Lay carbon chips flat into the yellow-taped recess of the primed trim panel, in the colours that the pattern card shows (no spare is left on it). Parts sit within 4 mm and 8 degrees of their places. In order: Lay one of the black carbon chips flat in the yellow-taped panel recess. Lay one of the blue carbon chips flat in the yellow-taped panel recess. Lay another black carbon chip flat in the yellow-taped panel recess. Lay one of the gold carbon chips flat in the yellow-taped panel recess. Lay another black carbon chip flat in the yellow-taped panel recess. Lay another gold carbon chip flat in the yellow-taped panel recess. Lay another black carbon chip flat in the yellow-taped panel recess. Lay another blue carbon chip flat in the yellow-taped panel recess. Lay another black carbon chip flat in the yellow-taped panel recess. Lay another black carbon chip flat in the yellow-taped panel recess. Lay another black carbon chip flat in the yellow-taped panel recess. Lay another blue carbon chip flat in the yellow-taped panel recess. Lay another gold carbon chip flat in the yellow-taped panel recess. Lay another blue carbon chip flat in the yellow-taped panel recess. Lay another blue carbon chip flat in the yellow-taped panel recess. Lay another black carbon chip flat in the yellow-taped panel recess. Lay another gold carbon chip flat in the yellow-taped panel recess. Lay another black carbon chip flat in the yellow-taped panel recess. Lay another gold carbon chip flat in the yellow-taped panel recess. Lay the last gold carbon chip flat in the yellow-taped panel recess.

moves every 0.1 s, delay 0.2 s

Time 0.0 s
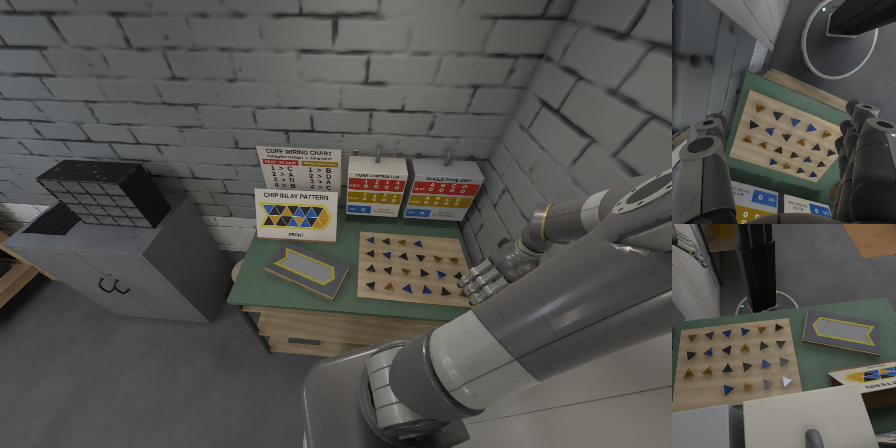C548 R623674337500600500404500474152t500408676i530590678m500590678r470590678e577542276

hold
Ri500503499r500503499
Ri500513494r500513494
Ri500520490r500520490
Ri500528483r500528483
Ri500521485r500521485
Ri500511491r500511491
Ri500505496r500505496
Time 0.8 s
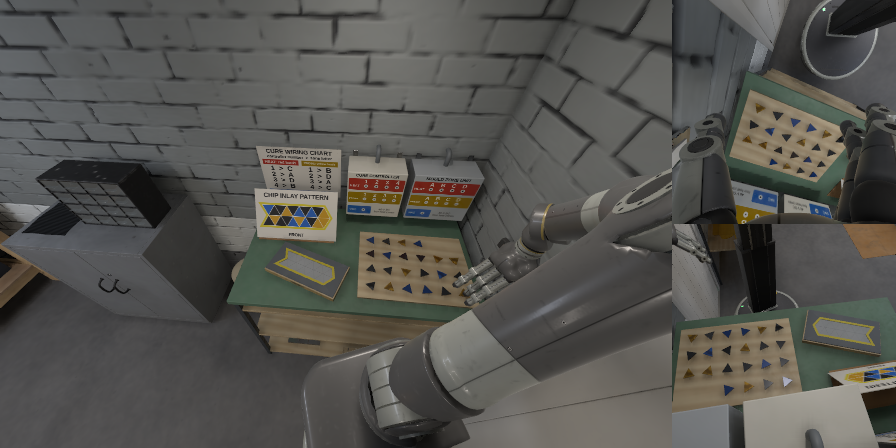C548 R623674337500600500404500474152t500407676i530616665m500590678r470616665e577542276

hold
Rt500501500i500507494m500499500r500507494
R500505501500503500500t500509500m500491500
R499512503500507500500t500512500m500488500
R498519509500511500500t500511499m500489499
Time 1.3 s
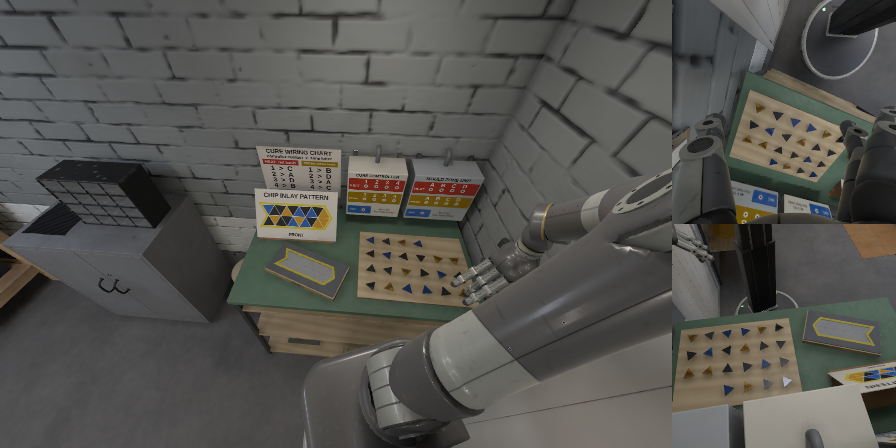C548 R623675337500600500403500476152t500410676i530624658m500587679r470624658e578542276

R496524515500515500500t500509499m500490499
R494525519500517500500t500507500m500489500
R494524522500517500500t500507500m500488500
R494523523500517500500t500507500m500488500
R494522524500517500500t500507500m500488500
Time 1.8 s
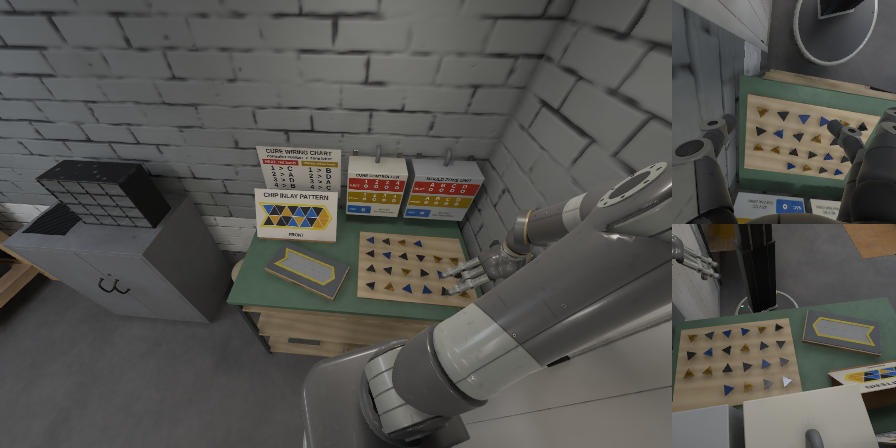C548 R621687345499600500400499504120t500425676i530625657m500568678r470625657e584548286

R493521525500517499500t500508500m500488500
R494520526501517499500t500508499m500488500
R493520525501517500500t500509499m500488497
R493520525501517500500t500509500m500488492
R494520526500517500500t500509500m500487486
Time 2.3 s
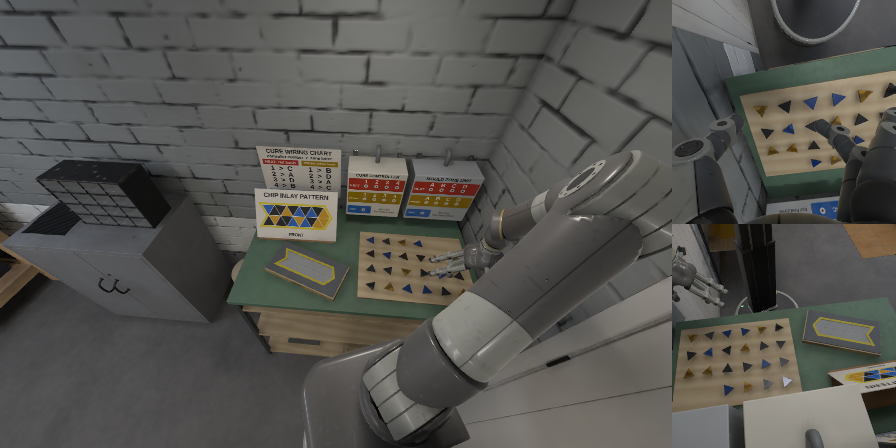C549 R618699359499600500407499537090t500436676i530625657m500549677r470625657e588556300

R493519526500516500500t500510500m500488485
R493519526501516499500t500510500m500491490
R493519526501517499500t500510497m500497496
R493518526500517500500t500512490m500498499
R493518527500517500500t500512486
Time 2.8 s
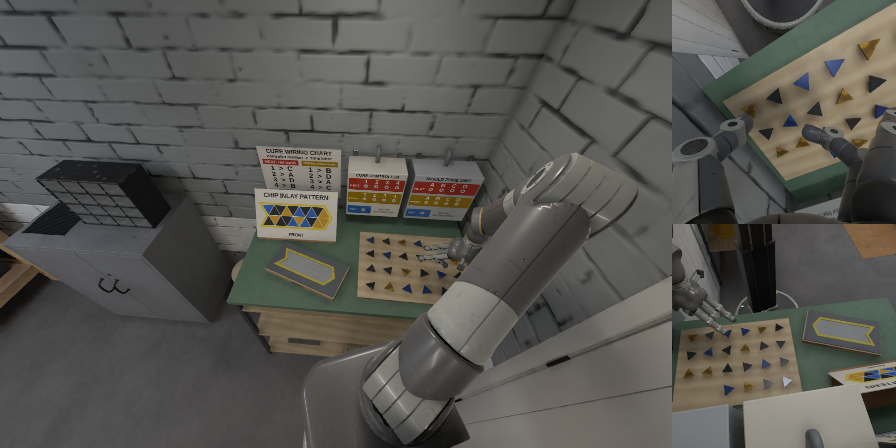C548 R614709372499600500422499562061t500448676i530625657m500532660r470625657e587564312

R493519527501517500500t500513485
R493519526501517499500t500509495i500499500m500496499r500499500
R493519526501517499500t500505502i500497503m500487495r500497503
R493519527501516500500t500497502i500501499m500500501r500501499
R494519526501516500500t500499496i500501499m500504501r500501499
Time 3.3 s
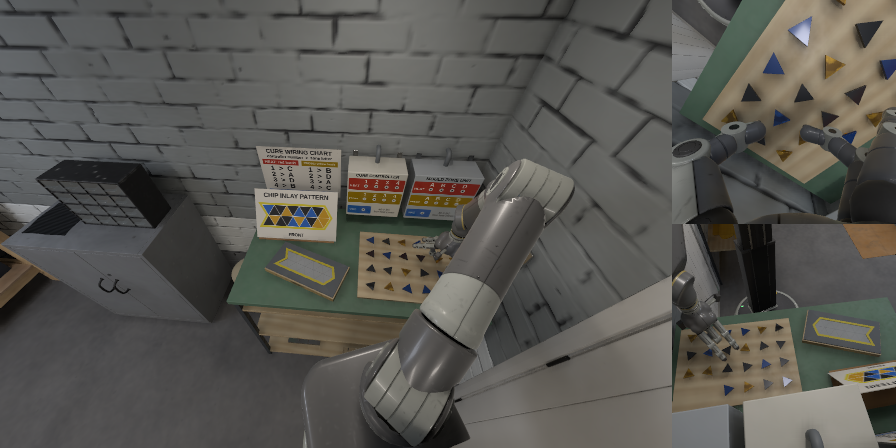C548 R610720389499600500450499586037t500466661i530623658m500527659r470623658e584577329

R494519526501517500500t500500495
R493519525501517499500t500502497
R493520525500517499500i500502499m500493498r500501499
R493521525500517500500i500505496m500500501r500505496
R494522525501517500500i500503497m500501501
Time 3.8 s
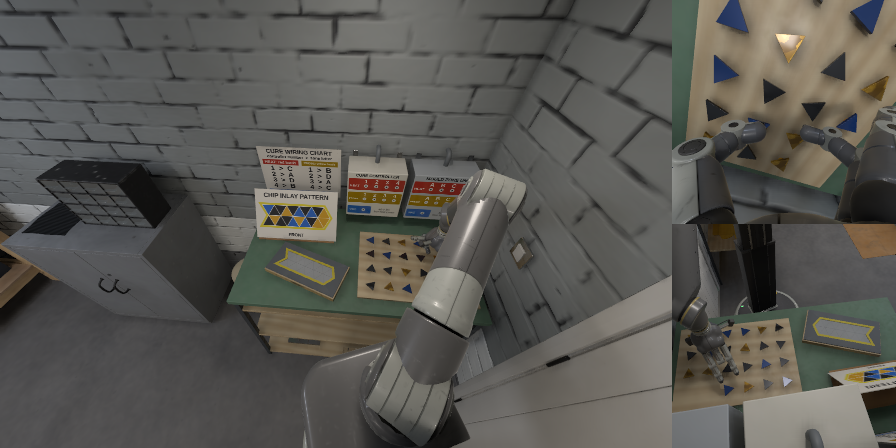C548 R606731403500600500481499598039t500466658i530622660m500529659r470621660e579591340

R495521520501517499500m500504501r500503497
R496518514501516499500r500501499
R497513508501513500500
R499508504501509500500
hold
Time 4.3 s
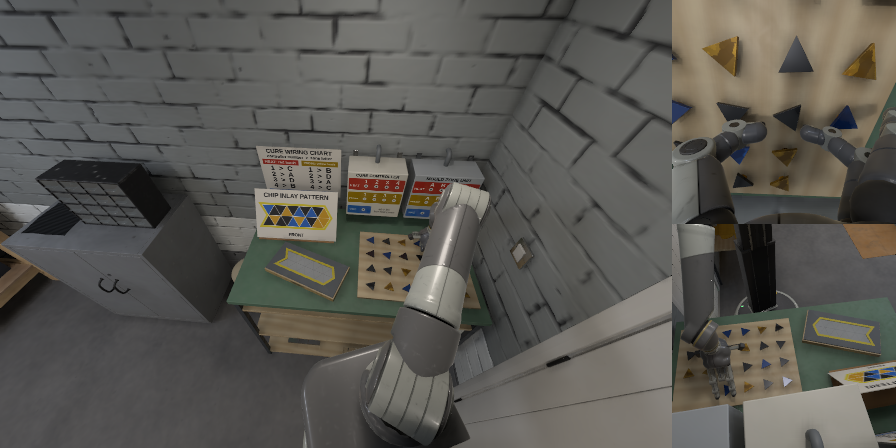C549 R604741412500600501509499600040t500467658i530624657m500530660r470625657e574603347

R500501500501501500500
hold
hold
hold
R499507499
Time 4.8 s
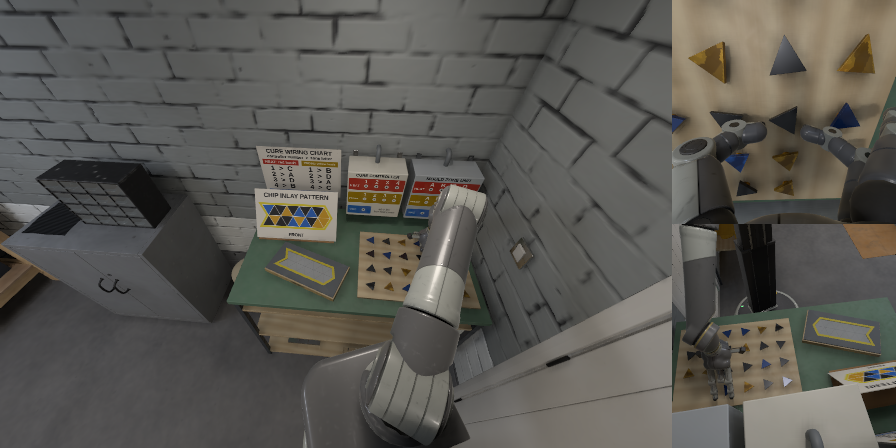C548 R604743413500600502516498599040t500467658i530624657m500531660r470625657e574605348

R499513499500501500500
R499511500
R500505501
R499502500
hold
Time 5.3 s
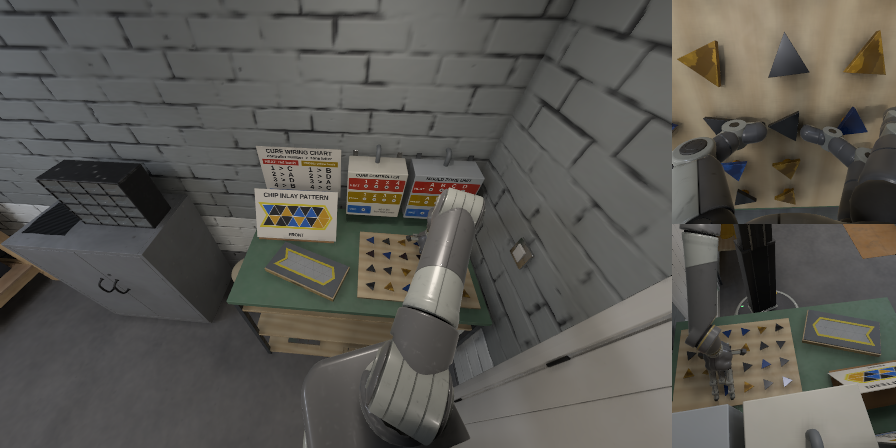C549 R604747413500600502516498599040t500467658i530624657m500531660r470625657e574608348

R500500500
hold
Rt500505500m500496500
Rt500506500m500495500
Rm500495500
Rt500504500m500496500
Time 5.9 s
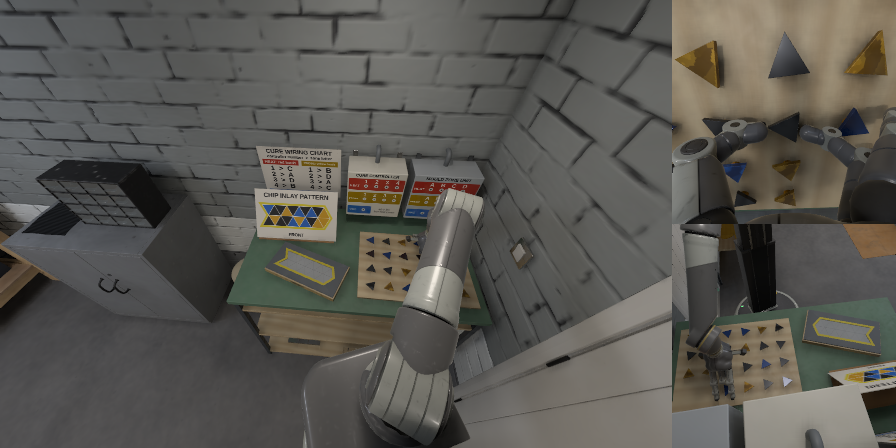C549 R603747413500600502516498599034t500470658i530624657m500528660r470625657e574608348

Rt500498500m500499500
Rt500499499i500497502m500498499r500497503
Rt500500499i500495504m500497499r500495504
Ri500494505
Rr500497502
Ri500497503r500496503
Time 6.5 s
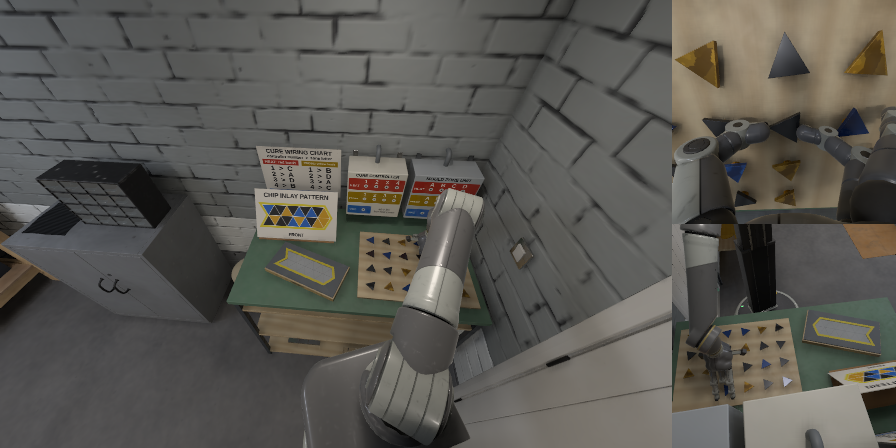C549 R603747413500600502516498599032t500470658i530622659m500526660r470623659e574608348

Ri500498502
R500499500
R500496500
R498492500
R490487499500498500500
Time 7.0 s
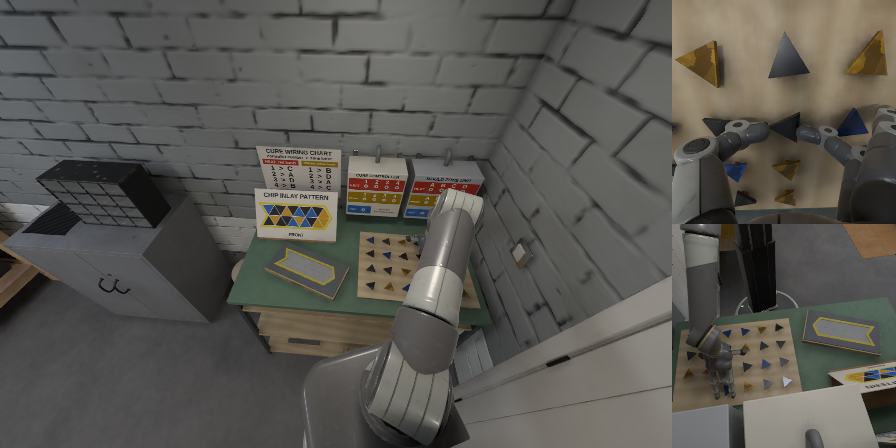C549 R603747413500600502516498599032t500470658i530617664m500526660r470617663e574607348

R480484498500496500500
R466485498500495499500
R454488498500494499500
R448490498500493500500
R448492497500493500500
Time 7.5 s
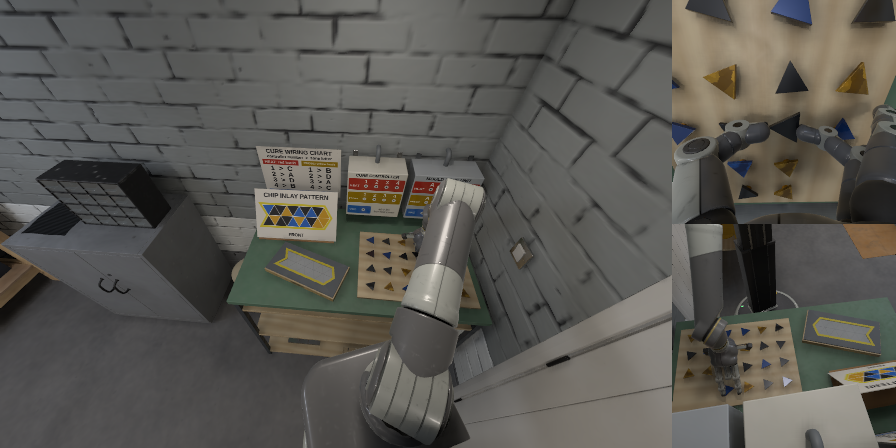C548 R592740412500600502510497599032t500470658i530617664m500526660r470617663e566596349

R449494496500493500500
R448495497499494501500
R447495497499494501500
R447497497500493500500
R448497497500493500500
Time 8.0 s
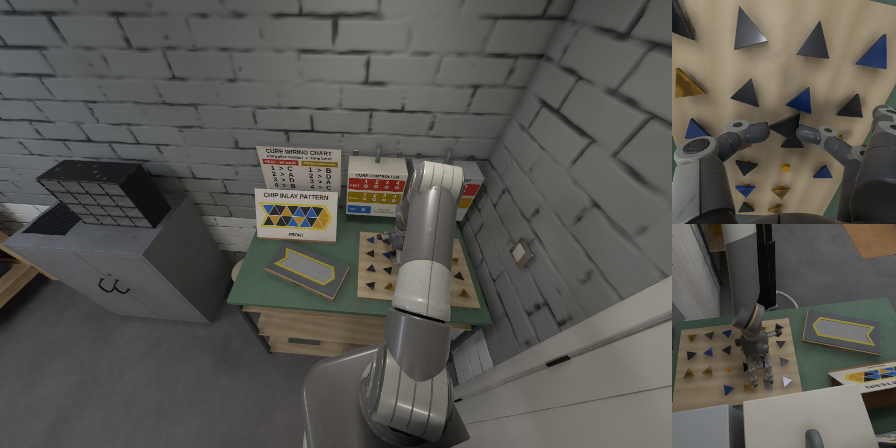C548 R566736411500600503499497600032t500470658i530617664m500526660r470617663e554589350

R448497497500493500500
R448497497500493500500
R448498497500493501500
R447499497500493501500
R448499498501494500500
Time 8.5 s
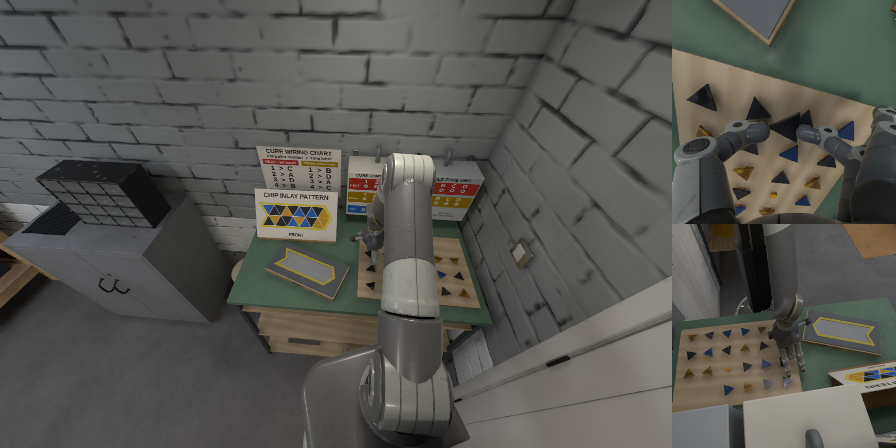C549 R535735409500600503484497599032t500470658i530617664m500526660r470617663e535584350

R448500497501493500500
R448500496500493500500e473501498
R448500497500493500500
R448500498500493500500
R447500497501494501500
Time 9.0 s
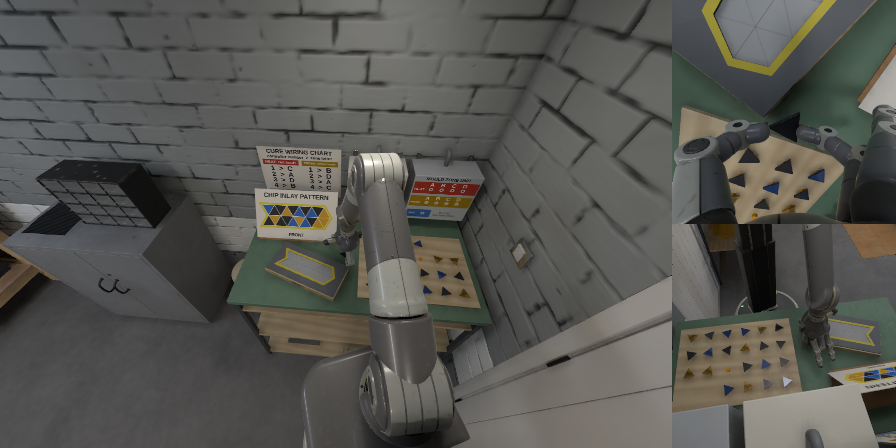C548 R508734407499600504473496596032t500470658i530617664m500526660r470617663e521584350

R447501496501494501500
R448501497501493500500
R448502498500493500500
R448503498500493501500
R448503497501493501500
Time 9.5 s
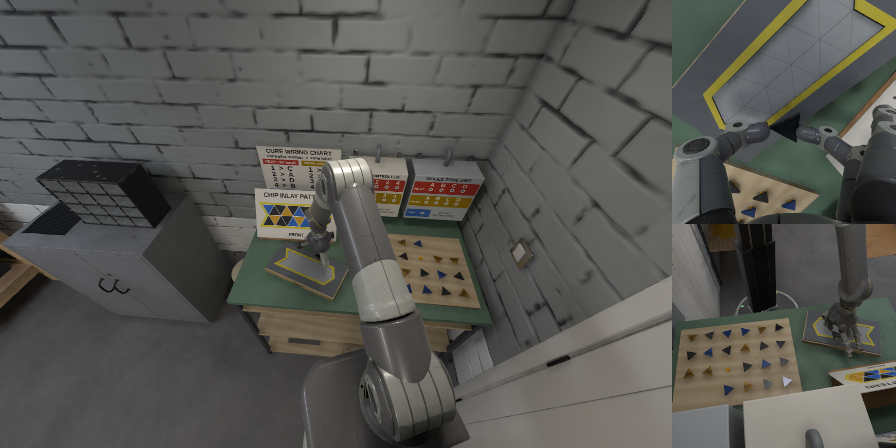C548 R476735405498600505460495591032t500470658i530617664m500526660r470617663e501588347

R448503497501493500500
R450505497501493500500
R457507497501493501500
R468507498501494501500
R481506499501496500500
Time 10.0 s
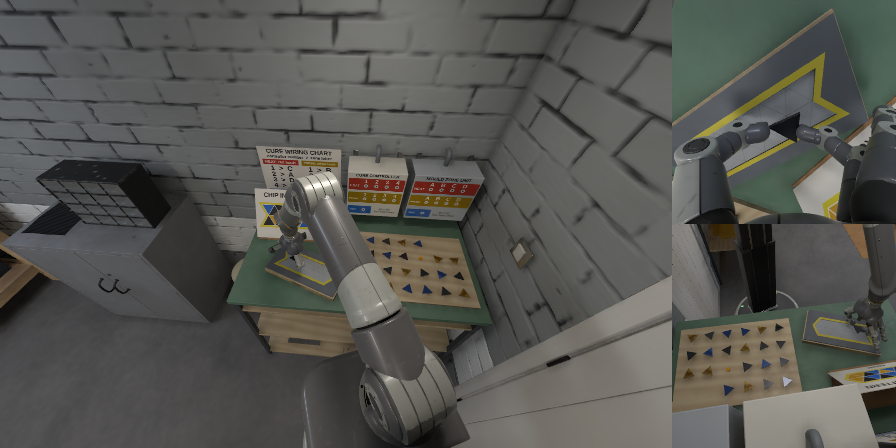C548 R451737404497600505449495586032t500470658i530617664m500526660r470617663e489595345

R491505500500497500500
hold
hold
hold
hold
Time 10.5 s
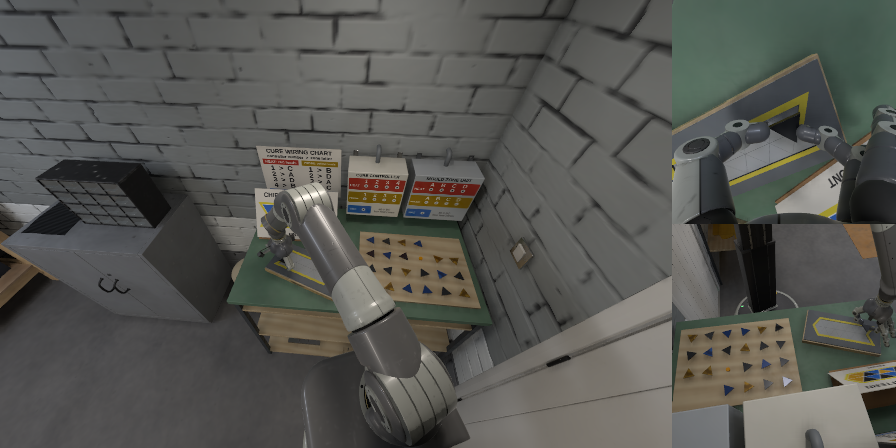C549 R441740403497600505443495582032t500470658i530617664m500526660r470617663e485600344

hold
hold
R499504499
R499509499
R499509499
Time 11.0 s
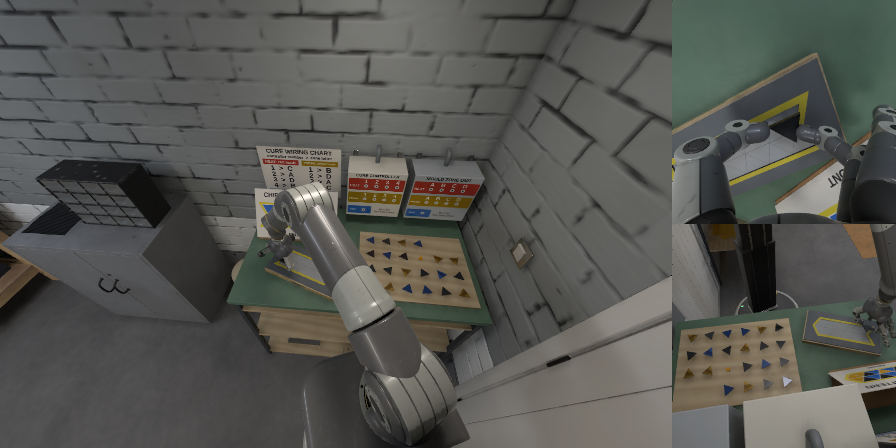C549 R441740403497600505443494582032t500470658i530617664m500526660r470617663e485600344

R500507500
R499504500
R499503500
R499502500
hold
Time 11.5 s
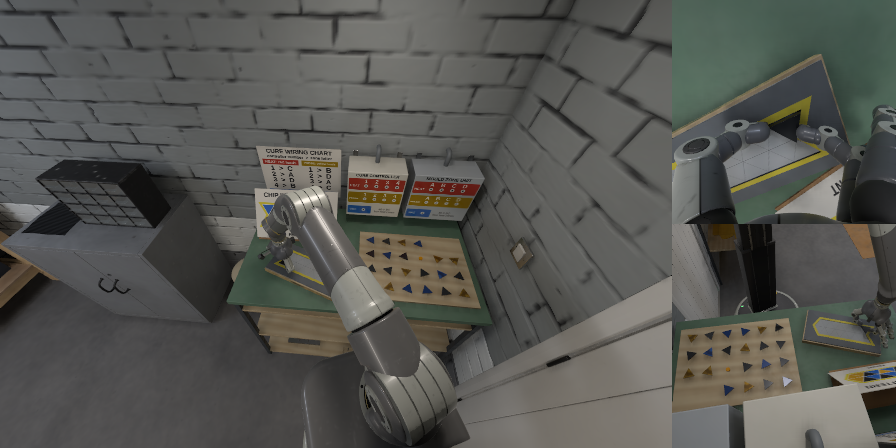C548 R440744403497600505443494582032t500470658i530617664m500526660r470617663e483604345

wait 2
Rm500499500
Rt500501500m500499500
Rt500498500m500502500
Rt500497500m500503500
Rr500501500
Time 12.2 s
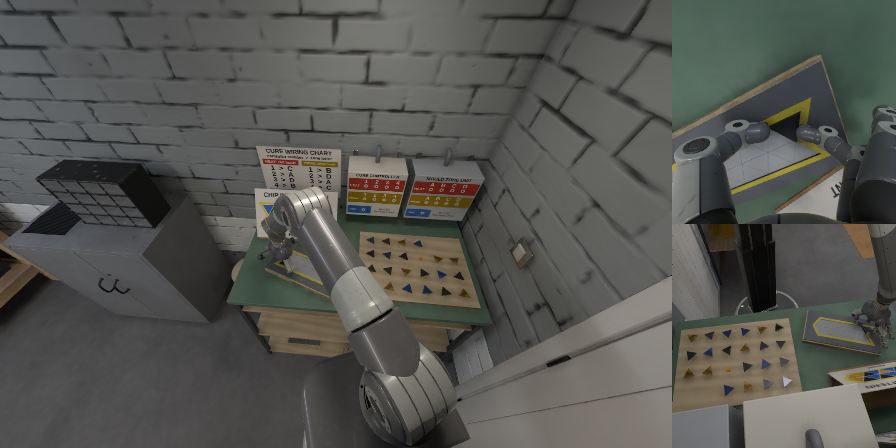C549 R440744403497600505443494582032t500471658i530617664m500526660r470617663e483604345

Rt500499500i500504497r500504497
Ri500506495r500505496
Rt500501500i500506495r500504496
hold
Ri500504497r500505496
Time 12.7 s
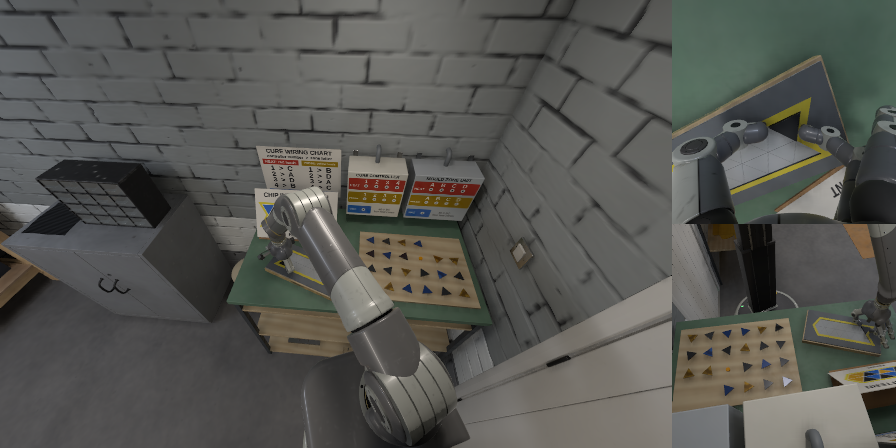C548 R440744403497600505443494582037t500468658i530621660m500529661r470619662e483604345

Ri500502498r500503497
R500498500t500498500m500502499r500503497
R500494500i500502498r500505496
R505489497500498500500m500502500r500505496
R512486492500493500500
R526485492500488500500r500504496
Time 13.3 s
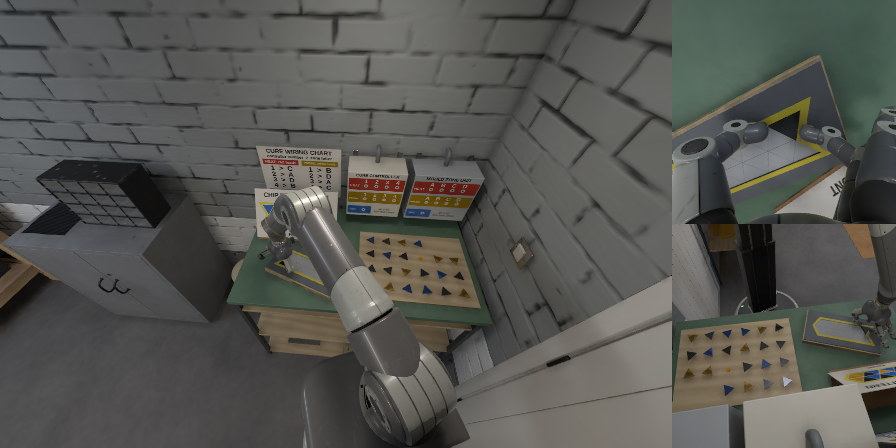C549 R440743403497600505443494582038t500468658i530622659m500530660r470618663e484603344

R541487496499484499500
R552490501498482499500
R554494504498481499500
R554495507499481499500
R554496508499481499500
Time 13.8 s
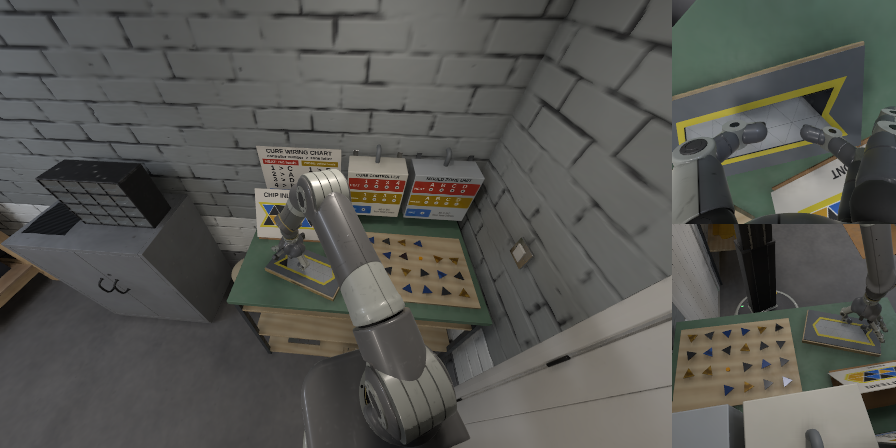C548 R457736400496600504425495566040t500467658i530623659m500531660r470624657e496591347

R554497510499481499500
R553498512499481499500
R553499513499482499500
R552500514499482499500
R552500516500484499500
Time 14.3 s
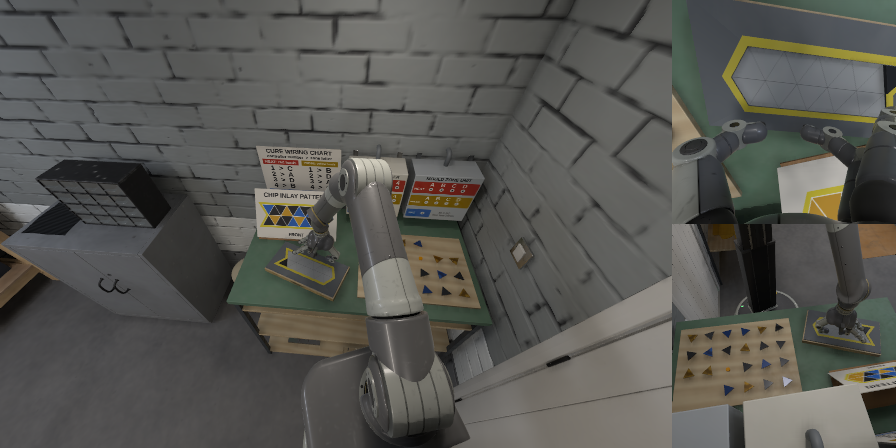C549 R486734405497600501406497533040t500467658i530623659m500531660r470624657e519587351

R552501518500488499500
R550502520500492500500
R549503522
R549503524
R546504527
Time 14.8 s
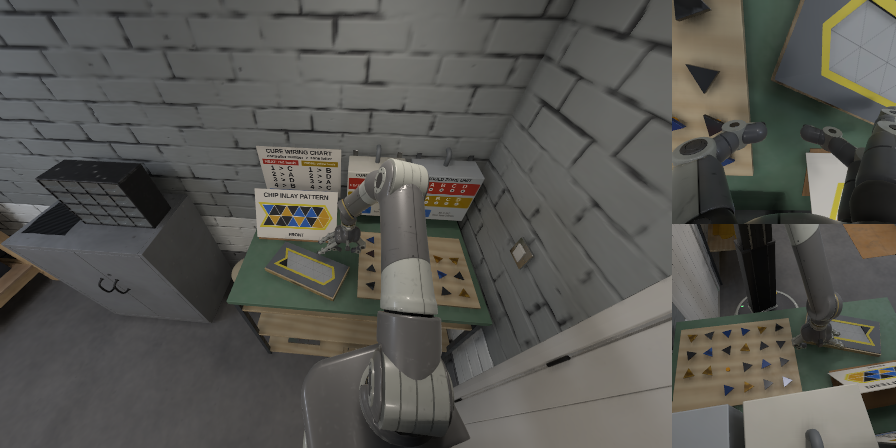C549 R518735416498600500400498506040t500467658i530623659m500531660r470625657e542593354

R542506532500500499500
R538508537
R530510537
R518512532
R508511523
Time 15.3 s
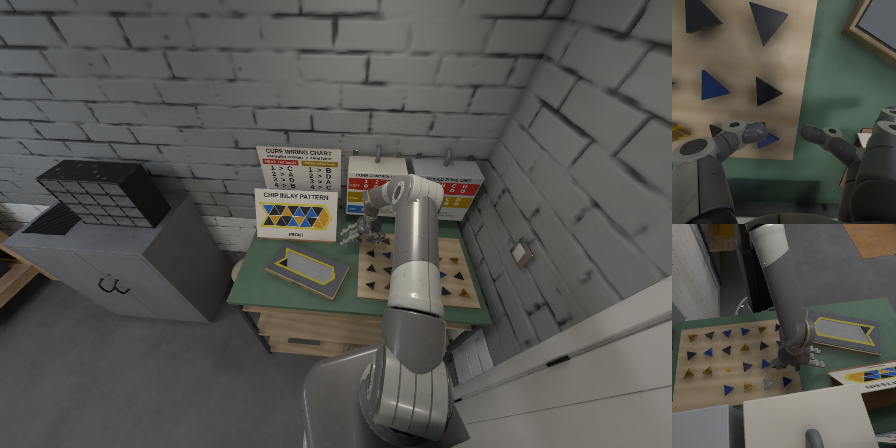C548 R539737431498600500400498506040t500467658i530623659m500531660r470625657e551605356

R502509512
R500506505
hold
hold
hold
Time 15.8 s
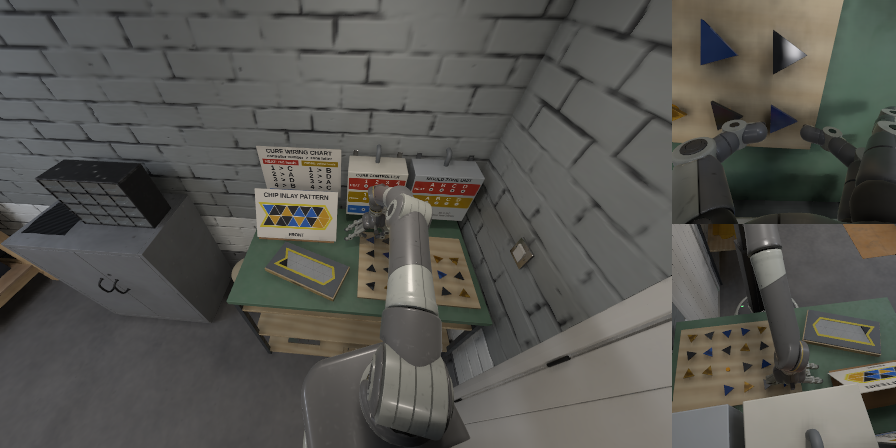C549 R545743442498600500400498506040t500467658i530623659m500531660r470625657e549621358

R500506500500501500500
R500512500500502500500
R500512499500502500500
R500506500
R500502500
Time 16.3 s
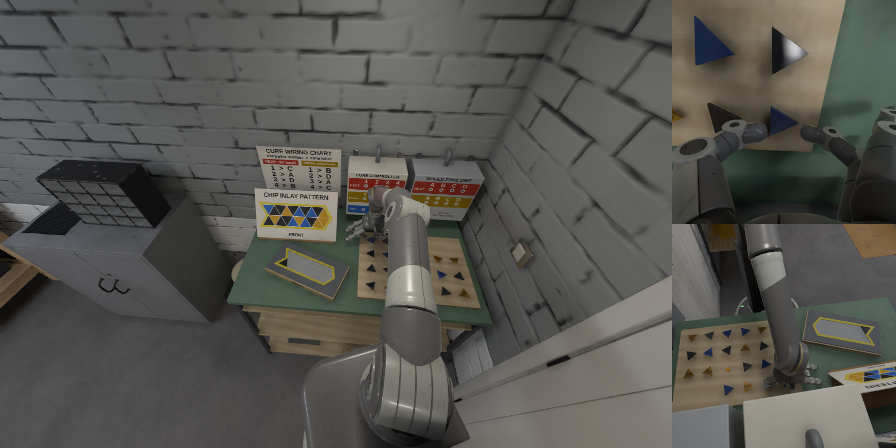C549 R545746442498600500400498508040t500467658i530623659m500531660r470625657e549624359

hold
hold
Rt500506500i500502498m500495500
hold
Rm500495500
Rt500503500m500496500
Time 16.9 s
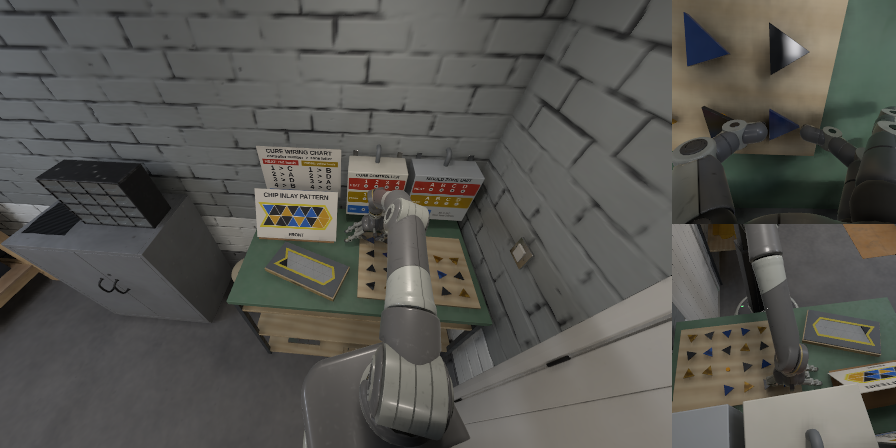C549 R545747442498600500400498509038t500468658i530623659m500530660r470625657e549625359

Rt500499500m500498499r500499501
Ri500501499r500496504
Rt500500499i500499500m500497498r500495505
Ri500499501m500497499r500494505
Rr500498501
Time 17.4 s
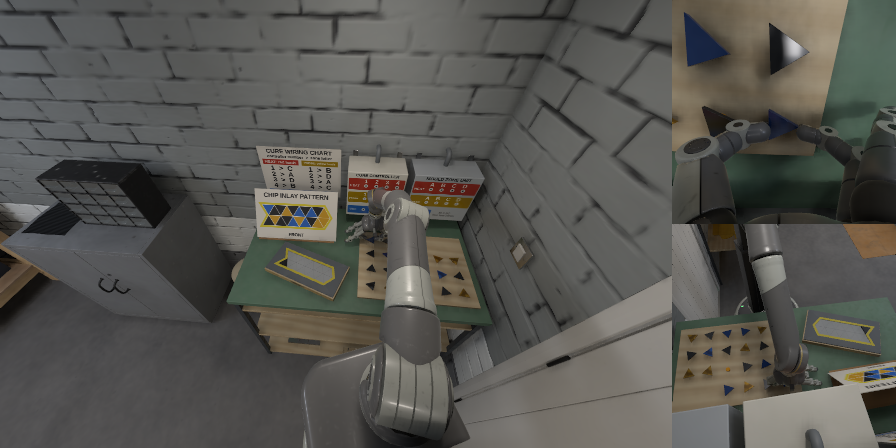C549 R545747442498600500400498509032t500471658i530620661m500526660r470622659e549625359

Rm500498500
Ri500501499r500498501
R500498500
R500494500
R497489496t500502499i500499501
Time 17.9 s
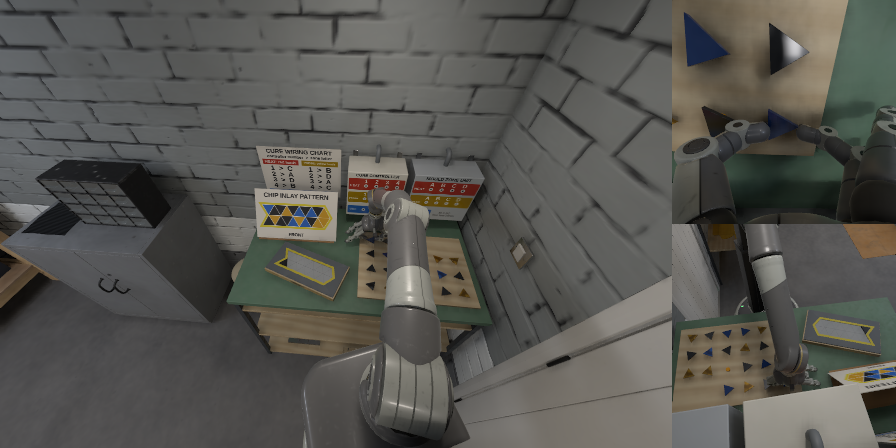C549 R545747442498600500400498509032t500471658i530619662m500526660r470617663e549625359

R493484489
R483481483
R469482478i500500499r500499501
R457486477
R451490480e482476498
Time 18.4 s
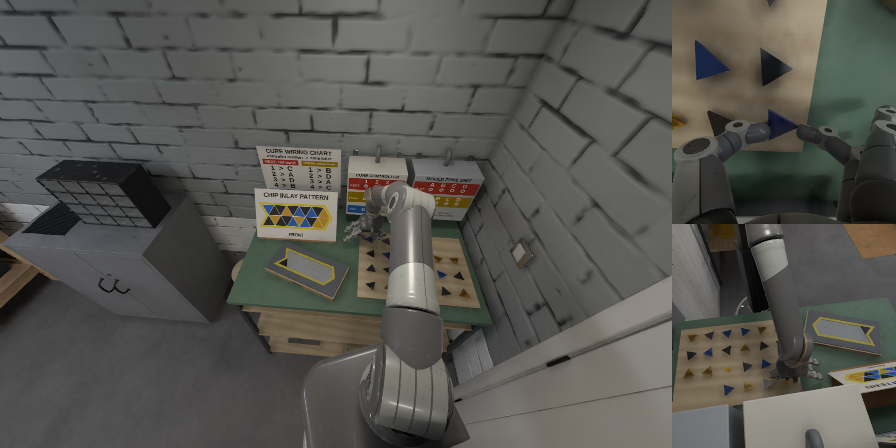C548 R539740437498600500400498509032t500471658i530619662m500526661r470617663e549614358

R450493483
R449494486
R449495487499502501500
R448497488500507501500
R448498489500513501500
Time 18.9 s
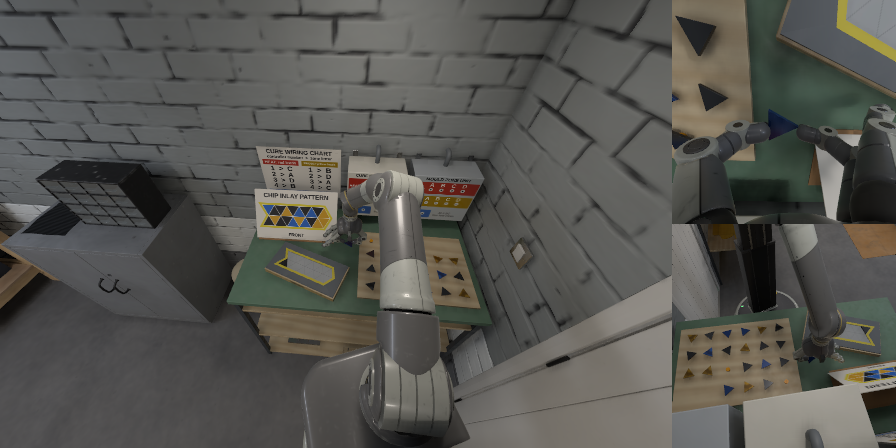C549 R509735426498600500401498510032t500471658i530614666m500526661r470616664e535600356

R448498490500517501500
R448499491500518501500
R448500491500518501500
R447501492500519501500
R448502493501519501500
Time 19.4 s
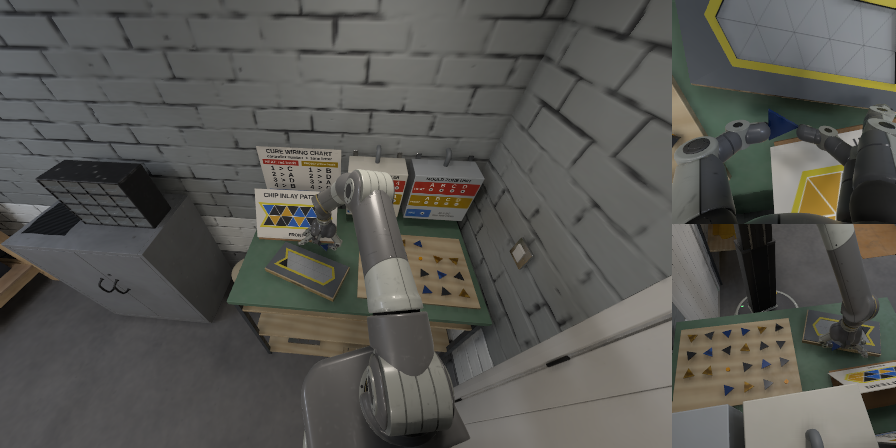C549 R481734420497600501408497540032t500471658i530614666m500526661r470616664e516598355

R447504494501518501500
R448505495501519501500
R453507496501519501500
R462508499501518501500
R474508501501515501500
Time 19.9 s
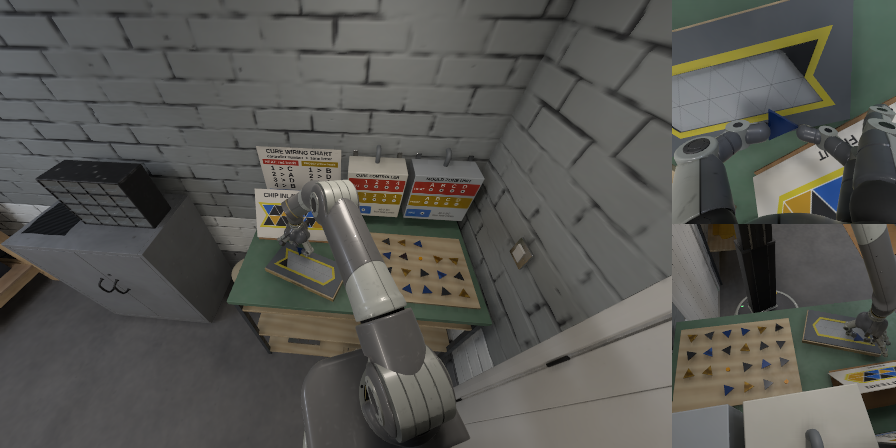C549 R452737417496600503429495571032t500471658i530614666m500526661r470616664e496605351

R487507503501510501500
R497505502501505500500
R500501501
R500500500500500501500
hold
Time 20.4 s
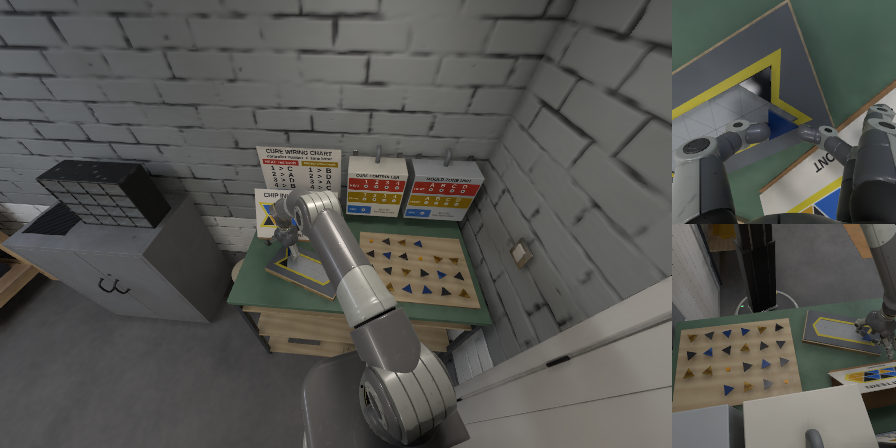C549 R445740418497600505442494582032t500471658i530614666m500526661r470616664e490610349

R501500500500500500500
R500503500
R499507499500501500500
R500509499
R500507500
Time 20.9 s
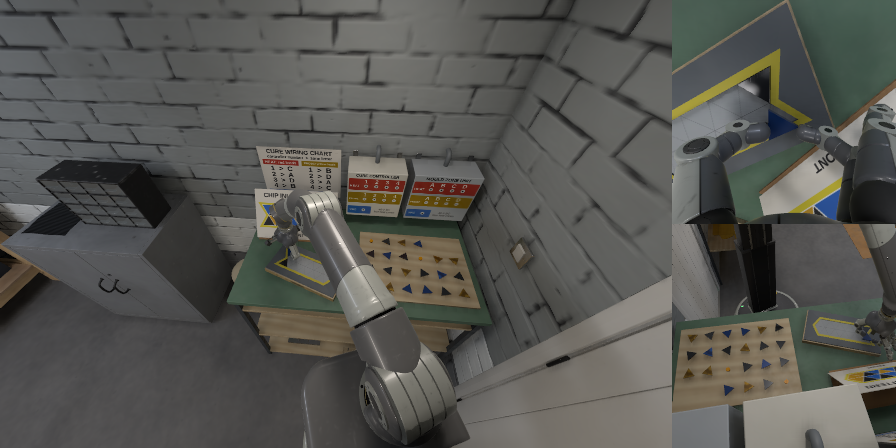C548 R445741418496600505443494582032t500471658i530614666m500526661r470616664e490610350

R500505501
R499504501
R499503501
hold
hold
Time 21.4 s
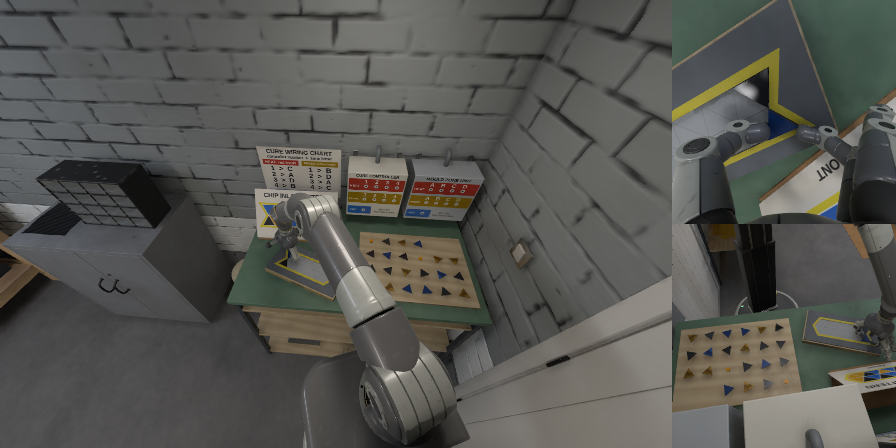C549 R445744418496600505443494582032t500471658i530614666m500526661r470616664e489614350

hold
Rt500501500i500503498
Rt500501500i500501500m500499500
Rt500498500m500502500
Rt500497500m500503500
Ri500499501m500503500r500501500
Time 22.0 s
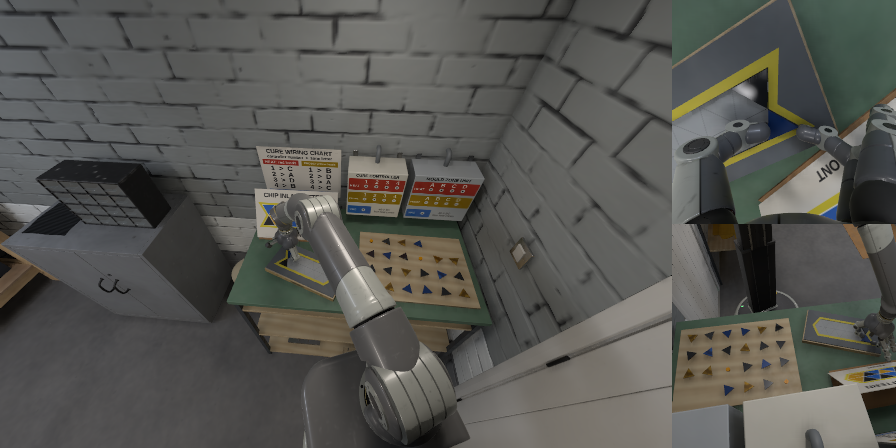C549 R445745418496600505443494582032t500471658i530614666m500526661r470616664e489614350

Rt500499500i500505496r500505497
Ri500508494r500506495
Rm500500499r500505495
Ri500508493r500505496
Ri500505496r500503497
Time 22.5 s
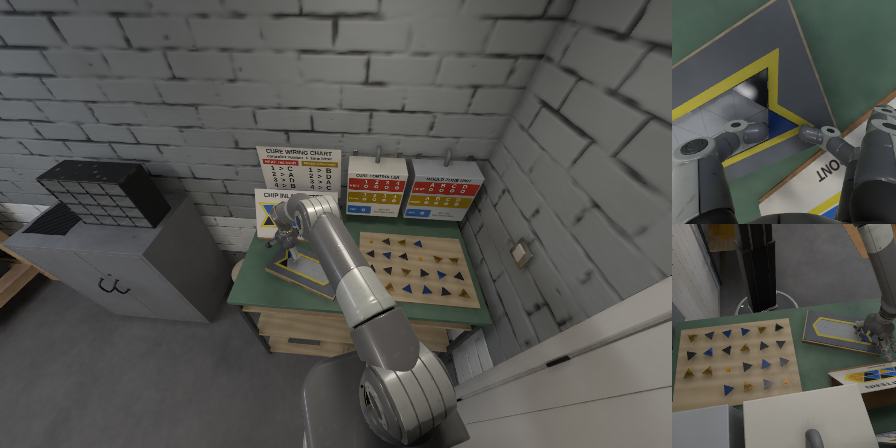C548 R445745418496600505443494582037t500468658i530619662m500529661r470619662e489614350

Ri500505496
R500498500t500499500m500502500r500505496
R500494500
R505489500i500502498
R514486499500501500500r500505496
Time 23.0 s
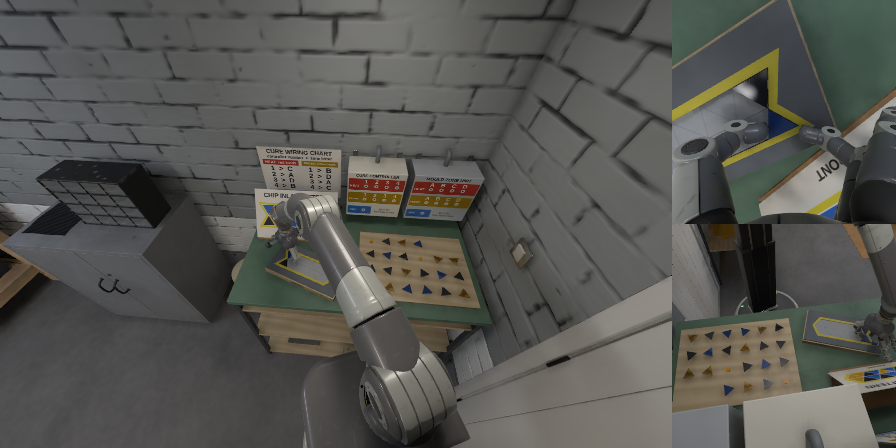C549 R445743418496600505443494582038t500468658i530623659m500530660r470621661e489613350

R527485500
R540487500499502499500r500502498
R548490500
R550493500499502500500
R550495501499502500500
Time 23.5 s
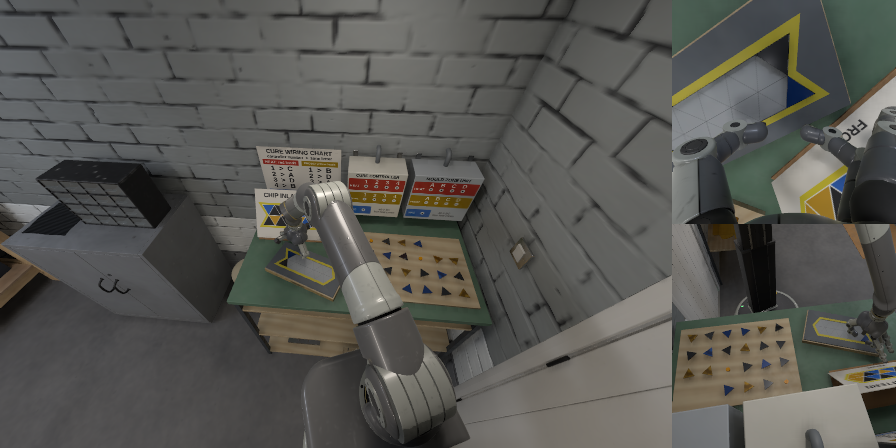C548 R458737418497600505445494583039t500468658i530623659m500530660r470625657e496603351

R550496501499502499500
R551497500
R551498500499502499500
R551499500
R550500500499502500500
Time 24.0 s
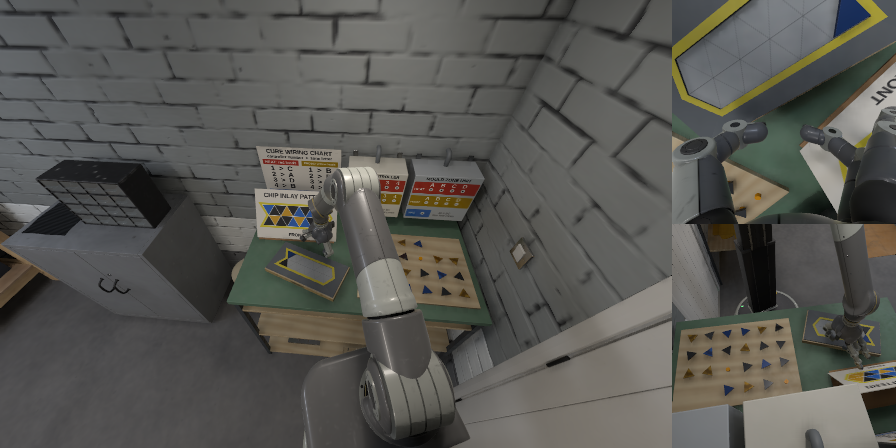C548 R489735418498600504448496585039t500468658i530623659m500530660r470625657e515593353

R550502500499502500500
R551502500499502499500
R551503500e532501501
R550504500500502500500
R550506500499502500500
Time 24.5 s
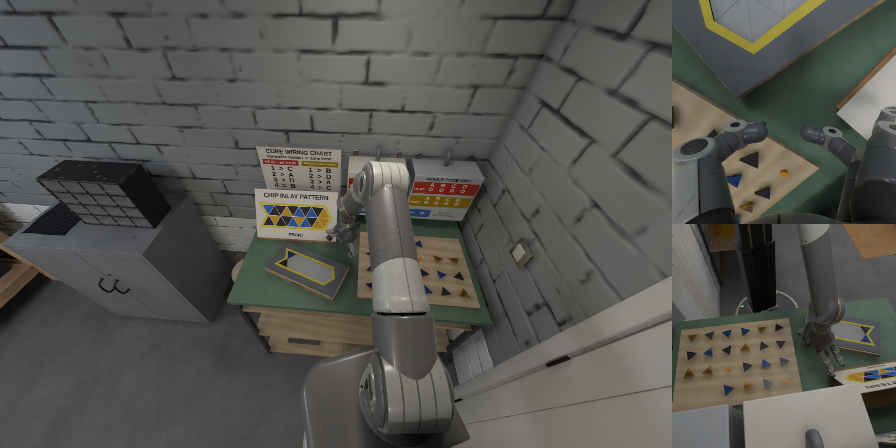C549 R514735419499600503451497587039t500468658i530623659m500530660r470625657e528591354

R550507501499502499500
R544510500
R535512500500502500500
R523512500
R511509500500501499500
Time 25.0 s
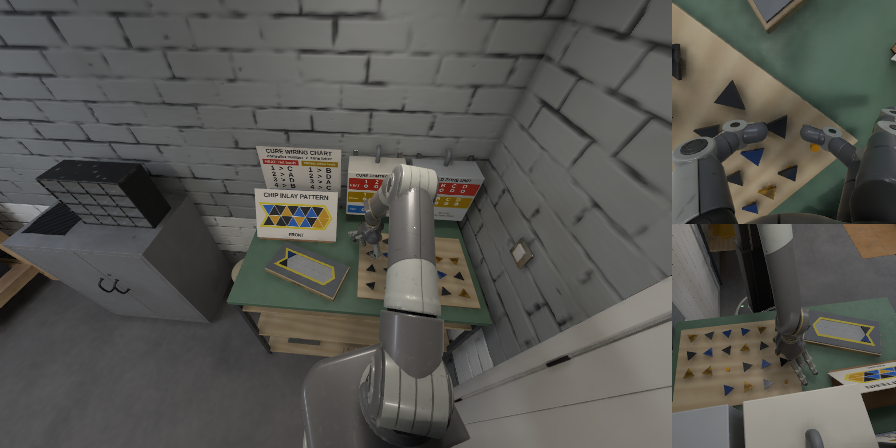C549 R540739419499600502453498588039t500468658i530623659m500530660r470625657e544594354

R503505500
hold
hold
R501500500
hold
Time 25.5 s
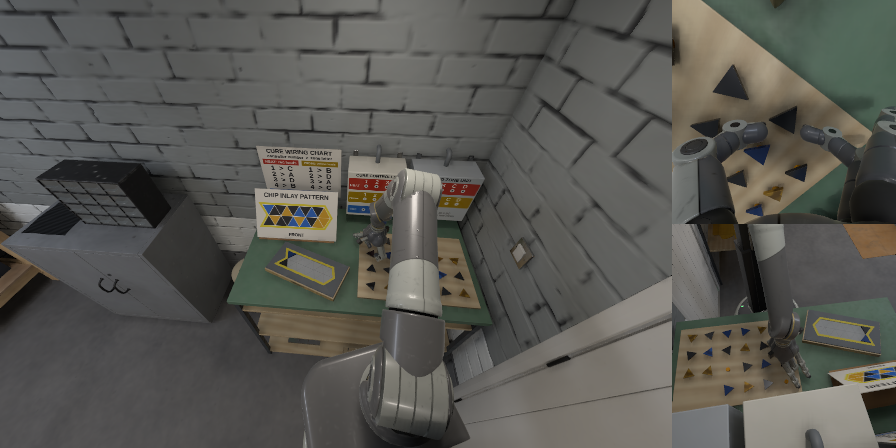C548 R545743419499600502455498589039t500468658i530623659m500530660r470625657e548598354

R500504500
R499510499500501500500
R499512499
R499509500
R500504501
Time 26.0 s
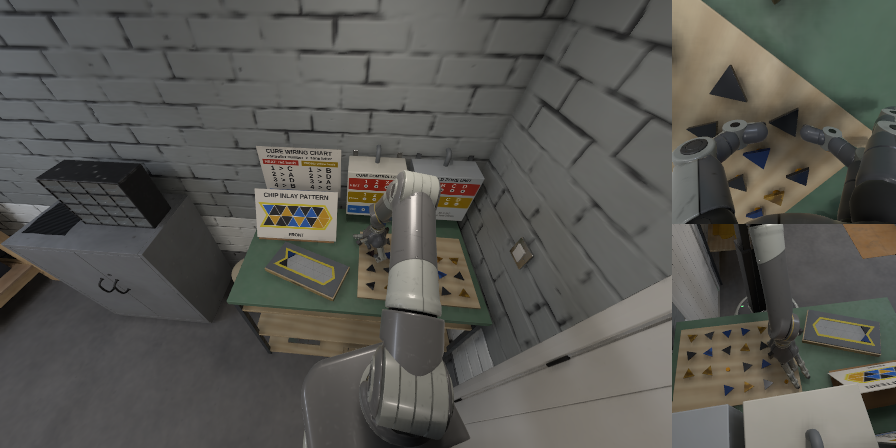C548 R545746419500600502455498589039t500468658i530623659m500530660r470625657e547599355

R500501500
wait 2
Rt500505500i500502498m500496500
Rm500495500
Rt500505500m500495500
Rt500503500m500496500
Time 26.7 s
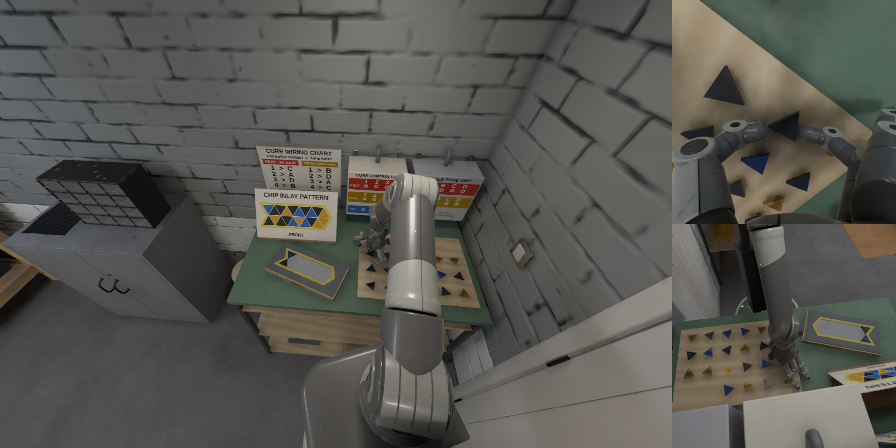C549 R545747419500600502455498589036t500470658i530622659m500529660r470625657e547601356

Rt500499500m500498499r500499501
Ri500501499r500496503
Rt500499499i500499500r500495504
Rt500501499i500499501m500498499r500494505
Rm500498500r500496504
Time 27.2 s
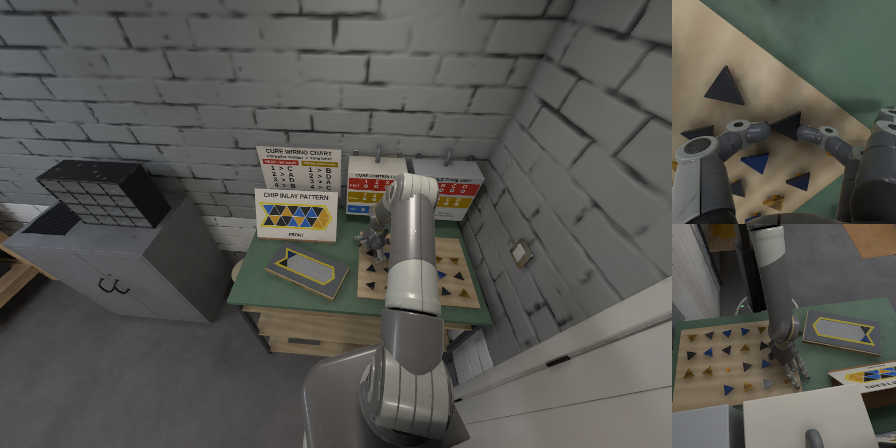C549 R545747419500600502455498589032t500471658i530622660m500526660r470624658e547601356

Ri500502498r500496503
Ri500501499
R500499500r500500499
R500496500i500498502r500499500
R499491499
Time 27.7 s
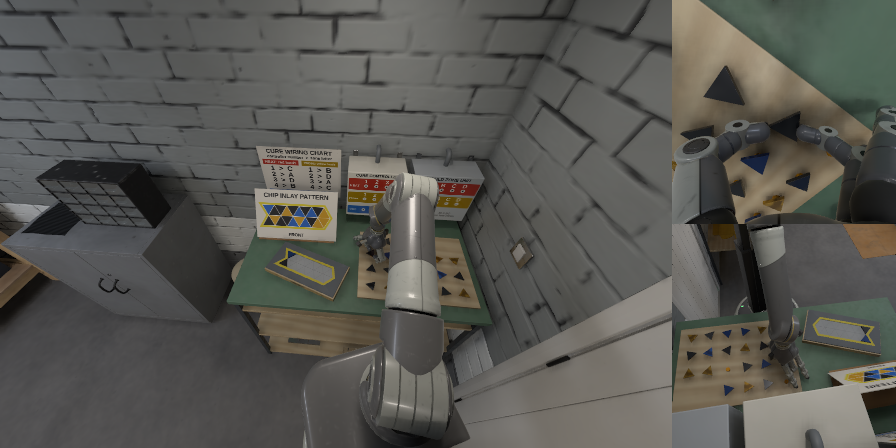C549 R545747419500600502455498589032t500471658i530619662m500526660r470616664e547601356

R494485495i500499501r500500501
R485481491500499501500i500501499
R469482489500498501500
R455485489500498500500
R447488491500497500500r500502499
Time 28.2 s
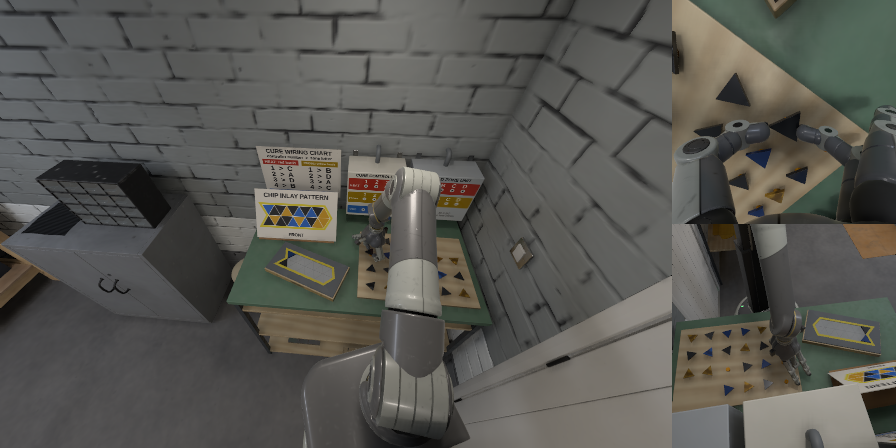C548 R540740416499600502455497589032t500471658i530618663m500526660r470617664e544593353

R446491493500497500500
R447494494500498500500r500502498
R447495495500498500500
R446497495500498501500
R445498496501498501500
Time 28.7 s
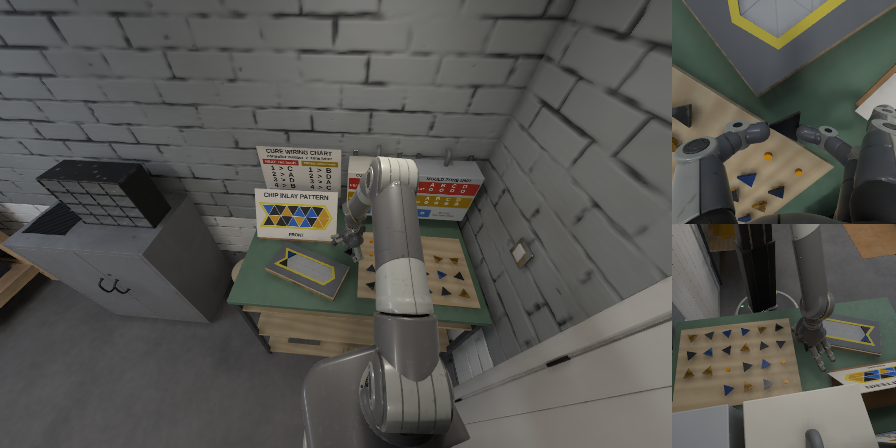C549 R511735412499600503451497587032t500471658i530617664m500526660r470617664e526587352

R446499496501497500500
R446500497
R445501497500498501500
R446502498501497501500
R447504498501497501500
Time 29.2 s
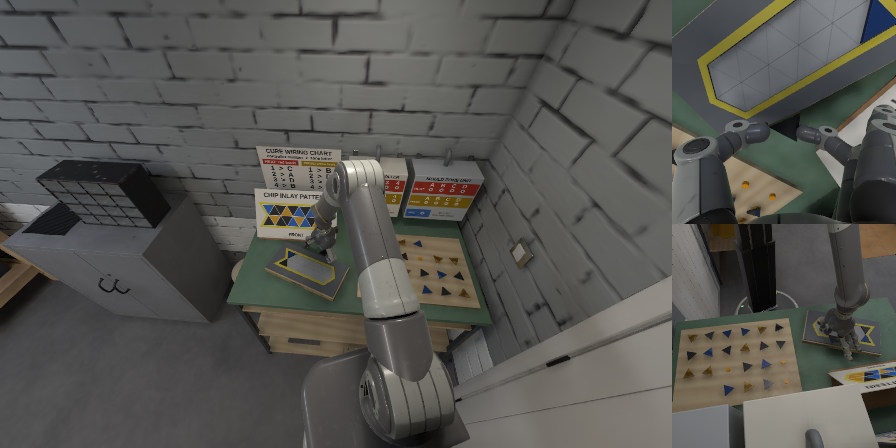C548 R484734410498600504447496585032t500471658i530617664m500526660r470615665e511589350

R447506499501498501500
R455508500501498501500
R467509501501498501500
R482508502
R493506502
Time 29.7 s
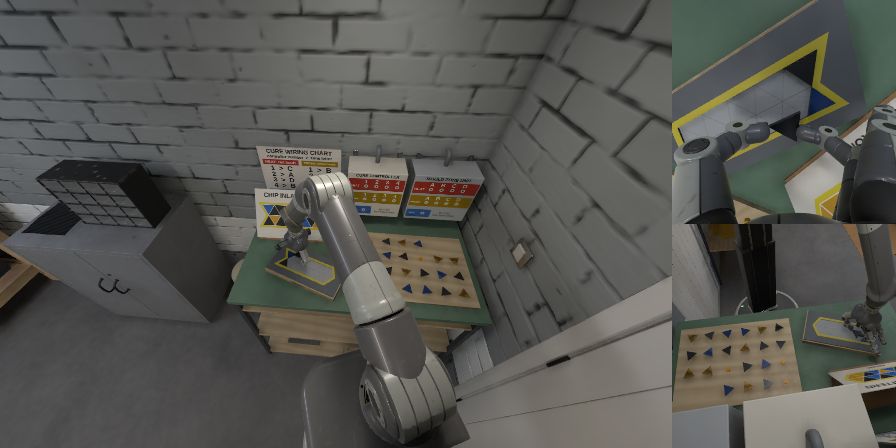C548 R454738409497600504443495582032t500471658i530617664m500526660r470615665e494598348

R498503501500499500500
hold
hold
hold
R500504500
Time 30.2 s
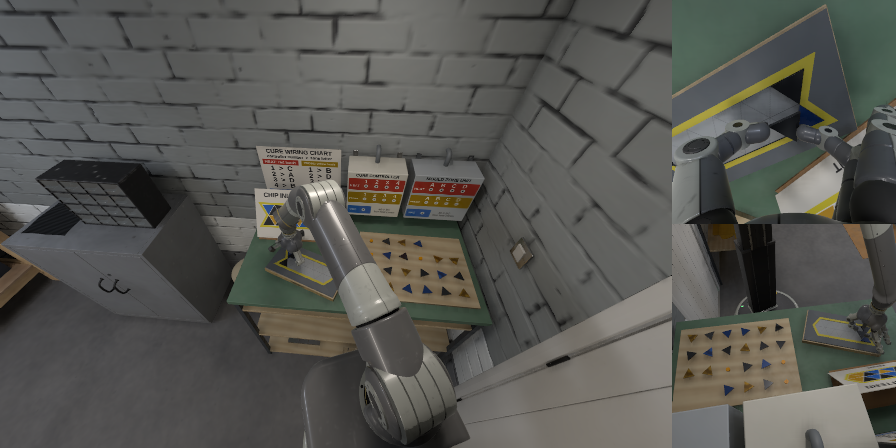C548 R451740409497600504442494581032t500471658i530617664m500526660r470615665e492601348

R499509499501501500500
R499510499
R500506500
R501504502
R500503502
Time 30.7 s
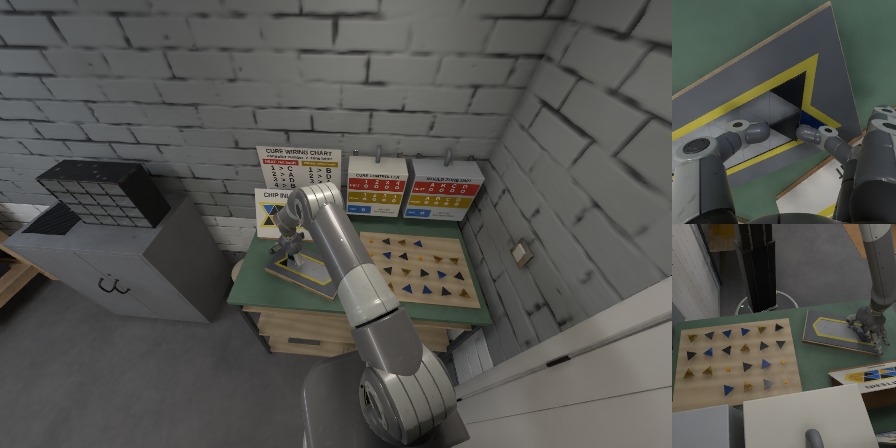C548 R450743409497600505443494582032t500471658i530617664m500526660r470615665e491603348

hold
hold
hold
hold
Rt500501500i500502498r500504497
Ri500501499m500499500r500501499
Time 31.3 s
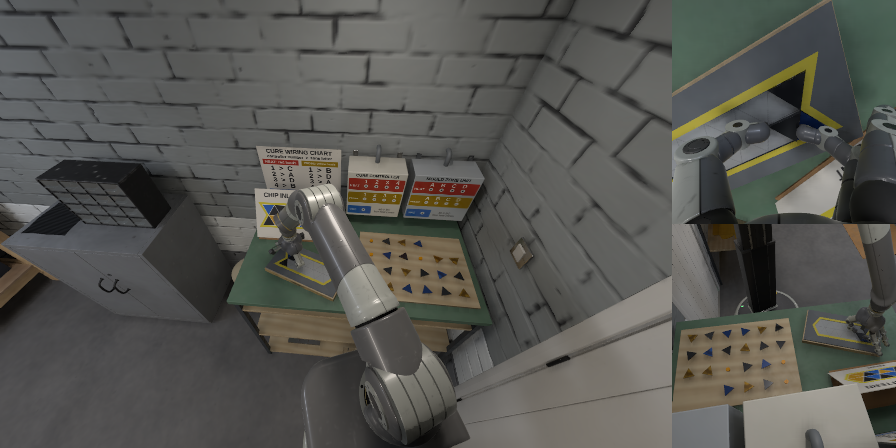C548 R450744410497600505443494582032t500471658i530617664m500526660r470615665e491604349

Rt500499500i500501500m500501500r500499500
Rt500497500m500503500r500499501
Rr500497502
Rt500499500i500505496r500504497
Ri500506495r500506495
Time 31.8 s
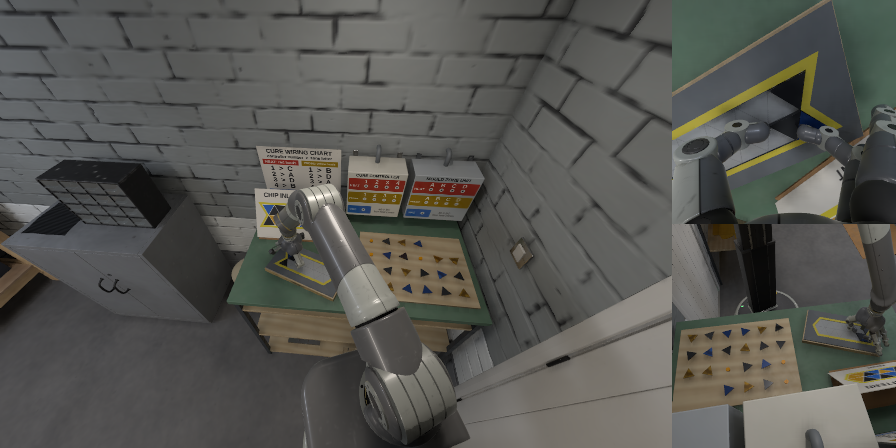C549 R450744410497600505443494582035t500469658i530616664m500527660r470616665e491604349

Ri500506495r500506495
Ri500504496r500505496
Ri500503497r500505496
Rr500505496
Rt500499500m500502500r500505496
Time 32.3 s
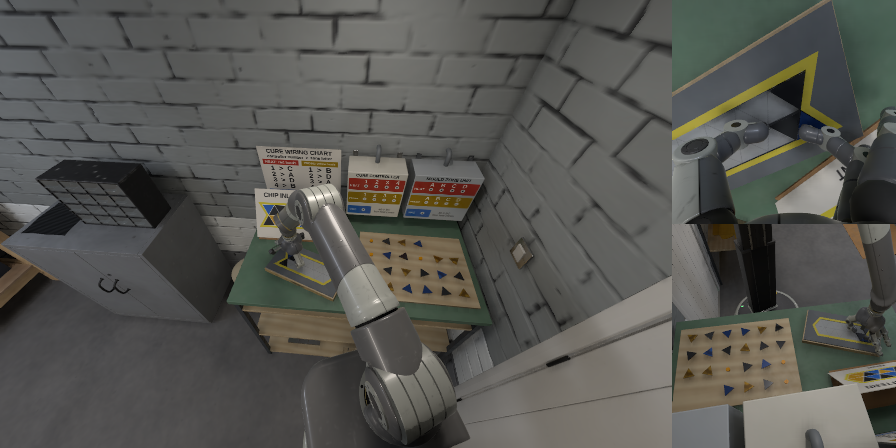C549 R450744410497600505443494582036t500469658i530623658m500529660r470617664e491604349

R500496500r500504496
R502492500499499500500
R510488502499495500500t500499500r500504496
R520487504500490500500
R533487507499486500500
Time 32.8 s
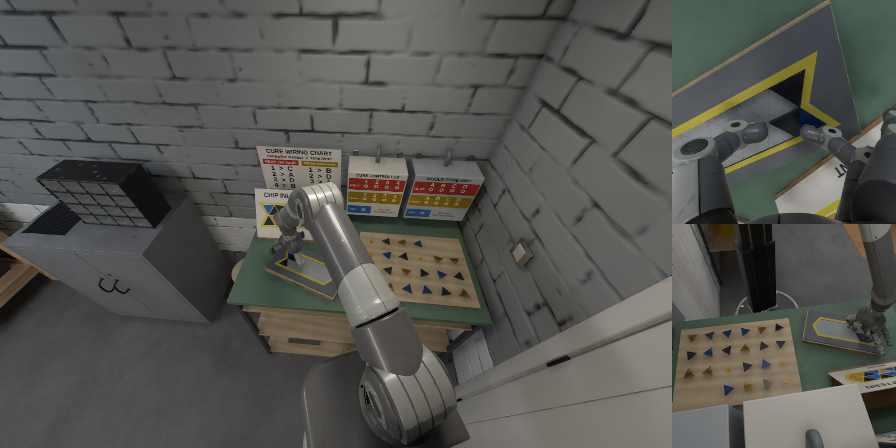C548 R451742410497600505442494581039t500468658i530624657m500530660r470621661e492603349

R545489509499483499500
R550492511499481499500
R551494511499481499500
R551495511499481499500
R550497510499481499500
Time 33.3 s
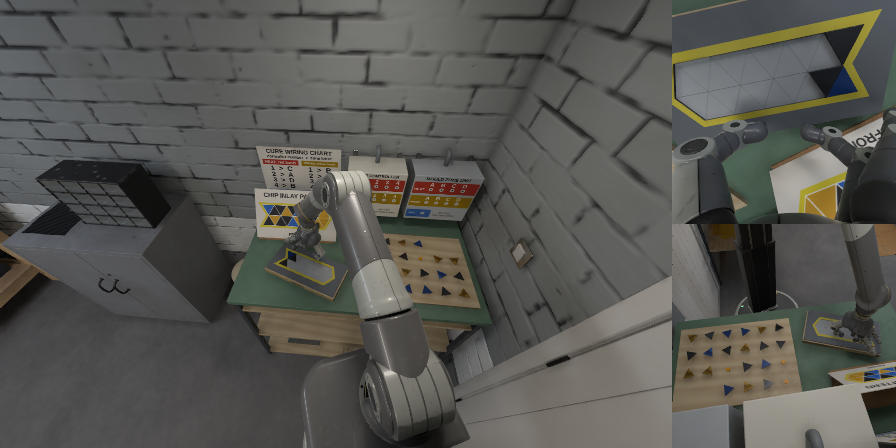C549 R475736415497600503418496556039t500468658i530624657m500531660r470621660e511596353

R550498510499482499500
R550498511499482499500
R550499511499483499500
R551499510499486499500
R550499510500492499500r500505496
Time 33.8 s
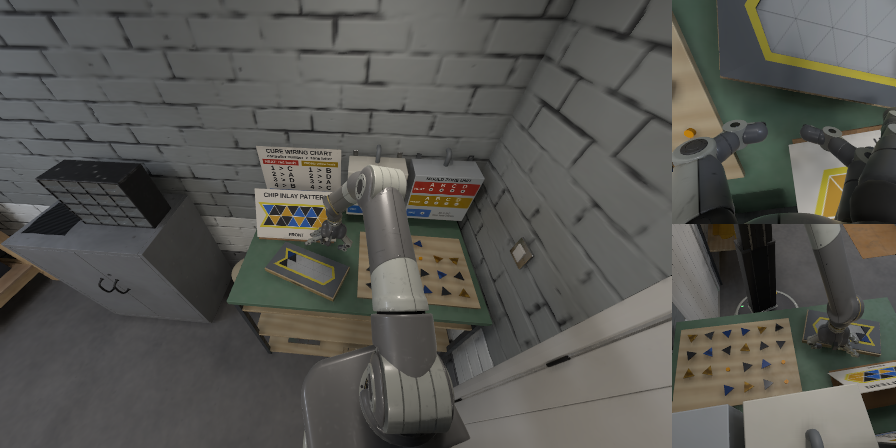C549 R503734421498600500403498524039t500468658i530624657m500531660r470621660e530596355

R550499511
R550501511500500500500r500503497
R551501511e531509498
R551502510e530511498
R550502510
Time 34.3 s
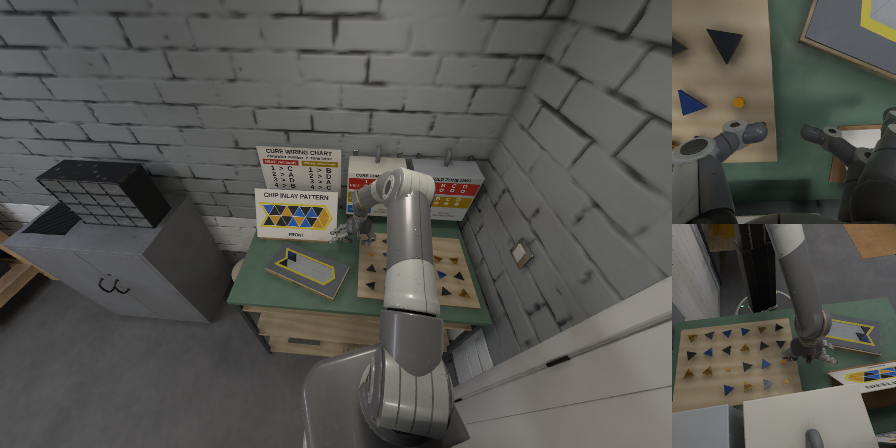C549 R531734427498600500401498517039t500468658i530624657m500531660r470625657e547599355

R549502510
R550503510
R551504511
R550505511
R549507510
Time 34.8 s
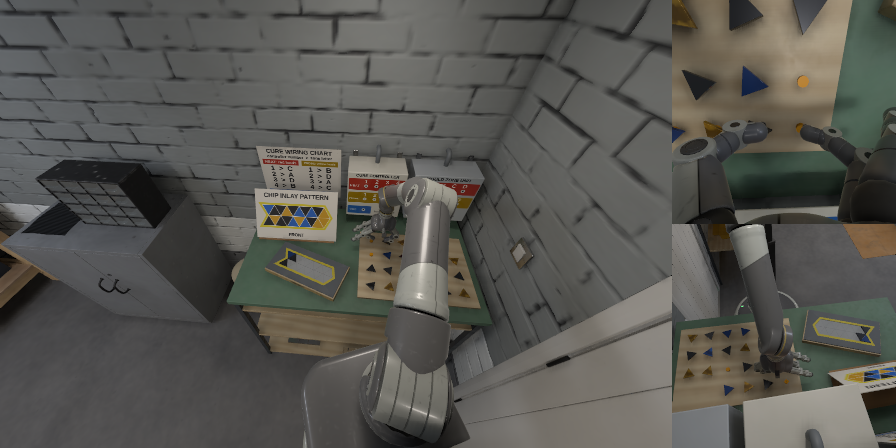C548 R559736433498600500401498517039t500468658i530624657m500531660r470625656e560608354

R547509509
R540510508
R530510507
R517509504
R508507502
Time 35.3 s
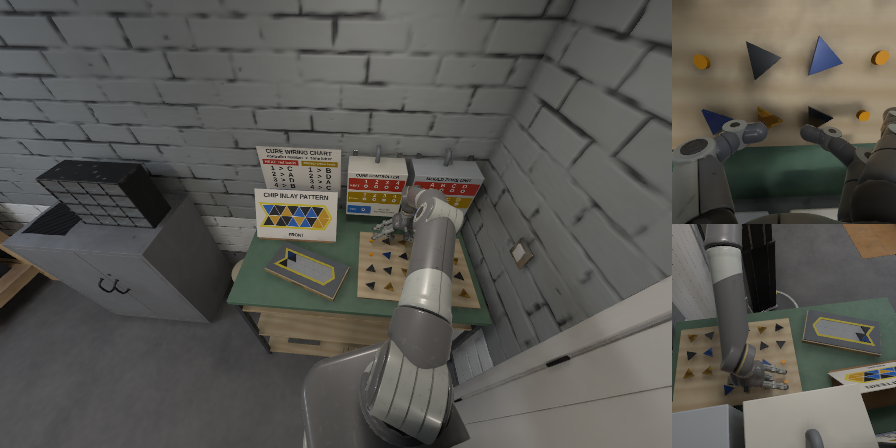C549 R580740437498600500401498517039t500468658i530624657m500531660r470625656e567620353

R502504501
hold
hold
hold
R501506499
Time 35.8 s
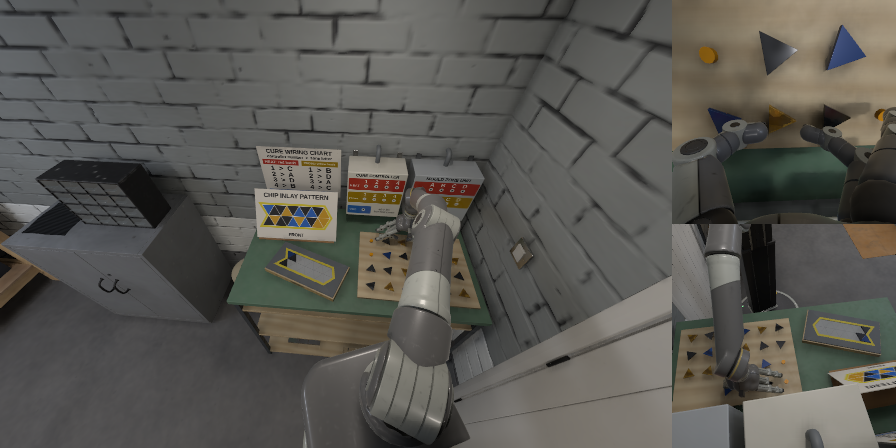C549 R584743438498600500401498517039t500468658i530624657m500531660r470625656e568627353

R501513499
R501512499
R500506500
R500502500
hold
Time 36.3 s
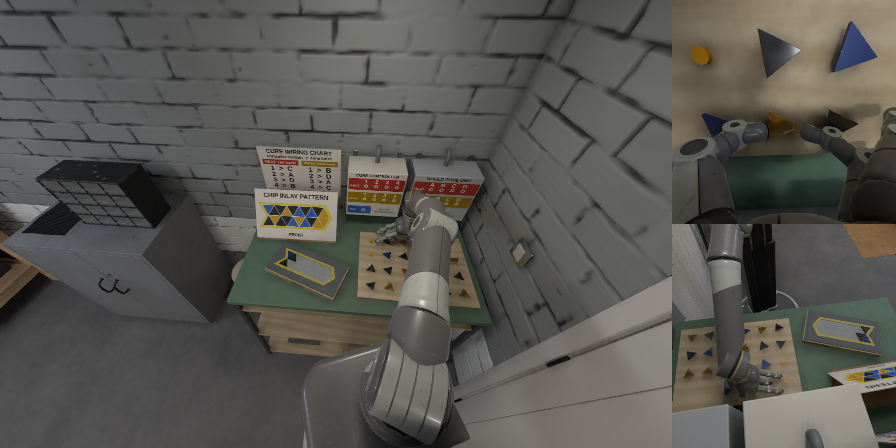C549 R584747438498600500401498517039t500468658i530624657m500531660r470625656e567630353

hold
hold
Rt500505500m500495499
hold
Rt500505500m500495500
Rt500503500m500496500
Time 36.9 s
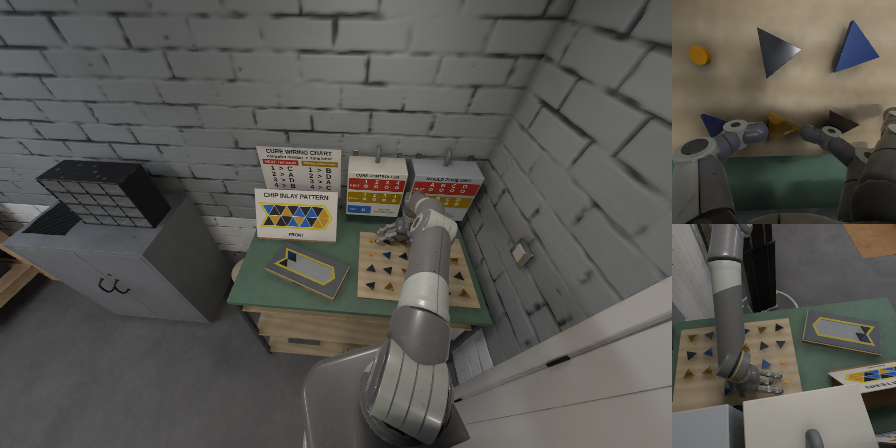C548 R584747438498600500401498517033t500471658i530624657m500527660r470625656e567631353

Rt500499500i500499501m500498500r500499501
Ri500496503m500498499r500496504
Ri500495504r500494505
Rt500501499i500495504m500498499
Ri500497503m500498499
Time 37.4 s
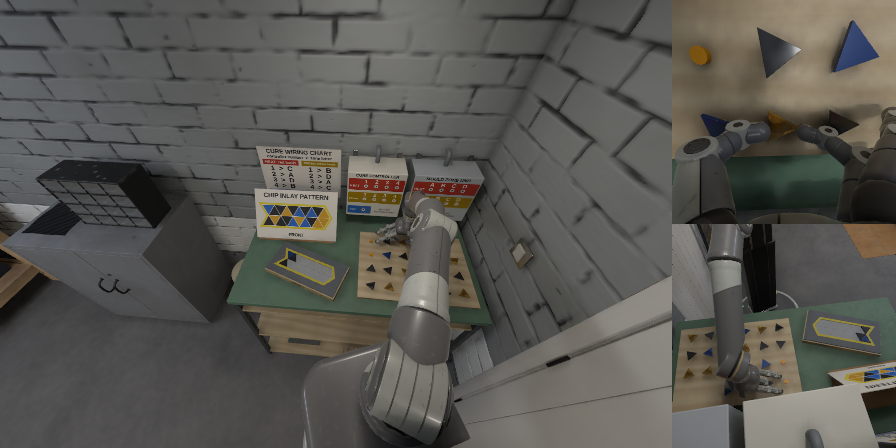C549 R584747438498600500401498517032t500470658i530621660m500526660r470622659e567630353

Ri500497503r500497502
Ri500497502
R500497500r500498502
R500494500i500499501
R495489499
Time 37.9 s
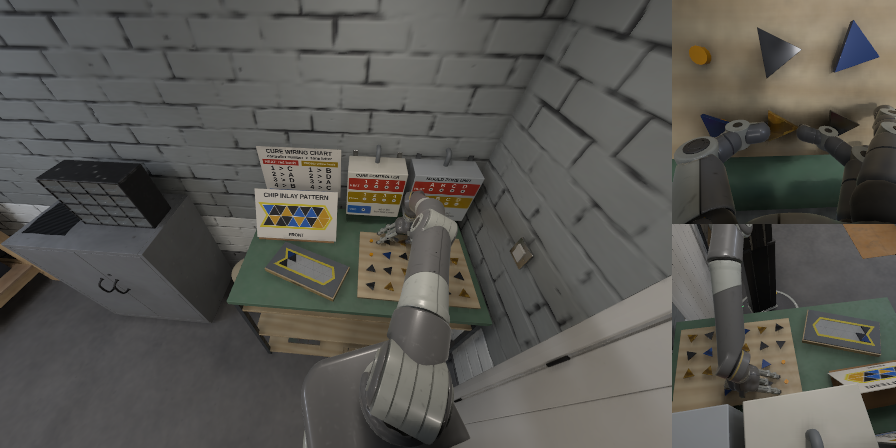C549 R584747438498600500401498517032t500471658i530616664m500526660r470617663e567631353

R487484497
R474483494
R459485490
R450488488
R448490489
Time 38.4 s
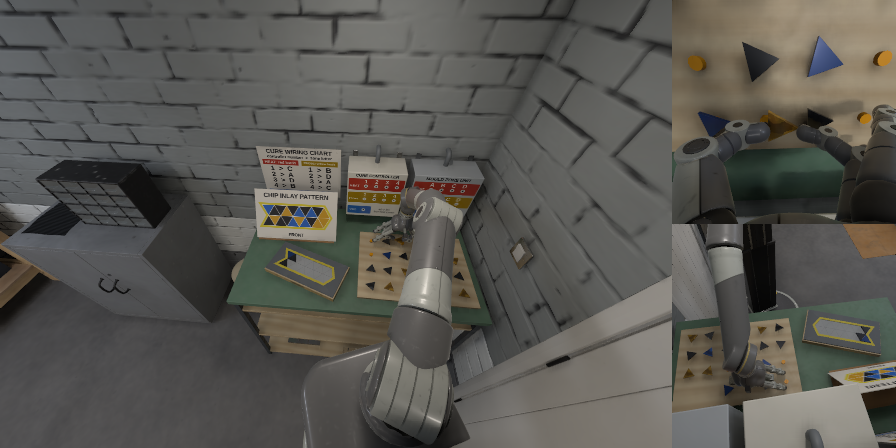C549 R573740435498600501401498517032t500471658i530616664m500526660r470616664e565615353

R448492488
R448494488e481480501
R449495488
R448496488
R447497489
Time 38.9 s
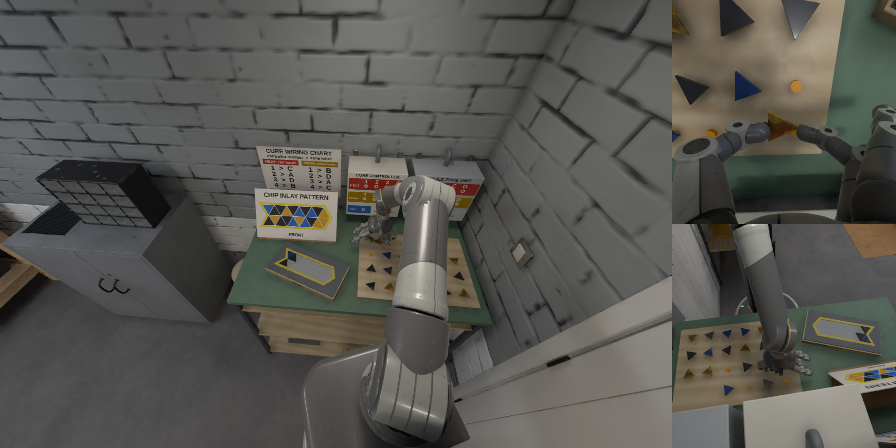C548 R548736429499600501401499517032t500471658i530616664m500526660r470616664e557603354

R447498488
R448497488
R449498488
R449499489
R448500488
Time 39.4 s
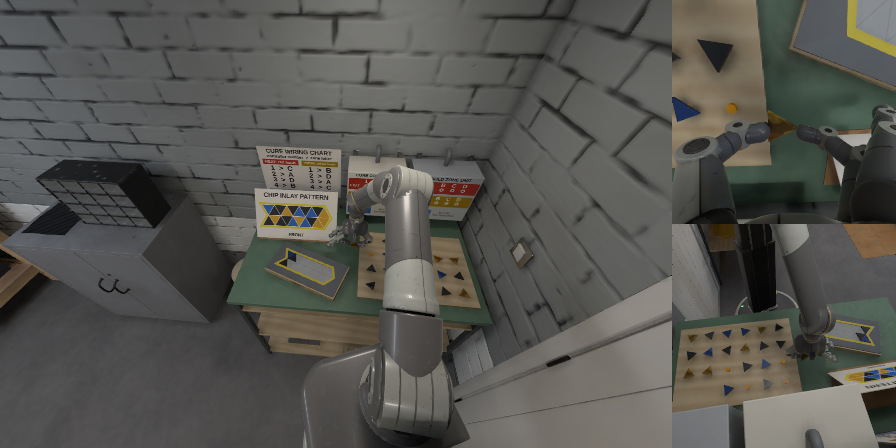C548 R519734423499600500401498517032t500471658i530616664m500526660r470616664e542596355

R448500488500505501500
R448500488500513501500
R448500488500518501500
R448501488500519501500
R448502488501518501500
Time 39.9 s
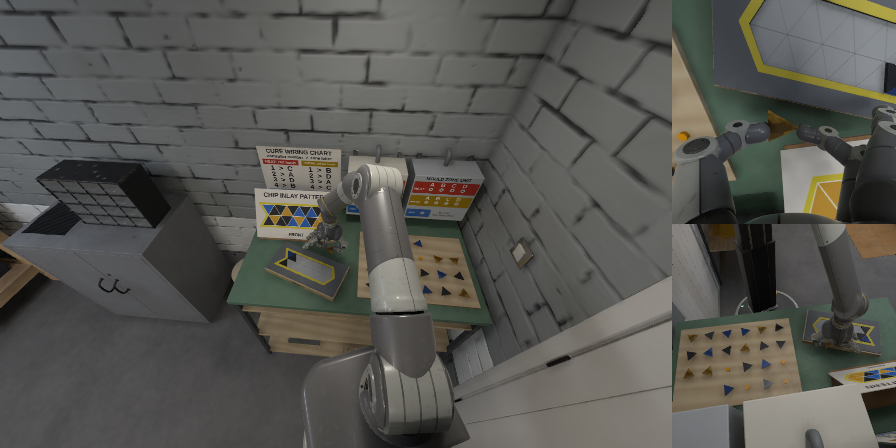C549 R487734415498600501406498533032t500471658i530616664m500526660r470616664e520594354

R448502488501518501500
R448503488501519501500
R448505488501519501500
R453507489501519501500
R462507492501518501500
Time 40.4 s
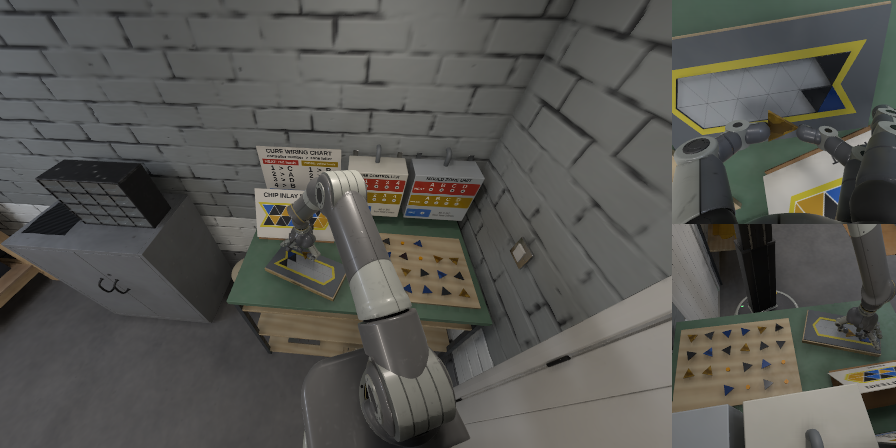C548 R461736410497600503422496562032t500471658i530616664m500526660r470616664e503595351

R475506494501515501500
R487506497501510501500
R495504499501505501500
hold
R500500500
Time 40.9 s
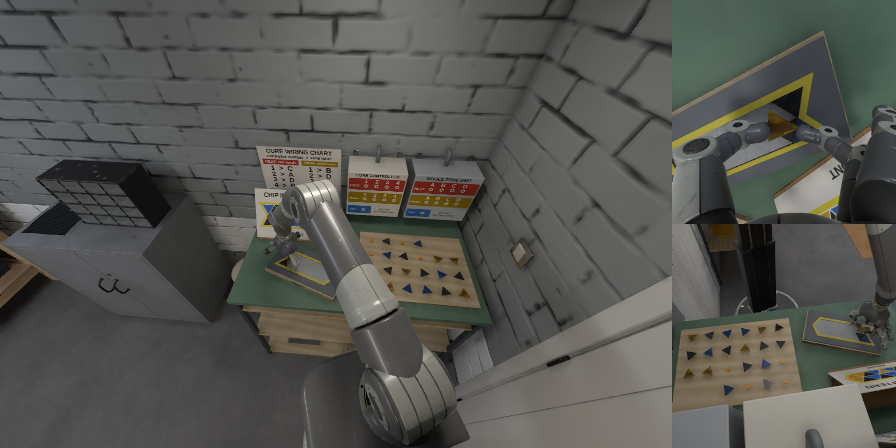C548 R446739406497600505442494581032t500471658i530616664m500526660r470616664e489600346

hold
hold
R500505500500501500500
R500509499
R500509499
R500506500
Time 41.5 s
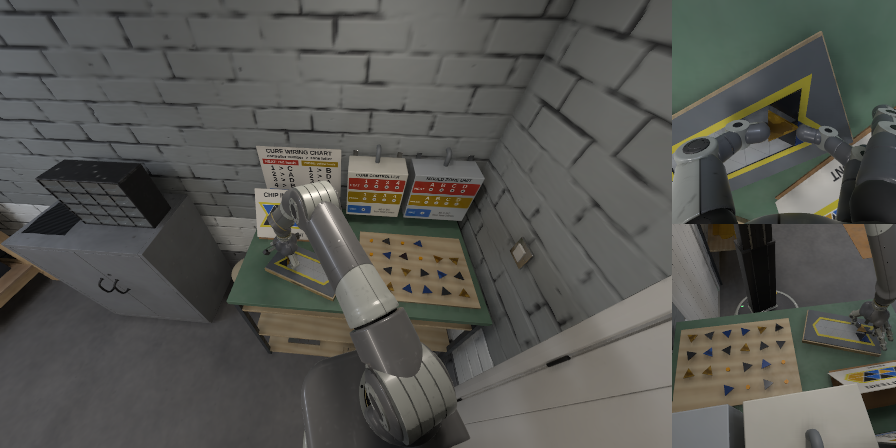C548 R446741406496600505443494582032t500471658i530616664m500526660r470616664e488601346

R500504501
R500503501
R500502501
hold
R500500500
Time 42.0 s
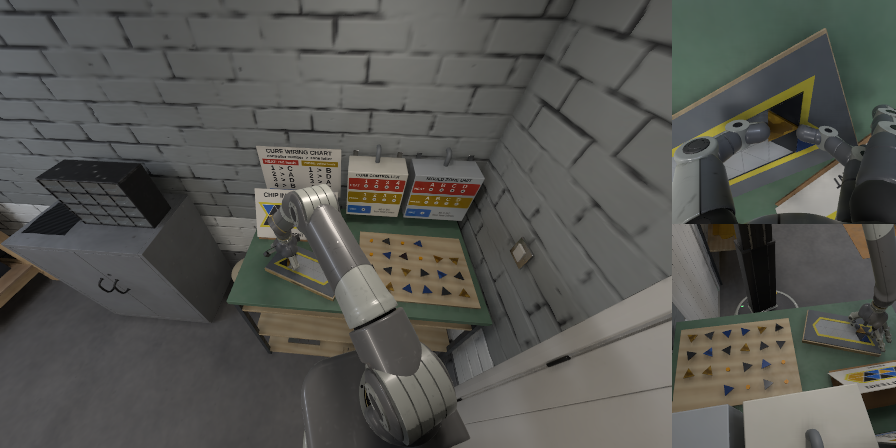C549 R445744406497600505443494582032t500471658i530616664m500526660r470616664e488603347

hold
Rt500501500
Rm500499500
Rt500499500m500501500
Rt500498500m500502500
hold
Rt500499500i500504497m500502500r500504497
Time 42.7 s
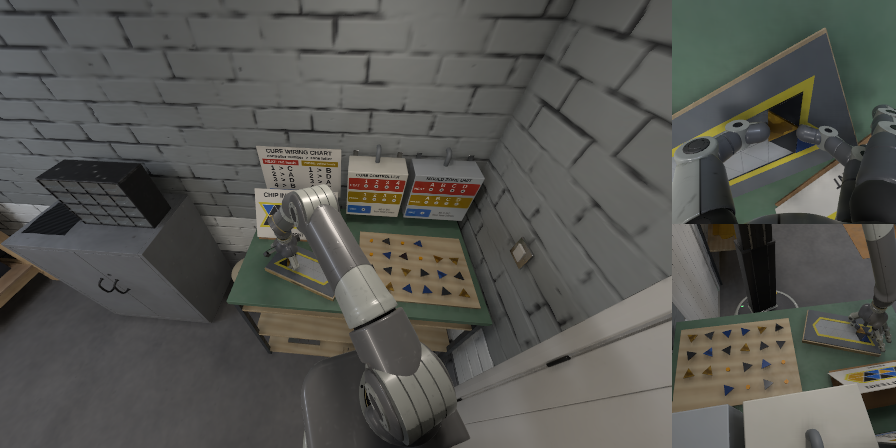C548 R445744406496600505443494582032t500470658i530616664m500526660r470616664e488604347

Ri500506495r500506495
Ri500506495m500501500r500506495
Ri500504496r500504497
Ri500503497r500504496
hold
R500499500t500498500m500502500r500503497
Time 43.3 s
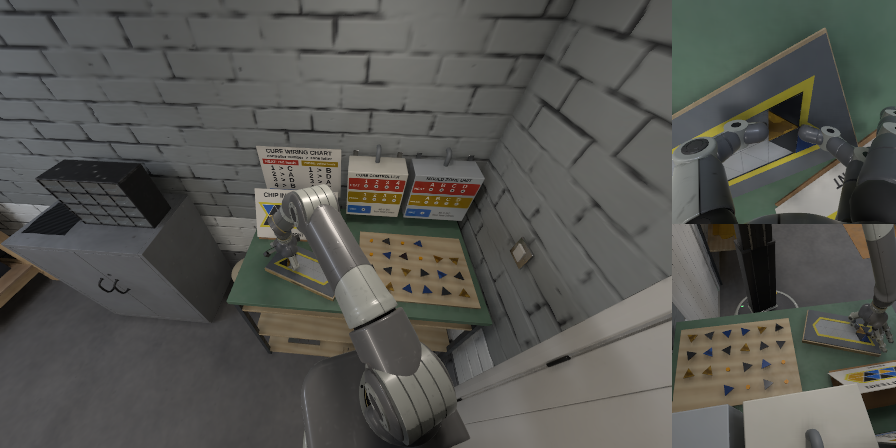C549 R445744406496600505443494582036t500469658i530623659m500528660r470622659e488604347

R500496500r500503497
R502492500
R510488500500497500500
R521486501499495500500
R535488503499493500500r500503497
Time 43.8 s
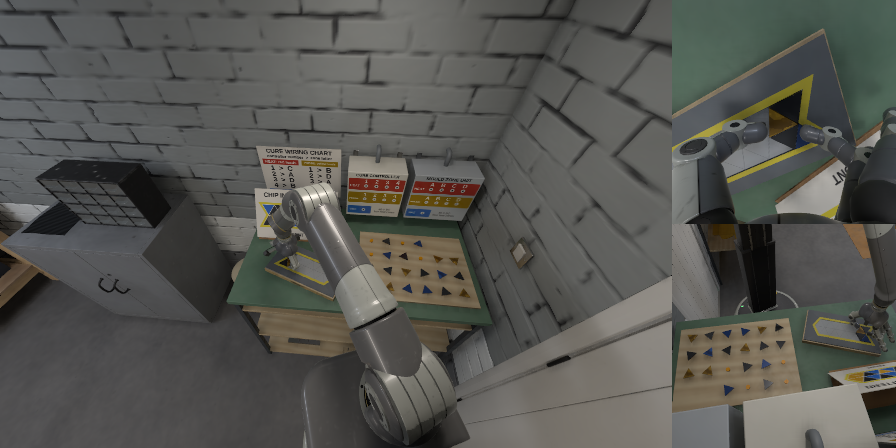C549 R446742406496600505442494582039t500467658i530624657m500530660r470621660e488602347

R546490504499491500500
R551492503499490499500
R551494503499490499500r500503497
R550496503499491500500e540490507
R551497504499491500500r500503497
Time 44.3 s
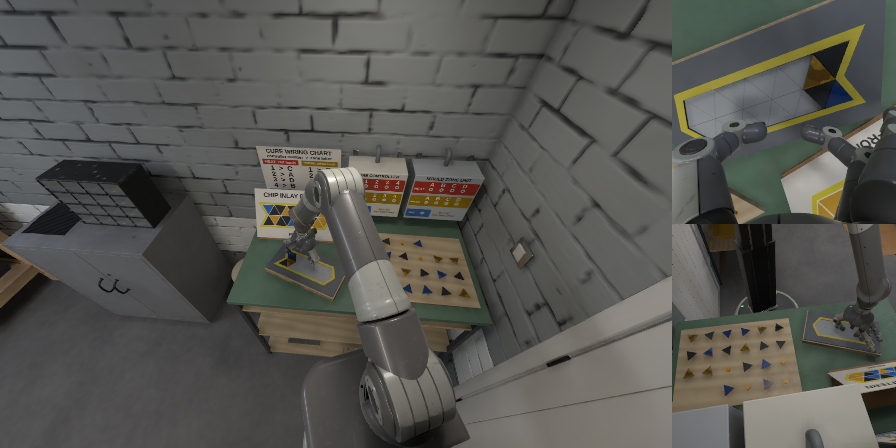C549 R468736408496600504430495571040t500467658i530624657m500530660r470620662e502593349

R552497504500490500500r500503497
R552498503500490499500r500506494
R552498503499491499500
R552498504499491499500
R552500504499491499500
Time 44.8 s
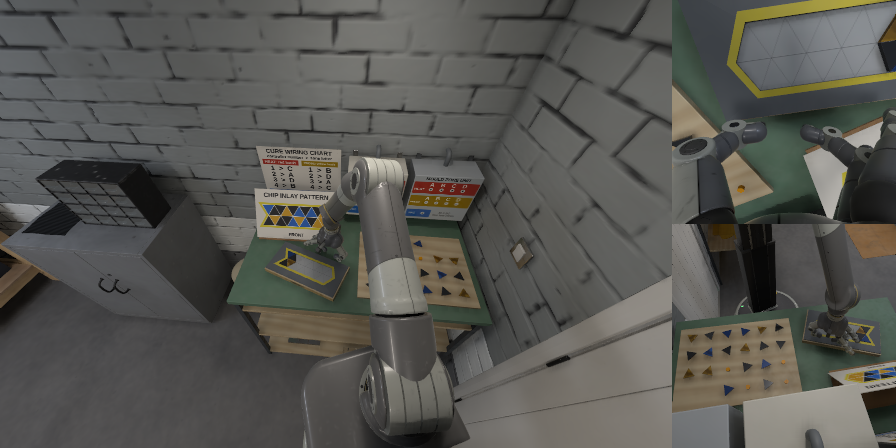C548 R500734410496600503417495555040t500467658i530624657m500530660r470618663e527588352

R551500504500491500500
R551500504500490500500
R552501503500490499500
R551502504500491499500
R551502504499491500500
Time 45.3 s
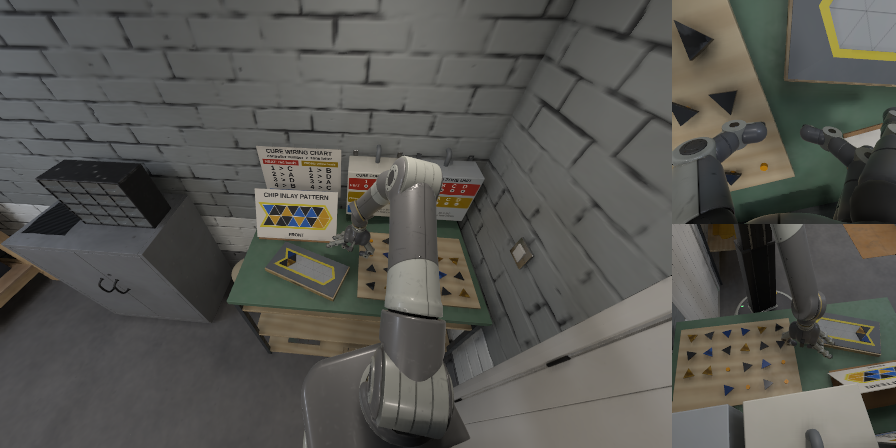C548 R528734412497600502408496538040t500467658i530624657m500530660r470619662e547588351

R551502503499491500500
R552503503500491499500
R551504504500490499500
R550505503500491499500
R551507504500491499500
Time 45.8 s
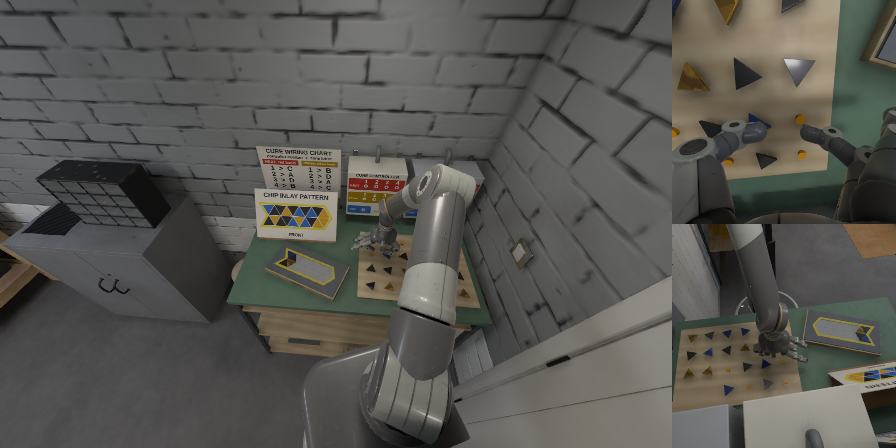C548 R554736414497600501403497523040t500467658i530624657m500530660r470619662e561592349

R550508503500490500500
R541510503500491500500
R530511502501491499500
R517510501501493499500
R508506501500497499500
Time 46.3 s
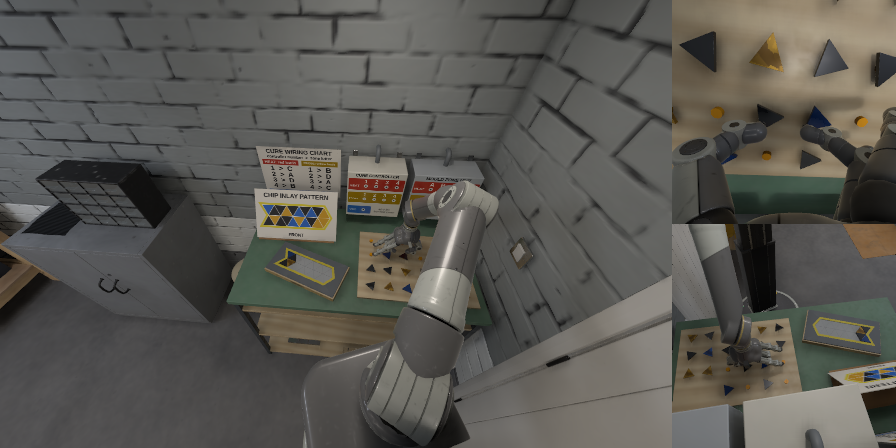C549 R580741416498600500400498502040t500467658i530624657m500530660r470619662e577603345

R502503500500499499500
R500501500
hold
hold
R500506500500499500500
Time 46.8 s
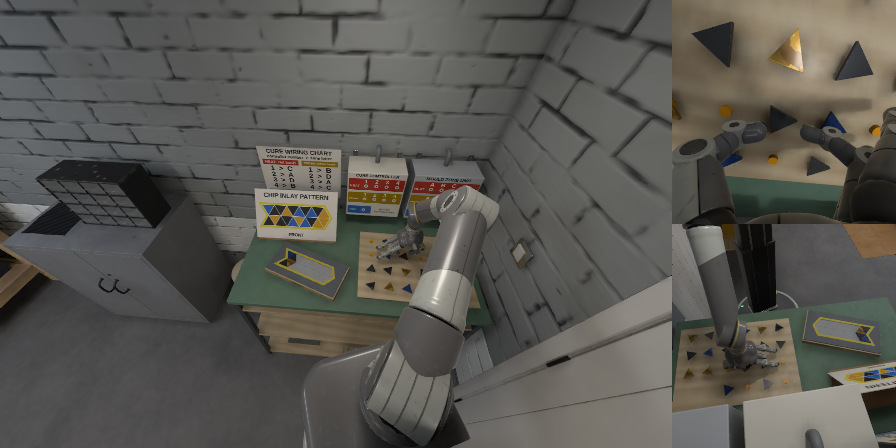C549 R582743416498600500400498499040t500467658i530624657m500530660r470619662e578605345

R499512499
R499512499
R499507500
R500502500
hold
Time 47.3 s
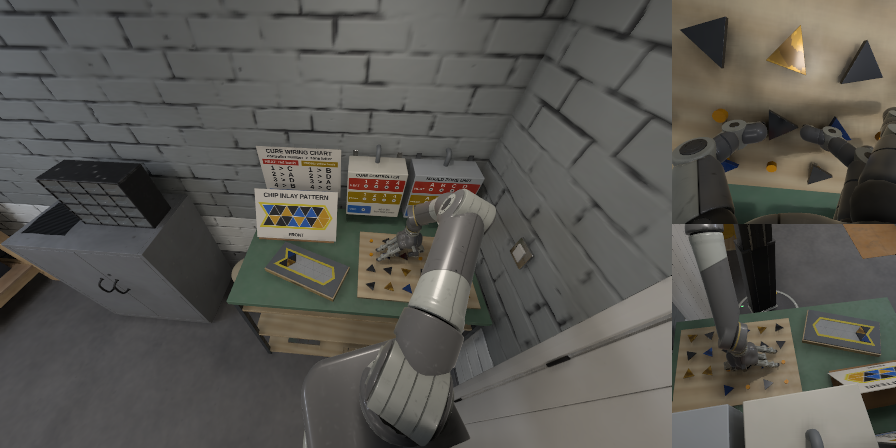C549 R582747416498600500400498498040t500467658i530624657m500530660r470619662e578608346

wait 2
Rt500506500m500495500
hold
Rm500495500
Rt500503500m500496500
Rt500499500i500499501m500497499r500505495
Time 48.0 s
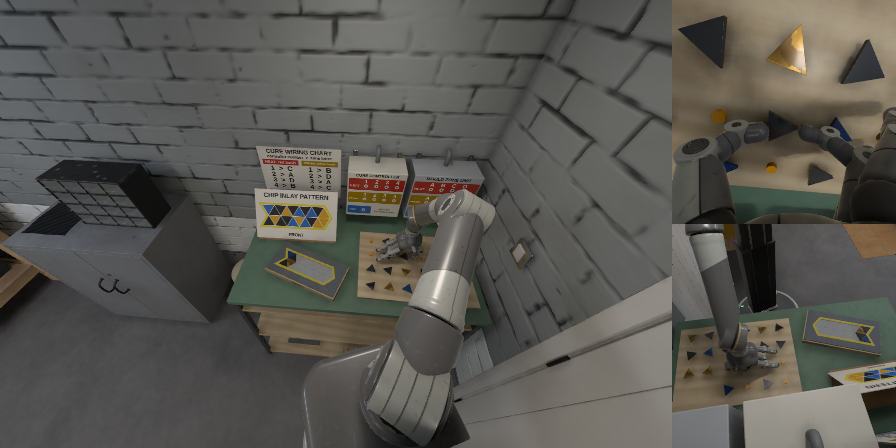C549 R582747416498600500400498499032t500471658i530624657m500527660r470619662e578608346

Rt500499499i500496504r500504497
Ri500495505r500503498
Rt500501499i500494505r500502498
Ri500498501
Rr500499501
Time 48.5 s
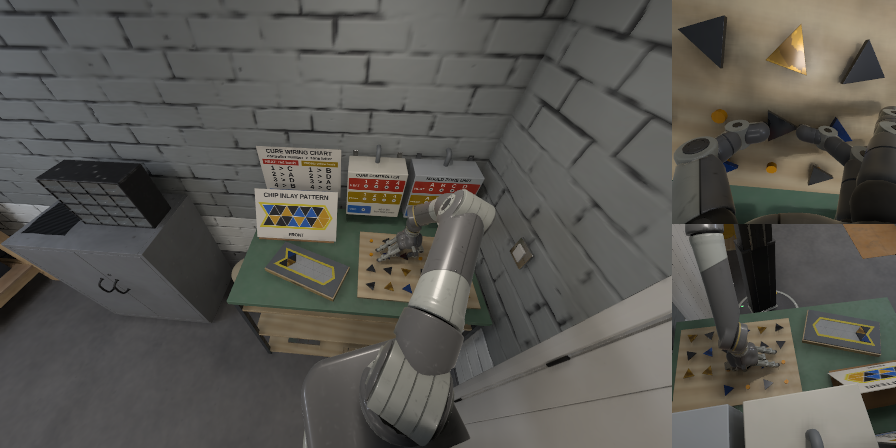C549 R582747416498600500400498499032t500470658i530621660m500525660r470620661e578608346

Ri500498501r500496503
R500498500r500496503
R500494500r500499501
R495489500500502500500r500499501
R487484499500504500500
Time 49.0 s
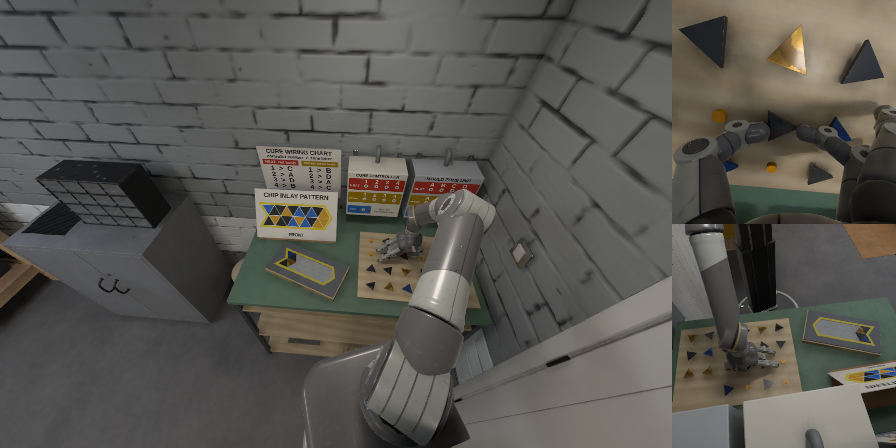C549 R582747416498600500400498499032t500470658i530617663m500525660r470617664e578608346

R474483499500507500500r500501499
R460484499500509501500
R451488499500510501500r500501499
R449491499499510500500
R448493499499510500500r500498501e472488507
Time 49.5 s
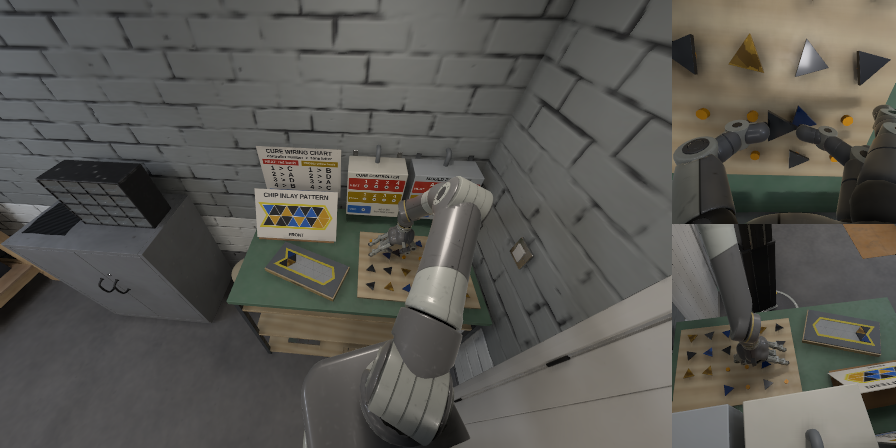C548 R568739416498600501401498510032t500470658i530616663m500525660r470618662e572599347

R448494499500511501500
R448495498500511501500
R448496499500510501500
R447497499500510501500
R448498499500510501500
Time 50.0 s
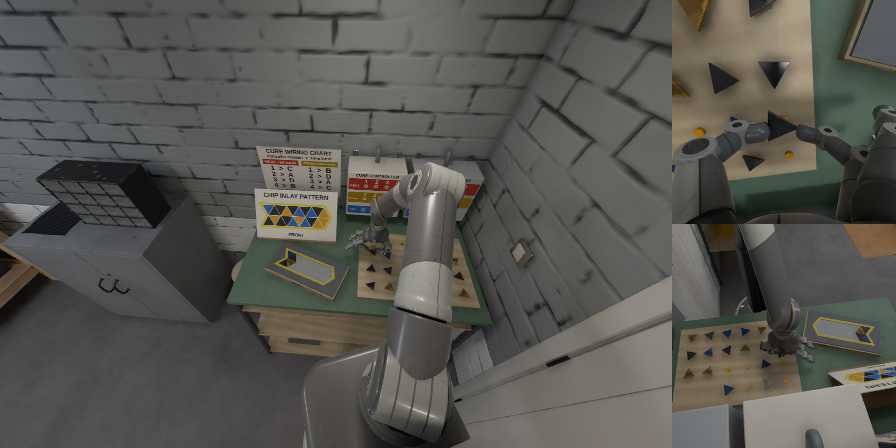C548 R537735415497600501406497533032t500470658i530616663m500525660r470616664e553591351

R449498499500510500500
R449499498500510500500
R447499499500510501500
R448500499501510501500
R448500499501510501500
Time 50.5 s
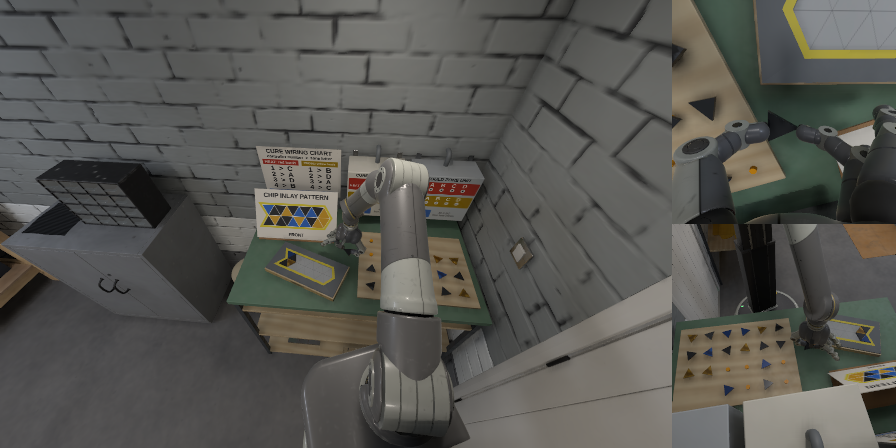C548 R508734414496600502414496551032t500470658i530616663m500525660r470616664e534590353

R448501499500511501500
R448502499500511500500
R448502499501510500500
R448503498501510500500
R449505498501510501500
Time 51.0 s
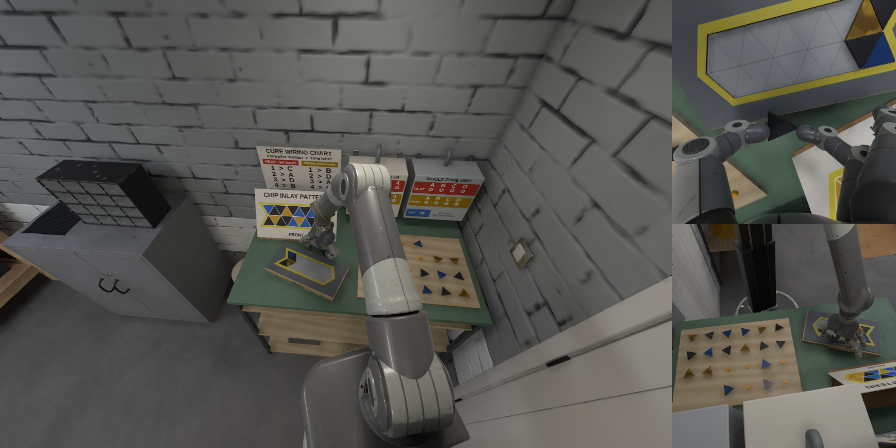C549 R479735414496600503426495567032t500470658i530616663m500525660r470616664e513593352

R453506499501510501500
R463508499501510500500
R474507500501509500500
R486506499500506501500
R495504500
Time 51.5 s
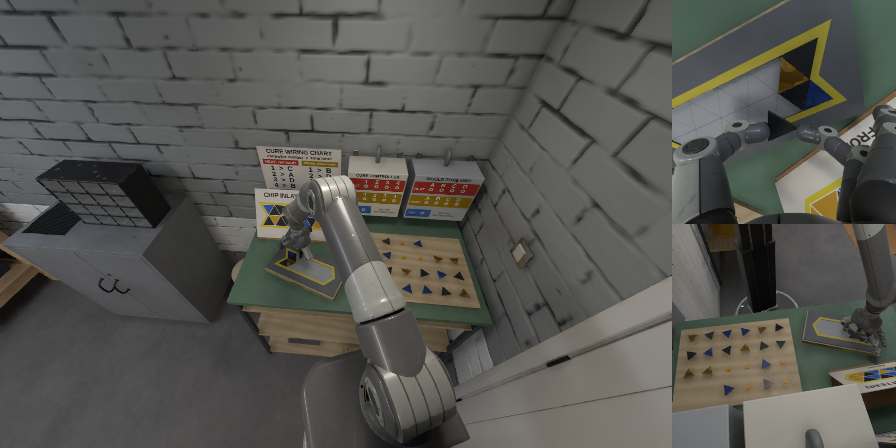C548 R457739413497600505441495580032t500470658i530616663m500525660r470616664e496600350

hold
R500500500501500500500
hold
hold
R500505500
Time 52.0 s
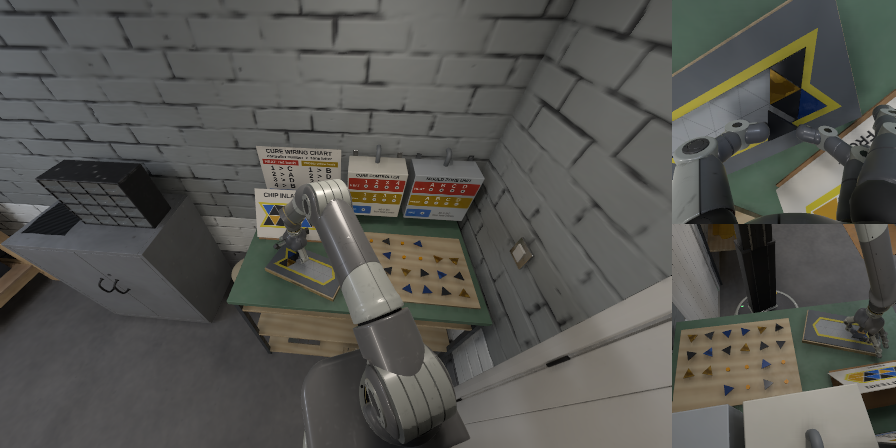C548 R455740413497600505443494582032t500470658i530616663m500525660r470616664e495601350

R500509500
R500509499500501500500
R500506500
R499505500
R499504501
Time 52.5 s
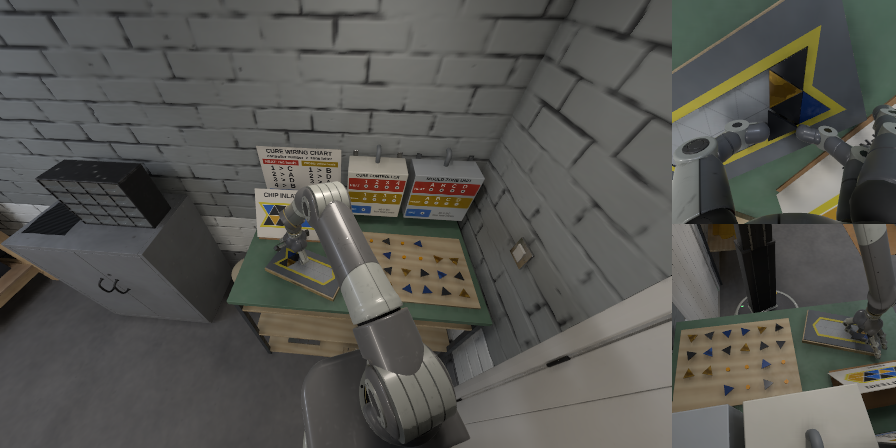C549 R455743413497600505444494582032t500470658i530616663m500525660r470616664e495603350

hold
hold
hold
hold
hold
Rt500501500m500499500
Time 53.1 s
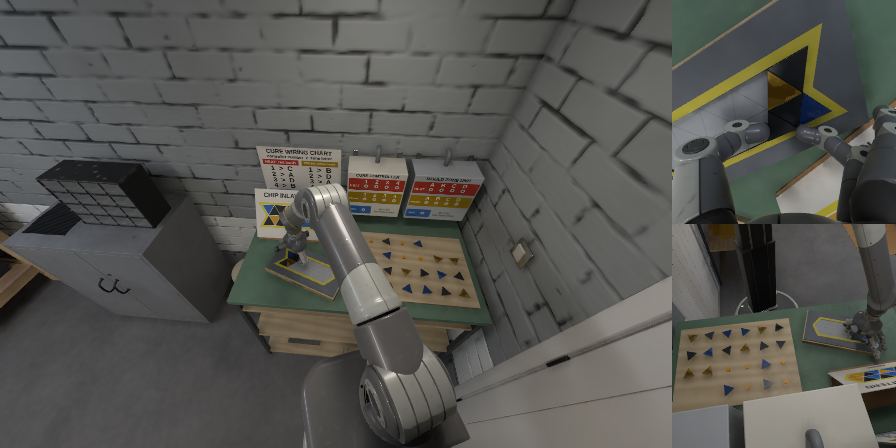C549 R455744413497600505444494582032t500470658i530616663m500525660r470616664e494605350

Rt500499500m500501500
Rt500497500m500502500
Rm500503500
Rt500499500i500503498m500503500r500503498
Ri500506496r500506496
Rt500501500i500506495r500506495
Ri500504496r500504496
Ri500502498r500503497
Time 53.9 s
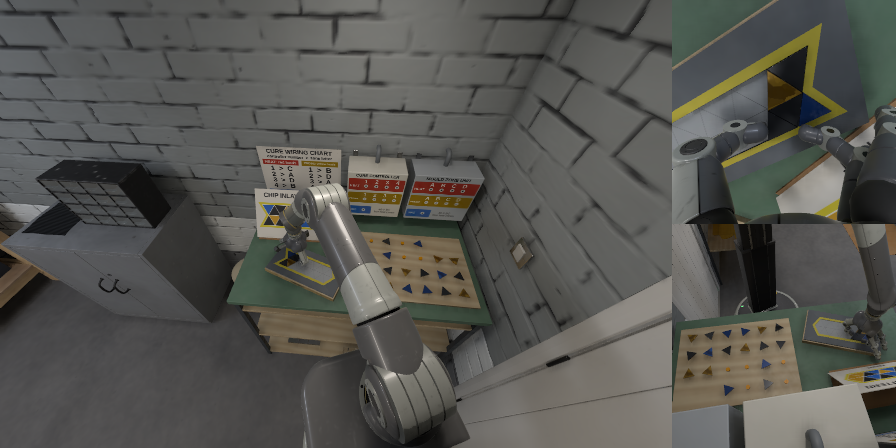C548 R455744413497600505444494582037t500468658i530621660m500529660r470621660e494605350

Ri500505496
R500499500t500499500m500502500
R500496500
R502492500i500501499
R511489499499502500500t500499500
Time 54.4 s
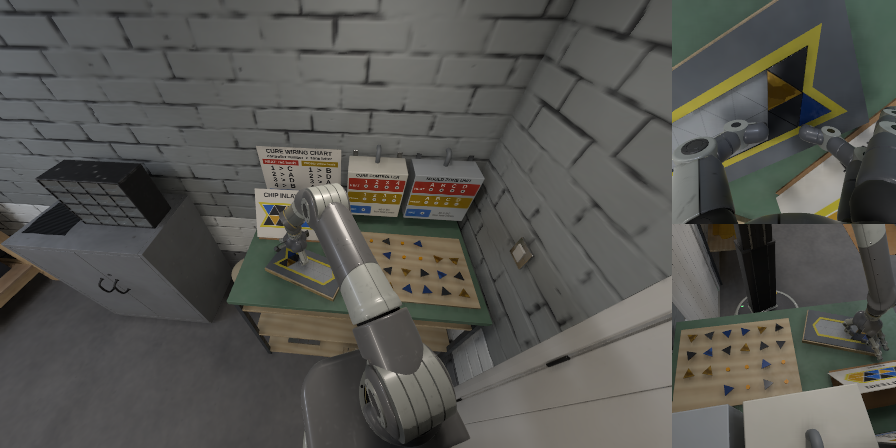C549 R455744413497600505444494582037t500469658i530624658m500529660r470624657e494605350

R522487499499505500500
R537488500500507500500
R549490499500508500500
R554492499499509500500
R554494500499509500500
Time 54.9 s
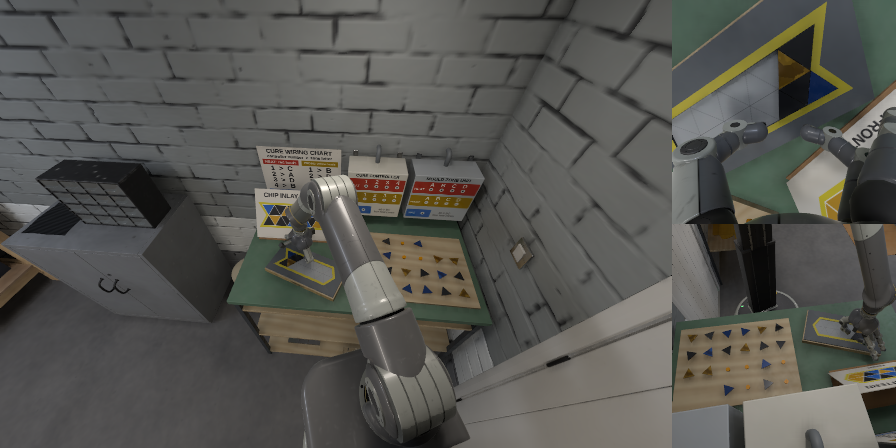C549 R464738413497600505449494586039t500468658i530625657m500531660r470624657e500597350

R554496500499509499500
R554497499499509499500
R554497499499508500500
R555498499499508500500
R554498499499509500500e533494500
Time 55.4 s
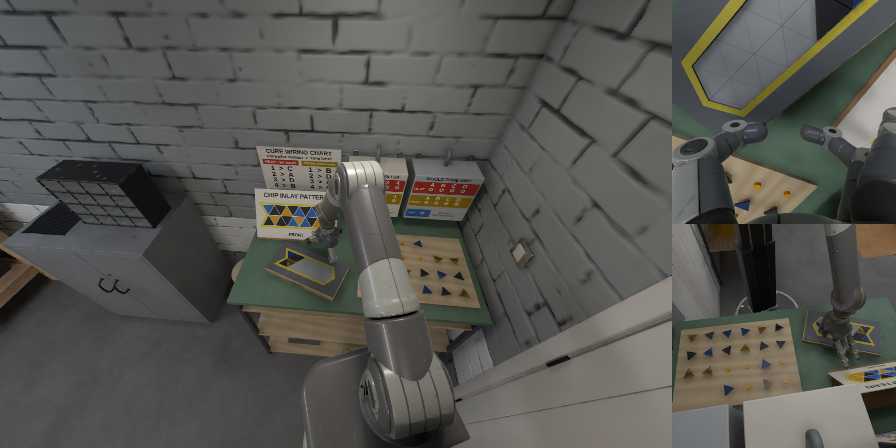C549 R494735413498600505464495593039t500468658i530625657m500531660r470624657e515589351

R554498499500509500500e533495500
R554499499500509500500e531497499
R554499499499509499500e529498498
R553500499499509499500
R553499500500509500500
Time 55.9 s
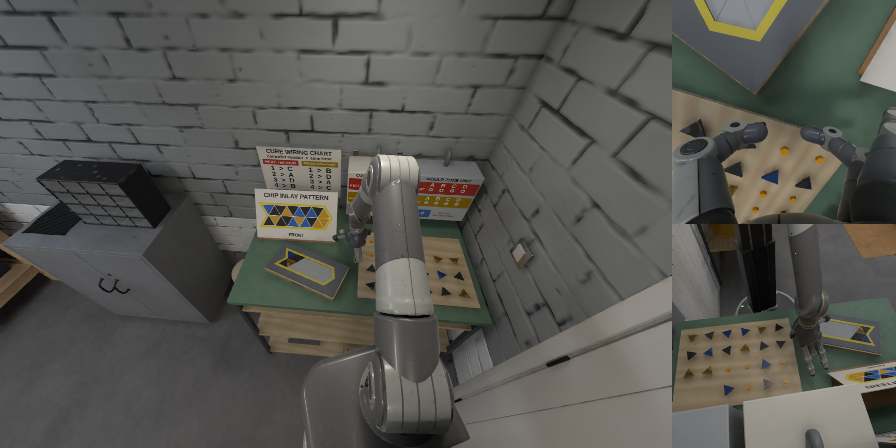C548 R527734412499600504482495598039t500468658i530625657m500531660r470624657e536586351

R554500499500509500500
R555501499499508500500
R554501499499508500500
R554501499500509500500
R554502499500509500500
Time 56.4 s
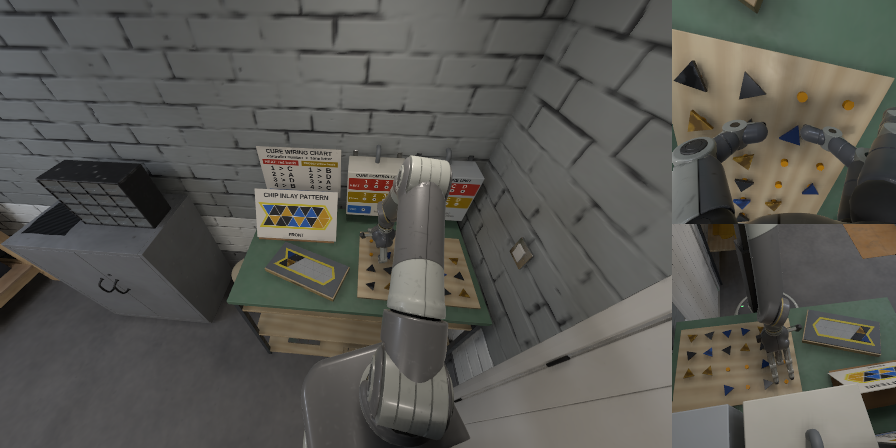C548 R557735412500600503499497600039t500468658i530625657m500531660r470624657e553587349

R554502499500509500500
R554503499500509500500
R553504499499509499500
R553504499500509499500
R554504499500509500500
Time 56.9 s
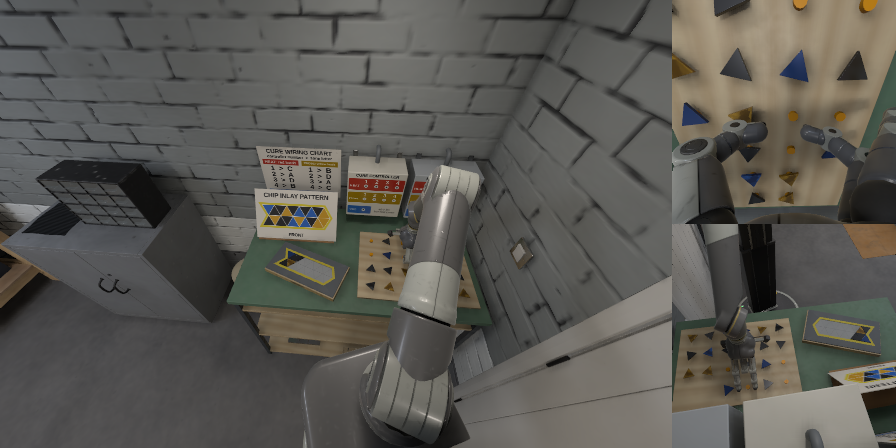C549 R587736411500600503516498599039t500468658i530625657m500531660r470624657e568594347

R554506499500509500500
R552508500500508500500
R543509500500508500500
R533510499500508499500
R519509499500506499500
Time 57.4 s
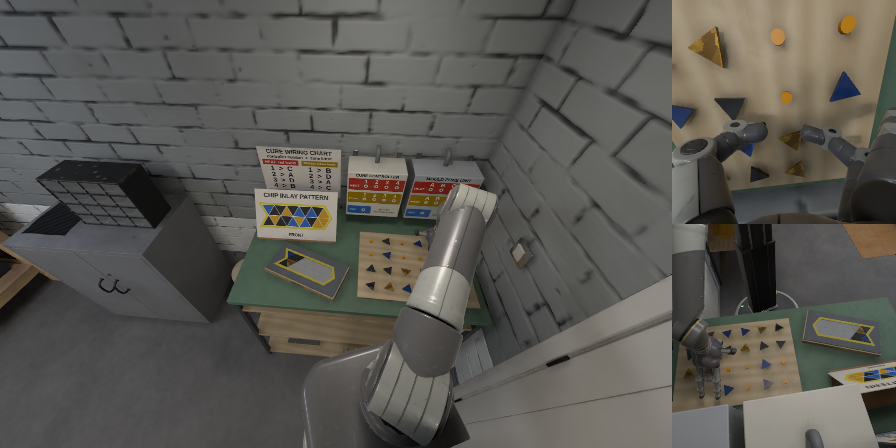C548 R613739411500600501531499595039t500468658i530625657m500531660r470624657e578604345

R508507500501504500500
hold
hold
hold
hold
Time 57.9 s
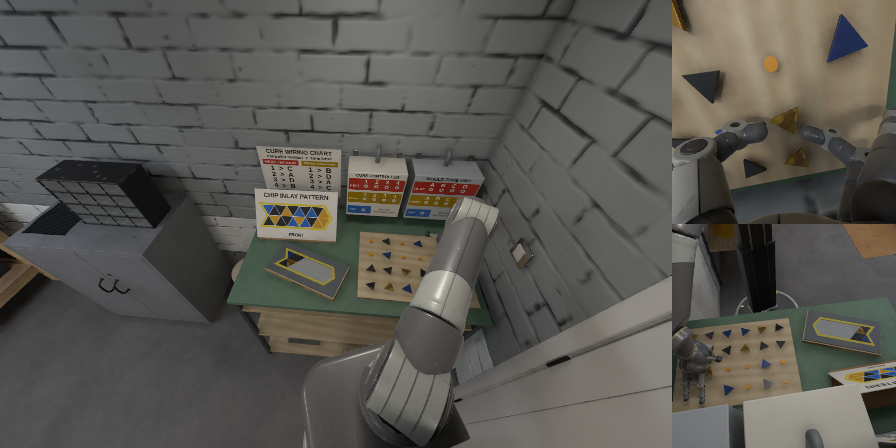C549 R623743411500600502540498592039t500468658i530625657m500531660r470624657e583612344

R500507500
R500513499
R499512499
R500506500
R500502500
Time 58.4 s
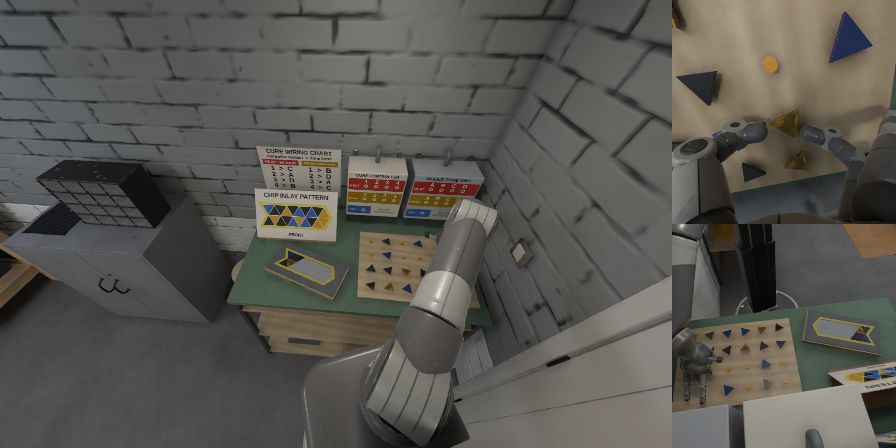C549 R623746411500600502540498592040t500468658i530625657m500531660r470624657e583615345

hold
hold
hold
Rt500505500m500495499
hold
Rt500505500m500495500
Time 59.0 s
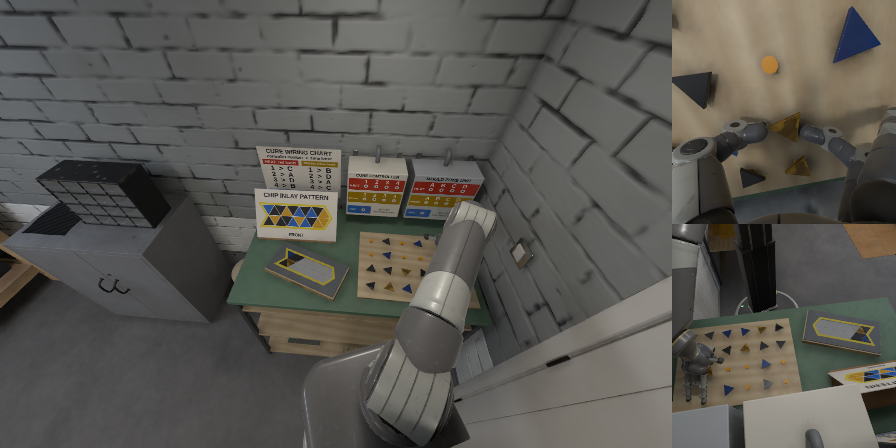C549 R623747411500600502540498592039t500468658i530625657m500531660r470624657e583615345

Rm500496500
Rt500498500m500499500
Rt500499500i500497502m500498499r500496503
Rt500500499i500496504m500497499r500495505
Ri500494505r500495504
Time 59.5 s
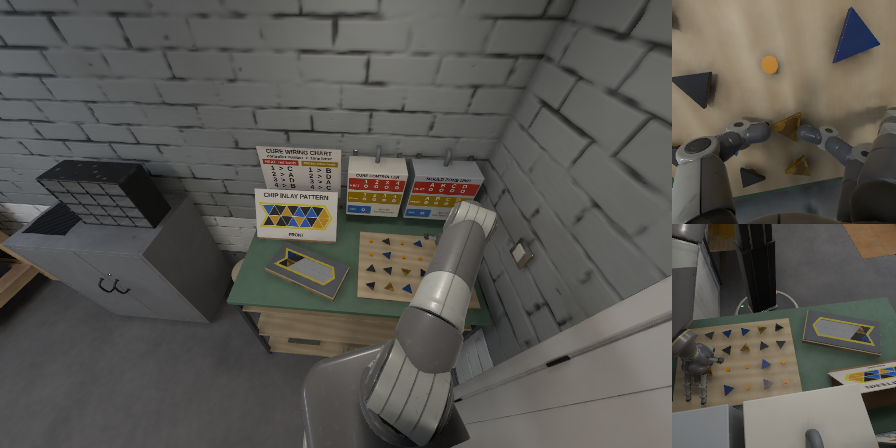C548 R623747411500600502540498592032t500471658i530624657m500526660r470624657e583615345

Ri500495504r500495504
hold
Ri500498502r500498502
R500499500i500499501
R500495500
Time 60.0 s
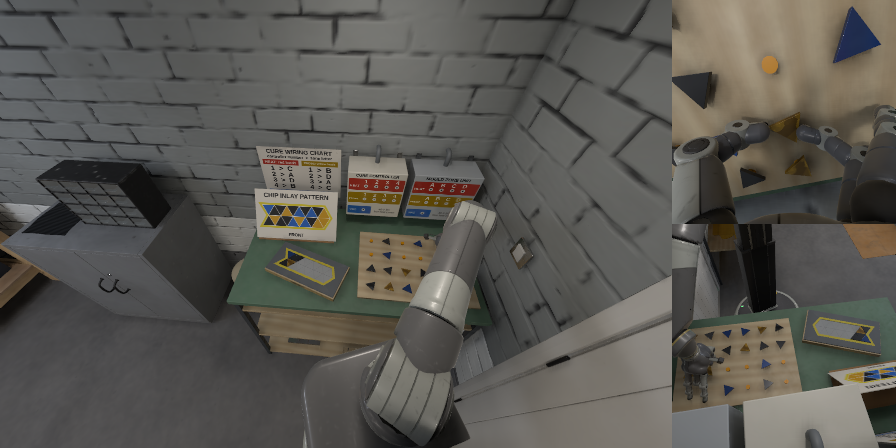C549 R623747411500600502540498592032t500470658i530617663m500526660r470617663e583615345

R498491500i500501499
R490487499500498500500i500500499
R480485499500496500500
R466485499500493500500
R454487499500491499500
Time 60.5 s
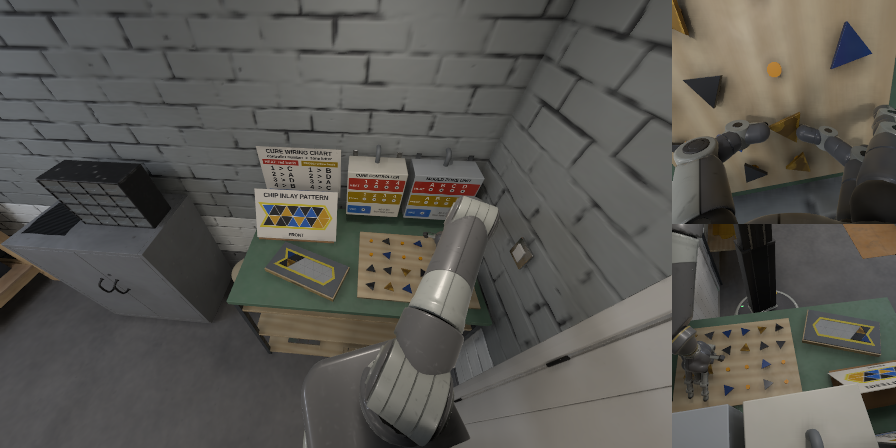C549 R619742411500600502537498593032t500470658i530616664m500526660r470616664e581608345

R449490498500491499500
R448492498499491500500
R449494498499491501500
R448494498500491501500
R448495498500492500500
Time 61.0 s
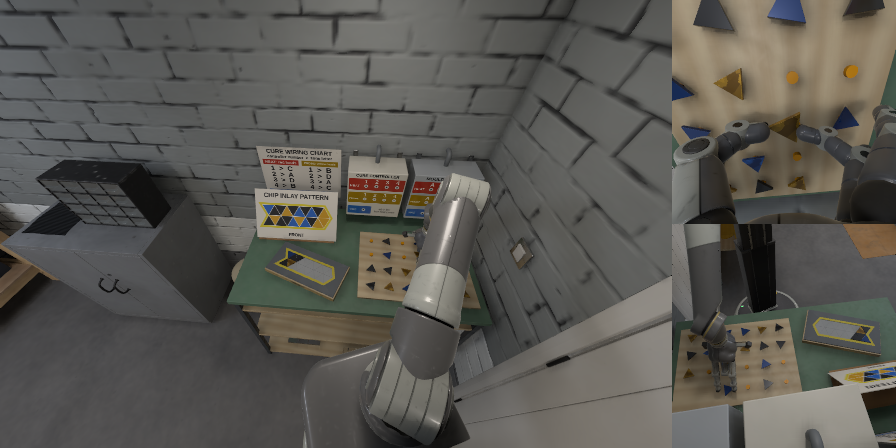C548 R595737410501600503522497597032t500470658i530616663m500526660r470616664e571596346

R448496498500492500500
R448497498500491500500
R448498498500491500500
R448498498499491501500
R448498498500491501500
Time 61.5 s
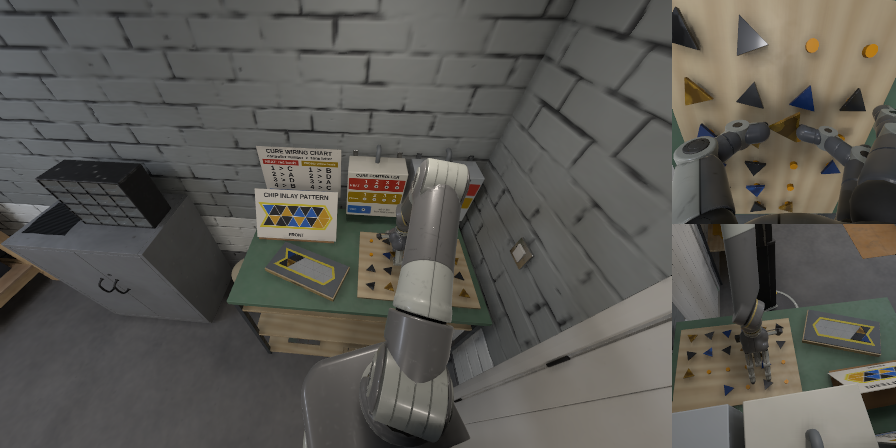C549 R563735408500600504504496600032t500470658i530616663m500526660r470616664e553586349

R448498498500491500500
R447499498500491500500
R447499498500491500500e474497501
R448500498500491500500
R449500498501491500500
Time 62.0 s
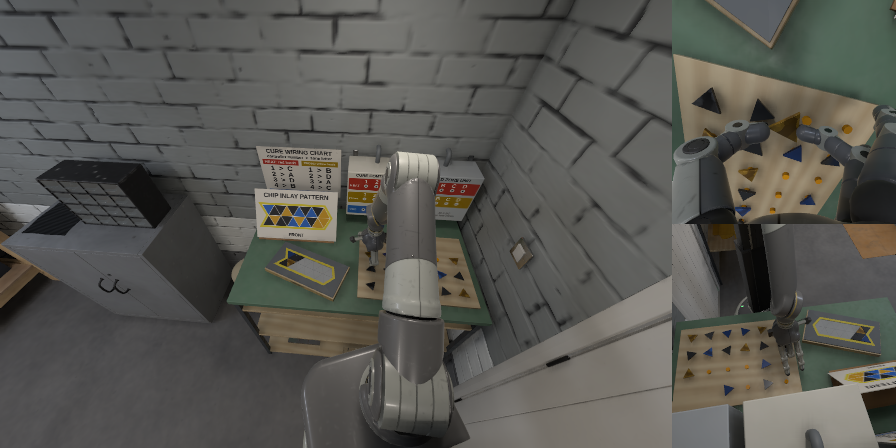C548 R537734407500600504488496599032t500470658i530616663m500526660r470616664e541583350

R448500498501491500500
R448500498500491501500
R448501498500491501500
R448501499501491500500
R448502498501491500500
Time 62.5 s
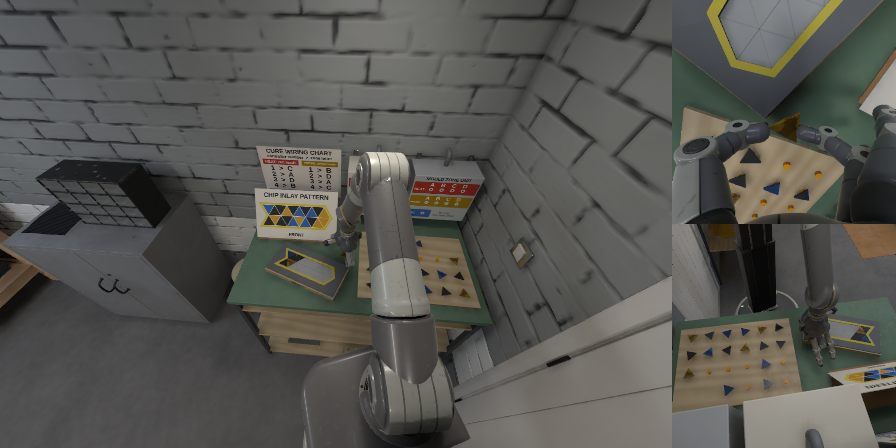C548 R509734406498600504471496596032t500470658i530616663m500526660r470616664e525583350

R448503497500491500500
R448503498500491500500
R448504499501491501500
R450505498501491501500
R458506498501491500500
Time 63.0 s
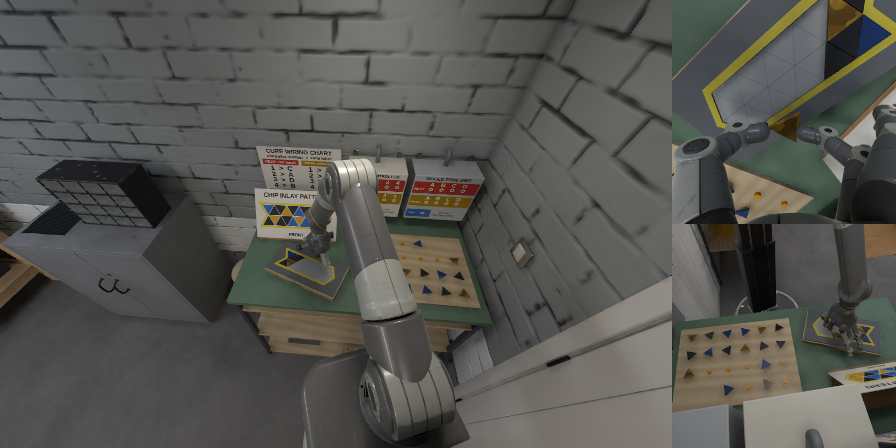C549 R479736405498600505455495589032t500470658i530616663m500526660r470616664e508587349

R468507498501492500500
R481507499500494501500
R491505500500496501500
hold
R499500500
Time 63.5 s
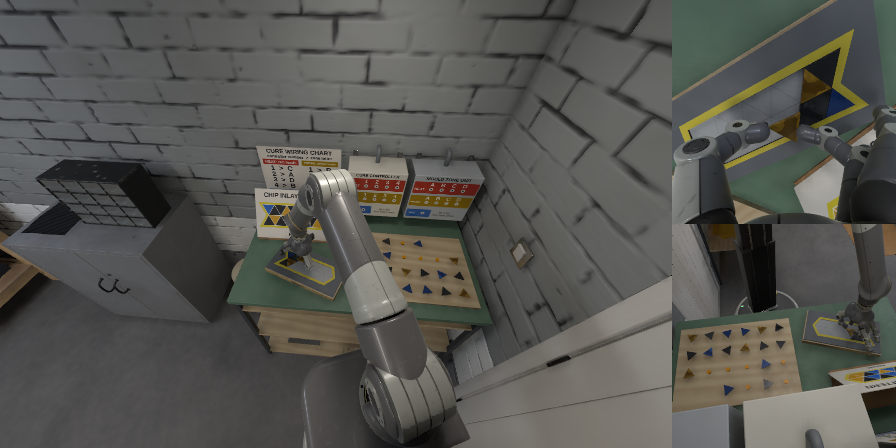C548 R462739404497600505443494582032t500470658i530616663m500526660r470616664e498593348

hold
hold
R500505500500501500500
R500509500
R499509500
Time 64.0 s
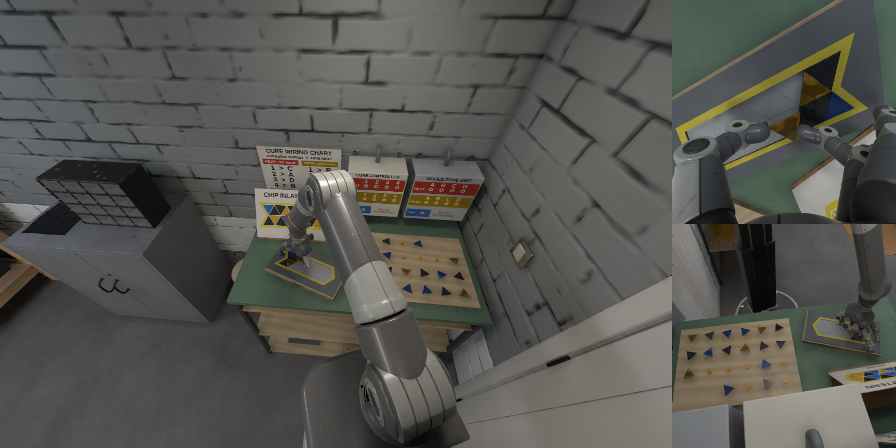C549 R461740404496600505442494582032t500470658i530616663m500526660r470616664e498594348

R500506500
R500504500
R500503501
R499502501
hold
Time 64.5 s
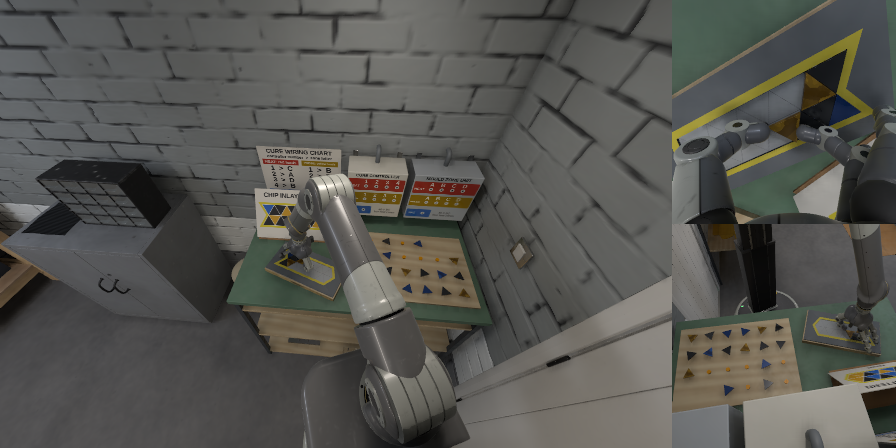C548 R461744404497600505443494582032t500470658i530616663m500526660r470616664e497598349

hold
hold
Rt500501500m500499499
Rt500501500m500499500
Rt500498500m500502500
hold
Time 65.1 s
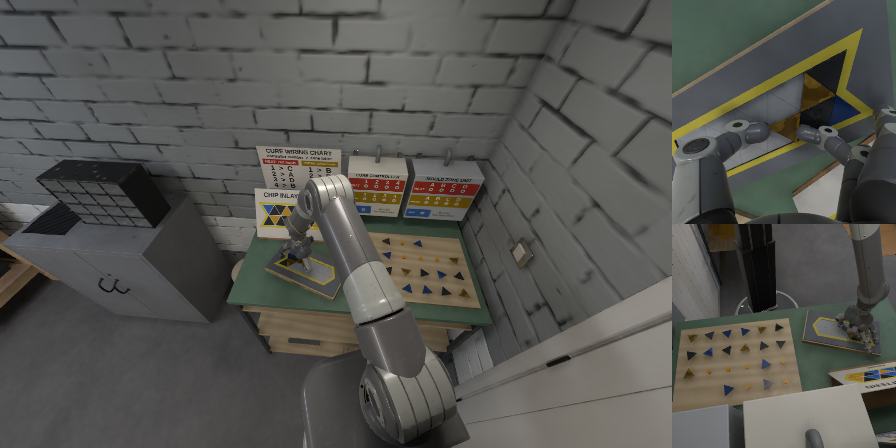C549 R461744404497600505443494582032t500470658i530616663m500526660r470616664e497598349

Rm500503500
Ri500504497r500504497
Ri500506496r500506495
Ri500506496r500506495
Ri500504497r500504496
Ri500502498
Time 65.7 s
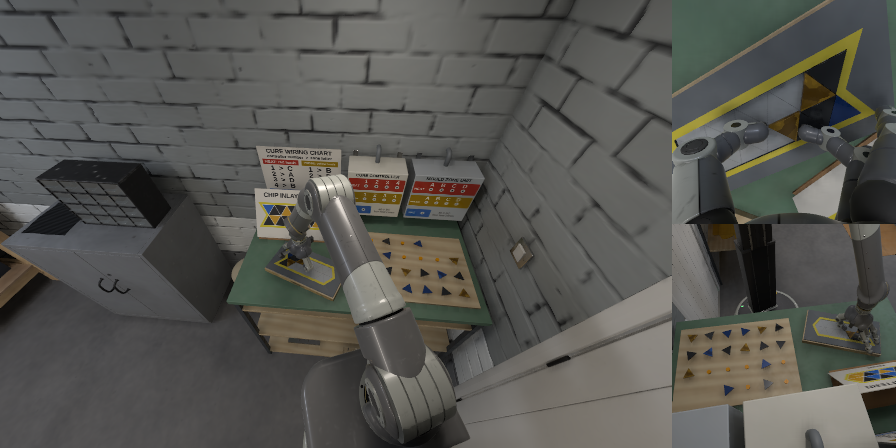C549 R461744405497600505443494582036t500469658i530620661m500529660r470620661e497598349

Rr500503497
R501498500t500499500m500502500r500503497
R501494500i500501499
R505490501500498500500
R514486504500493500500r500503497
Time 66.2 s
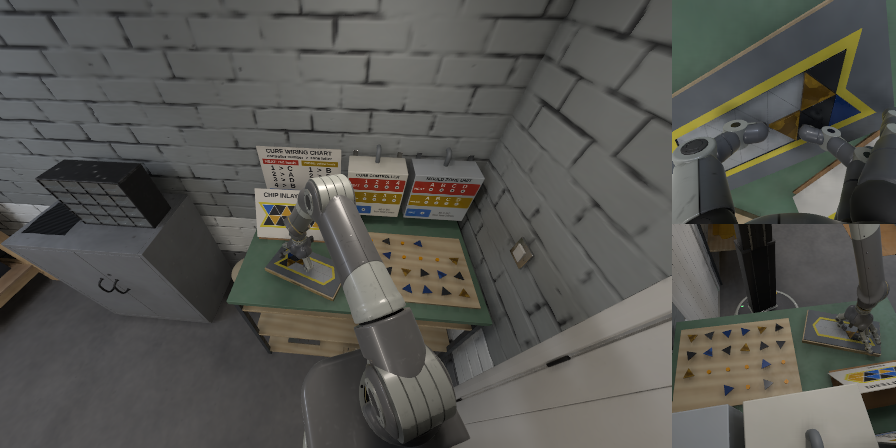C549 R461743404497600505443494582038t500468658i530624657m500530660r470620661e497598349

R528485509499488500500
R542487515499484499500r500503497
R550490517499482499500r500503497
R552493517499481499500r500503497
R552495517499481500500r500503497
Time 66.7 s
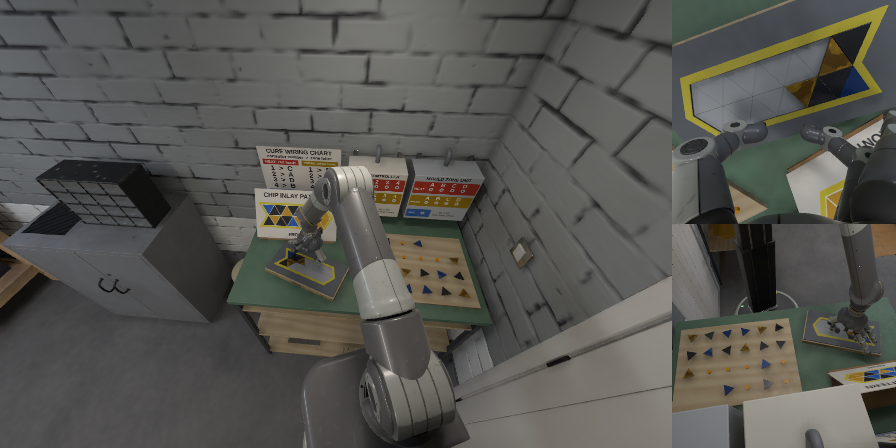C549 R478736410497600504425495566039t500468657i530625657m500531660r470618663e512592352

R552497518499481500500r500503497
R552498518499482499500
R552499518500482499500r500505496
R552500518500481499500r500506495
R552500518500481499500
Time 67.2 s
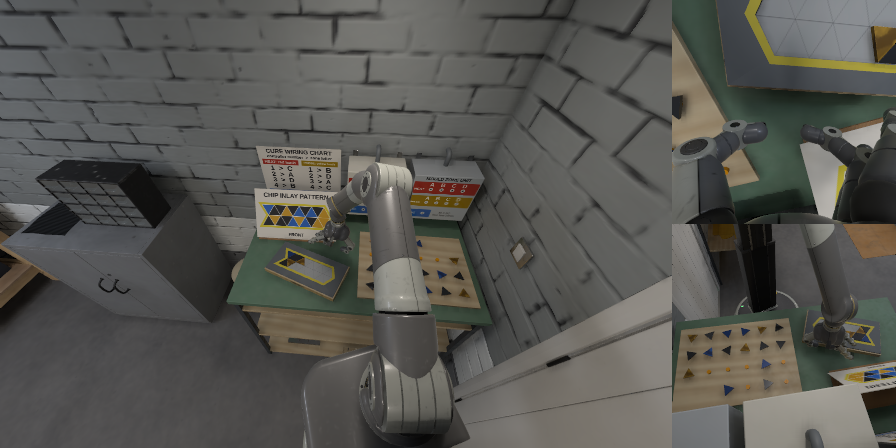C549 R504734419497600501407497538039t500468657i530625657m500531660r470615665e529594354

R552501517500483499500r500505496
R552502517500485499500r500505496
R552503517500490499500r500505496
R551504518500496499500r500503497
R551506518500499500500
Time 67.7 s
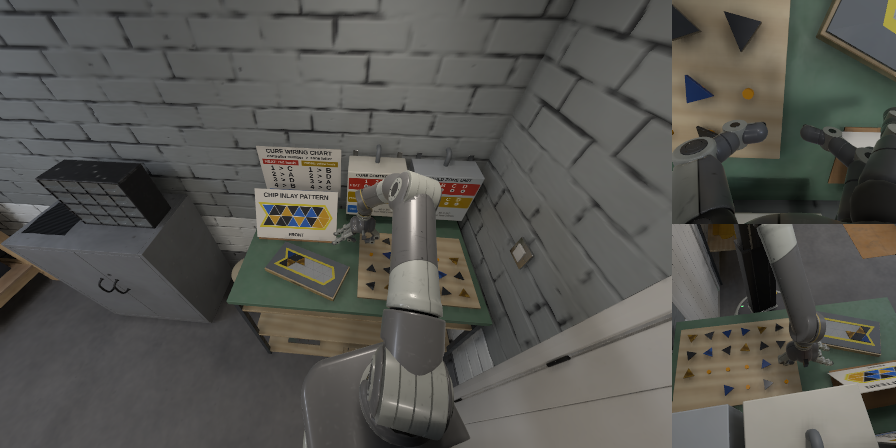C548 R533735429498600500400498506039t500468657i530625657m500531660r470622659e548600355

R551508517
R547510515
R537512512
R524512508
R511509504
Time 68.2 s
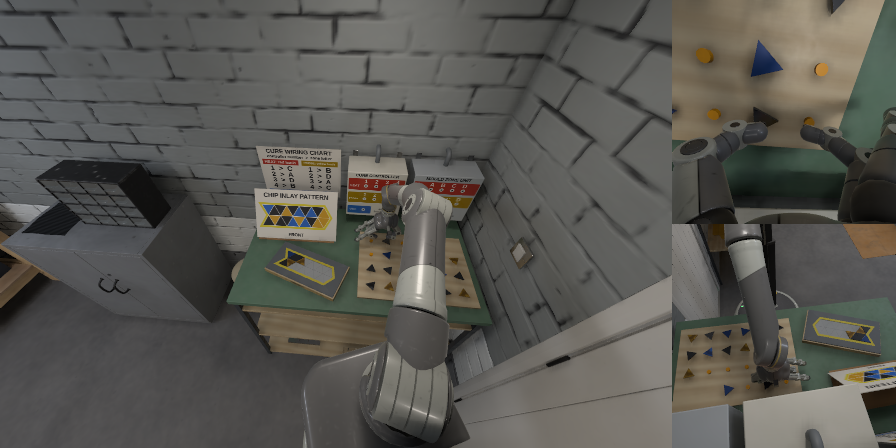C549 R561740439497600499400497504039t500468657i530625657m500531660r470624657e560618355

R504506502
hold
hold
hold
R499506499
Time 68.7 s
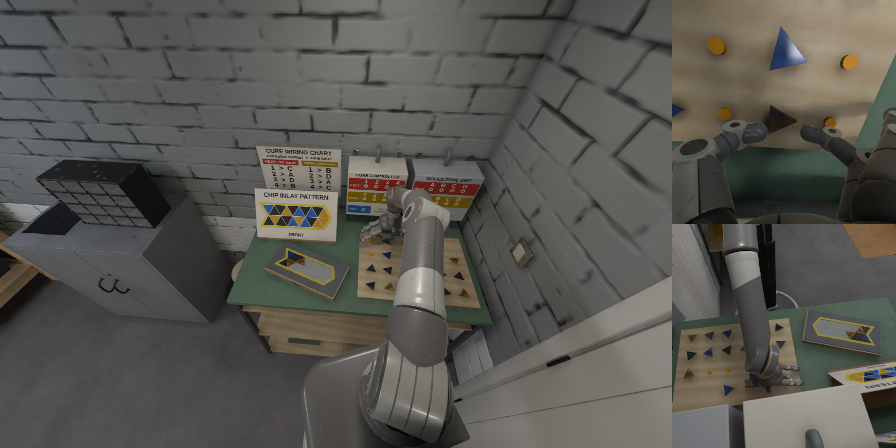C549 R564743440498600500400498504039t500468657i530625657m500531660r470625657e560622356

R500513499
R500512500
R500506501
R500502500
hold
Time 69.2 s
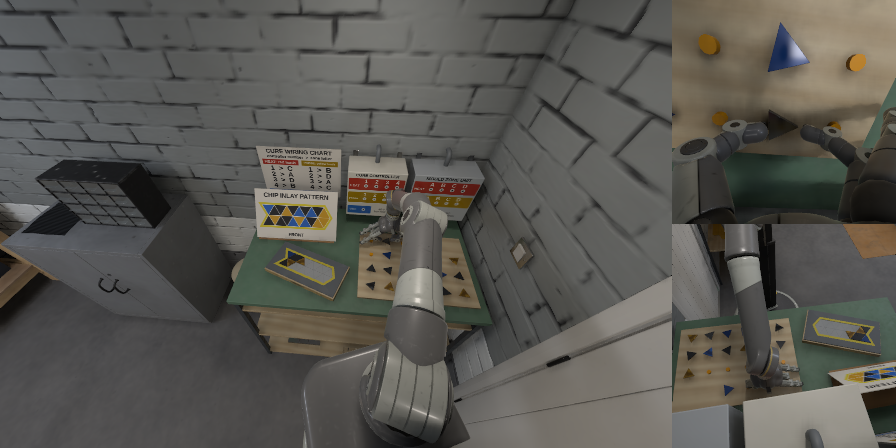C549 R564747440498600500400498504039t500468657i530625657m500531660r470625657e560625356

hold
Rt500505501m500495500
hold
Rt500505500m500495500
Rt500504500m500496500
Rt500499499i500498502m500498499r500498501
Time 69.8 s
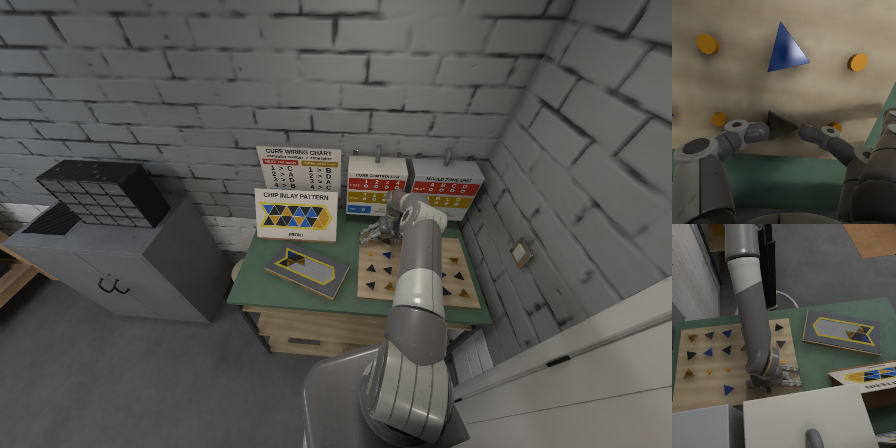C549 R564747440498600500400498504033t500471658i530625657m500527660r470625657e560626356

Ri500496504r500496504
Ri500494505r500495505
Rt500501499m500497499r500495505
Ri500498502r500498502
Ri500498502
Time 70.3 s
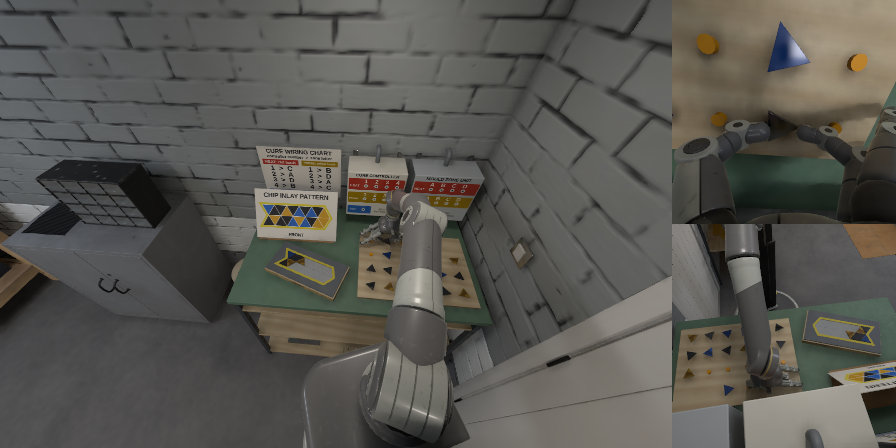C549 R564747440498600500400498504032t500470658i530620661m500526660r470621660e560626356

Ri500497502
R500498500i500500499
R500494500i500501499
R496488498i500499500
R488484495
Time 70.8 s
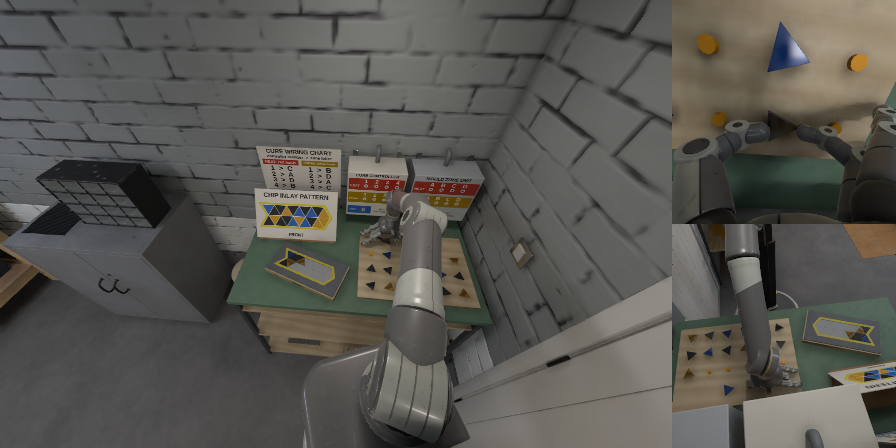C549 R564747440498600500400498504032t500470658i530617663m500526660r470620662e560625356

R476482492
R462483488e491468499
R454486486e487470499
R452490485e483475500
R451492484e479478501
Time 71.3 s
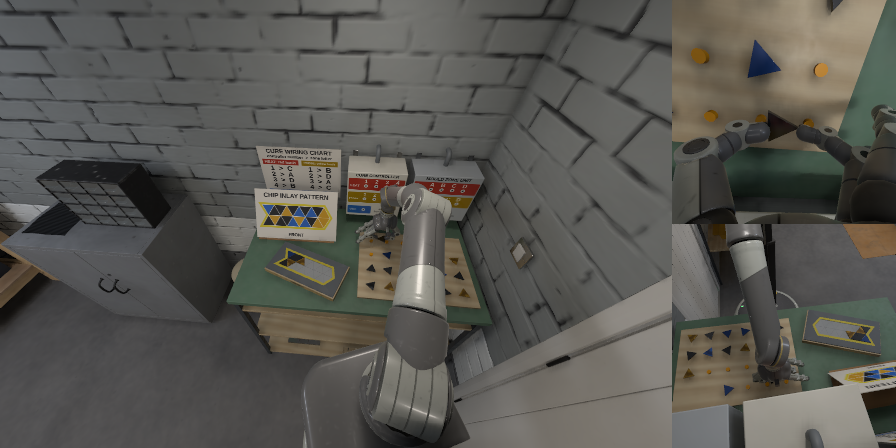C549 R554739436498600500400498504032t500470658i530615664m500526660r470620662e558613355

R451494484e477481501
R450495484500504500500e477483500
R450497484499512501500
R450498484499517501500
R451498484500518501500
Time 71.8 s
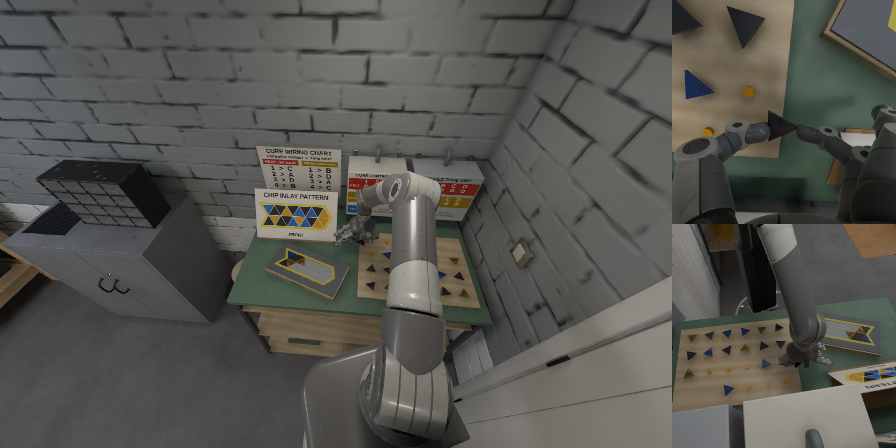C548 R524735427498600501400498509032t500470658i530615664m500526660r470620661e544599355

R450499484500519501500
R451500484500519501500
R451501484500518501500
R451502484500519501500
R450503484501519501500
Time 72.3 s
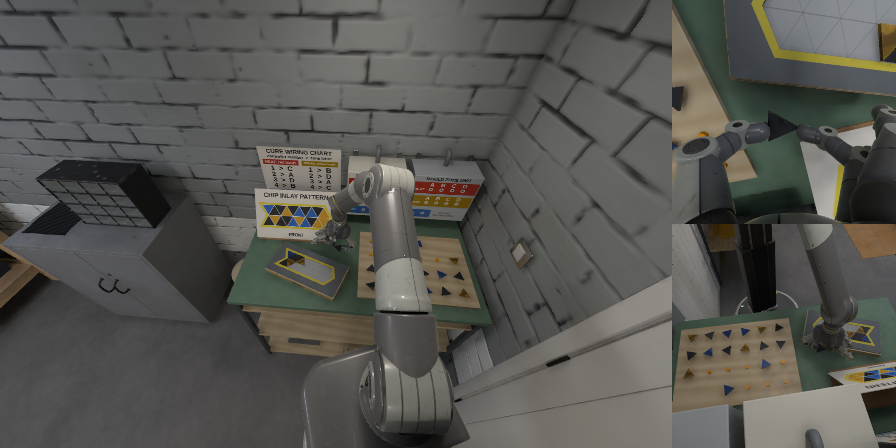C549 R497734418497600501410497544032t500470658i530615664m500526660r470620661e525594354

R450505484501518501500
R455506485501518501500
R465508488501519501500
R477508492501516501500
R488507496500510500500
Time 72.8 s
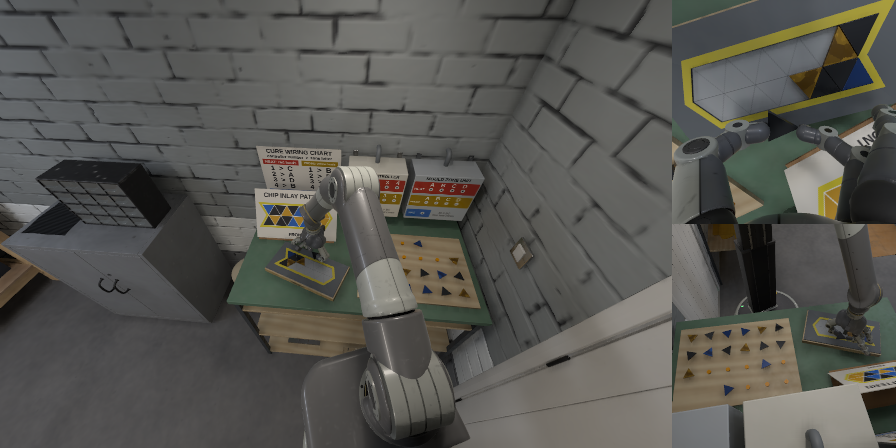C548 R473737410496600504429495570032t500470658i530615664m500526660r470620661e509593352

R495504499500505500500
hold
hold
hold
R500505499
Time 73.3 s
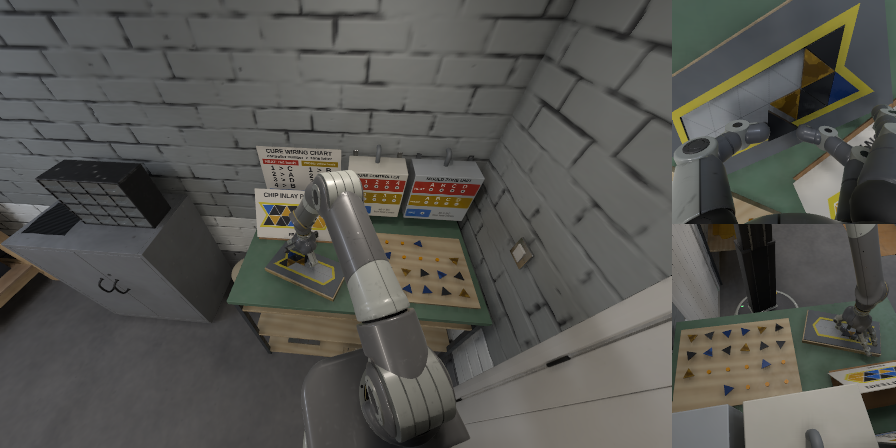C549 R466740408497600505443494582032t500470658i530615664m500526660r470620661e502595350

R500510499
R500509500500501500500
R500506501
R499504500
R499503500
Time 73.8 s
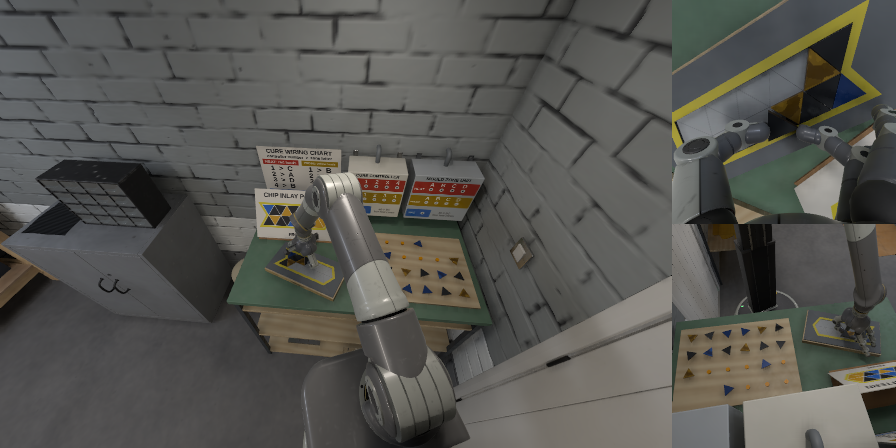C549 R466743408497600505443494582032t500470658i530615664m500526660r470620661e501598351

hold
R500501500
hold
hold
Rt500501500m500498499
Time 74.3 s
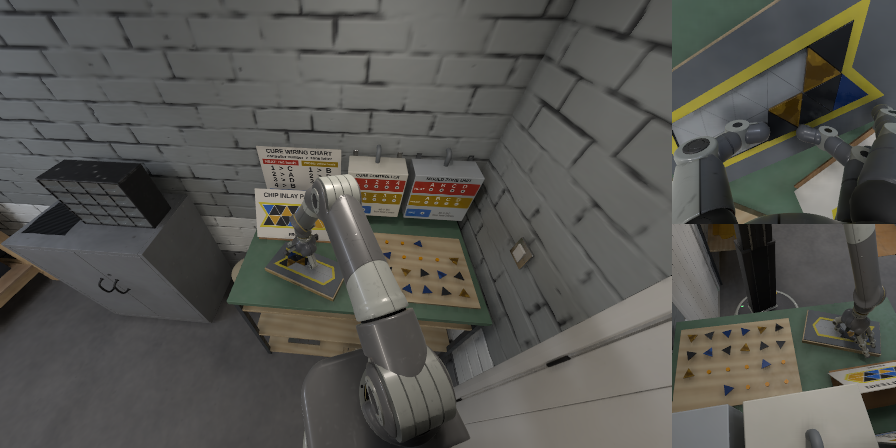C548 R466744408497600505443494582032t500470658i530615664m500526660r470620661e501599351

Rm500499500
Rt500499500m500501500
Rt500498500m500503500
hold
Rt500499500i500504497r500502498
Ri500506496r500503497
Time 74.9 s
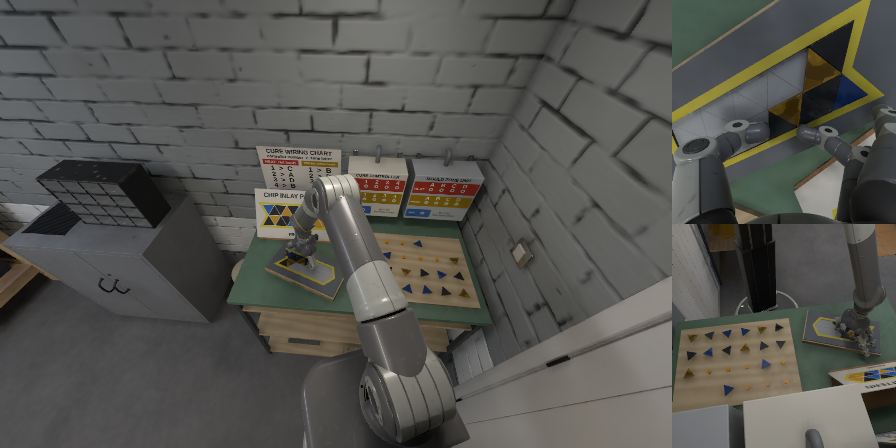C549 R466744408497600505443494582033t500470658i530615664m500526660r470620661e501599351

Ri500506496r500504496
Ri500505496
Ri500503497r500503498
hold
R500499500t500499500i500502499m500502500
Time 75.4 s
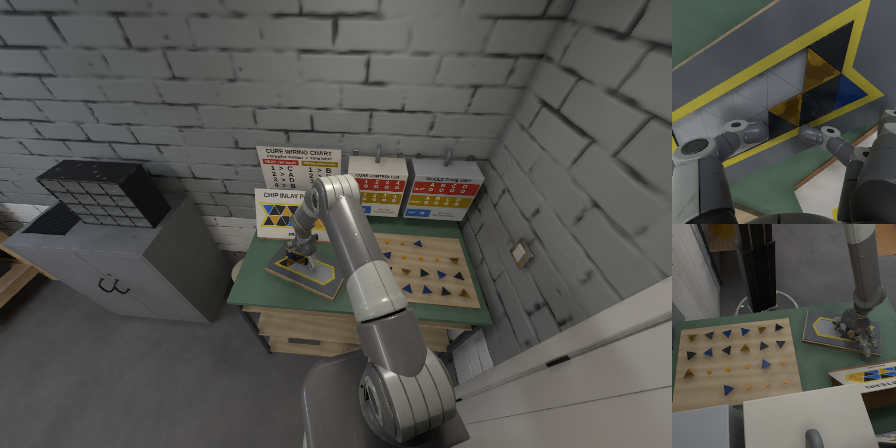C549 R466744408497600505443494582036t500469658i530622659m500528660r470623658e501599351

R500496500
R502492500
R509488501t500499500
R519485502
R533486503
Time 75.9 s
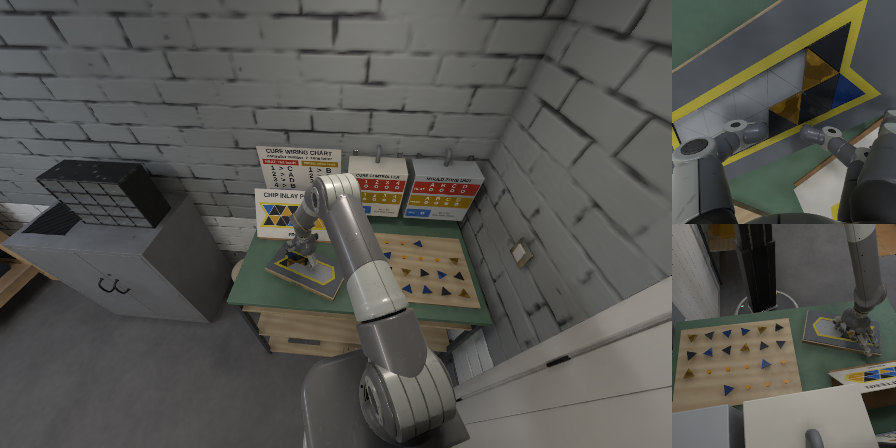C549 R466743408497600505443494582038t500468658i530625657m500530660r470625657e501597351

R544489503
R549491504
R550493504
R550496504
R550497505
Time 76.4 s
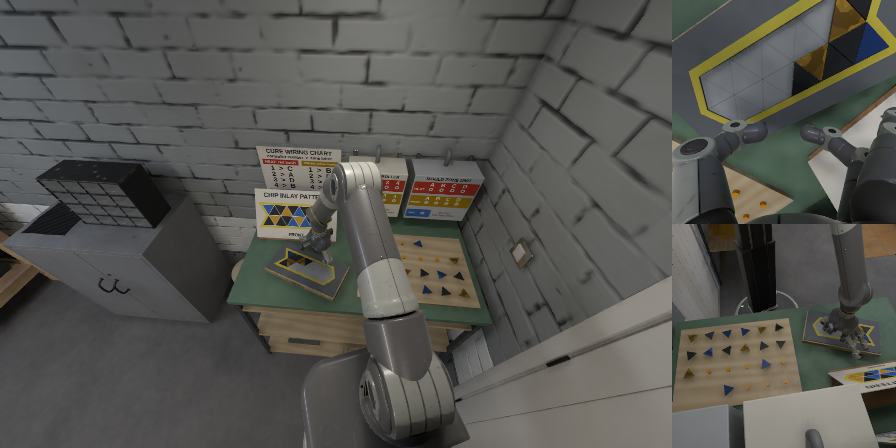C549 R487735410496600505443494582039t500468658i530625657m500530660r470625657e517588351

R550498504
R550499504
R550500504
R550501504
R550502504
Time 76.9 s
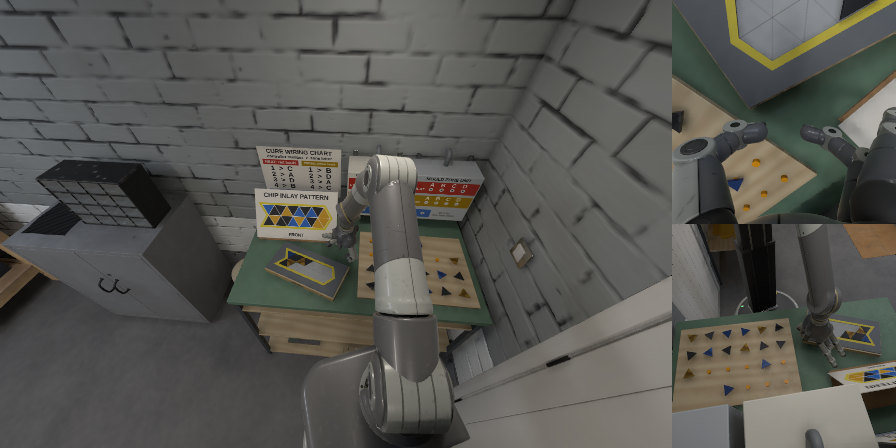C548 R512734412496600505443494582039t500468658i530625657m500530660r470625657e532586352

R550503504
R549504504500503500500
R549504504500506500500
R549506504499512499500
R547509504498517499500
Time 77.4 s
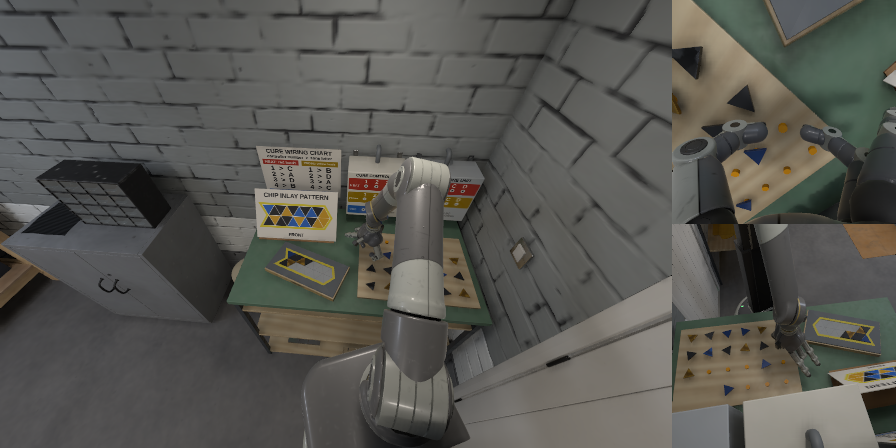C549 R542736415496600505446494584039t500468658i530625657m500530660r470625657e552589350

R538512503498518499500
R529512503498518499500
R516510502499513499500
R506507501500508499500
R501503500
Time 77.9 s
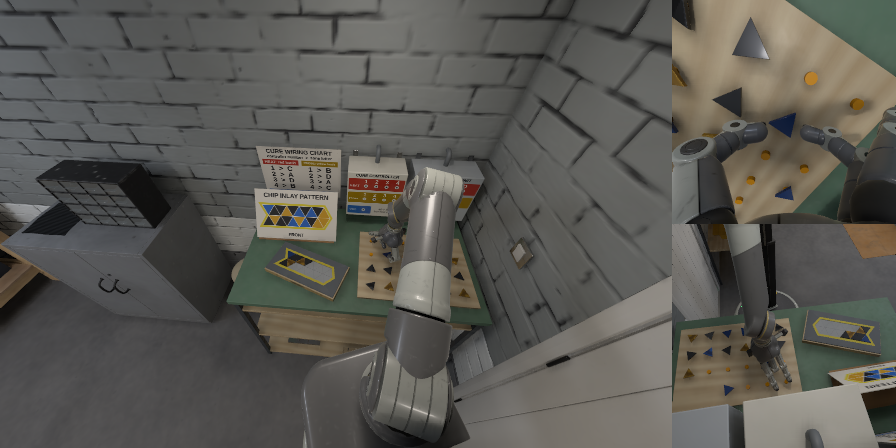C549 R564741416499600502474498596039t500468658i530625657m500530660r470625657e558597352

R500501500500501499500
hold
hold
R500507499
R500512499
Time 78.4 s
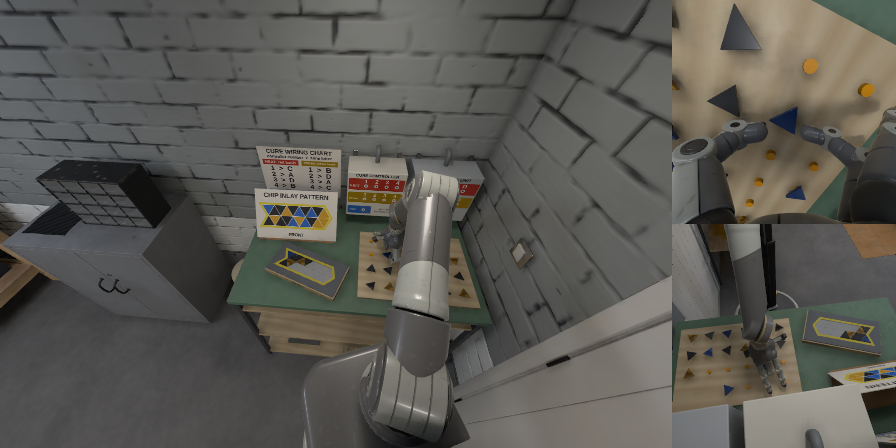C549 R564743417500600502479498598039t500468658i530625657m500530660r470625657e557598352

R500511499
R500506501
hold
hold
hold
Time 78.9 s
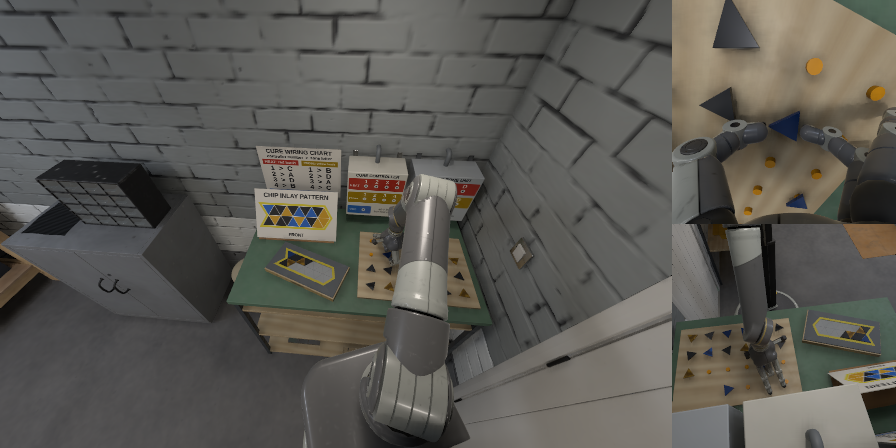C549 R564747416500600502478498598039t500468658i530625657m500530660r470625657e557601353

Rt500506500m500495500
hold
Rm500495500
Rt500503500m500496500
Rt500499500i500499501m500497499r500498502
Ri500497502r500496503
Rt500499499i500496503
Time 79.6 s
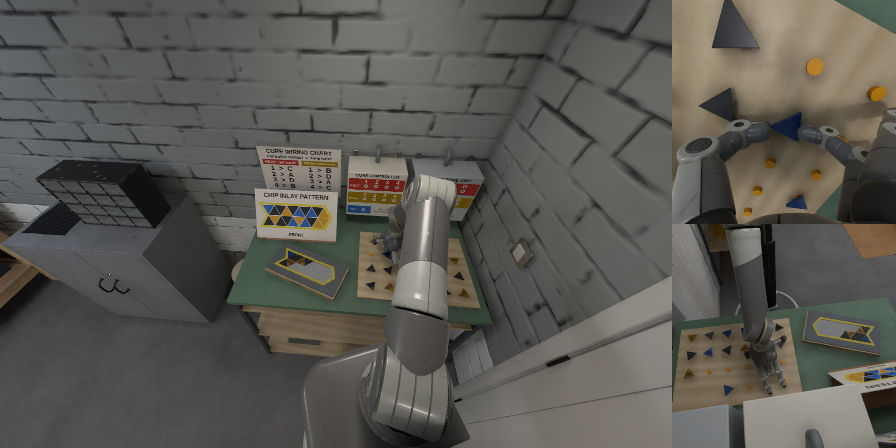C548 R564747417500600502478498598032t500472658i530625657m500527661r470625657e557601353

Rt500501499i500496503m500497499r500497503
Ri500495504m500498499r500496503
hold
hold
R500496500r500498501
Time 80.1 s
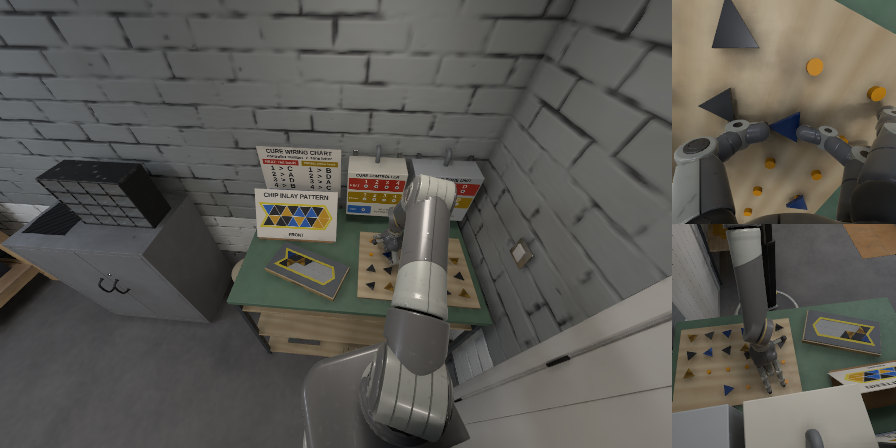C549 R564747417500600502478498598032t500471658i530619662m500526660r470619662e557601353

R498491499i500499501r500499501
R492485498500498500500
R483481497500497500500
R468482495500496500500e487479496
R454485492500495500500
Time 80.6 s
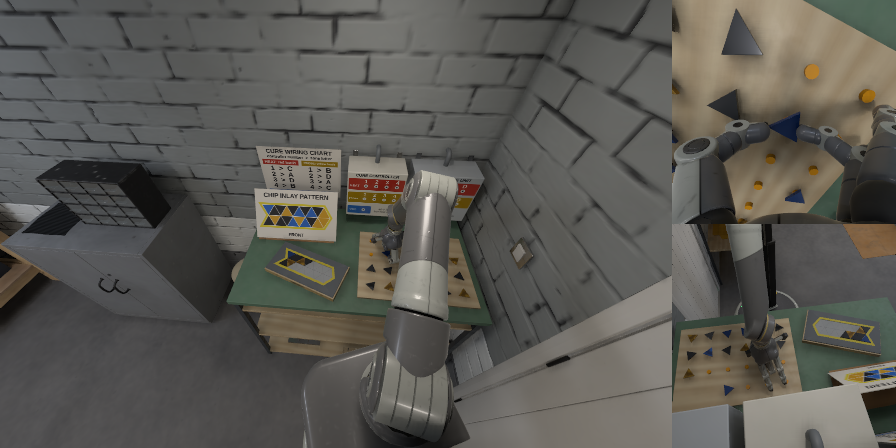C549 R562742416500600502477498597032t500471658i530616664m500526660r470616664e556598353

R449488491500494500500
R447491490500494500500
R448494490500494501500
R448495491500494501500
R448497490500494500500
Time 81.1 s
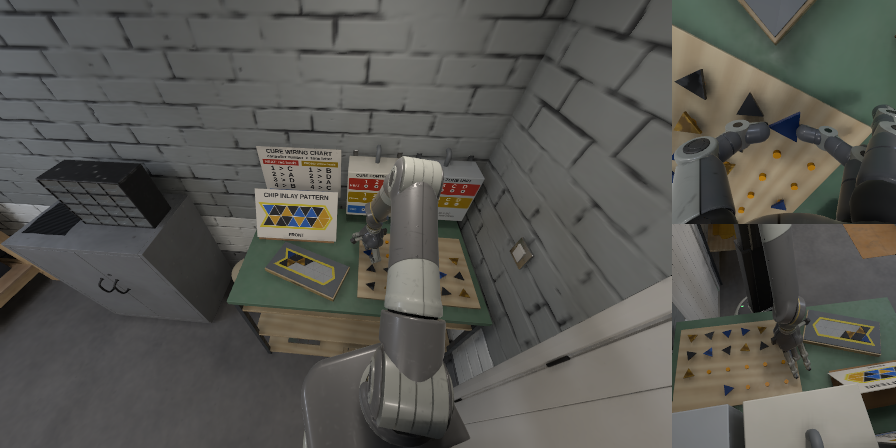C549 R536736411499600503467497594032t500471658i530616664m500526660r470616664e544587351

R447497491501494500500
R447499490501494501500
R447500490500494501500
R448501490500495501500
R447502491501495500500
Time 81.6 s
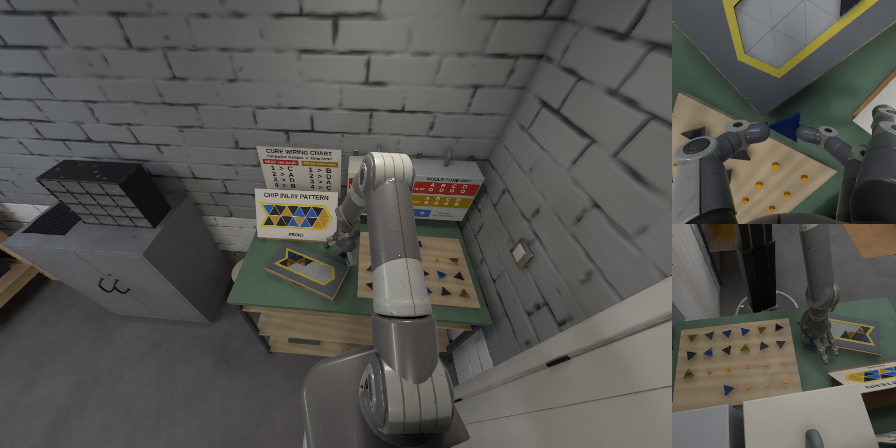C548 R504734405498600504455496589032t500471658i530616664m500526660r470616664e524584350

R447504490501494500500
R449506490500494501500
R458508492500494501500
R469509495501494501500
R482508496501496500500
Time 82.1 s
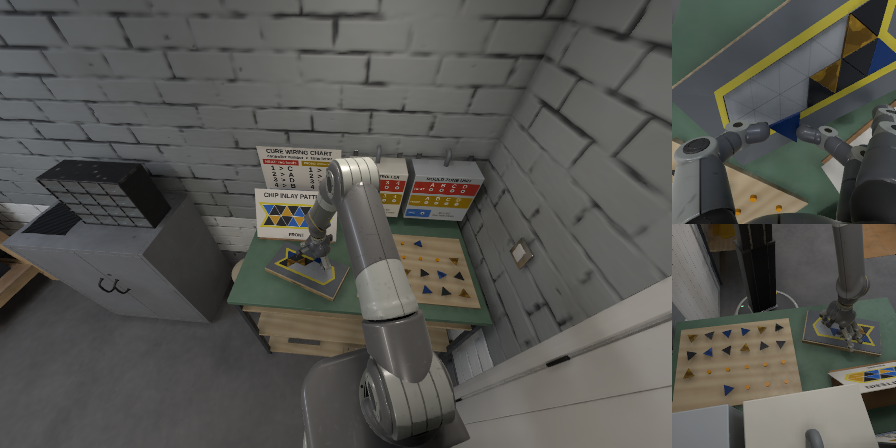C549 R477737400497600504446495584032t500471658i530616664m500526660r470616664e507587348

R492506498501498500500
R497503500
hold
hold
hold
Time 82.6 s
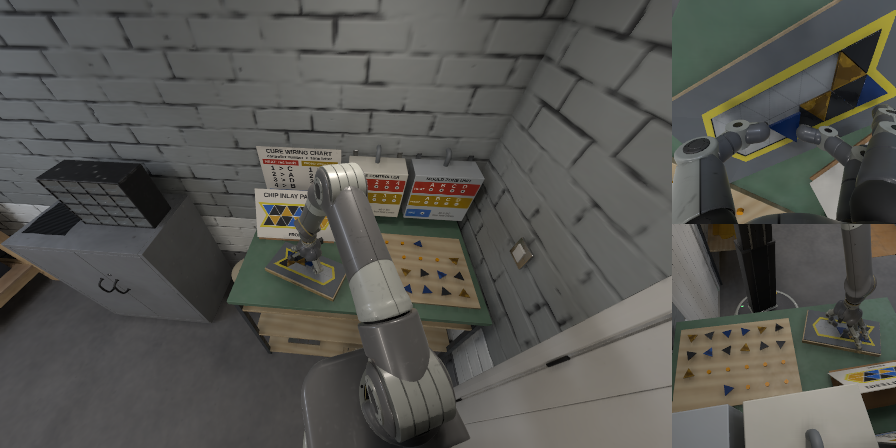C549 R472740399497600505443494582032t500471658i530616664m500526660r470616664e503589348

R500504500
R500509500
R500509500
R500506500
R500504500
R500503501
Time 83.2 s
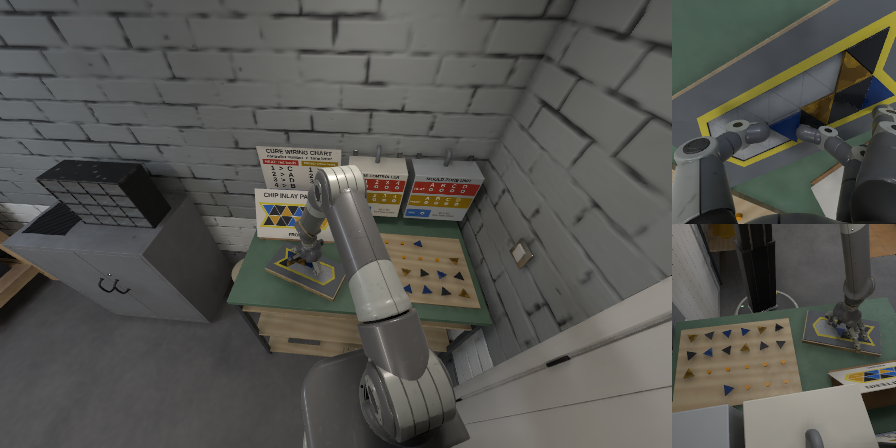C549 R472743399497600505443494582032t500471658i530616664m500526660r470616664e503592349

R499502501
hold
hold
hold
Rm500499500
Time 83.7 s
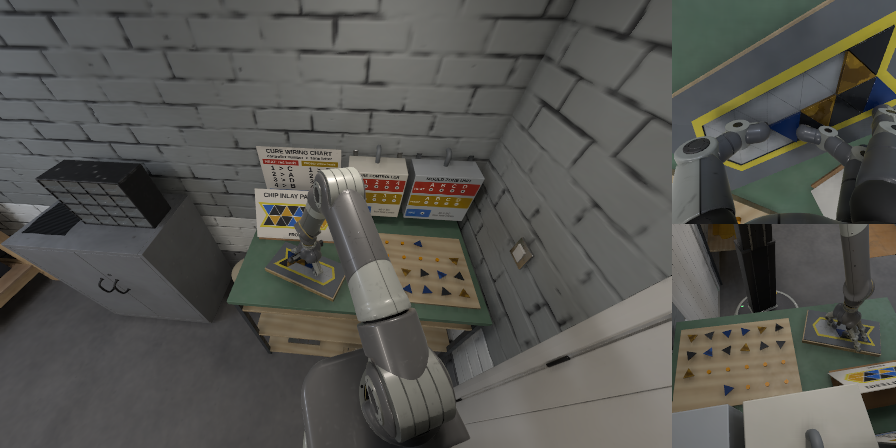C548 R471744399497600505443494582032t500471658i530616664m500526660r470616664e502593350

Rt500501500m500499500
Rt500498500m500502500
Rt500497500
Rm500503500r500501500
Rt500499500i500504497r500504497
Ri500506495r500506495
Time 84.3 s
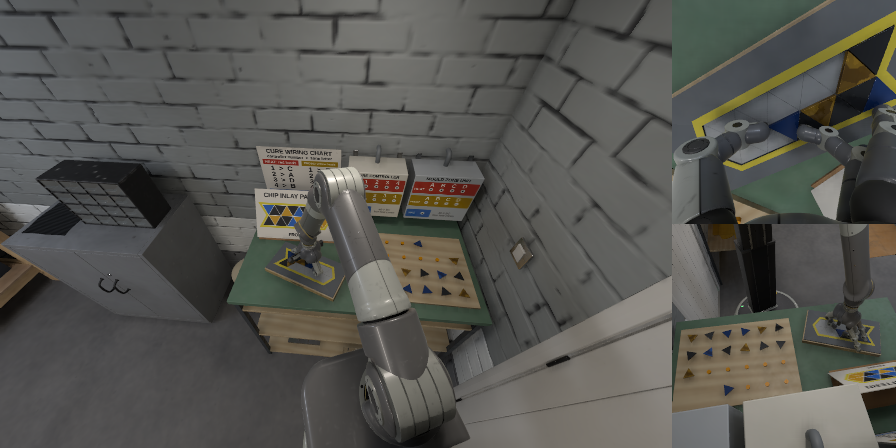C549 R471744399497600505443494582035t500469658i530616664m500528660r470616664e502593350

Ri500506495r500506495
Ri500505496r500505496
hold
Rr500501499
R500498500t500499500i500500499m500502500
R500494500
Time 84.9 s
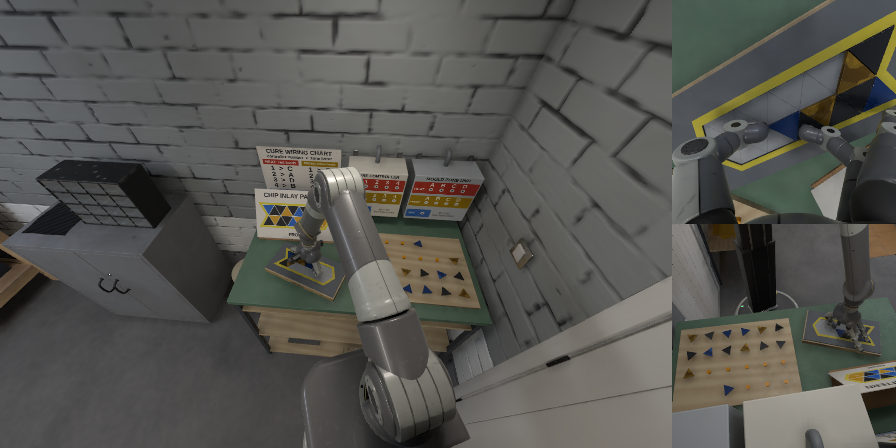C549 R471744399497600505443494582037t500468658i530624657m500529660r470624658e502593350

R505489500500502500500i500501499r500502498
R514484500499506500500
R528483500499511500500
R542486500499514500500
R552489500499516500500
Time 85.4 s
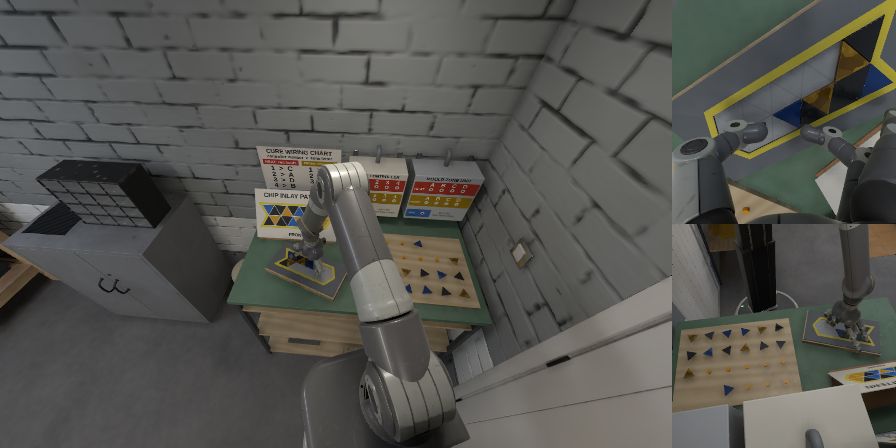C548 R476739399497600505448494585039t500468658i530625656m500531661r470623659e504589348

R555493501499516499500
R554496500499516499500
R553498500499516500500
R555501500499516500500
R555503500499516500500
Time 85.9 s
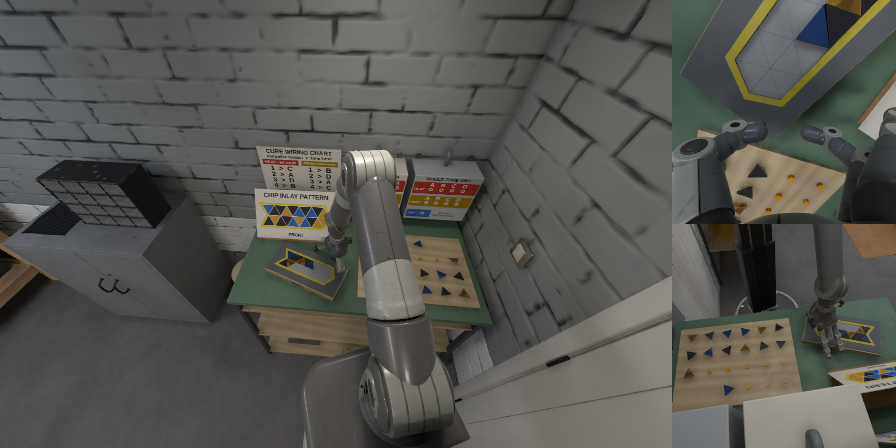C548 R507734400499600504479495598039t500468658i530625657m500531661r470623659e521580348

R554505501499516500500
R554508501499516500500
R547511500499516500500
R537514499499516500500
R523513500499513499500
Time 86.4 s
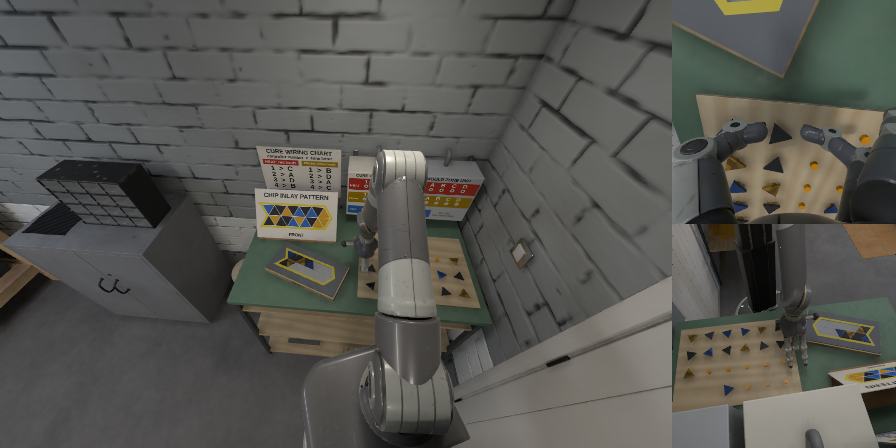C548 R534737400500600503507497600039t500468658i530625657m500531661r470623659e534582349

R511510501500508499500
R503506500500504500500
hold
R500501500
hold
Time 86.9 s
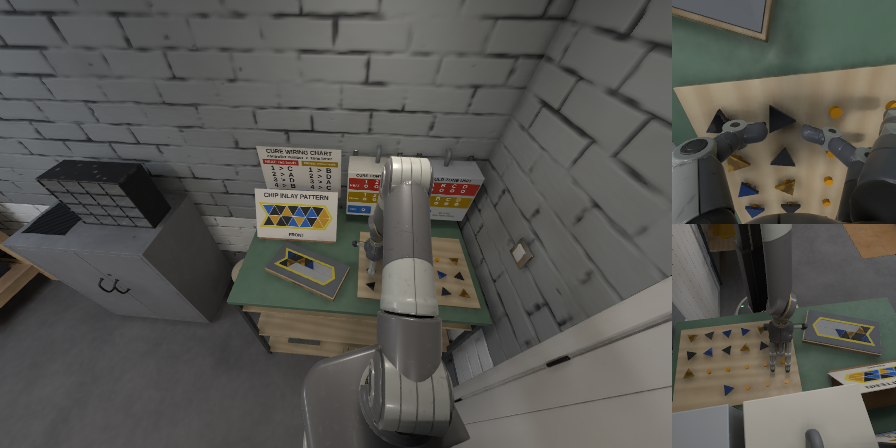C549 R543743400500600501525499597039t500468658i530625657m500531661r470623659e539587352

hold
R500506500
R500512500
R499511500
R499506500
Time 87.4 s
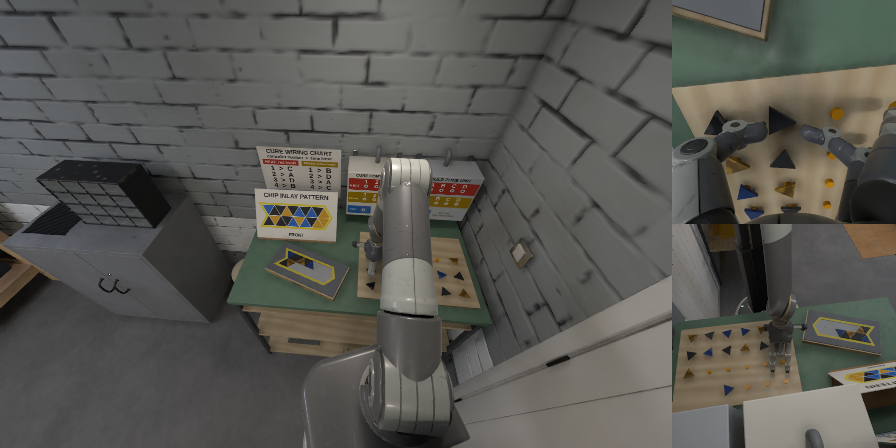C548 R543746400500600501524499597039t500468658i530625657m500531661r470623659e539589353

R500503499
hold
hold
hold
Rt500506500m500494499r500502498
hold
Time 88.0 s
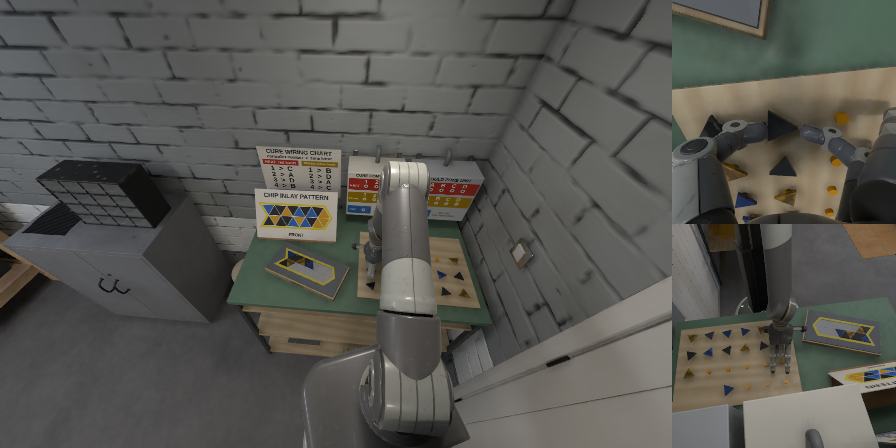C549 R543748400500600501524499597039t500468658i530625657m500531661r470623659e539591353

hold
Rt500499500m500499500
Ri500497502m500498499r500501499
Ri500495504r500499500
Rt500500499i500494505m500498499
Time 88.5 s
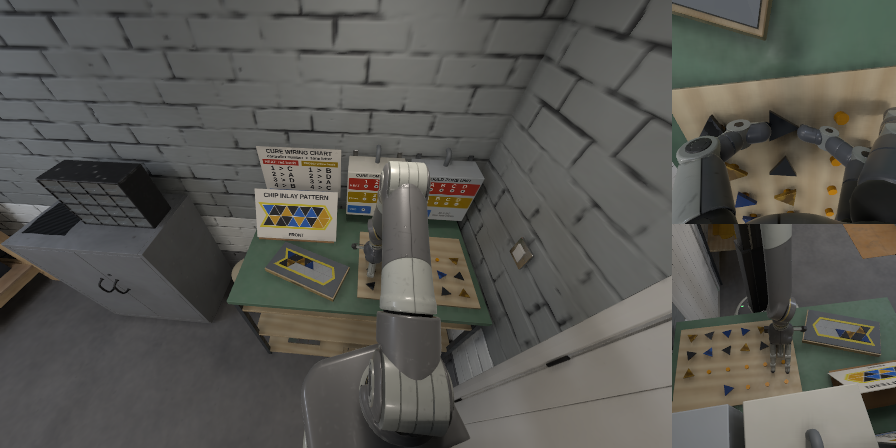C548 R543747400500600502524498597032t500471658i530624658m500526660r470622660e539591353

Rr500500499
Ri500496503r500502498
Rt500501500
hold
R500497500i500499501m500498500
R500494500
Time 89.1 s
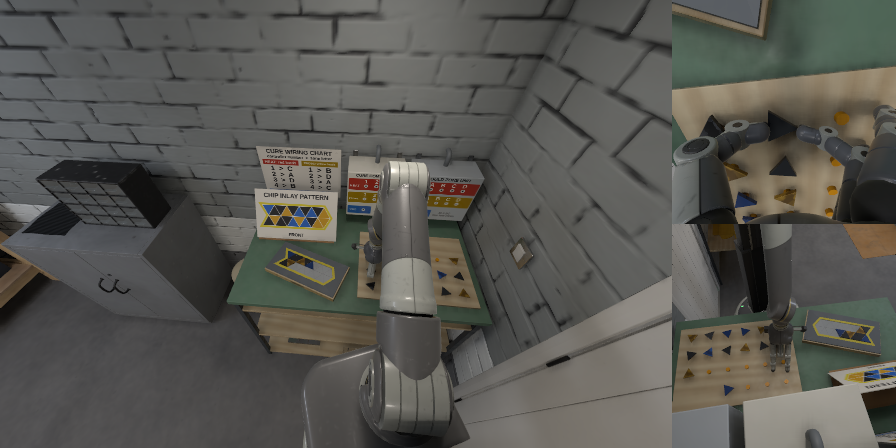C549 R543747400500600501524499597032t500470658i530616663m500526660r470615665e539591353

R496488500500498500500
R490483500500494500500
R478480501501490500500t500502499
R464481501501486500500
R454484502500484499500
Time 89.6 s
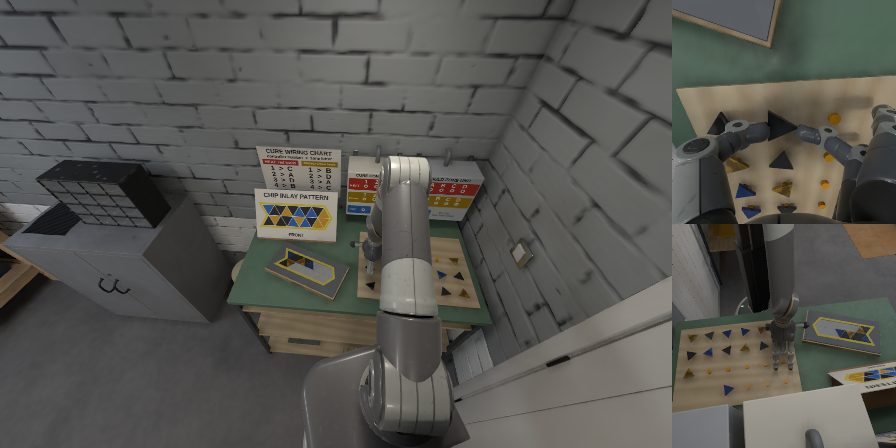C549 R539741400500600502518498598032t500470658i530616664m500526660r470615665e538587351

R450489502500484499500
R449493503501484500500
R450496502501484500500
R450498502500484500500
R449500502500484500500
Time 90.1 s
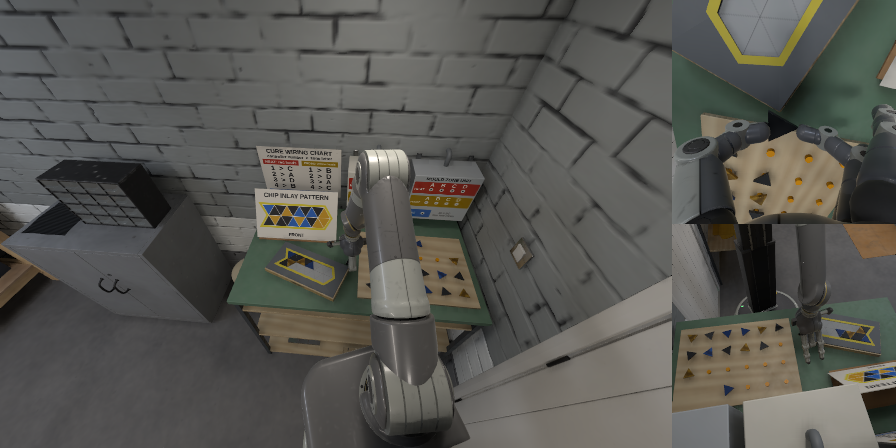C549 R514735401500600504488496599032t500471658i530616664m500526660r470615665e525581349

R449502502501484501500e480507500
R449504502501484501500e481510501
R456507502501484501500
R464509502501484501500
R477509502501487500500
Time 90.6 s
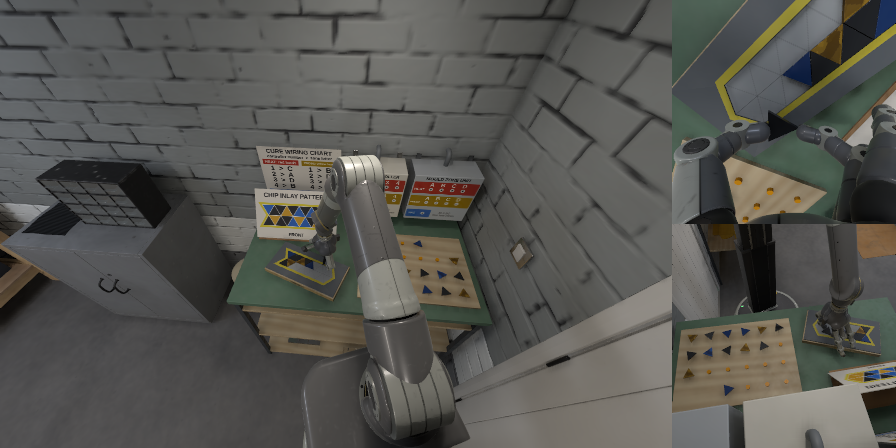C548 R485736402498600504458495591032t500471658i530616664m500526660r470615665e512584349

R488508501501492501500
R496505500501495501500
R500502500
hold
hold
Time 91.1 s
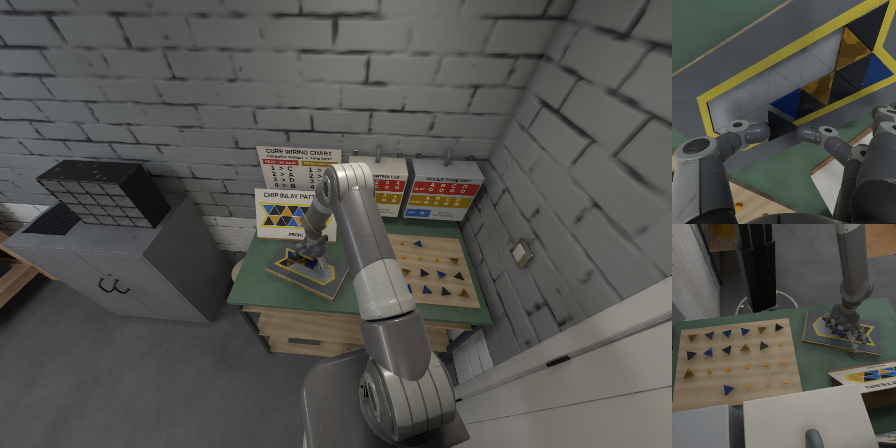C549 R477740403496600505442494581032t500471658i530616664m500526660r470615665e507590350

R500498500
R500496500
R499499500500499500500
R499504500
R500505500
R500503500
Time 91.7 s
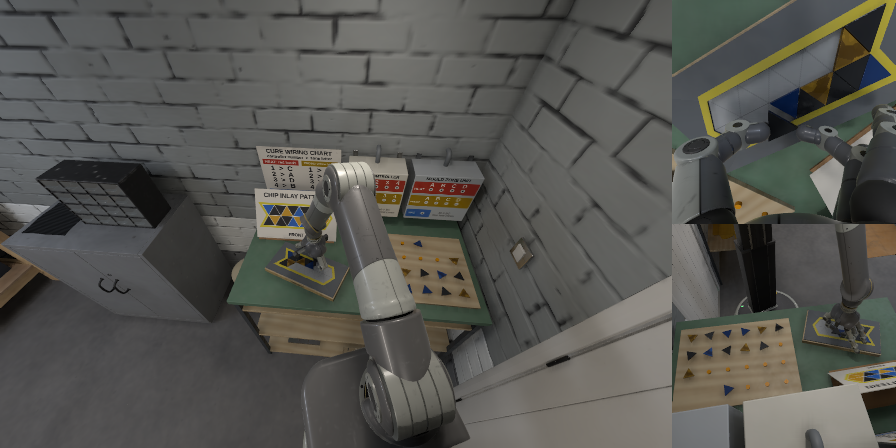C548 R476739403496600505442494581032t500471658i530616664m500526660r470615665e508589350

R500500500500499500500
hold
hold
hold
hold
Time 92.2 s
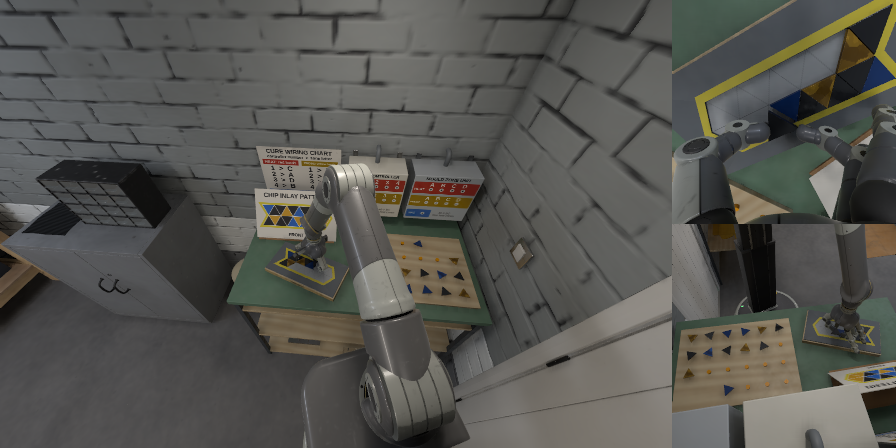C549 R476740403496600505441494580032t500471658i530616664m500526660r470615665e507590350

R501503500500502500500
R501507500
R501507499500501500500
R500506500
R500505500
R499504500
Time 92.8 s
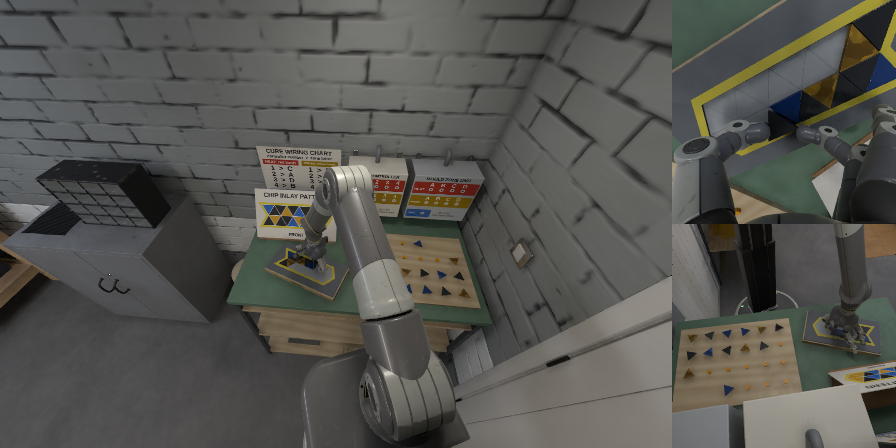C549 R477743403496600505443494582032t500471658i530616664m500526660r470615665e507592351

hold
hold
hold
Rt500501500r500503498
Rt500501500m500499500r500501500
Rt500498500m500502500
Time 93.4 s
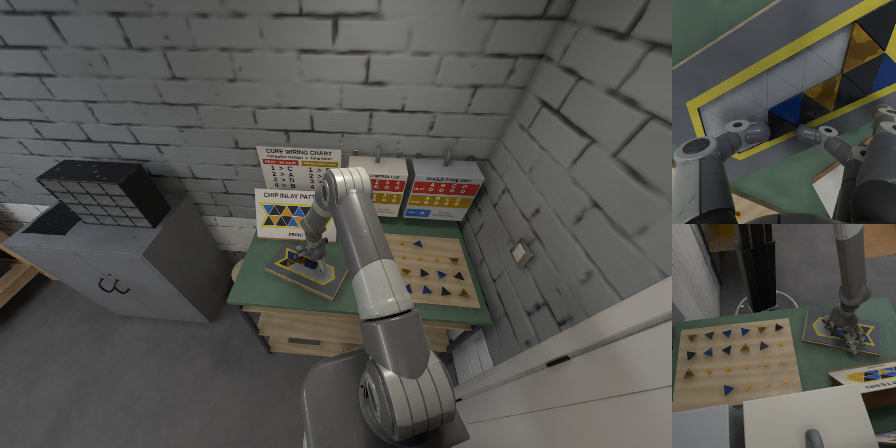C548 R476744403496600505443494582032t500471658i530616664m500526660r470615665e507593351

Rt500497500m500503500
Rt500498500i500501500r500499501
Ri500504497r500505496
Ri500506495r500507494
Ri500506495
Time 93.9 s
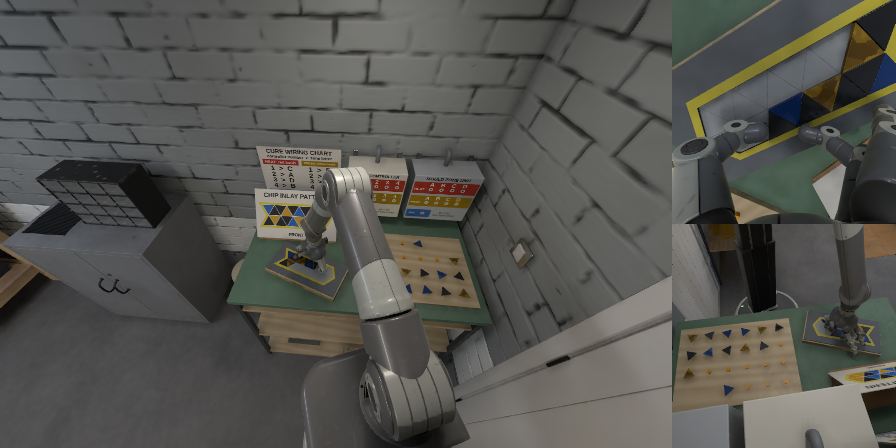C549 R476744403496600505443494582036t500469658i530617663m500528660r470616665e507593351

Ri500505496
Rr500508493
Rt500501500i500501499
R500498500t500499500m500502500r500505496
R500494500r500502498
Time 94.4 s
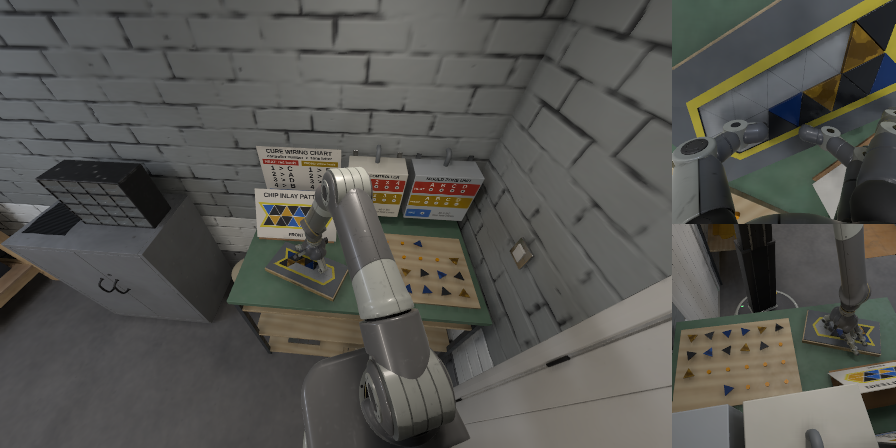C549 R476744403496600505443494582037t500468658i530624658m500529660r470621661e507593351

R505489498500501500500i500502498r500501499
R512485495499503500500
R524483490499505500500
R538485484499506499500
R546489480499507499500
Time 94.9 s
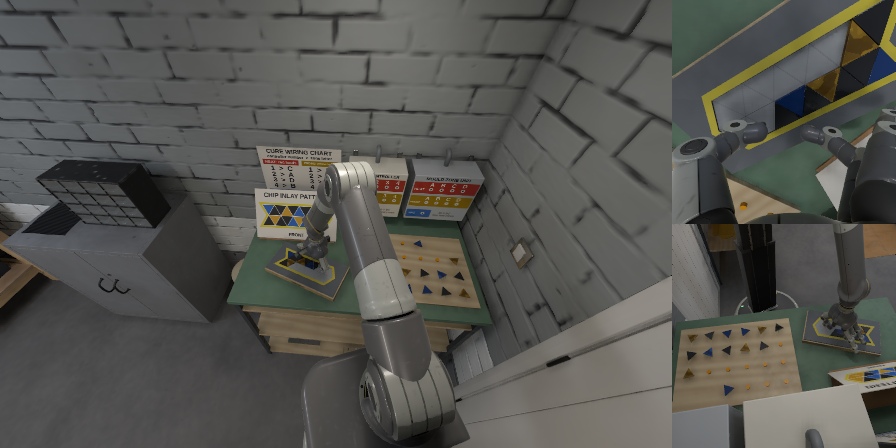C549 R482738400497600505446494584039t500468658i530623659m500530660r470625657e510586349

R548493478499507500500
R549496478499507500500
R549498479499507499500
R549500479499507499500
R548502479498507500500
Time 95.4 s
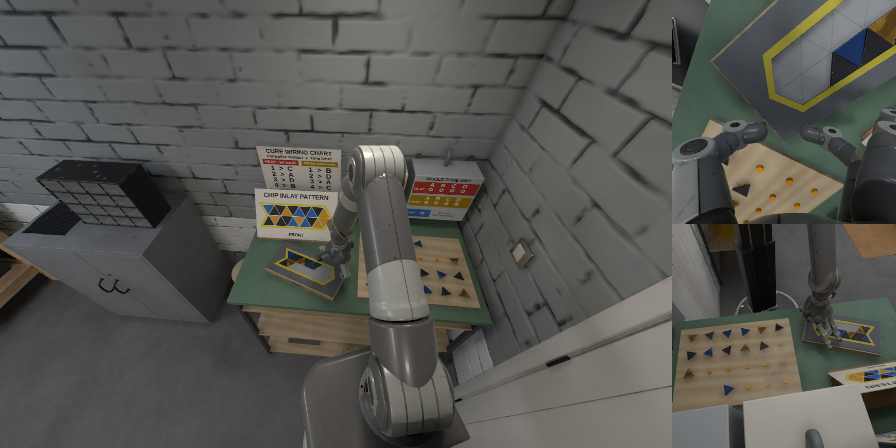C549 R508734389498600504458495591039t500468658i530623659m500530660r470625657e523576346

R548504479498507500500
R549507479499507499500
R543510481499507499500
R533512485499508500500
R522511490499506500500
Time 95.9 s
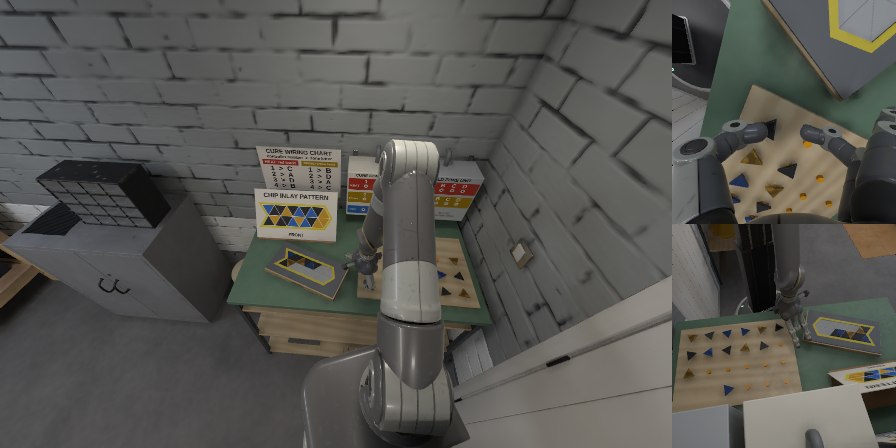C548 R532737379499600503469497595039t500468658i530623659m500530660r470625657e536574345

R511509495499504499500
R503506498
hold
hold
hold
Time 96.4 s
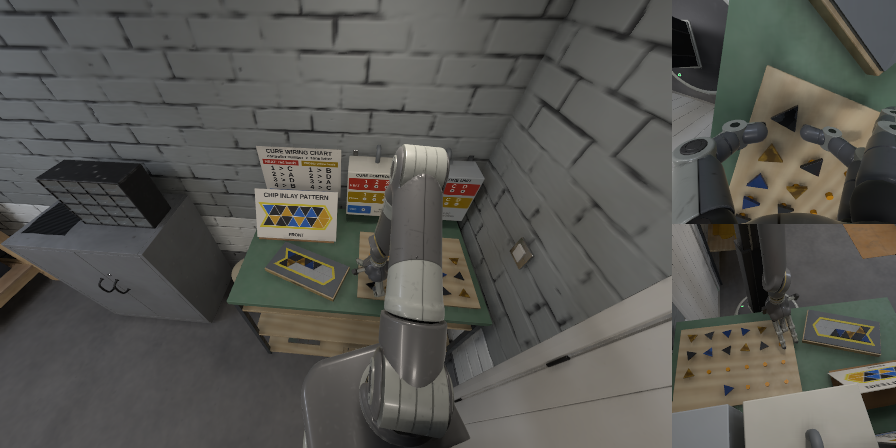C549 R541741375500600501477499597039t500468658i530623659m500530660r470625657e542577346

hold
R500509500
R500516500
R500515500
R500508500
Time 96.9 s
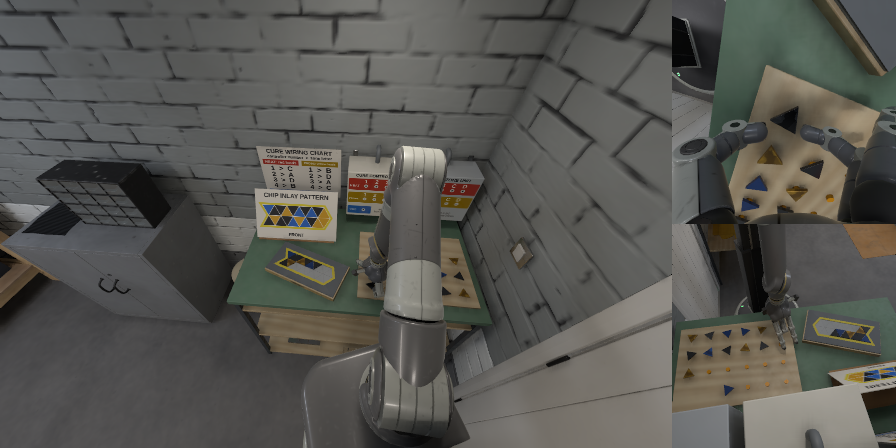C548 R541745375500600501477499597039t500468658i530623659m500530660r470625657e542580348

R500503499
R500501500
hold
hold
hold
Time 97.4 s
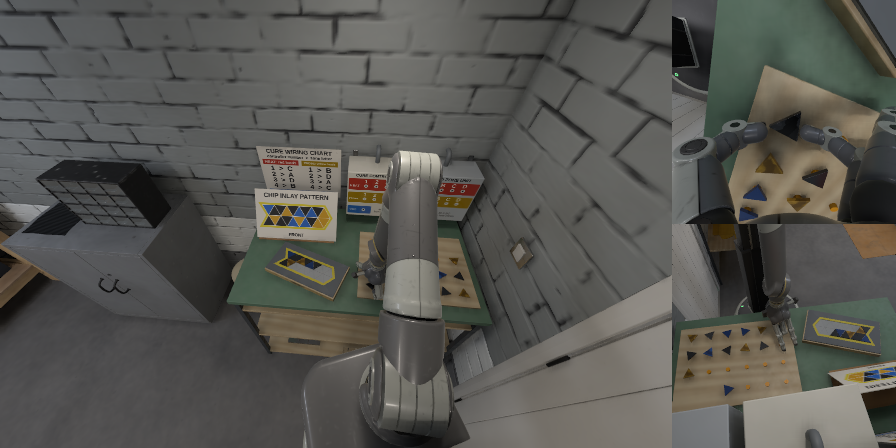C548 R541747375500600501477499597039t500468658i530623659m500530660r470625657e542582349

Rt500505500i500502498m500495500
Rt500506500
Rm500495500
Rm500496500
Rt500499499i500501499m500497498r500498501
Rt500499499i500499500m500497498r500496503
Ri500499501r500494505
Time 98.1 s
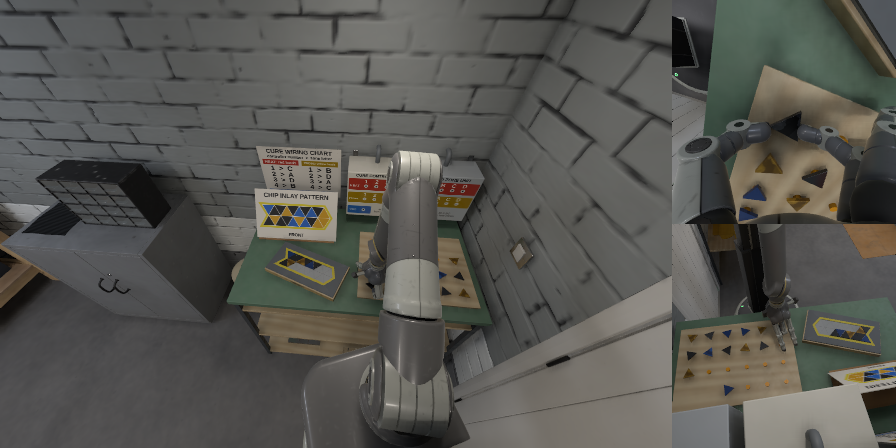C548 R541747375500600502477499597032t500472658i530622659m500527661r470625657e542582349

Rt500501499i500499500r500495504
Ri500501499m500498500r500495504
hold
Ri500496503r500497502
hold
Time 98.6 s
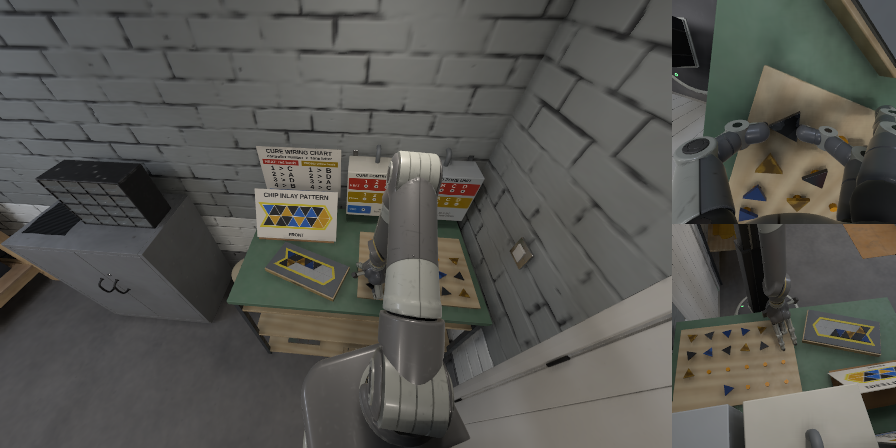C548 R541747375500600501477499597032t500470658i530619662m500526660r470617663e542582349

R500497500
R500493500
R500489500
R498487500
R491485502500499500500
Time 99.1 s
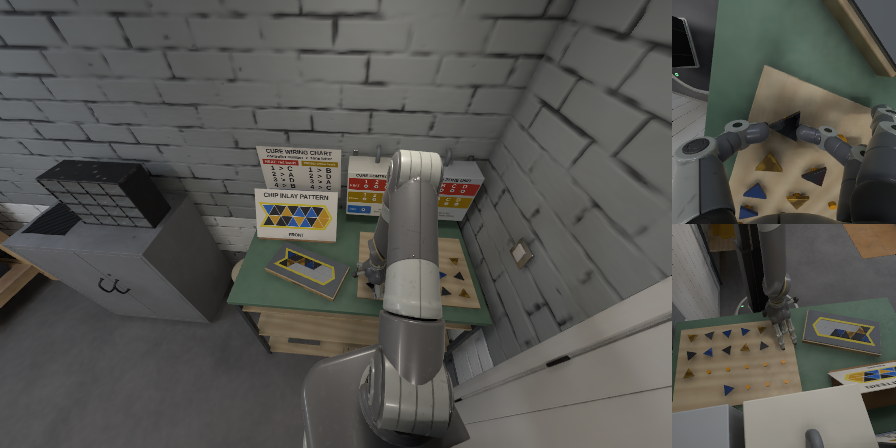C549 R541746375500600502477499597032t500470657i530615665m500526660r470615665e542581348

R482484504500498500500
R468485508500496500500
R456488511500494500500
R451491513501494500500
R450494513501495500500
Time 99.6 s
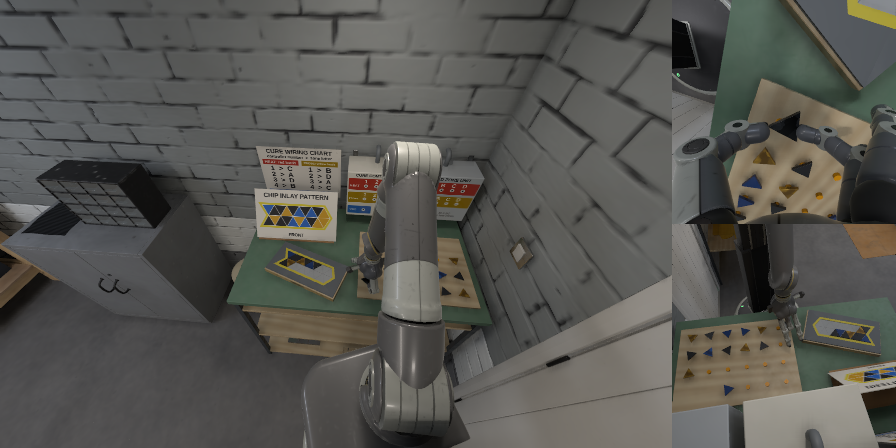C548 R530737378500600502472498596032t500470657i530615665m500526660r470615665e532574345

R450495513500494501500
R450497513500494501500
R450498514501494501500
R450499513501494500500
R450499513501494500500
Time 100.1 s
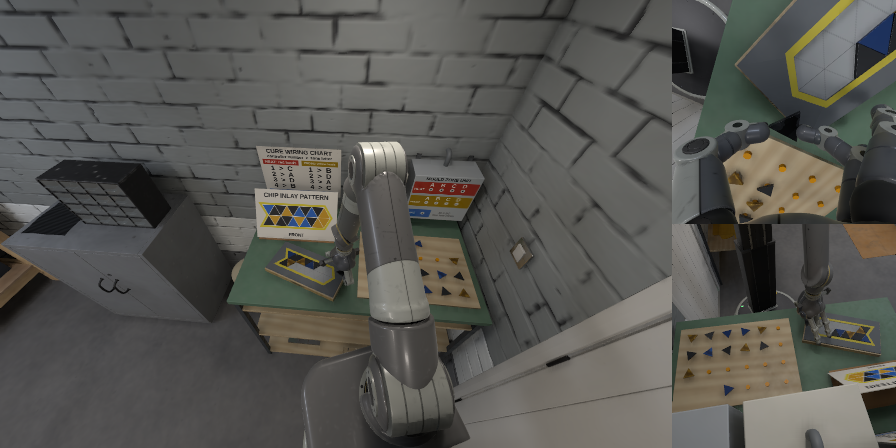C549 R502734385499600503462497592032t500470657i530615665m500526660r470615665e516576344

R450500513501494501500
R451501513501495501500
R451503513501495500500
R450504513501494501500
R451506512501494501500
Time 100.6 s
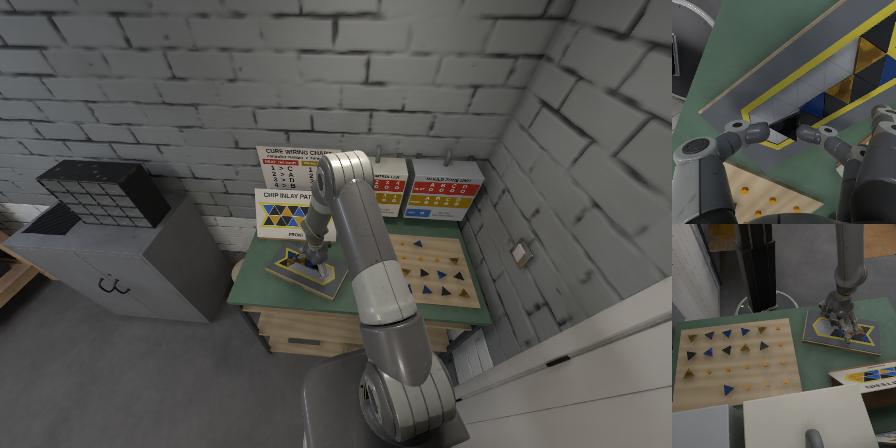C549 R477734391498600504453496588032t500470657i530615665m500526660r470615665e503581344

R460508510501494501500
R470509508501494501500
R482508505502496501500
R493506502
R498503501501499500500
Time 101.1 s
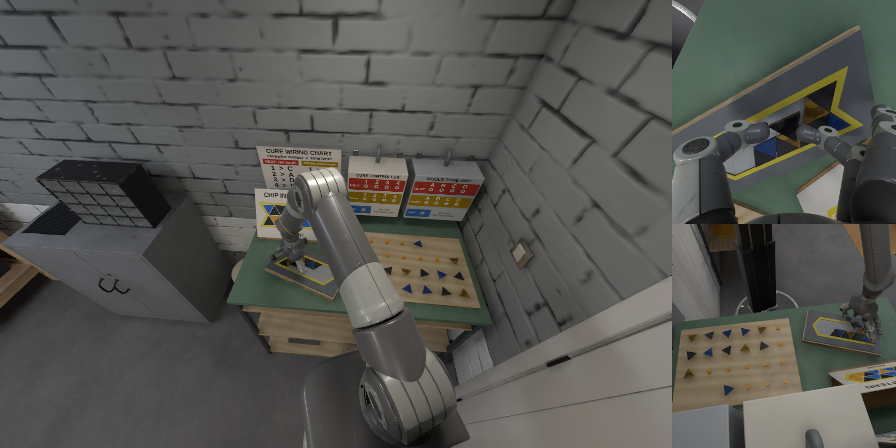C549 R453739397497600504443495582032t500470657i530615665m500526660r470615665e491592345

hold
hold
hold
R501504499
R501509499500501500500
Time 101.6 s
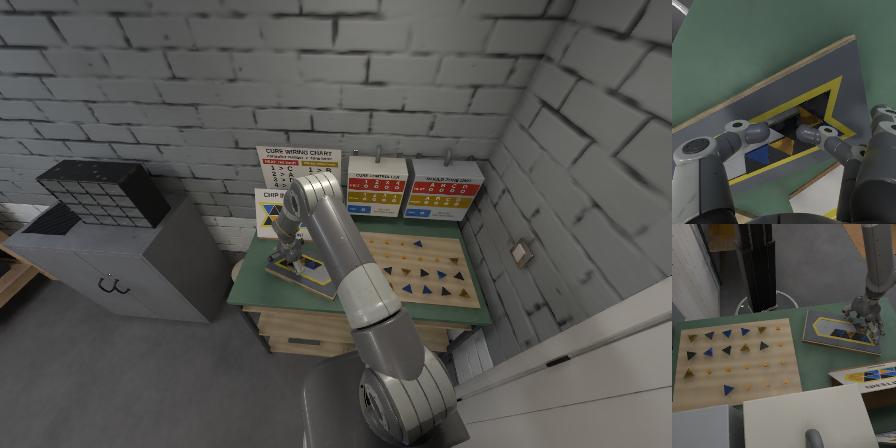C549 R451740398497600505442494581032t500470657i530615665m500526660r470615665e490593345

R500509500
R499506501
R500505500
R500504500
hold
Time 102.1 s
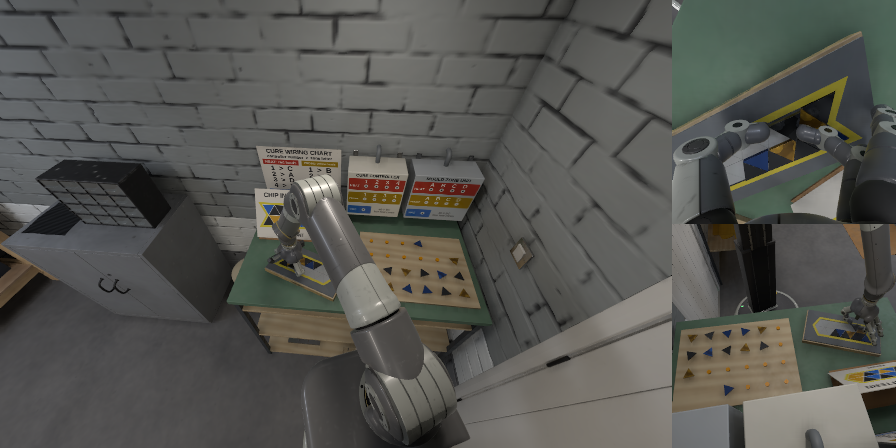C548 R452744398497600505443494582032t500470657i530615665m500526660r470615665e489596345

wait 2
Rt500501500m500499500
Rt500501500m500499500
Rt500498500m500502500
Rt500497500
Ri500501500m500503500r500501500
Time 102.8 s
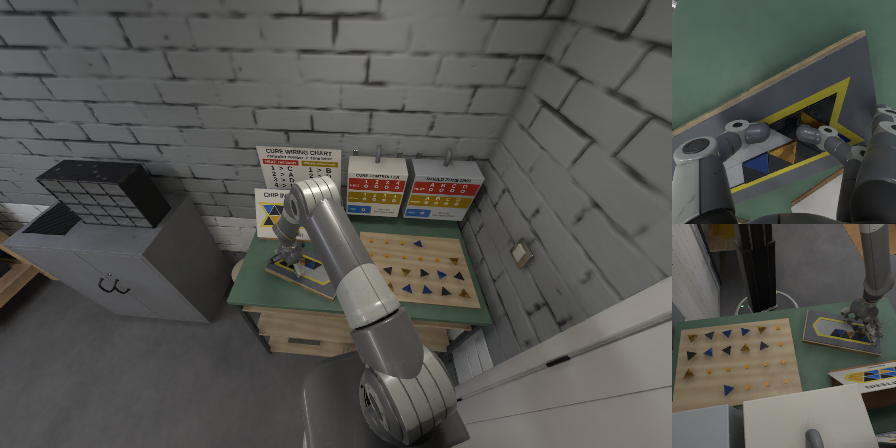C549 R451744398497600505442494582032t500471658i530615665m500526661r470615665e489597346

Rt500499500i500505496r500505496
Ri500507495r500507495
Rt500501500i500507494r500507494
Rr500505496
Ri500503497
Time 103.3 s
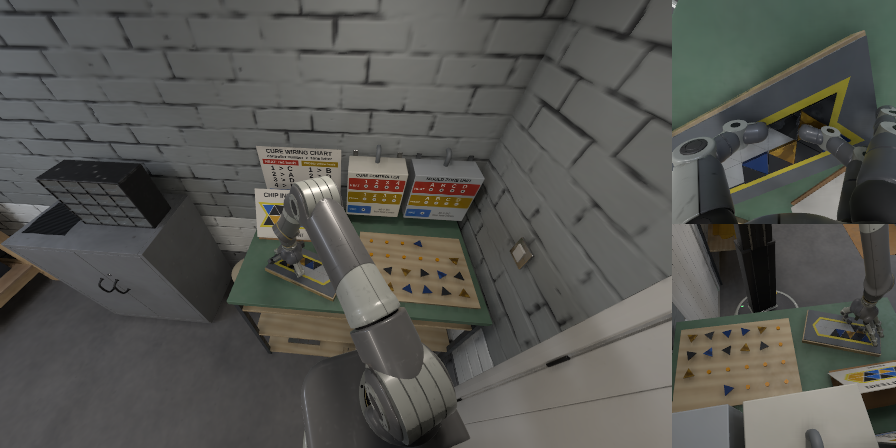C548 R451744398497600505443494582037t500468657i530621660m500529661r470622660e489597346

Rr500502498
R500498500t500498500m500502499
R500494500
R505489500499499500500
R515486500499497500500
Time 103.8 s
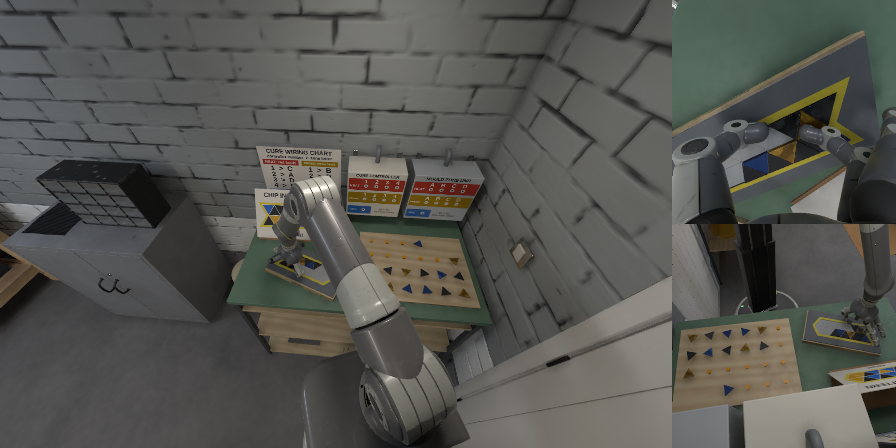C549 R451744398497600505443494582038t500468657i530624657m500529660r470624657e489597345

R529486499499494500500
R544487500500492500500
R552490499500492500500
R555493499499492500500
R555495499498492499500
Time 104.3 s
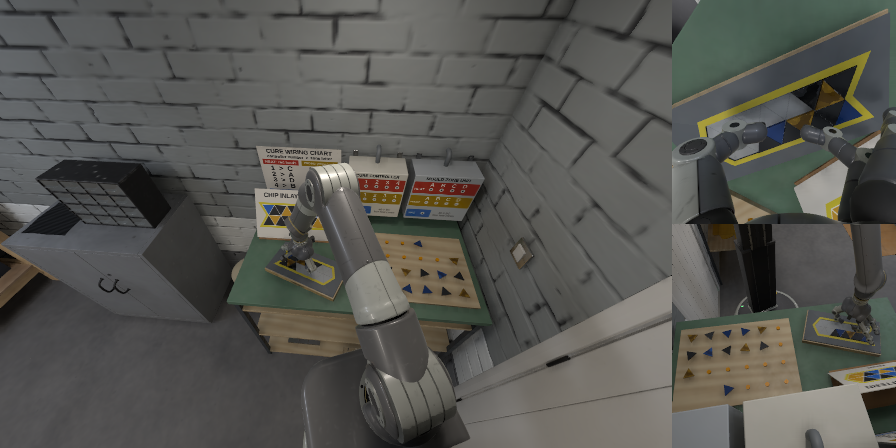C548 R467737398496600505435494576040t500467657i530624657m500531660r470625657e499588346

R555497500499492499500e542492505
R555498499499492499500
R555498499499492499500
R554499499499491500500
R555501499499492500500
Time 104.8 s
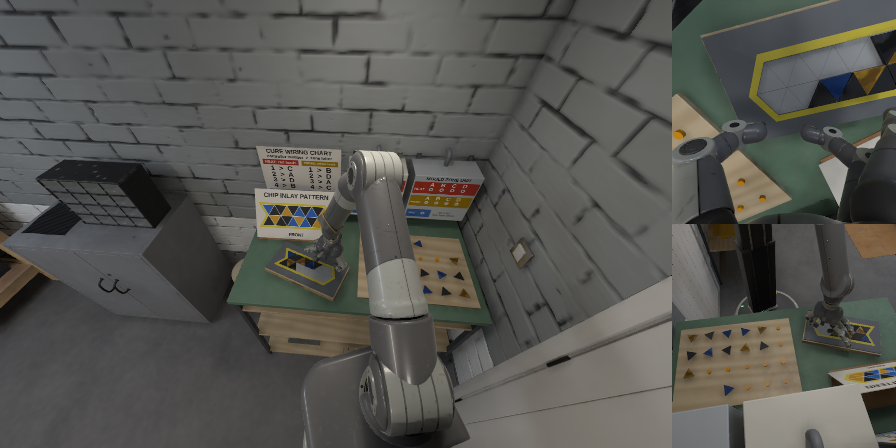C549 R500734397497600503422496563040t500467657i530624657m500531660r470625657e525581349

R555502500500492499500
R555502499500492499500
R554503499499492499500
R555504499499492499500
R555506500500492500500
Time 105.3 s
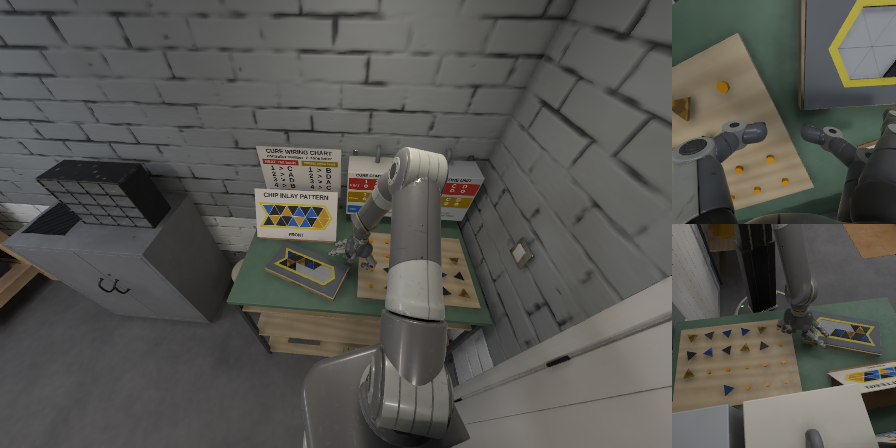C548 R527735397497600502414497551040t500467657i530624657m500531660r470625657e543581348

R554508499500492500500
R548510499499492499500
R538512500500491499500
R525511500500493499500
R513509499500496499500
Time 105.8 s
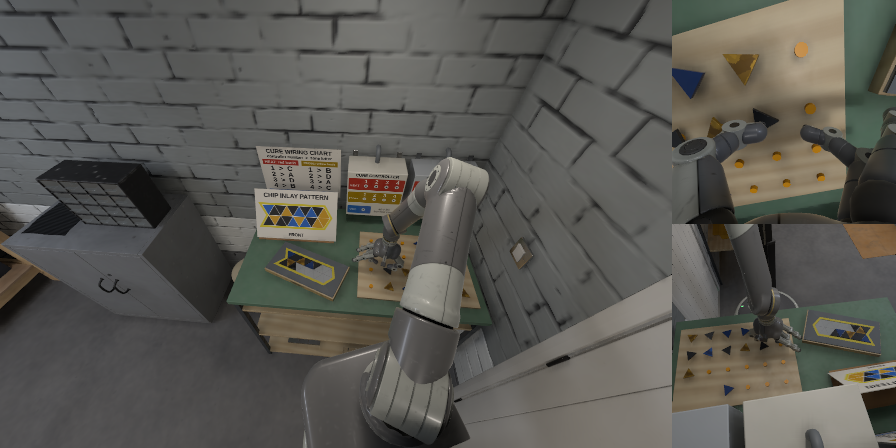C548 R555739397498600500407498536040t500467657i530624657m500531660r470625657e563586345

R504506500500498499500
hold
hold
hold
R500506499
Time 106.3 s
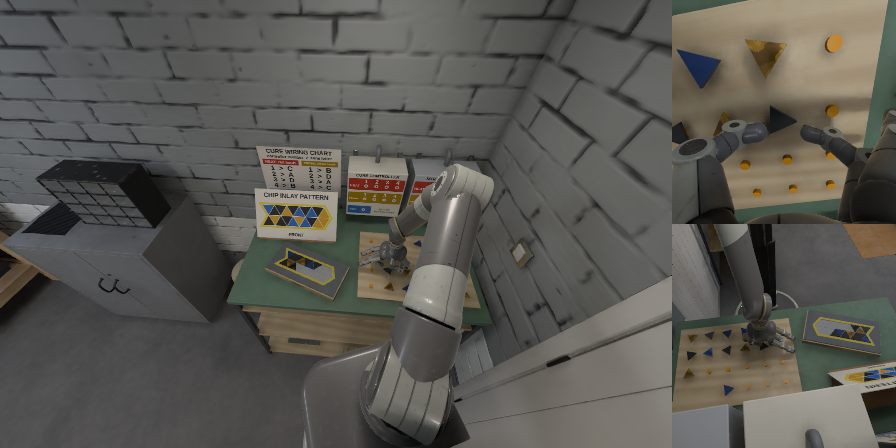C549 R560743397499600500405499530040t500467657i530624657m500531660r470625657e568590345

R500512499
R500512500
R501506500
R500502499
R500500500
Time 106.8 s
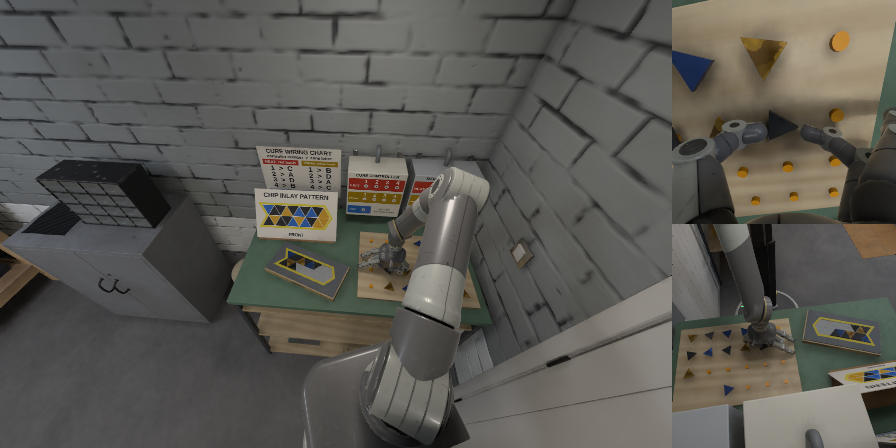C549 R560747397499600500405499530040t500467657i530624657m500531660r470625657e568592346

hold
hold
Rt500505500m500496500
Rt500506500m500495500
R500500500
Rt500504500m500496500
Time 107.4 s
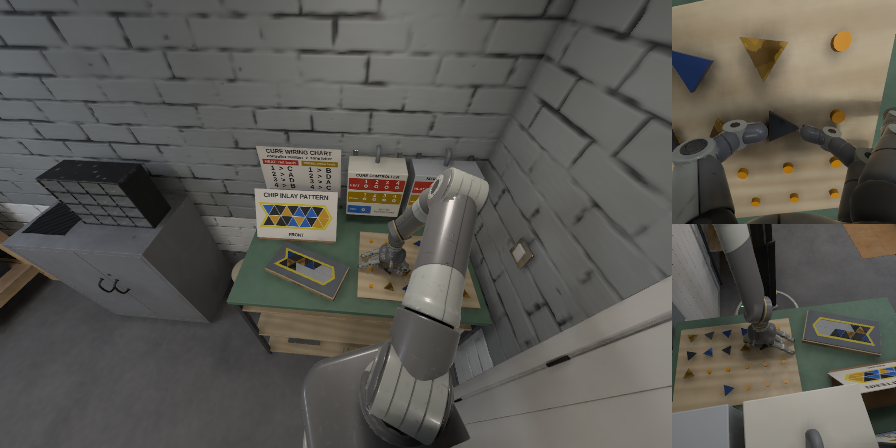C548 R560747397499600500405499530034t500470657i530624657m500528660r470625657e568593347

Rt500498500m500499500
Rt500499500i500497503m500498499r500496503
Rt500500499i500495505m500497499r500495505
Ri500494505r500495504
Rr500494505
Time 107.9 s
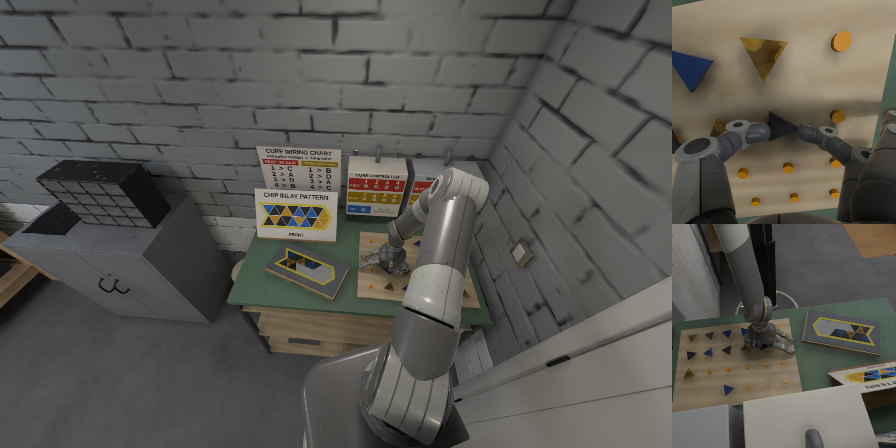C549 R560747397499600500405499530032t500471658i530623658m500526660r470623658e568593347

Rr500496503
Ri500497502r500497503
R500499500
R500496500
R499492500i500498501r500502498
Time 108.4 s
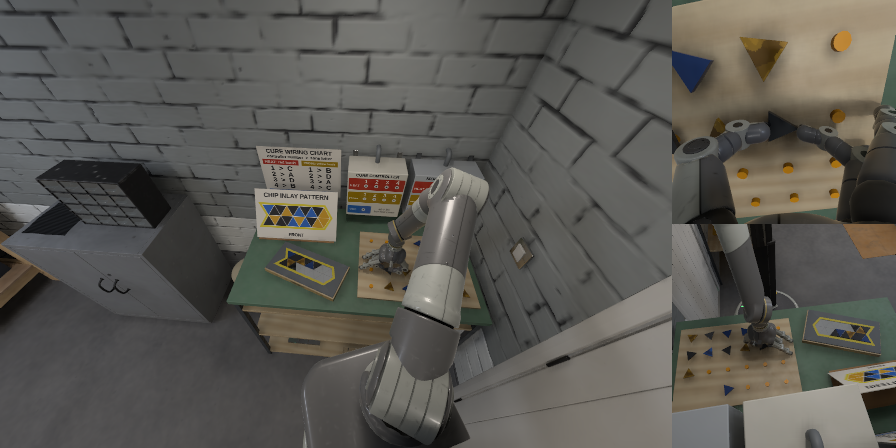C549 R560747397499600500405499530032t500471658i530617663m500526660r470617664e568593347

R492486500500502500500
R482482500500505501500
R467482502500507501500
R454485502500508500500
R448489502500508500500
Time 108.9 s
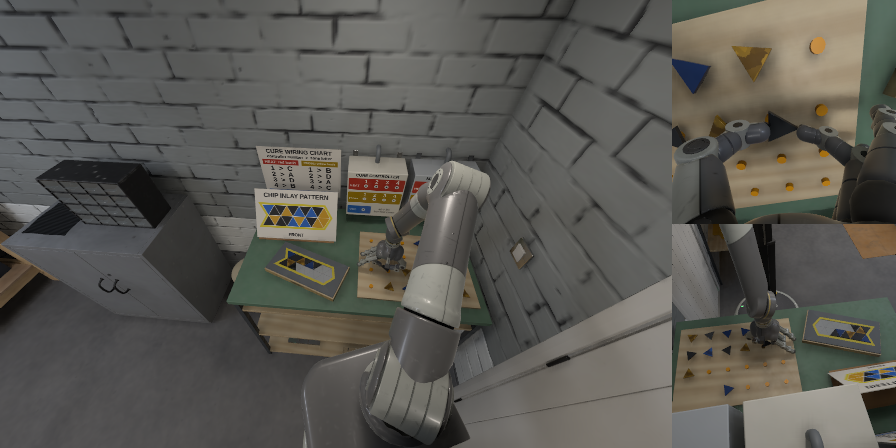C548 R555741397498600501406498535032t500471658i530614665m500526660r470614666e565588346

R448491502500508500500
R448493502500509501500
R448495502500508501500
R447497502500508501500
R448497502500508501500
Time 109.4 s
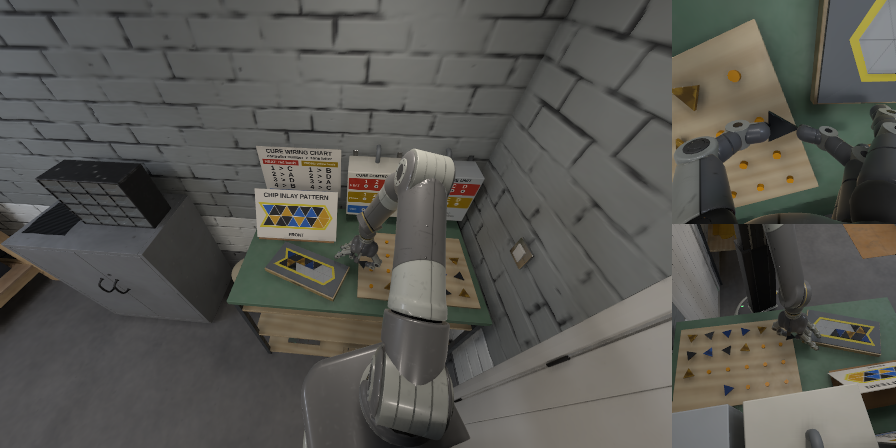C548 R524735398497600502414497551032t500471658i530614665m500526660r470614666e542581349

R448498502500508501500
R448499502501509501500
R447500502501509500500
R447500502501508500500
R448501502500508501500
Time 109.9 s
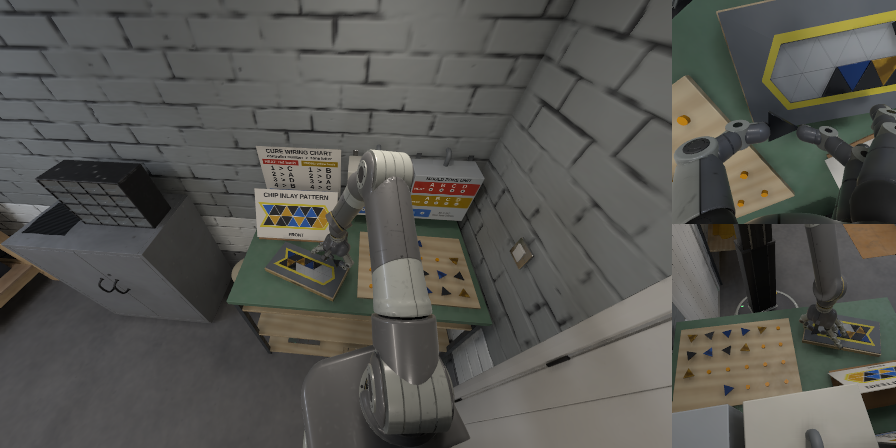C549 R498734399497600503423496563032t500471658i530614665m500526660r470614666e526582349

R448502502500508501500
R448504502501508501500
R449506502501508500500
R457508502501508500500
R468508501501508501500
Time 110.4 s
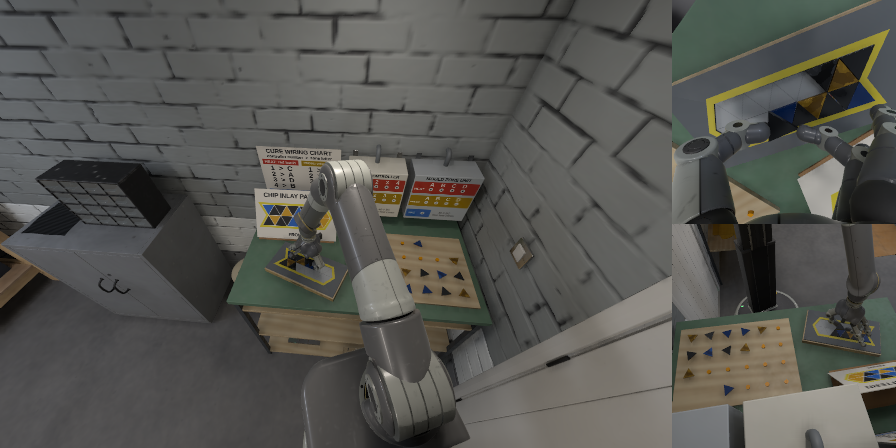C549 R469736400496600503434495575032t500471658i530614665m500526660r470614666e506587348

R482507501501506501500
R492505501501503501500
R497503500
R500501500
R501500500500501500500
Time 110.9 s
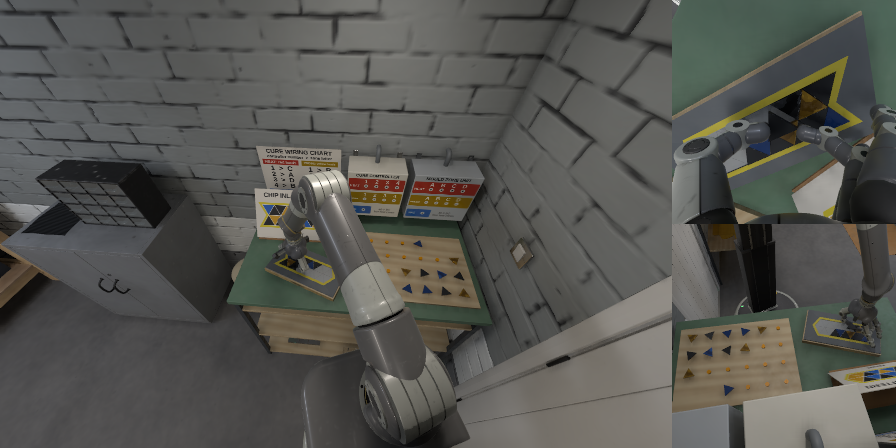C549 R456740401496600505443494582032t500471658i530614665m500526660r470614666e494593347

hold
hold
R500505500
R500509500
R500509500
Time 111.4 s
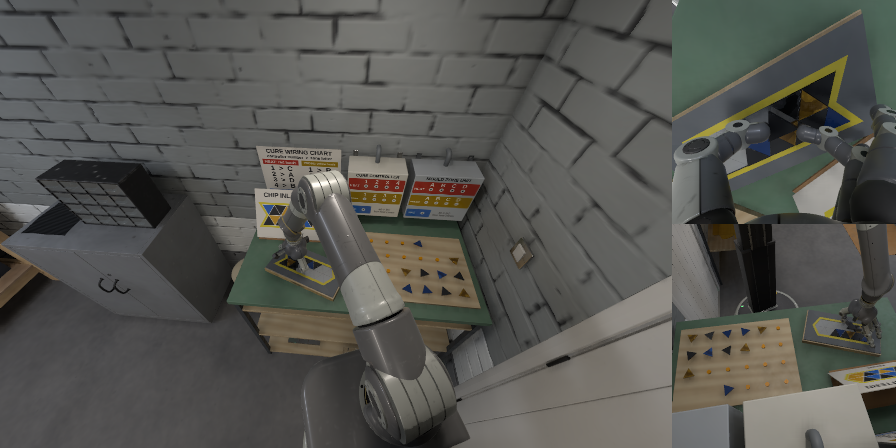C548 R456740401496600505443494582032t500471658i530614665m500526660r470614666e494594347

R500506500
R500504500
R499503501
R499502501
hold
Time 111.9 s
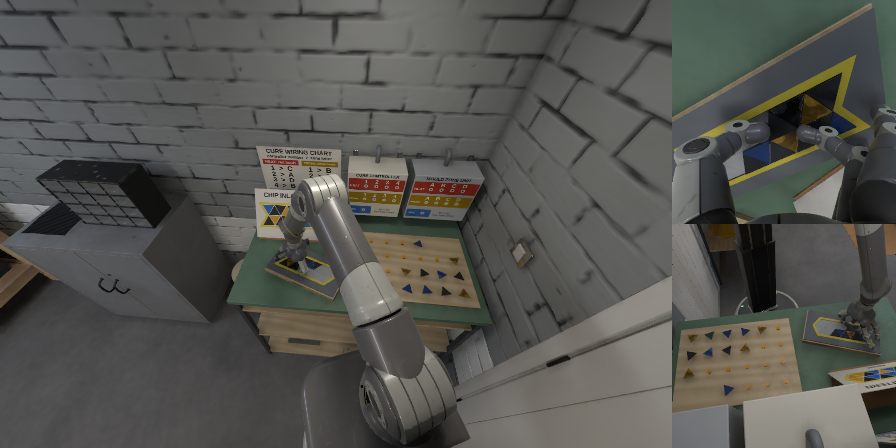C548 R456744401496600505443494582032t500471658i530614665m500526660r470614666e493597348

hold
Rt500501500r500504497
Rm500499500r500501499
Rt500499500m500501500r500499500
Rt500498500m500502500r500499501
Rr500497502
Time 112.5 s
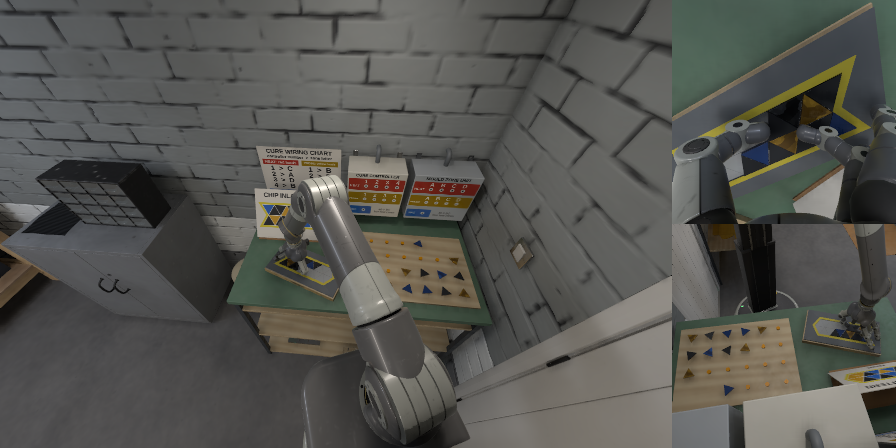C549 R456744401496600505443494582032t500471658i530614665m500526660r470615665e493597348

Ri500505497m500502500r500504497
Ri500507495r500507495
Ri500508494r500510492
Rr500509492
Ri500504497
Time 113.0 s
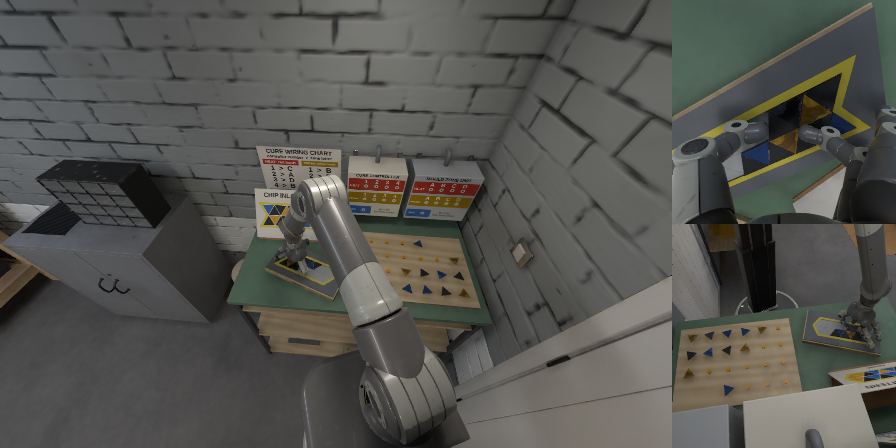C548 R456744401496600505443494582036t500469658i530620660m500528660r470619662e493597348

Ri500502498
R500499500t500498500m500502500r500502498
R500496500
R502492499t500499500i500504496
R510488498i500505496
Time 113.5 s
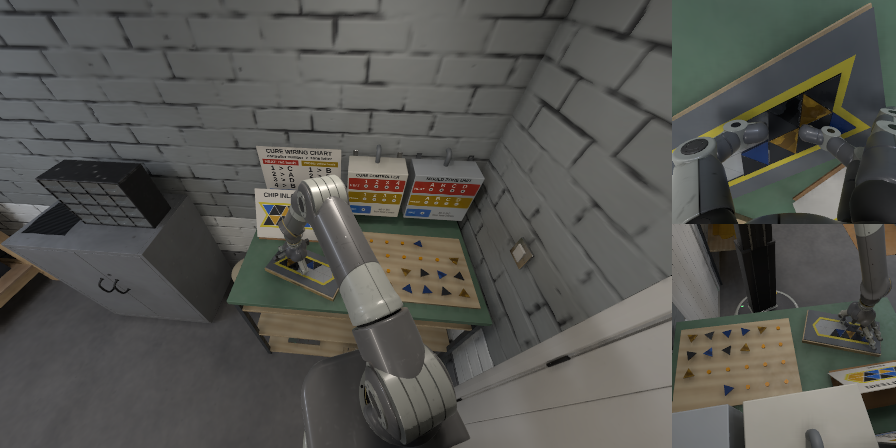C549 R456744401496600505443494582038t500468658i530621660m500530660r470624657e493597347

R520486495
R535487492i500503497
R546489489499500499500
R551492488499501499500
R550495488
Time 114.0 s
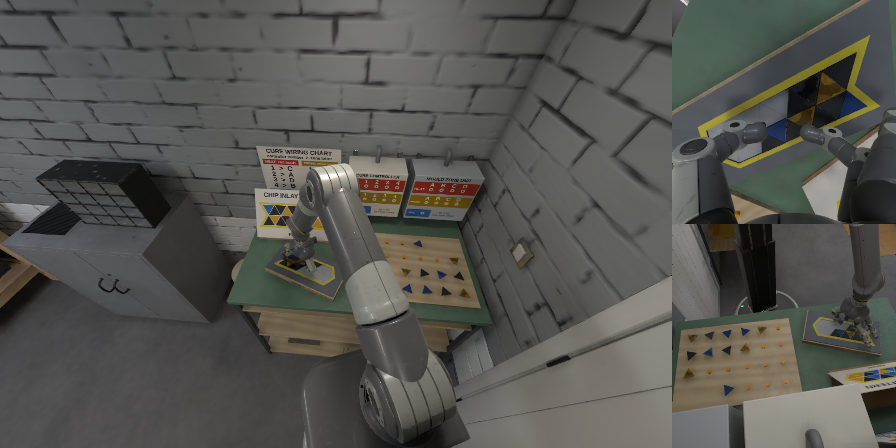C548 R468737398497600505443494582039t500467658i530625657m500530660r470624657e499589347

R551496488
R551496488
R551498487499501499500
R551498487
R551499488
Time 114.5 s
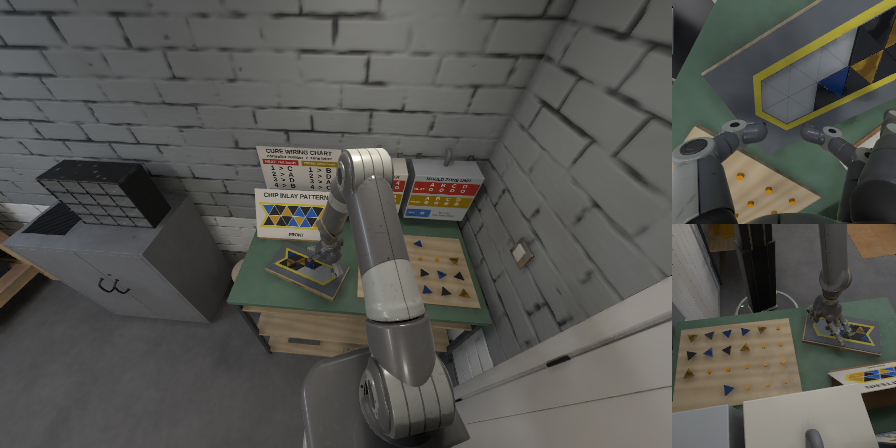C548 R498735391497600505444495583039t500467658i530625657m500530660r470624657e518578346

R551499488499501500500
R551500487
R551500488
R551501488499500499500
R551502488
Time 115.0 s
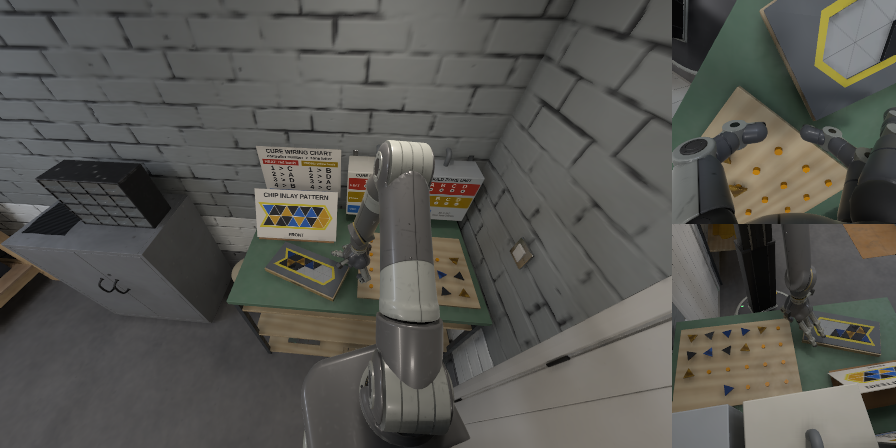C549 R524734385497600504445495583039t500467658i530625657m500530660r470624657e534574345

R551503488499501500500
R551503487
R551504487499501499500
R551505488
R550507489
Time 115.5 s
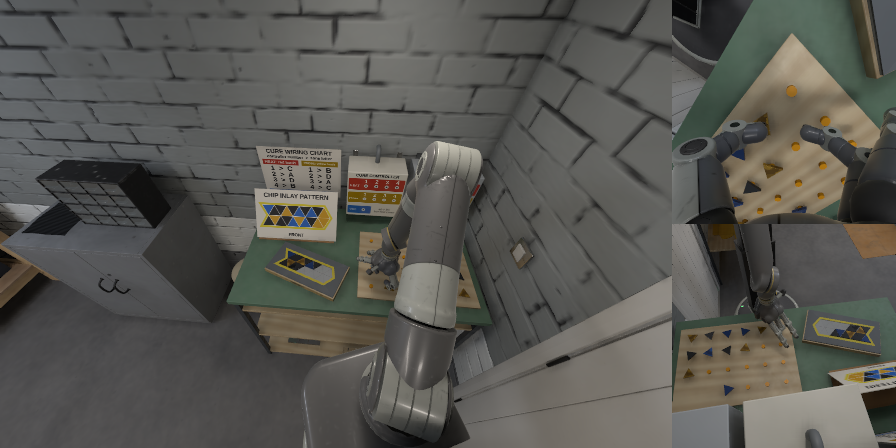C548 R555736377498600502446497584039t500467658i530625657m500530660r470624657e558574341

R549508489
R541510489499501500500
R530511492
R517510496500501499500
R507507499
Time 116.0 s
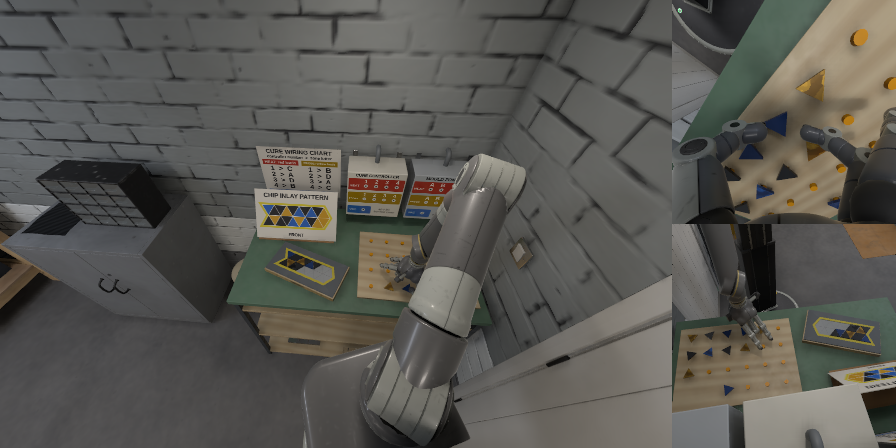C548 R578741372498600501446498584039t500467658i530625657m500530660r470624657e575579336

R502503500
hold
hold
R500507500
R500513500
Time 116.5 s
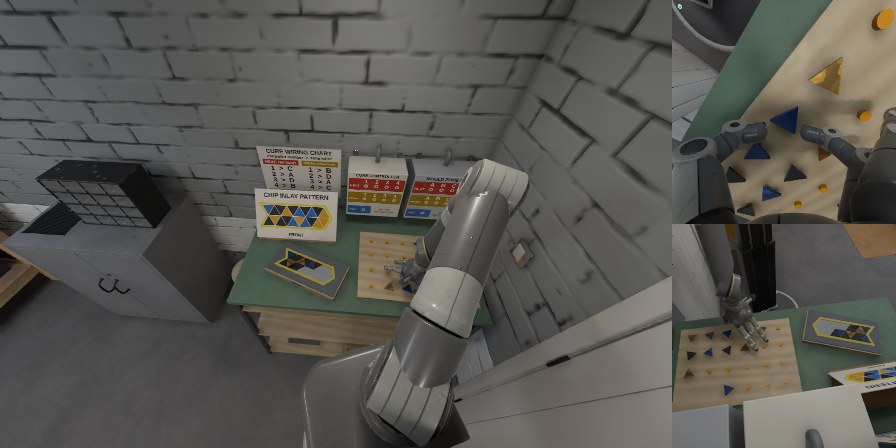C548 R581743372499600502447498585039t500467658i530625657m500530660r470624657e576581336

R499511500
R500506500
hold
hold
hold
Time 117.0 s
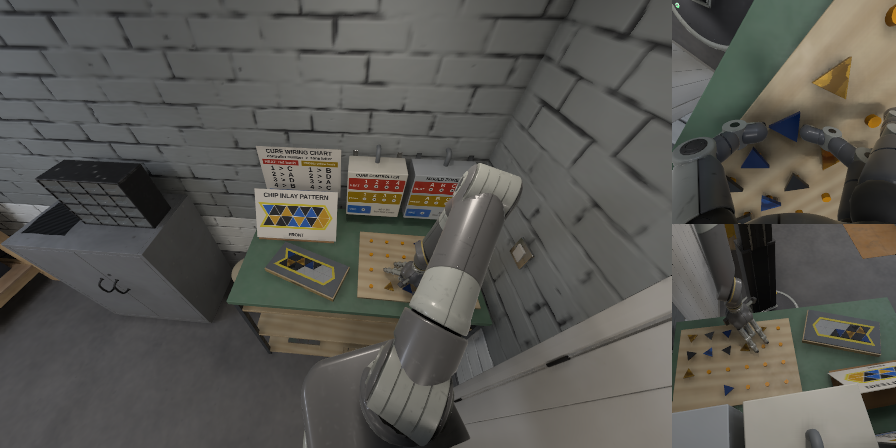C548 R581747371499600501447498585039t500467658i530625657m500530660r470624657e576585339

Rt500505500m500495500
hold
Rt500505500m500495500
Rt500503500m500496500
Rt500499500i500499501m500498499r500499501
Ri500495504r500496504
Rt500501499i500493506m500496498r500495505
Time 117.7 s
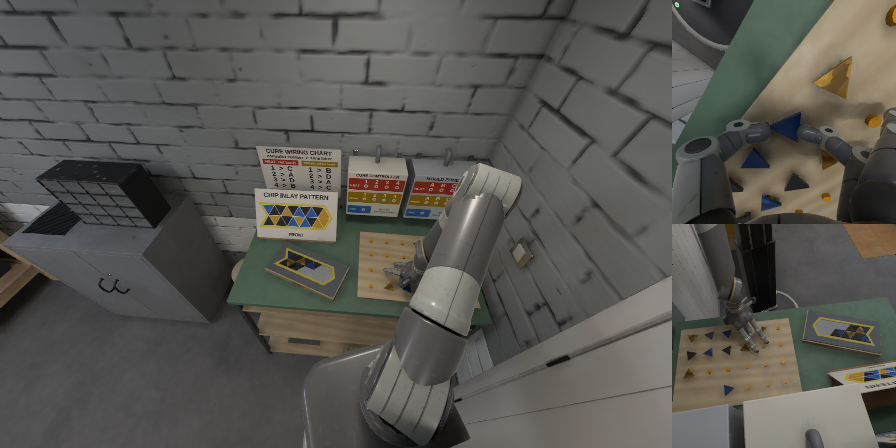C548 R581747371499600502447498585032t500471658i530625657m500526661r470624657e576585338

Ri500493506m500497499r500493506
Ri500495504r500497503
Ri500496503
Rr500499501
R499498500r500499500
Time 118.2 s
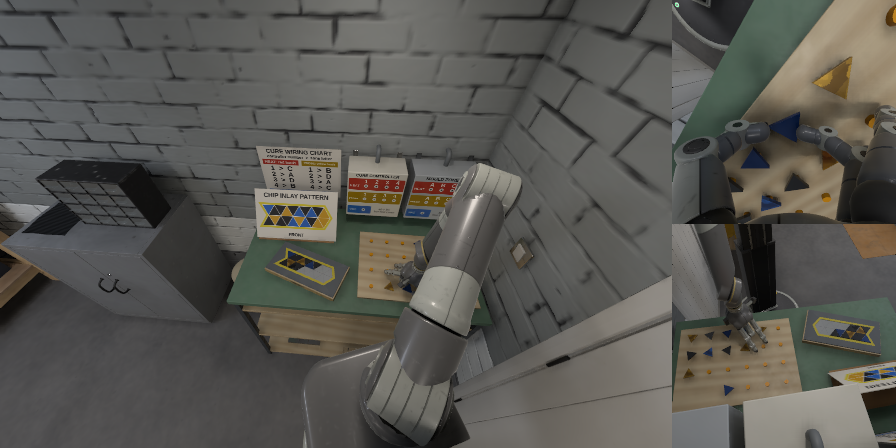C548 R581747371499600502447498585032t500470658i530617663m500525660r470618662e576585338

R499494500
R495489501
R487484502500499500500
R474482505
R459484508
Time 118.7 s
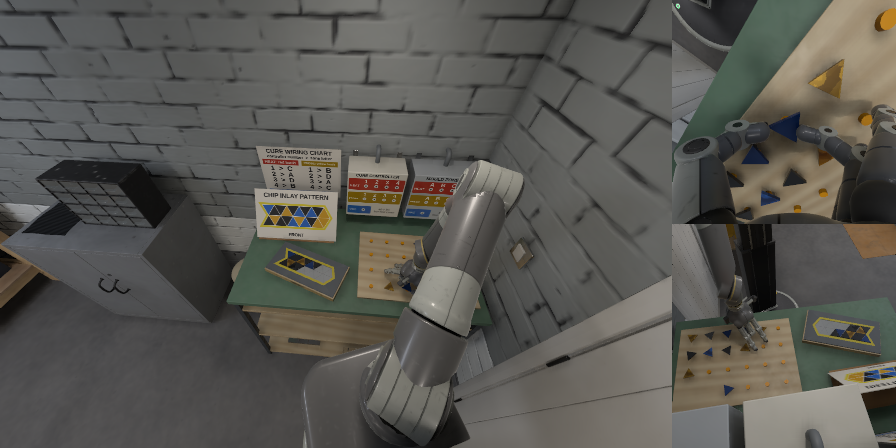C548 R578743372499600502446498584032t500470658i530615664m500526660r470613667e574581337

R449487509
R447490510500499500500
R447493509500499501500
R448495509
R447496509501499501500
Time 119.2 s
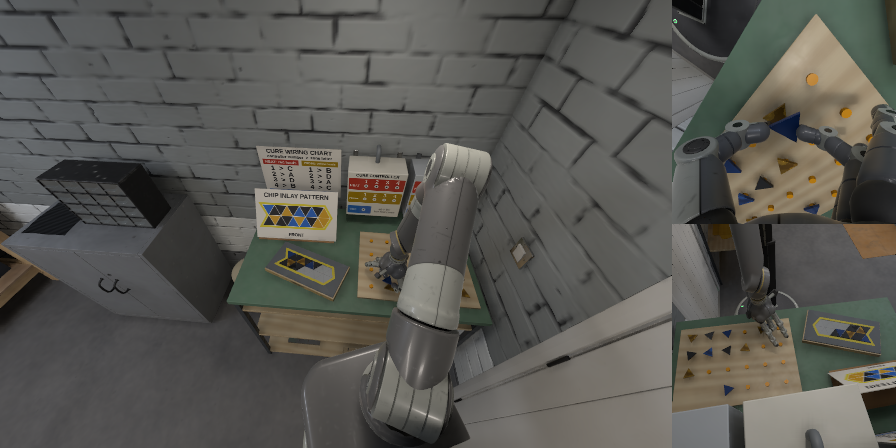C549 R555736376499600502446498584032t500470658i530615664m500526660r470612667e559575341

R446496510
R446497510
R447498510
R447499510
R447500509501499501500e468504502
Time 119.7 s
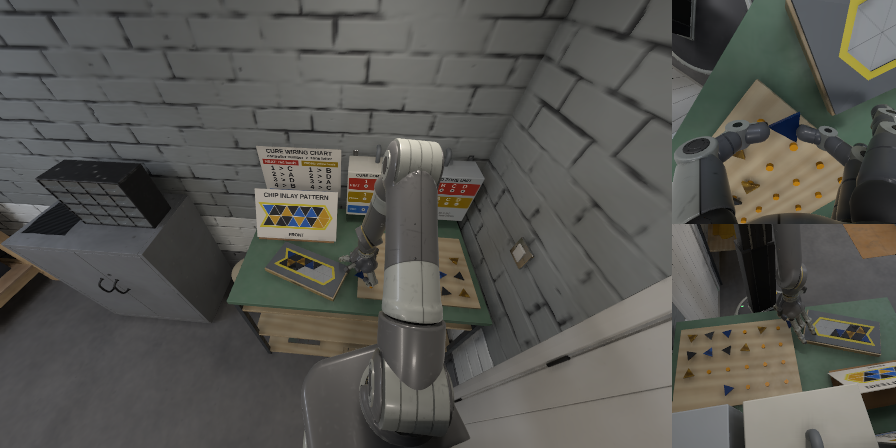C548 R525734381498600503445497583032t500470658i530615665m500526660r470612667e537573344

R447500509e469506501
R447500510e467507501
R446501510501499500500e466509500
R446503510e467511500
R447503509501499501500e467513499
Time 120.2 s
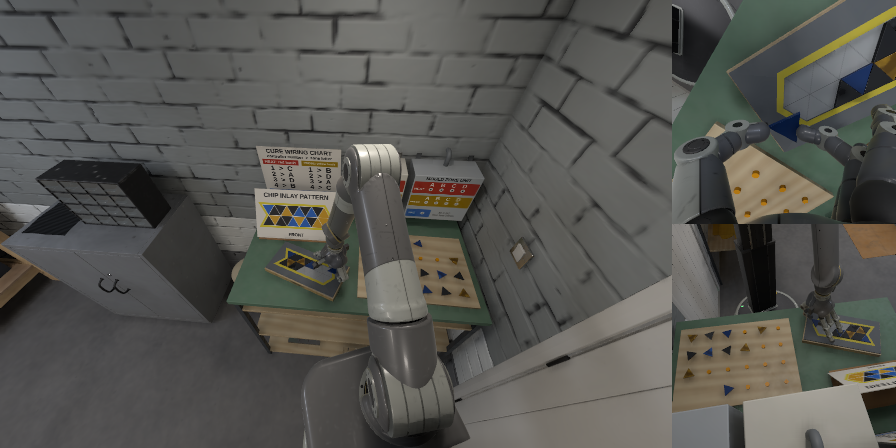C548 R496734387497600504444496583032t500470658i530615664m500526660r470612667e518576345

R448504510e468514499
R452506509e471516499
R461508507501499501500e477516500
R474508504e485513500
R487506503e492509501
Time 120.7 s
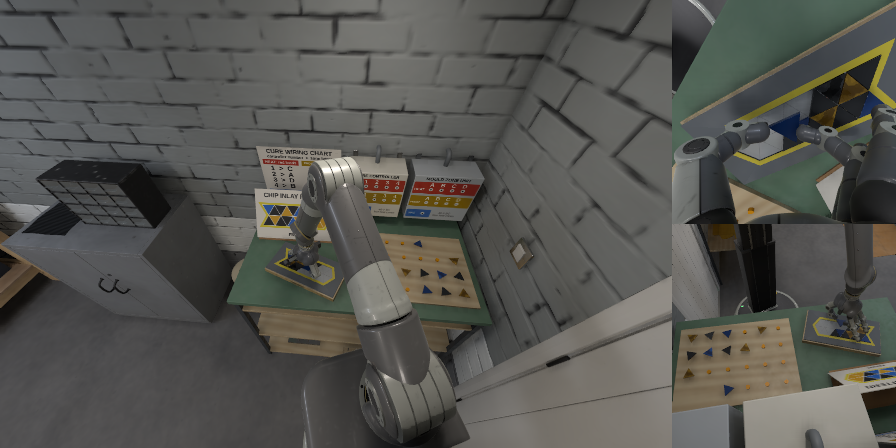C549 R466738392497600504443495582032t500470658i530615665m500526660r470612667e498585345

R495504501e497505501
Re500502501
hold
hold
hold
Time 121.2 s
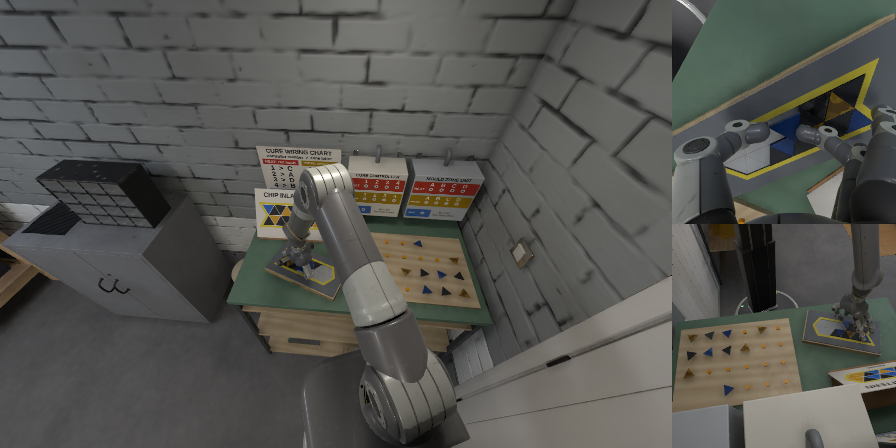C549 R462740392496600505443494582032t500470658i530615665m500526660r470612667e496588345

R500505500
R500509500500501500500
R500509500
R500506500
R500505500
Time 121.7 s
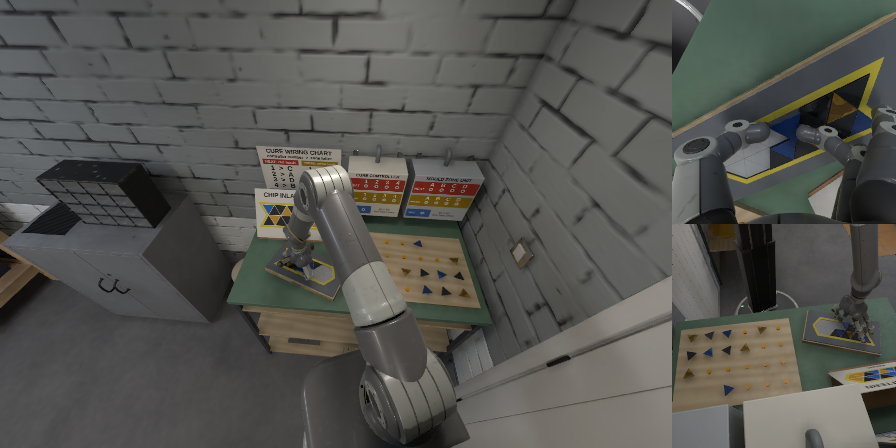C549 R462742392496600505443494582032t500470658i530615665m500526660r470612667e495589345

R499503501
hold
R500500500
hold
hold
Rt500501499m500499500r500505496
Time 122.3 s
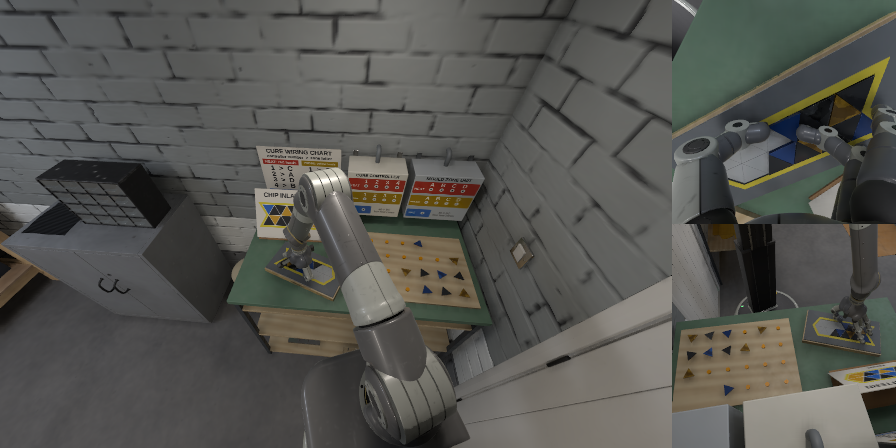C548 R462744393496600505443494582032t500470658i530615665m500526660r470612667e495591346

Rr500502499
R500500500t500499500m500501500r500501500
Rt500497500m500502499
Rm500502500
Rt500499500i500504497m500502500r500505496
Ri500506495r500507494
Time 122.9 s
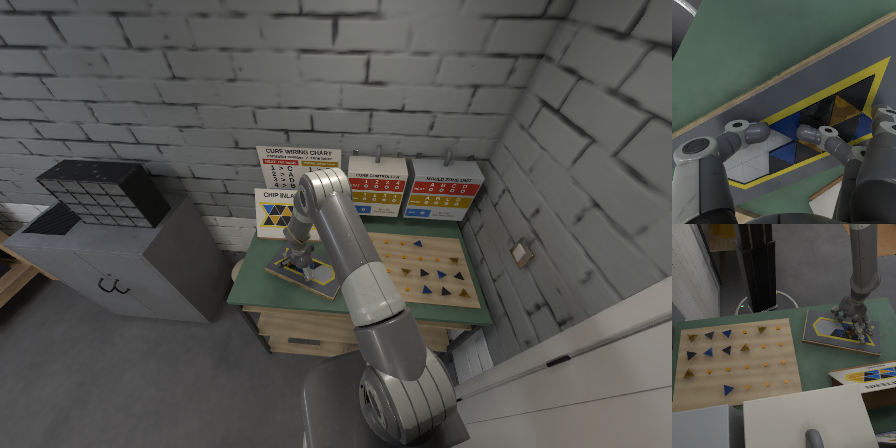C549 R462744393496600505443494582034t500469658i530615665m500527660r470612667e495591346

Ri500507494m500501500r500506495
Ri500506495r500505496
Rr500505496
Rr500505496
R500499500t500499500m500502500r500505496
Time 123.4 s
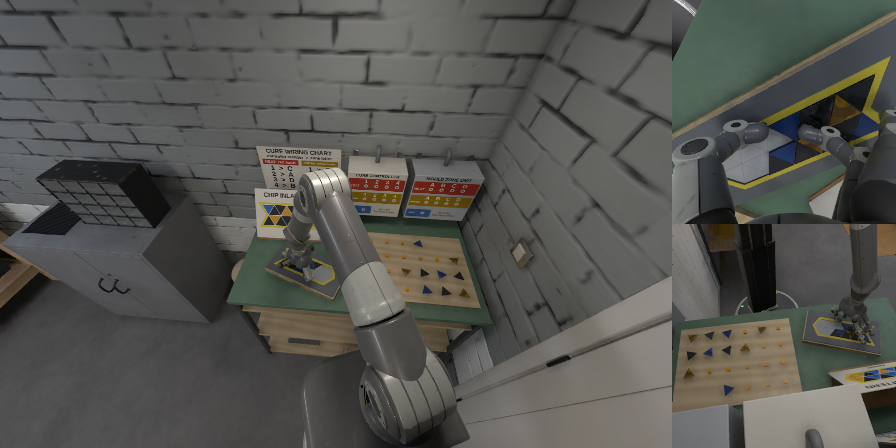C549 R462744393496600505443494582036t500469658i530622659m500528660r470614666e495591346

R500496500r500505496
R502492500r500505496
R511489501500499500500r500505495
R523488502500498499500r500504496
R538489504499497499500r500504496
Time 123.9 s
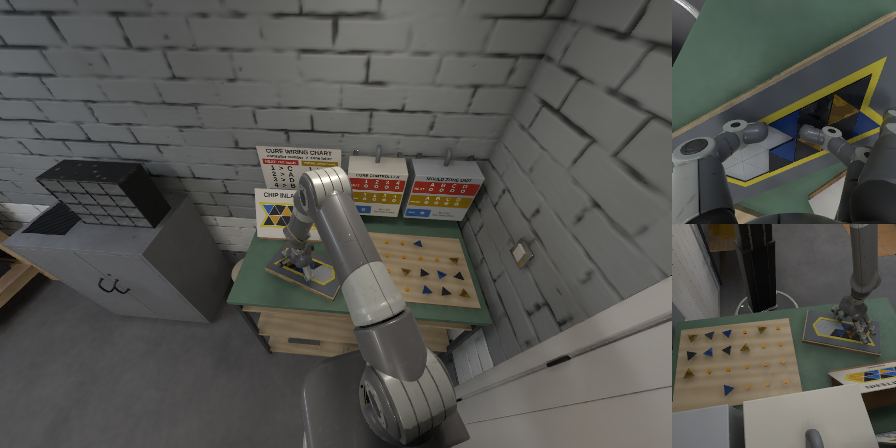C548 R463742393496600505443494582038t500468657i530624657m500530660r470621660e497589346

R548490505499496500500r500503497
R554493505499496500500
R554494505500497500500
R553496505500497500500r500503497
R554496505499496500500r500503497
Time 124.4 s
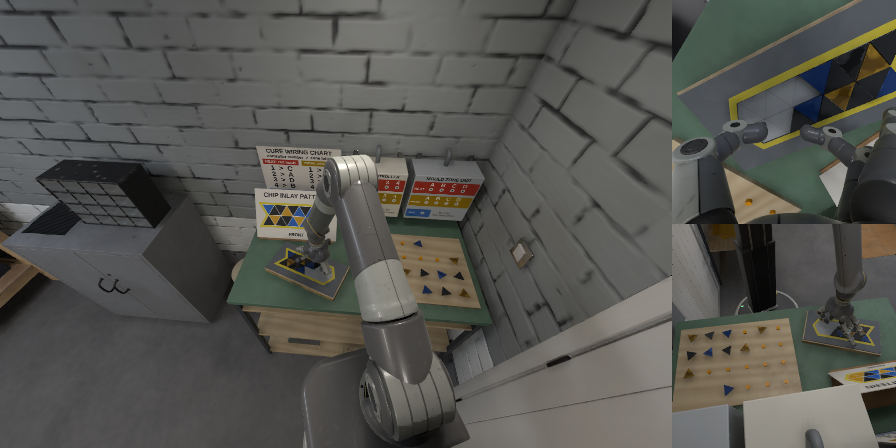C549 R483737395497600504438495579039t500468657i530624657m500530660r470620662e510583347

R555497505499496499500r500503497
R554498506499497499500r500503497
R553499505499497500500r500503497
R554499505500497500500r500504496
R555498505500496500500
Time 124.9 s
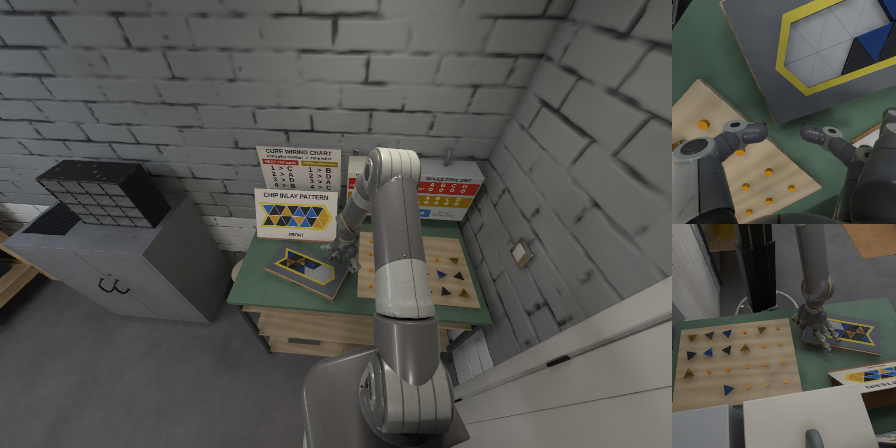C549 R513735398497600503433495574039t500468657i530624657m500530660r470617664e531580349

R554498505500496500500r500506495
R554500506500497499500
R554500506499497499500
R554500505499497500500r500505496
R554500505500496500500r500505496
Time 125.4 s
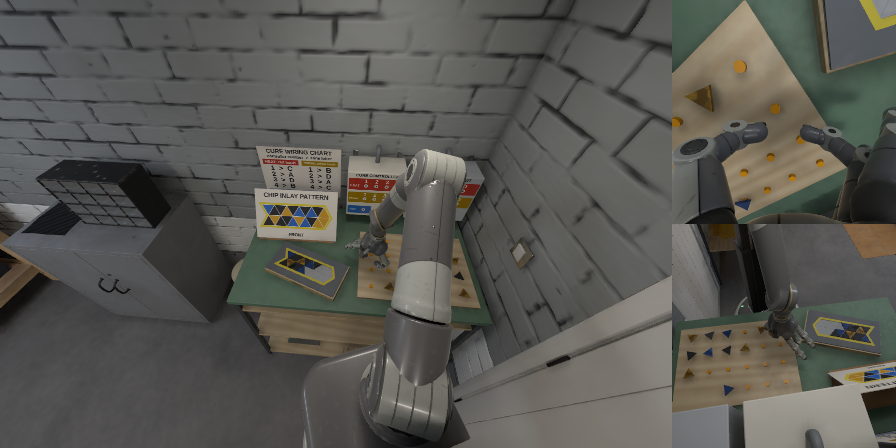C548 R546734401497600503427496569039t500468658i530624657m500530660r470618663e557583346

R554501505500496499500r500505496
R554501506500497499500r500504496
R554501506500497500500r500503497
R554502505500497500500
R554502505500496499500
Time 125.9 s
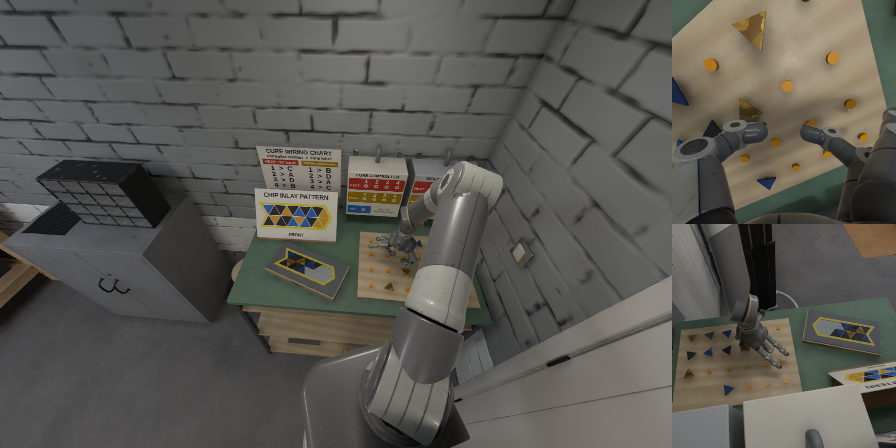C549 R576734404497600502423497563039t500468658i530624657m500530660r470623659e575589341

R553502505500496499500
R553502505500497499500
R554503505500497499500
R554504505500496500500
R554505506500496500500
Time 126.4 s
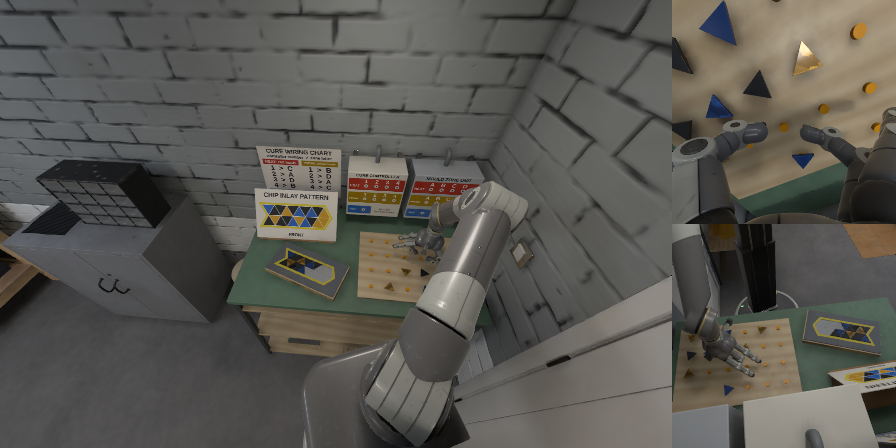C548 R606736407498600501418498558039t500468658i530624657m500530660r470625657e588600337

R554507506501497499500
R552508505501497499500
R543509504500496499500
R532510504500497498500
R519509503500498498500
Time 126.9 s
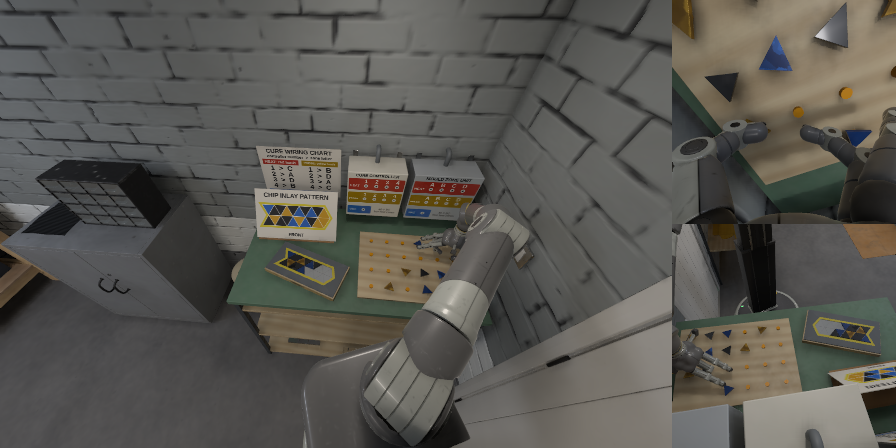C548 R635739410497600501414497552039t500468658i530624657m500530660r470625657e595622336

R509506501
R503503500
hold
hold
hold
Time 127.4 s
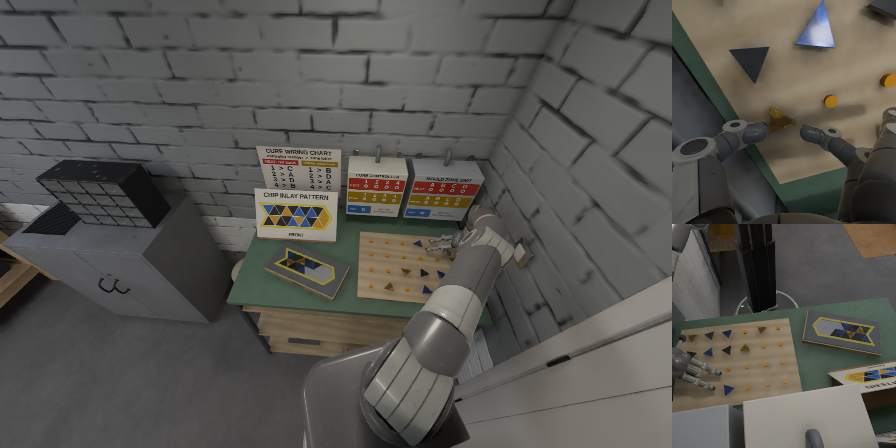C548 R642743411498600500413498549039t500468658i530624657m500530660r470625657e595630336

hold
R500507500
R500513500
R500512500
R500506500
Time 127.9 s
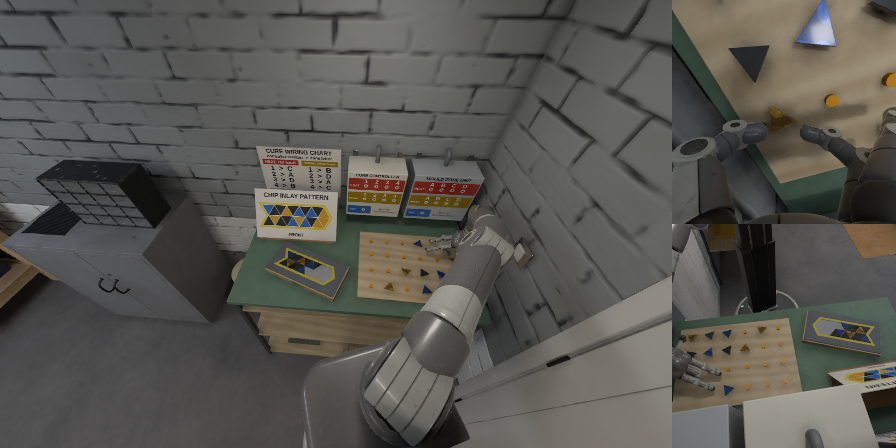C548 R642744411499600501413499549039t500468658i530624657m500530660r470625657e595631336

hold
hold
hold
Rt500505500m500495500
R500500500
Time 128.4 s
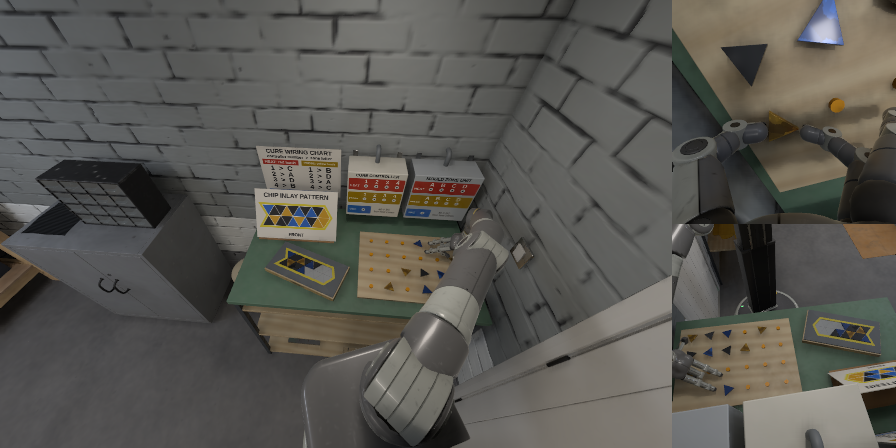C549 R642747411499600501413499549039t500468658i530624657m500530660r470625657e594634337

Rm500495500
Rt500503500m500497500
Rt500499500i500499501m500498499r500498501
Ri500496504r500495504
Ri500494505r500494505
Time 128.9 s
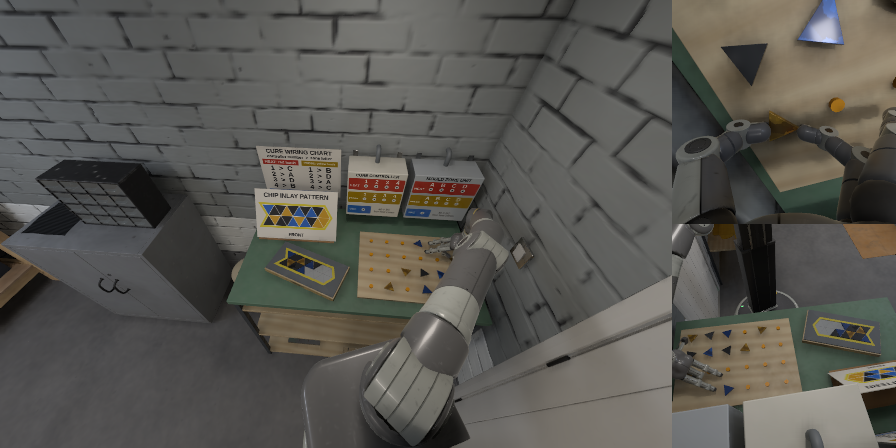C548 R642747411499600501413499549032t500471658i530624657m500527661r470624657e594634337

Rt500501499i500495504m500497499r500497503
Ri500498502r500496503
Ri500497502r500497503
hold
R500498500i500499501r500498502
R500494500i500499500r500500499
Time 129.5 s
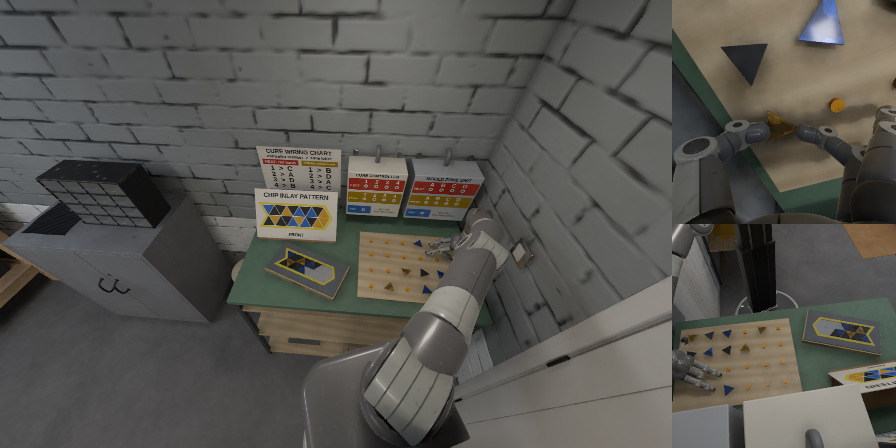C549 R642747411499600501413499549032t500470658i530619662m500526660r470618663e594634337

R495489500500501500500
R486485499500502501500i500499500r500500499
R473484498500502501500e503460496
R460486496500503500500
R452488495500503500500
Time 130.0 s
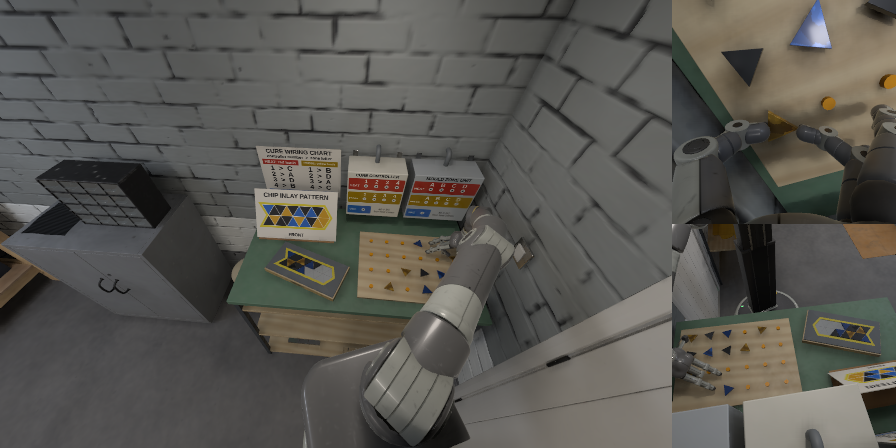C549 R638742411498600501414498551032t500470658i530615664m500526660r470616663e595622336

R448491495500503501500
R447493496500504501500
R447494496500504501500
R448495495500503501500
R448496495500503501500
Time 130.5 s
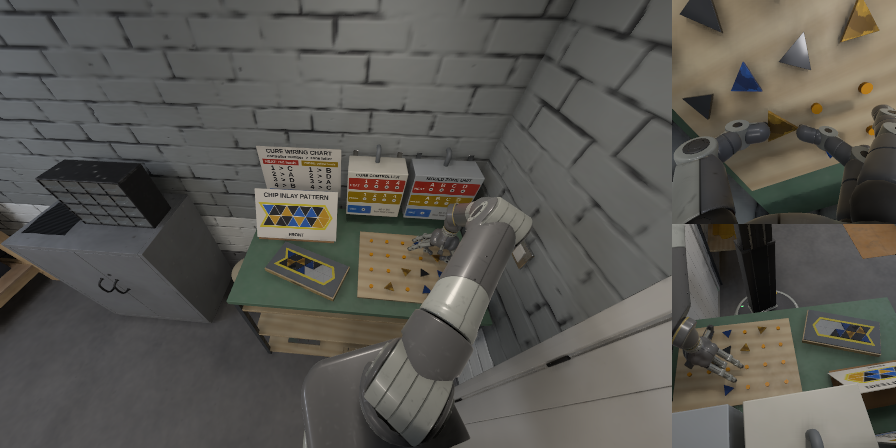C548 R614737409499600502417498556032t500470658i530616664m500526660r470616664e591604337

R447496496500504501500
R448497496500504501500
R447497495499503501500
R447497495499503501500
R447498496500503501500
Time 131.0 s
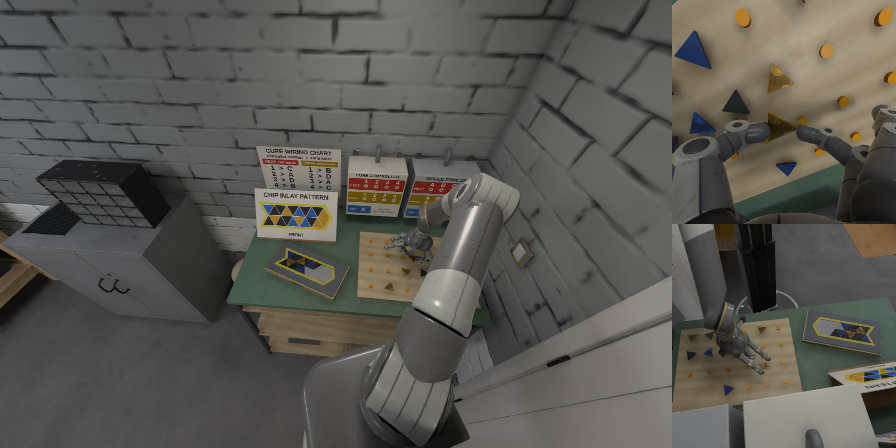C549 R585735406498600503421497562032t500470658i530616664m500526660r470616663e578591340

R448499495500503501500
R448499495500503500500
R447499496500503500500
R446499496500504501500e469493507
R448500495500504501500e469494506
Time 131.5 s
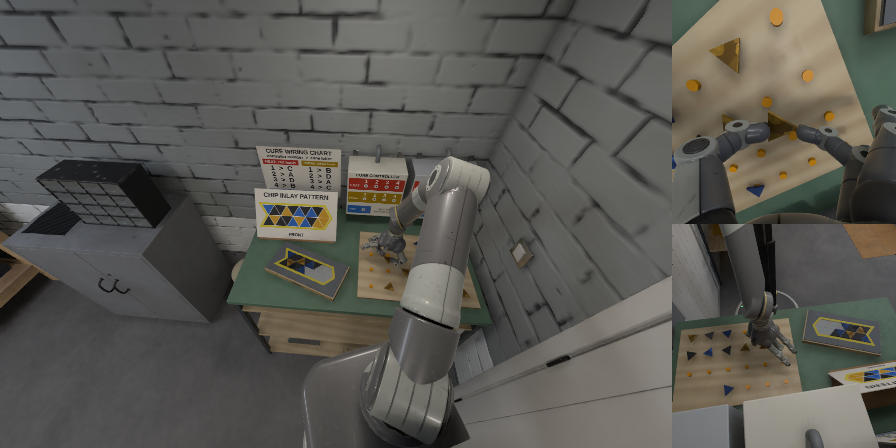C548 R553734403497600503426496567032t500470658i530616664m500526660r470616663e558583346

R448499496500503500500e466495505
R447500496500503500500
R447500496500503500500
R448501495500503501500
R448501495501503501500
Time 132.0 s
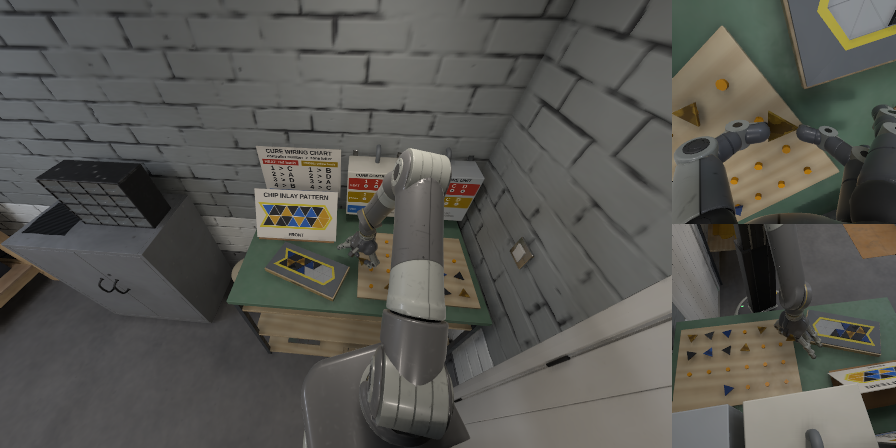C549 R527734401497600503430496572032t500470658i530616664m500526660r470616663e543581348

R448502495501504500500
R447502495500504500500
R447503495500503500500
R448504496501503500500
R448504496501503501500
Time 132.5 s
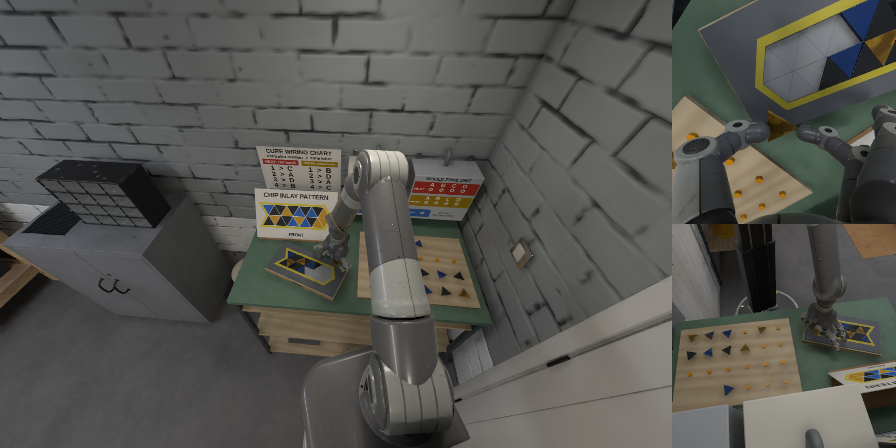C548 R495735398497600504436495577032t500470658i530616664m500526660r470616663e518582349

R452505496500503501500
R461506497500504500500
R473506498501503500500
R485506498501502501500
R494504499
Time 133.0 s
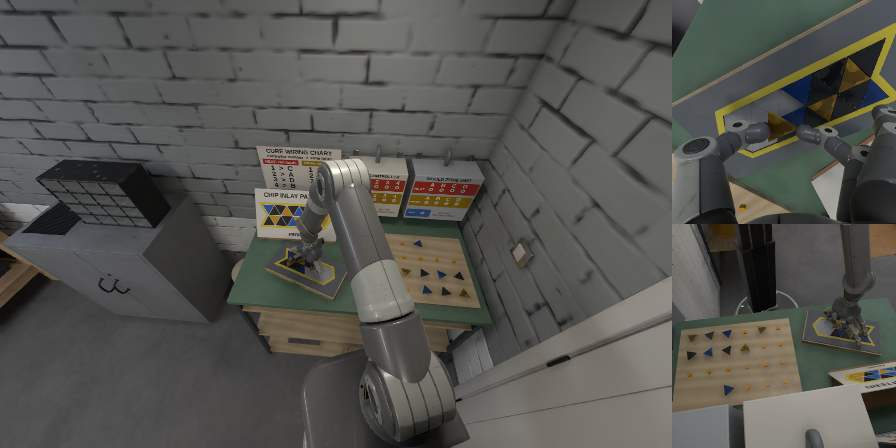C549 R470738396497600504442495581032t500470658i530616664m500526660r470616663e501587346

R499502500
hold
hold
hold
R500504500
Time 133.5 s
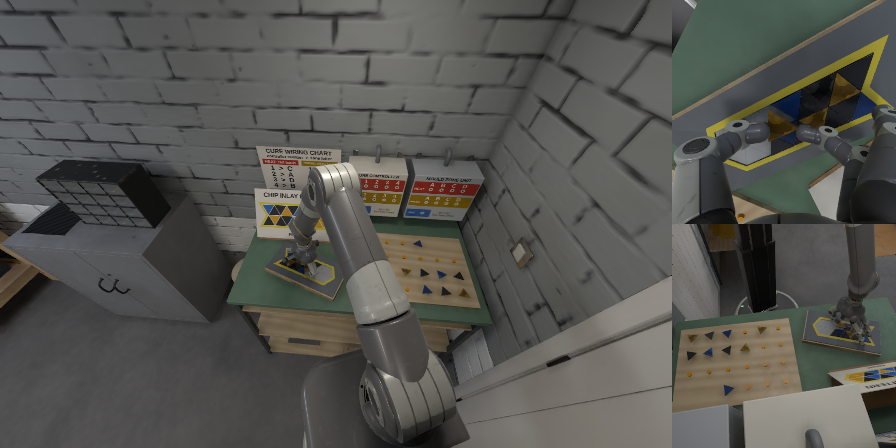C549 R467740396496600505443494582032t500470658i530616664m500526660r470616663e500588347

R500509500
R499509500
R499506500
R500504501
R500503501
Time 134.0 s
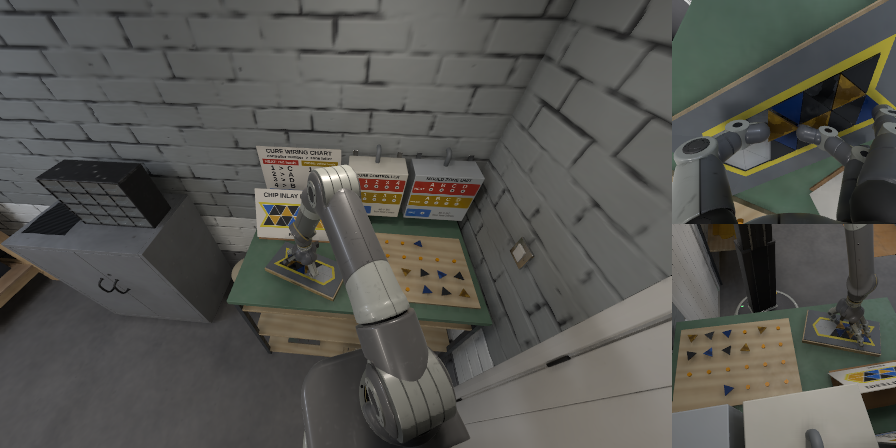C549 R467743395496600505443494582032t500470658i530616664m500526660r470616663e499591347

R500502501
hold
hold
Rt500501500m500498499r500500501
Rt500501500m500499500
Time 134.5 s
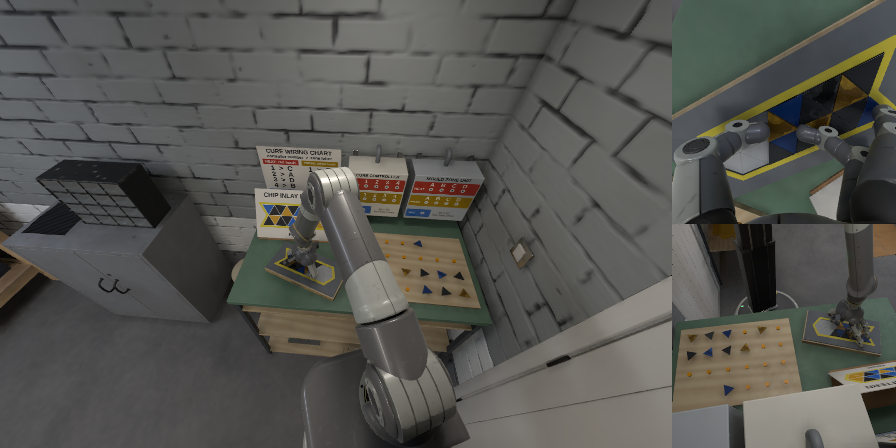C549 R467744396496600505443494582032t500470658i530616664m500526660r470616663e499592348

Rt500499500m500501500r500499500
Rt500498500m500502500r500499500
hold
Rt500499500i500504497m500502500r500505497
Ri500506495r500507495
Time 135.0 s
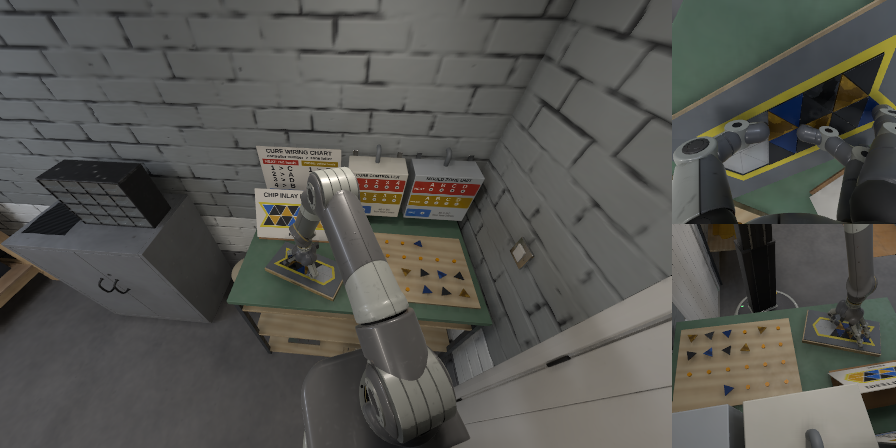C548 R467744396496600505443494582035t500469658i530616664m500527660r470616664e499592348

Ri500507495m500501500r500506495
Ri500505496r500504496
Ri500503498r500503497
hold
R500499500t500498500i500501499m500502500
R500496500
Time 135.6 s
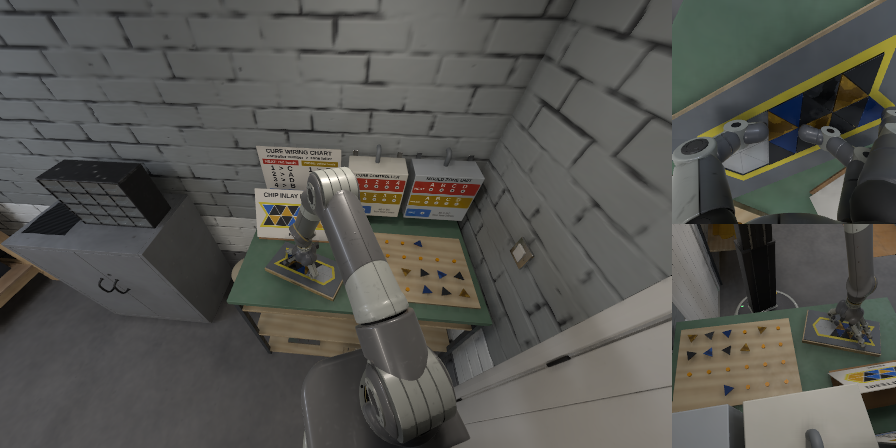C549 R467744396496600505443494582036t500469658i530624658m500528660r470623658e499592348

R501492500t500499500r500501500
R510489499500503500500i500503497
R522487499500506500500
R537488498499508499500
R548489498499510499500
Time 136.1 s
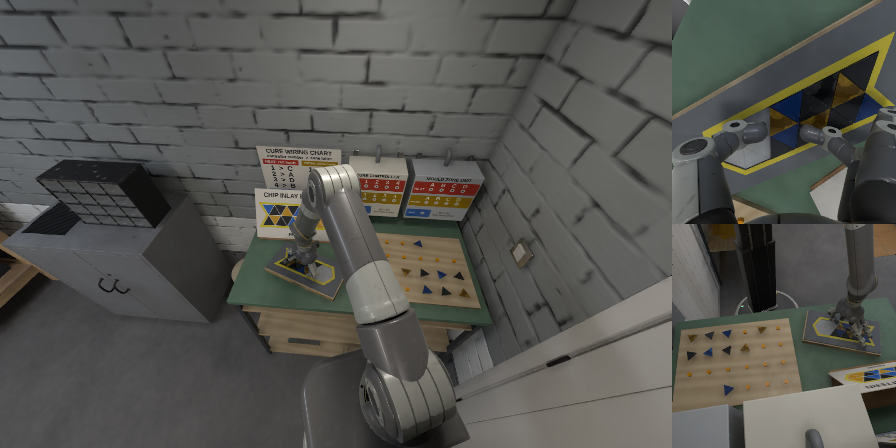C549 R468741396496600505444494583039t500468658i530622660m500530660r470625656e500589347

R552492498499511500500
R553494498499511500500
R554496497499511500500
R554497497500511500500
R554497498500511500500
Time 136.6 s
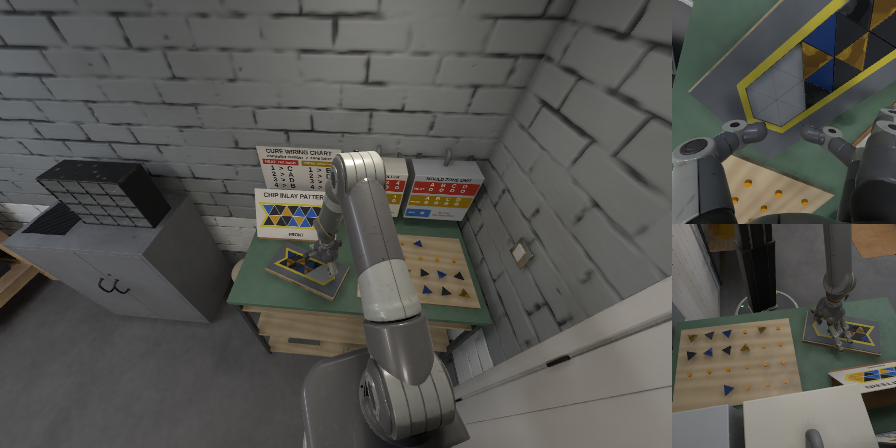C549 R496736395498600505462495593039t500467658i530622659m500530660r470625657e517579347

R553498498499511500500
R553499497499510499500
R553499497499510499500
R553498498499511500500
R554499498500511500500
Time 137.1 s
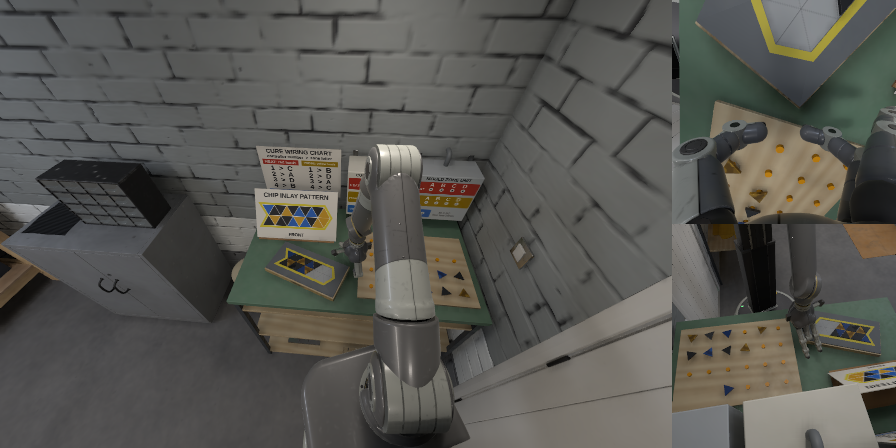C549 R526735393499600504482496598039t500467658i530622659m500530660r470625657e534577347

R554500497500511500500
R553501497499511500500
R553501497499511500500
R553501498500510500500
R553501497500511500500
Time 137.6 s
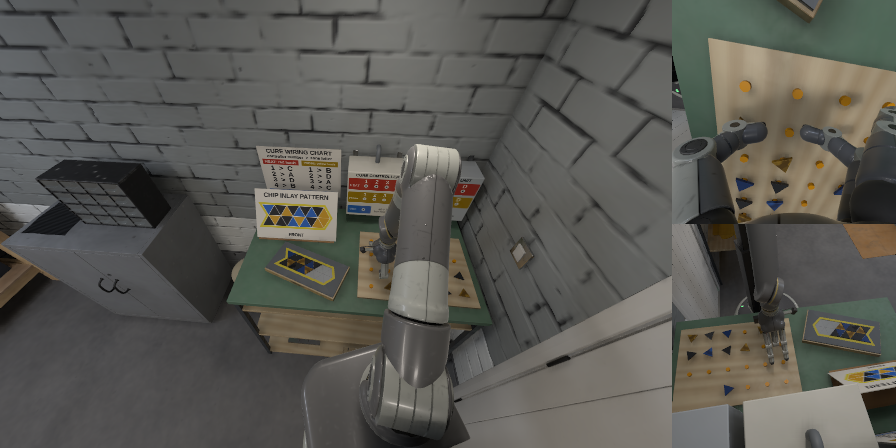C548 R556734392500600503503497600039t500467658i530622659m500530660r470625657e553578344

R553502498500511499500
R553503498499510499500
R553503497499511500500e532511492
R553504497500511500500
R553505497500511500500
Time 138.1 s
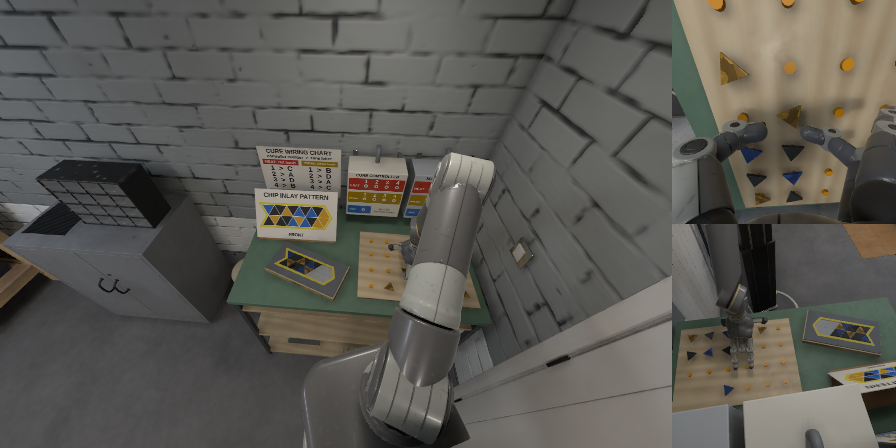C549 R585735391501600502523498597039t500467658i530622659m500530660r470625657e570582341

R553506498500510500500
R551508498500510500500
R543510498500511500500
R532510498500510500500
R518508499500507499500
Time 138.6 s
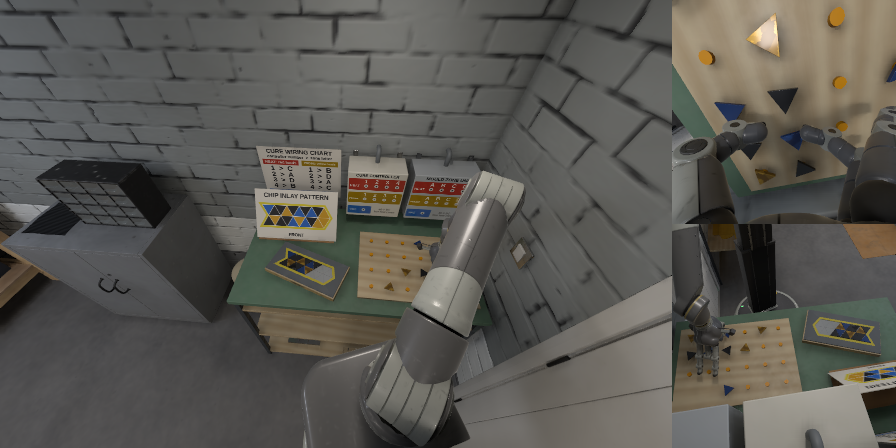C549 R611739390500600501541499591039t500467658i530622659m500530660r470625657e582590338

R508506500501505499500
R502504500
hold
hold
hold
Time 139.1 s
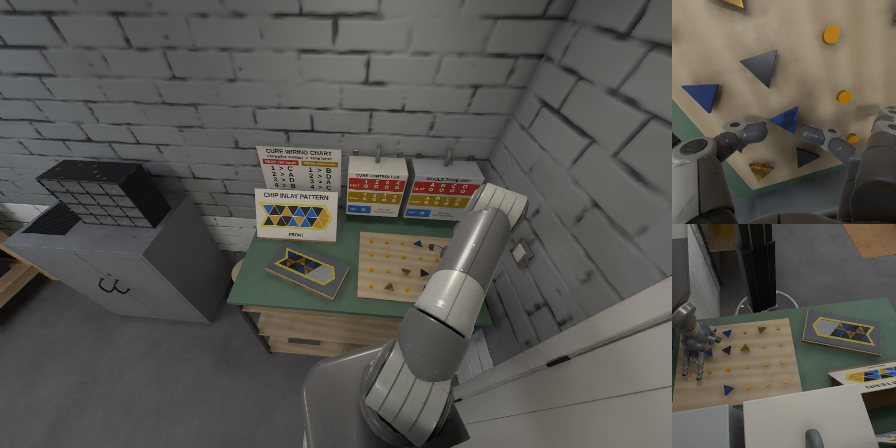C549 R621743389501600501552498585039t500467658i530622659m500530660r470625657e586596338

R500506500
R500512499
R499512499
R500506500
R500502500
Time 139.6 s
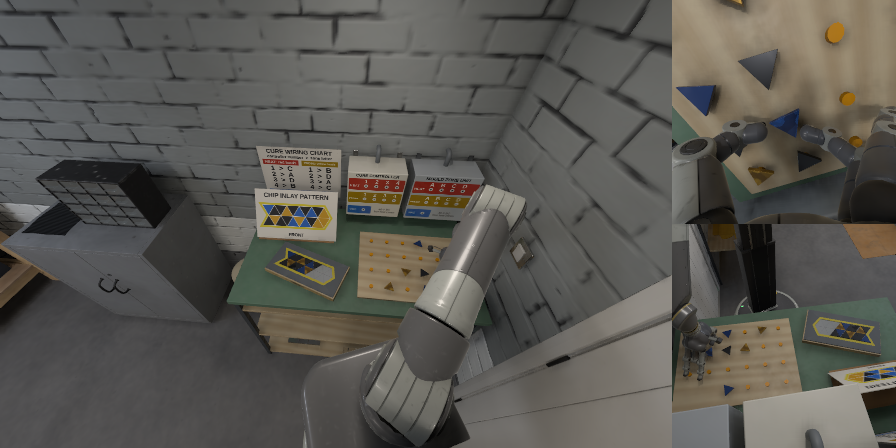C548 R621746389501600502552498585039t500467658i530622659m500530660r470625657e586598338

hold
hold
Rt500506500i500503497m500495500
hold
Rm500495500
Rt500503500i500503497m500497500
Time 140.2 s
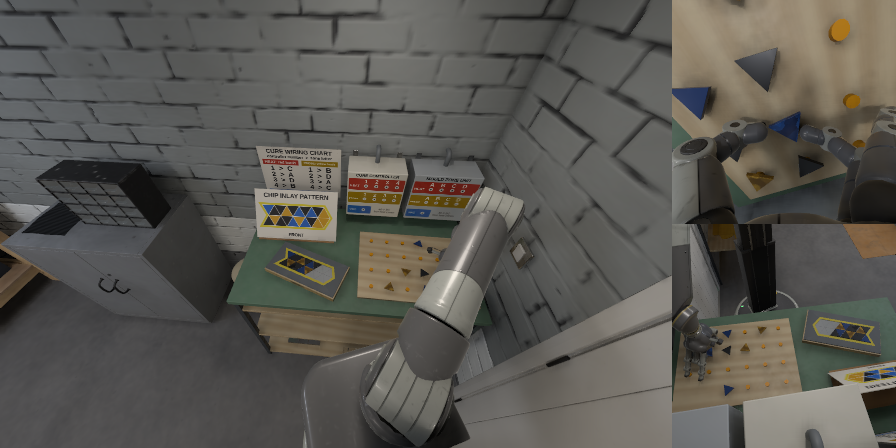C549 R621747389501600502552498585035t500470658i530622660m500528660r470625657e586600339

Rt500499500i500502498m500497499r500499501
Rt500499499i500501499r500497502
Ri500500499r500496503
Rt500501499i500500499r500497503
Ri500501499r500495504
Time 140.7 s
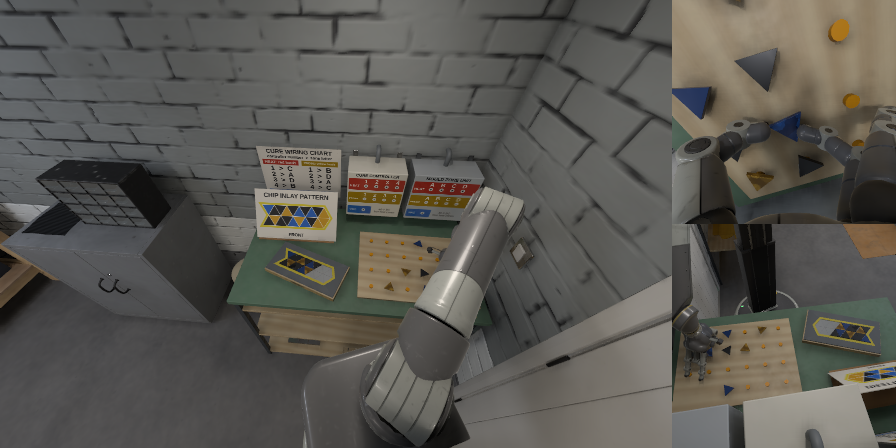C549 R621747389501600502552498585032t500471658i530620661m500526660r470623658e586600338

Rr500495504
hold
R500498500i500503497
R500494500r500499501
R495489500500498500500
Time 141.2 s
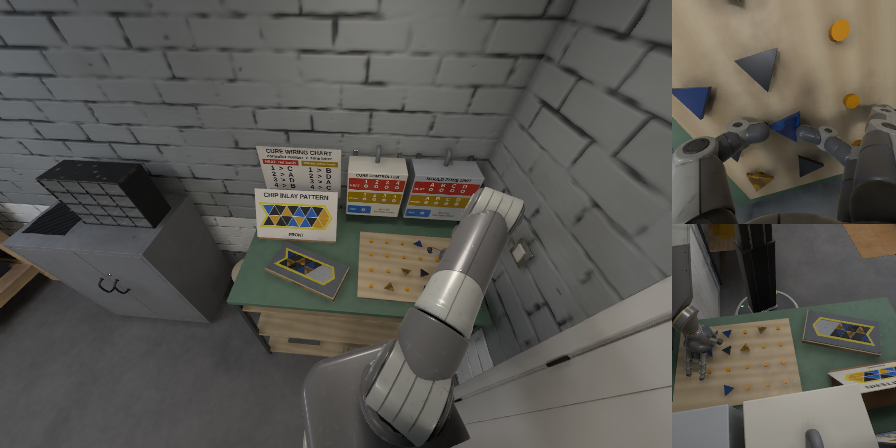C549 R621747389501600502552498585032t500470658i530616664m500526660r470617663e586600339

R486485501500495500500
R473484501500492500500
R460485502500490500500
R451488502500489500500
R449490502500489500500
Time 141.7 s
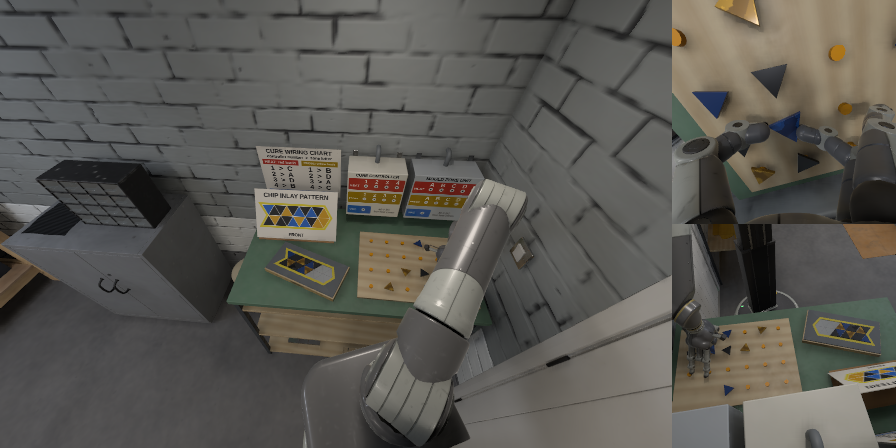C548 R612740390501600502544498590032t500470658i530614666m500526660r470616664e581590338

R449493502500488500500
R448494502500488500500
R448495502500489500500
R448496502500489500500
R448497502499488500500
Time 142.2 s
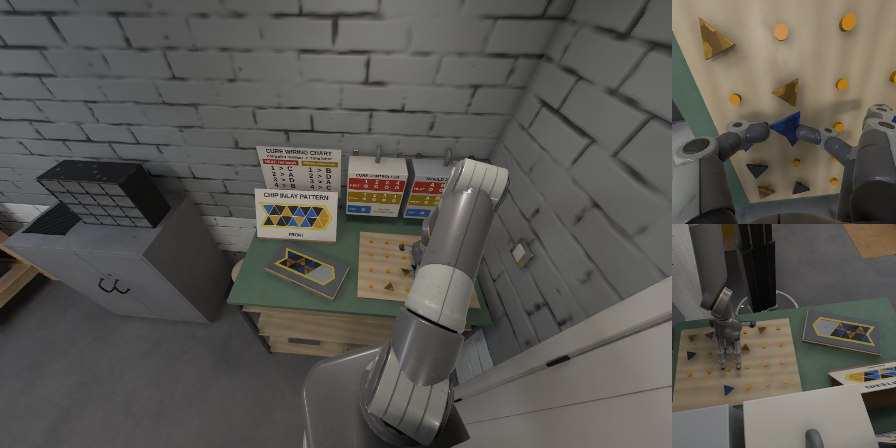C548 R587736390501600503525497597032t500470658i530614666m500526660r470616664e569582341

R448497502500488500500
R448498502500489500500
R448499501500489500500
R448499502500488501500
R449499503500488501500
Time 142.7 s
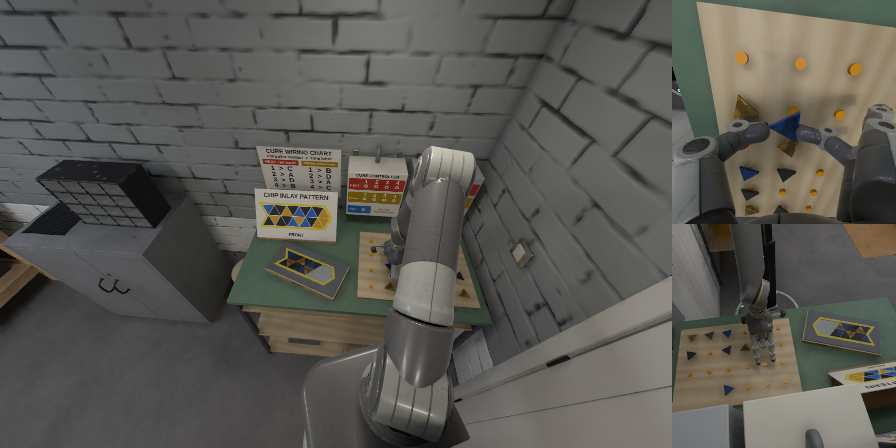C548 R555734392500600504501496600032t500470658i530614666m500526660r470616664e549577345

R448500502500489500500
R448501502501489500500
R447501502501488500500
R448501501500488500500
R449502502500489501500
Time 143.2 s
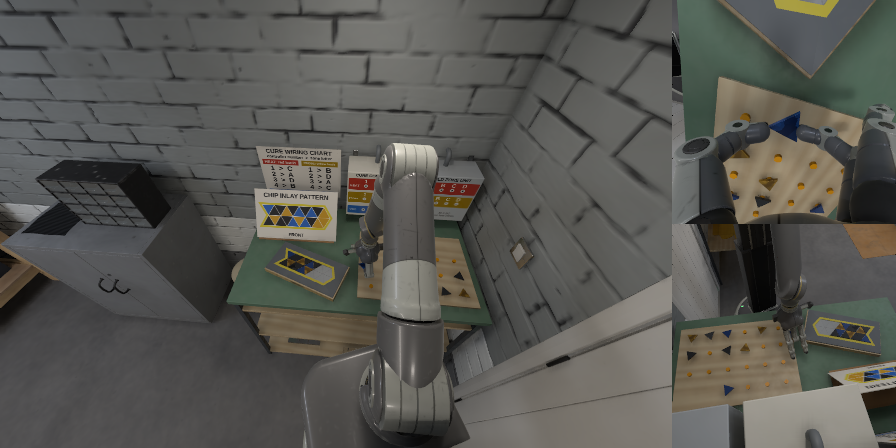C549 R527734393499600504479496598032t500470658i530614666m500526660r470616664e532577347

R449502503501489501500
R449503502501488500500
R448505501501488500500
R453506502501489500500
R462507502500489501500
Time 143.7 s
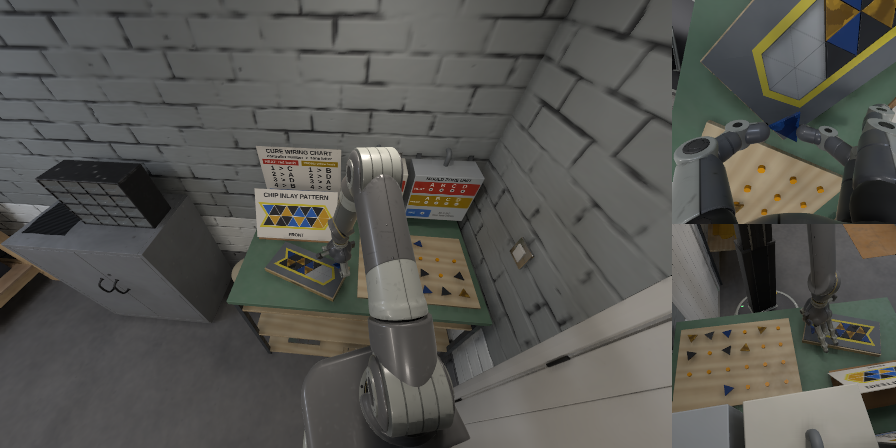C548 R498736394498600505458495590032t500470658i530614666m500526660r470616664e515580347

R475507501500490501500
R487506501501494501500
R495504500501497500500
R499502500
hold
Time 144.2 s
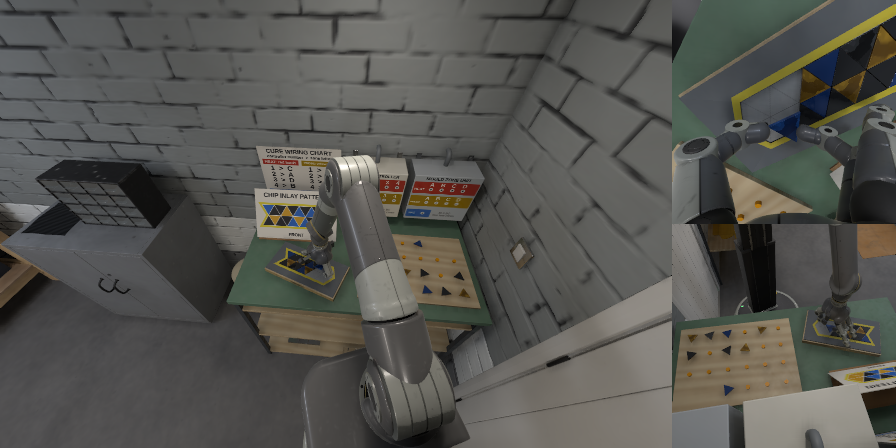C549 R483740394497600505444494582032t500470658i530614666m500526660r470616664e508585348

hold
hold
R500504500
R500509499
R500509499
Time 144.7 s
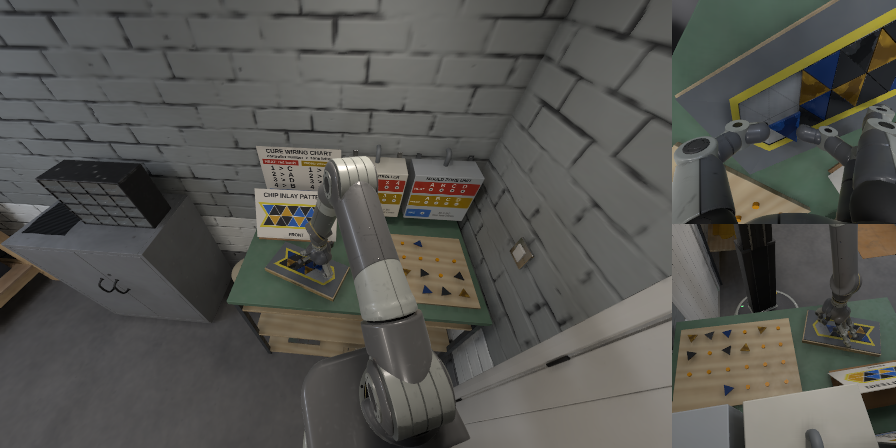C548 R483740394497600505443494582032t500470658i530614666m500526660r470616664e508585348

R500507500
R500505501
R499503501
R499501501
hold
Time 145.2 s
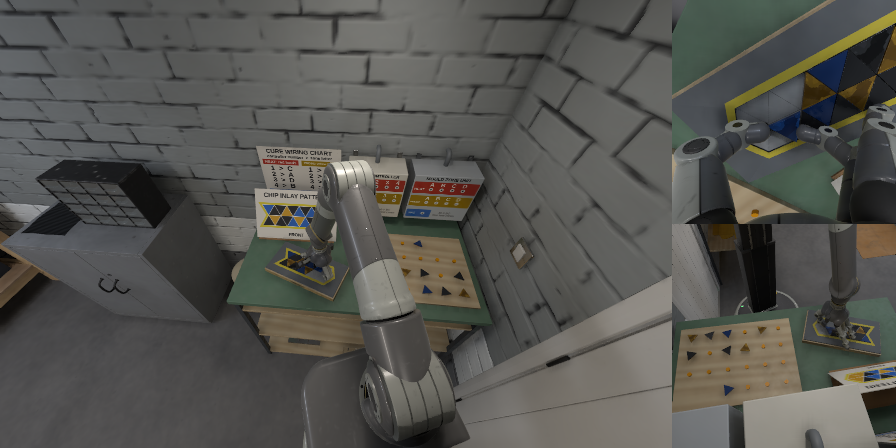C548 R483744394497600505443494582032t500470658i530614666m500526660r470616664e507588349

hold
Rt500501500i500503498m500499500
Rt500501500i500501500m500499500
Rt500498500m500502500
Rt500497500
Rt500498500i500499501m500503500r500501500
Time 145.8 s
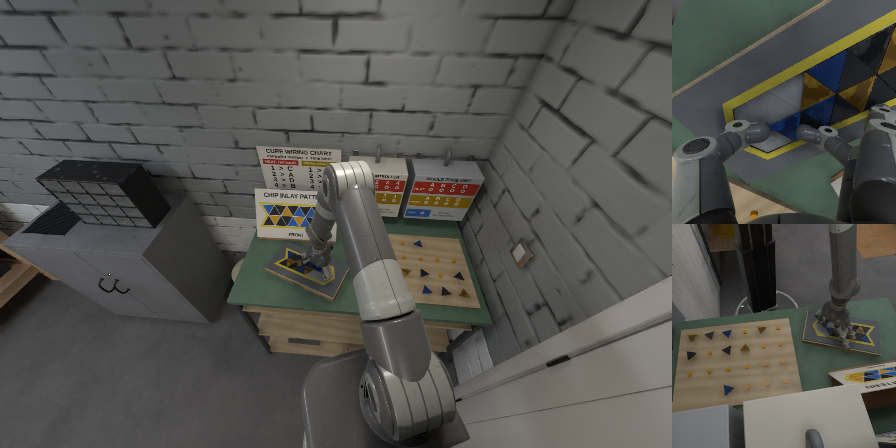C549 R482744394497600505443494582032t500471658i530614666m500526660r470616664e507588349

Ri500506496r500504496
Ri500508494r500506495
Ri500507494
Ri500506495r500505496
Ri500504496r500505496
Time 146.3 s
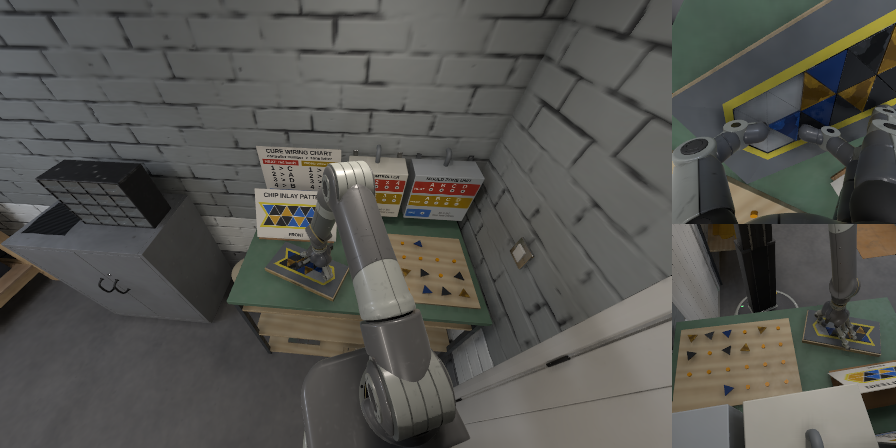C548 R482744394497600505443494582037t500468658i530619662m500529660r470618663e507588349

Rr500504496
R500498500t500499500m500502500
R500494500r500504496
R505490499500503500500i500501499r500503497
R515487496499507500500
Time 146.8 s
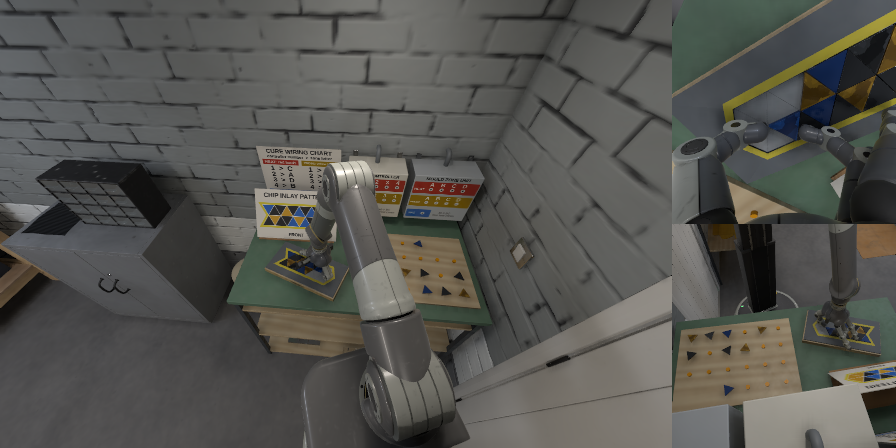C549 R482744394497600505443494582037t500468658i530624658m500529660r470621660e507588349

R529486493499512500500
R542487492500516500500r500503497
R550490489499518500500
R552493488499519500500r500503497
R552496489499519500500r500503497
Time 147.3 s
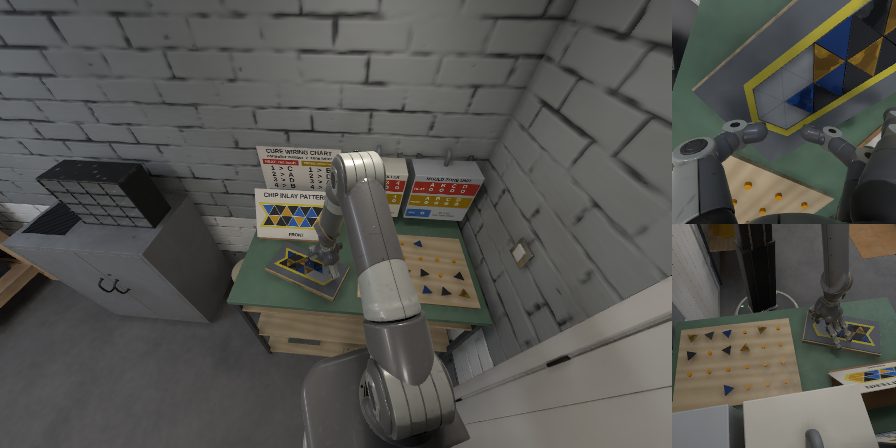C549 R494737392498600506458494590039t500468658i530625657m500531660r470620661e513580347

R552497489499519500500r500503497
R553497488499519500500r500507494
R553498488499518500500
R552499489499518500500r500508493
R552500489499519499500r500503497
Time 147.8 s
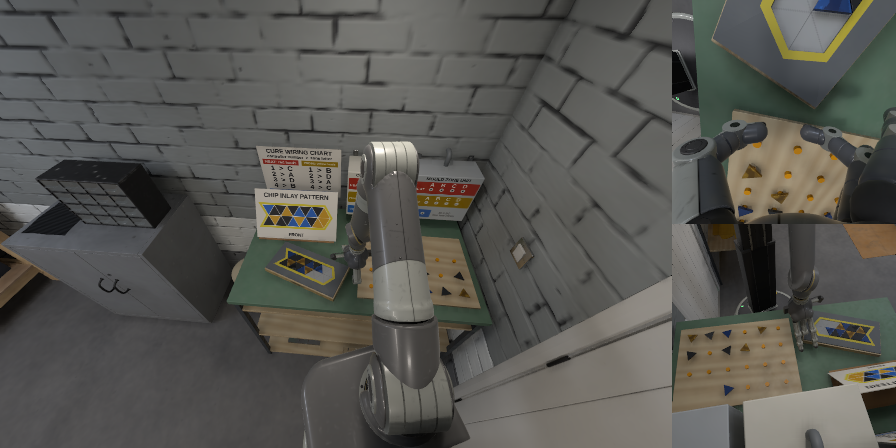C549 R526734385499600505497495600040t500468658i530625657m500531660r470620661e532574345

R553500489499519499500
R552501488499519500500
R553501488500518500500
R553502489500518500500
R552503489499519500500
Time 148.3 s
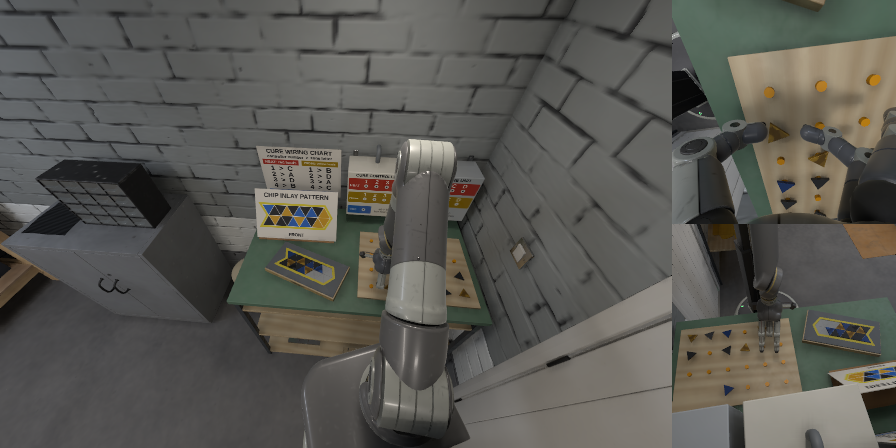C548 R555735379501600503533497595040t500468658i530625657m500531660r470625657e549573342

R552505489499519500500
R552506488500519500500
R552507489500518500500e535510491
R546510490500518500500
R537512492500519500500
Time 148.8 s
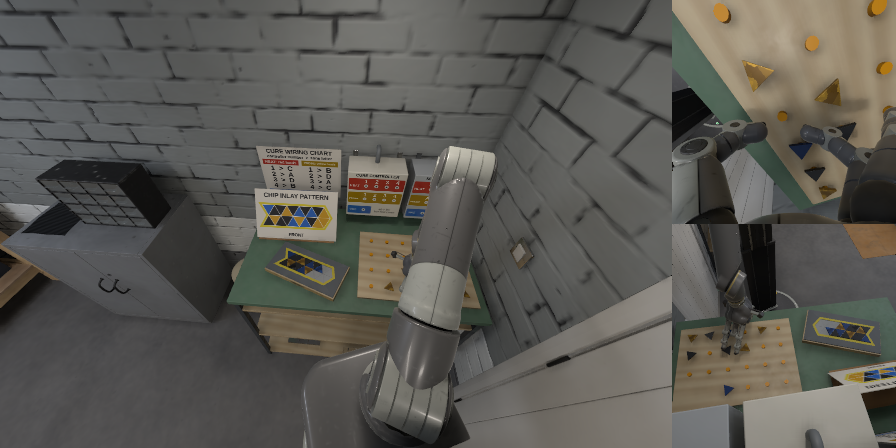C549 R584737373502600502564498577040t500468658i530625657m500531660r470625657e568577338

R524510495500516500500
R512508498500510500500
R504505499500505500500
hold
R500500500
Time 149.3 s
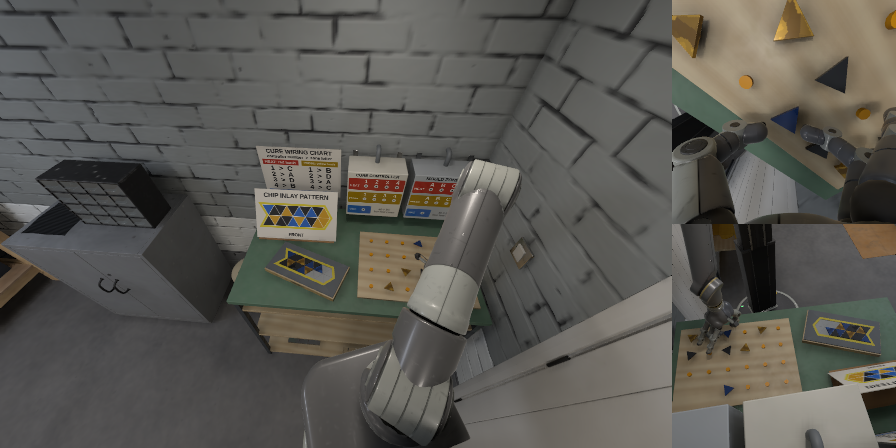C548 R599742370501600501582499557040t500468658i530625657m500531660r470625657e575583338

hold
hold
R499507500
R499513501
R499511501
R500506500
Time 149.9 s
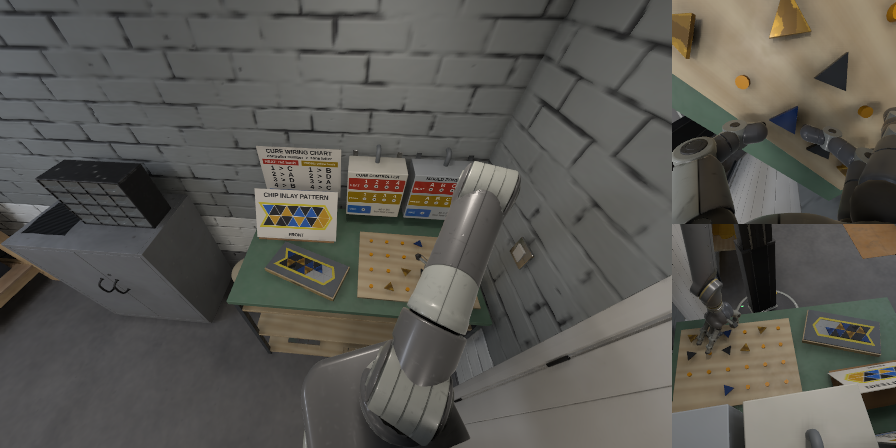C548 R599744370501600501583499556040t500468658i530625657m500531660r470625657e575584339

hold
hold
R500500500
hold
Rt500504500m500495499
Rt500505500
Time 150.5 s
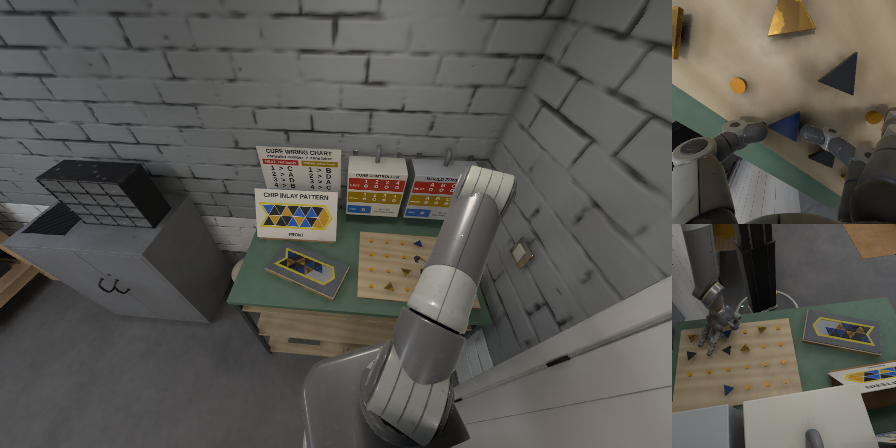C549 R599747370501600501583499556040t500468658i530625657m500531660r470625657e576586340

Rt500505500m500495500
Rm500496500
Rt500498500m500499500
Rt500499500i500496503m500498499r500496503
Rt500500499i500495504m500497499r500494505
Ri500496504r500494505
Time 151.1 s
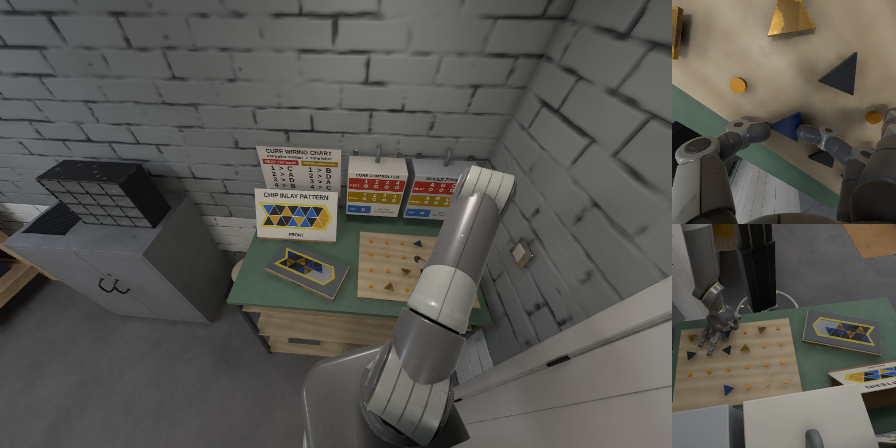C549 R599747370501600501583498556032t500470658i530624657m500526660r470624657e576586340

Ri500497503r500495504
Rt500502499i500496504r500496503
Ri500496503
Rt500502500
R500496500i500499500r500499501
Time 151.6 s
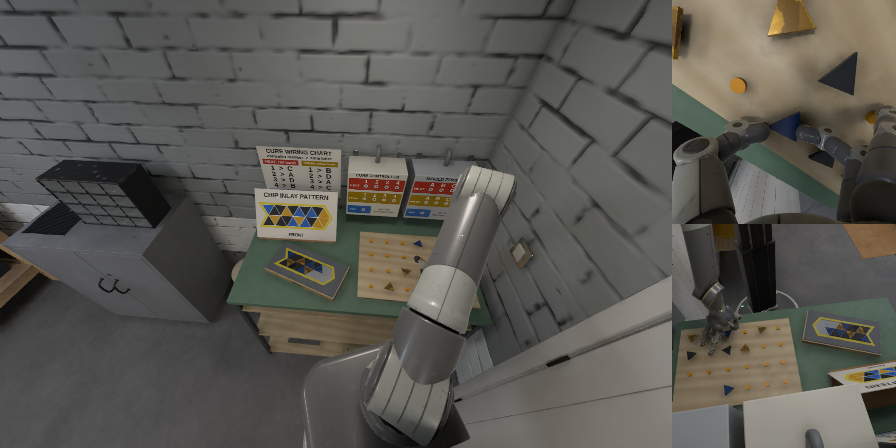C549 R599747370501600501583498556032t500470658i530618663m500525660r470616663e576586340

R498492500i500499500
R491486501500496500500
R482483502500491500500
R467484505500487499500
R455486507500484499500
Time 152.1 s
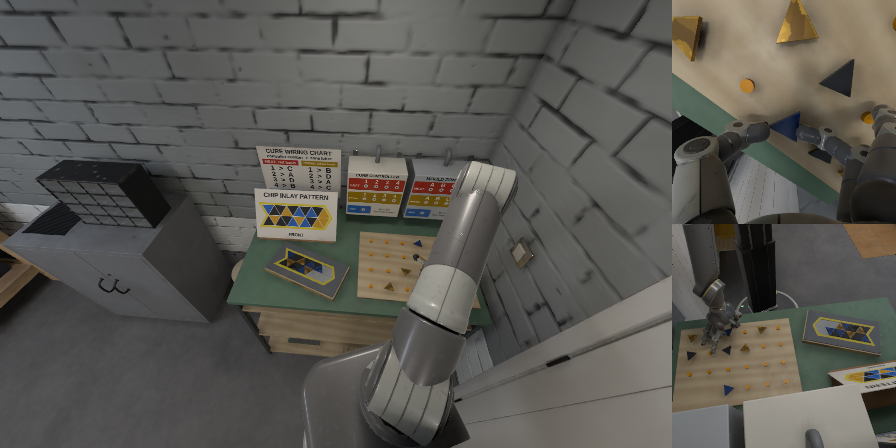C548 R595742371501600501579498562031t500471658i530615664m500526660r470616664e573581338

R449489508500483500500
R449492507500483500500
R449494506500483500500
R449495508500483500500
R448496508500483500500
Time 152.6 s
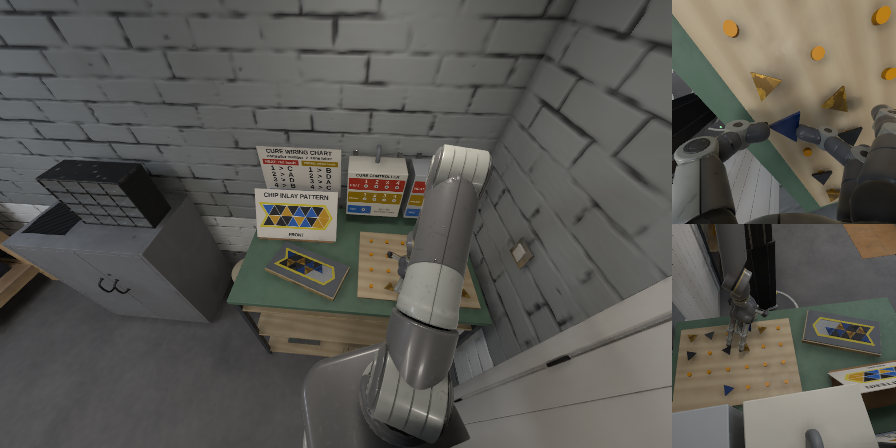C548 R571736374502600503558497581031t500471658i530615664m500526660r470616664e559575341

R448497507500483500500
R449497507500483500500
R449497508500483500500
R449498508501482500500
R449499507501483500500
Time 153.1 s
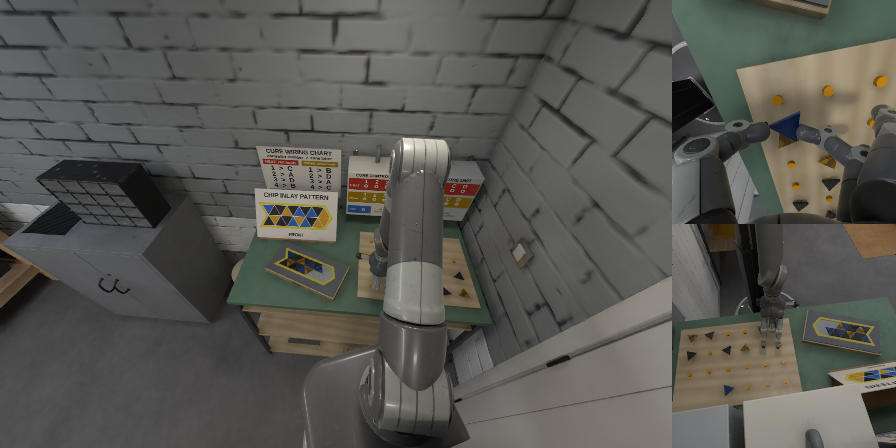C548 R539734378501600503525497597031t500471658i530615664m500526660r470616664e536572343

R448500507500483500500
R448501508500483500500
R448501508501483501500
R449501507501483501500
R449502506501483500500
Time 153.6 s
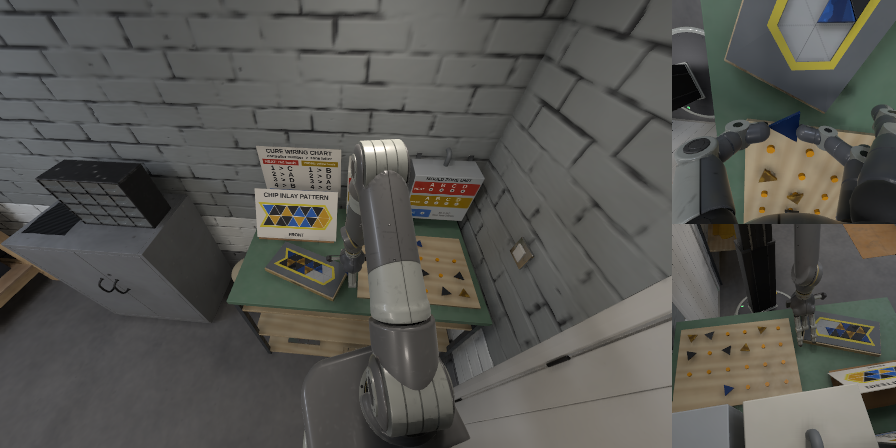C549 R511734382500600505492495600031t500471658i530615664m500526660r470616664e519573343

R449503507501483500500
R449504508501483500500
R451506507500483500500
R459507506500483501500
R468507505501483501500
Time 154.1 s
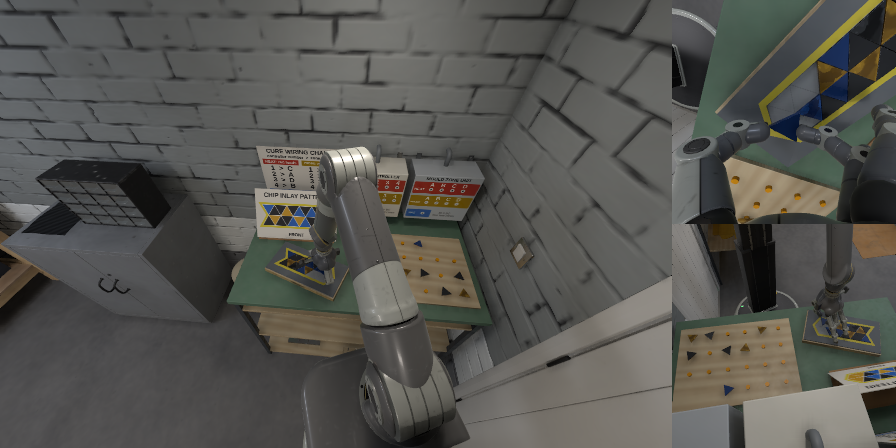C548 R485736386498600505463495593031t500471658i530615664m500526660r470616664e506577343

R481506503501488501500
R492506501501493501500
R498503501
hold
R500500500500500500500
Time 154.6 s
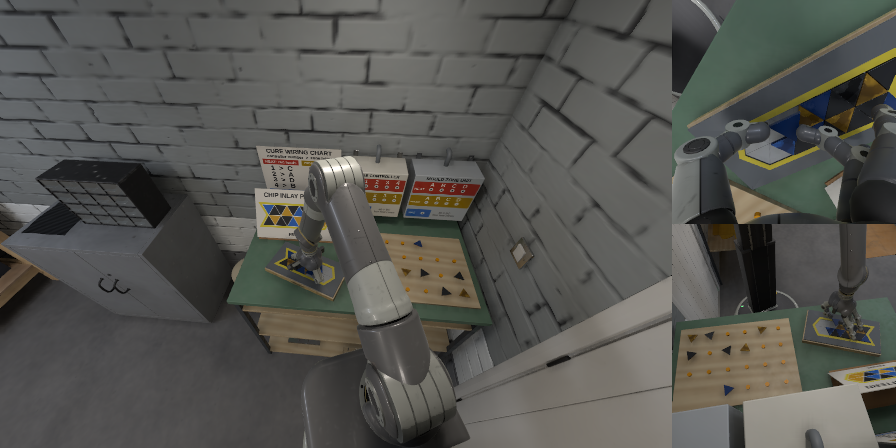C549 R473740387496600505443494582031t500471658i530615664m500526660r470616664e501583345

hold
hold
R500504500
R500509499
R500509499
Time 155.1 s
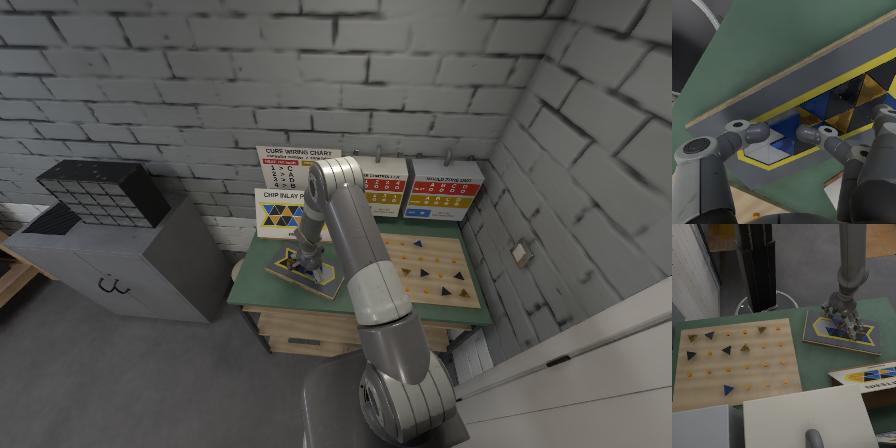C548 R473740388496600505443494582031t500471658i530615664m500526660r470616664e501584345

R500506500
R500504501
R500504500
R499502500
hold
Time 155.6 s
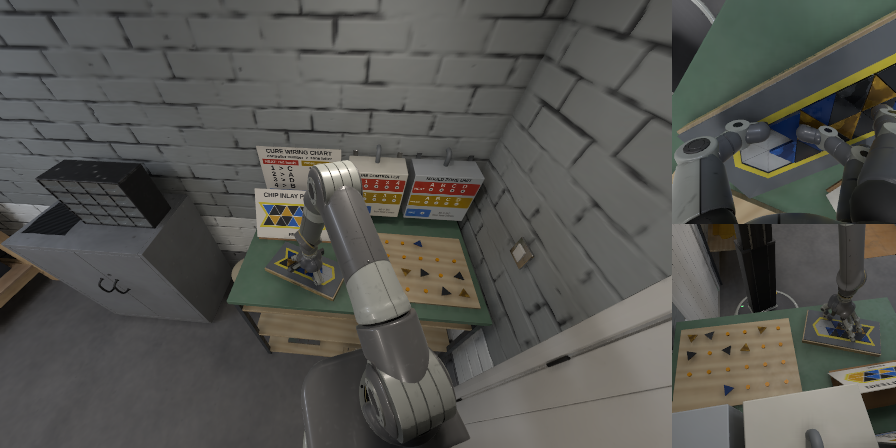C548 R473744388496600505443494582031t500471658i530615664m500526660r470616664e500587346

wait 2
Rt500501500m500499500
Rt500501500m500499500
Rt500498500m500502500
Rt500497500m500503500
Ri500501500r500501500
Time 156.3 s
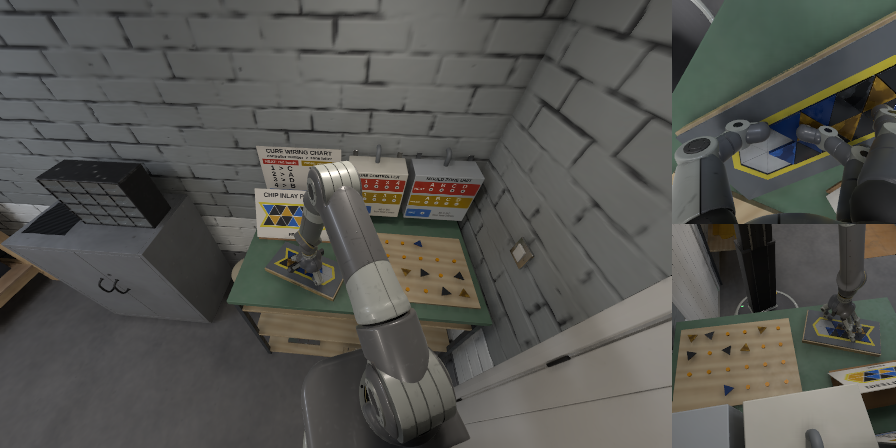C548 R473744388496600505443494582032t500471658i530615664m500526661r470616664e500587346

Rt500499500i500505497r500505496
Ri500507495r500506495
Ri500506495r500505496
Ri500504496r500508493
Rr500505496
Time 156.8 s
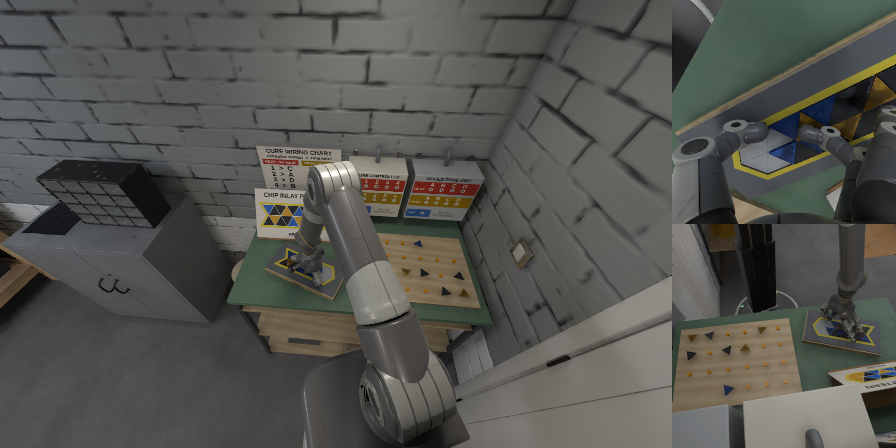C548 R473744388496600505443494582037t500468658i530621660m500529661r470618663e500587346

Ri500502498r500503497
hold
Rr500502498
R500498500t500499500m500502500
R500494500
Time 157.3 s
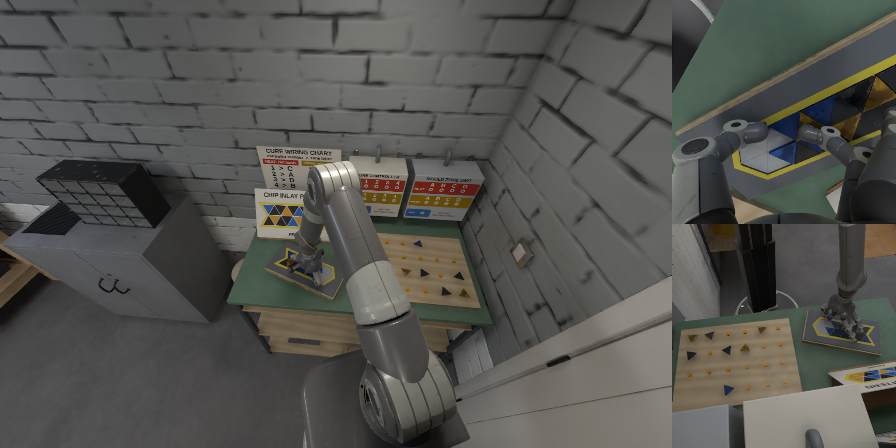C549 R473744388496600505443494582037t500468658i530624657m500529661r470622659e500587346

R506490499500501500500
R517487498499502500500
R531487497499503500500
R545489495500504500500
R552491494500505499500m500500499
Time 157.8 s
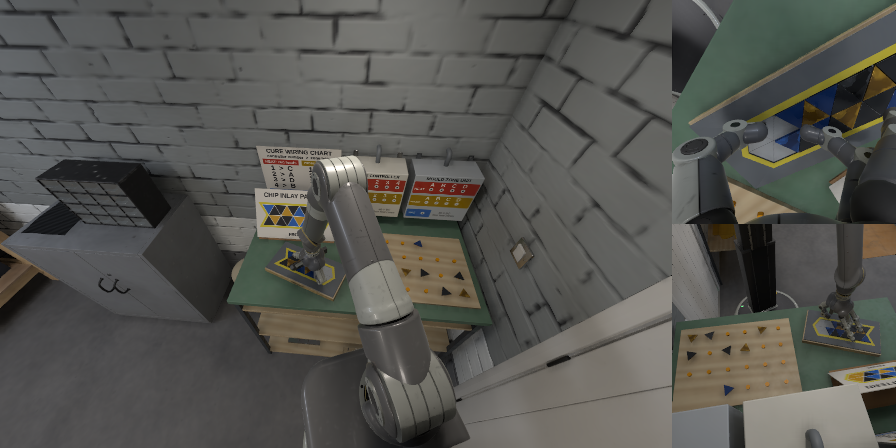C548 R480739387497600505445494583039t500468658i530624657m500530661r470623659e505581345

R554493493499505499500
R555495493499505500500
R556496494499505500500
R556497493499505500500
R554498493499504500500
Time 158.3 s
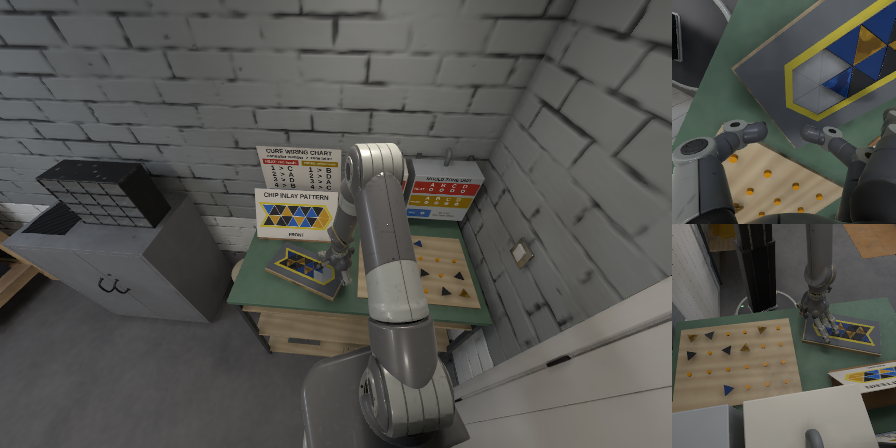C549 R507735384497600505452494588039t500468658i530624657m500530660r470623659e519575345

R554498493499504499500
R555499493499505499500
R555499494500505500500
R555500494500505500500
R556500493499505499500
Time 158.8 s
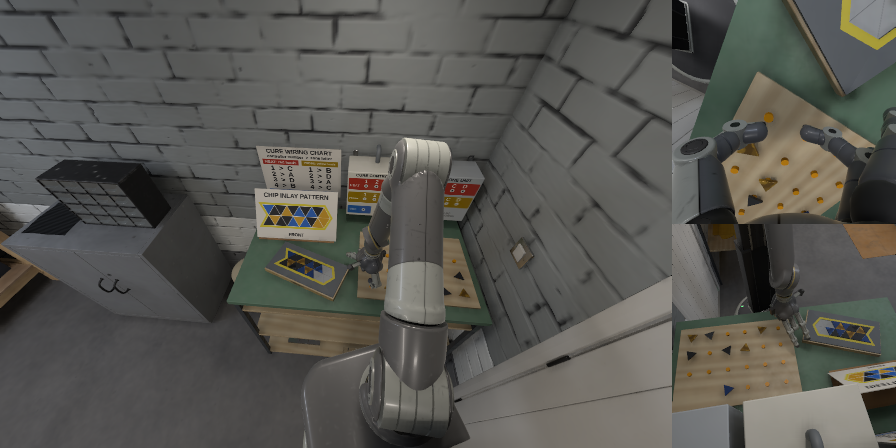C549 R540734380498600504461495592039t500468658i530624657m500530660r470623659e546573343

R555501493499505499500
R554501494499505500500
R555501493499505500500
R555502493500505500500
R555503494500505500500
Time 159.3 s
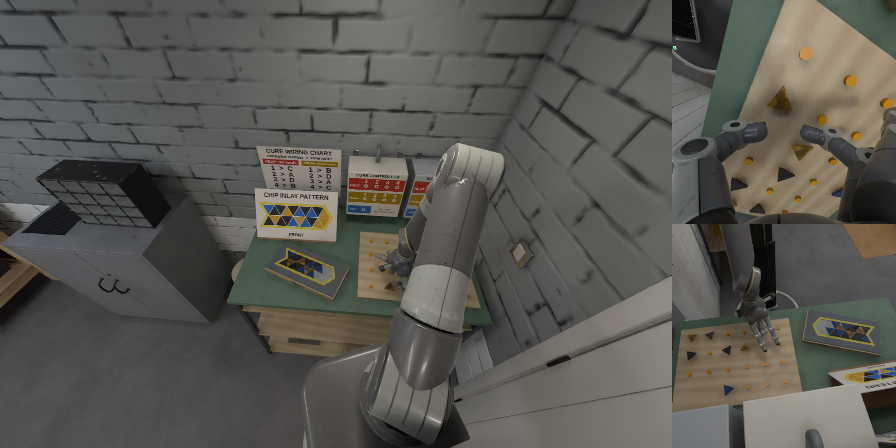C549 R570735376499600503469497595039t500468658i530624657m500530660r470623659e567574337

R554504494500505499500
R555504493500505499500
R555505493500504500500
R555507493499504500500
R548510494499505499500e527518488
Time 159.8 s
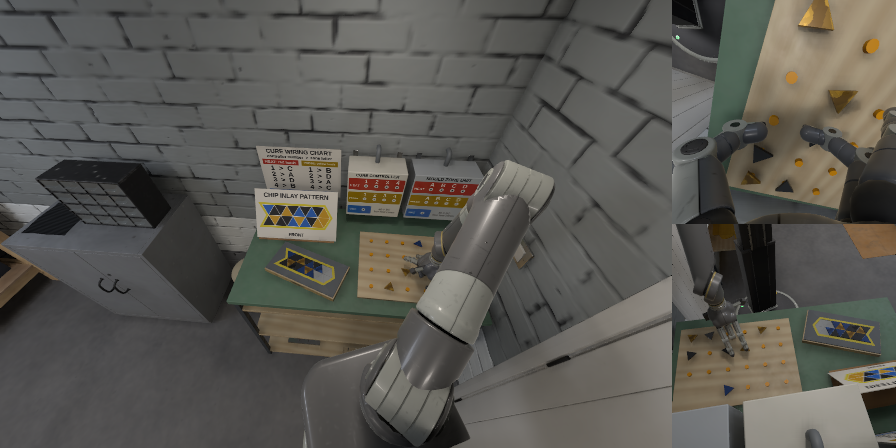C549 R601737373499600503478497598039t500468658i530624657m500530660r470623659e586580329

R538511496500505499500e522517490
R526510497500504499500e513513495
R514508498500503500500e506509500
R505505499e502505501
Re500501501
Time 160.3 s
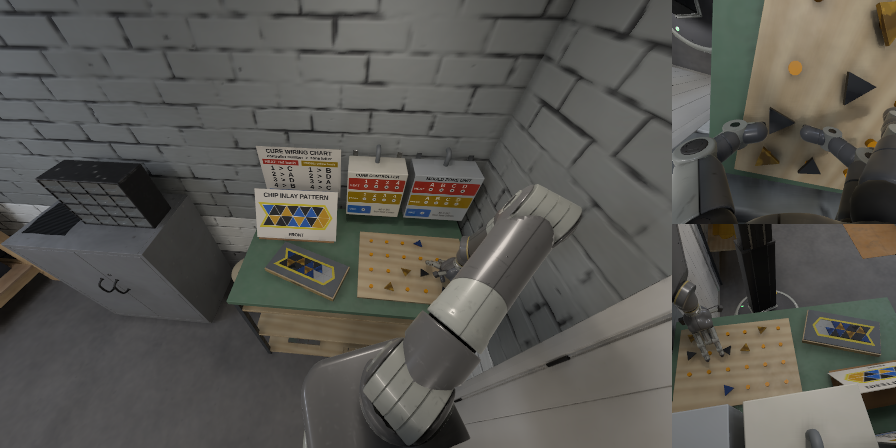C548 R619742371499600501485499599039t500468658i530624657m500530660r470623659e596587324

hold
hold
hold
R499507500
R499513500
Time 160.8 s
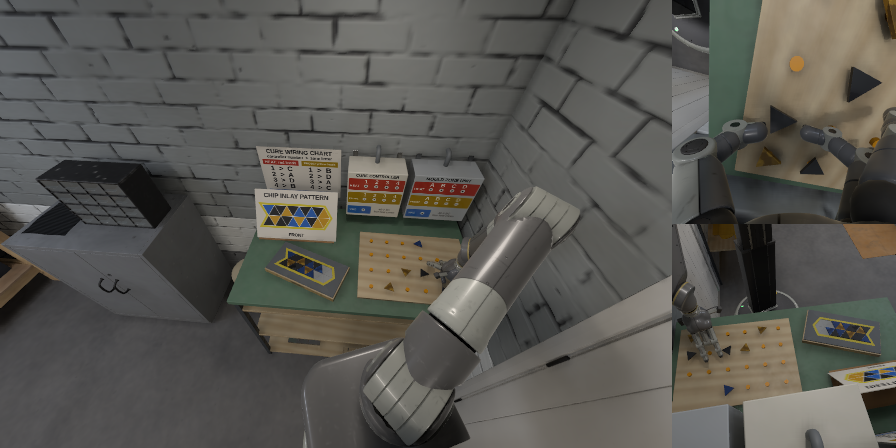C549 R619743371499600501486498599039t500468658i530624657m500530660r470623659e596589325

R500512500
R500506500
hold
hold
hold
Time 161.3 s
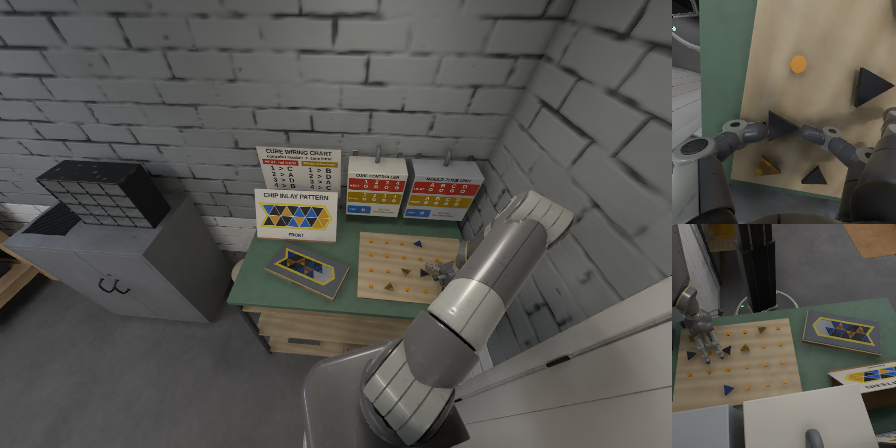C549 R619748370499600501486499599039t500468658i530624657m500530660r470623659e597593326

hold
Rt500506499m500495500r500502498
hold
R500500500t500505500m500495500
Rt500503500m500496500
Rt500499500i500499501m500498499r500502498
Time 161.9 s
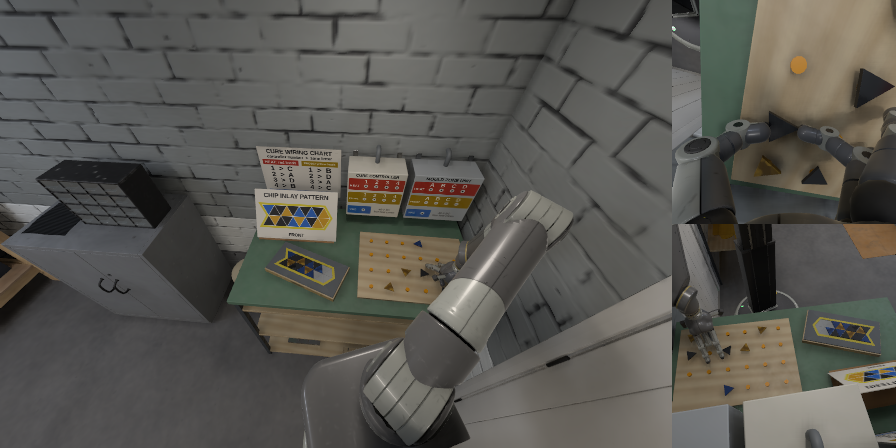C549 R619748371499600502486498599032t500472658i530624657m500527660r470622660e597593326

Ri500496504r500500499
Rt500499499i500495504r500499500
Rt500501499i500494505m500498499
Ri500495504m500498500r500502498
Rr500503497
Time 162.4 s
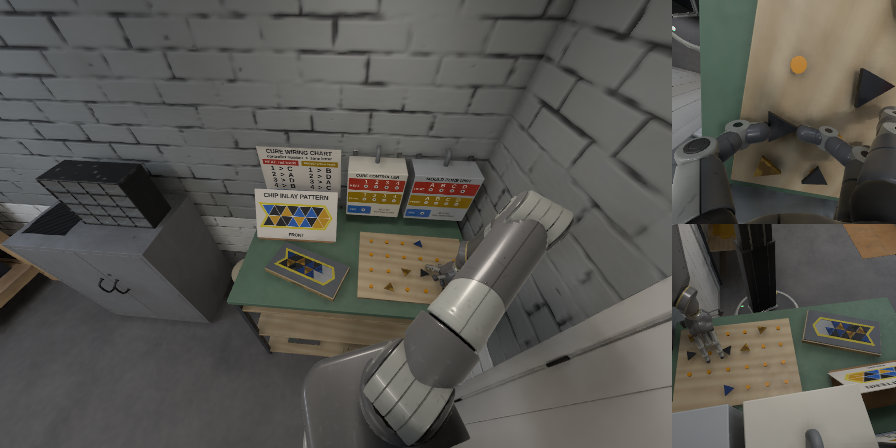C549 R619748370499600501486498599032t500471658i530620661m500526660r470617664e597593326

Ri500498502
R500498500
R500494500i500499501
R495489501500499500500
R486484502500498500500i500501499
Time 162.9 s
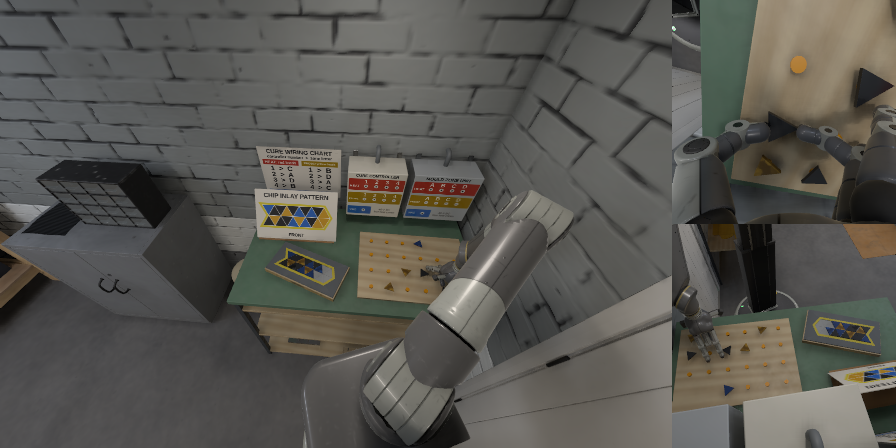C549 R619747370499600501486498599032t500471658i530617664m500526660r470614666e597592326

R473483504500497500500
R459485506500496500500
R450488507500495500500i500499501
R447491508500495500500
R447493508500495500500
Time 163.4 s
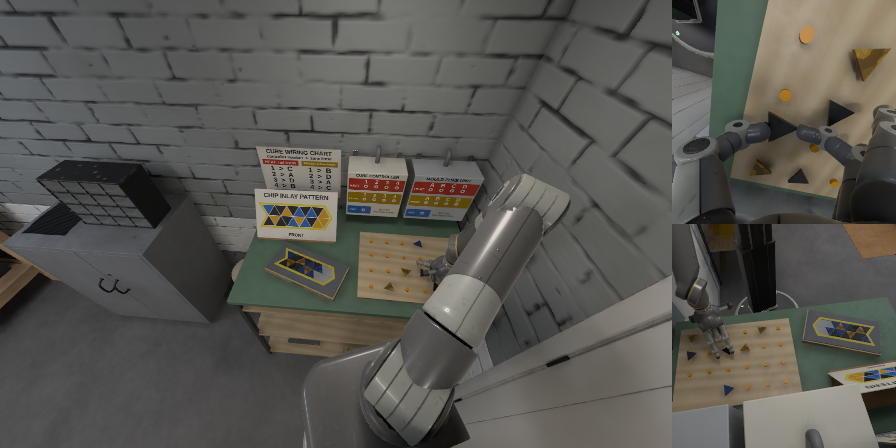C548 R605739373499600502481498598032t500471658i530617663m500526660r470614666e590584328

R447494507500495500500i500501499
R447495507500495501500
R447496508501495501500
R447497508500495500500i500499500
R447498508500495500500
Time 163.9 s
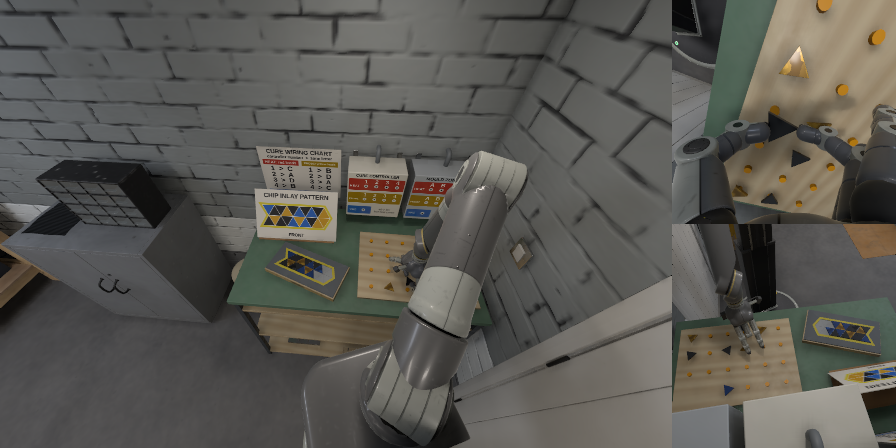C549 R576736377499600503472497596032t500471658i530617663m500526660r470614666e572576335

R446498508500496501500
R447498508501496501500
R448499507501495500500
R447499507500495500500
R446500508500495500500
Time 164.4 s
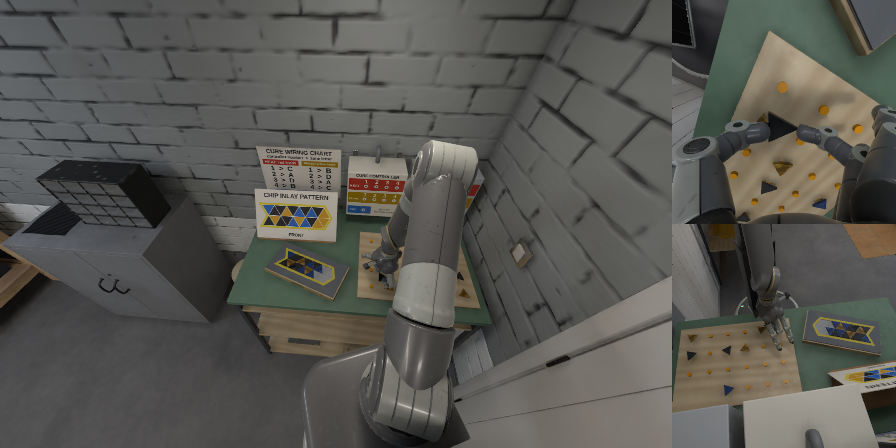C548 R546735381498600504463496593032t500471658i530616664m500526660r470614666e552574342

R447500508501495501500
R447501507501495501500
R447501508500495500500
R446502508500495500500
R447502508501496501500
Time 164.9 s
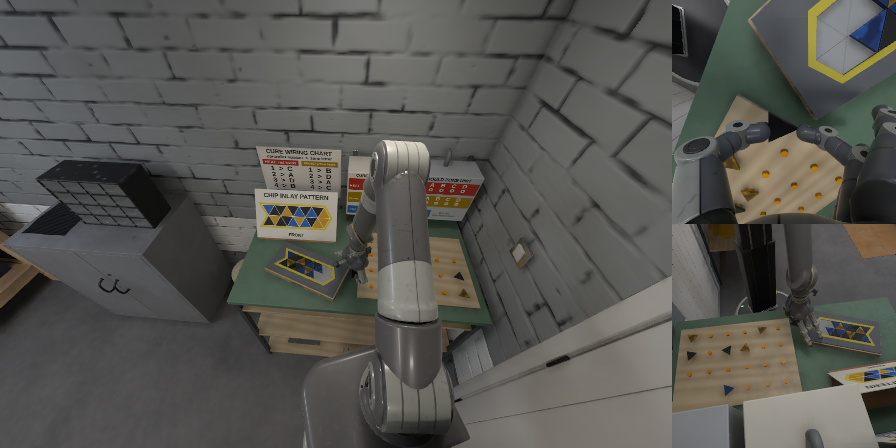C548 R517735385498600504455495589032t500471658i530616664m500526660r470614666e531574345

R447504507501495501500
R448505507501495500500
R452506507501495500500
R461507506501495501500
R474507504501496501500
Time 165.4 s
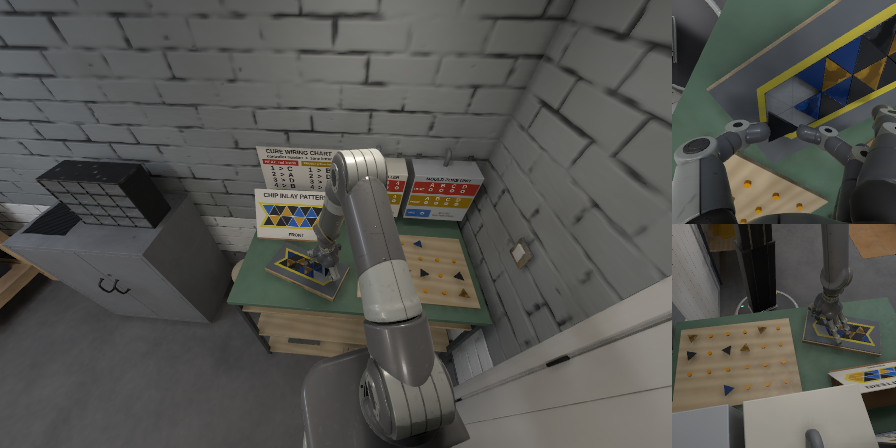C549 R486737389497600505446495584032t500471658i530616664m500526660r470614666e509581346

R487506502
R495504501500499500500
hold
hold
hold
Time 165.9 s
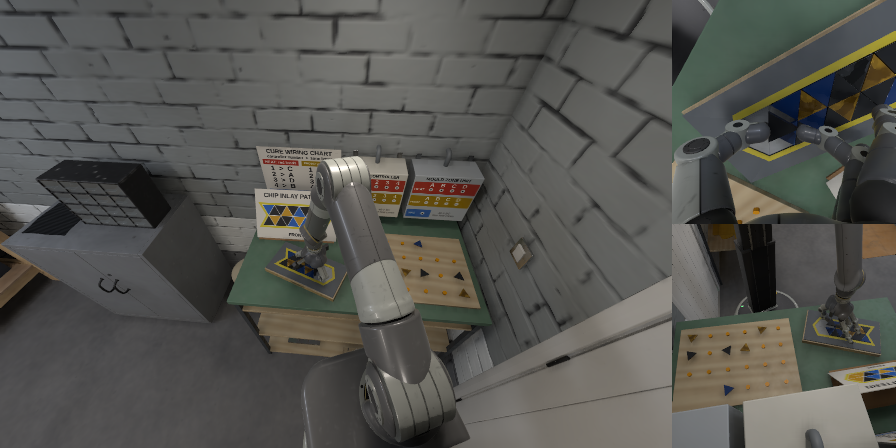C549 R478740391497600505443494582032t500471658i530616664m500526660r470614666e504584346

hold
R500504500
R500509500
R500509500
R500506501
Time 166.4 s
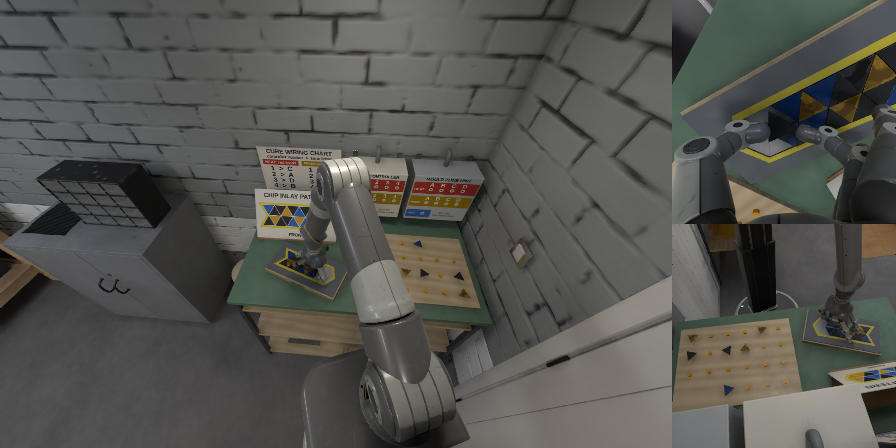C548 R478742390497600505443494582032t500471658i530616664m500526660r470614666e504586347

R499504500
R499504500
hold
hold
hold
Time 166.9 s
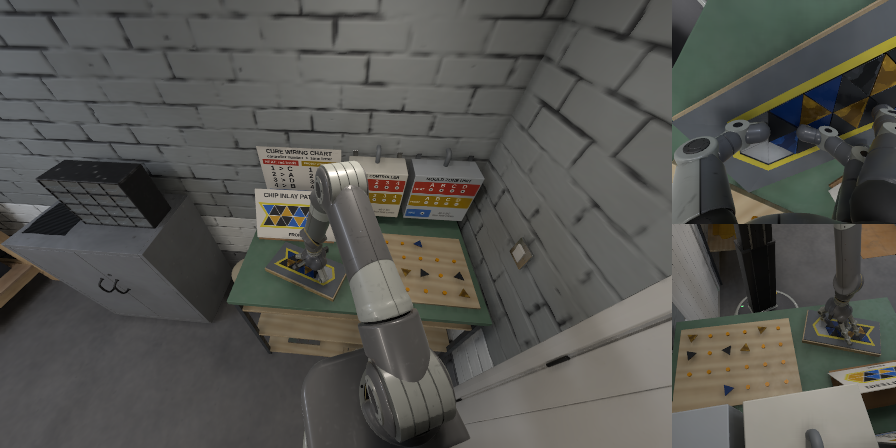C549 R477745391497600505443494582032t500471658i530616664m500526660r470614666e503588348

hold
Rt500501500r500503498
Rt500501500m500499500r500501500
Rt500498500m500502500
hold
Rm500503500r500499501
Ri500505497r500506496
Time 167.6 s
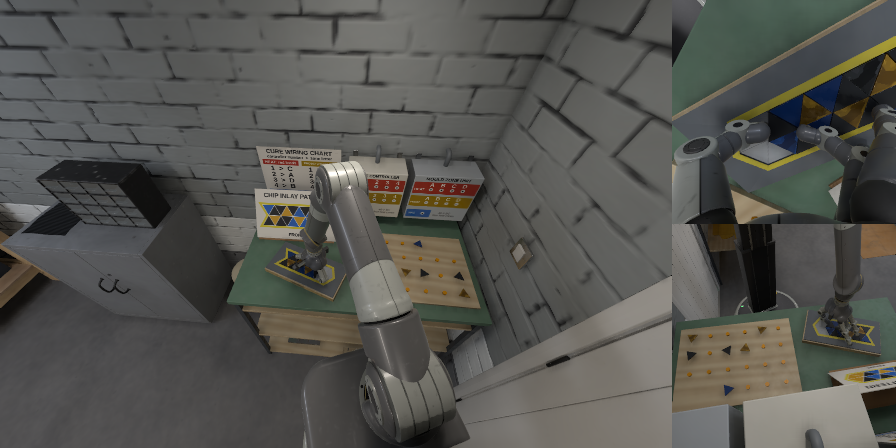C548 R477745391497600505443494582032t500471658i530616664m500526660r470614666e503588348

Ri500507495r500508494
Ri500506495r500507494
Ri500503497r500506495
Ri500505496
Ri500505496
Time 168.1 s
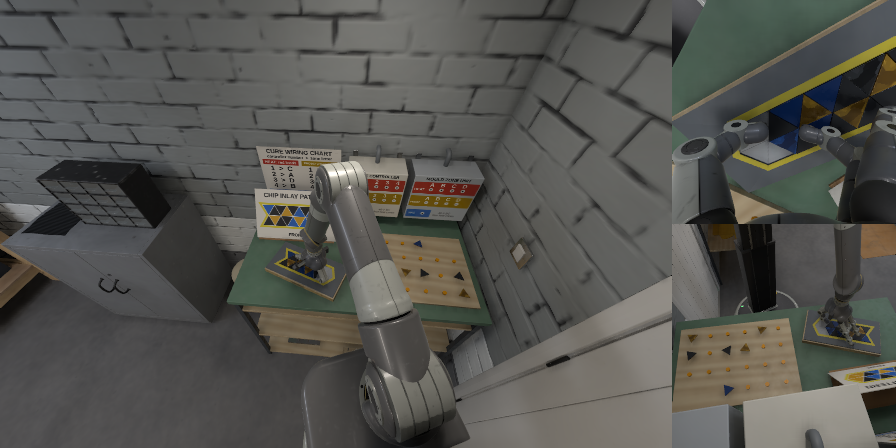C549 R477744391497600505443494582037t500469658i530620661m500529660r470622659e503588348

R500498500t500499500m500502500r500501499
R500494500r500501499
R505489499i500501499
R514485497t500499500
R528484495500499500500
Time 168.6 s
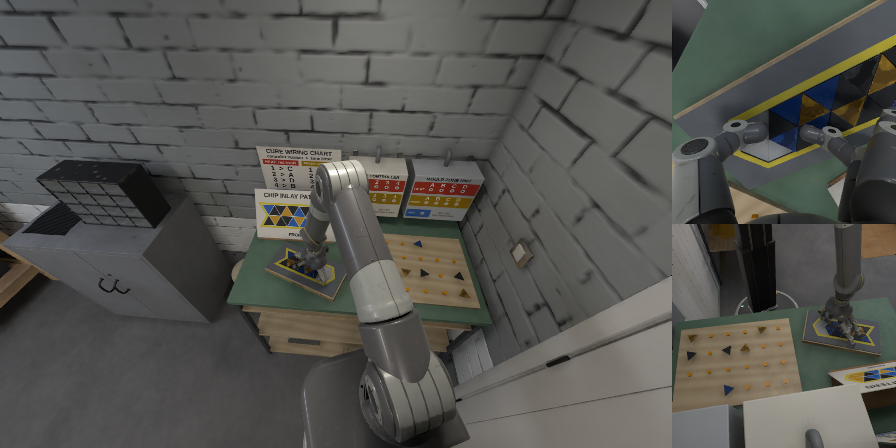C549 R478743391497600505443494582039t500468658i530623658m500530660r470624657e504587347

R543486491
R552490489499499500500
R554493489499498499500
R554496489498498499500
R554497488
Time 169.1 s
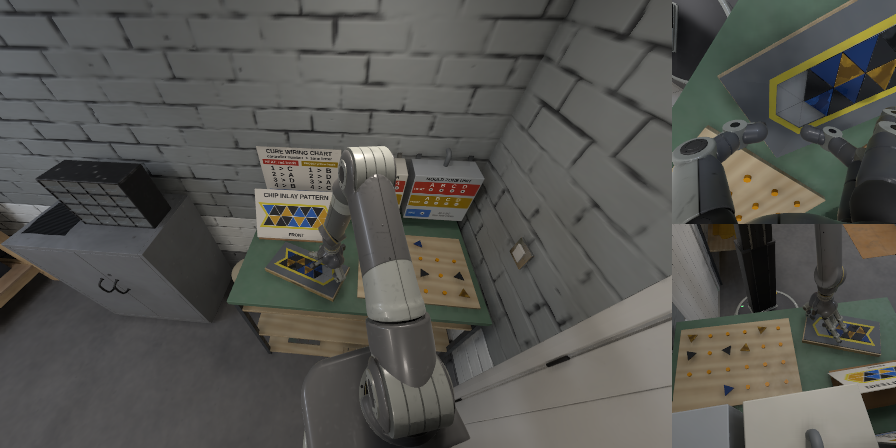C548 R498736386497600505441494581039t500468658i530623658m500531660r470625657e516578346

R555499488499499499500
R554500489499498499500
R553502488499498500500
R554504488499498500500
R555506489499499499500
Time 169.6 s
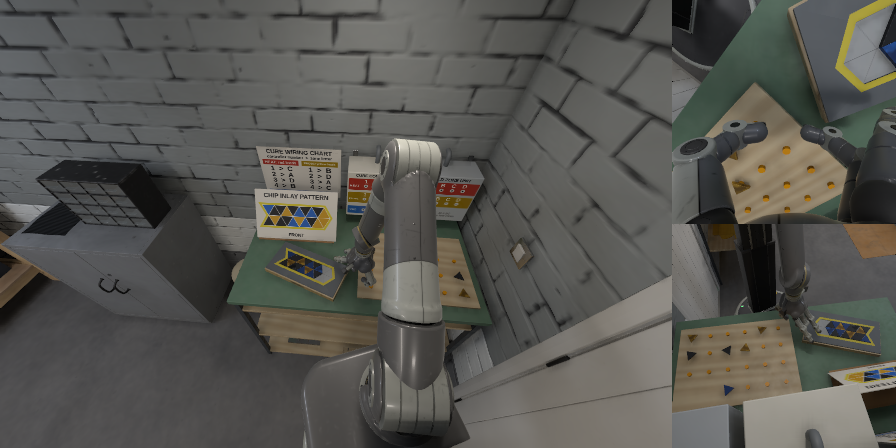C548 R528735380498600503438496579040t500468658i530623658m500531660r470625657e537573344

R554508489499499499500
R547511490499498499500
R537513492
R524513495500499499500
R512510498
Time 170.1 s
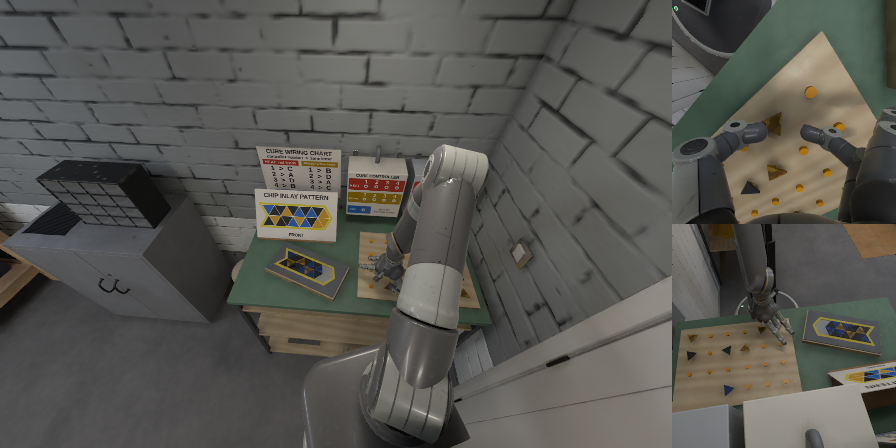C548 R556739375498600501436498576040t500468658i530623658m500531660r470625657e558576342

R504506499
hold
hold
hold
R500506500
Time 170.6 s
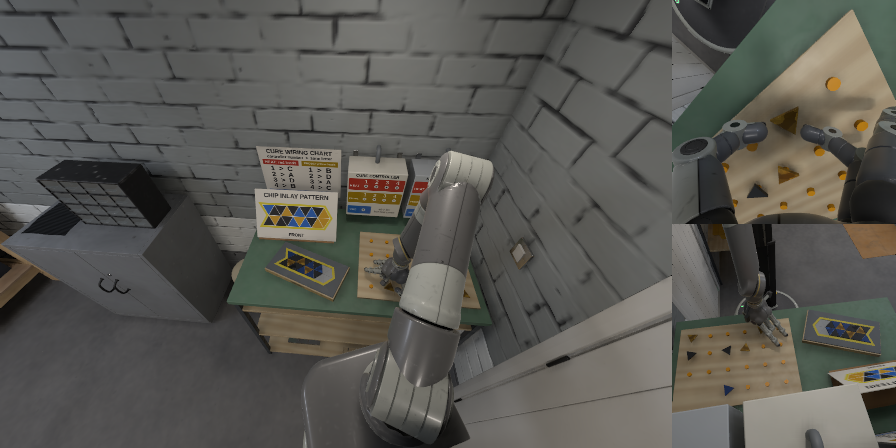C549 R561743373499600501435498576040t500468658i530623658m500531660r470625657e563580342

R500512500
R500512500
R500507500
hold
hold
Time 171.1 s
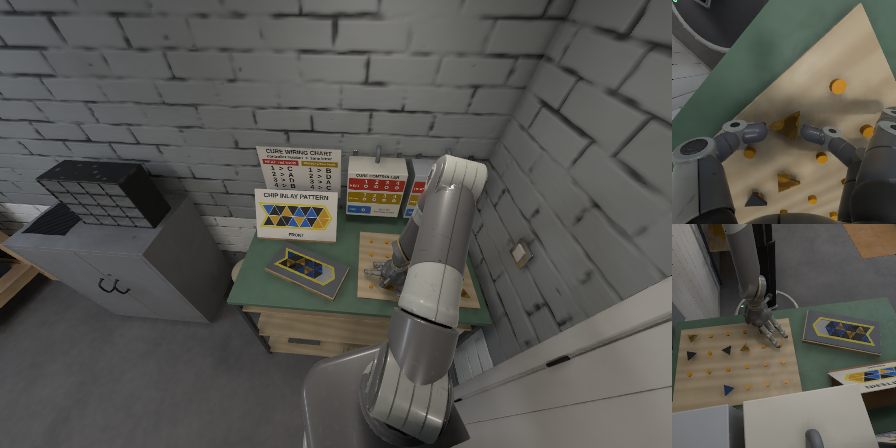C549 R561747373499600501435498576040t500468658i530623658m500531660r470625657e562583344

hold
Rt500505500m500495499
hold
Rt500505500m500495500
Rt500503500m500496500
Rt500498500i500501499m500499500
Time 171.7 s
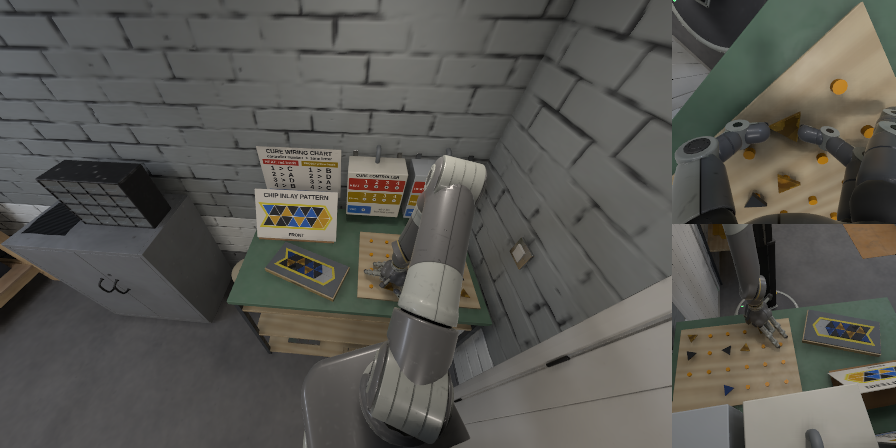C548 R561747374499600501435498576032t500471658i530623658m500527660r470625657e562583345

Rt500499500i500499501m500498499r500497503
Rt500500499i500498502m500497498r500496504
Ri500498502m500498499
Ri500498502
Rr500498501
Ri500499501
R500498500r500498502
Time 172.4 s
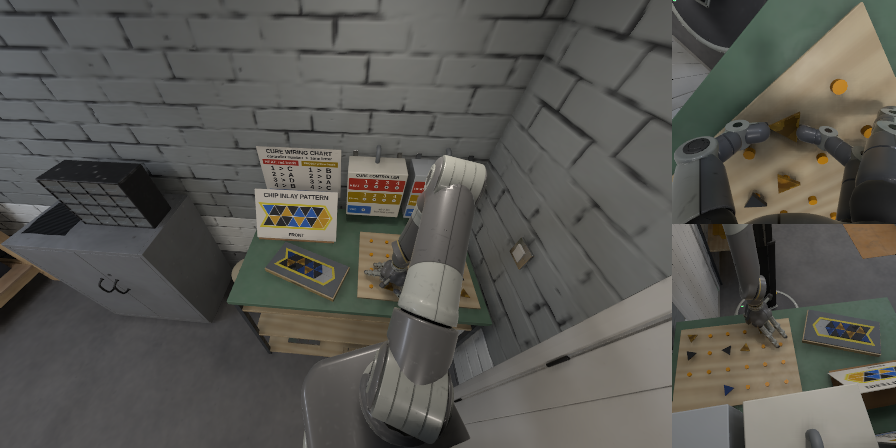C549 R561747373499600501435498576032t500470658i530620661m500526660r470621661e562583345

R500494500r500497503
R496488500
R490483501500501500500r500500499
R477481502
R463482504500501501500
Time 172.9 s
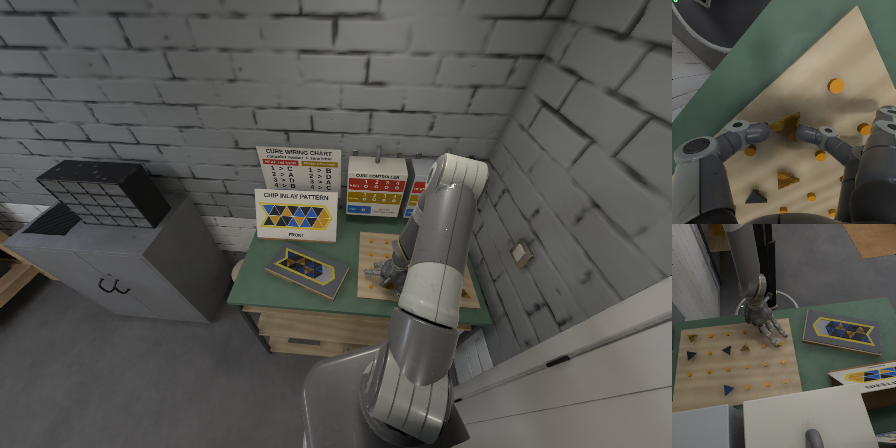C549 R560745374499600502435498576032t500470658i530620661m500526660r470617664e561581343

R454485506500502501500
R450489506
R450493506501501500500
R450496506
R450497506500502501500
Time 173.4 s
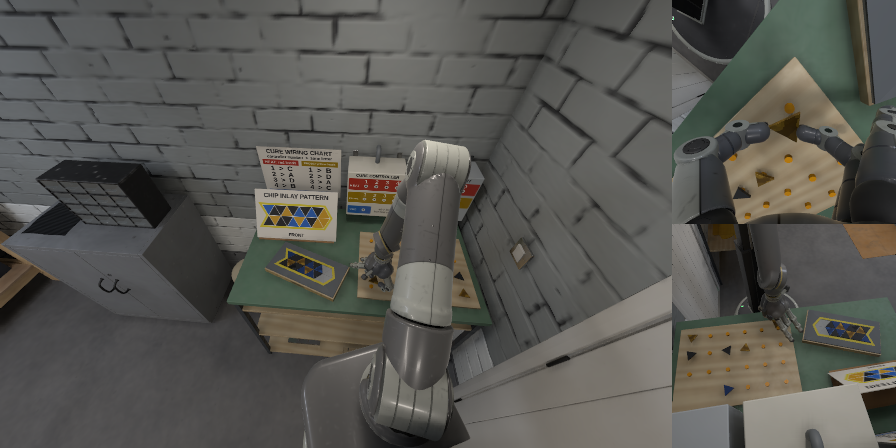C548 R540736376498600502437497578032t500470658i530620661m500526660r470614666e547573343

R449498506
R449499506501501501500e467503501
R450501506501501501500e467504500
R450503506501501501500e465506500
R450505507501501500500e465509501
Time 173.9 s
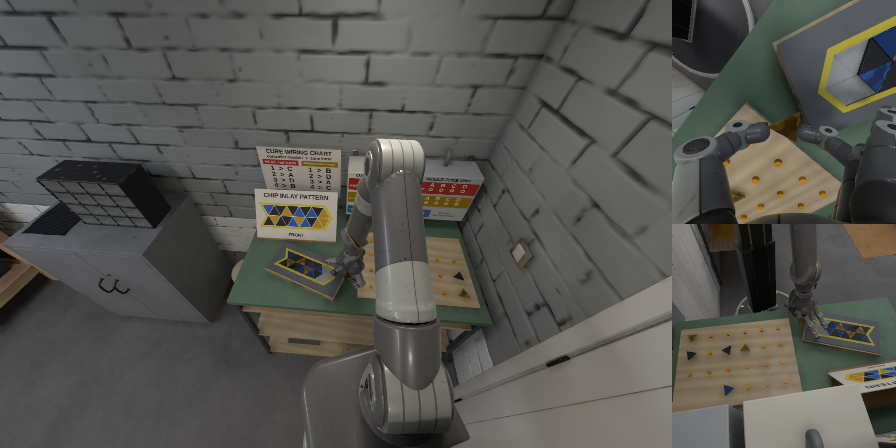C549 R512734379497600503440496580032t500470658i530620661m500526660r470614666e527573344

R455507506501502500500
R464508504
R476509502501501501500
R488507501
R496505501
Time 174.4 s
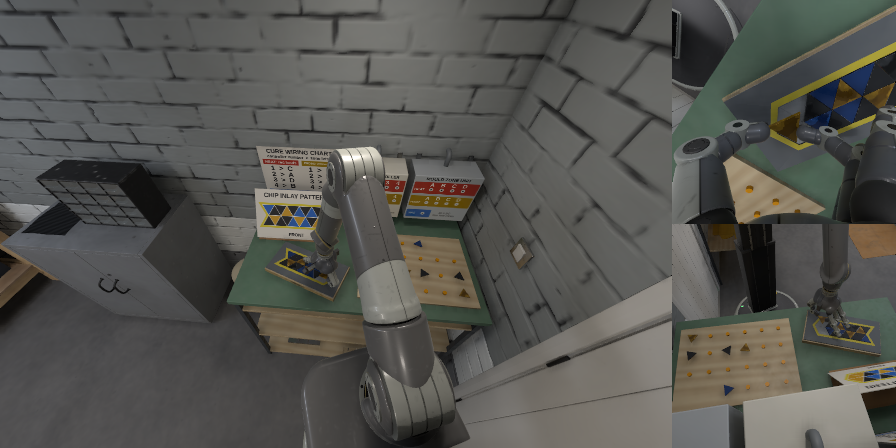C549 R486738382497600504442495581032t500471658i530620661m500526660r470614666e508579345

hold
hold
hold
R500505499
R500509500500501500500
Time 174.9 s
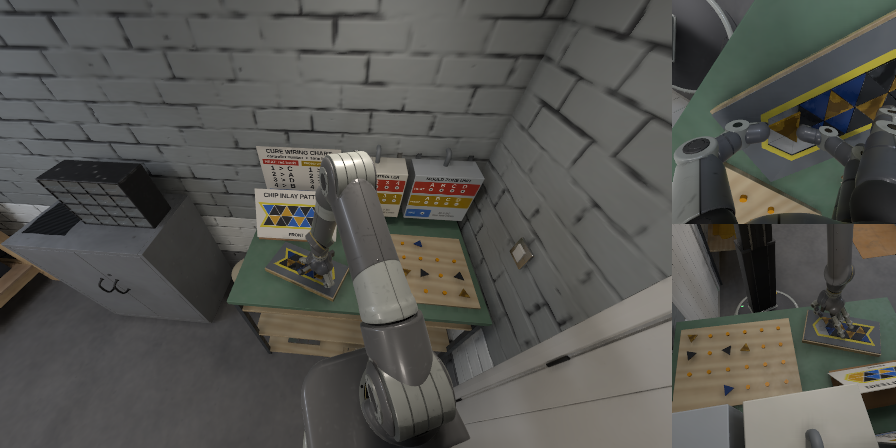C548 R484740383496600505442494581032t500470658i530620661m500526660r470614666e507580345

R500509500
R500506500
R499504500
R499503500
hold
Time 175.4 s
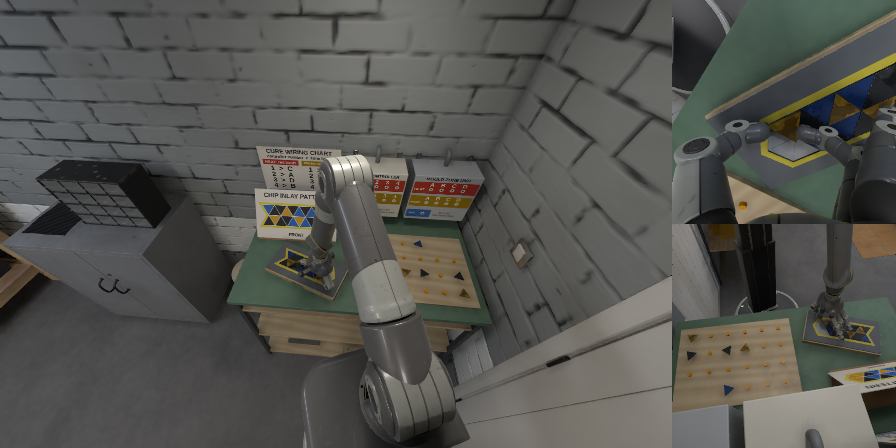C548 R484744383497600505443494582032t500470658i530620661m500526660r470614666e506583346

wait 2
R500500500m500499500r500503498
Rt500501500m500499500r500501500
Rt500498500m500502500
hold
Rm500502500r500499501
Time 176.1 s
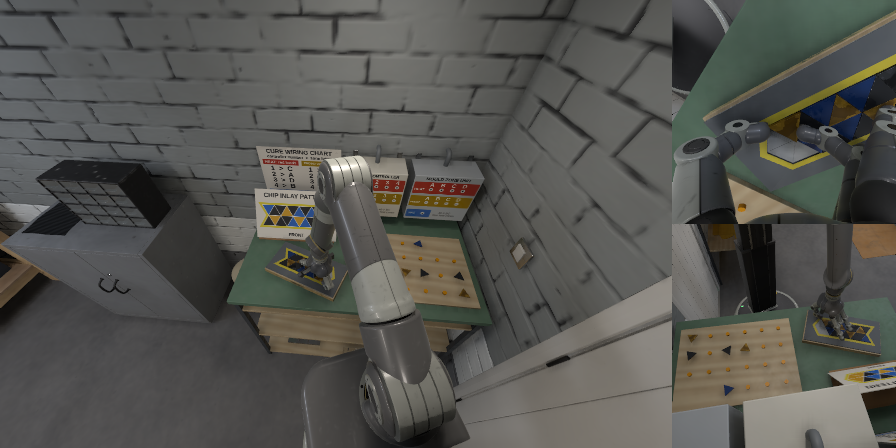C549 R483744383497600505443494582032t500471658i530620661m500526660r470614666e505584347

Ri500502498r500505496
Ri500503497m500501500r500507494
Ri500504496r500506495
Rr500509492
hold
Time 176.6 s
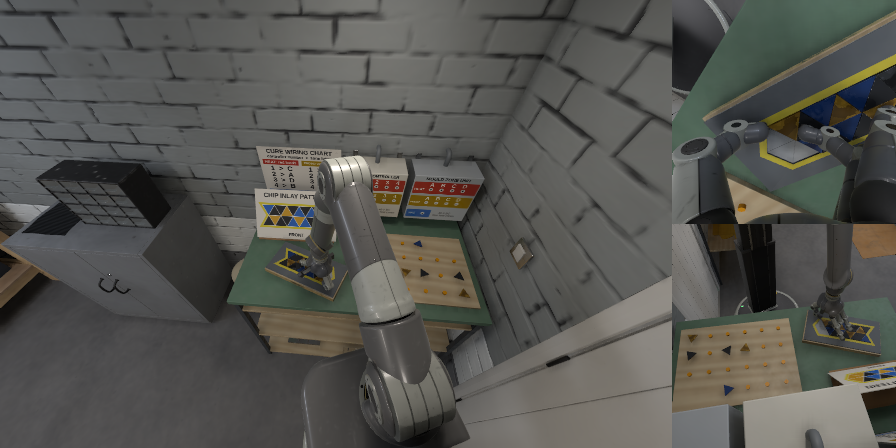C549 R483744383497600505443494582035t500469658i530619662m500528660r470616665e505584347

Ri500503497r500505496
R500498500t500499500m500502500r500505496
R500494500i500503497
R506490500i500507494
R515486501500501500500t500499500
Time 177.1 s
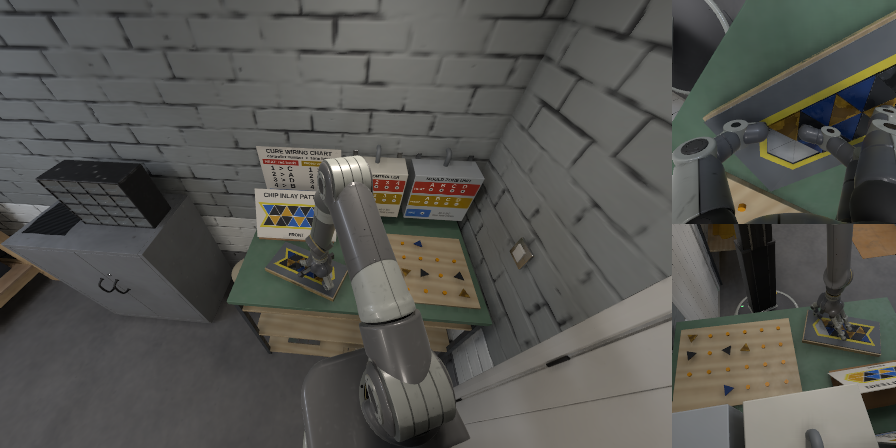C549 R483744383497600505443494582037t500469658i530618663m500529660r470623659e505584346

R528486503499503500500i500508493r500502498
R542488504499504500500i500503497
R551490505499504500500
R553493505499503500500
R554495505500504499500
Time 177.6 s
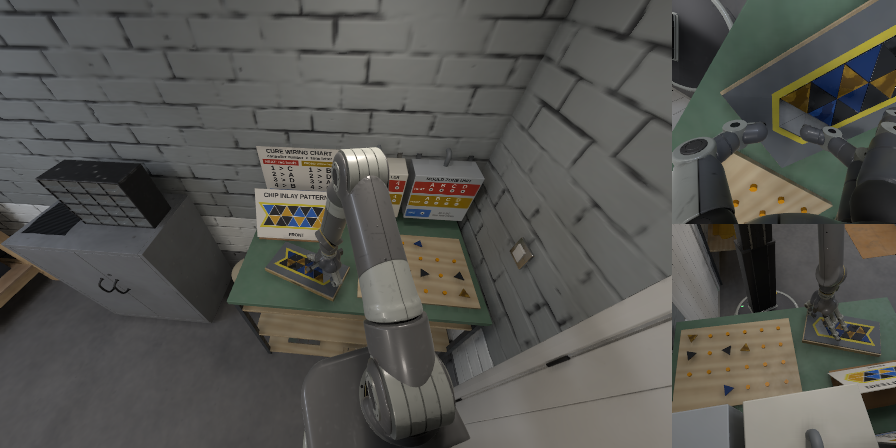C549 R498737384497600505447494584039t500468657i530625657m500530660r470623659e519577346

R553497505500504499500
R553497505499504500500
R554498505499504500500
R554499505499504500500
R553500505499504499500
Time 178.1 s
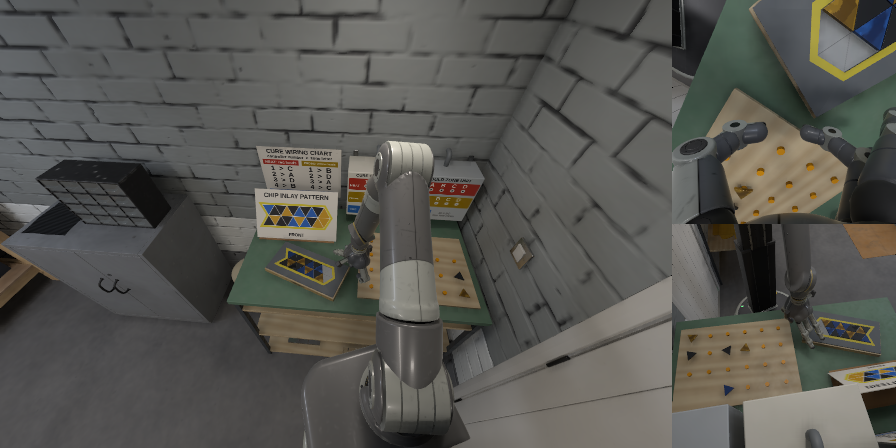C549 R528735387498600504453495588039t500468658i530625657m500530660r470623659e541575345

R553500505500504499500
R553501505500504500500
R553502504499504500500
R553502505500504499500
R552503506500504499500
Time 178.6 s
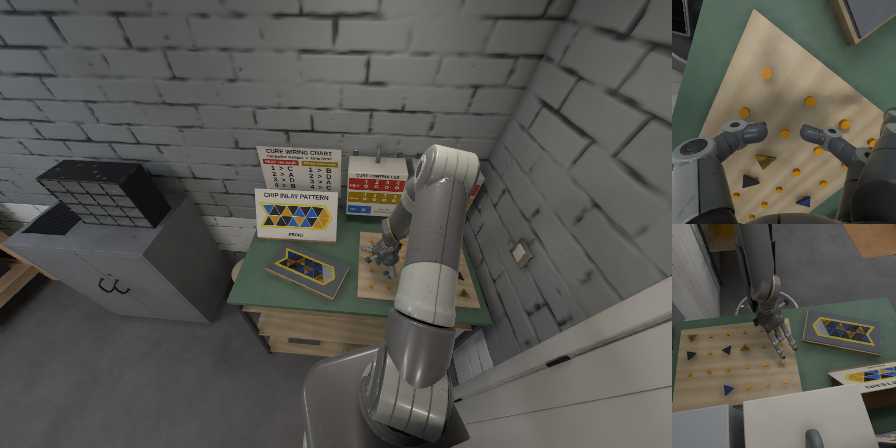C548 R554735389498600503459496591039t500468658i530625657m500530660r470623659e557577343

R552504505500504500500
R553506505500504500500
R553508505500503500500
R547510505500503499500
R537511504500504499500
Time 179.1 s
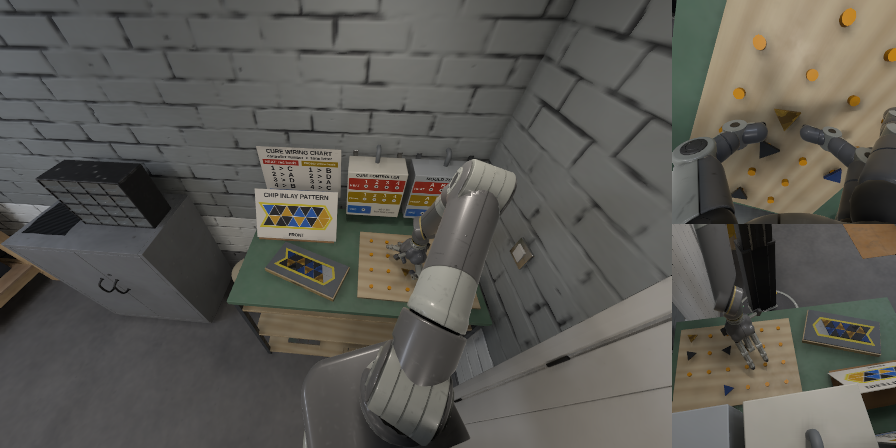C548 R583737392499600502466497594039t500468658i530625657m500530660r470623659e574584339

R524511502499504499500
R513509501
R504505501
hold
R500500500
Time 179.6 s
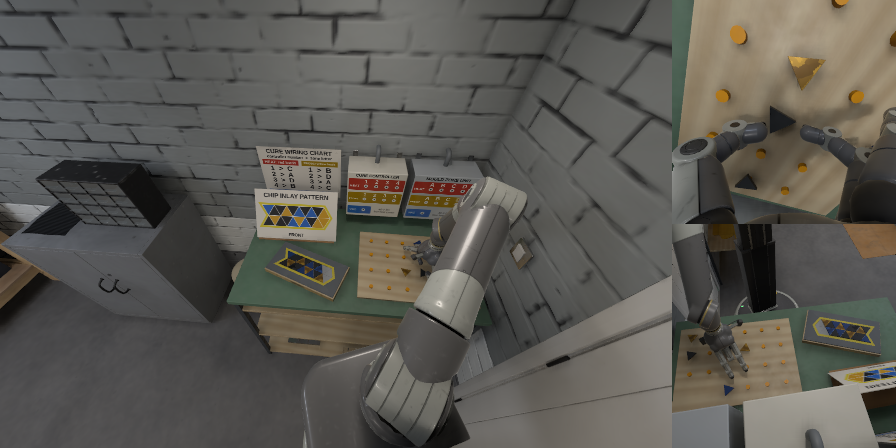C549 R601742394499600501471499596039t500468658i530625657m500530660r470623659e583593338

hold
hold
R499506499
R499512499
R500511500
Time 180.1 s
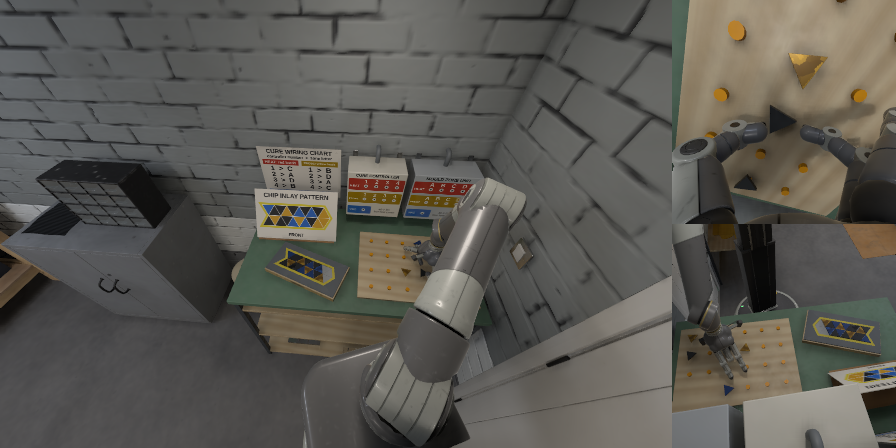C548 R601744394500600501471499596039t500468658i530625657m500530660r470623659e583594339

R500507500
hold
hold
hold
hold
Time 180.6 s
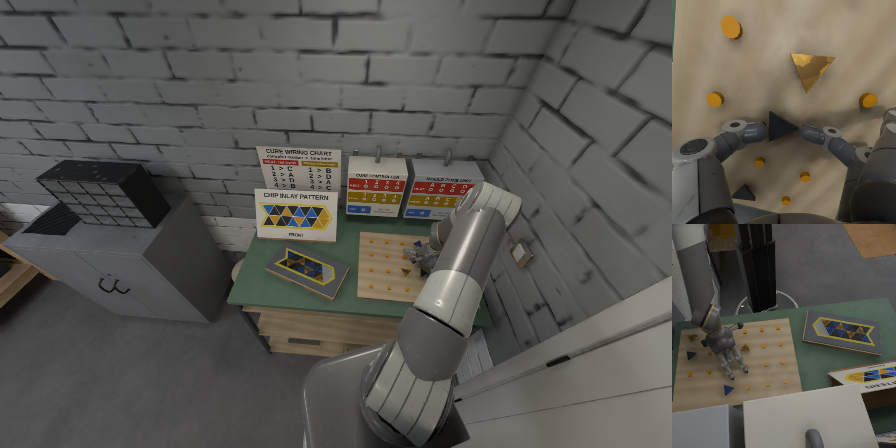C549 R601747394500600501471499596039t500468658i530625657m500530660r470623659e584597340

Rt500505500m500495500r500502498
hold
Rt500505500m500495500
Rt500503500m500497500
Rt500499500i500499501m500498499r500502498
Ri500495504r500500499
Rt500500499i500494505m500497498r500499500
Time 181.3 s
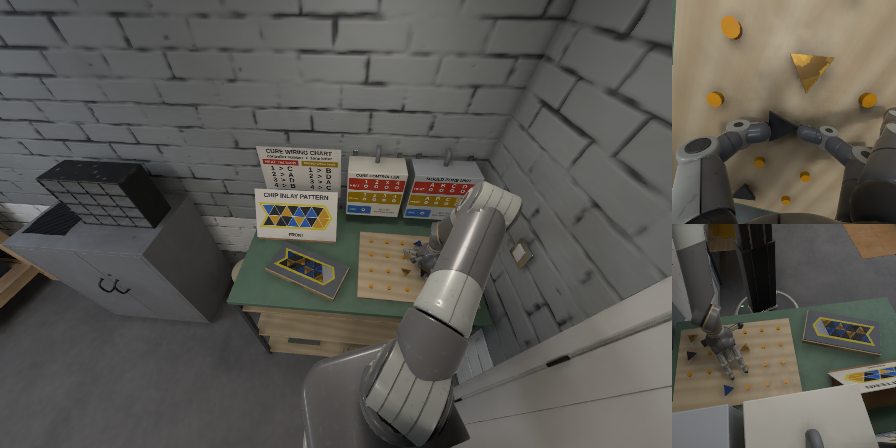C548 R601747394500600501471499596032t500471658i530625657m500527661r470622660e584597340

Ri500494505m500497499
Ri500495504m500498500r500502498
Rr500503497
hold
R500498500
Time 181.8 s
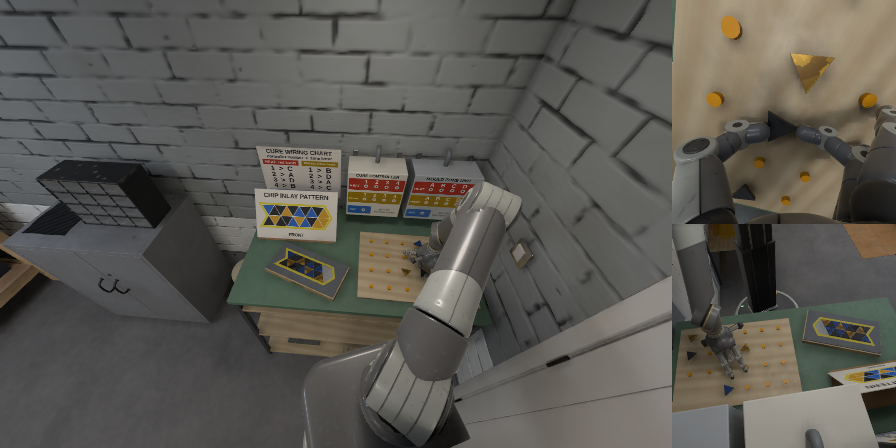C549 R601747394500600501471499596032t500470658i530617663m500526660r470615665e584597340

R500494500
R496489500
R488484501501499500500
R474483501500498500500
R461484501500497500500
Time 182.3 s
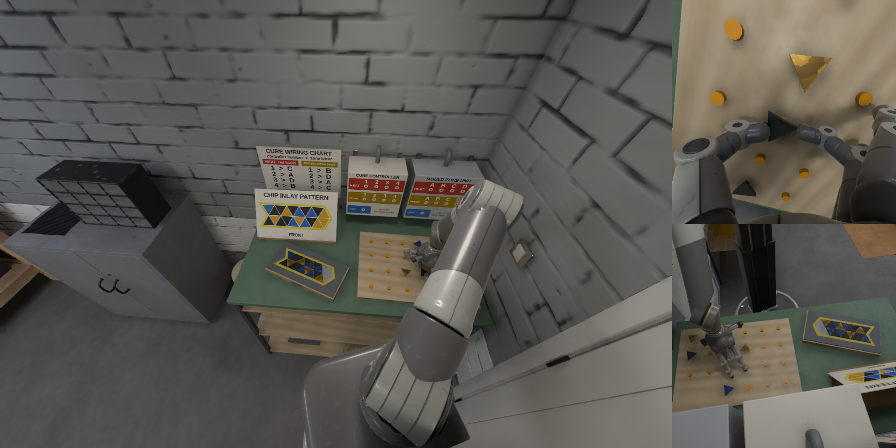C549 R600744394500600502471498596032t500470658i530616664m500526660r470614666e582593339

R452487501500496501500
R449490502500496501500
R449492502500496500500
R448494502500496500500
R448496501500496501500
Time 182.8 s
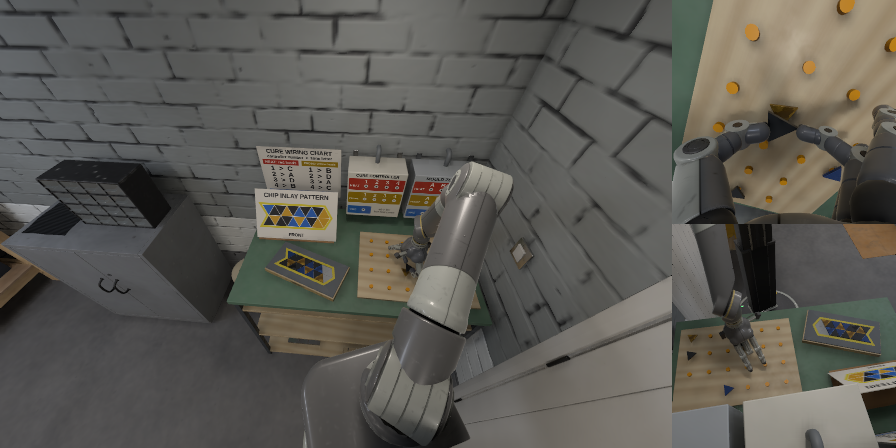C548 R577737395499600503465497593032t500470658i530616664m500526660r470614666e568583342

R449497502500496501500
R449497502500496500500
R448498502500496500500
R448498502501496501500
R449499501501496501500
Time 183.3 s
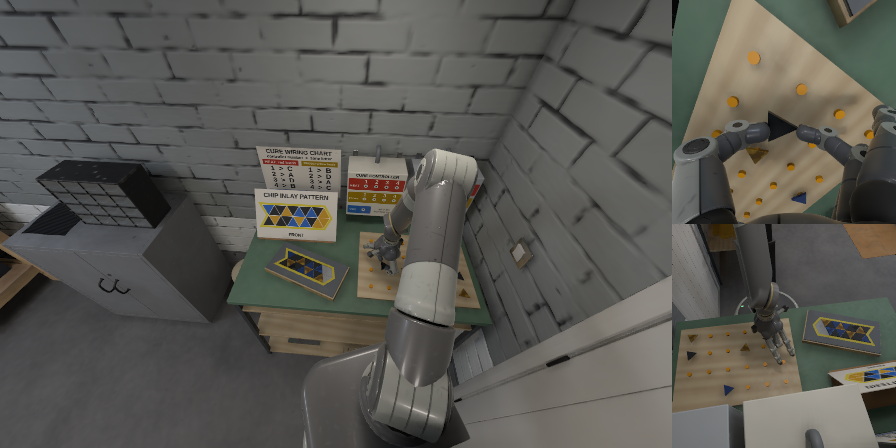C549 R551735396499600503458497591032t500470658i530616664m500526660r470614666e553579345

R449500501500496500500
R448501502500496500500
R448502502501496501500
R449502501501496501500
R450503501501496500500e470506502
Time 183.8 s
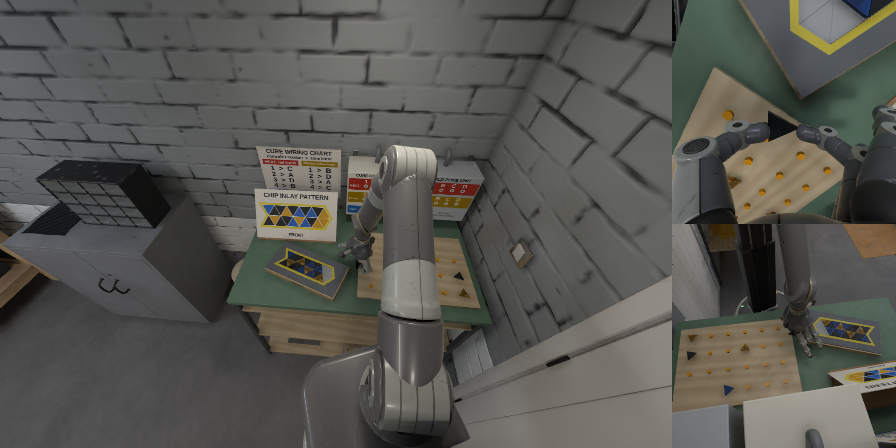C549 R522734397498600504452496587032t500470658i530616664m500526660r470614666e535579348

R449505502501496500500e470509502
R453507502500496501500
R463508501500497501500
R475507501501497501500
R487506501
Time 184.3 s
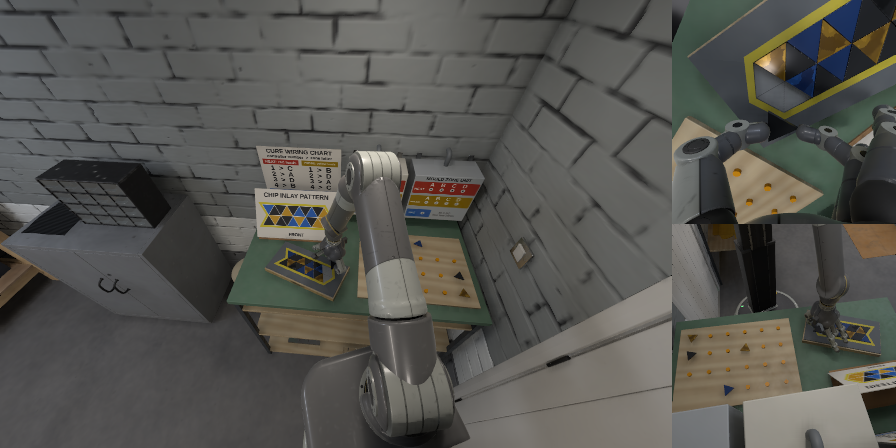C549 R493737397497600504445495583032t500470658i530616664m500526660r470614666e517584349

R495505500
R499502500500499500500
hold
hold
R500504500
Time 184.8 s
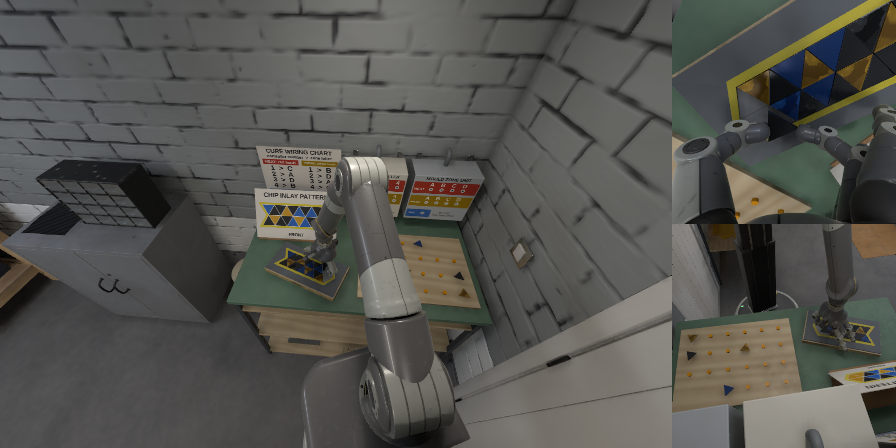C549 R487740397496600505443494582032t500470658i530616664m500526660r470614666e514586350

R500509500500501500500
R500509500
R500507500
R500504500
R500503500
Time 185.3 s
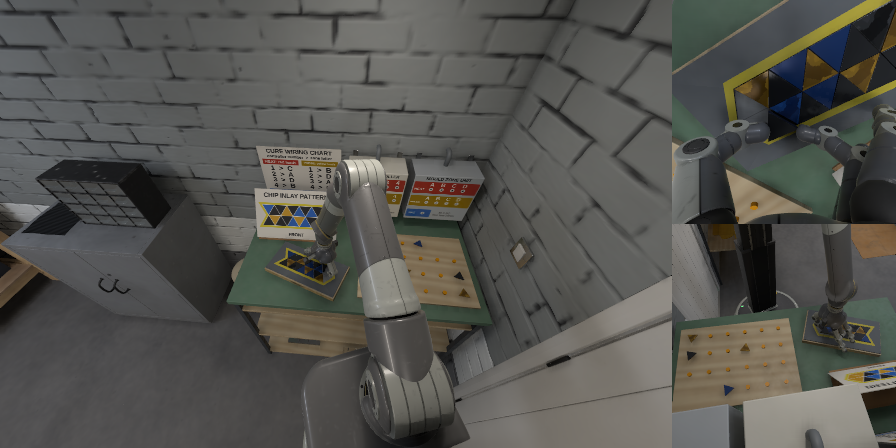C549 R487743397497600505443494582032t500470658i530616664m500526660r470614666e513588350

hold
R500501500
hold
hold
Rr500505496
Rm500499500r500502499
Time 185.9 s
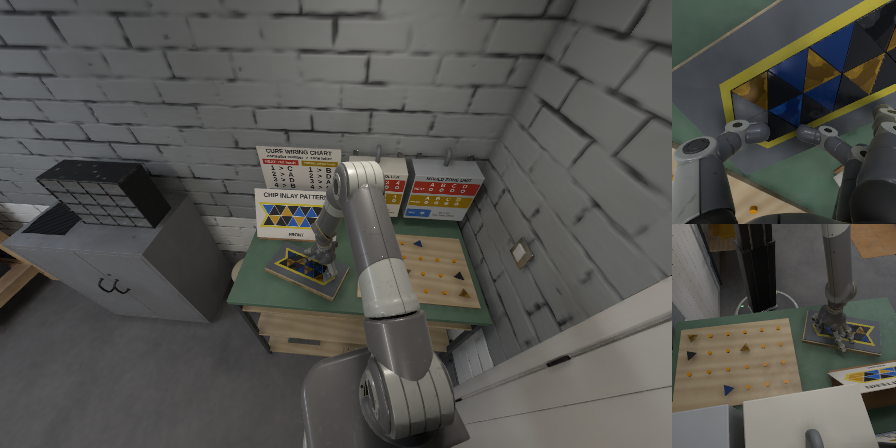C549 R487744398497600505443494582032t500470658i530616664m500526660r470614666e513589351

Rt500499500m500501500r500501500
Rt500497500m500502500
Rr500499501
Rt500499500i500504497m500503500r500504497
Ri500506495r500507494
Ri500506495r500507494
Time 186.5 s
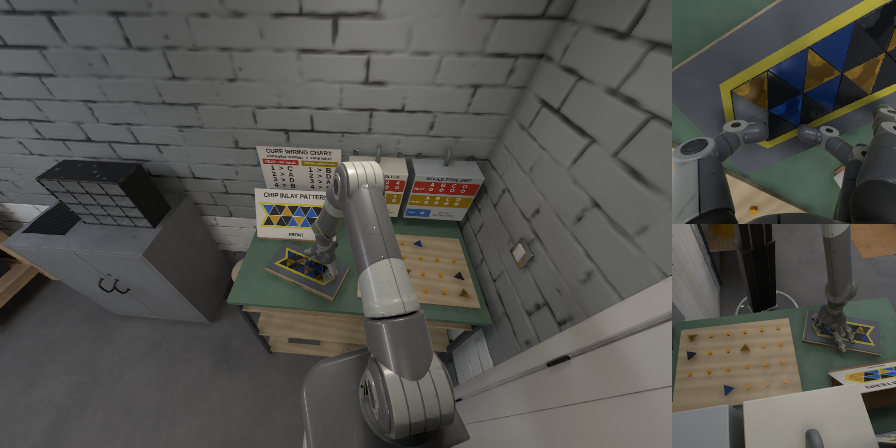C549 R487744398497600505443494582036t500468658i530617663m500528660r470615665e513589351

Ri500505496r500507494
hold
hold
R500496500t500499500m500501499r500501499
R502491500
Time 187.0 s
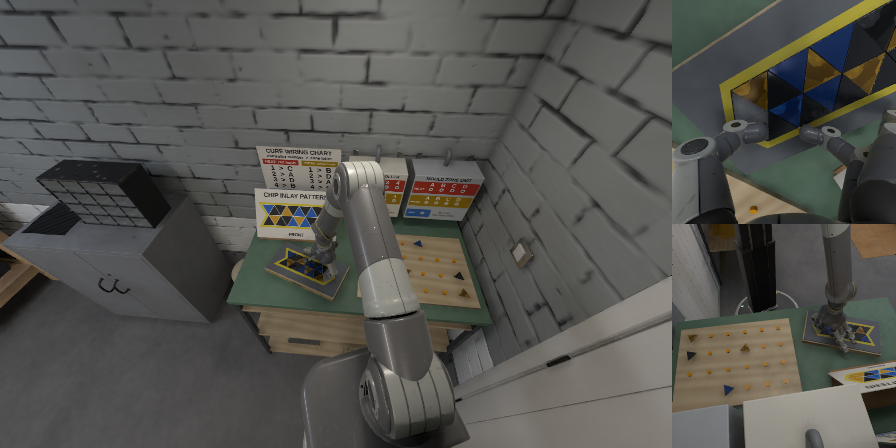C549 R487744398497600505443494582037t500469658i530624657m500529660r470624658e513589351

R510487499500503500500m500501500
R520485499500507500500
R535486499500510500500r500502498
R547488497499512500500
R553491497499513500500
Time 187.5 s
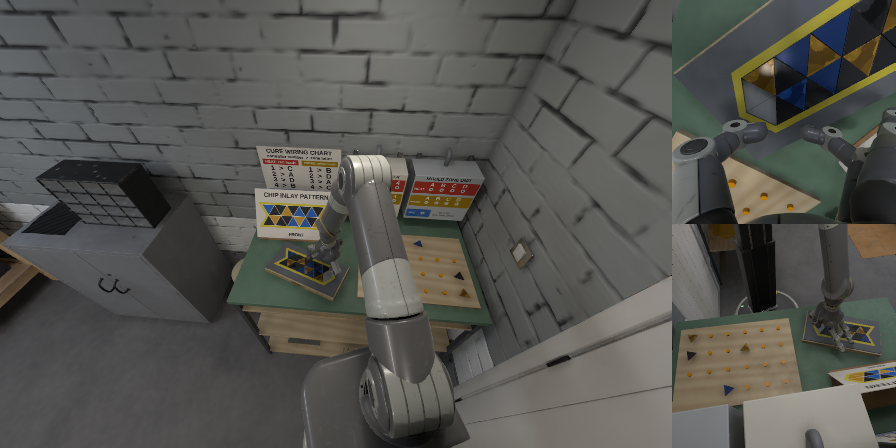C548 R496738397497600505451494587039t500468657i530624657m500530660r470623659e518583349

R553494497499513500500
R553496497499512499500
R554498497499512499500
R553499497499513500500
R554500497499513500500
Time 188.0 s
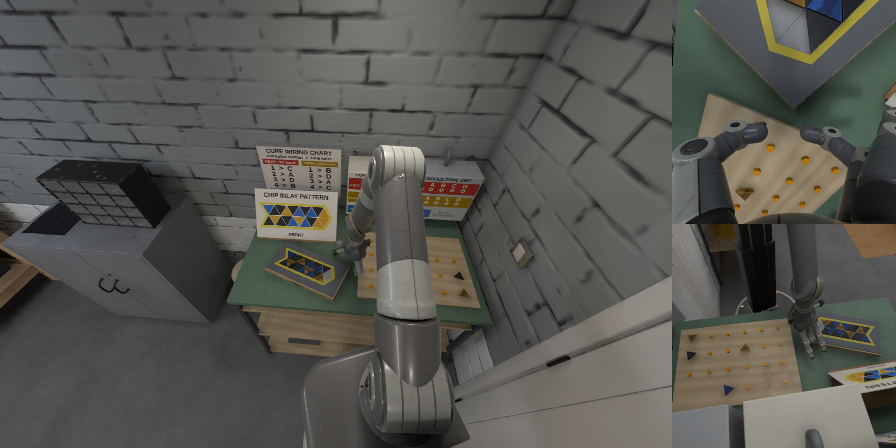C548 R522734396499600505471495595039t500468657i530624657m500530660r470623659e531578347

R554501497499513500500
R553502497499513500500
R553503497499512500500
R554504497499512500500
R553507497500513499500
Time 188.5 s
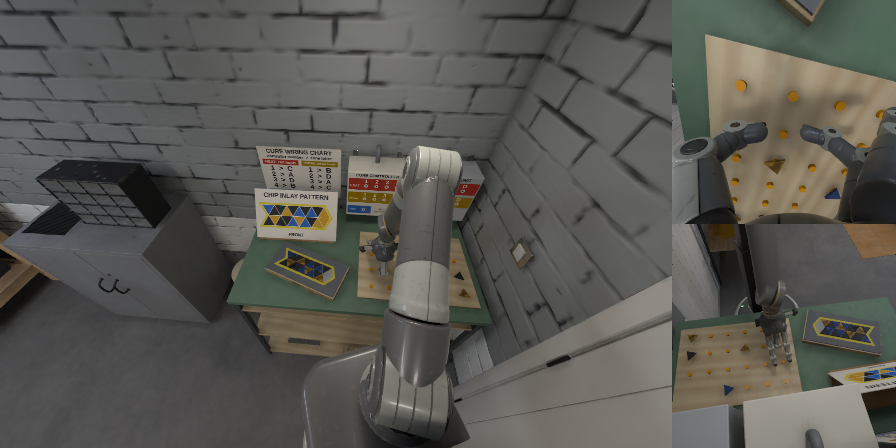C548 R552735394499600503495497600039t500468657i530624657m500530660r470623659e549578346

R551509497500513499500
R542512497499512500500
R532513498499512500500
R518511499500509500500
R507507500501505499500
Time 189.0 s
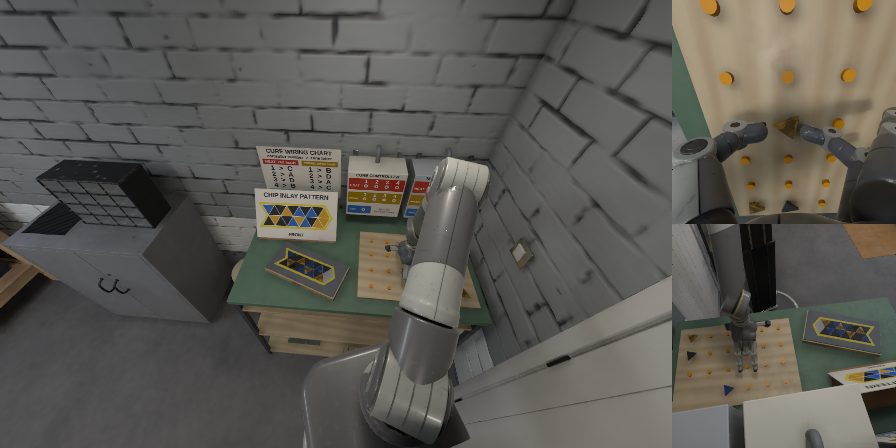C548 R580741393500600501522499598039t500468657i530624657m500530660r470623659e565586345

hold
R500501500500501500500
hold
hold
R499506500
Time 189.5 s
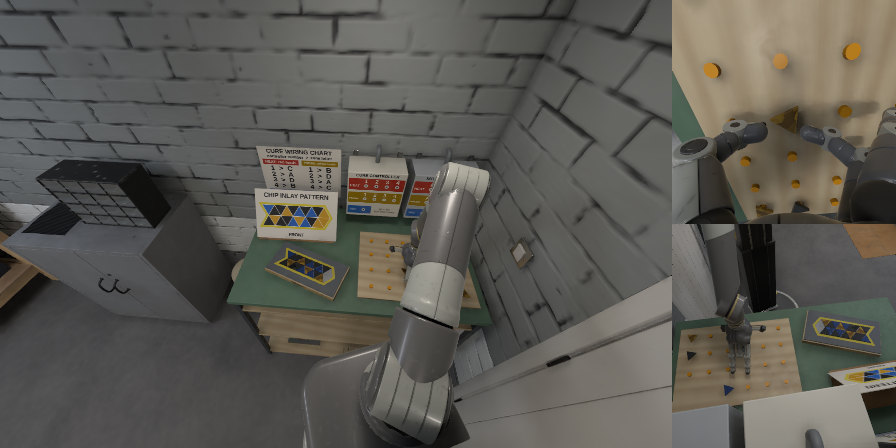C548 R582743393500600502527498596039t500468657i530624657m500530660r470623659e566588345

R499512500
R500511500
R500507500
hold
hold
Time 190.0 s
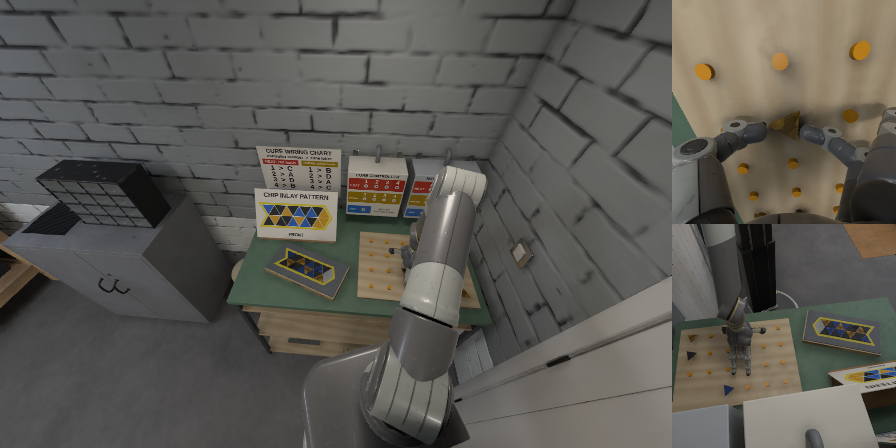C549 R582747393500600501527499596039t500468657i530624657m500530660r470623659e567591346

hold
hold
Rt500505500m500495500r500502498
hold
Rm500495500
Rt500503500m500497500
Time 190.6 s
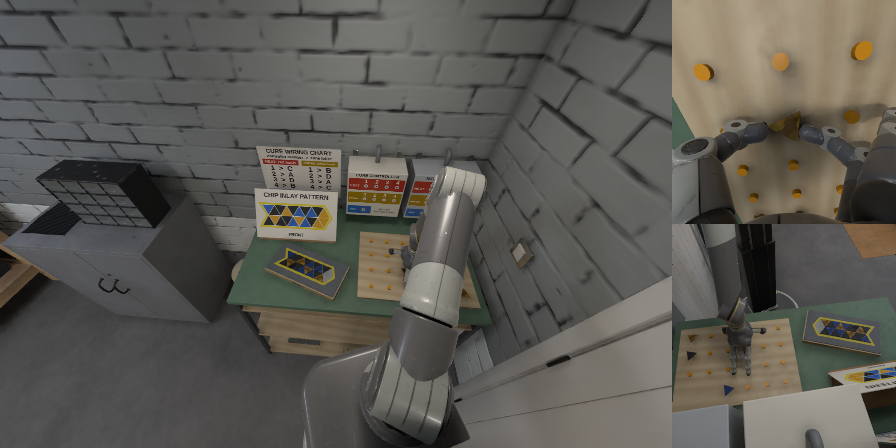C548 R582747393500600502527498596033t500471657i530624657m500527660r470622659e567591347

Rt500499500i500499501m500498499r500502498
Ri500497502r500500499
Ri500497503r500499501
Rt500501499i500496503m500497499
Ri500495504r500501499
Ri500496503
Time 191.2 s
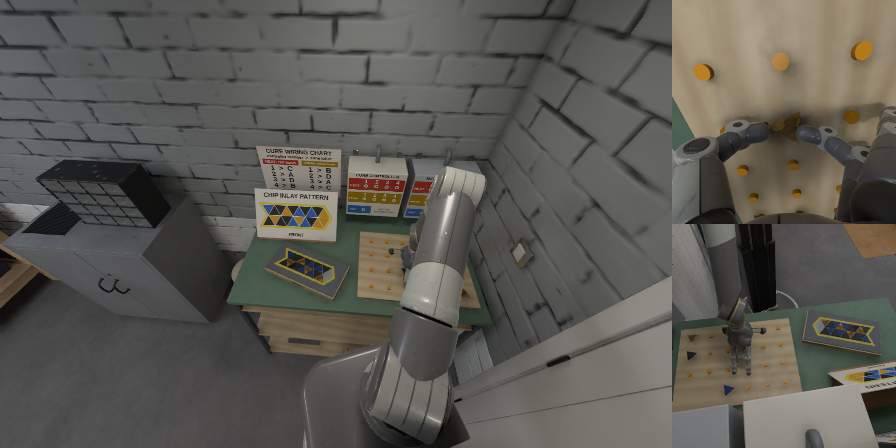C549 R582747393500600502527498596032t500470658i530622660m500526660r470619662e567591346

Ri500497503
R500498500r500498501
R500494500r500497502
R496488500500498500500i500502498r500497503
R489483500500495500500
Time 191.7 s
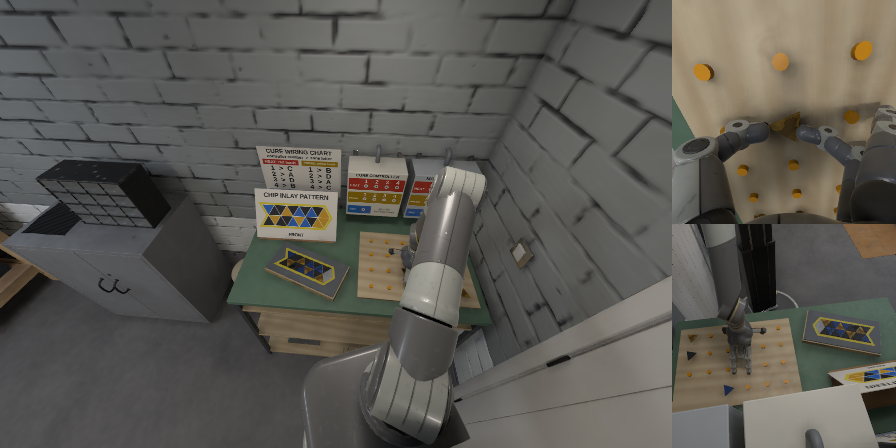C549 R582747393500600502527498596032t500470658i530617664m500526660r470618662e567590346

R477482499500492500500
R463483499500489500500t500501500r500501499
R453486498500487500500r500503497
R450489498500487500500
R450493498501487500500r500499501
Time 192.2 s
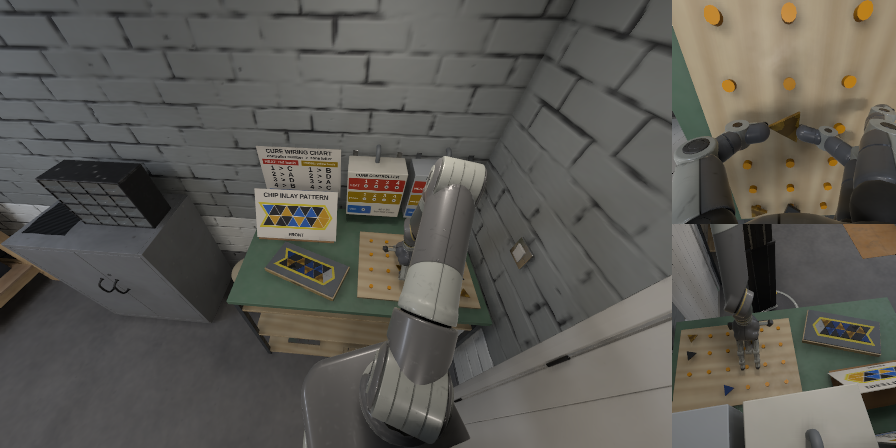C548 R572739393500600502515498599032t500470658i530615665m500526660r470616664e561583345

R450495498501487500500
R450496498500488500500
R450496499500488500500r500500499
R450498498500487500500
R449500498500487500500r500501499
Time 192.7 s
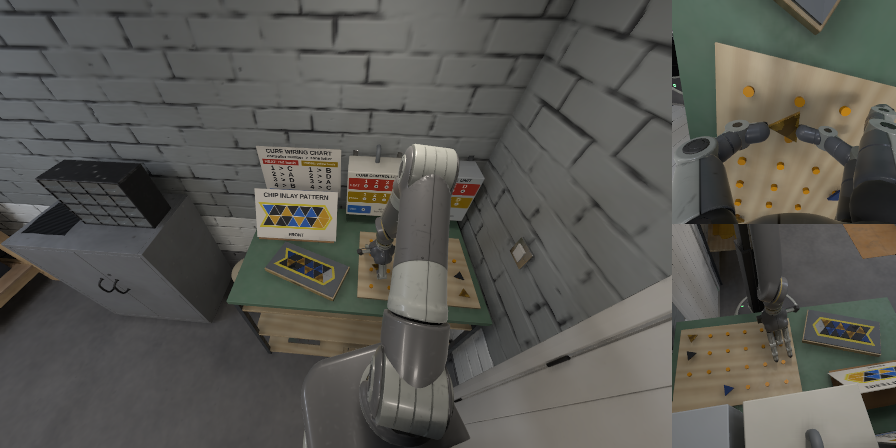C548 R544734391500600504490496599032t500470658i530615665m500525660r470617664e545577345

R450501498501487501500r500499501
R450502498501487501500
R450503498500487500500
R450505498500488500500
R455507498501488501500
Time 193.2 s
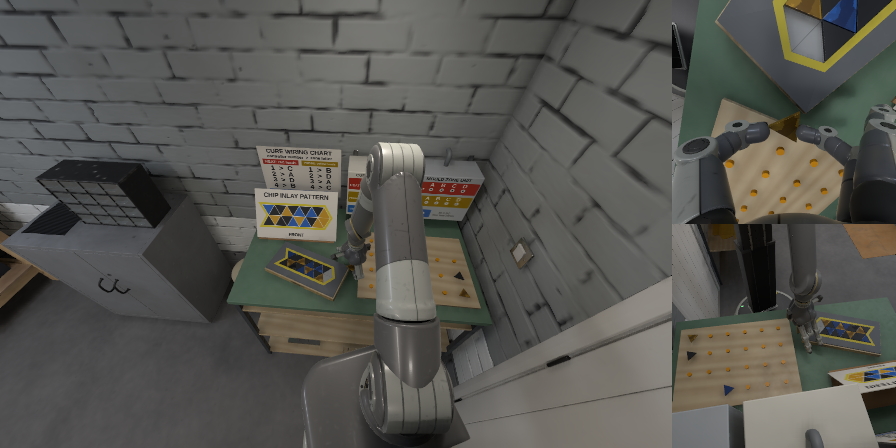C548 R513735390498600504464495593032t500470658i530615665m500525660r470616664e524577346

R464508499501487501500
R477508499501489501500
R488508500501493500500
R495505500500496500500
hold
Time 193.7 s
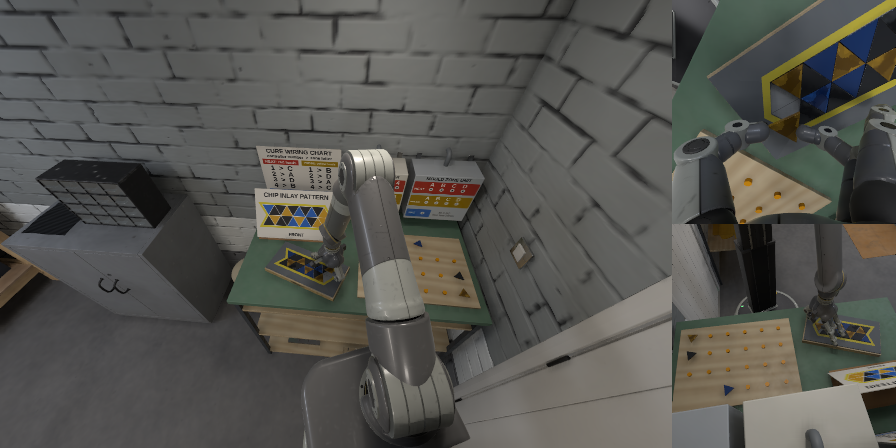C549 R494739389497600505444494583032t500470658i530615665m500525660r470615664e515581347

hold
hold
hold
R500505500
R500509500
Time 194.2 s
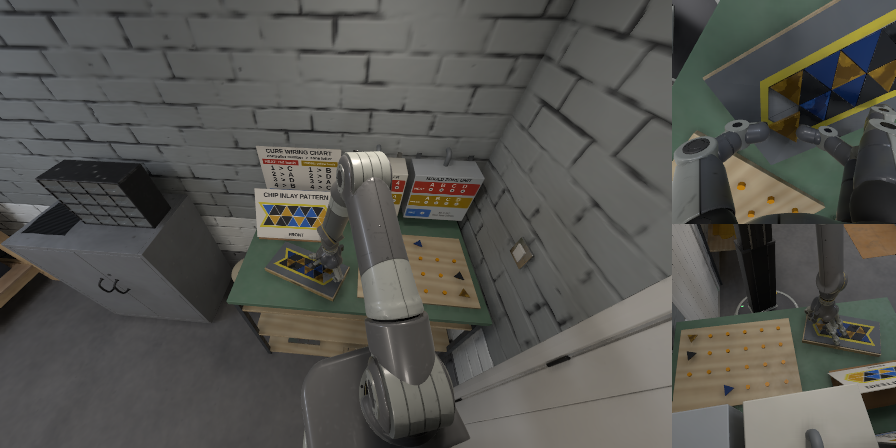C548 R493740389497600505442494581032t500470658i530615665m500525660r470615664e515582348

R500509500
R500506501501501500500
R500504500
R500503500500500500500
R500502500
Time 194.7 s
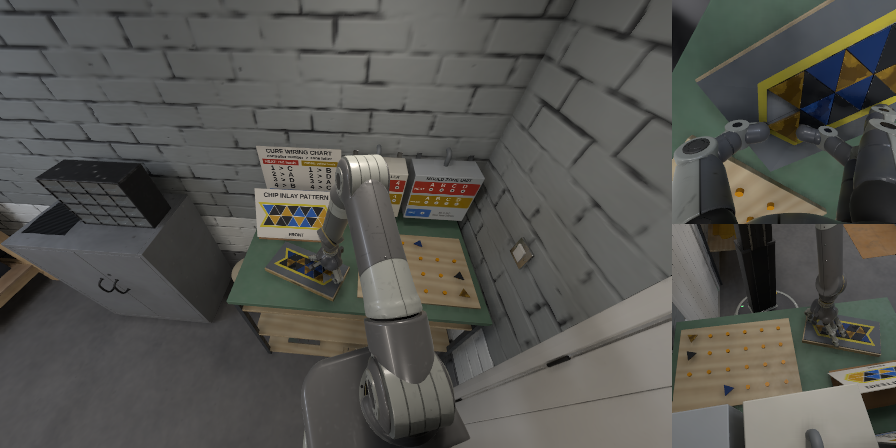C549 R493743389497600505443494582032t500470658i530615665m500525660r470615664e514584349

hold
hold
Ri500503497m500499500
Rt500501500i500501499
Rt500499500i500501500m500501500
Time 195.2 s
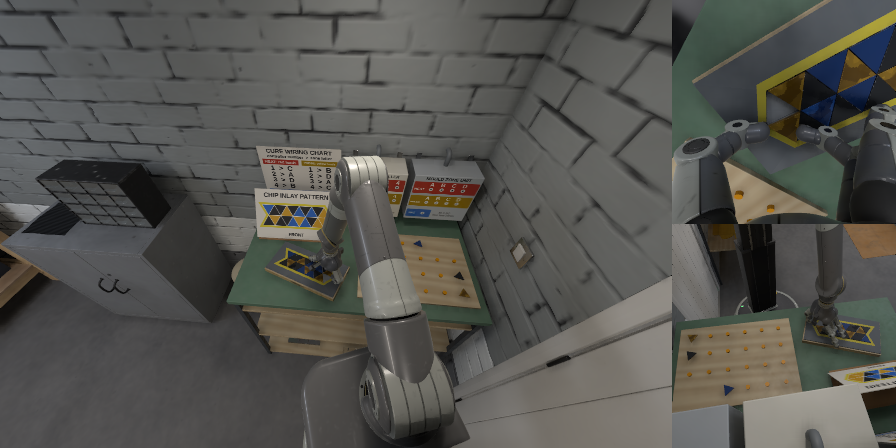C548 R493744390497600505443494582032t500470658i530615665m500525660r470615664e514585349

Rt500497500m500502500
R500500500
Rt500499500i500506496m500503500r500504497
Ri500508494m500502500r500506495
Ri500507494r500507494
Ri500505496r500505495
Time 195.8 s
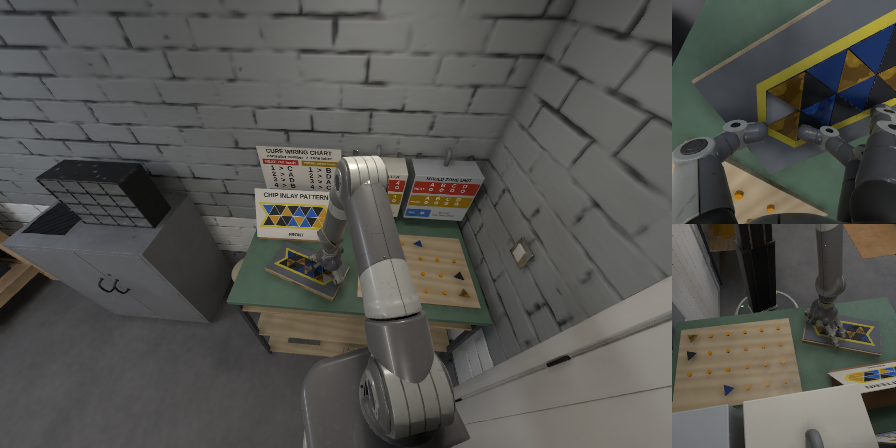C549 R493744390497600505443494582036t500468658i530618663m500528660r470617663e514585349

Rr500504497
Ri500502498
R500499500t500499500m500502500
R500496500i500503498
R502492500i500504497
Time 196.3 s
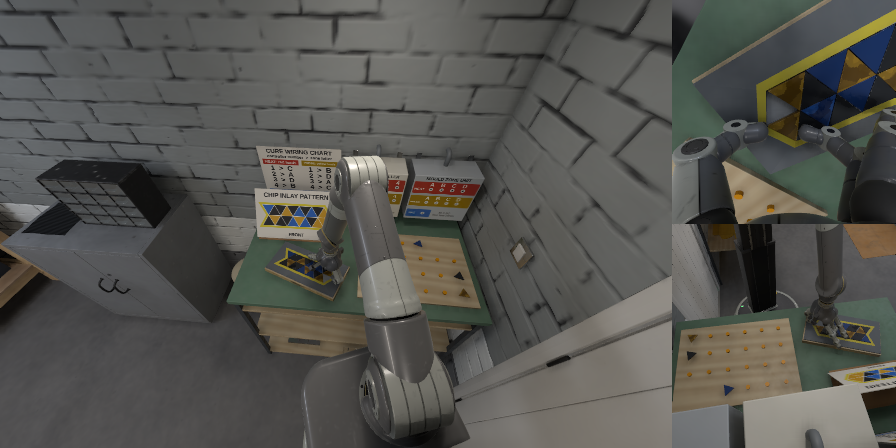C549 R493744390497600505443494582037t500468658i530623659m500529660r470625657e514585349

R511488498500502500500i500502498
R522487496500504500500
R537488495500506500500
R549490493499508500500i500502498
R554492492499508500500
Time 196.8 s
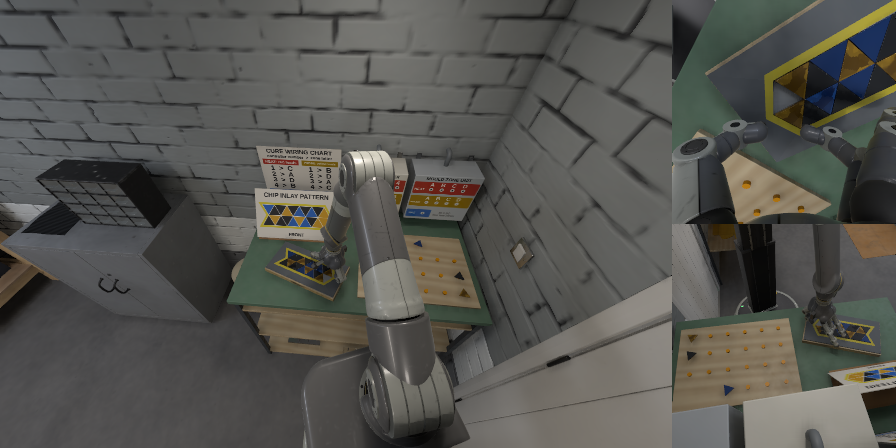C548 R500739389497600505446494584039t500468658i530623659m500531660r470625657e520579347

R555494492499508500500
R555496492499508500500
R555497492499508500500
R555497492499508499500
R555497492500508499500
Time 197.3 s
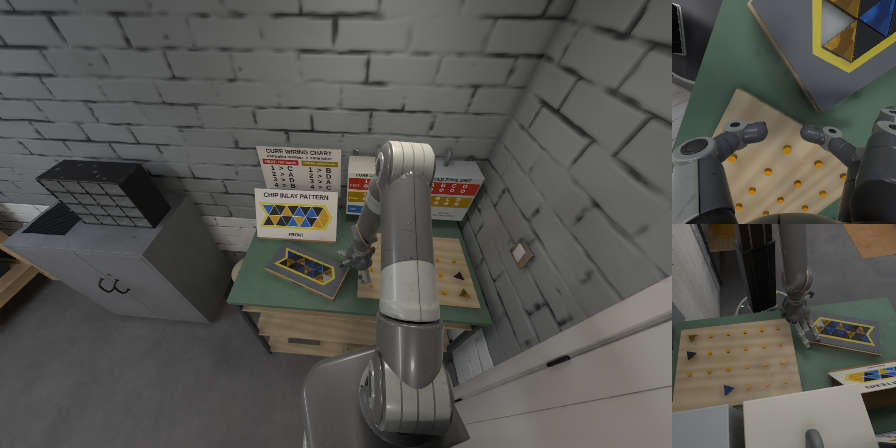C548 R527735385498600505458495591039t500468658i530622659m500531660r470625657e537575345

R554499492500508500500
R555499491499509500500
R555500492499509500500
R554500492499508500500
R555500492499508499500e537504486
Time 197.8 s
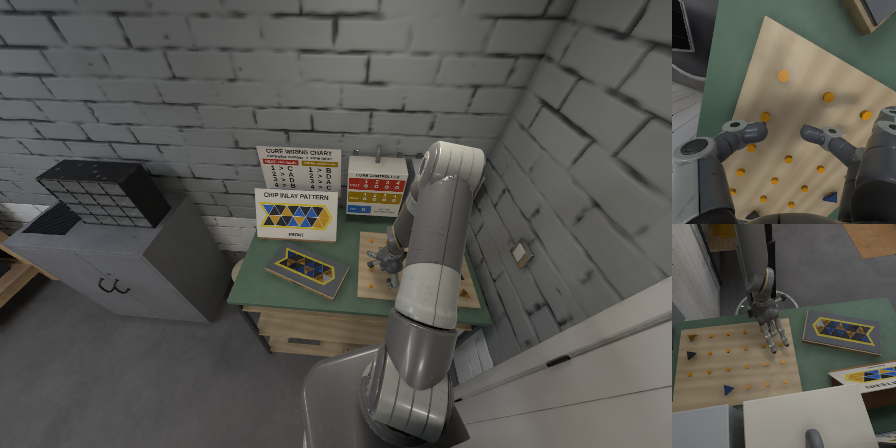C548 R557734380499600504473496596039t500468658i530622659m500531660r470625657e557573340

R555501492500508499500e535505485
R555501492500508500500
R555502492500508500500
R555502492500508500500
R555503492499508500500
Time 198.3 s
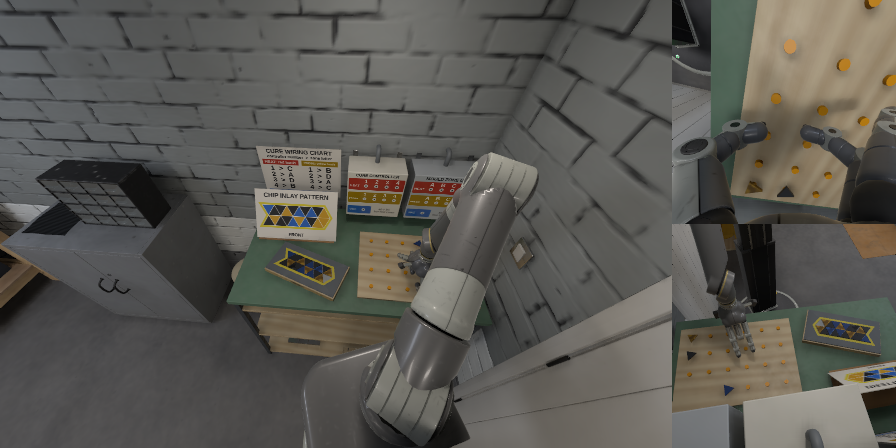C549 R591735376499600503490497599039t500468658i530622659m500531660r470625657e581577331

R554504492499508499500
R554505492500508499500
R554507492500508500500
R553508492500508500500
R544510494500508499500
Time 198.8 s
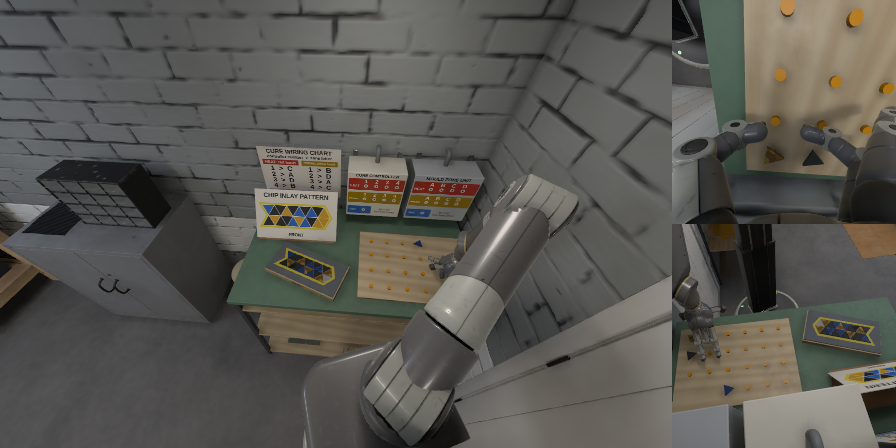C549 R621737371500600502505498600039t500468658i530622659m500531660r470625657e596586323

R533510496500508499500
R519509497500506499500
R509507498500503499500
hold
hold
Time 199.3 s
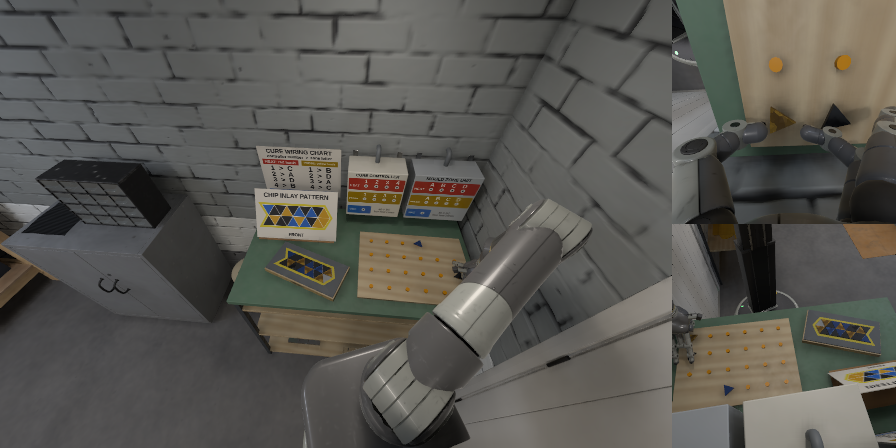C549 R639742369500600502518499598039t500468658i530622659m500531660r470625657e602594321

R499500501500500500500
hold
R500500500
R500501500
R499506500500501500500
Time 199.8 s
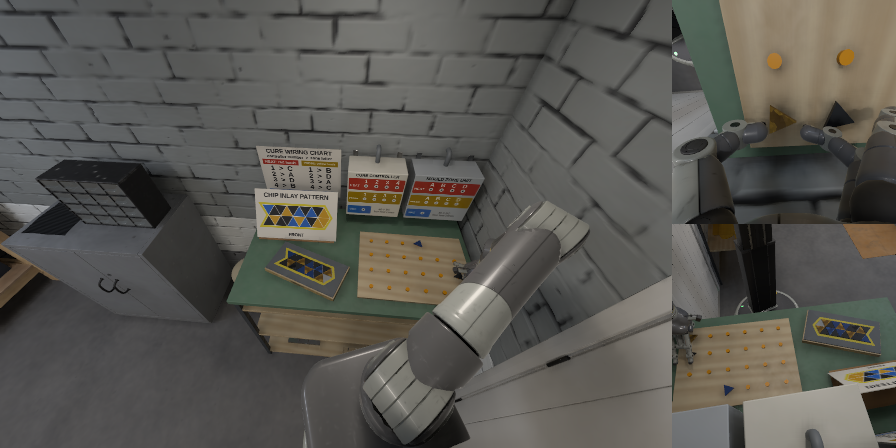C549 R640743369500600501519499598039t500468658i530622659m500531660r470625657e602595321

R499512500
R500511500500501500500
R500506500
hold
hold
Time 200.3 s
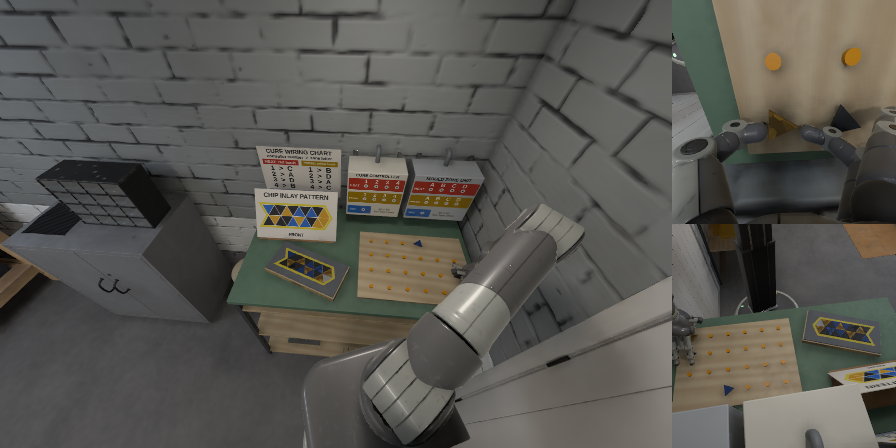C549 R640747369500600501520499598039t500468658i530622659m500531660r470625657e603598322

R500500500
hold
Rt500505500i500502498m500496500
Rm500495500
Rt500505500m500495500
Rt500503500m500496500
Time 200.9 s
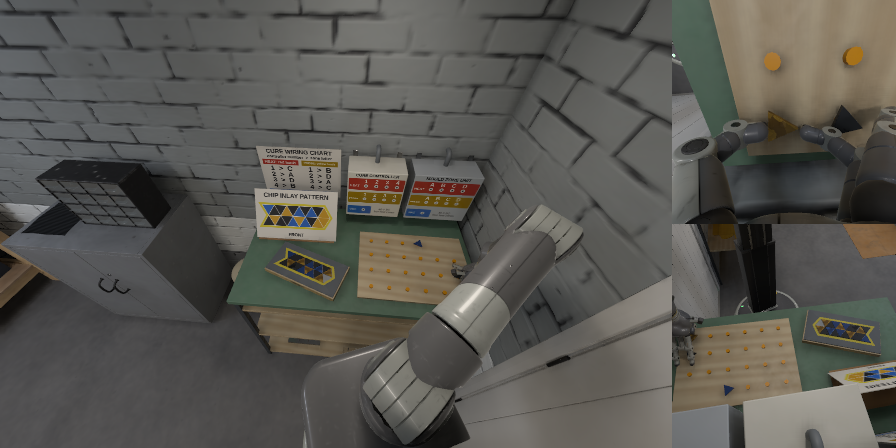C548 R640747369500600501521499598034t500471658i530622660m500528660r470625657e603598322

Rt500498499m500498499
Rt500499499i500501499r500498502
Rt500500499i500500499m500497498r500497503
Ri500499500m500498500r500497503
Rm500498500
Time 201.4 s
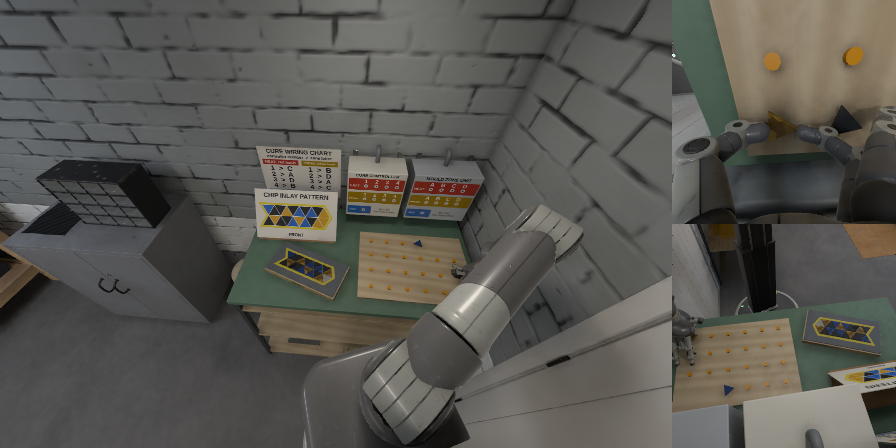C549 R640747369500600501521499598032t500470658i530620661m500526660r470623659e603598322

Rr500498501
hold
Rt500502500i500505496
R500496500
R498491500
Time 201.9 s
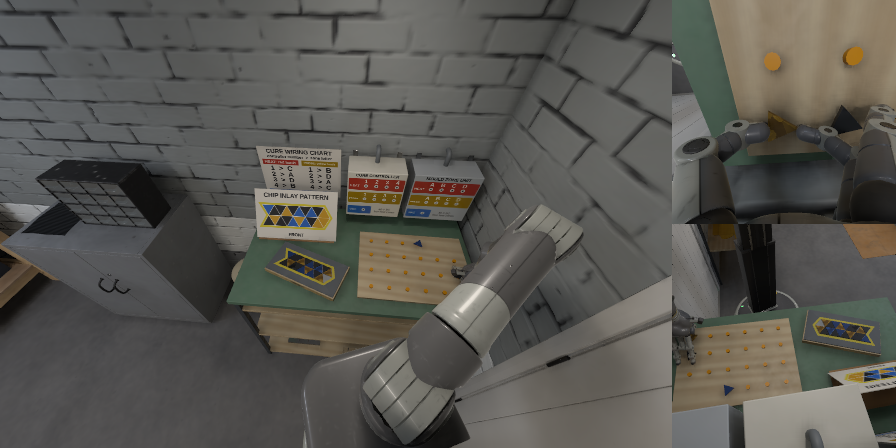C549 R640747369500600501521499598032t500470658i530615665m500526660r470615665e603598322

R491487501500498500500
R481484502500496500500
R466484504500494500500
R454486506501493500500
R448490507501493500500
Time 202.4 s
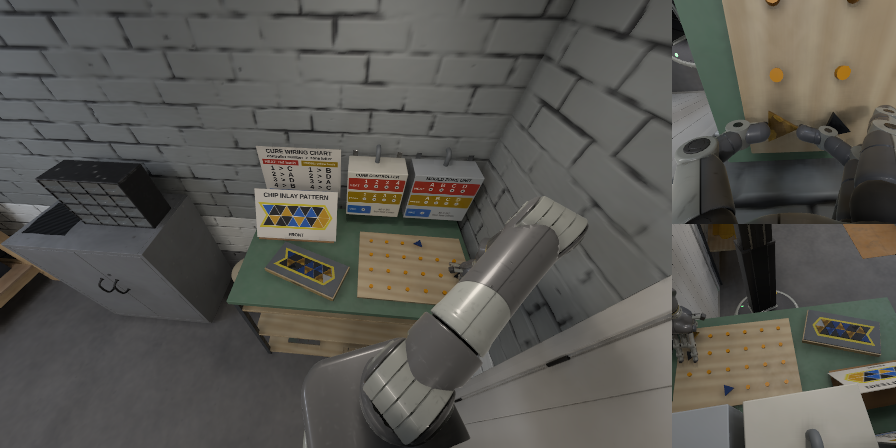C548 R631740370500600502515498599031t500471658i530618663m500526661r470615665e599590323

R448492506500493500500
R448494505499492500500
R448495506500492500500
R447496506500493501500
R448496506500493501500
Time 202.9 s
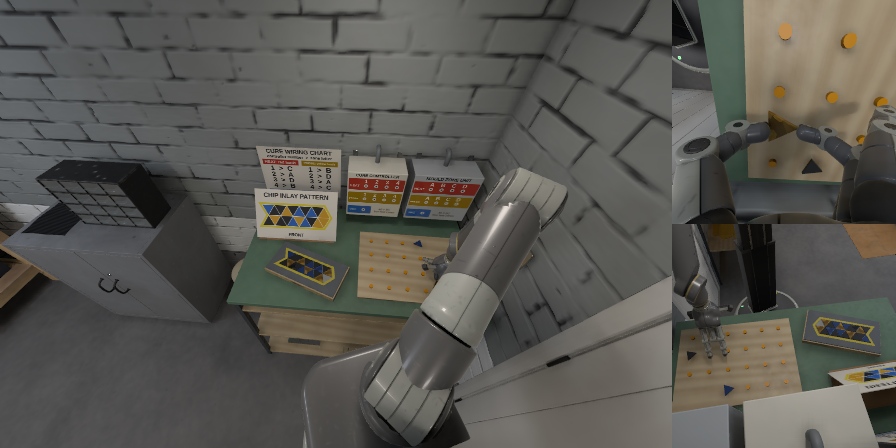C549 R605736373501600503502497600031t500471658i530618663m500526661r470615665e587581328

R448497506500492501500
R448497506500492500500
R447498505500492500500
R447498506500492500500
R448499506500493501500
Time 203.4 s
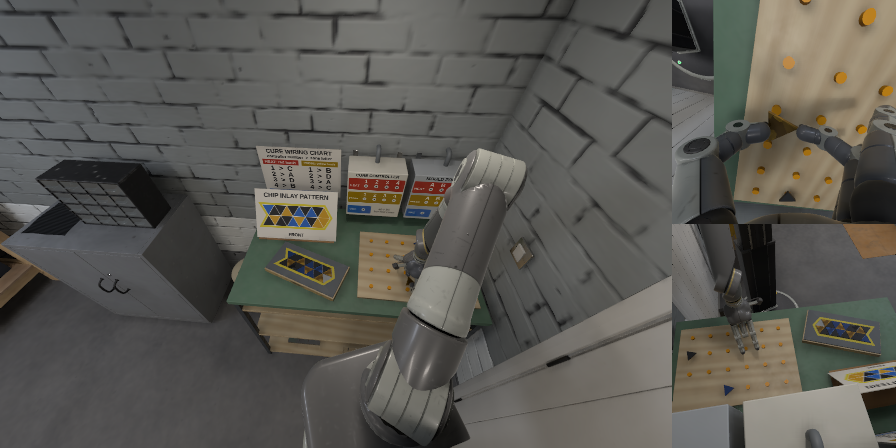C549 R574734376500600504486496599031t500471658i530618663m500526661r470615665e567574337

R448500506500493501500
R447500506500492500500
R447499507501492500500
R447500506501493500500
R448501505500493501500
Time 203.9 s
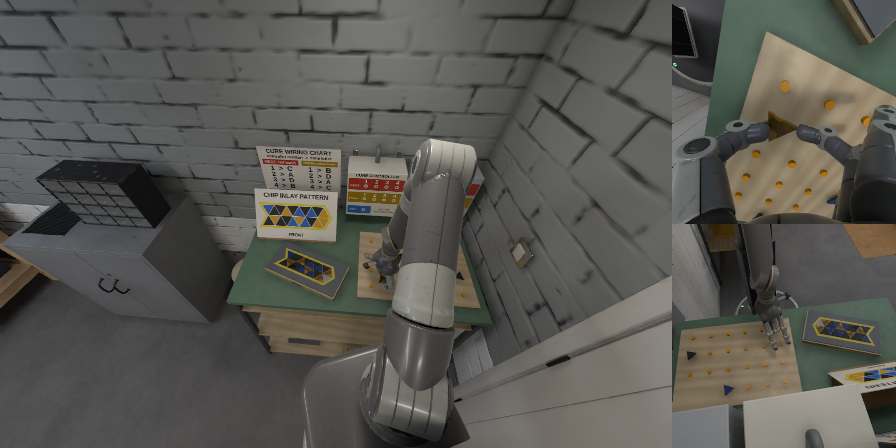C549 R544734380499600504472496596031t500471658i530618663m500526661r470615665e547572342

R448501506500492501500
R448502506501492500500
R447502506501492500500
R448503506501492500500
R449504506500493501500
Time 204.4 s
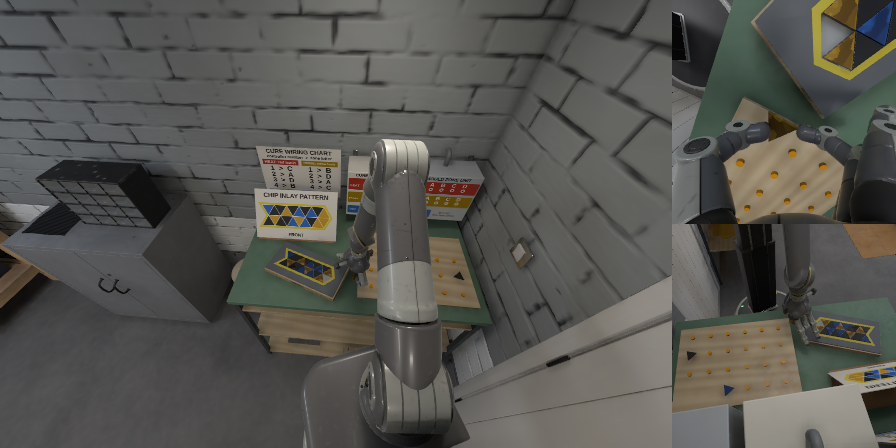C548 R515735383498600505458495591031t500471658i530618663m500526661r470615665e527574345

R450505506500493501500
R457507505501492500500
R467507504501492500500
R480506502501495501500
R491505501500497501500
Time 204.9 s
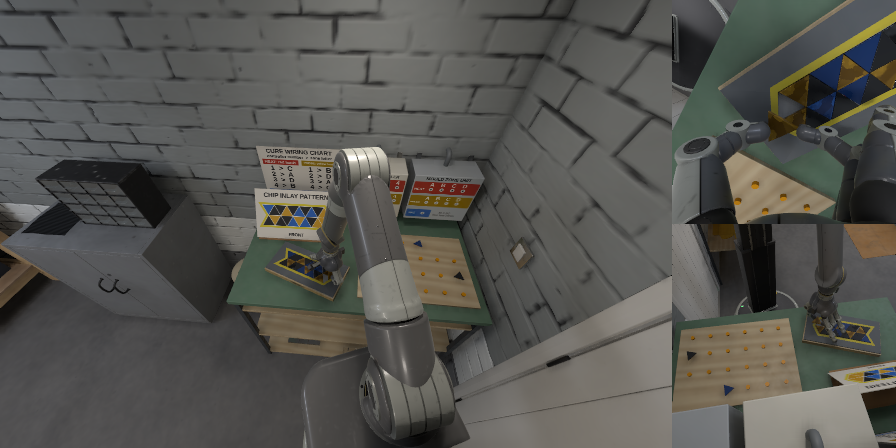C548 R491738385497600505445495584031t500471658i530618663m500526661r470615665e512579346

hold
hold
R500500500
hold
R500501500
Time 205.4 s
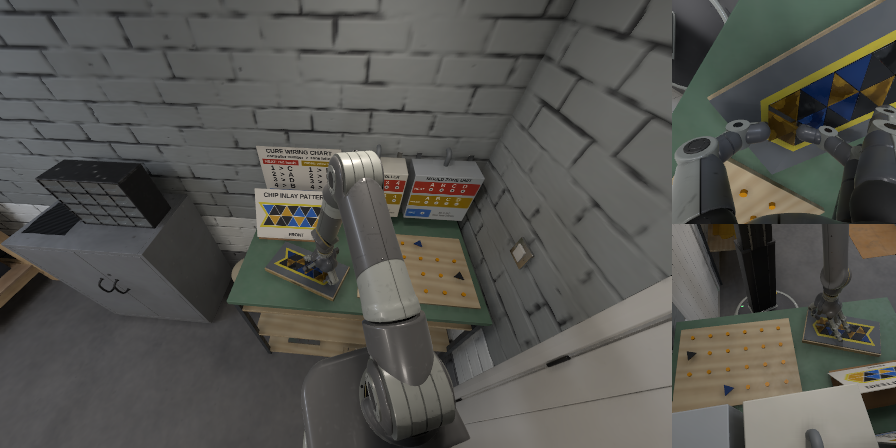C548 R488740386496600505443494582031t500471658i530618663m500526661r470615665e511581346

R500505500
R501509500
R501509500
R500506500
R499504500
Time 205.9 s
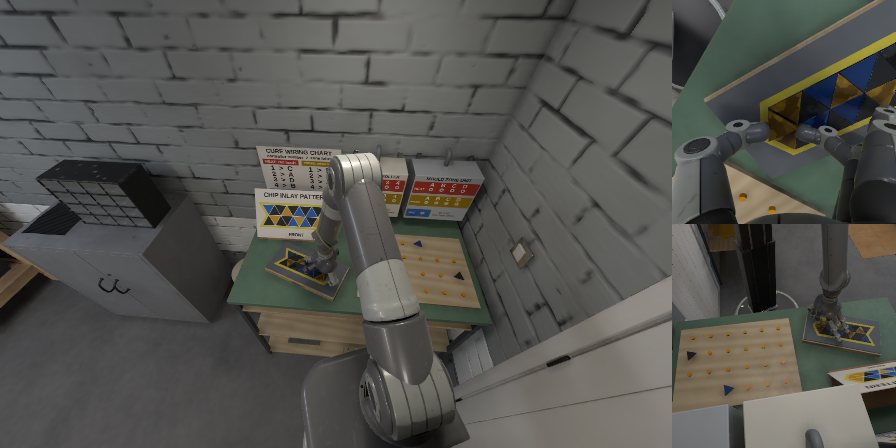C549 R489742386496600505443494582031t500471658i530618663m500526661r470615665e510582347

R500503500
R500502500
hold
hold
hold
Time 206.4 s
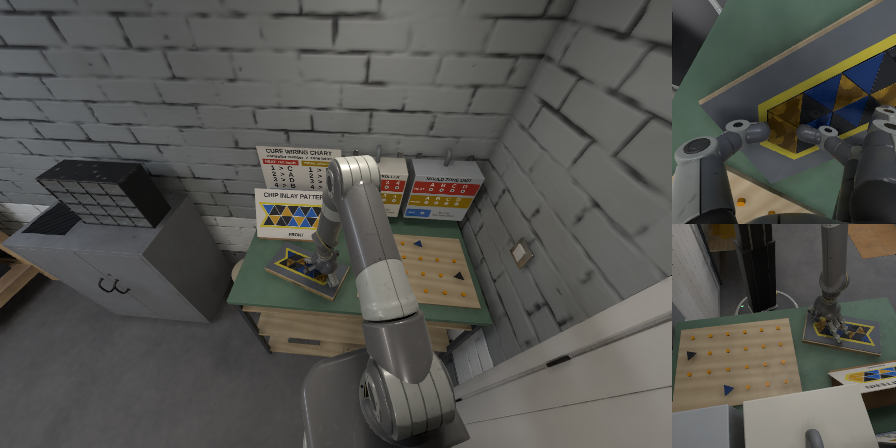C548 R488744386496600505443494582031t500471658i530618663m500526661r470615665e510584348

Rt500501500i500501499m500499500r500503498
Rt500501500i500501500m500499500r500501500
Rt500498500m500502500
Rt500497500i500501499m500503500
Rr500499501
Rt500499500i500504497r500505496
Ri500505496r500507494
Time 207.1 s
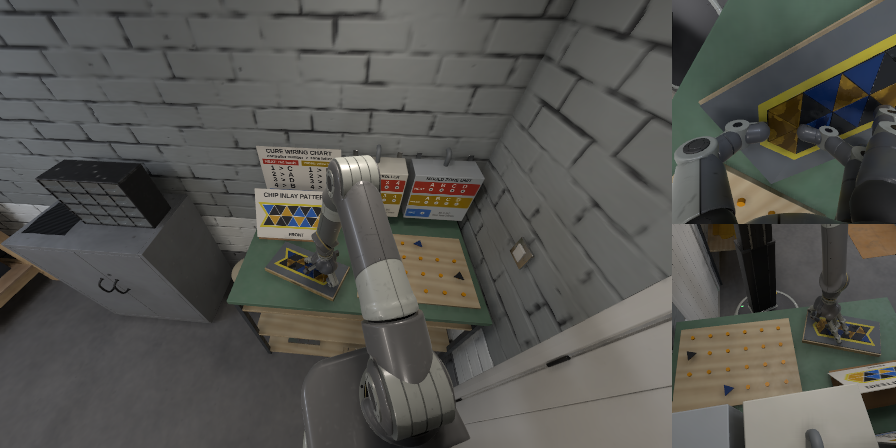C548 R488744386496600505443494582034t500470658i530618663m500527661r470615665e510584348

Ri500504496m500500499
Ri500503497
Rr500508493
hold
Ri500503497r500505496
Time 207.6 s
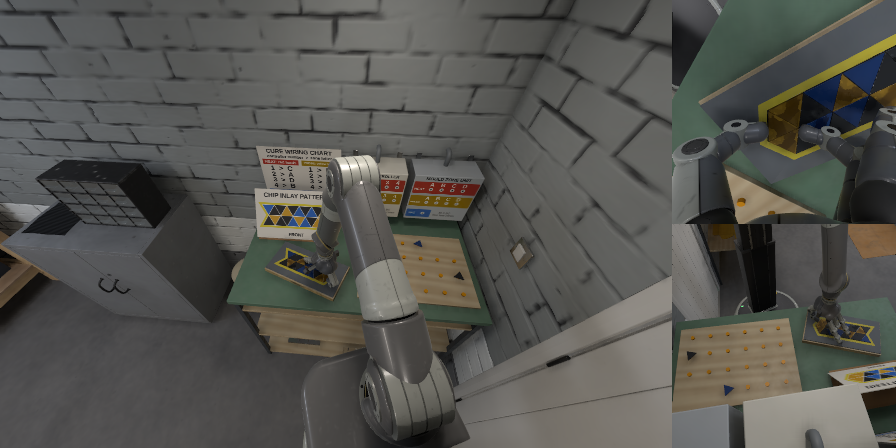C549 R488744386496600505443494582036t500469658i530621661m500528660r470618663e510584348

Rr500503497
R500497500t500494502m500509504
R500493500t500490507i500503497m500512509
R500485500t500490508
R500476500500500499500i500503497
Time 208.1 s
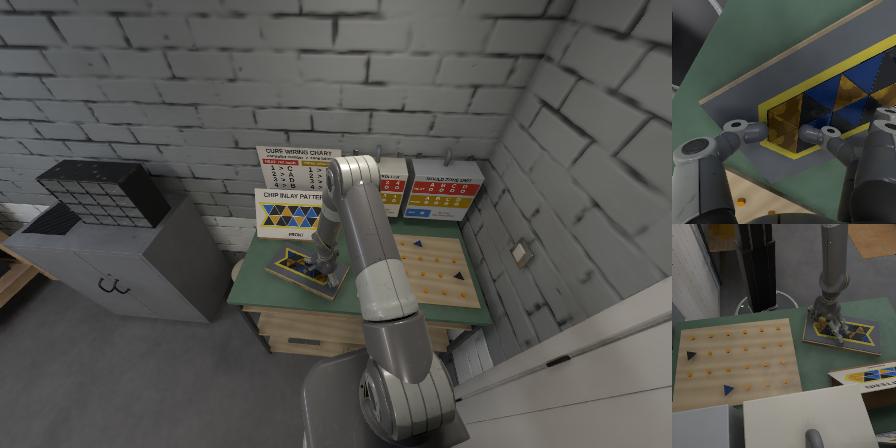C549 R488743386496600505443494582043t500466659i530619662m500533662r470624657e510583347

R498465501499500499500i500503497e507475487
R494456501498500499500t500498501i500503497e509470484
R490453503498500499500t500499500i500503497e505470481
R485455504498500499500t500500499i500504496e501475482
R481462505498500498500e497483485
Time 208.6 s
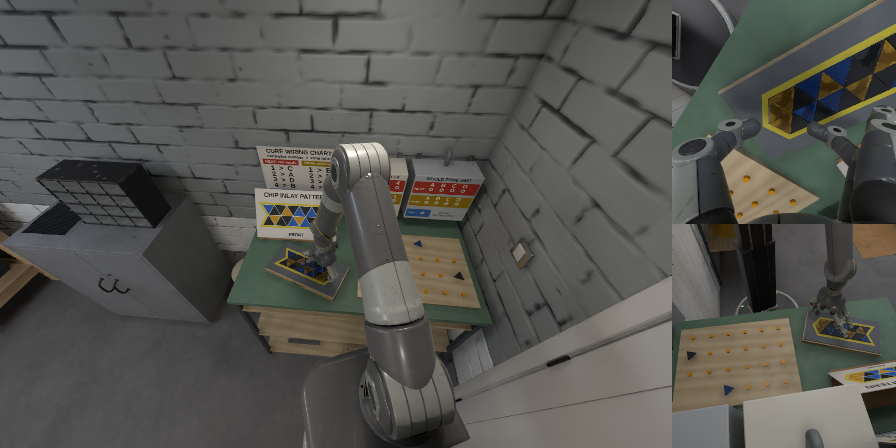C549 R486726386497600504443495582060t500457668i530616664m500541669r470625657e513569339

R477470506498500498500i500506495e493490490
R478480505498500499500e491496494
R482487505
R486493503499500499500i500505496
R491496502i500505496
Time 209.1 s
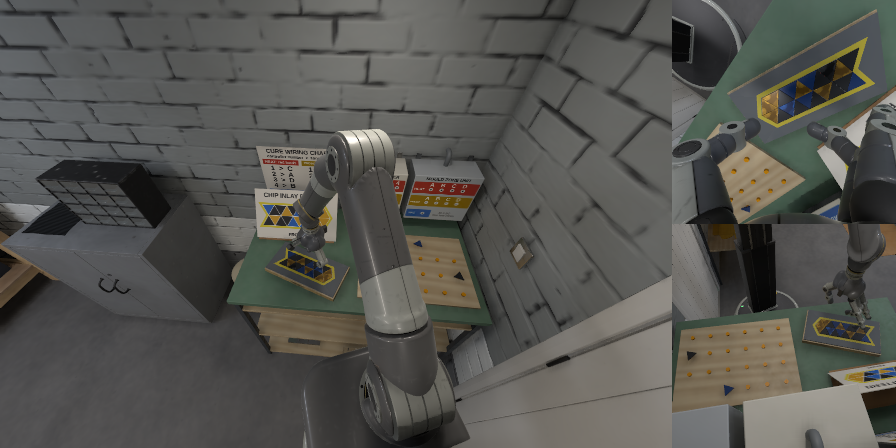C548 R477709388499600501443499582060t500457667i530617664m500541669r470625657e510564334

R495498502i500505496
Ri500504496
R500500500i500503497
hold
hold
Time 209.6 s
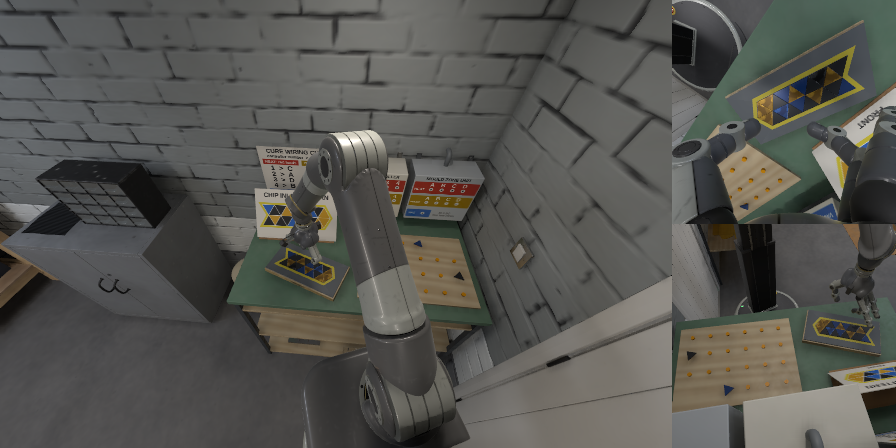C549 R472707389500600500443500582059t500458666i530622659m500541669r470625657e508564334

hold
hold
hold
hold
hold
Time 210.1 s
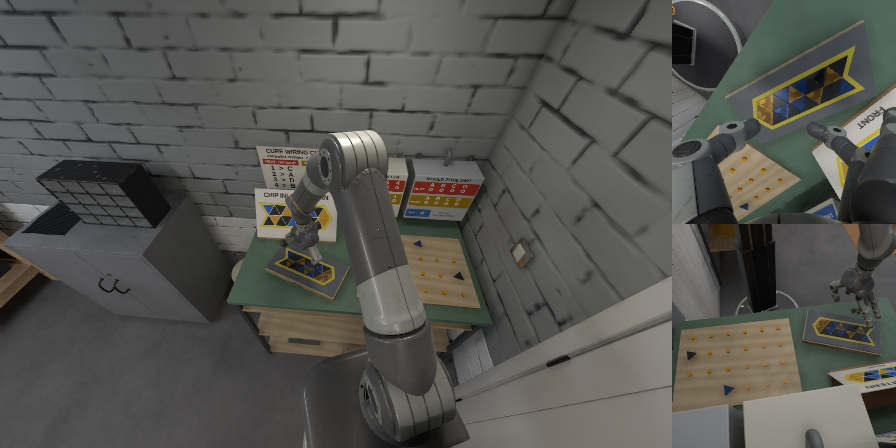C548 R472707389500600500443500582059t500458666i530625657m500541669r470625657e508564334

hold
hold
hold
hold
hold
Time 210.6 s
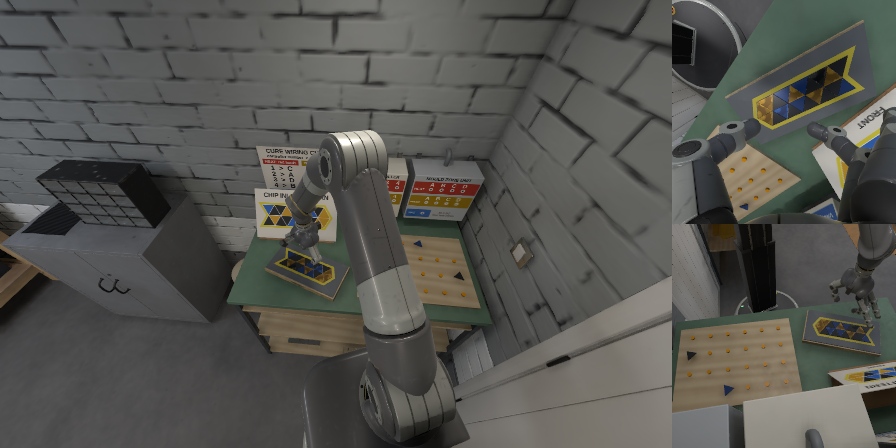C549 R472707389500600500443500582059t500458666i530625657m500541669r470625657e508564334

done
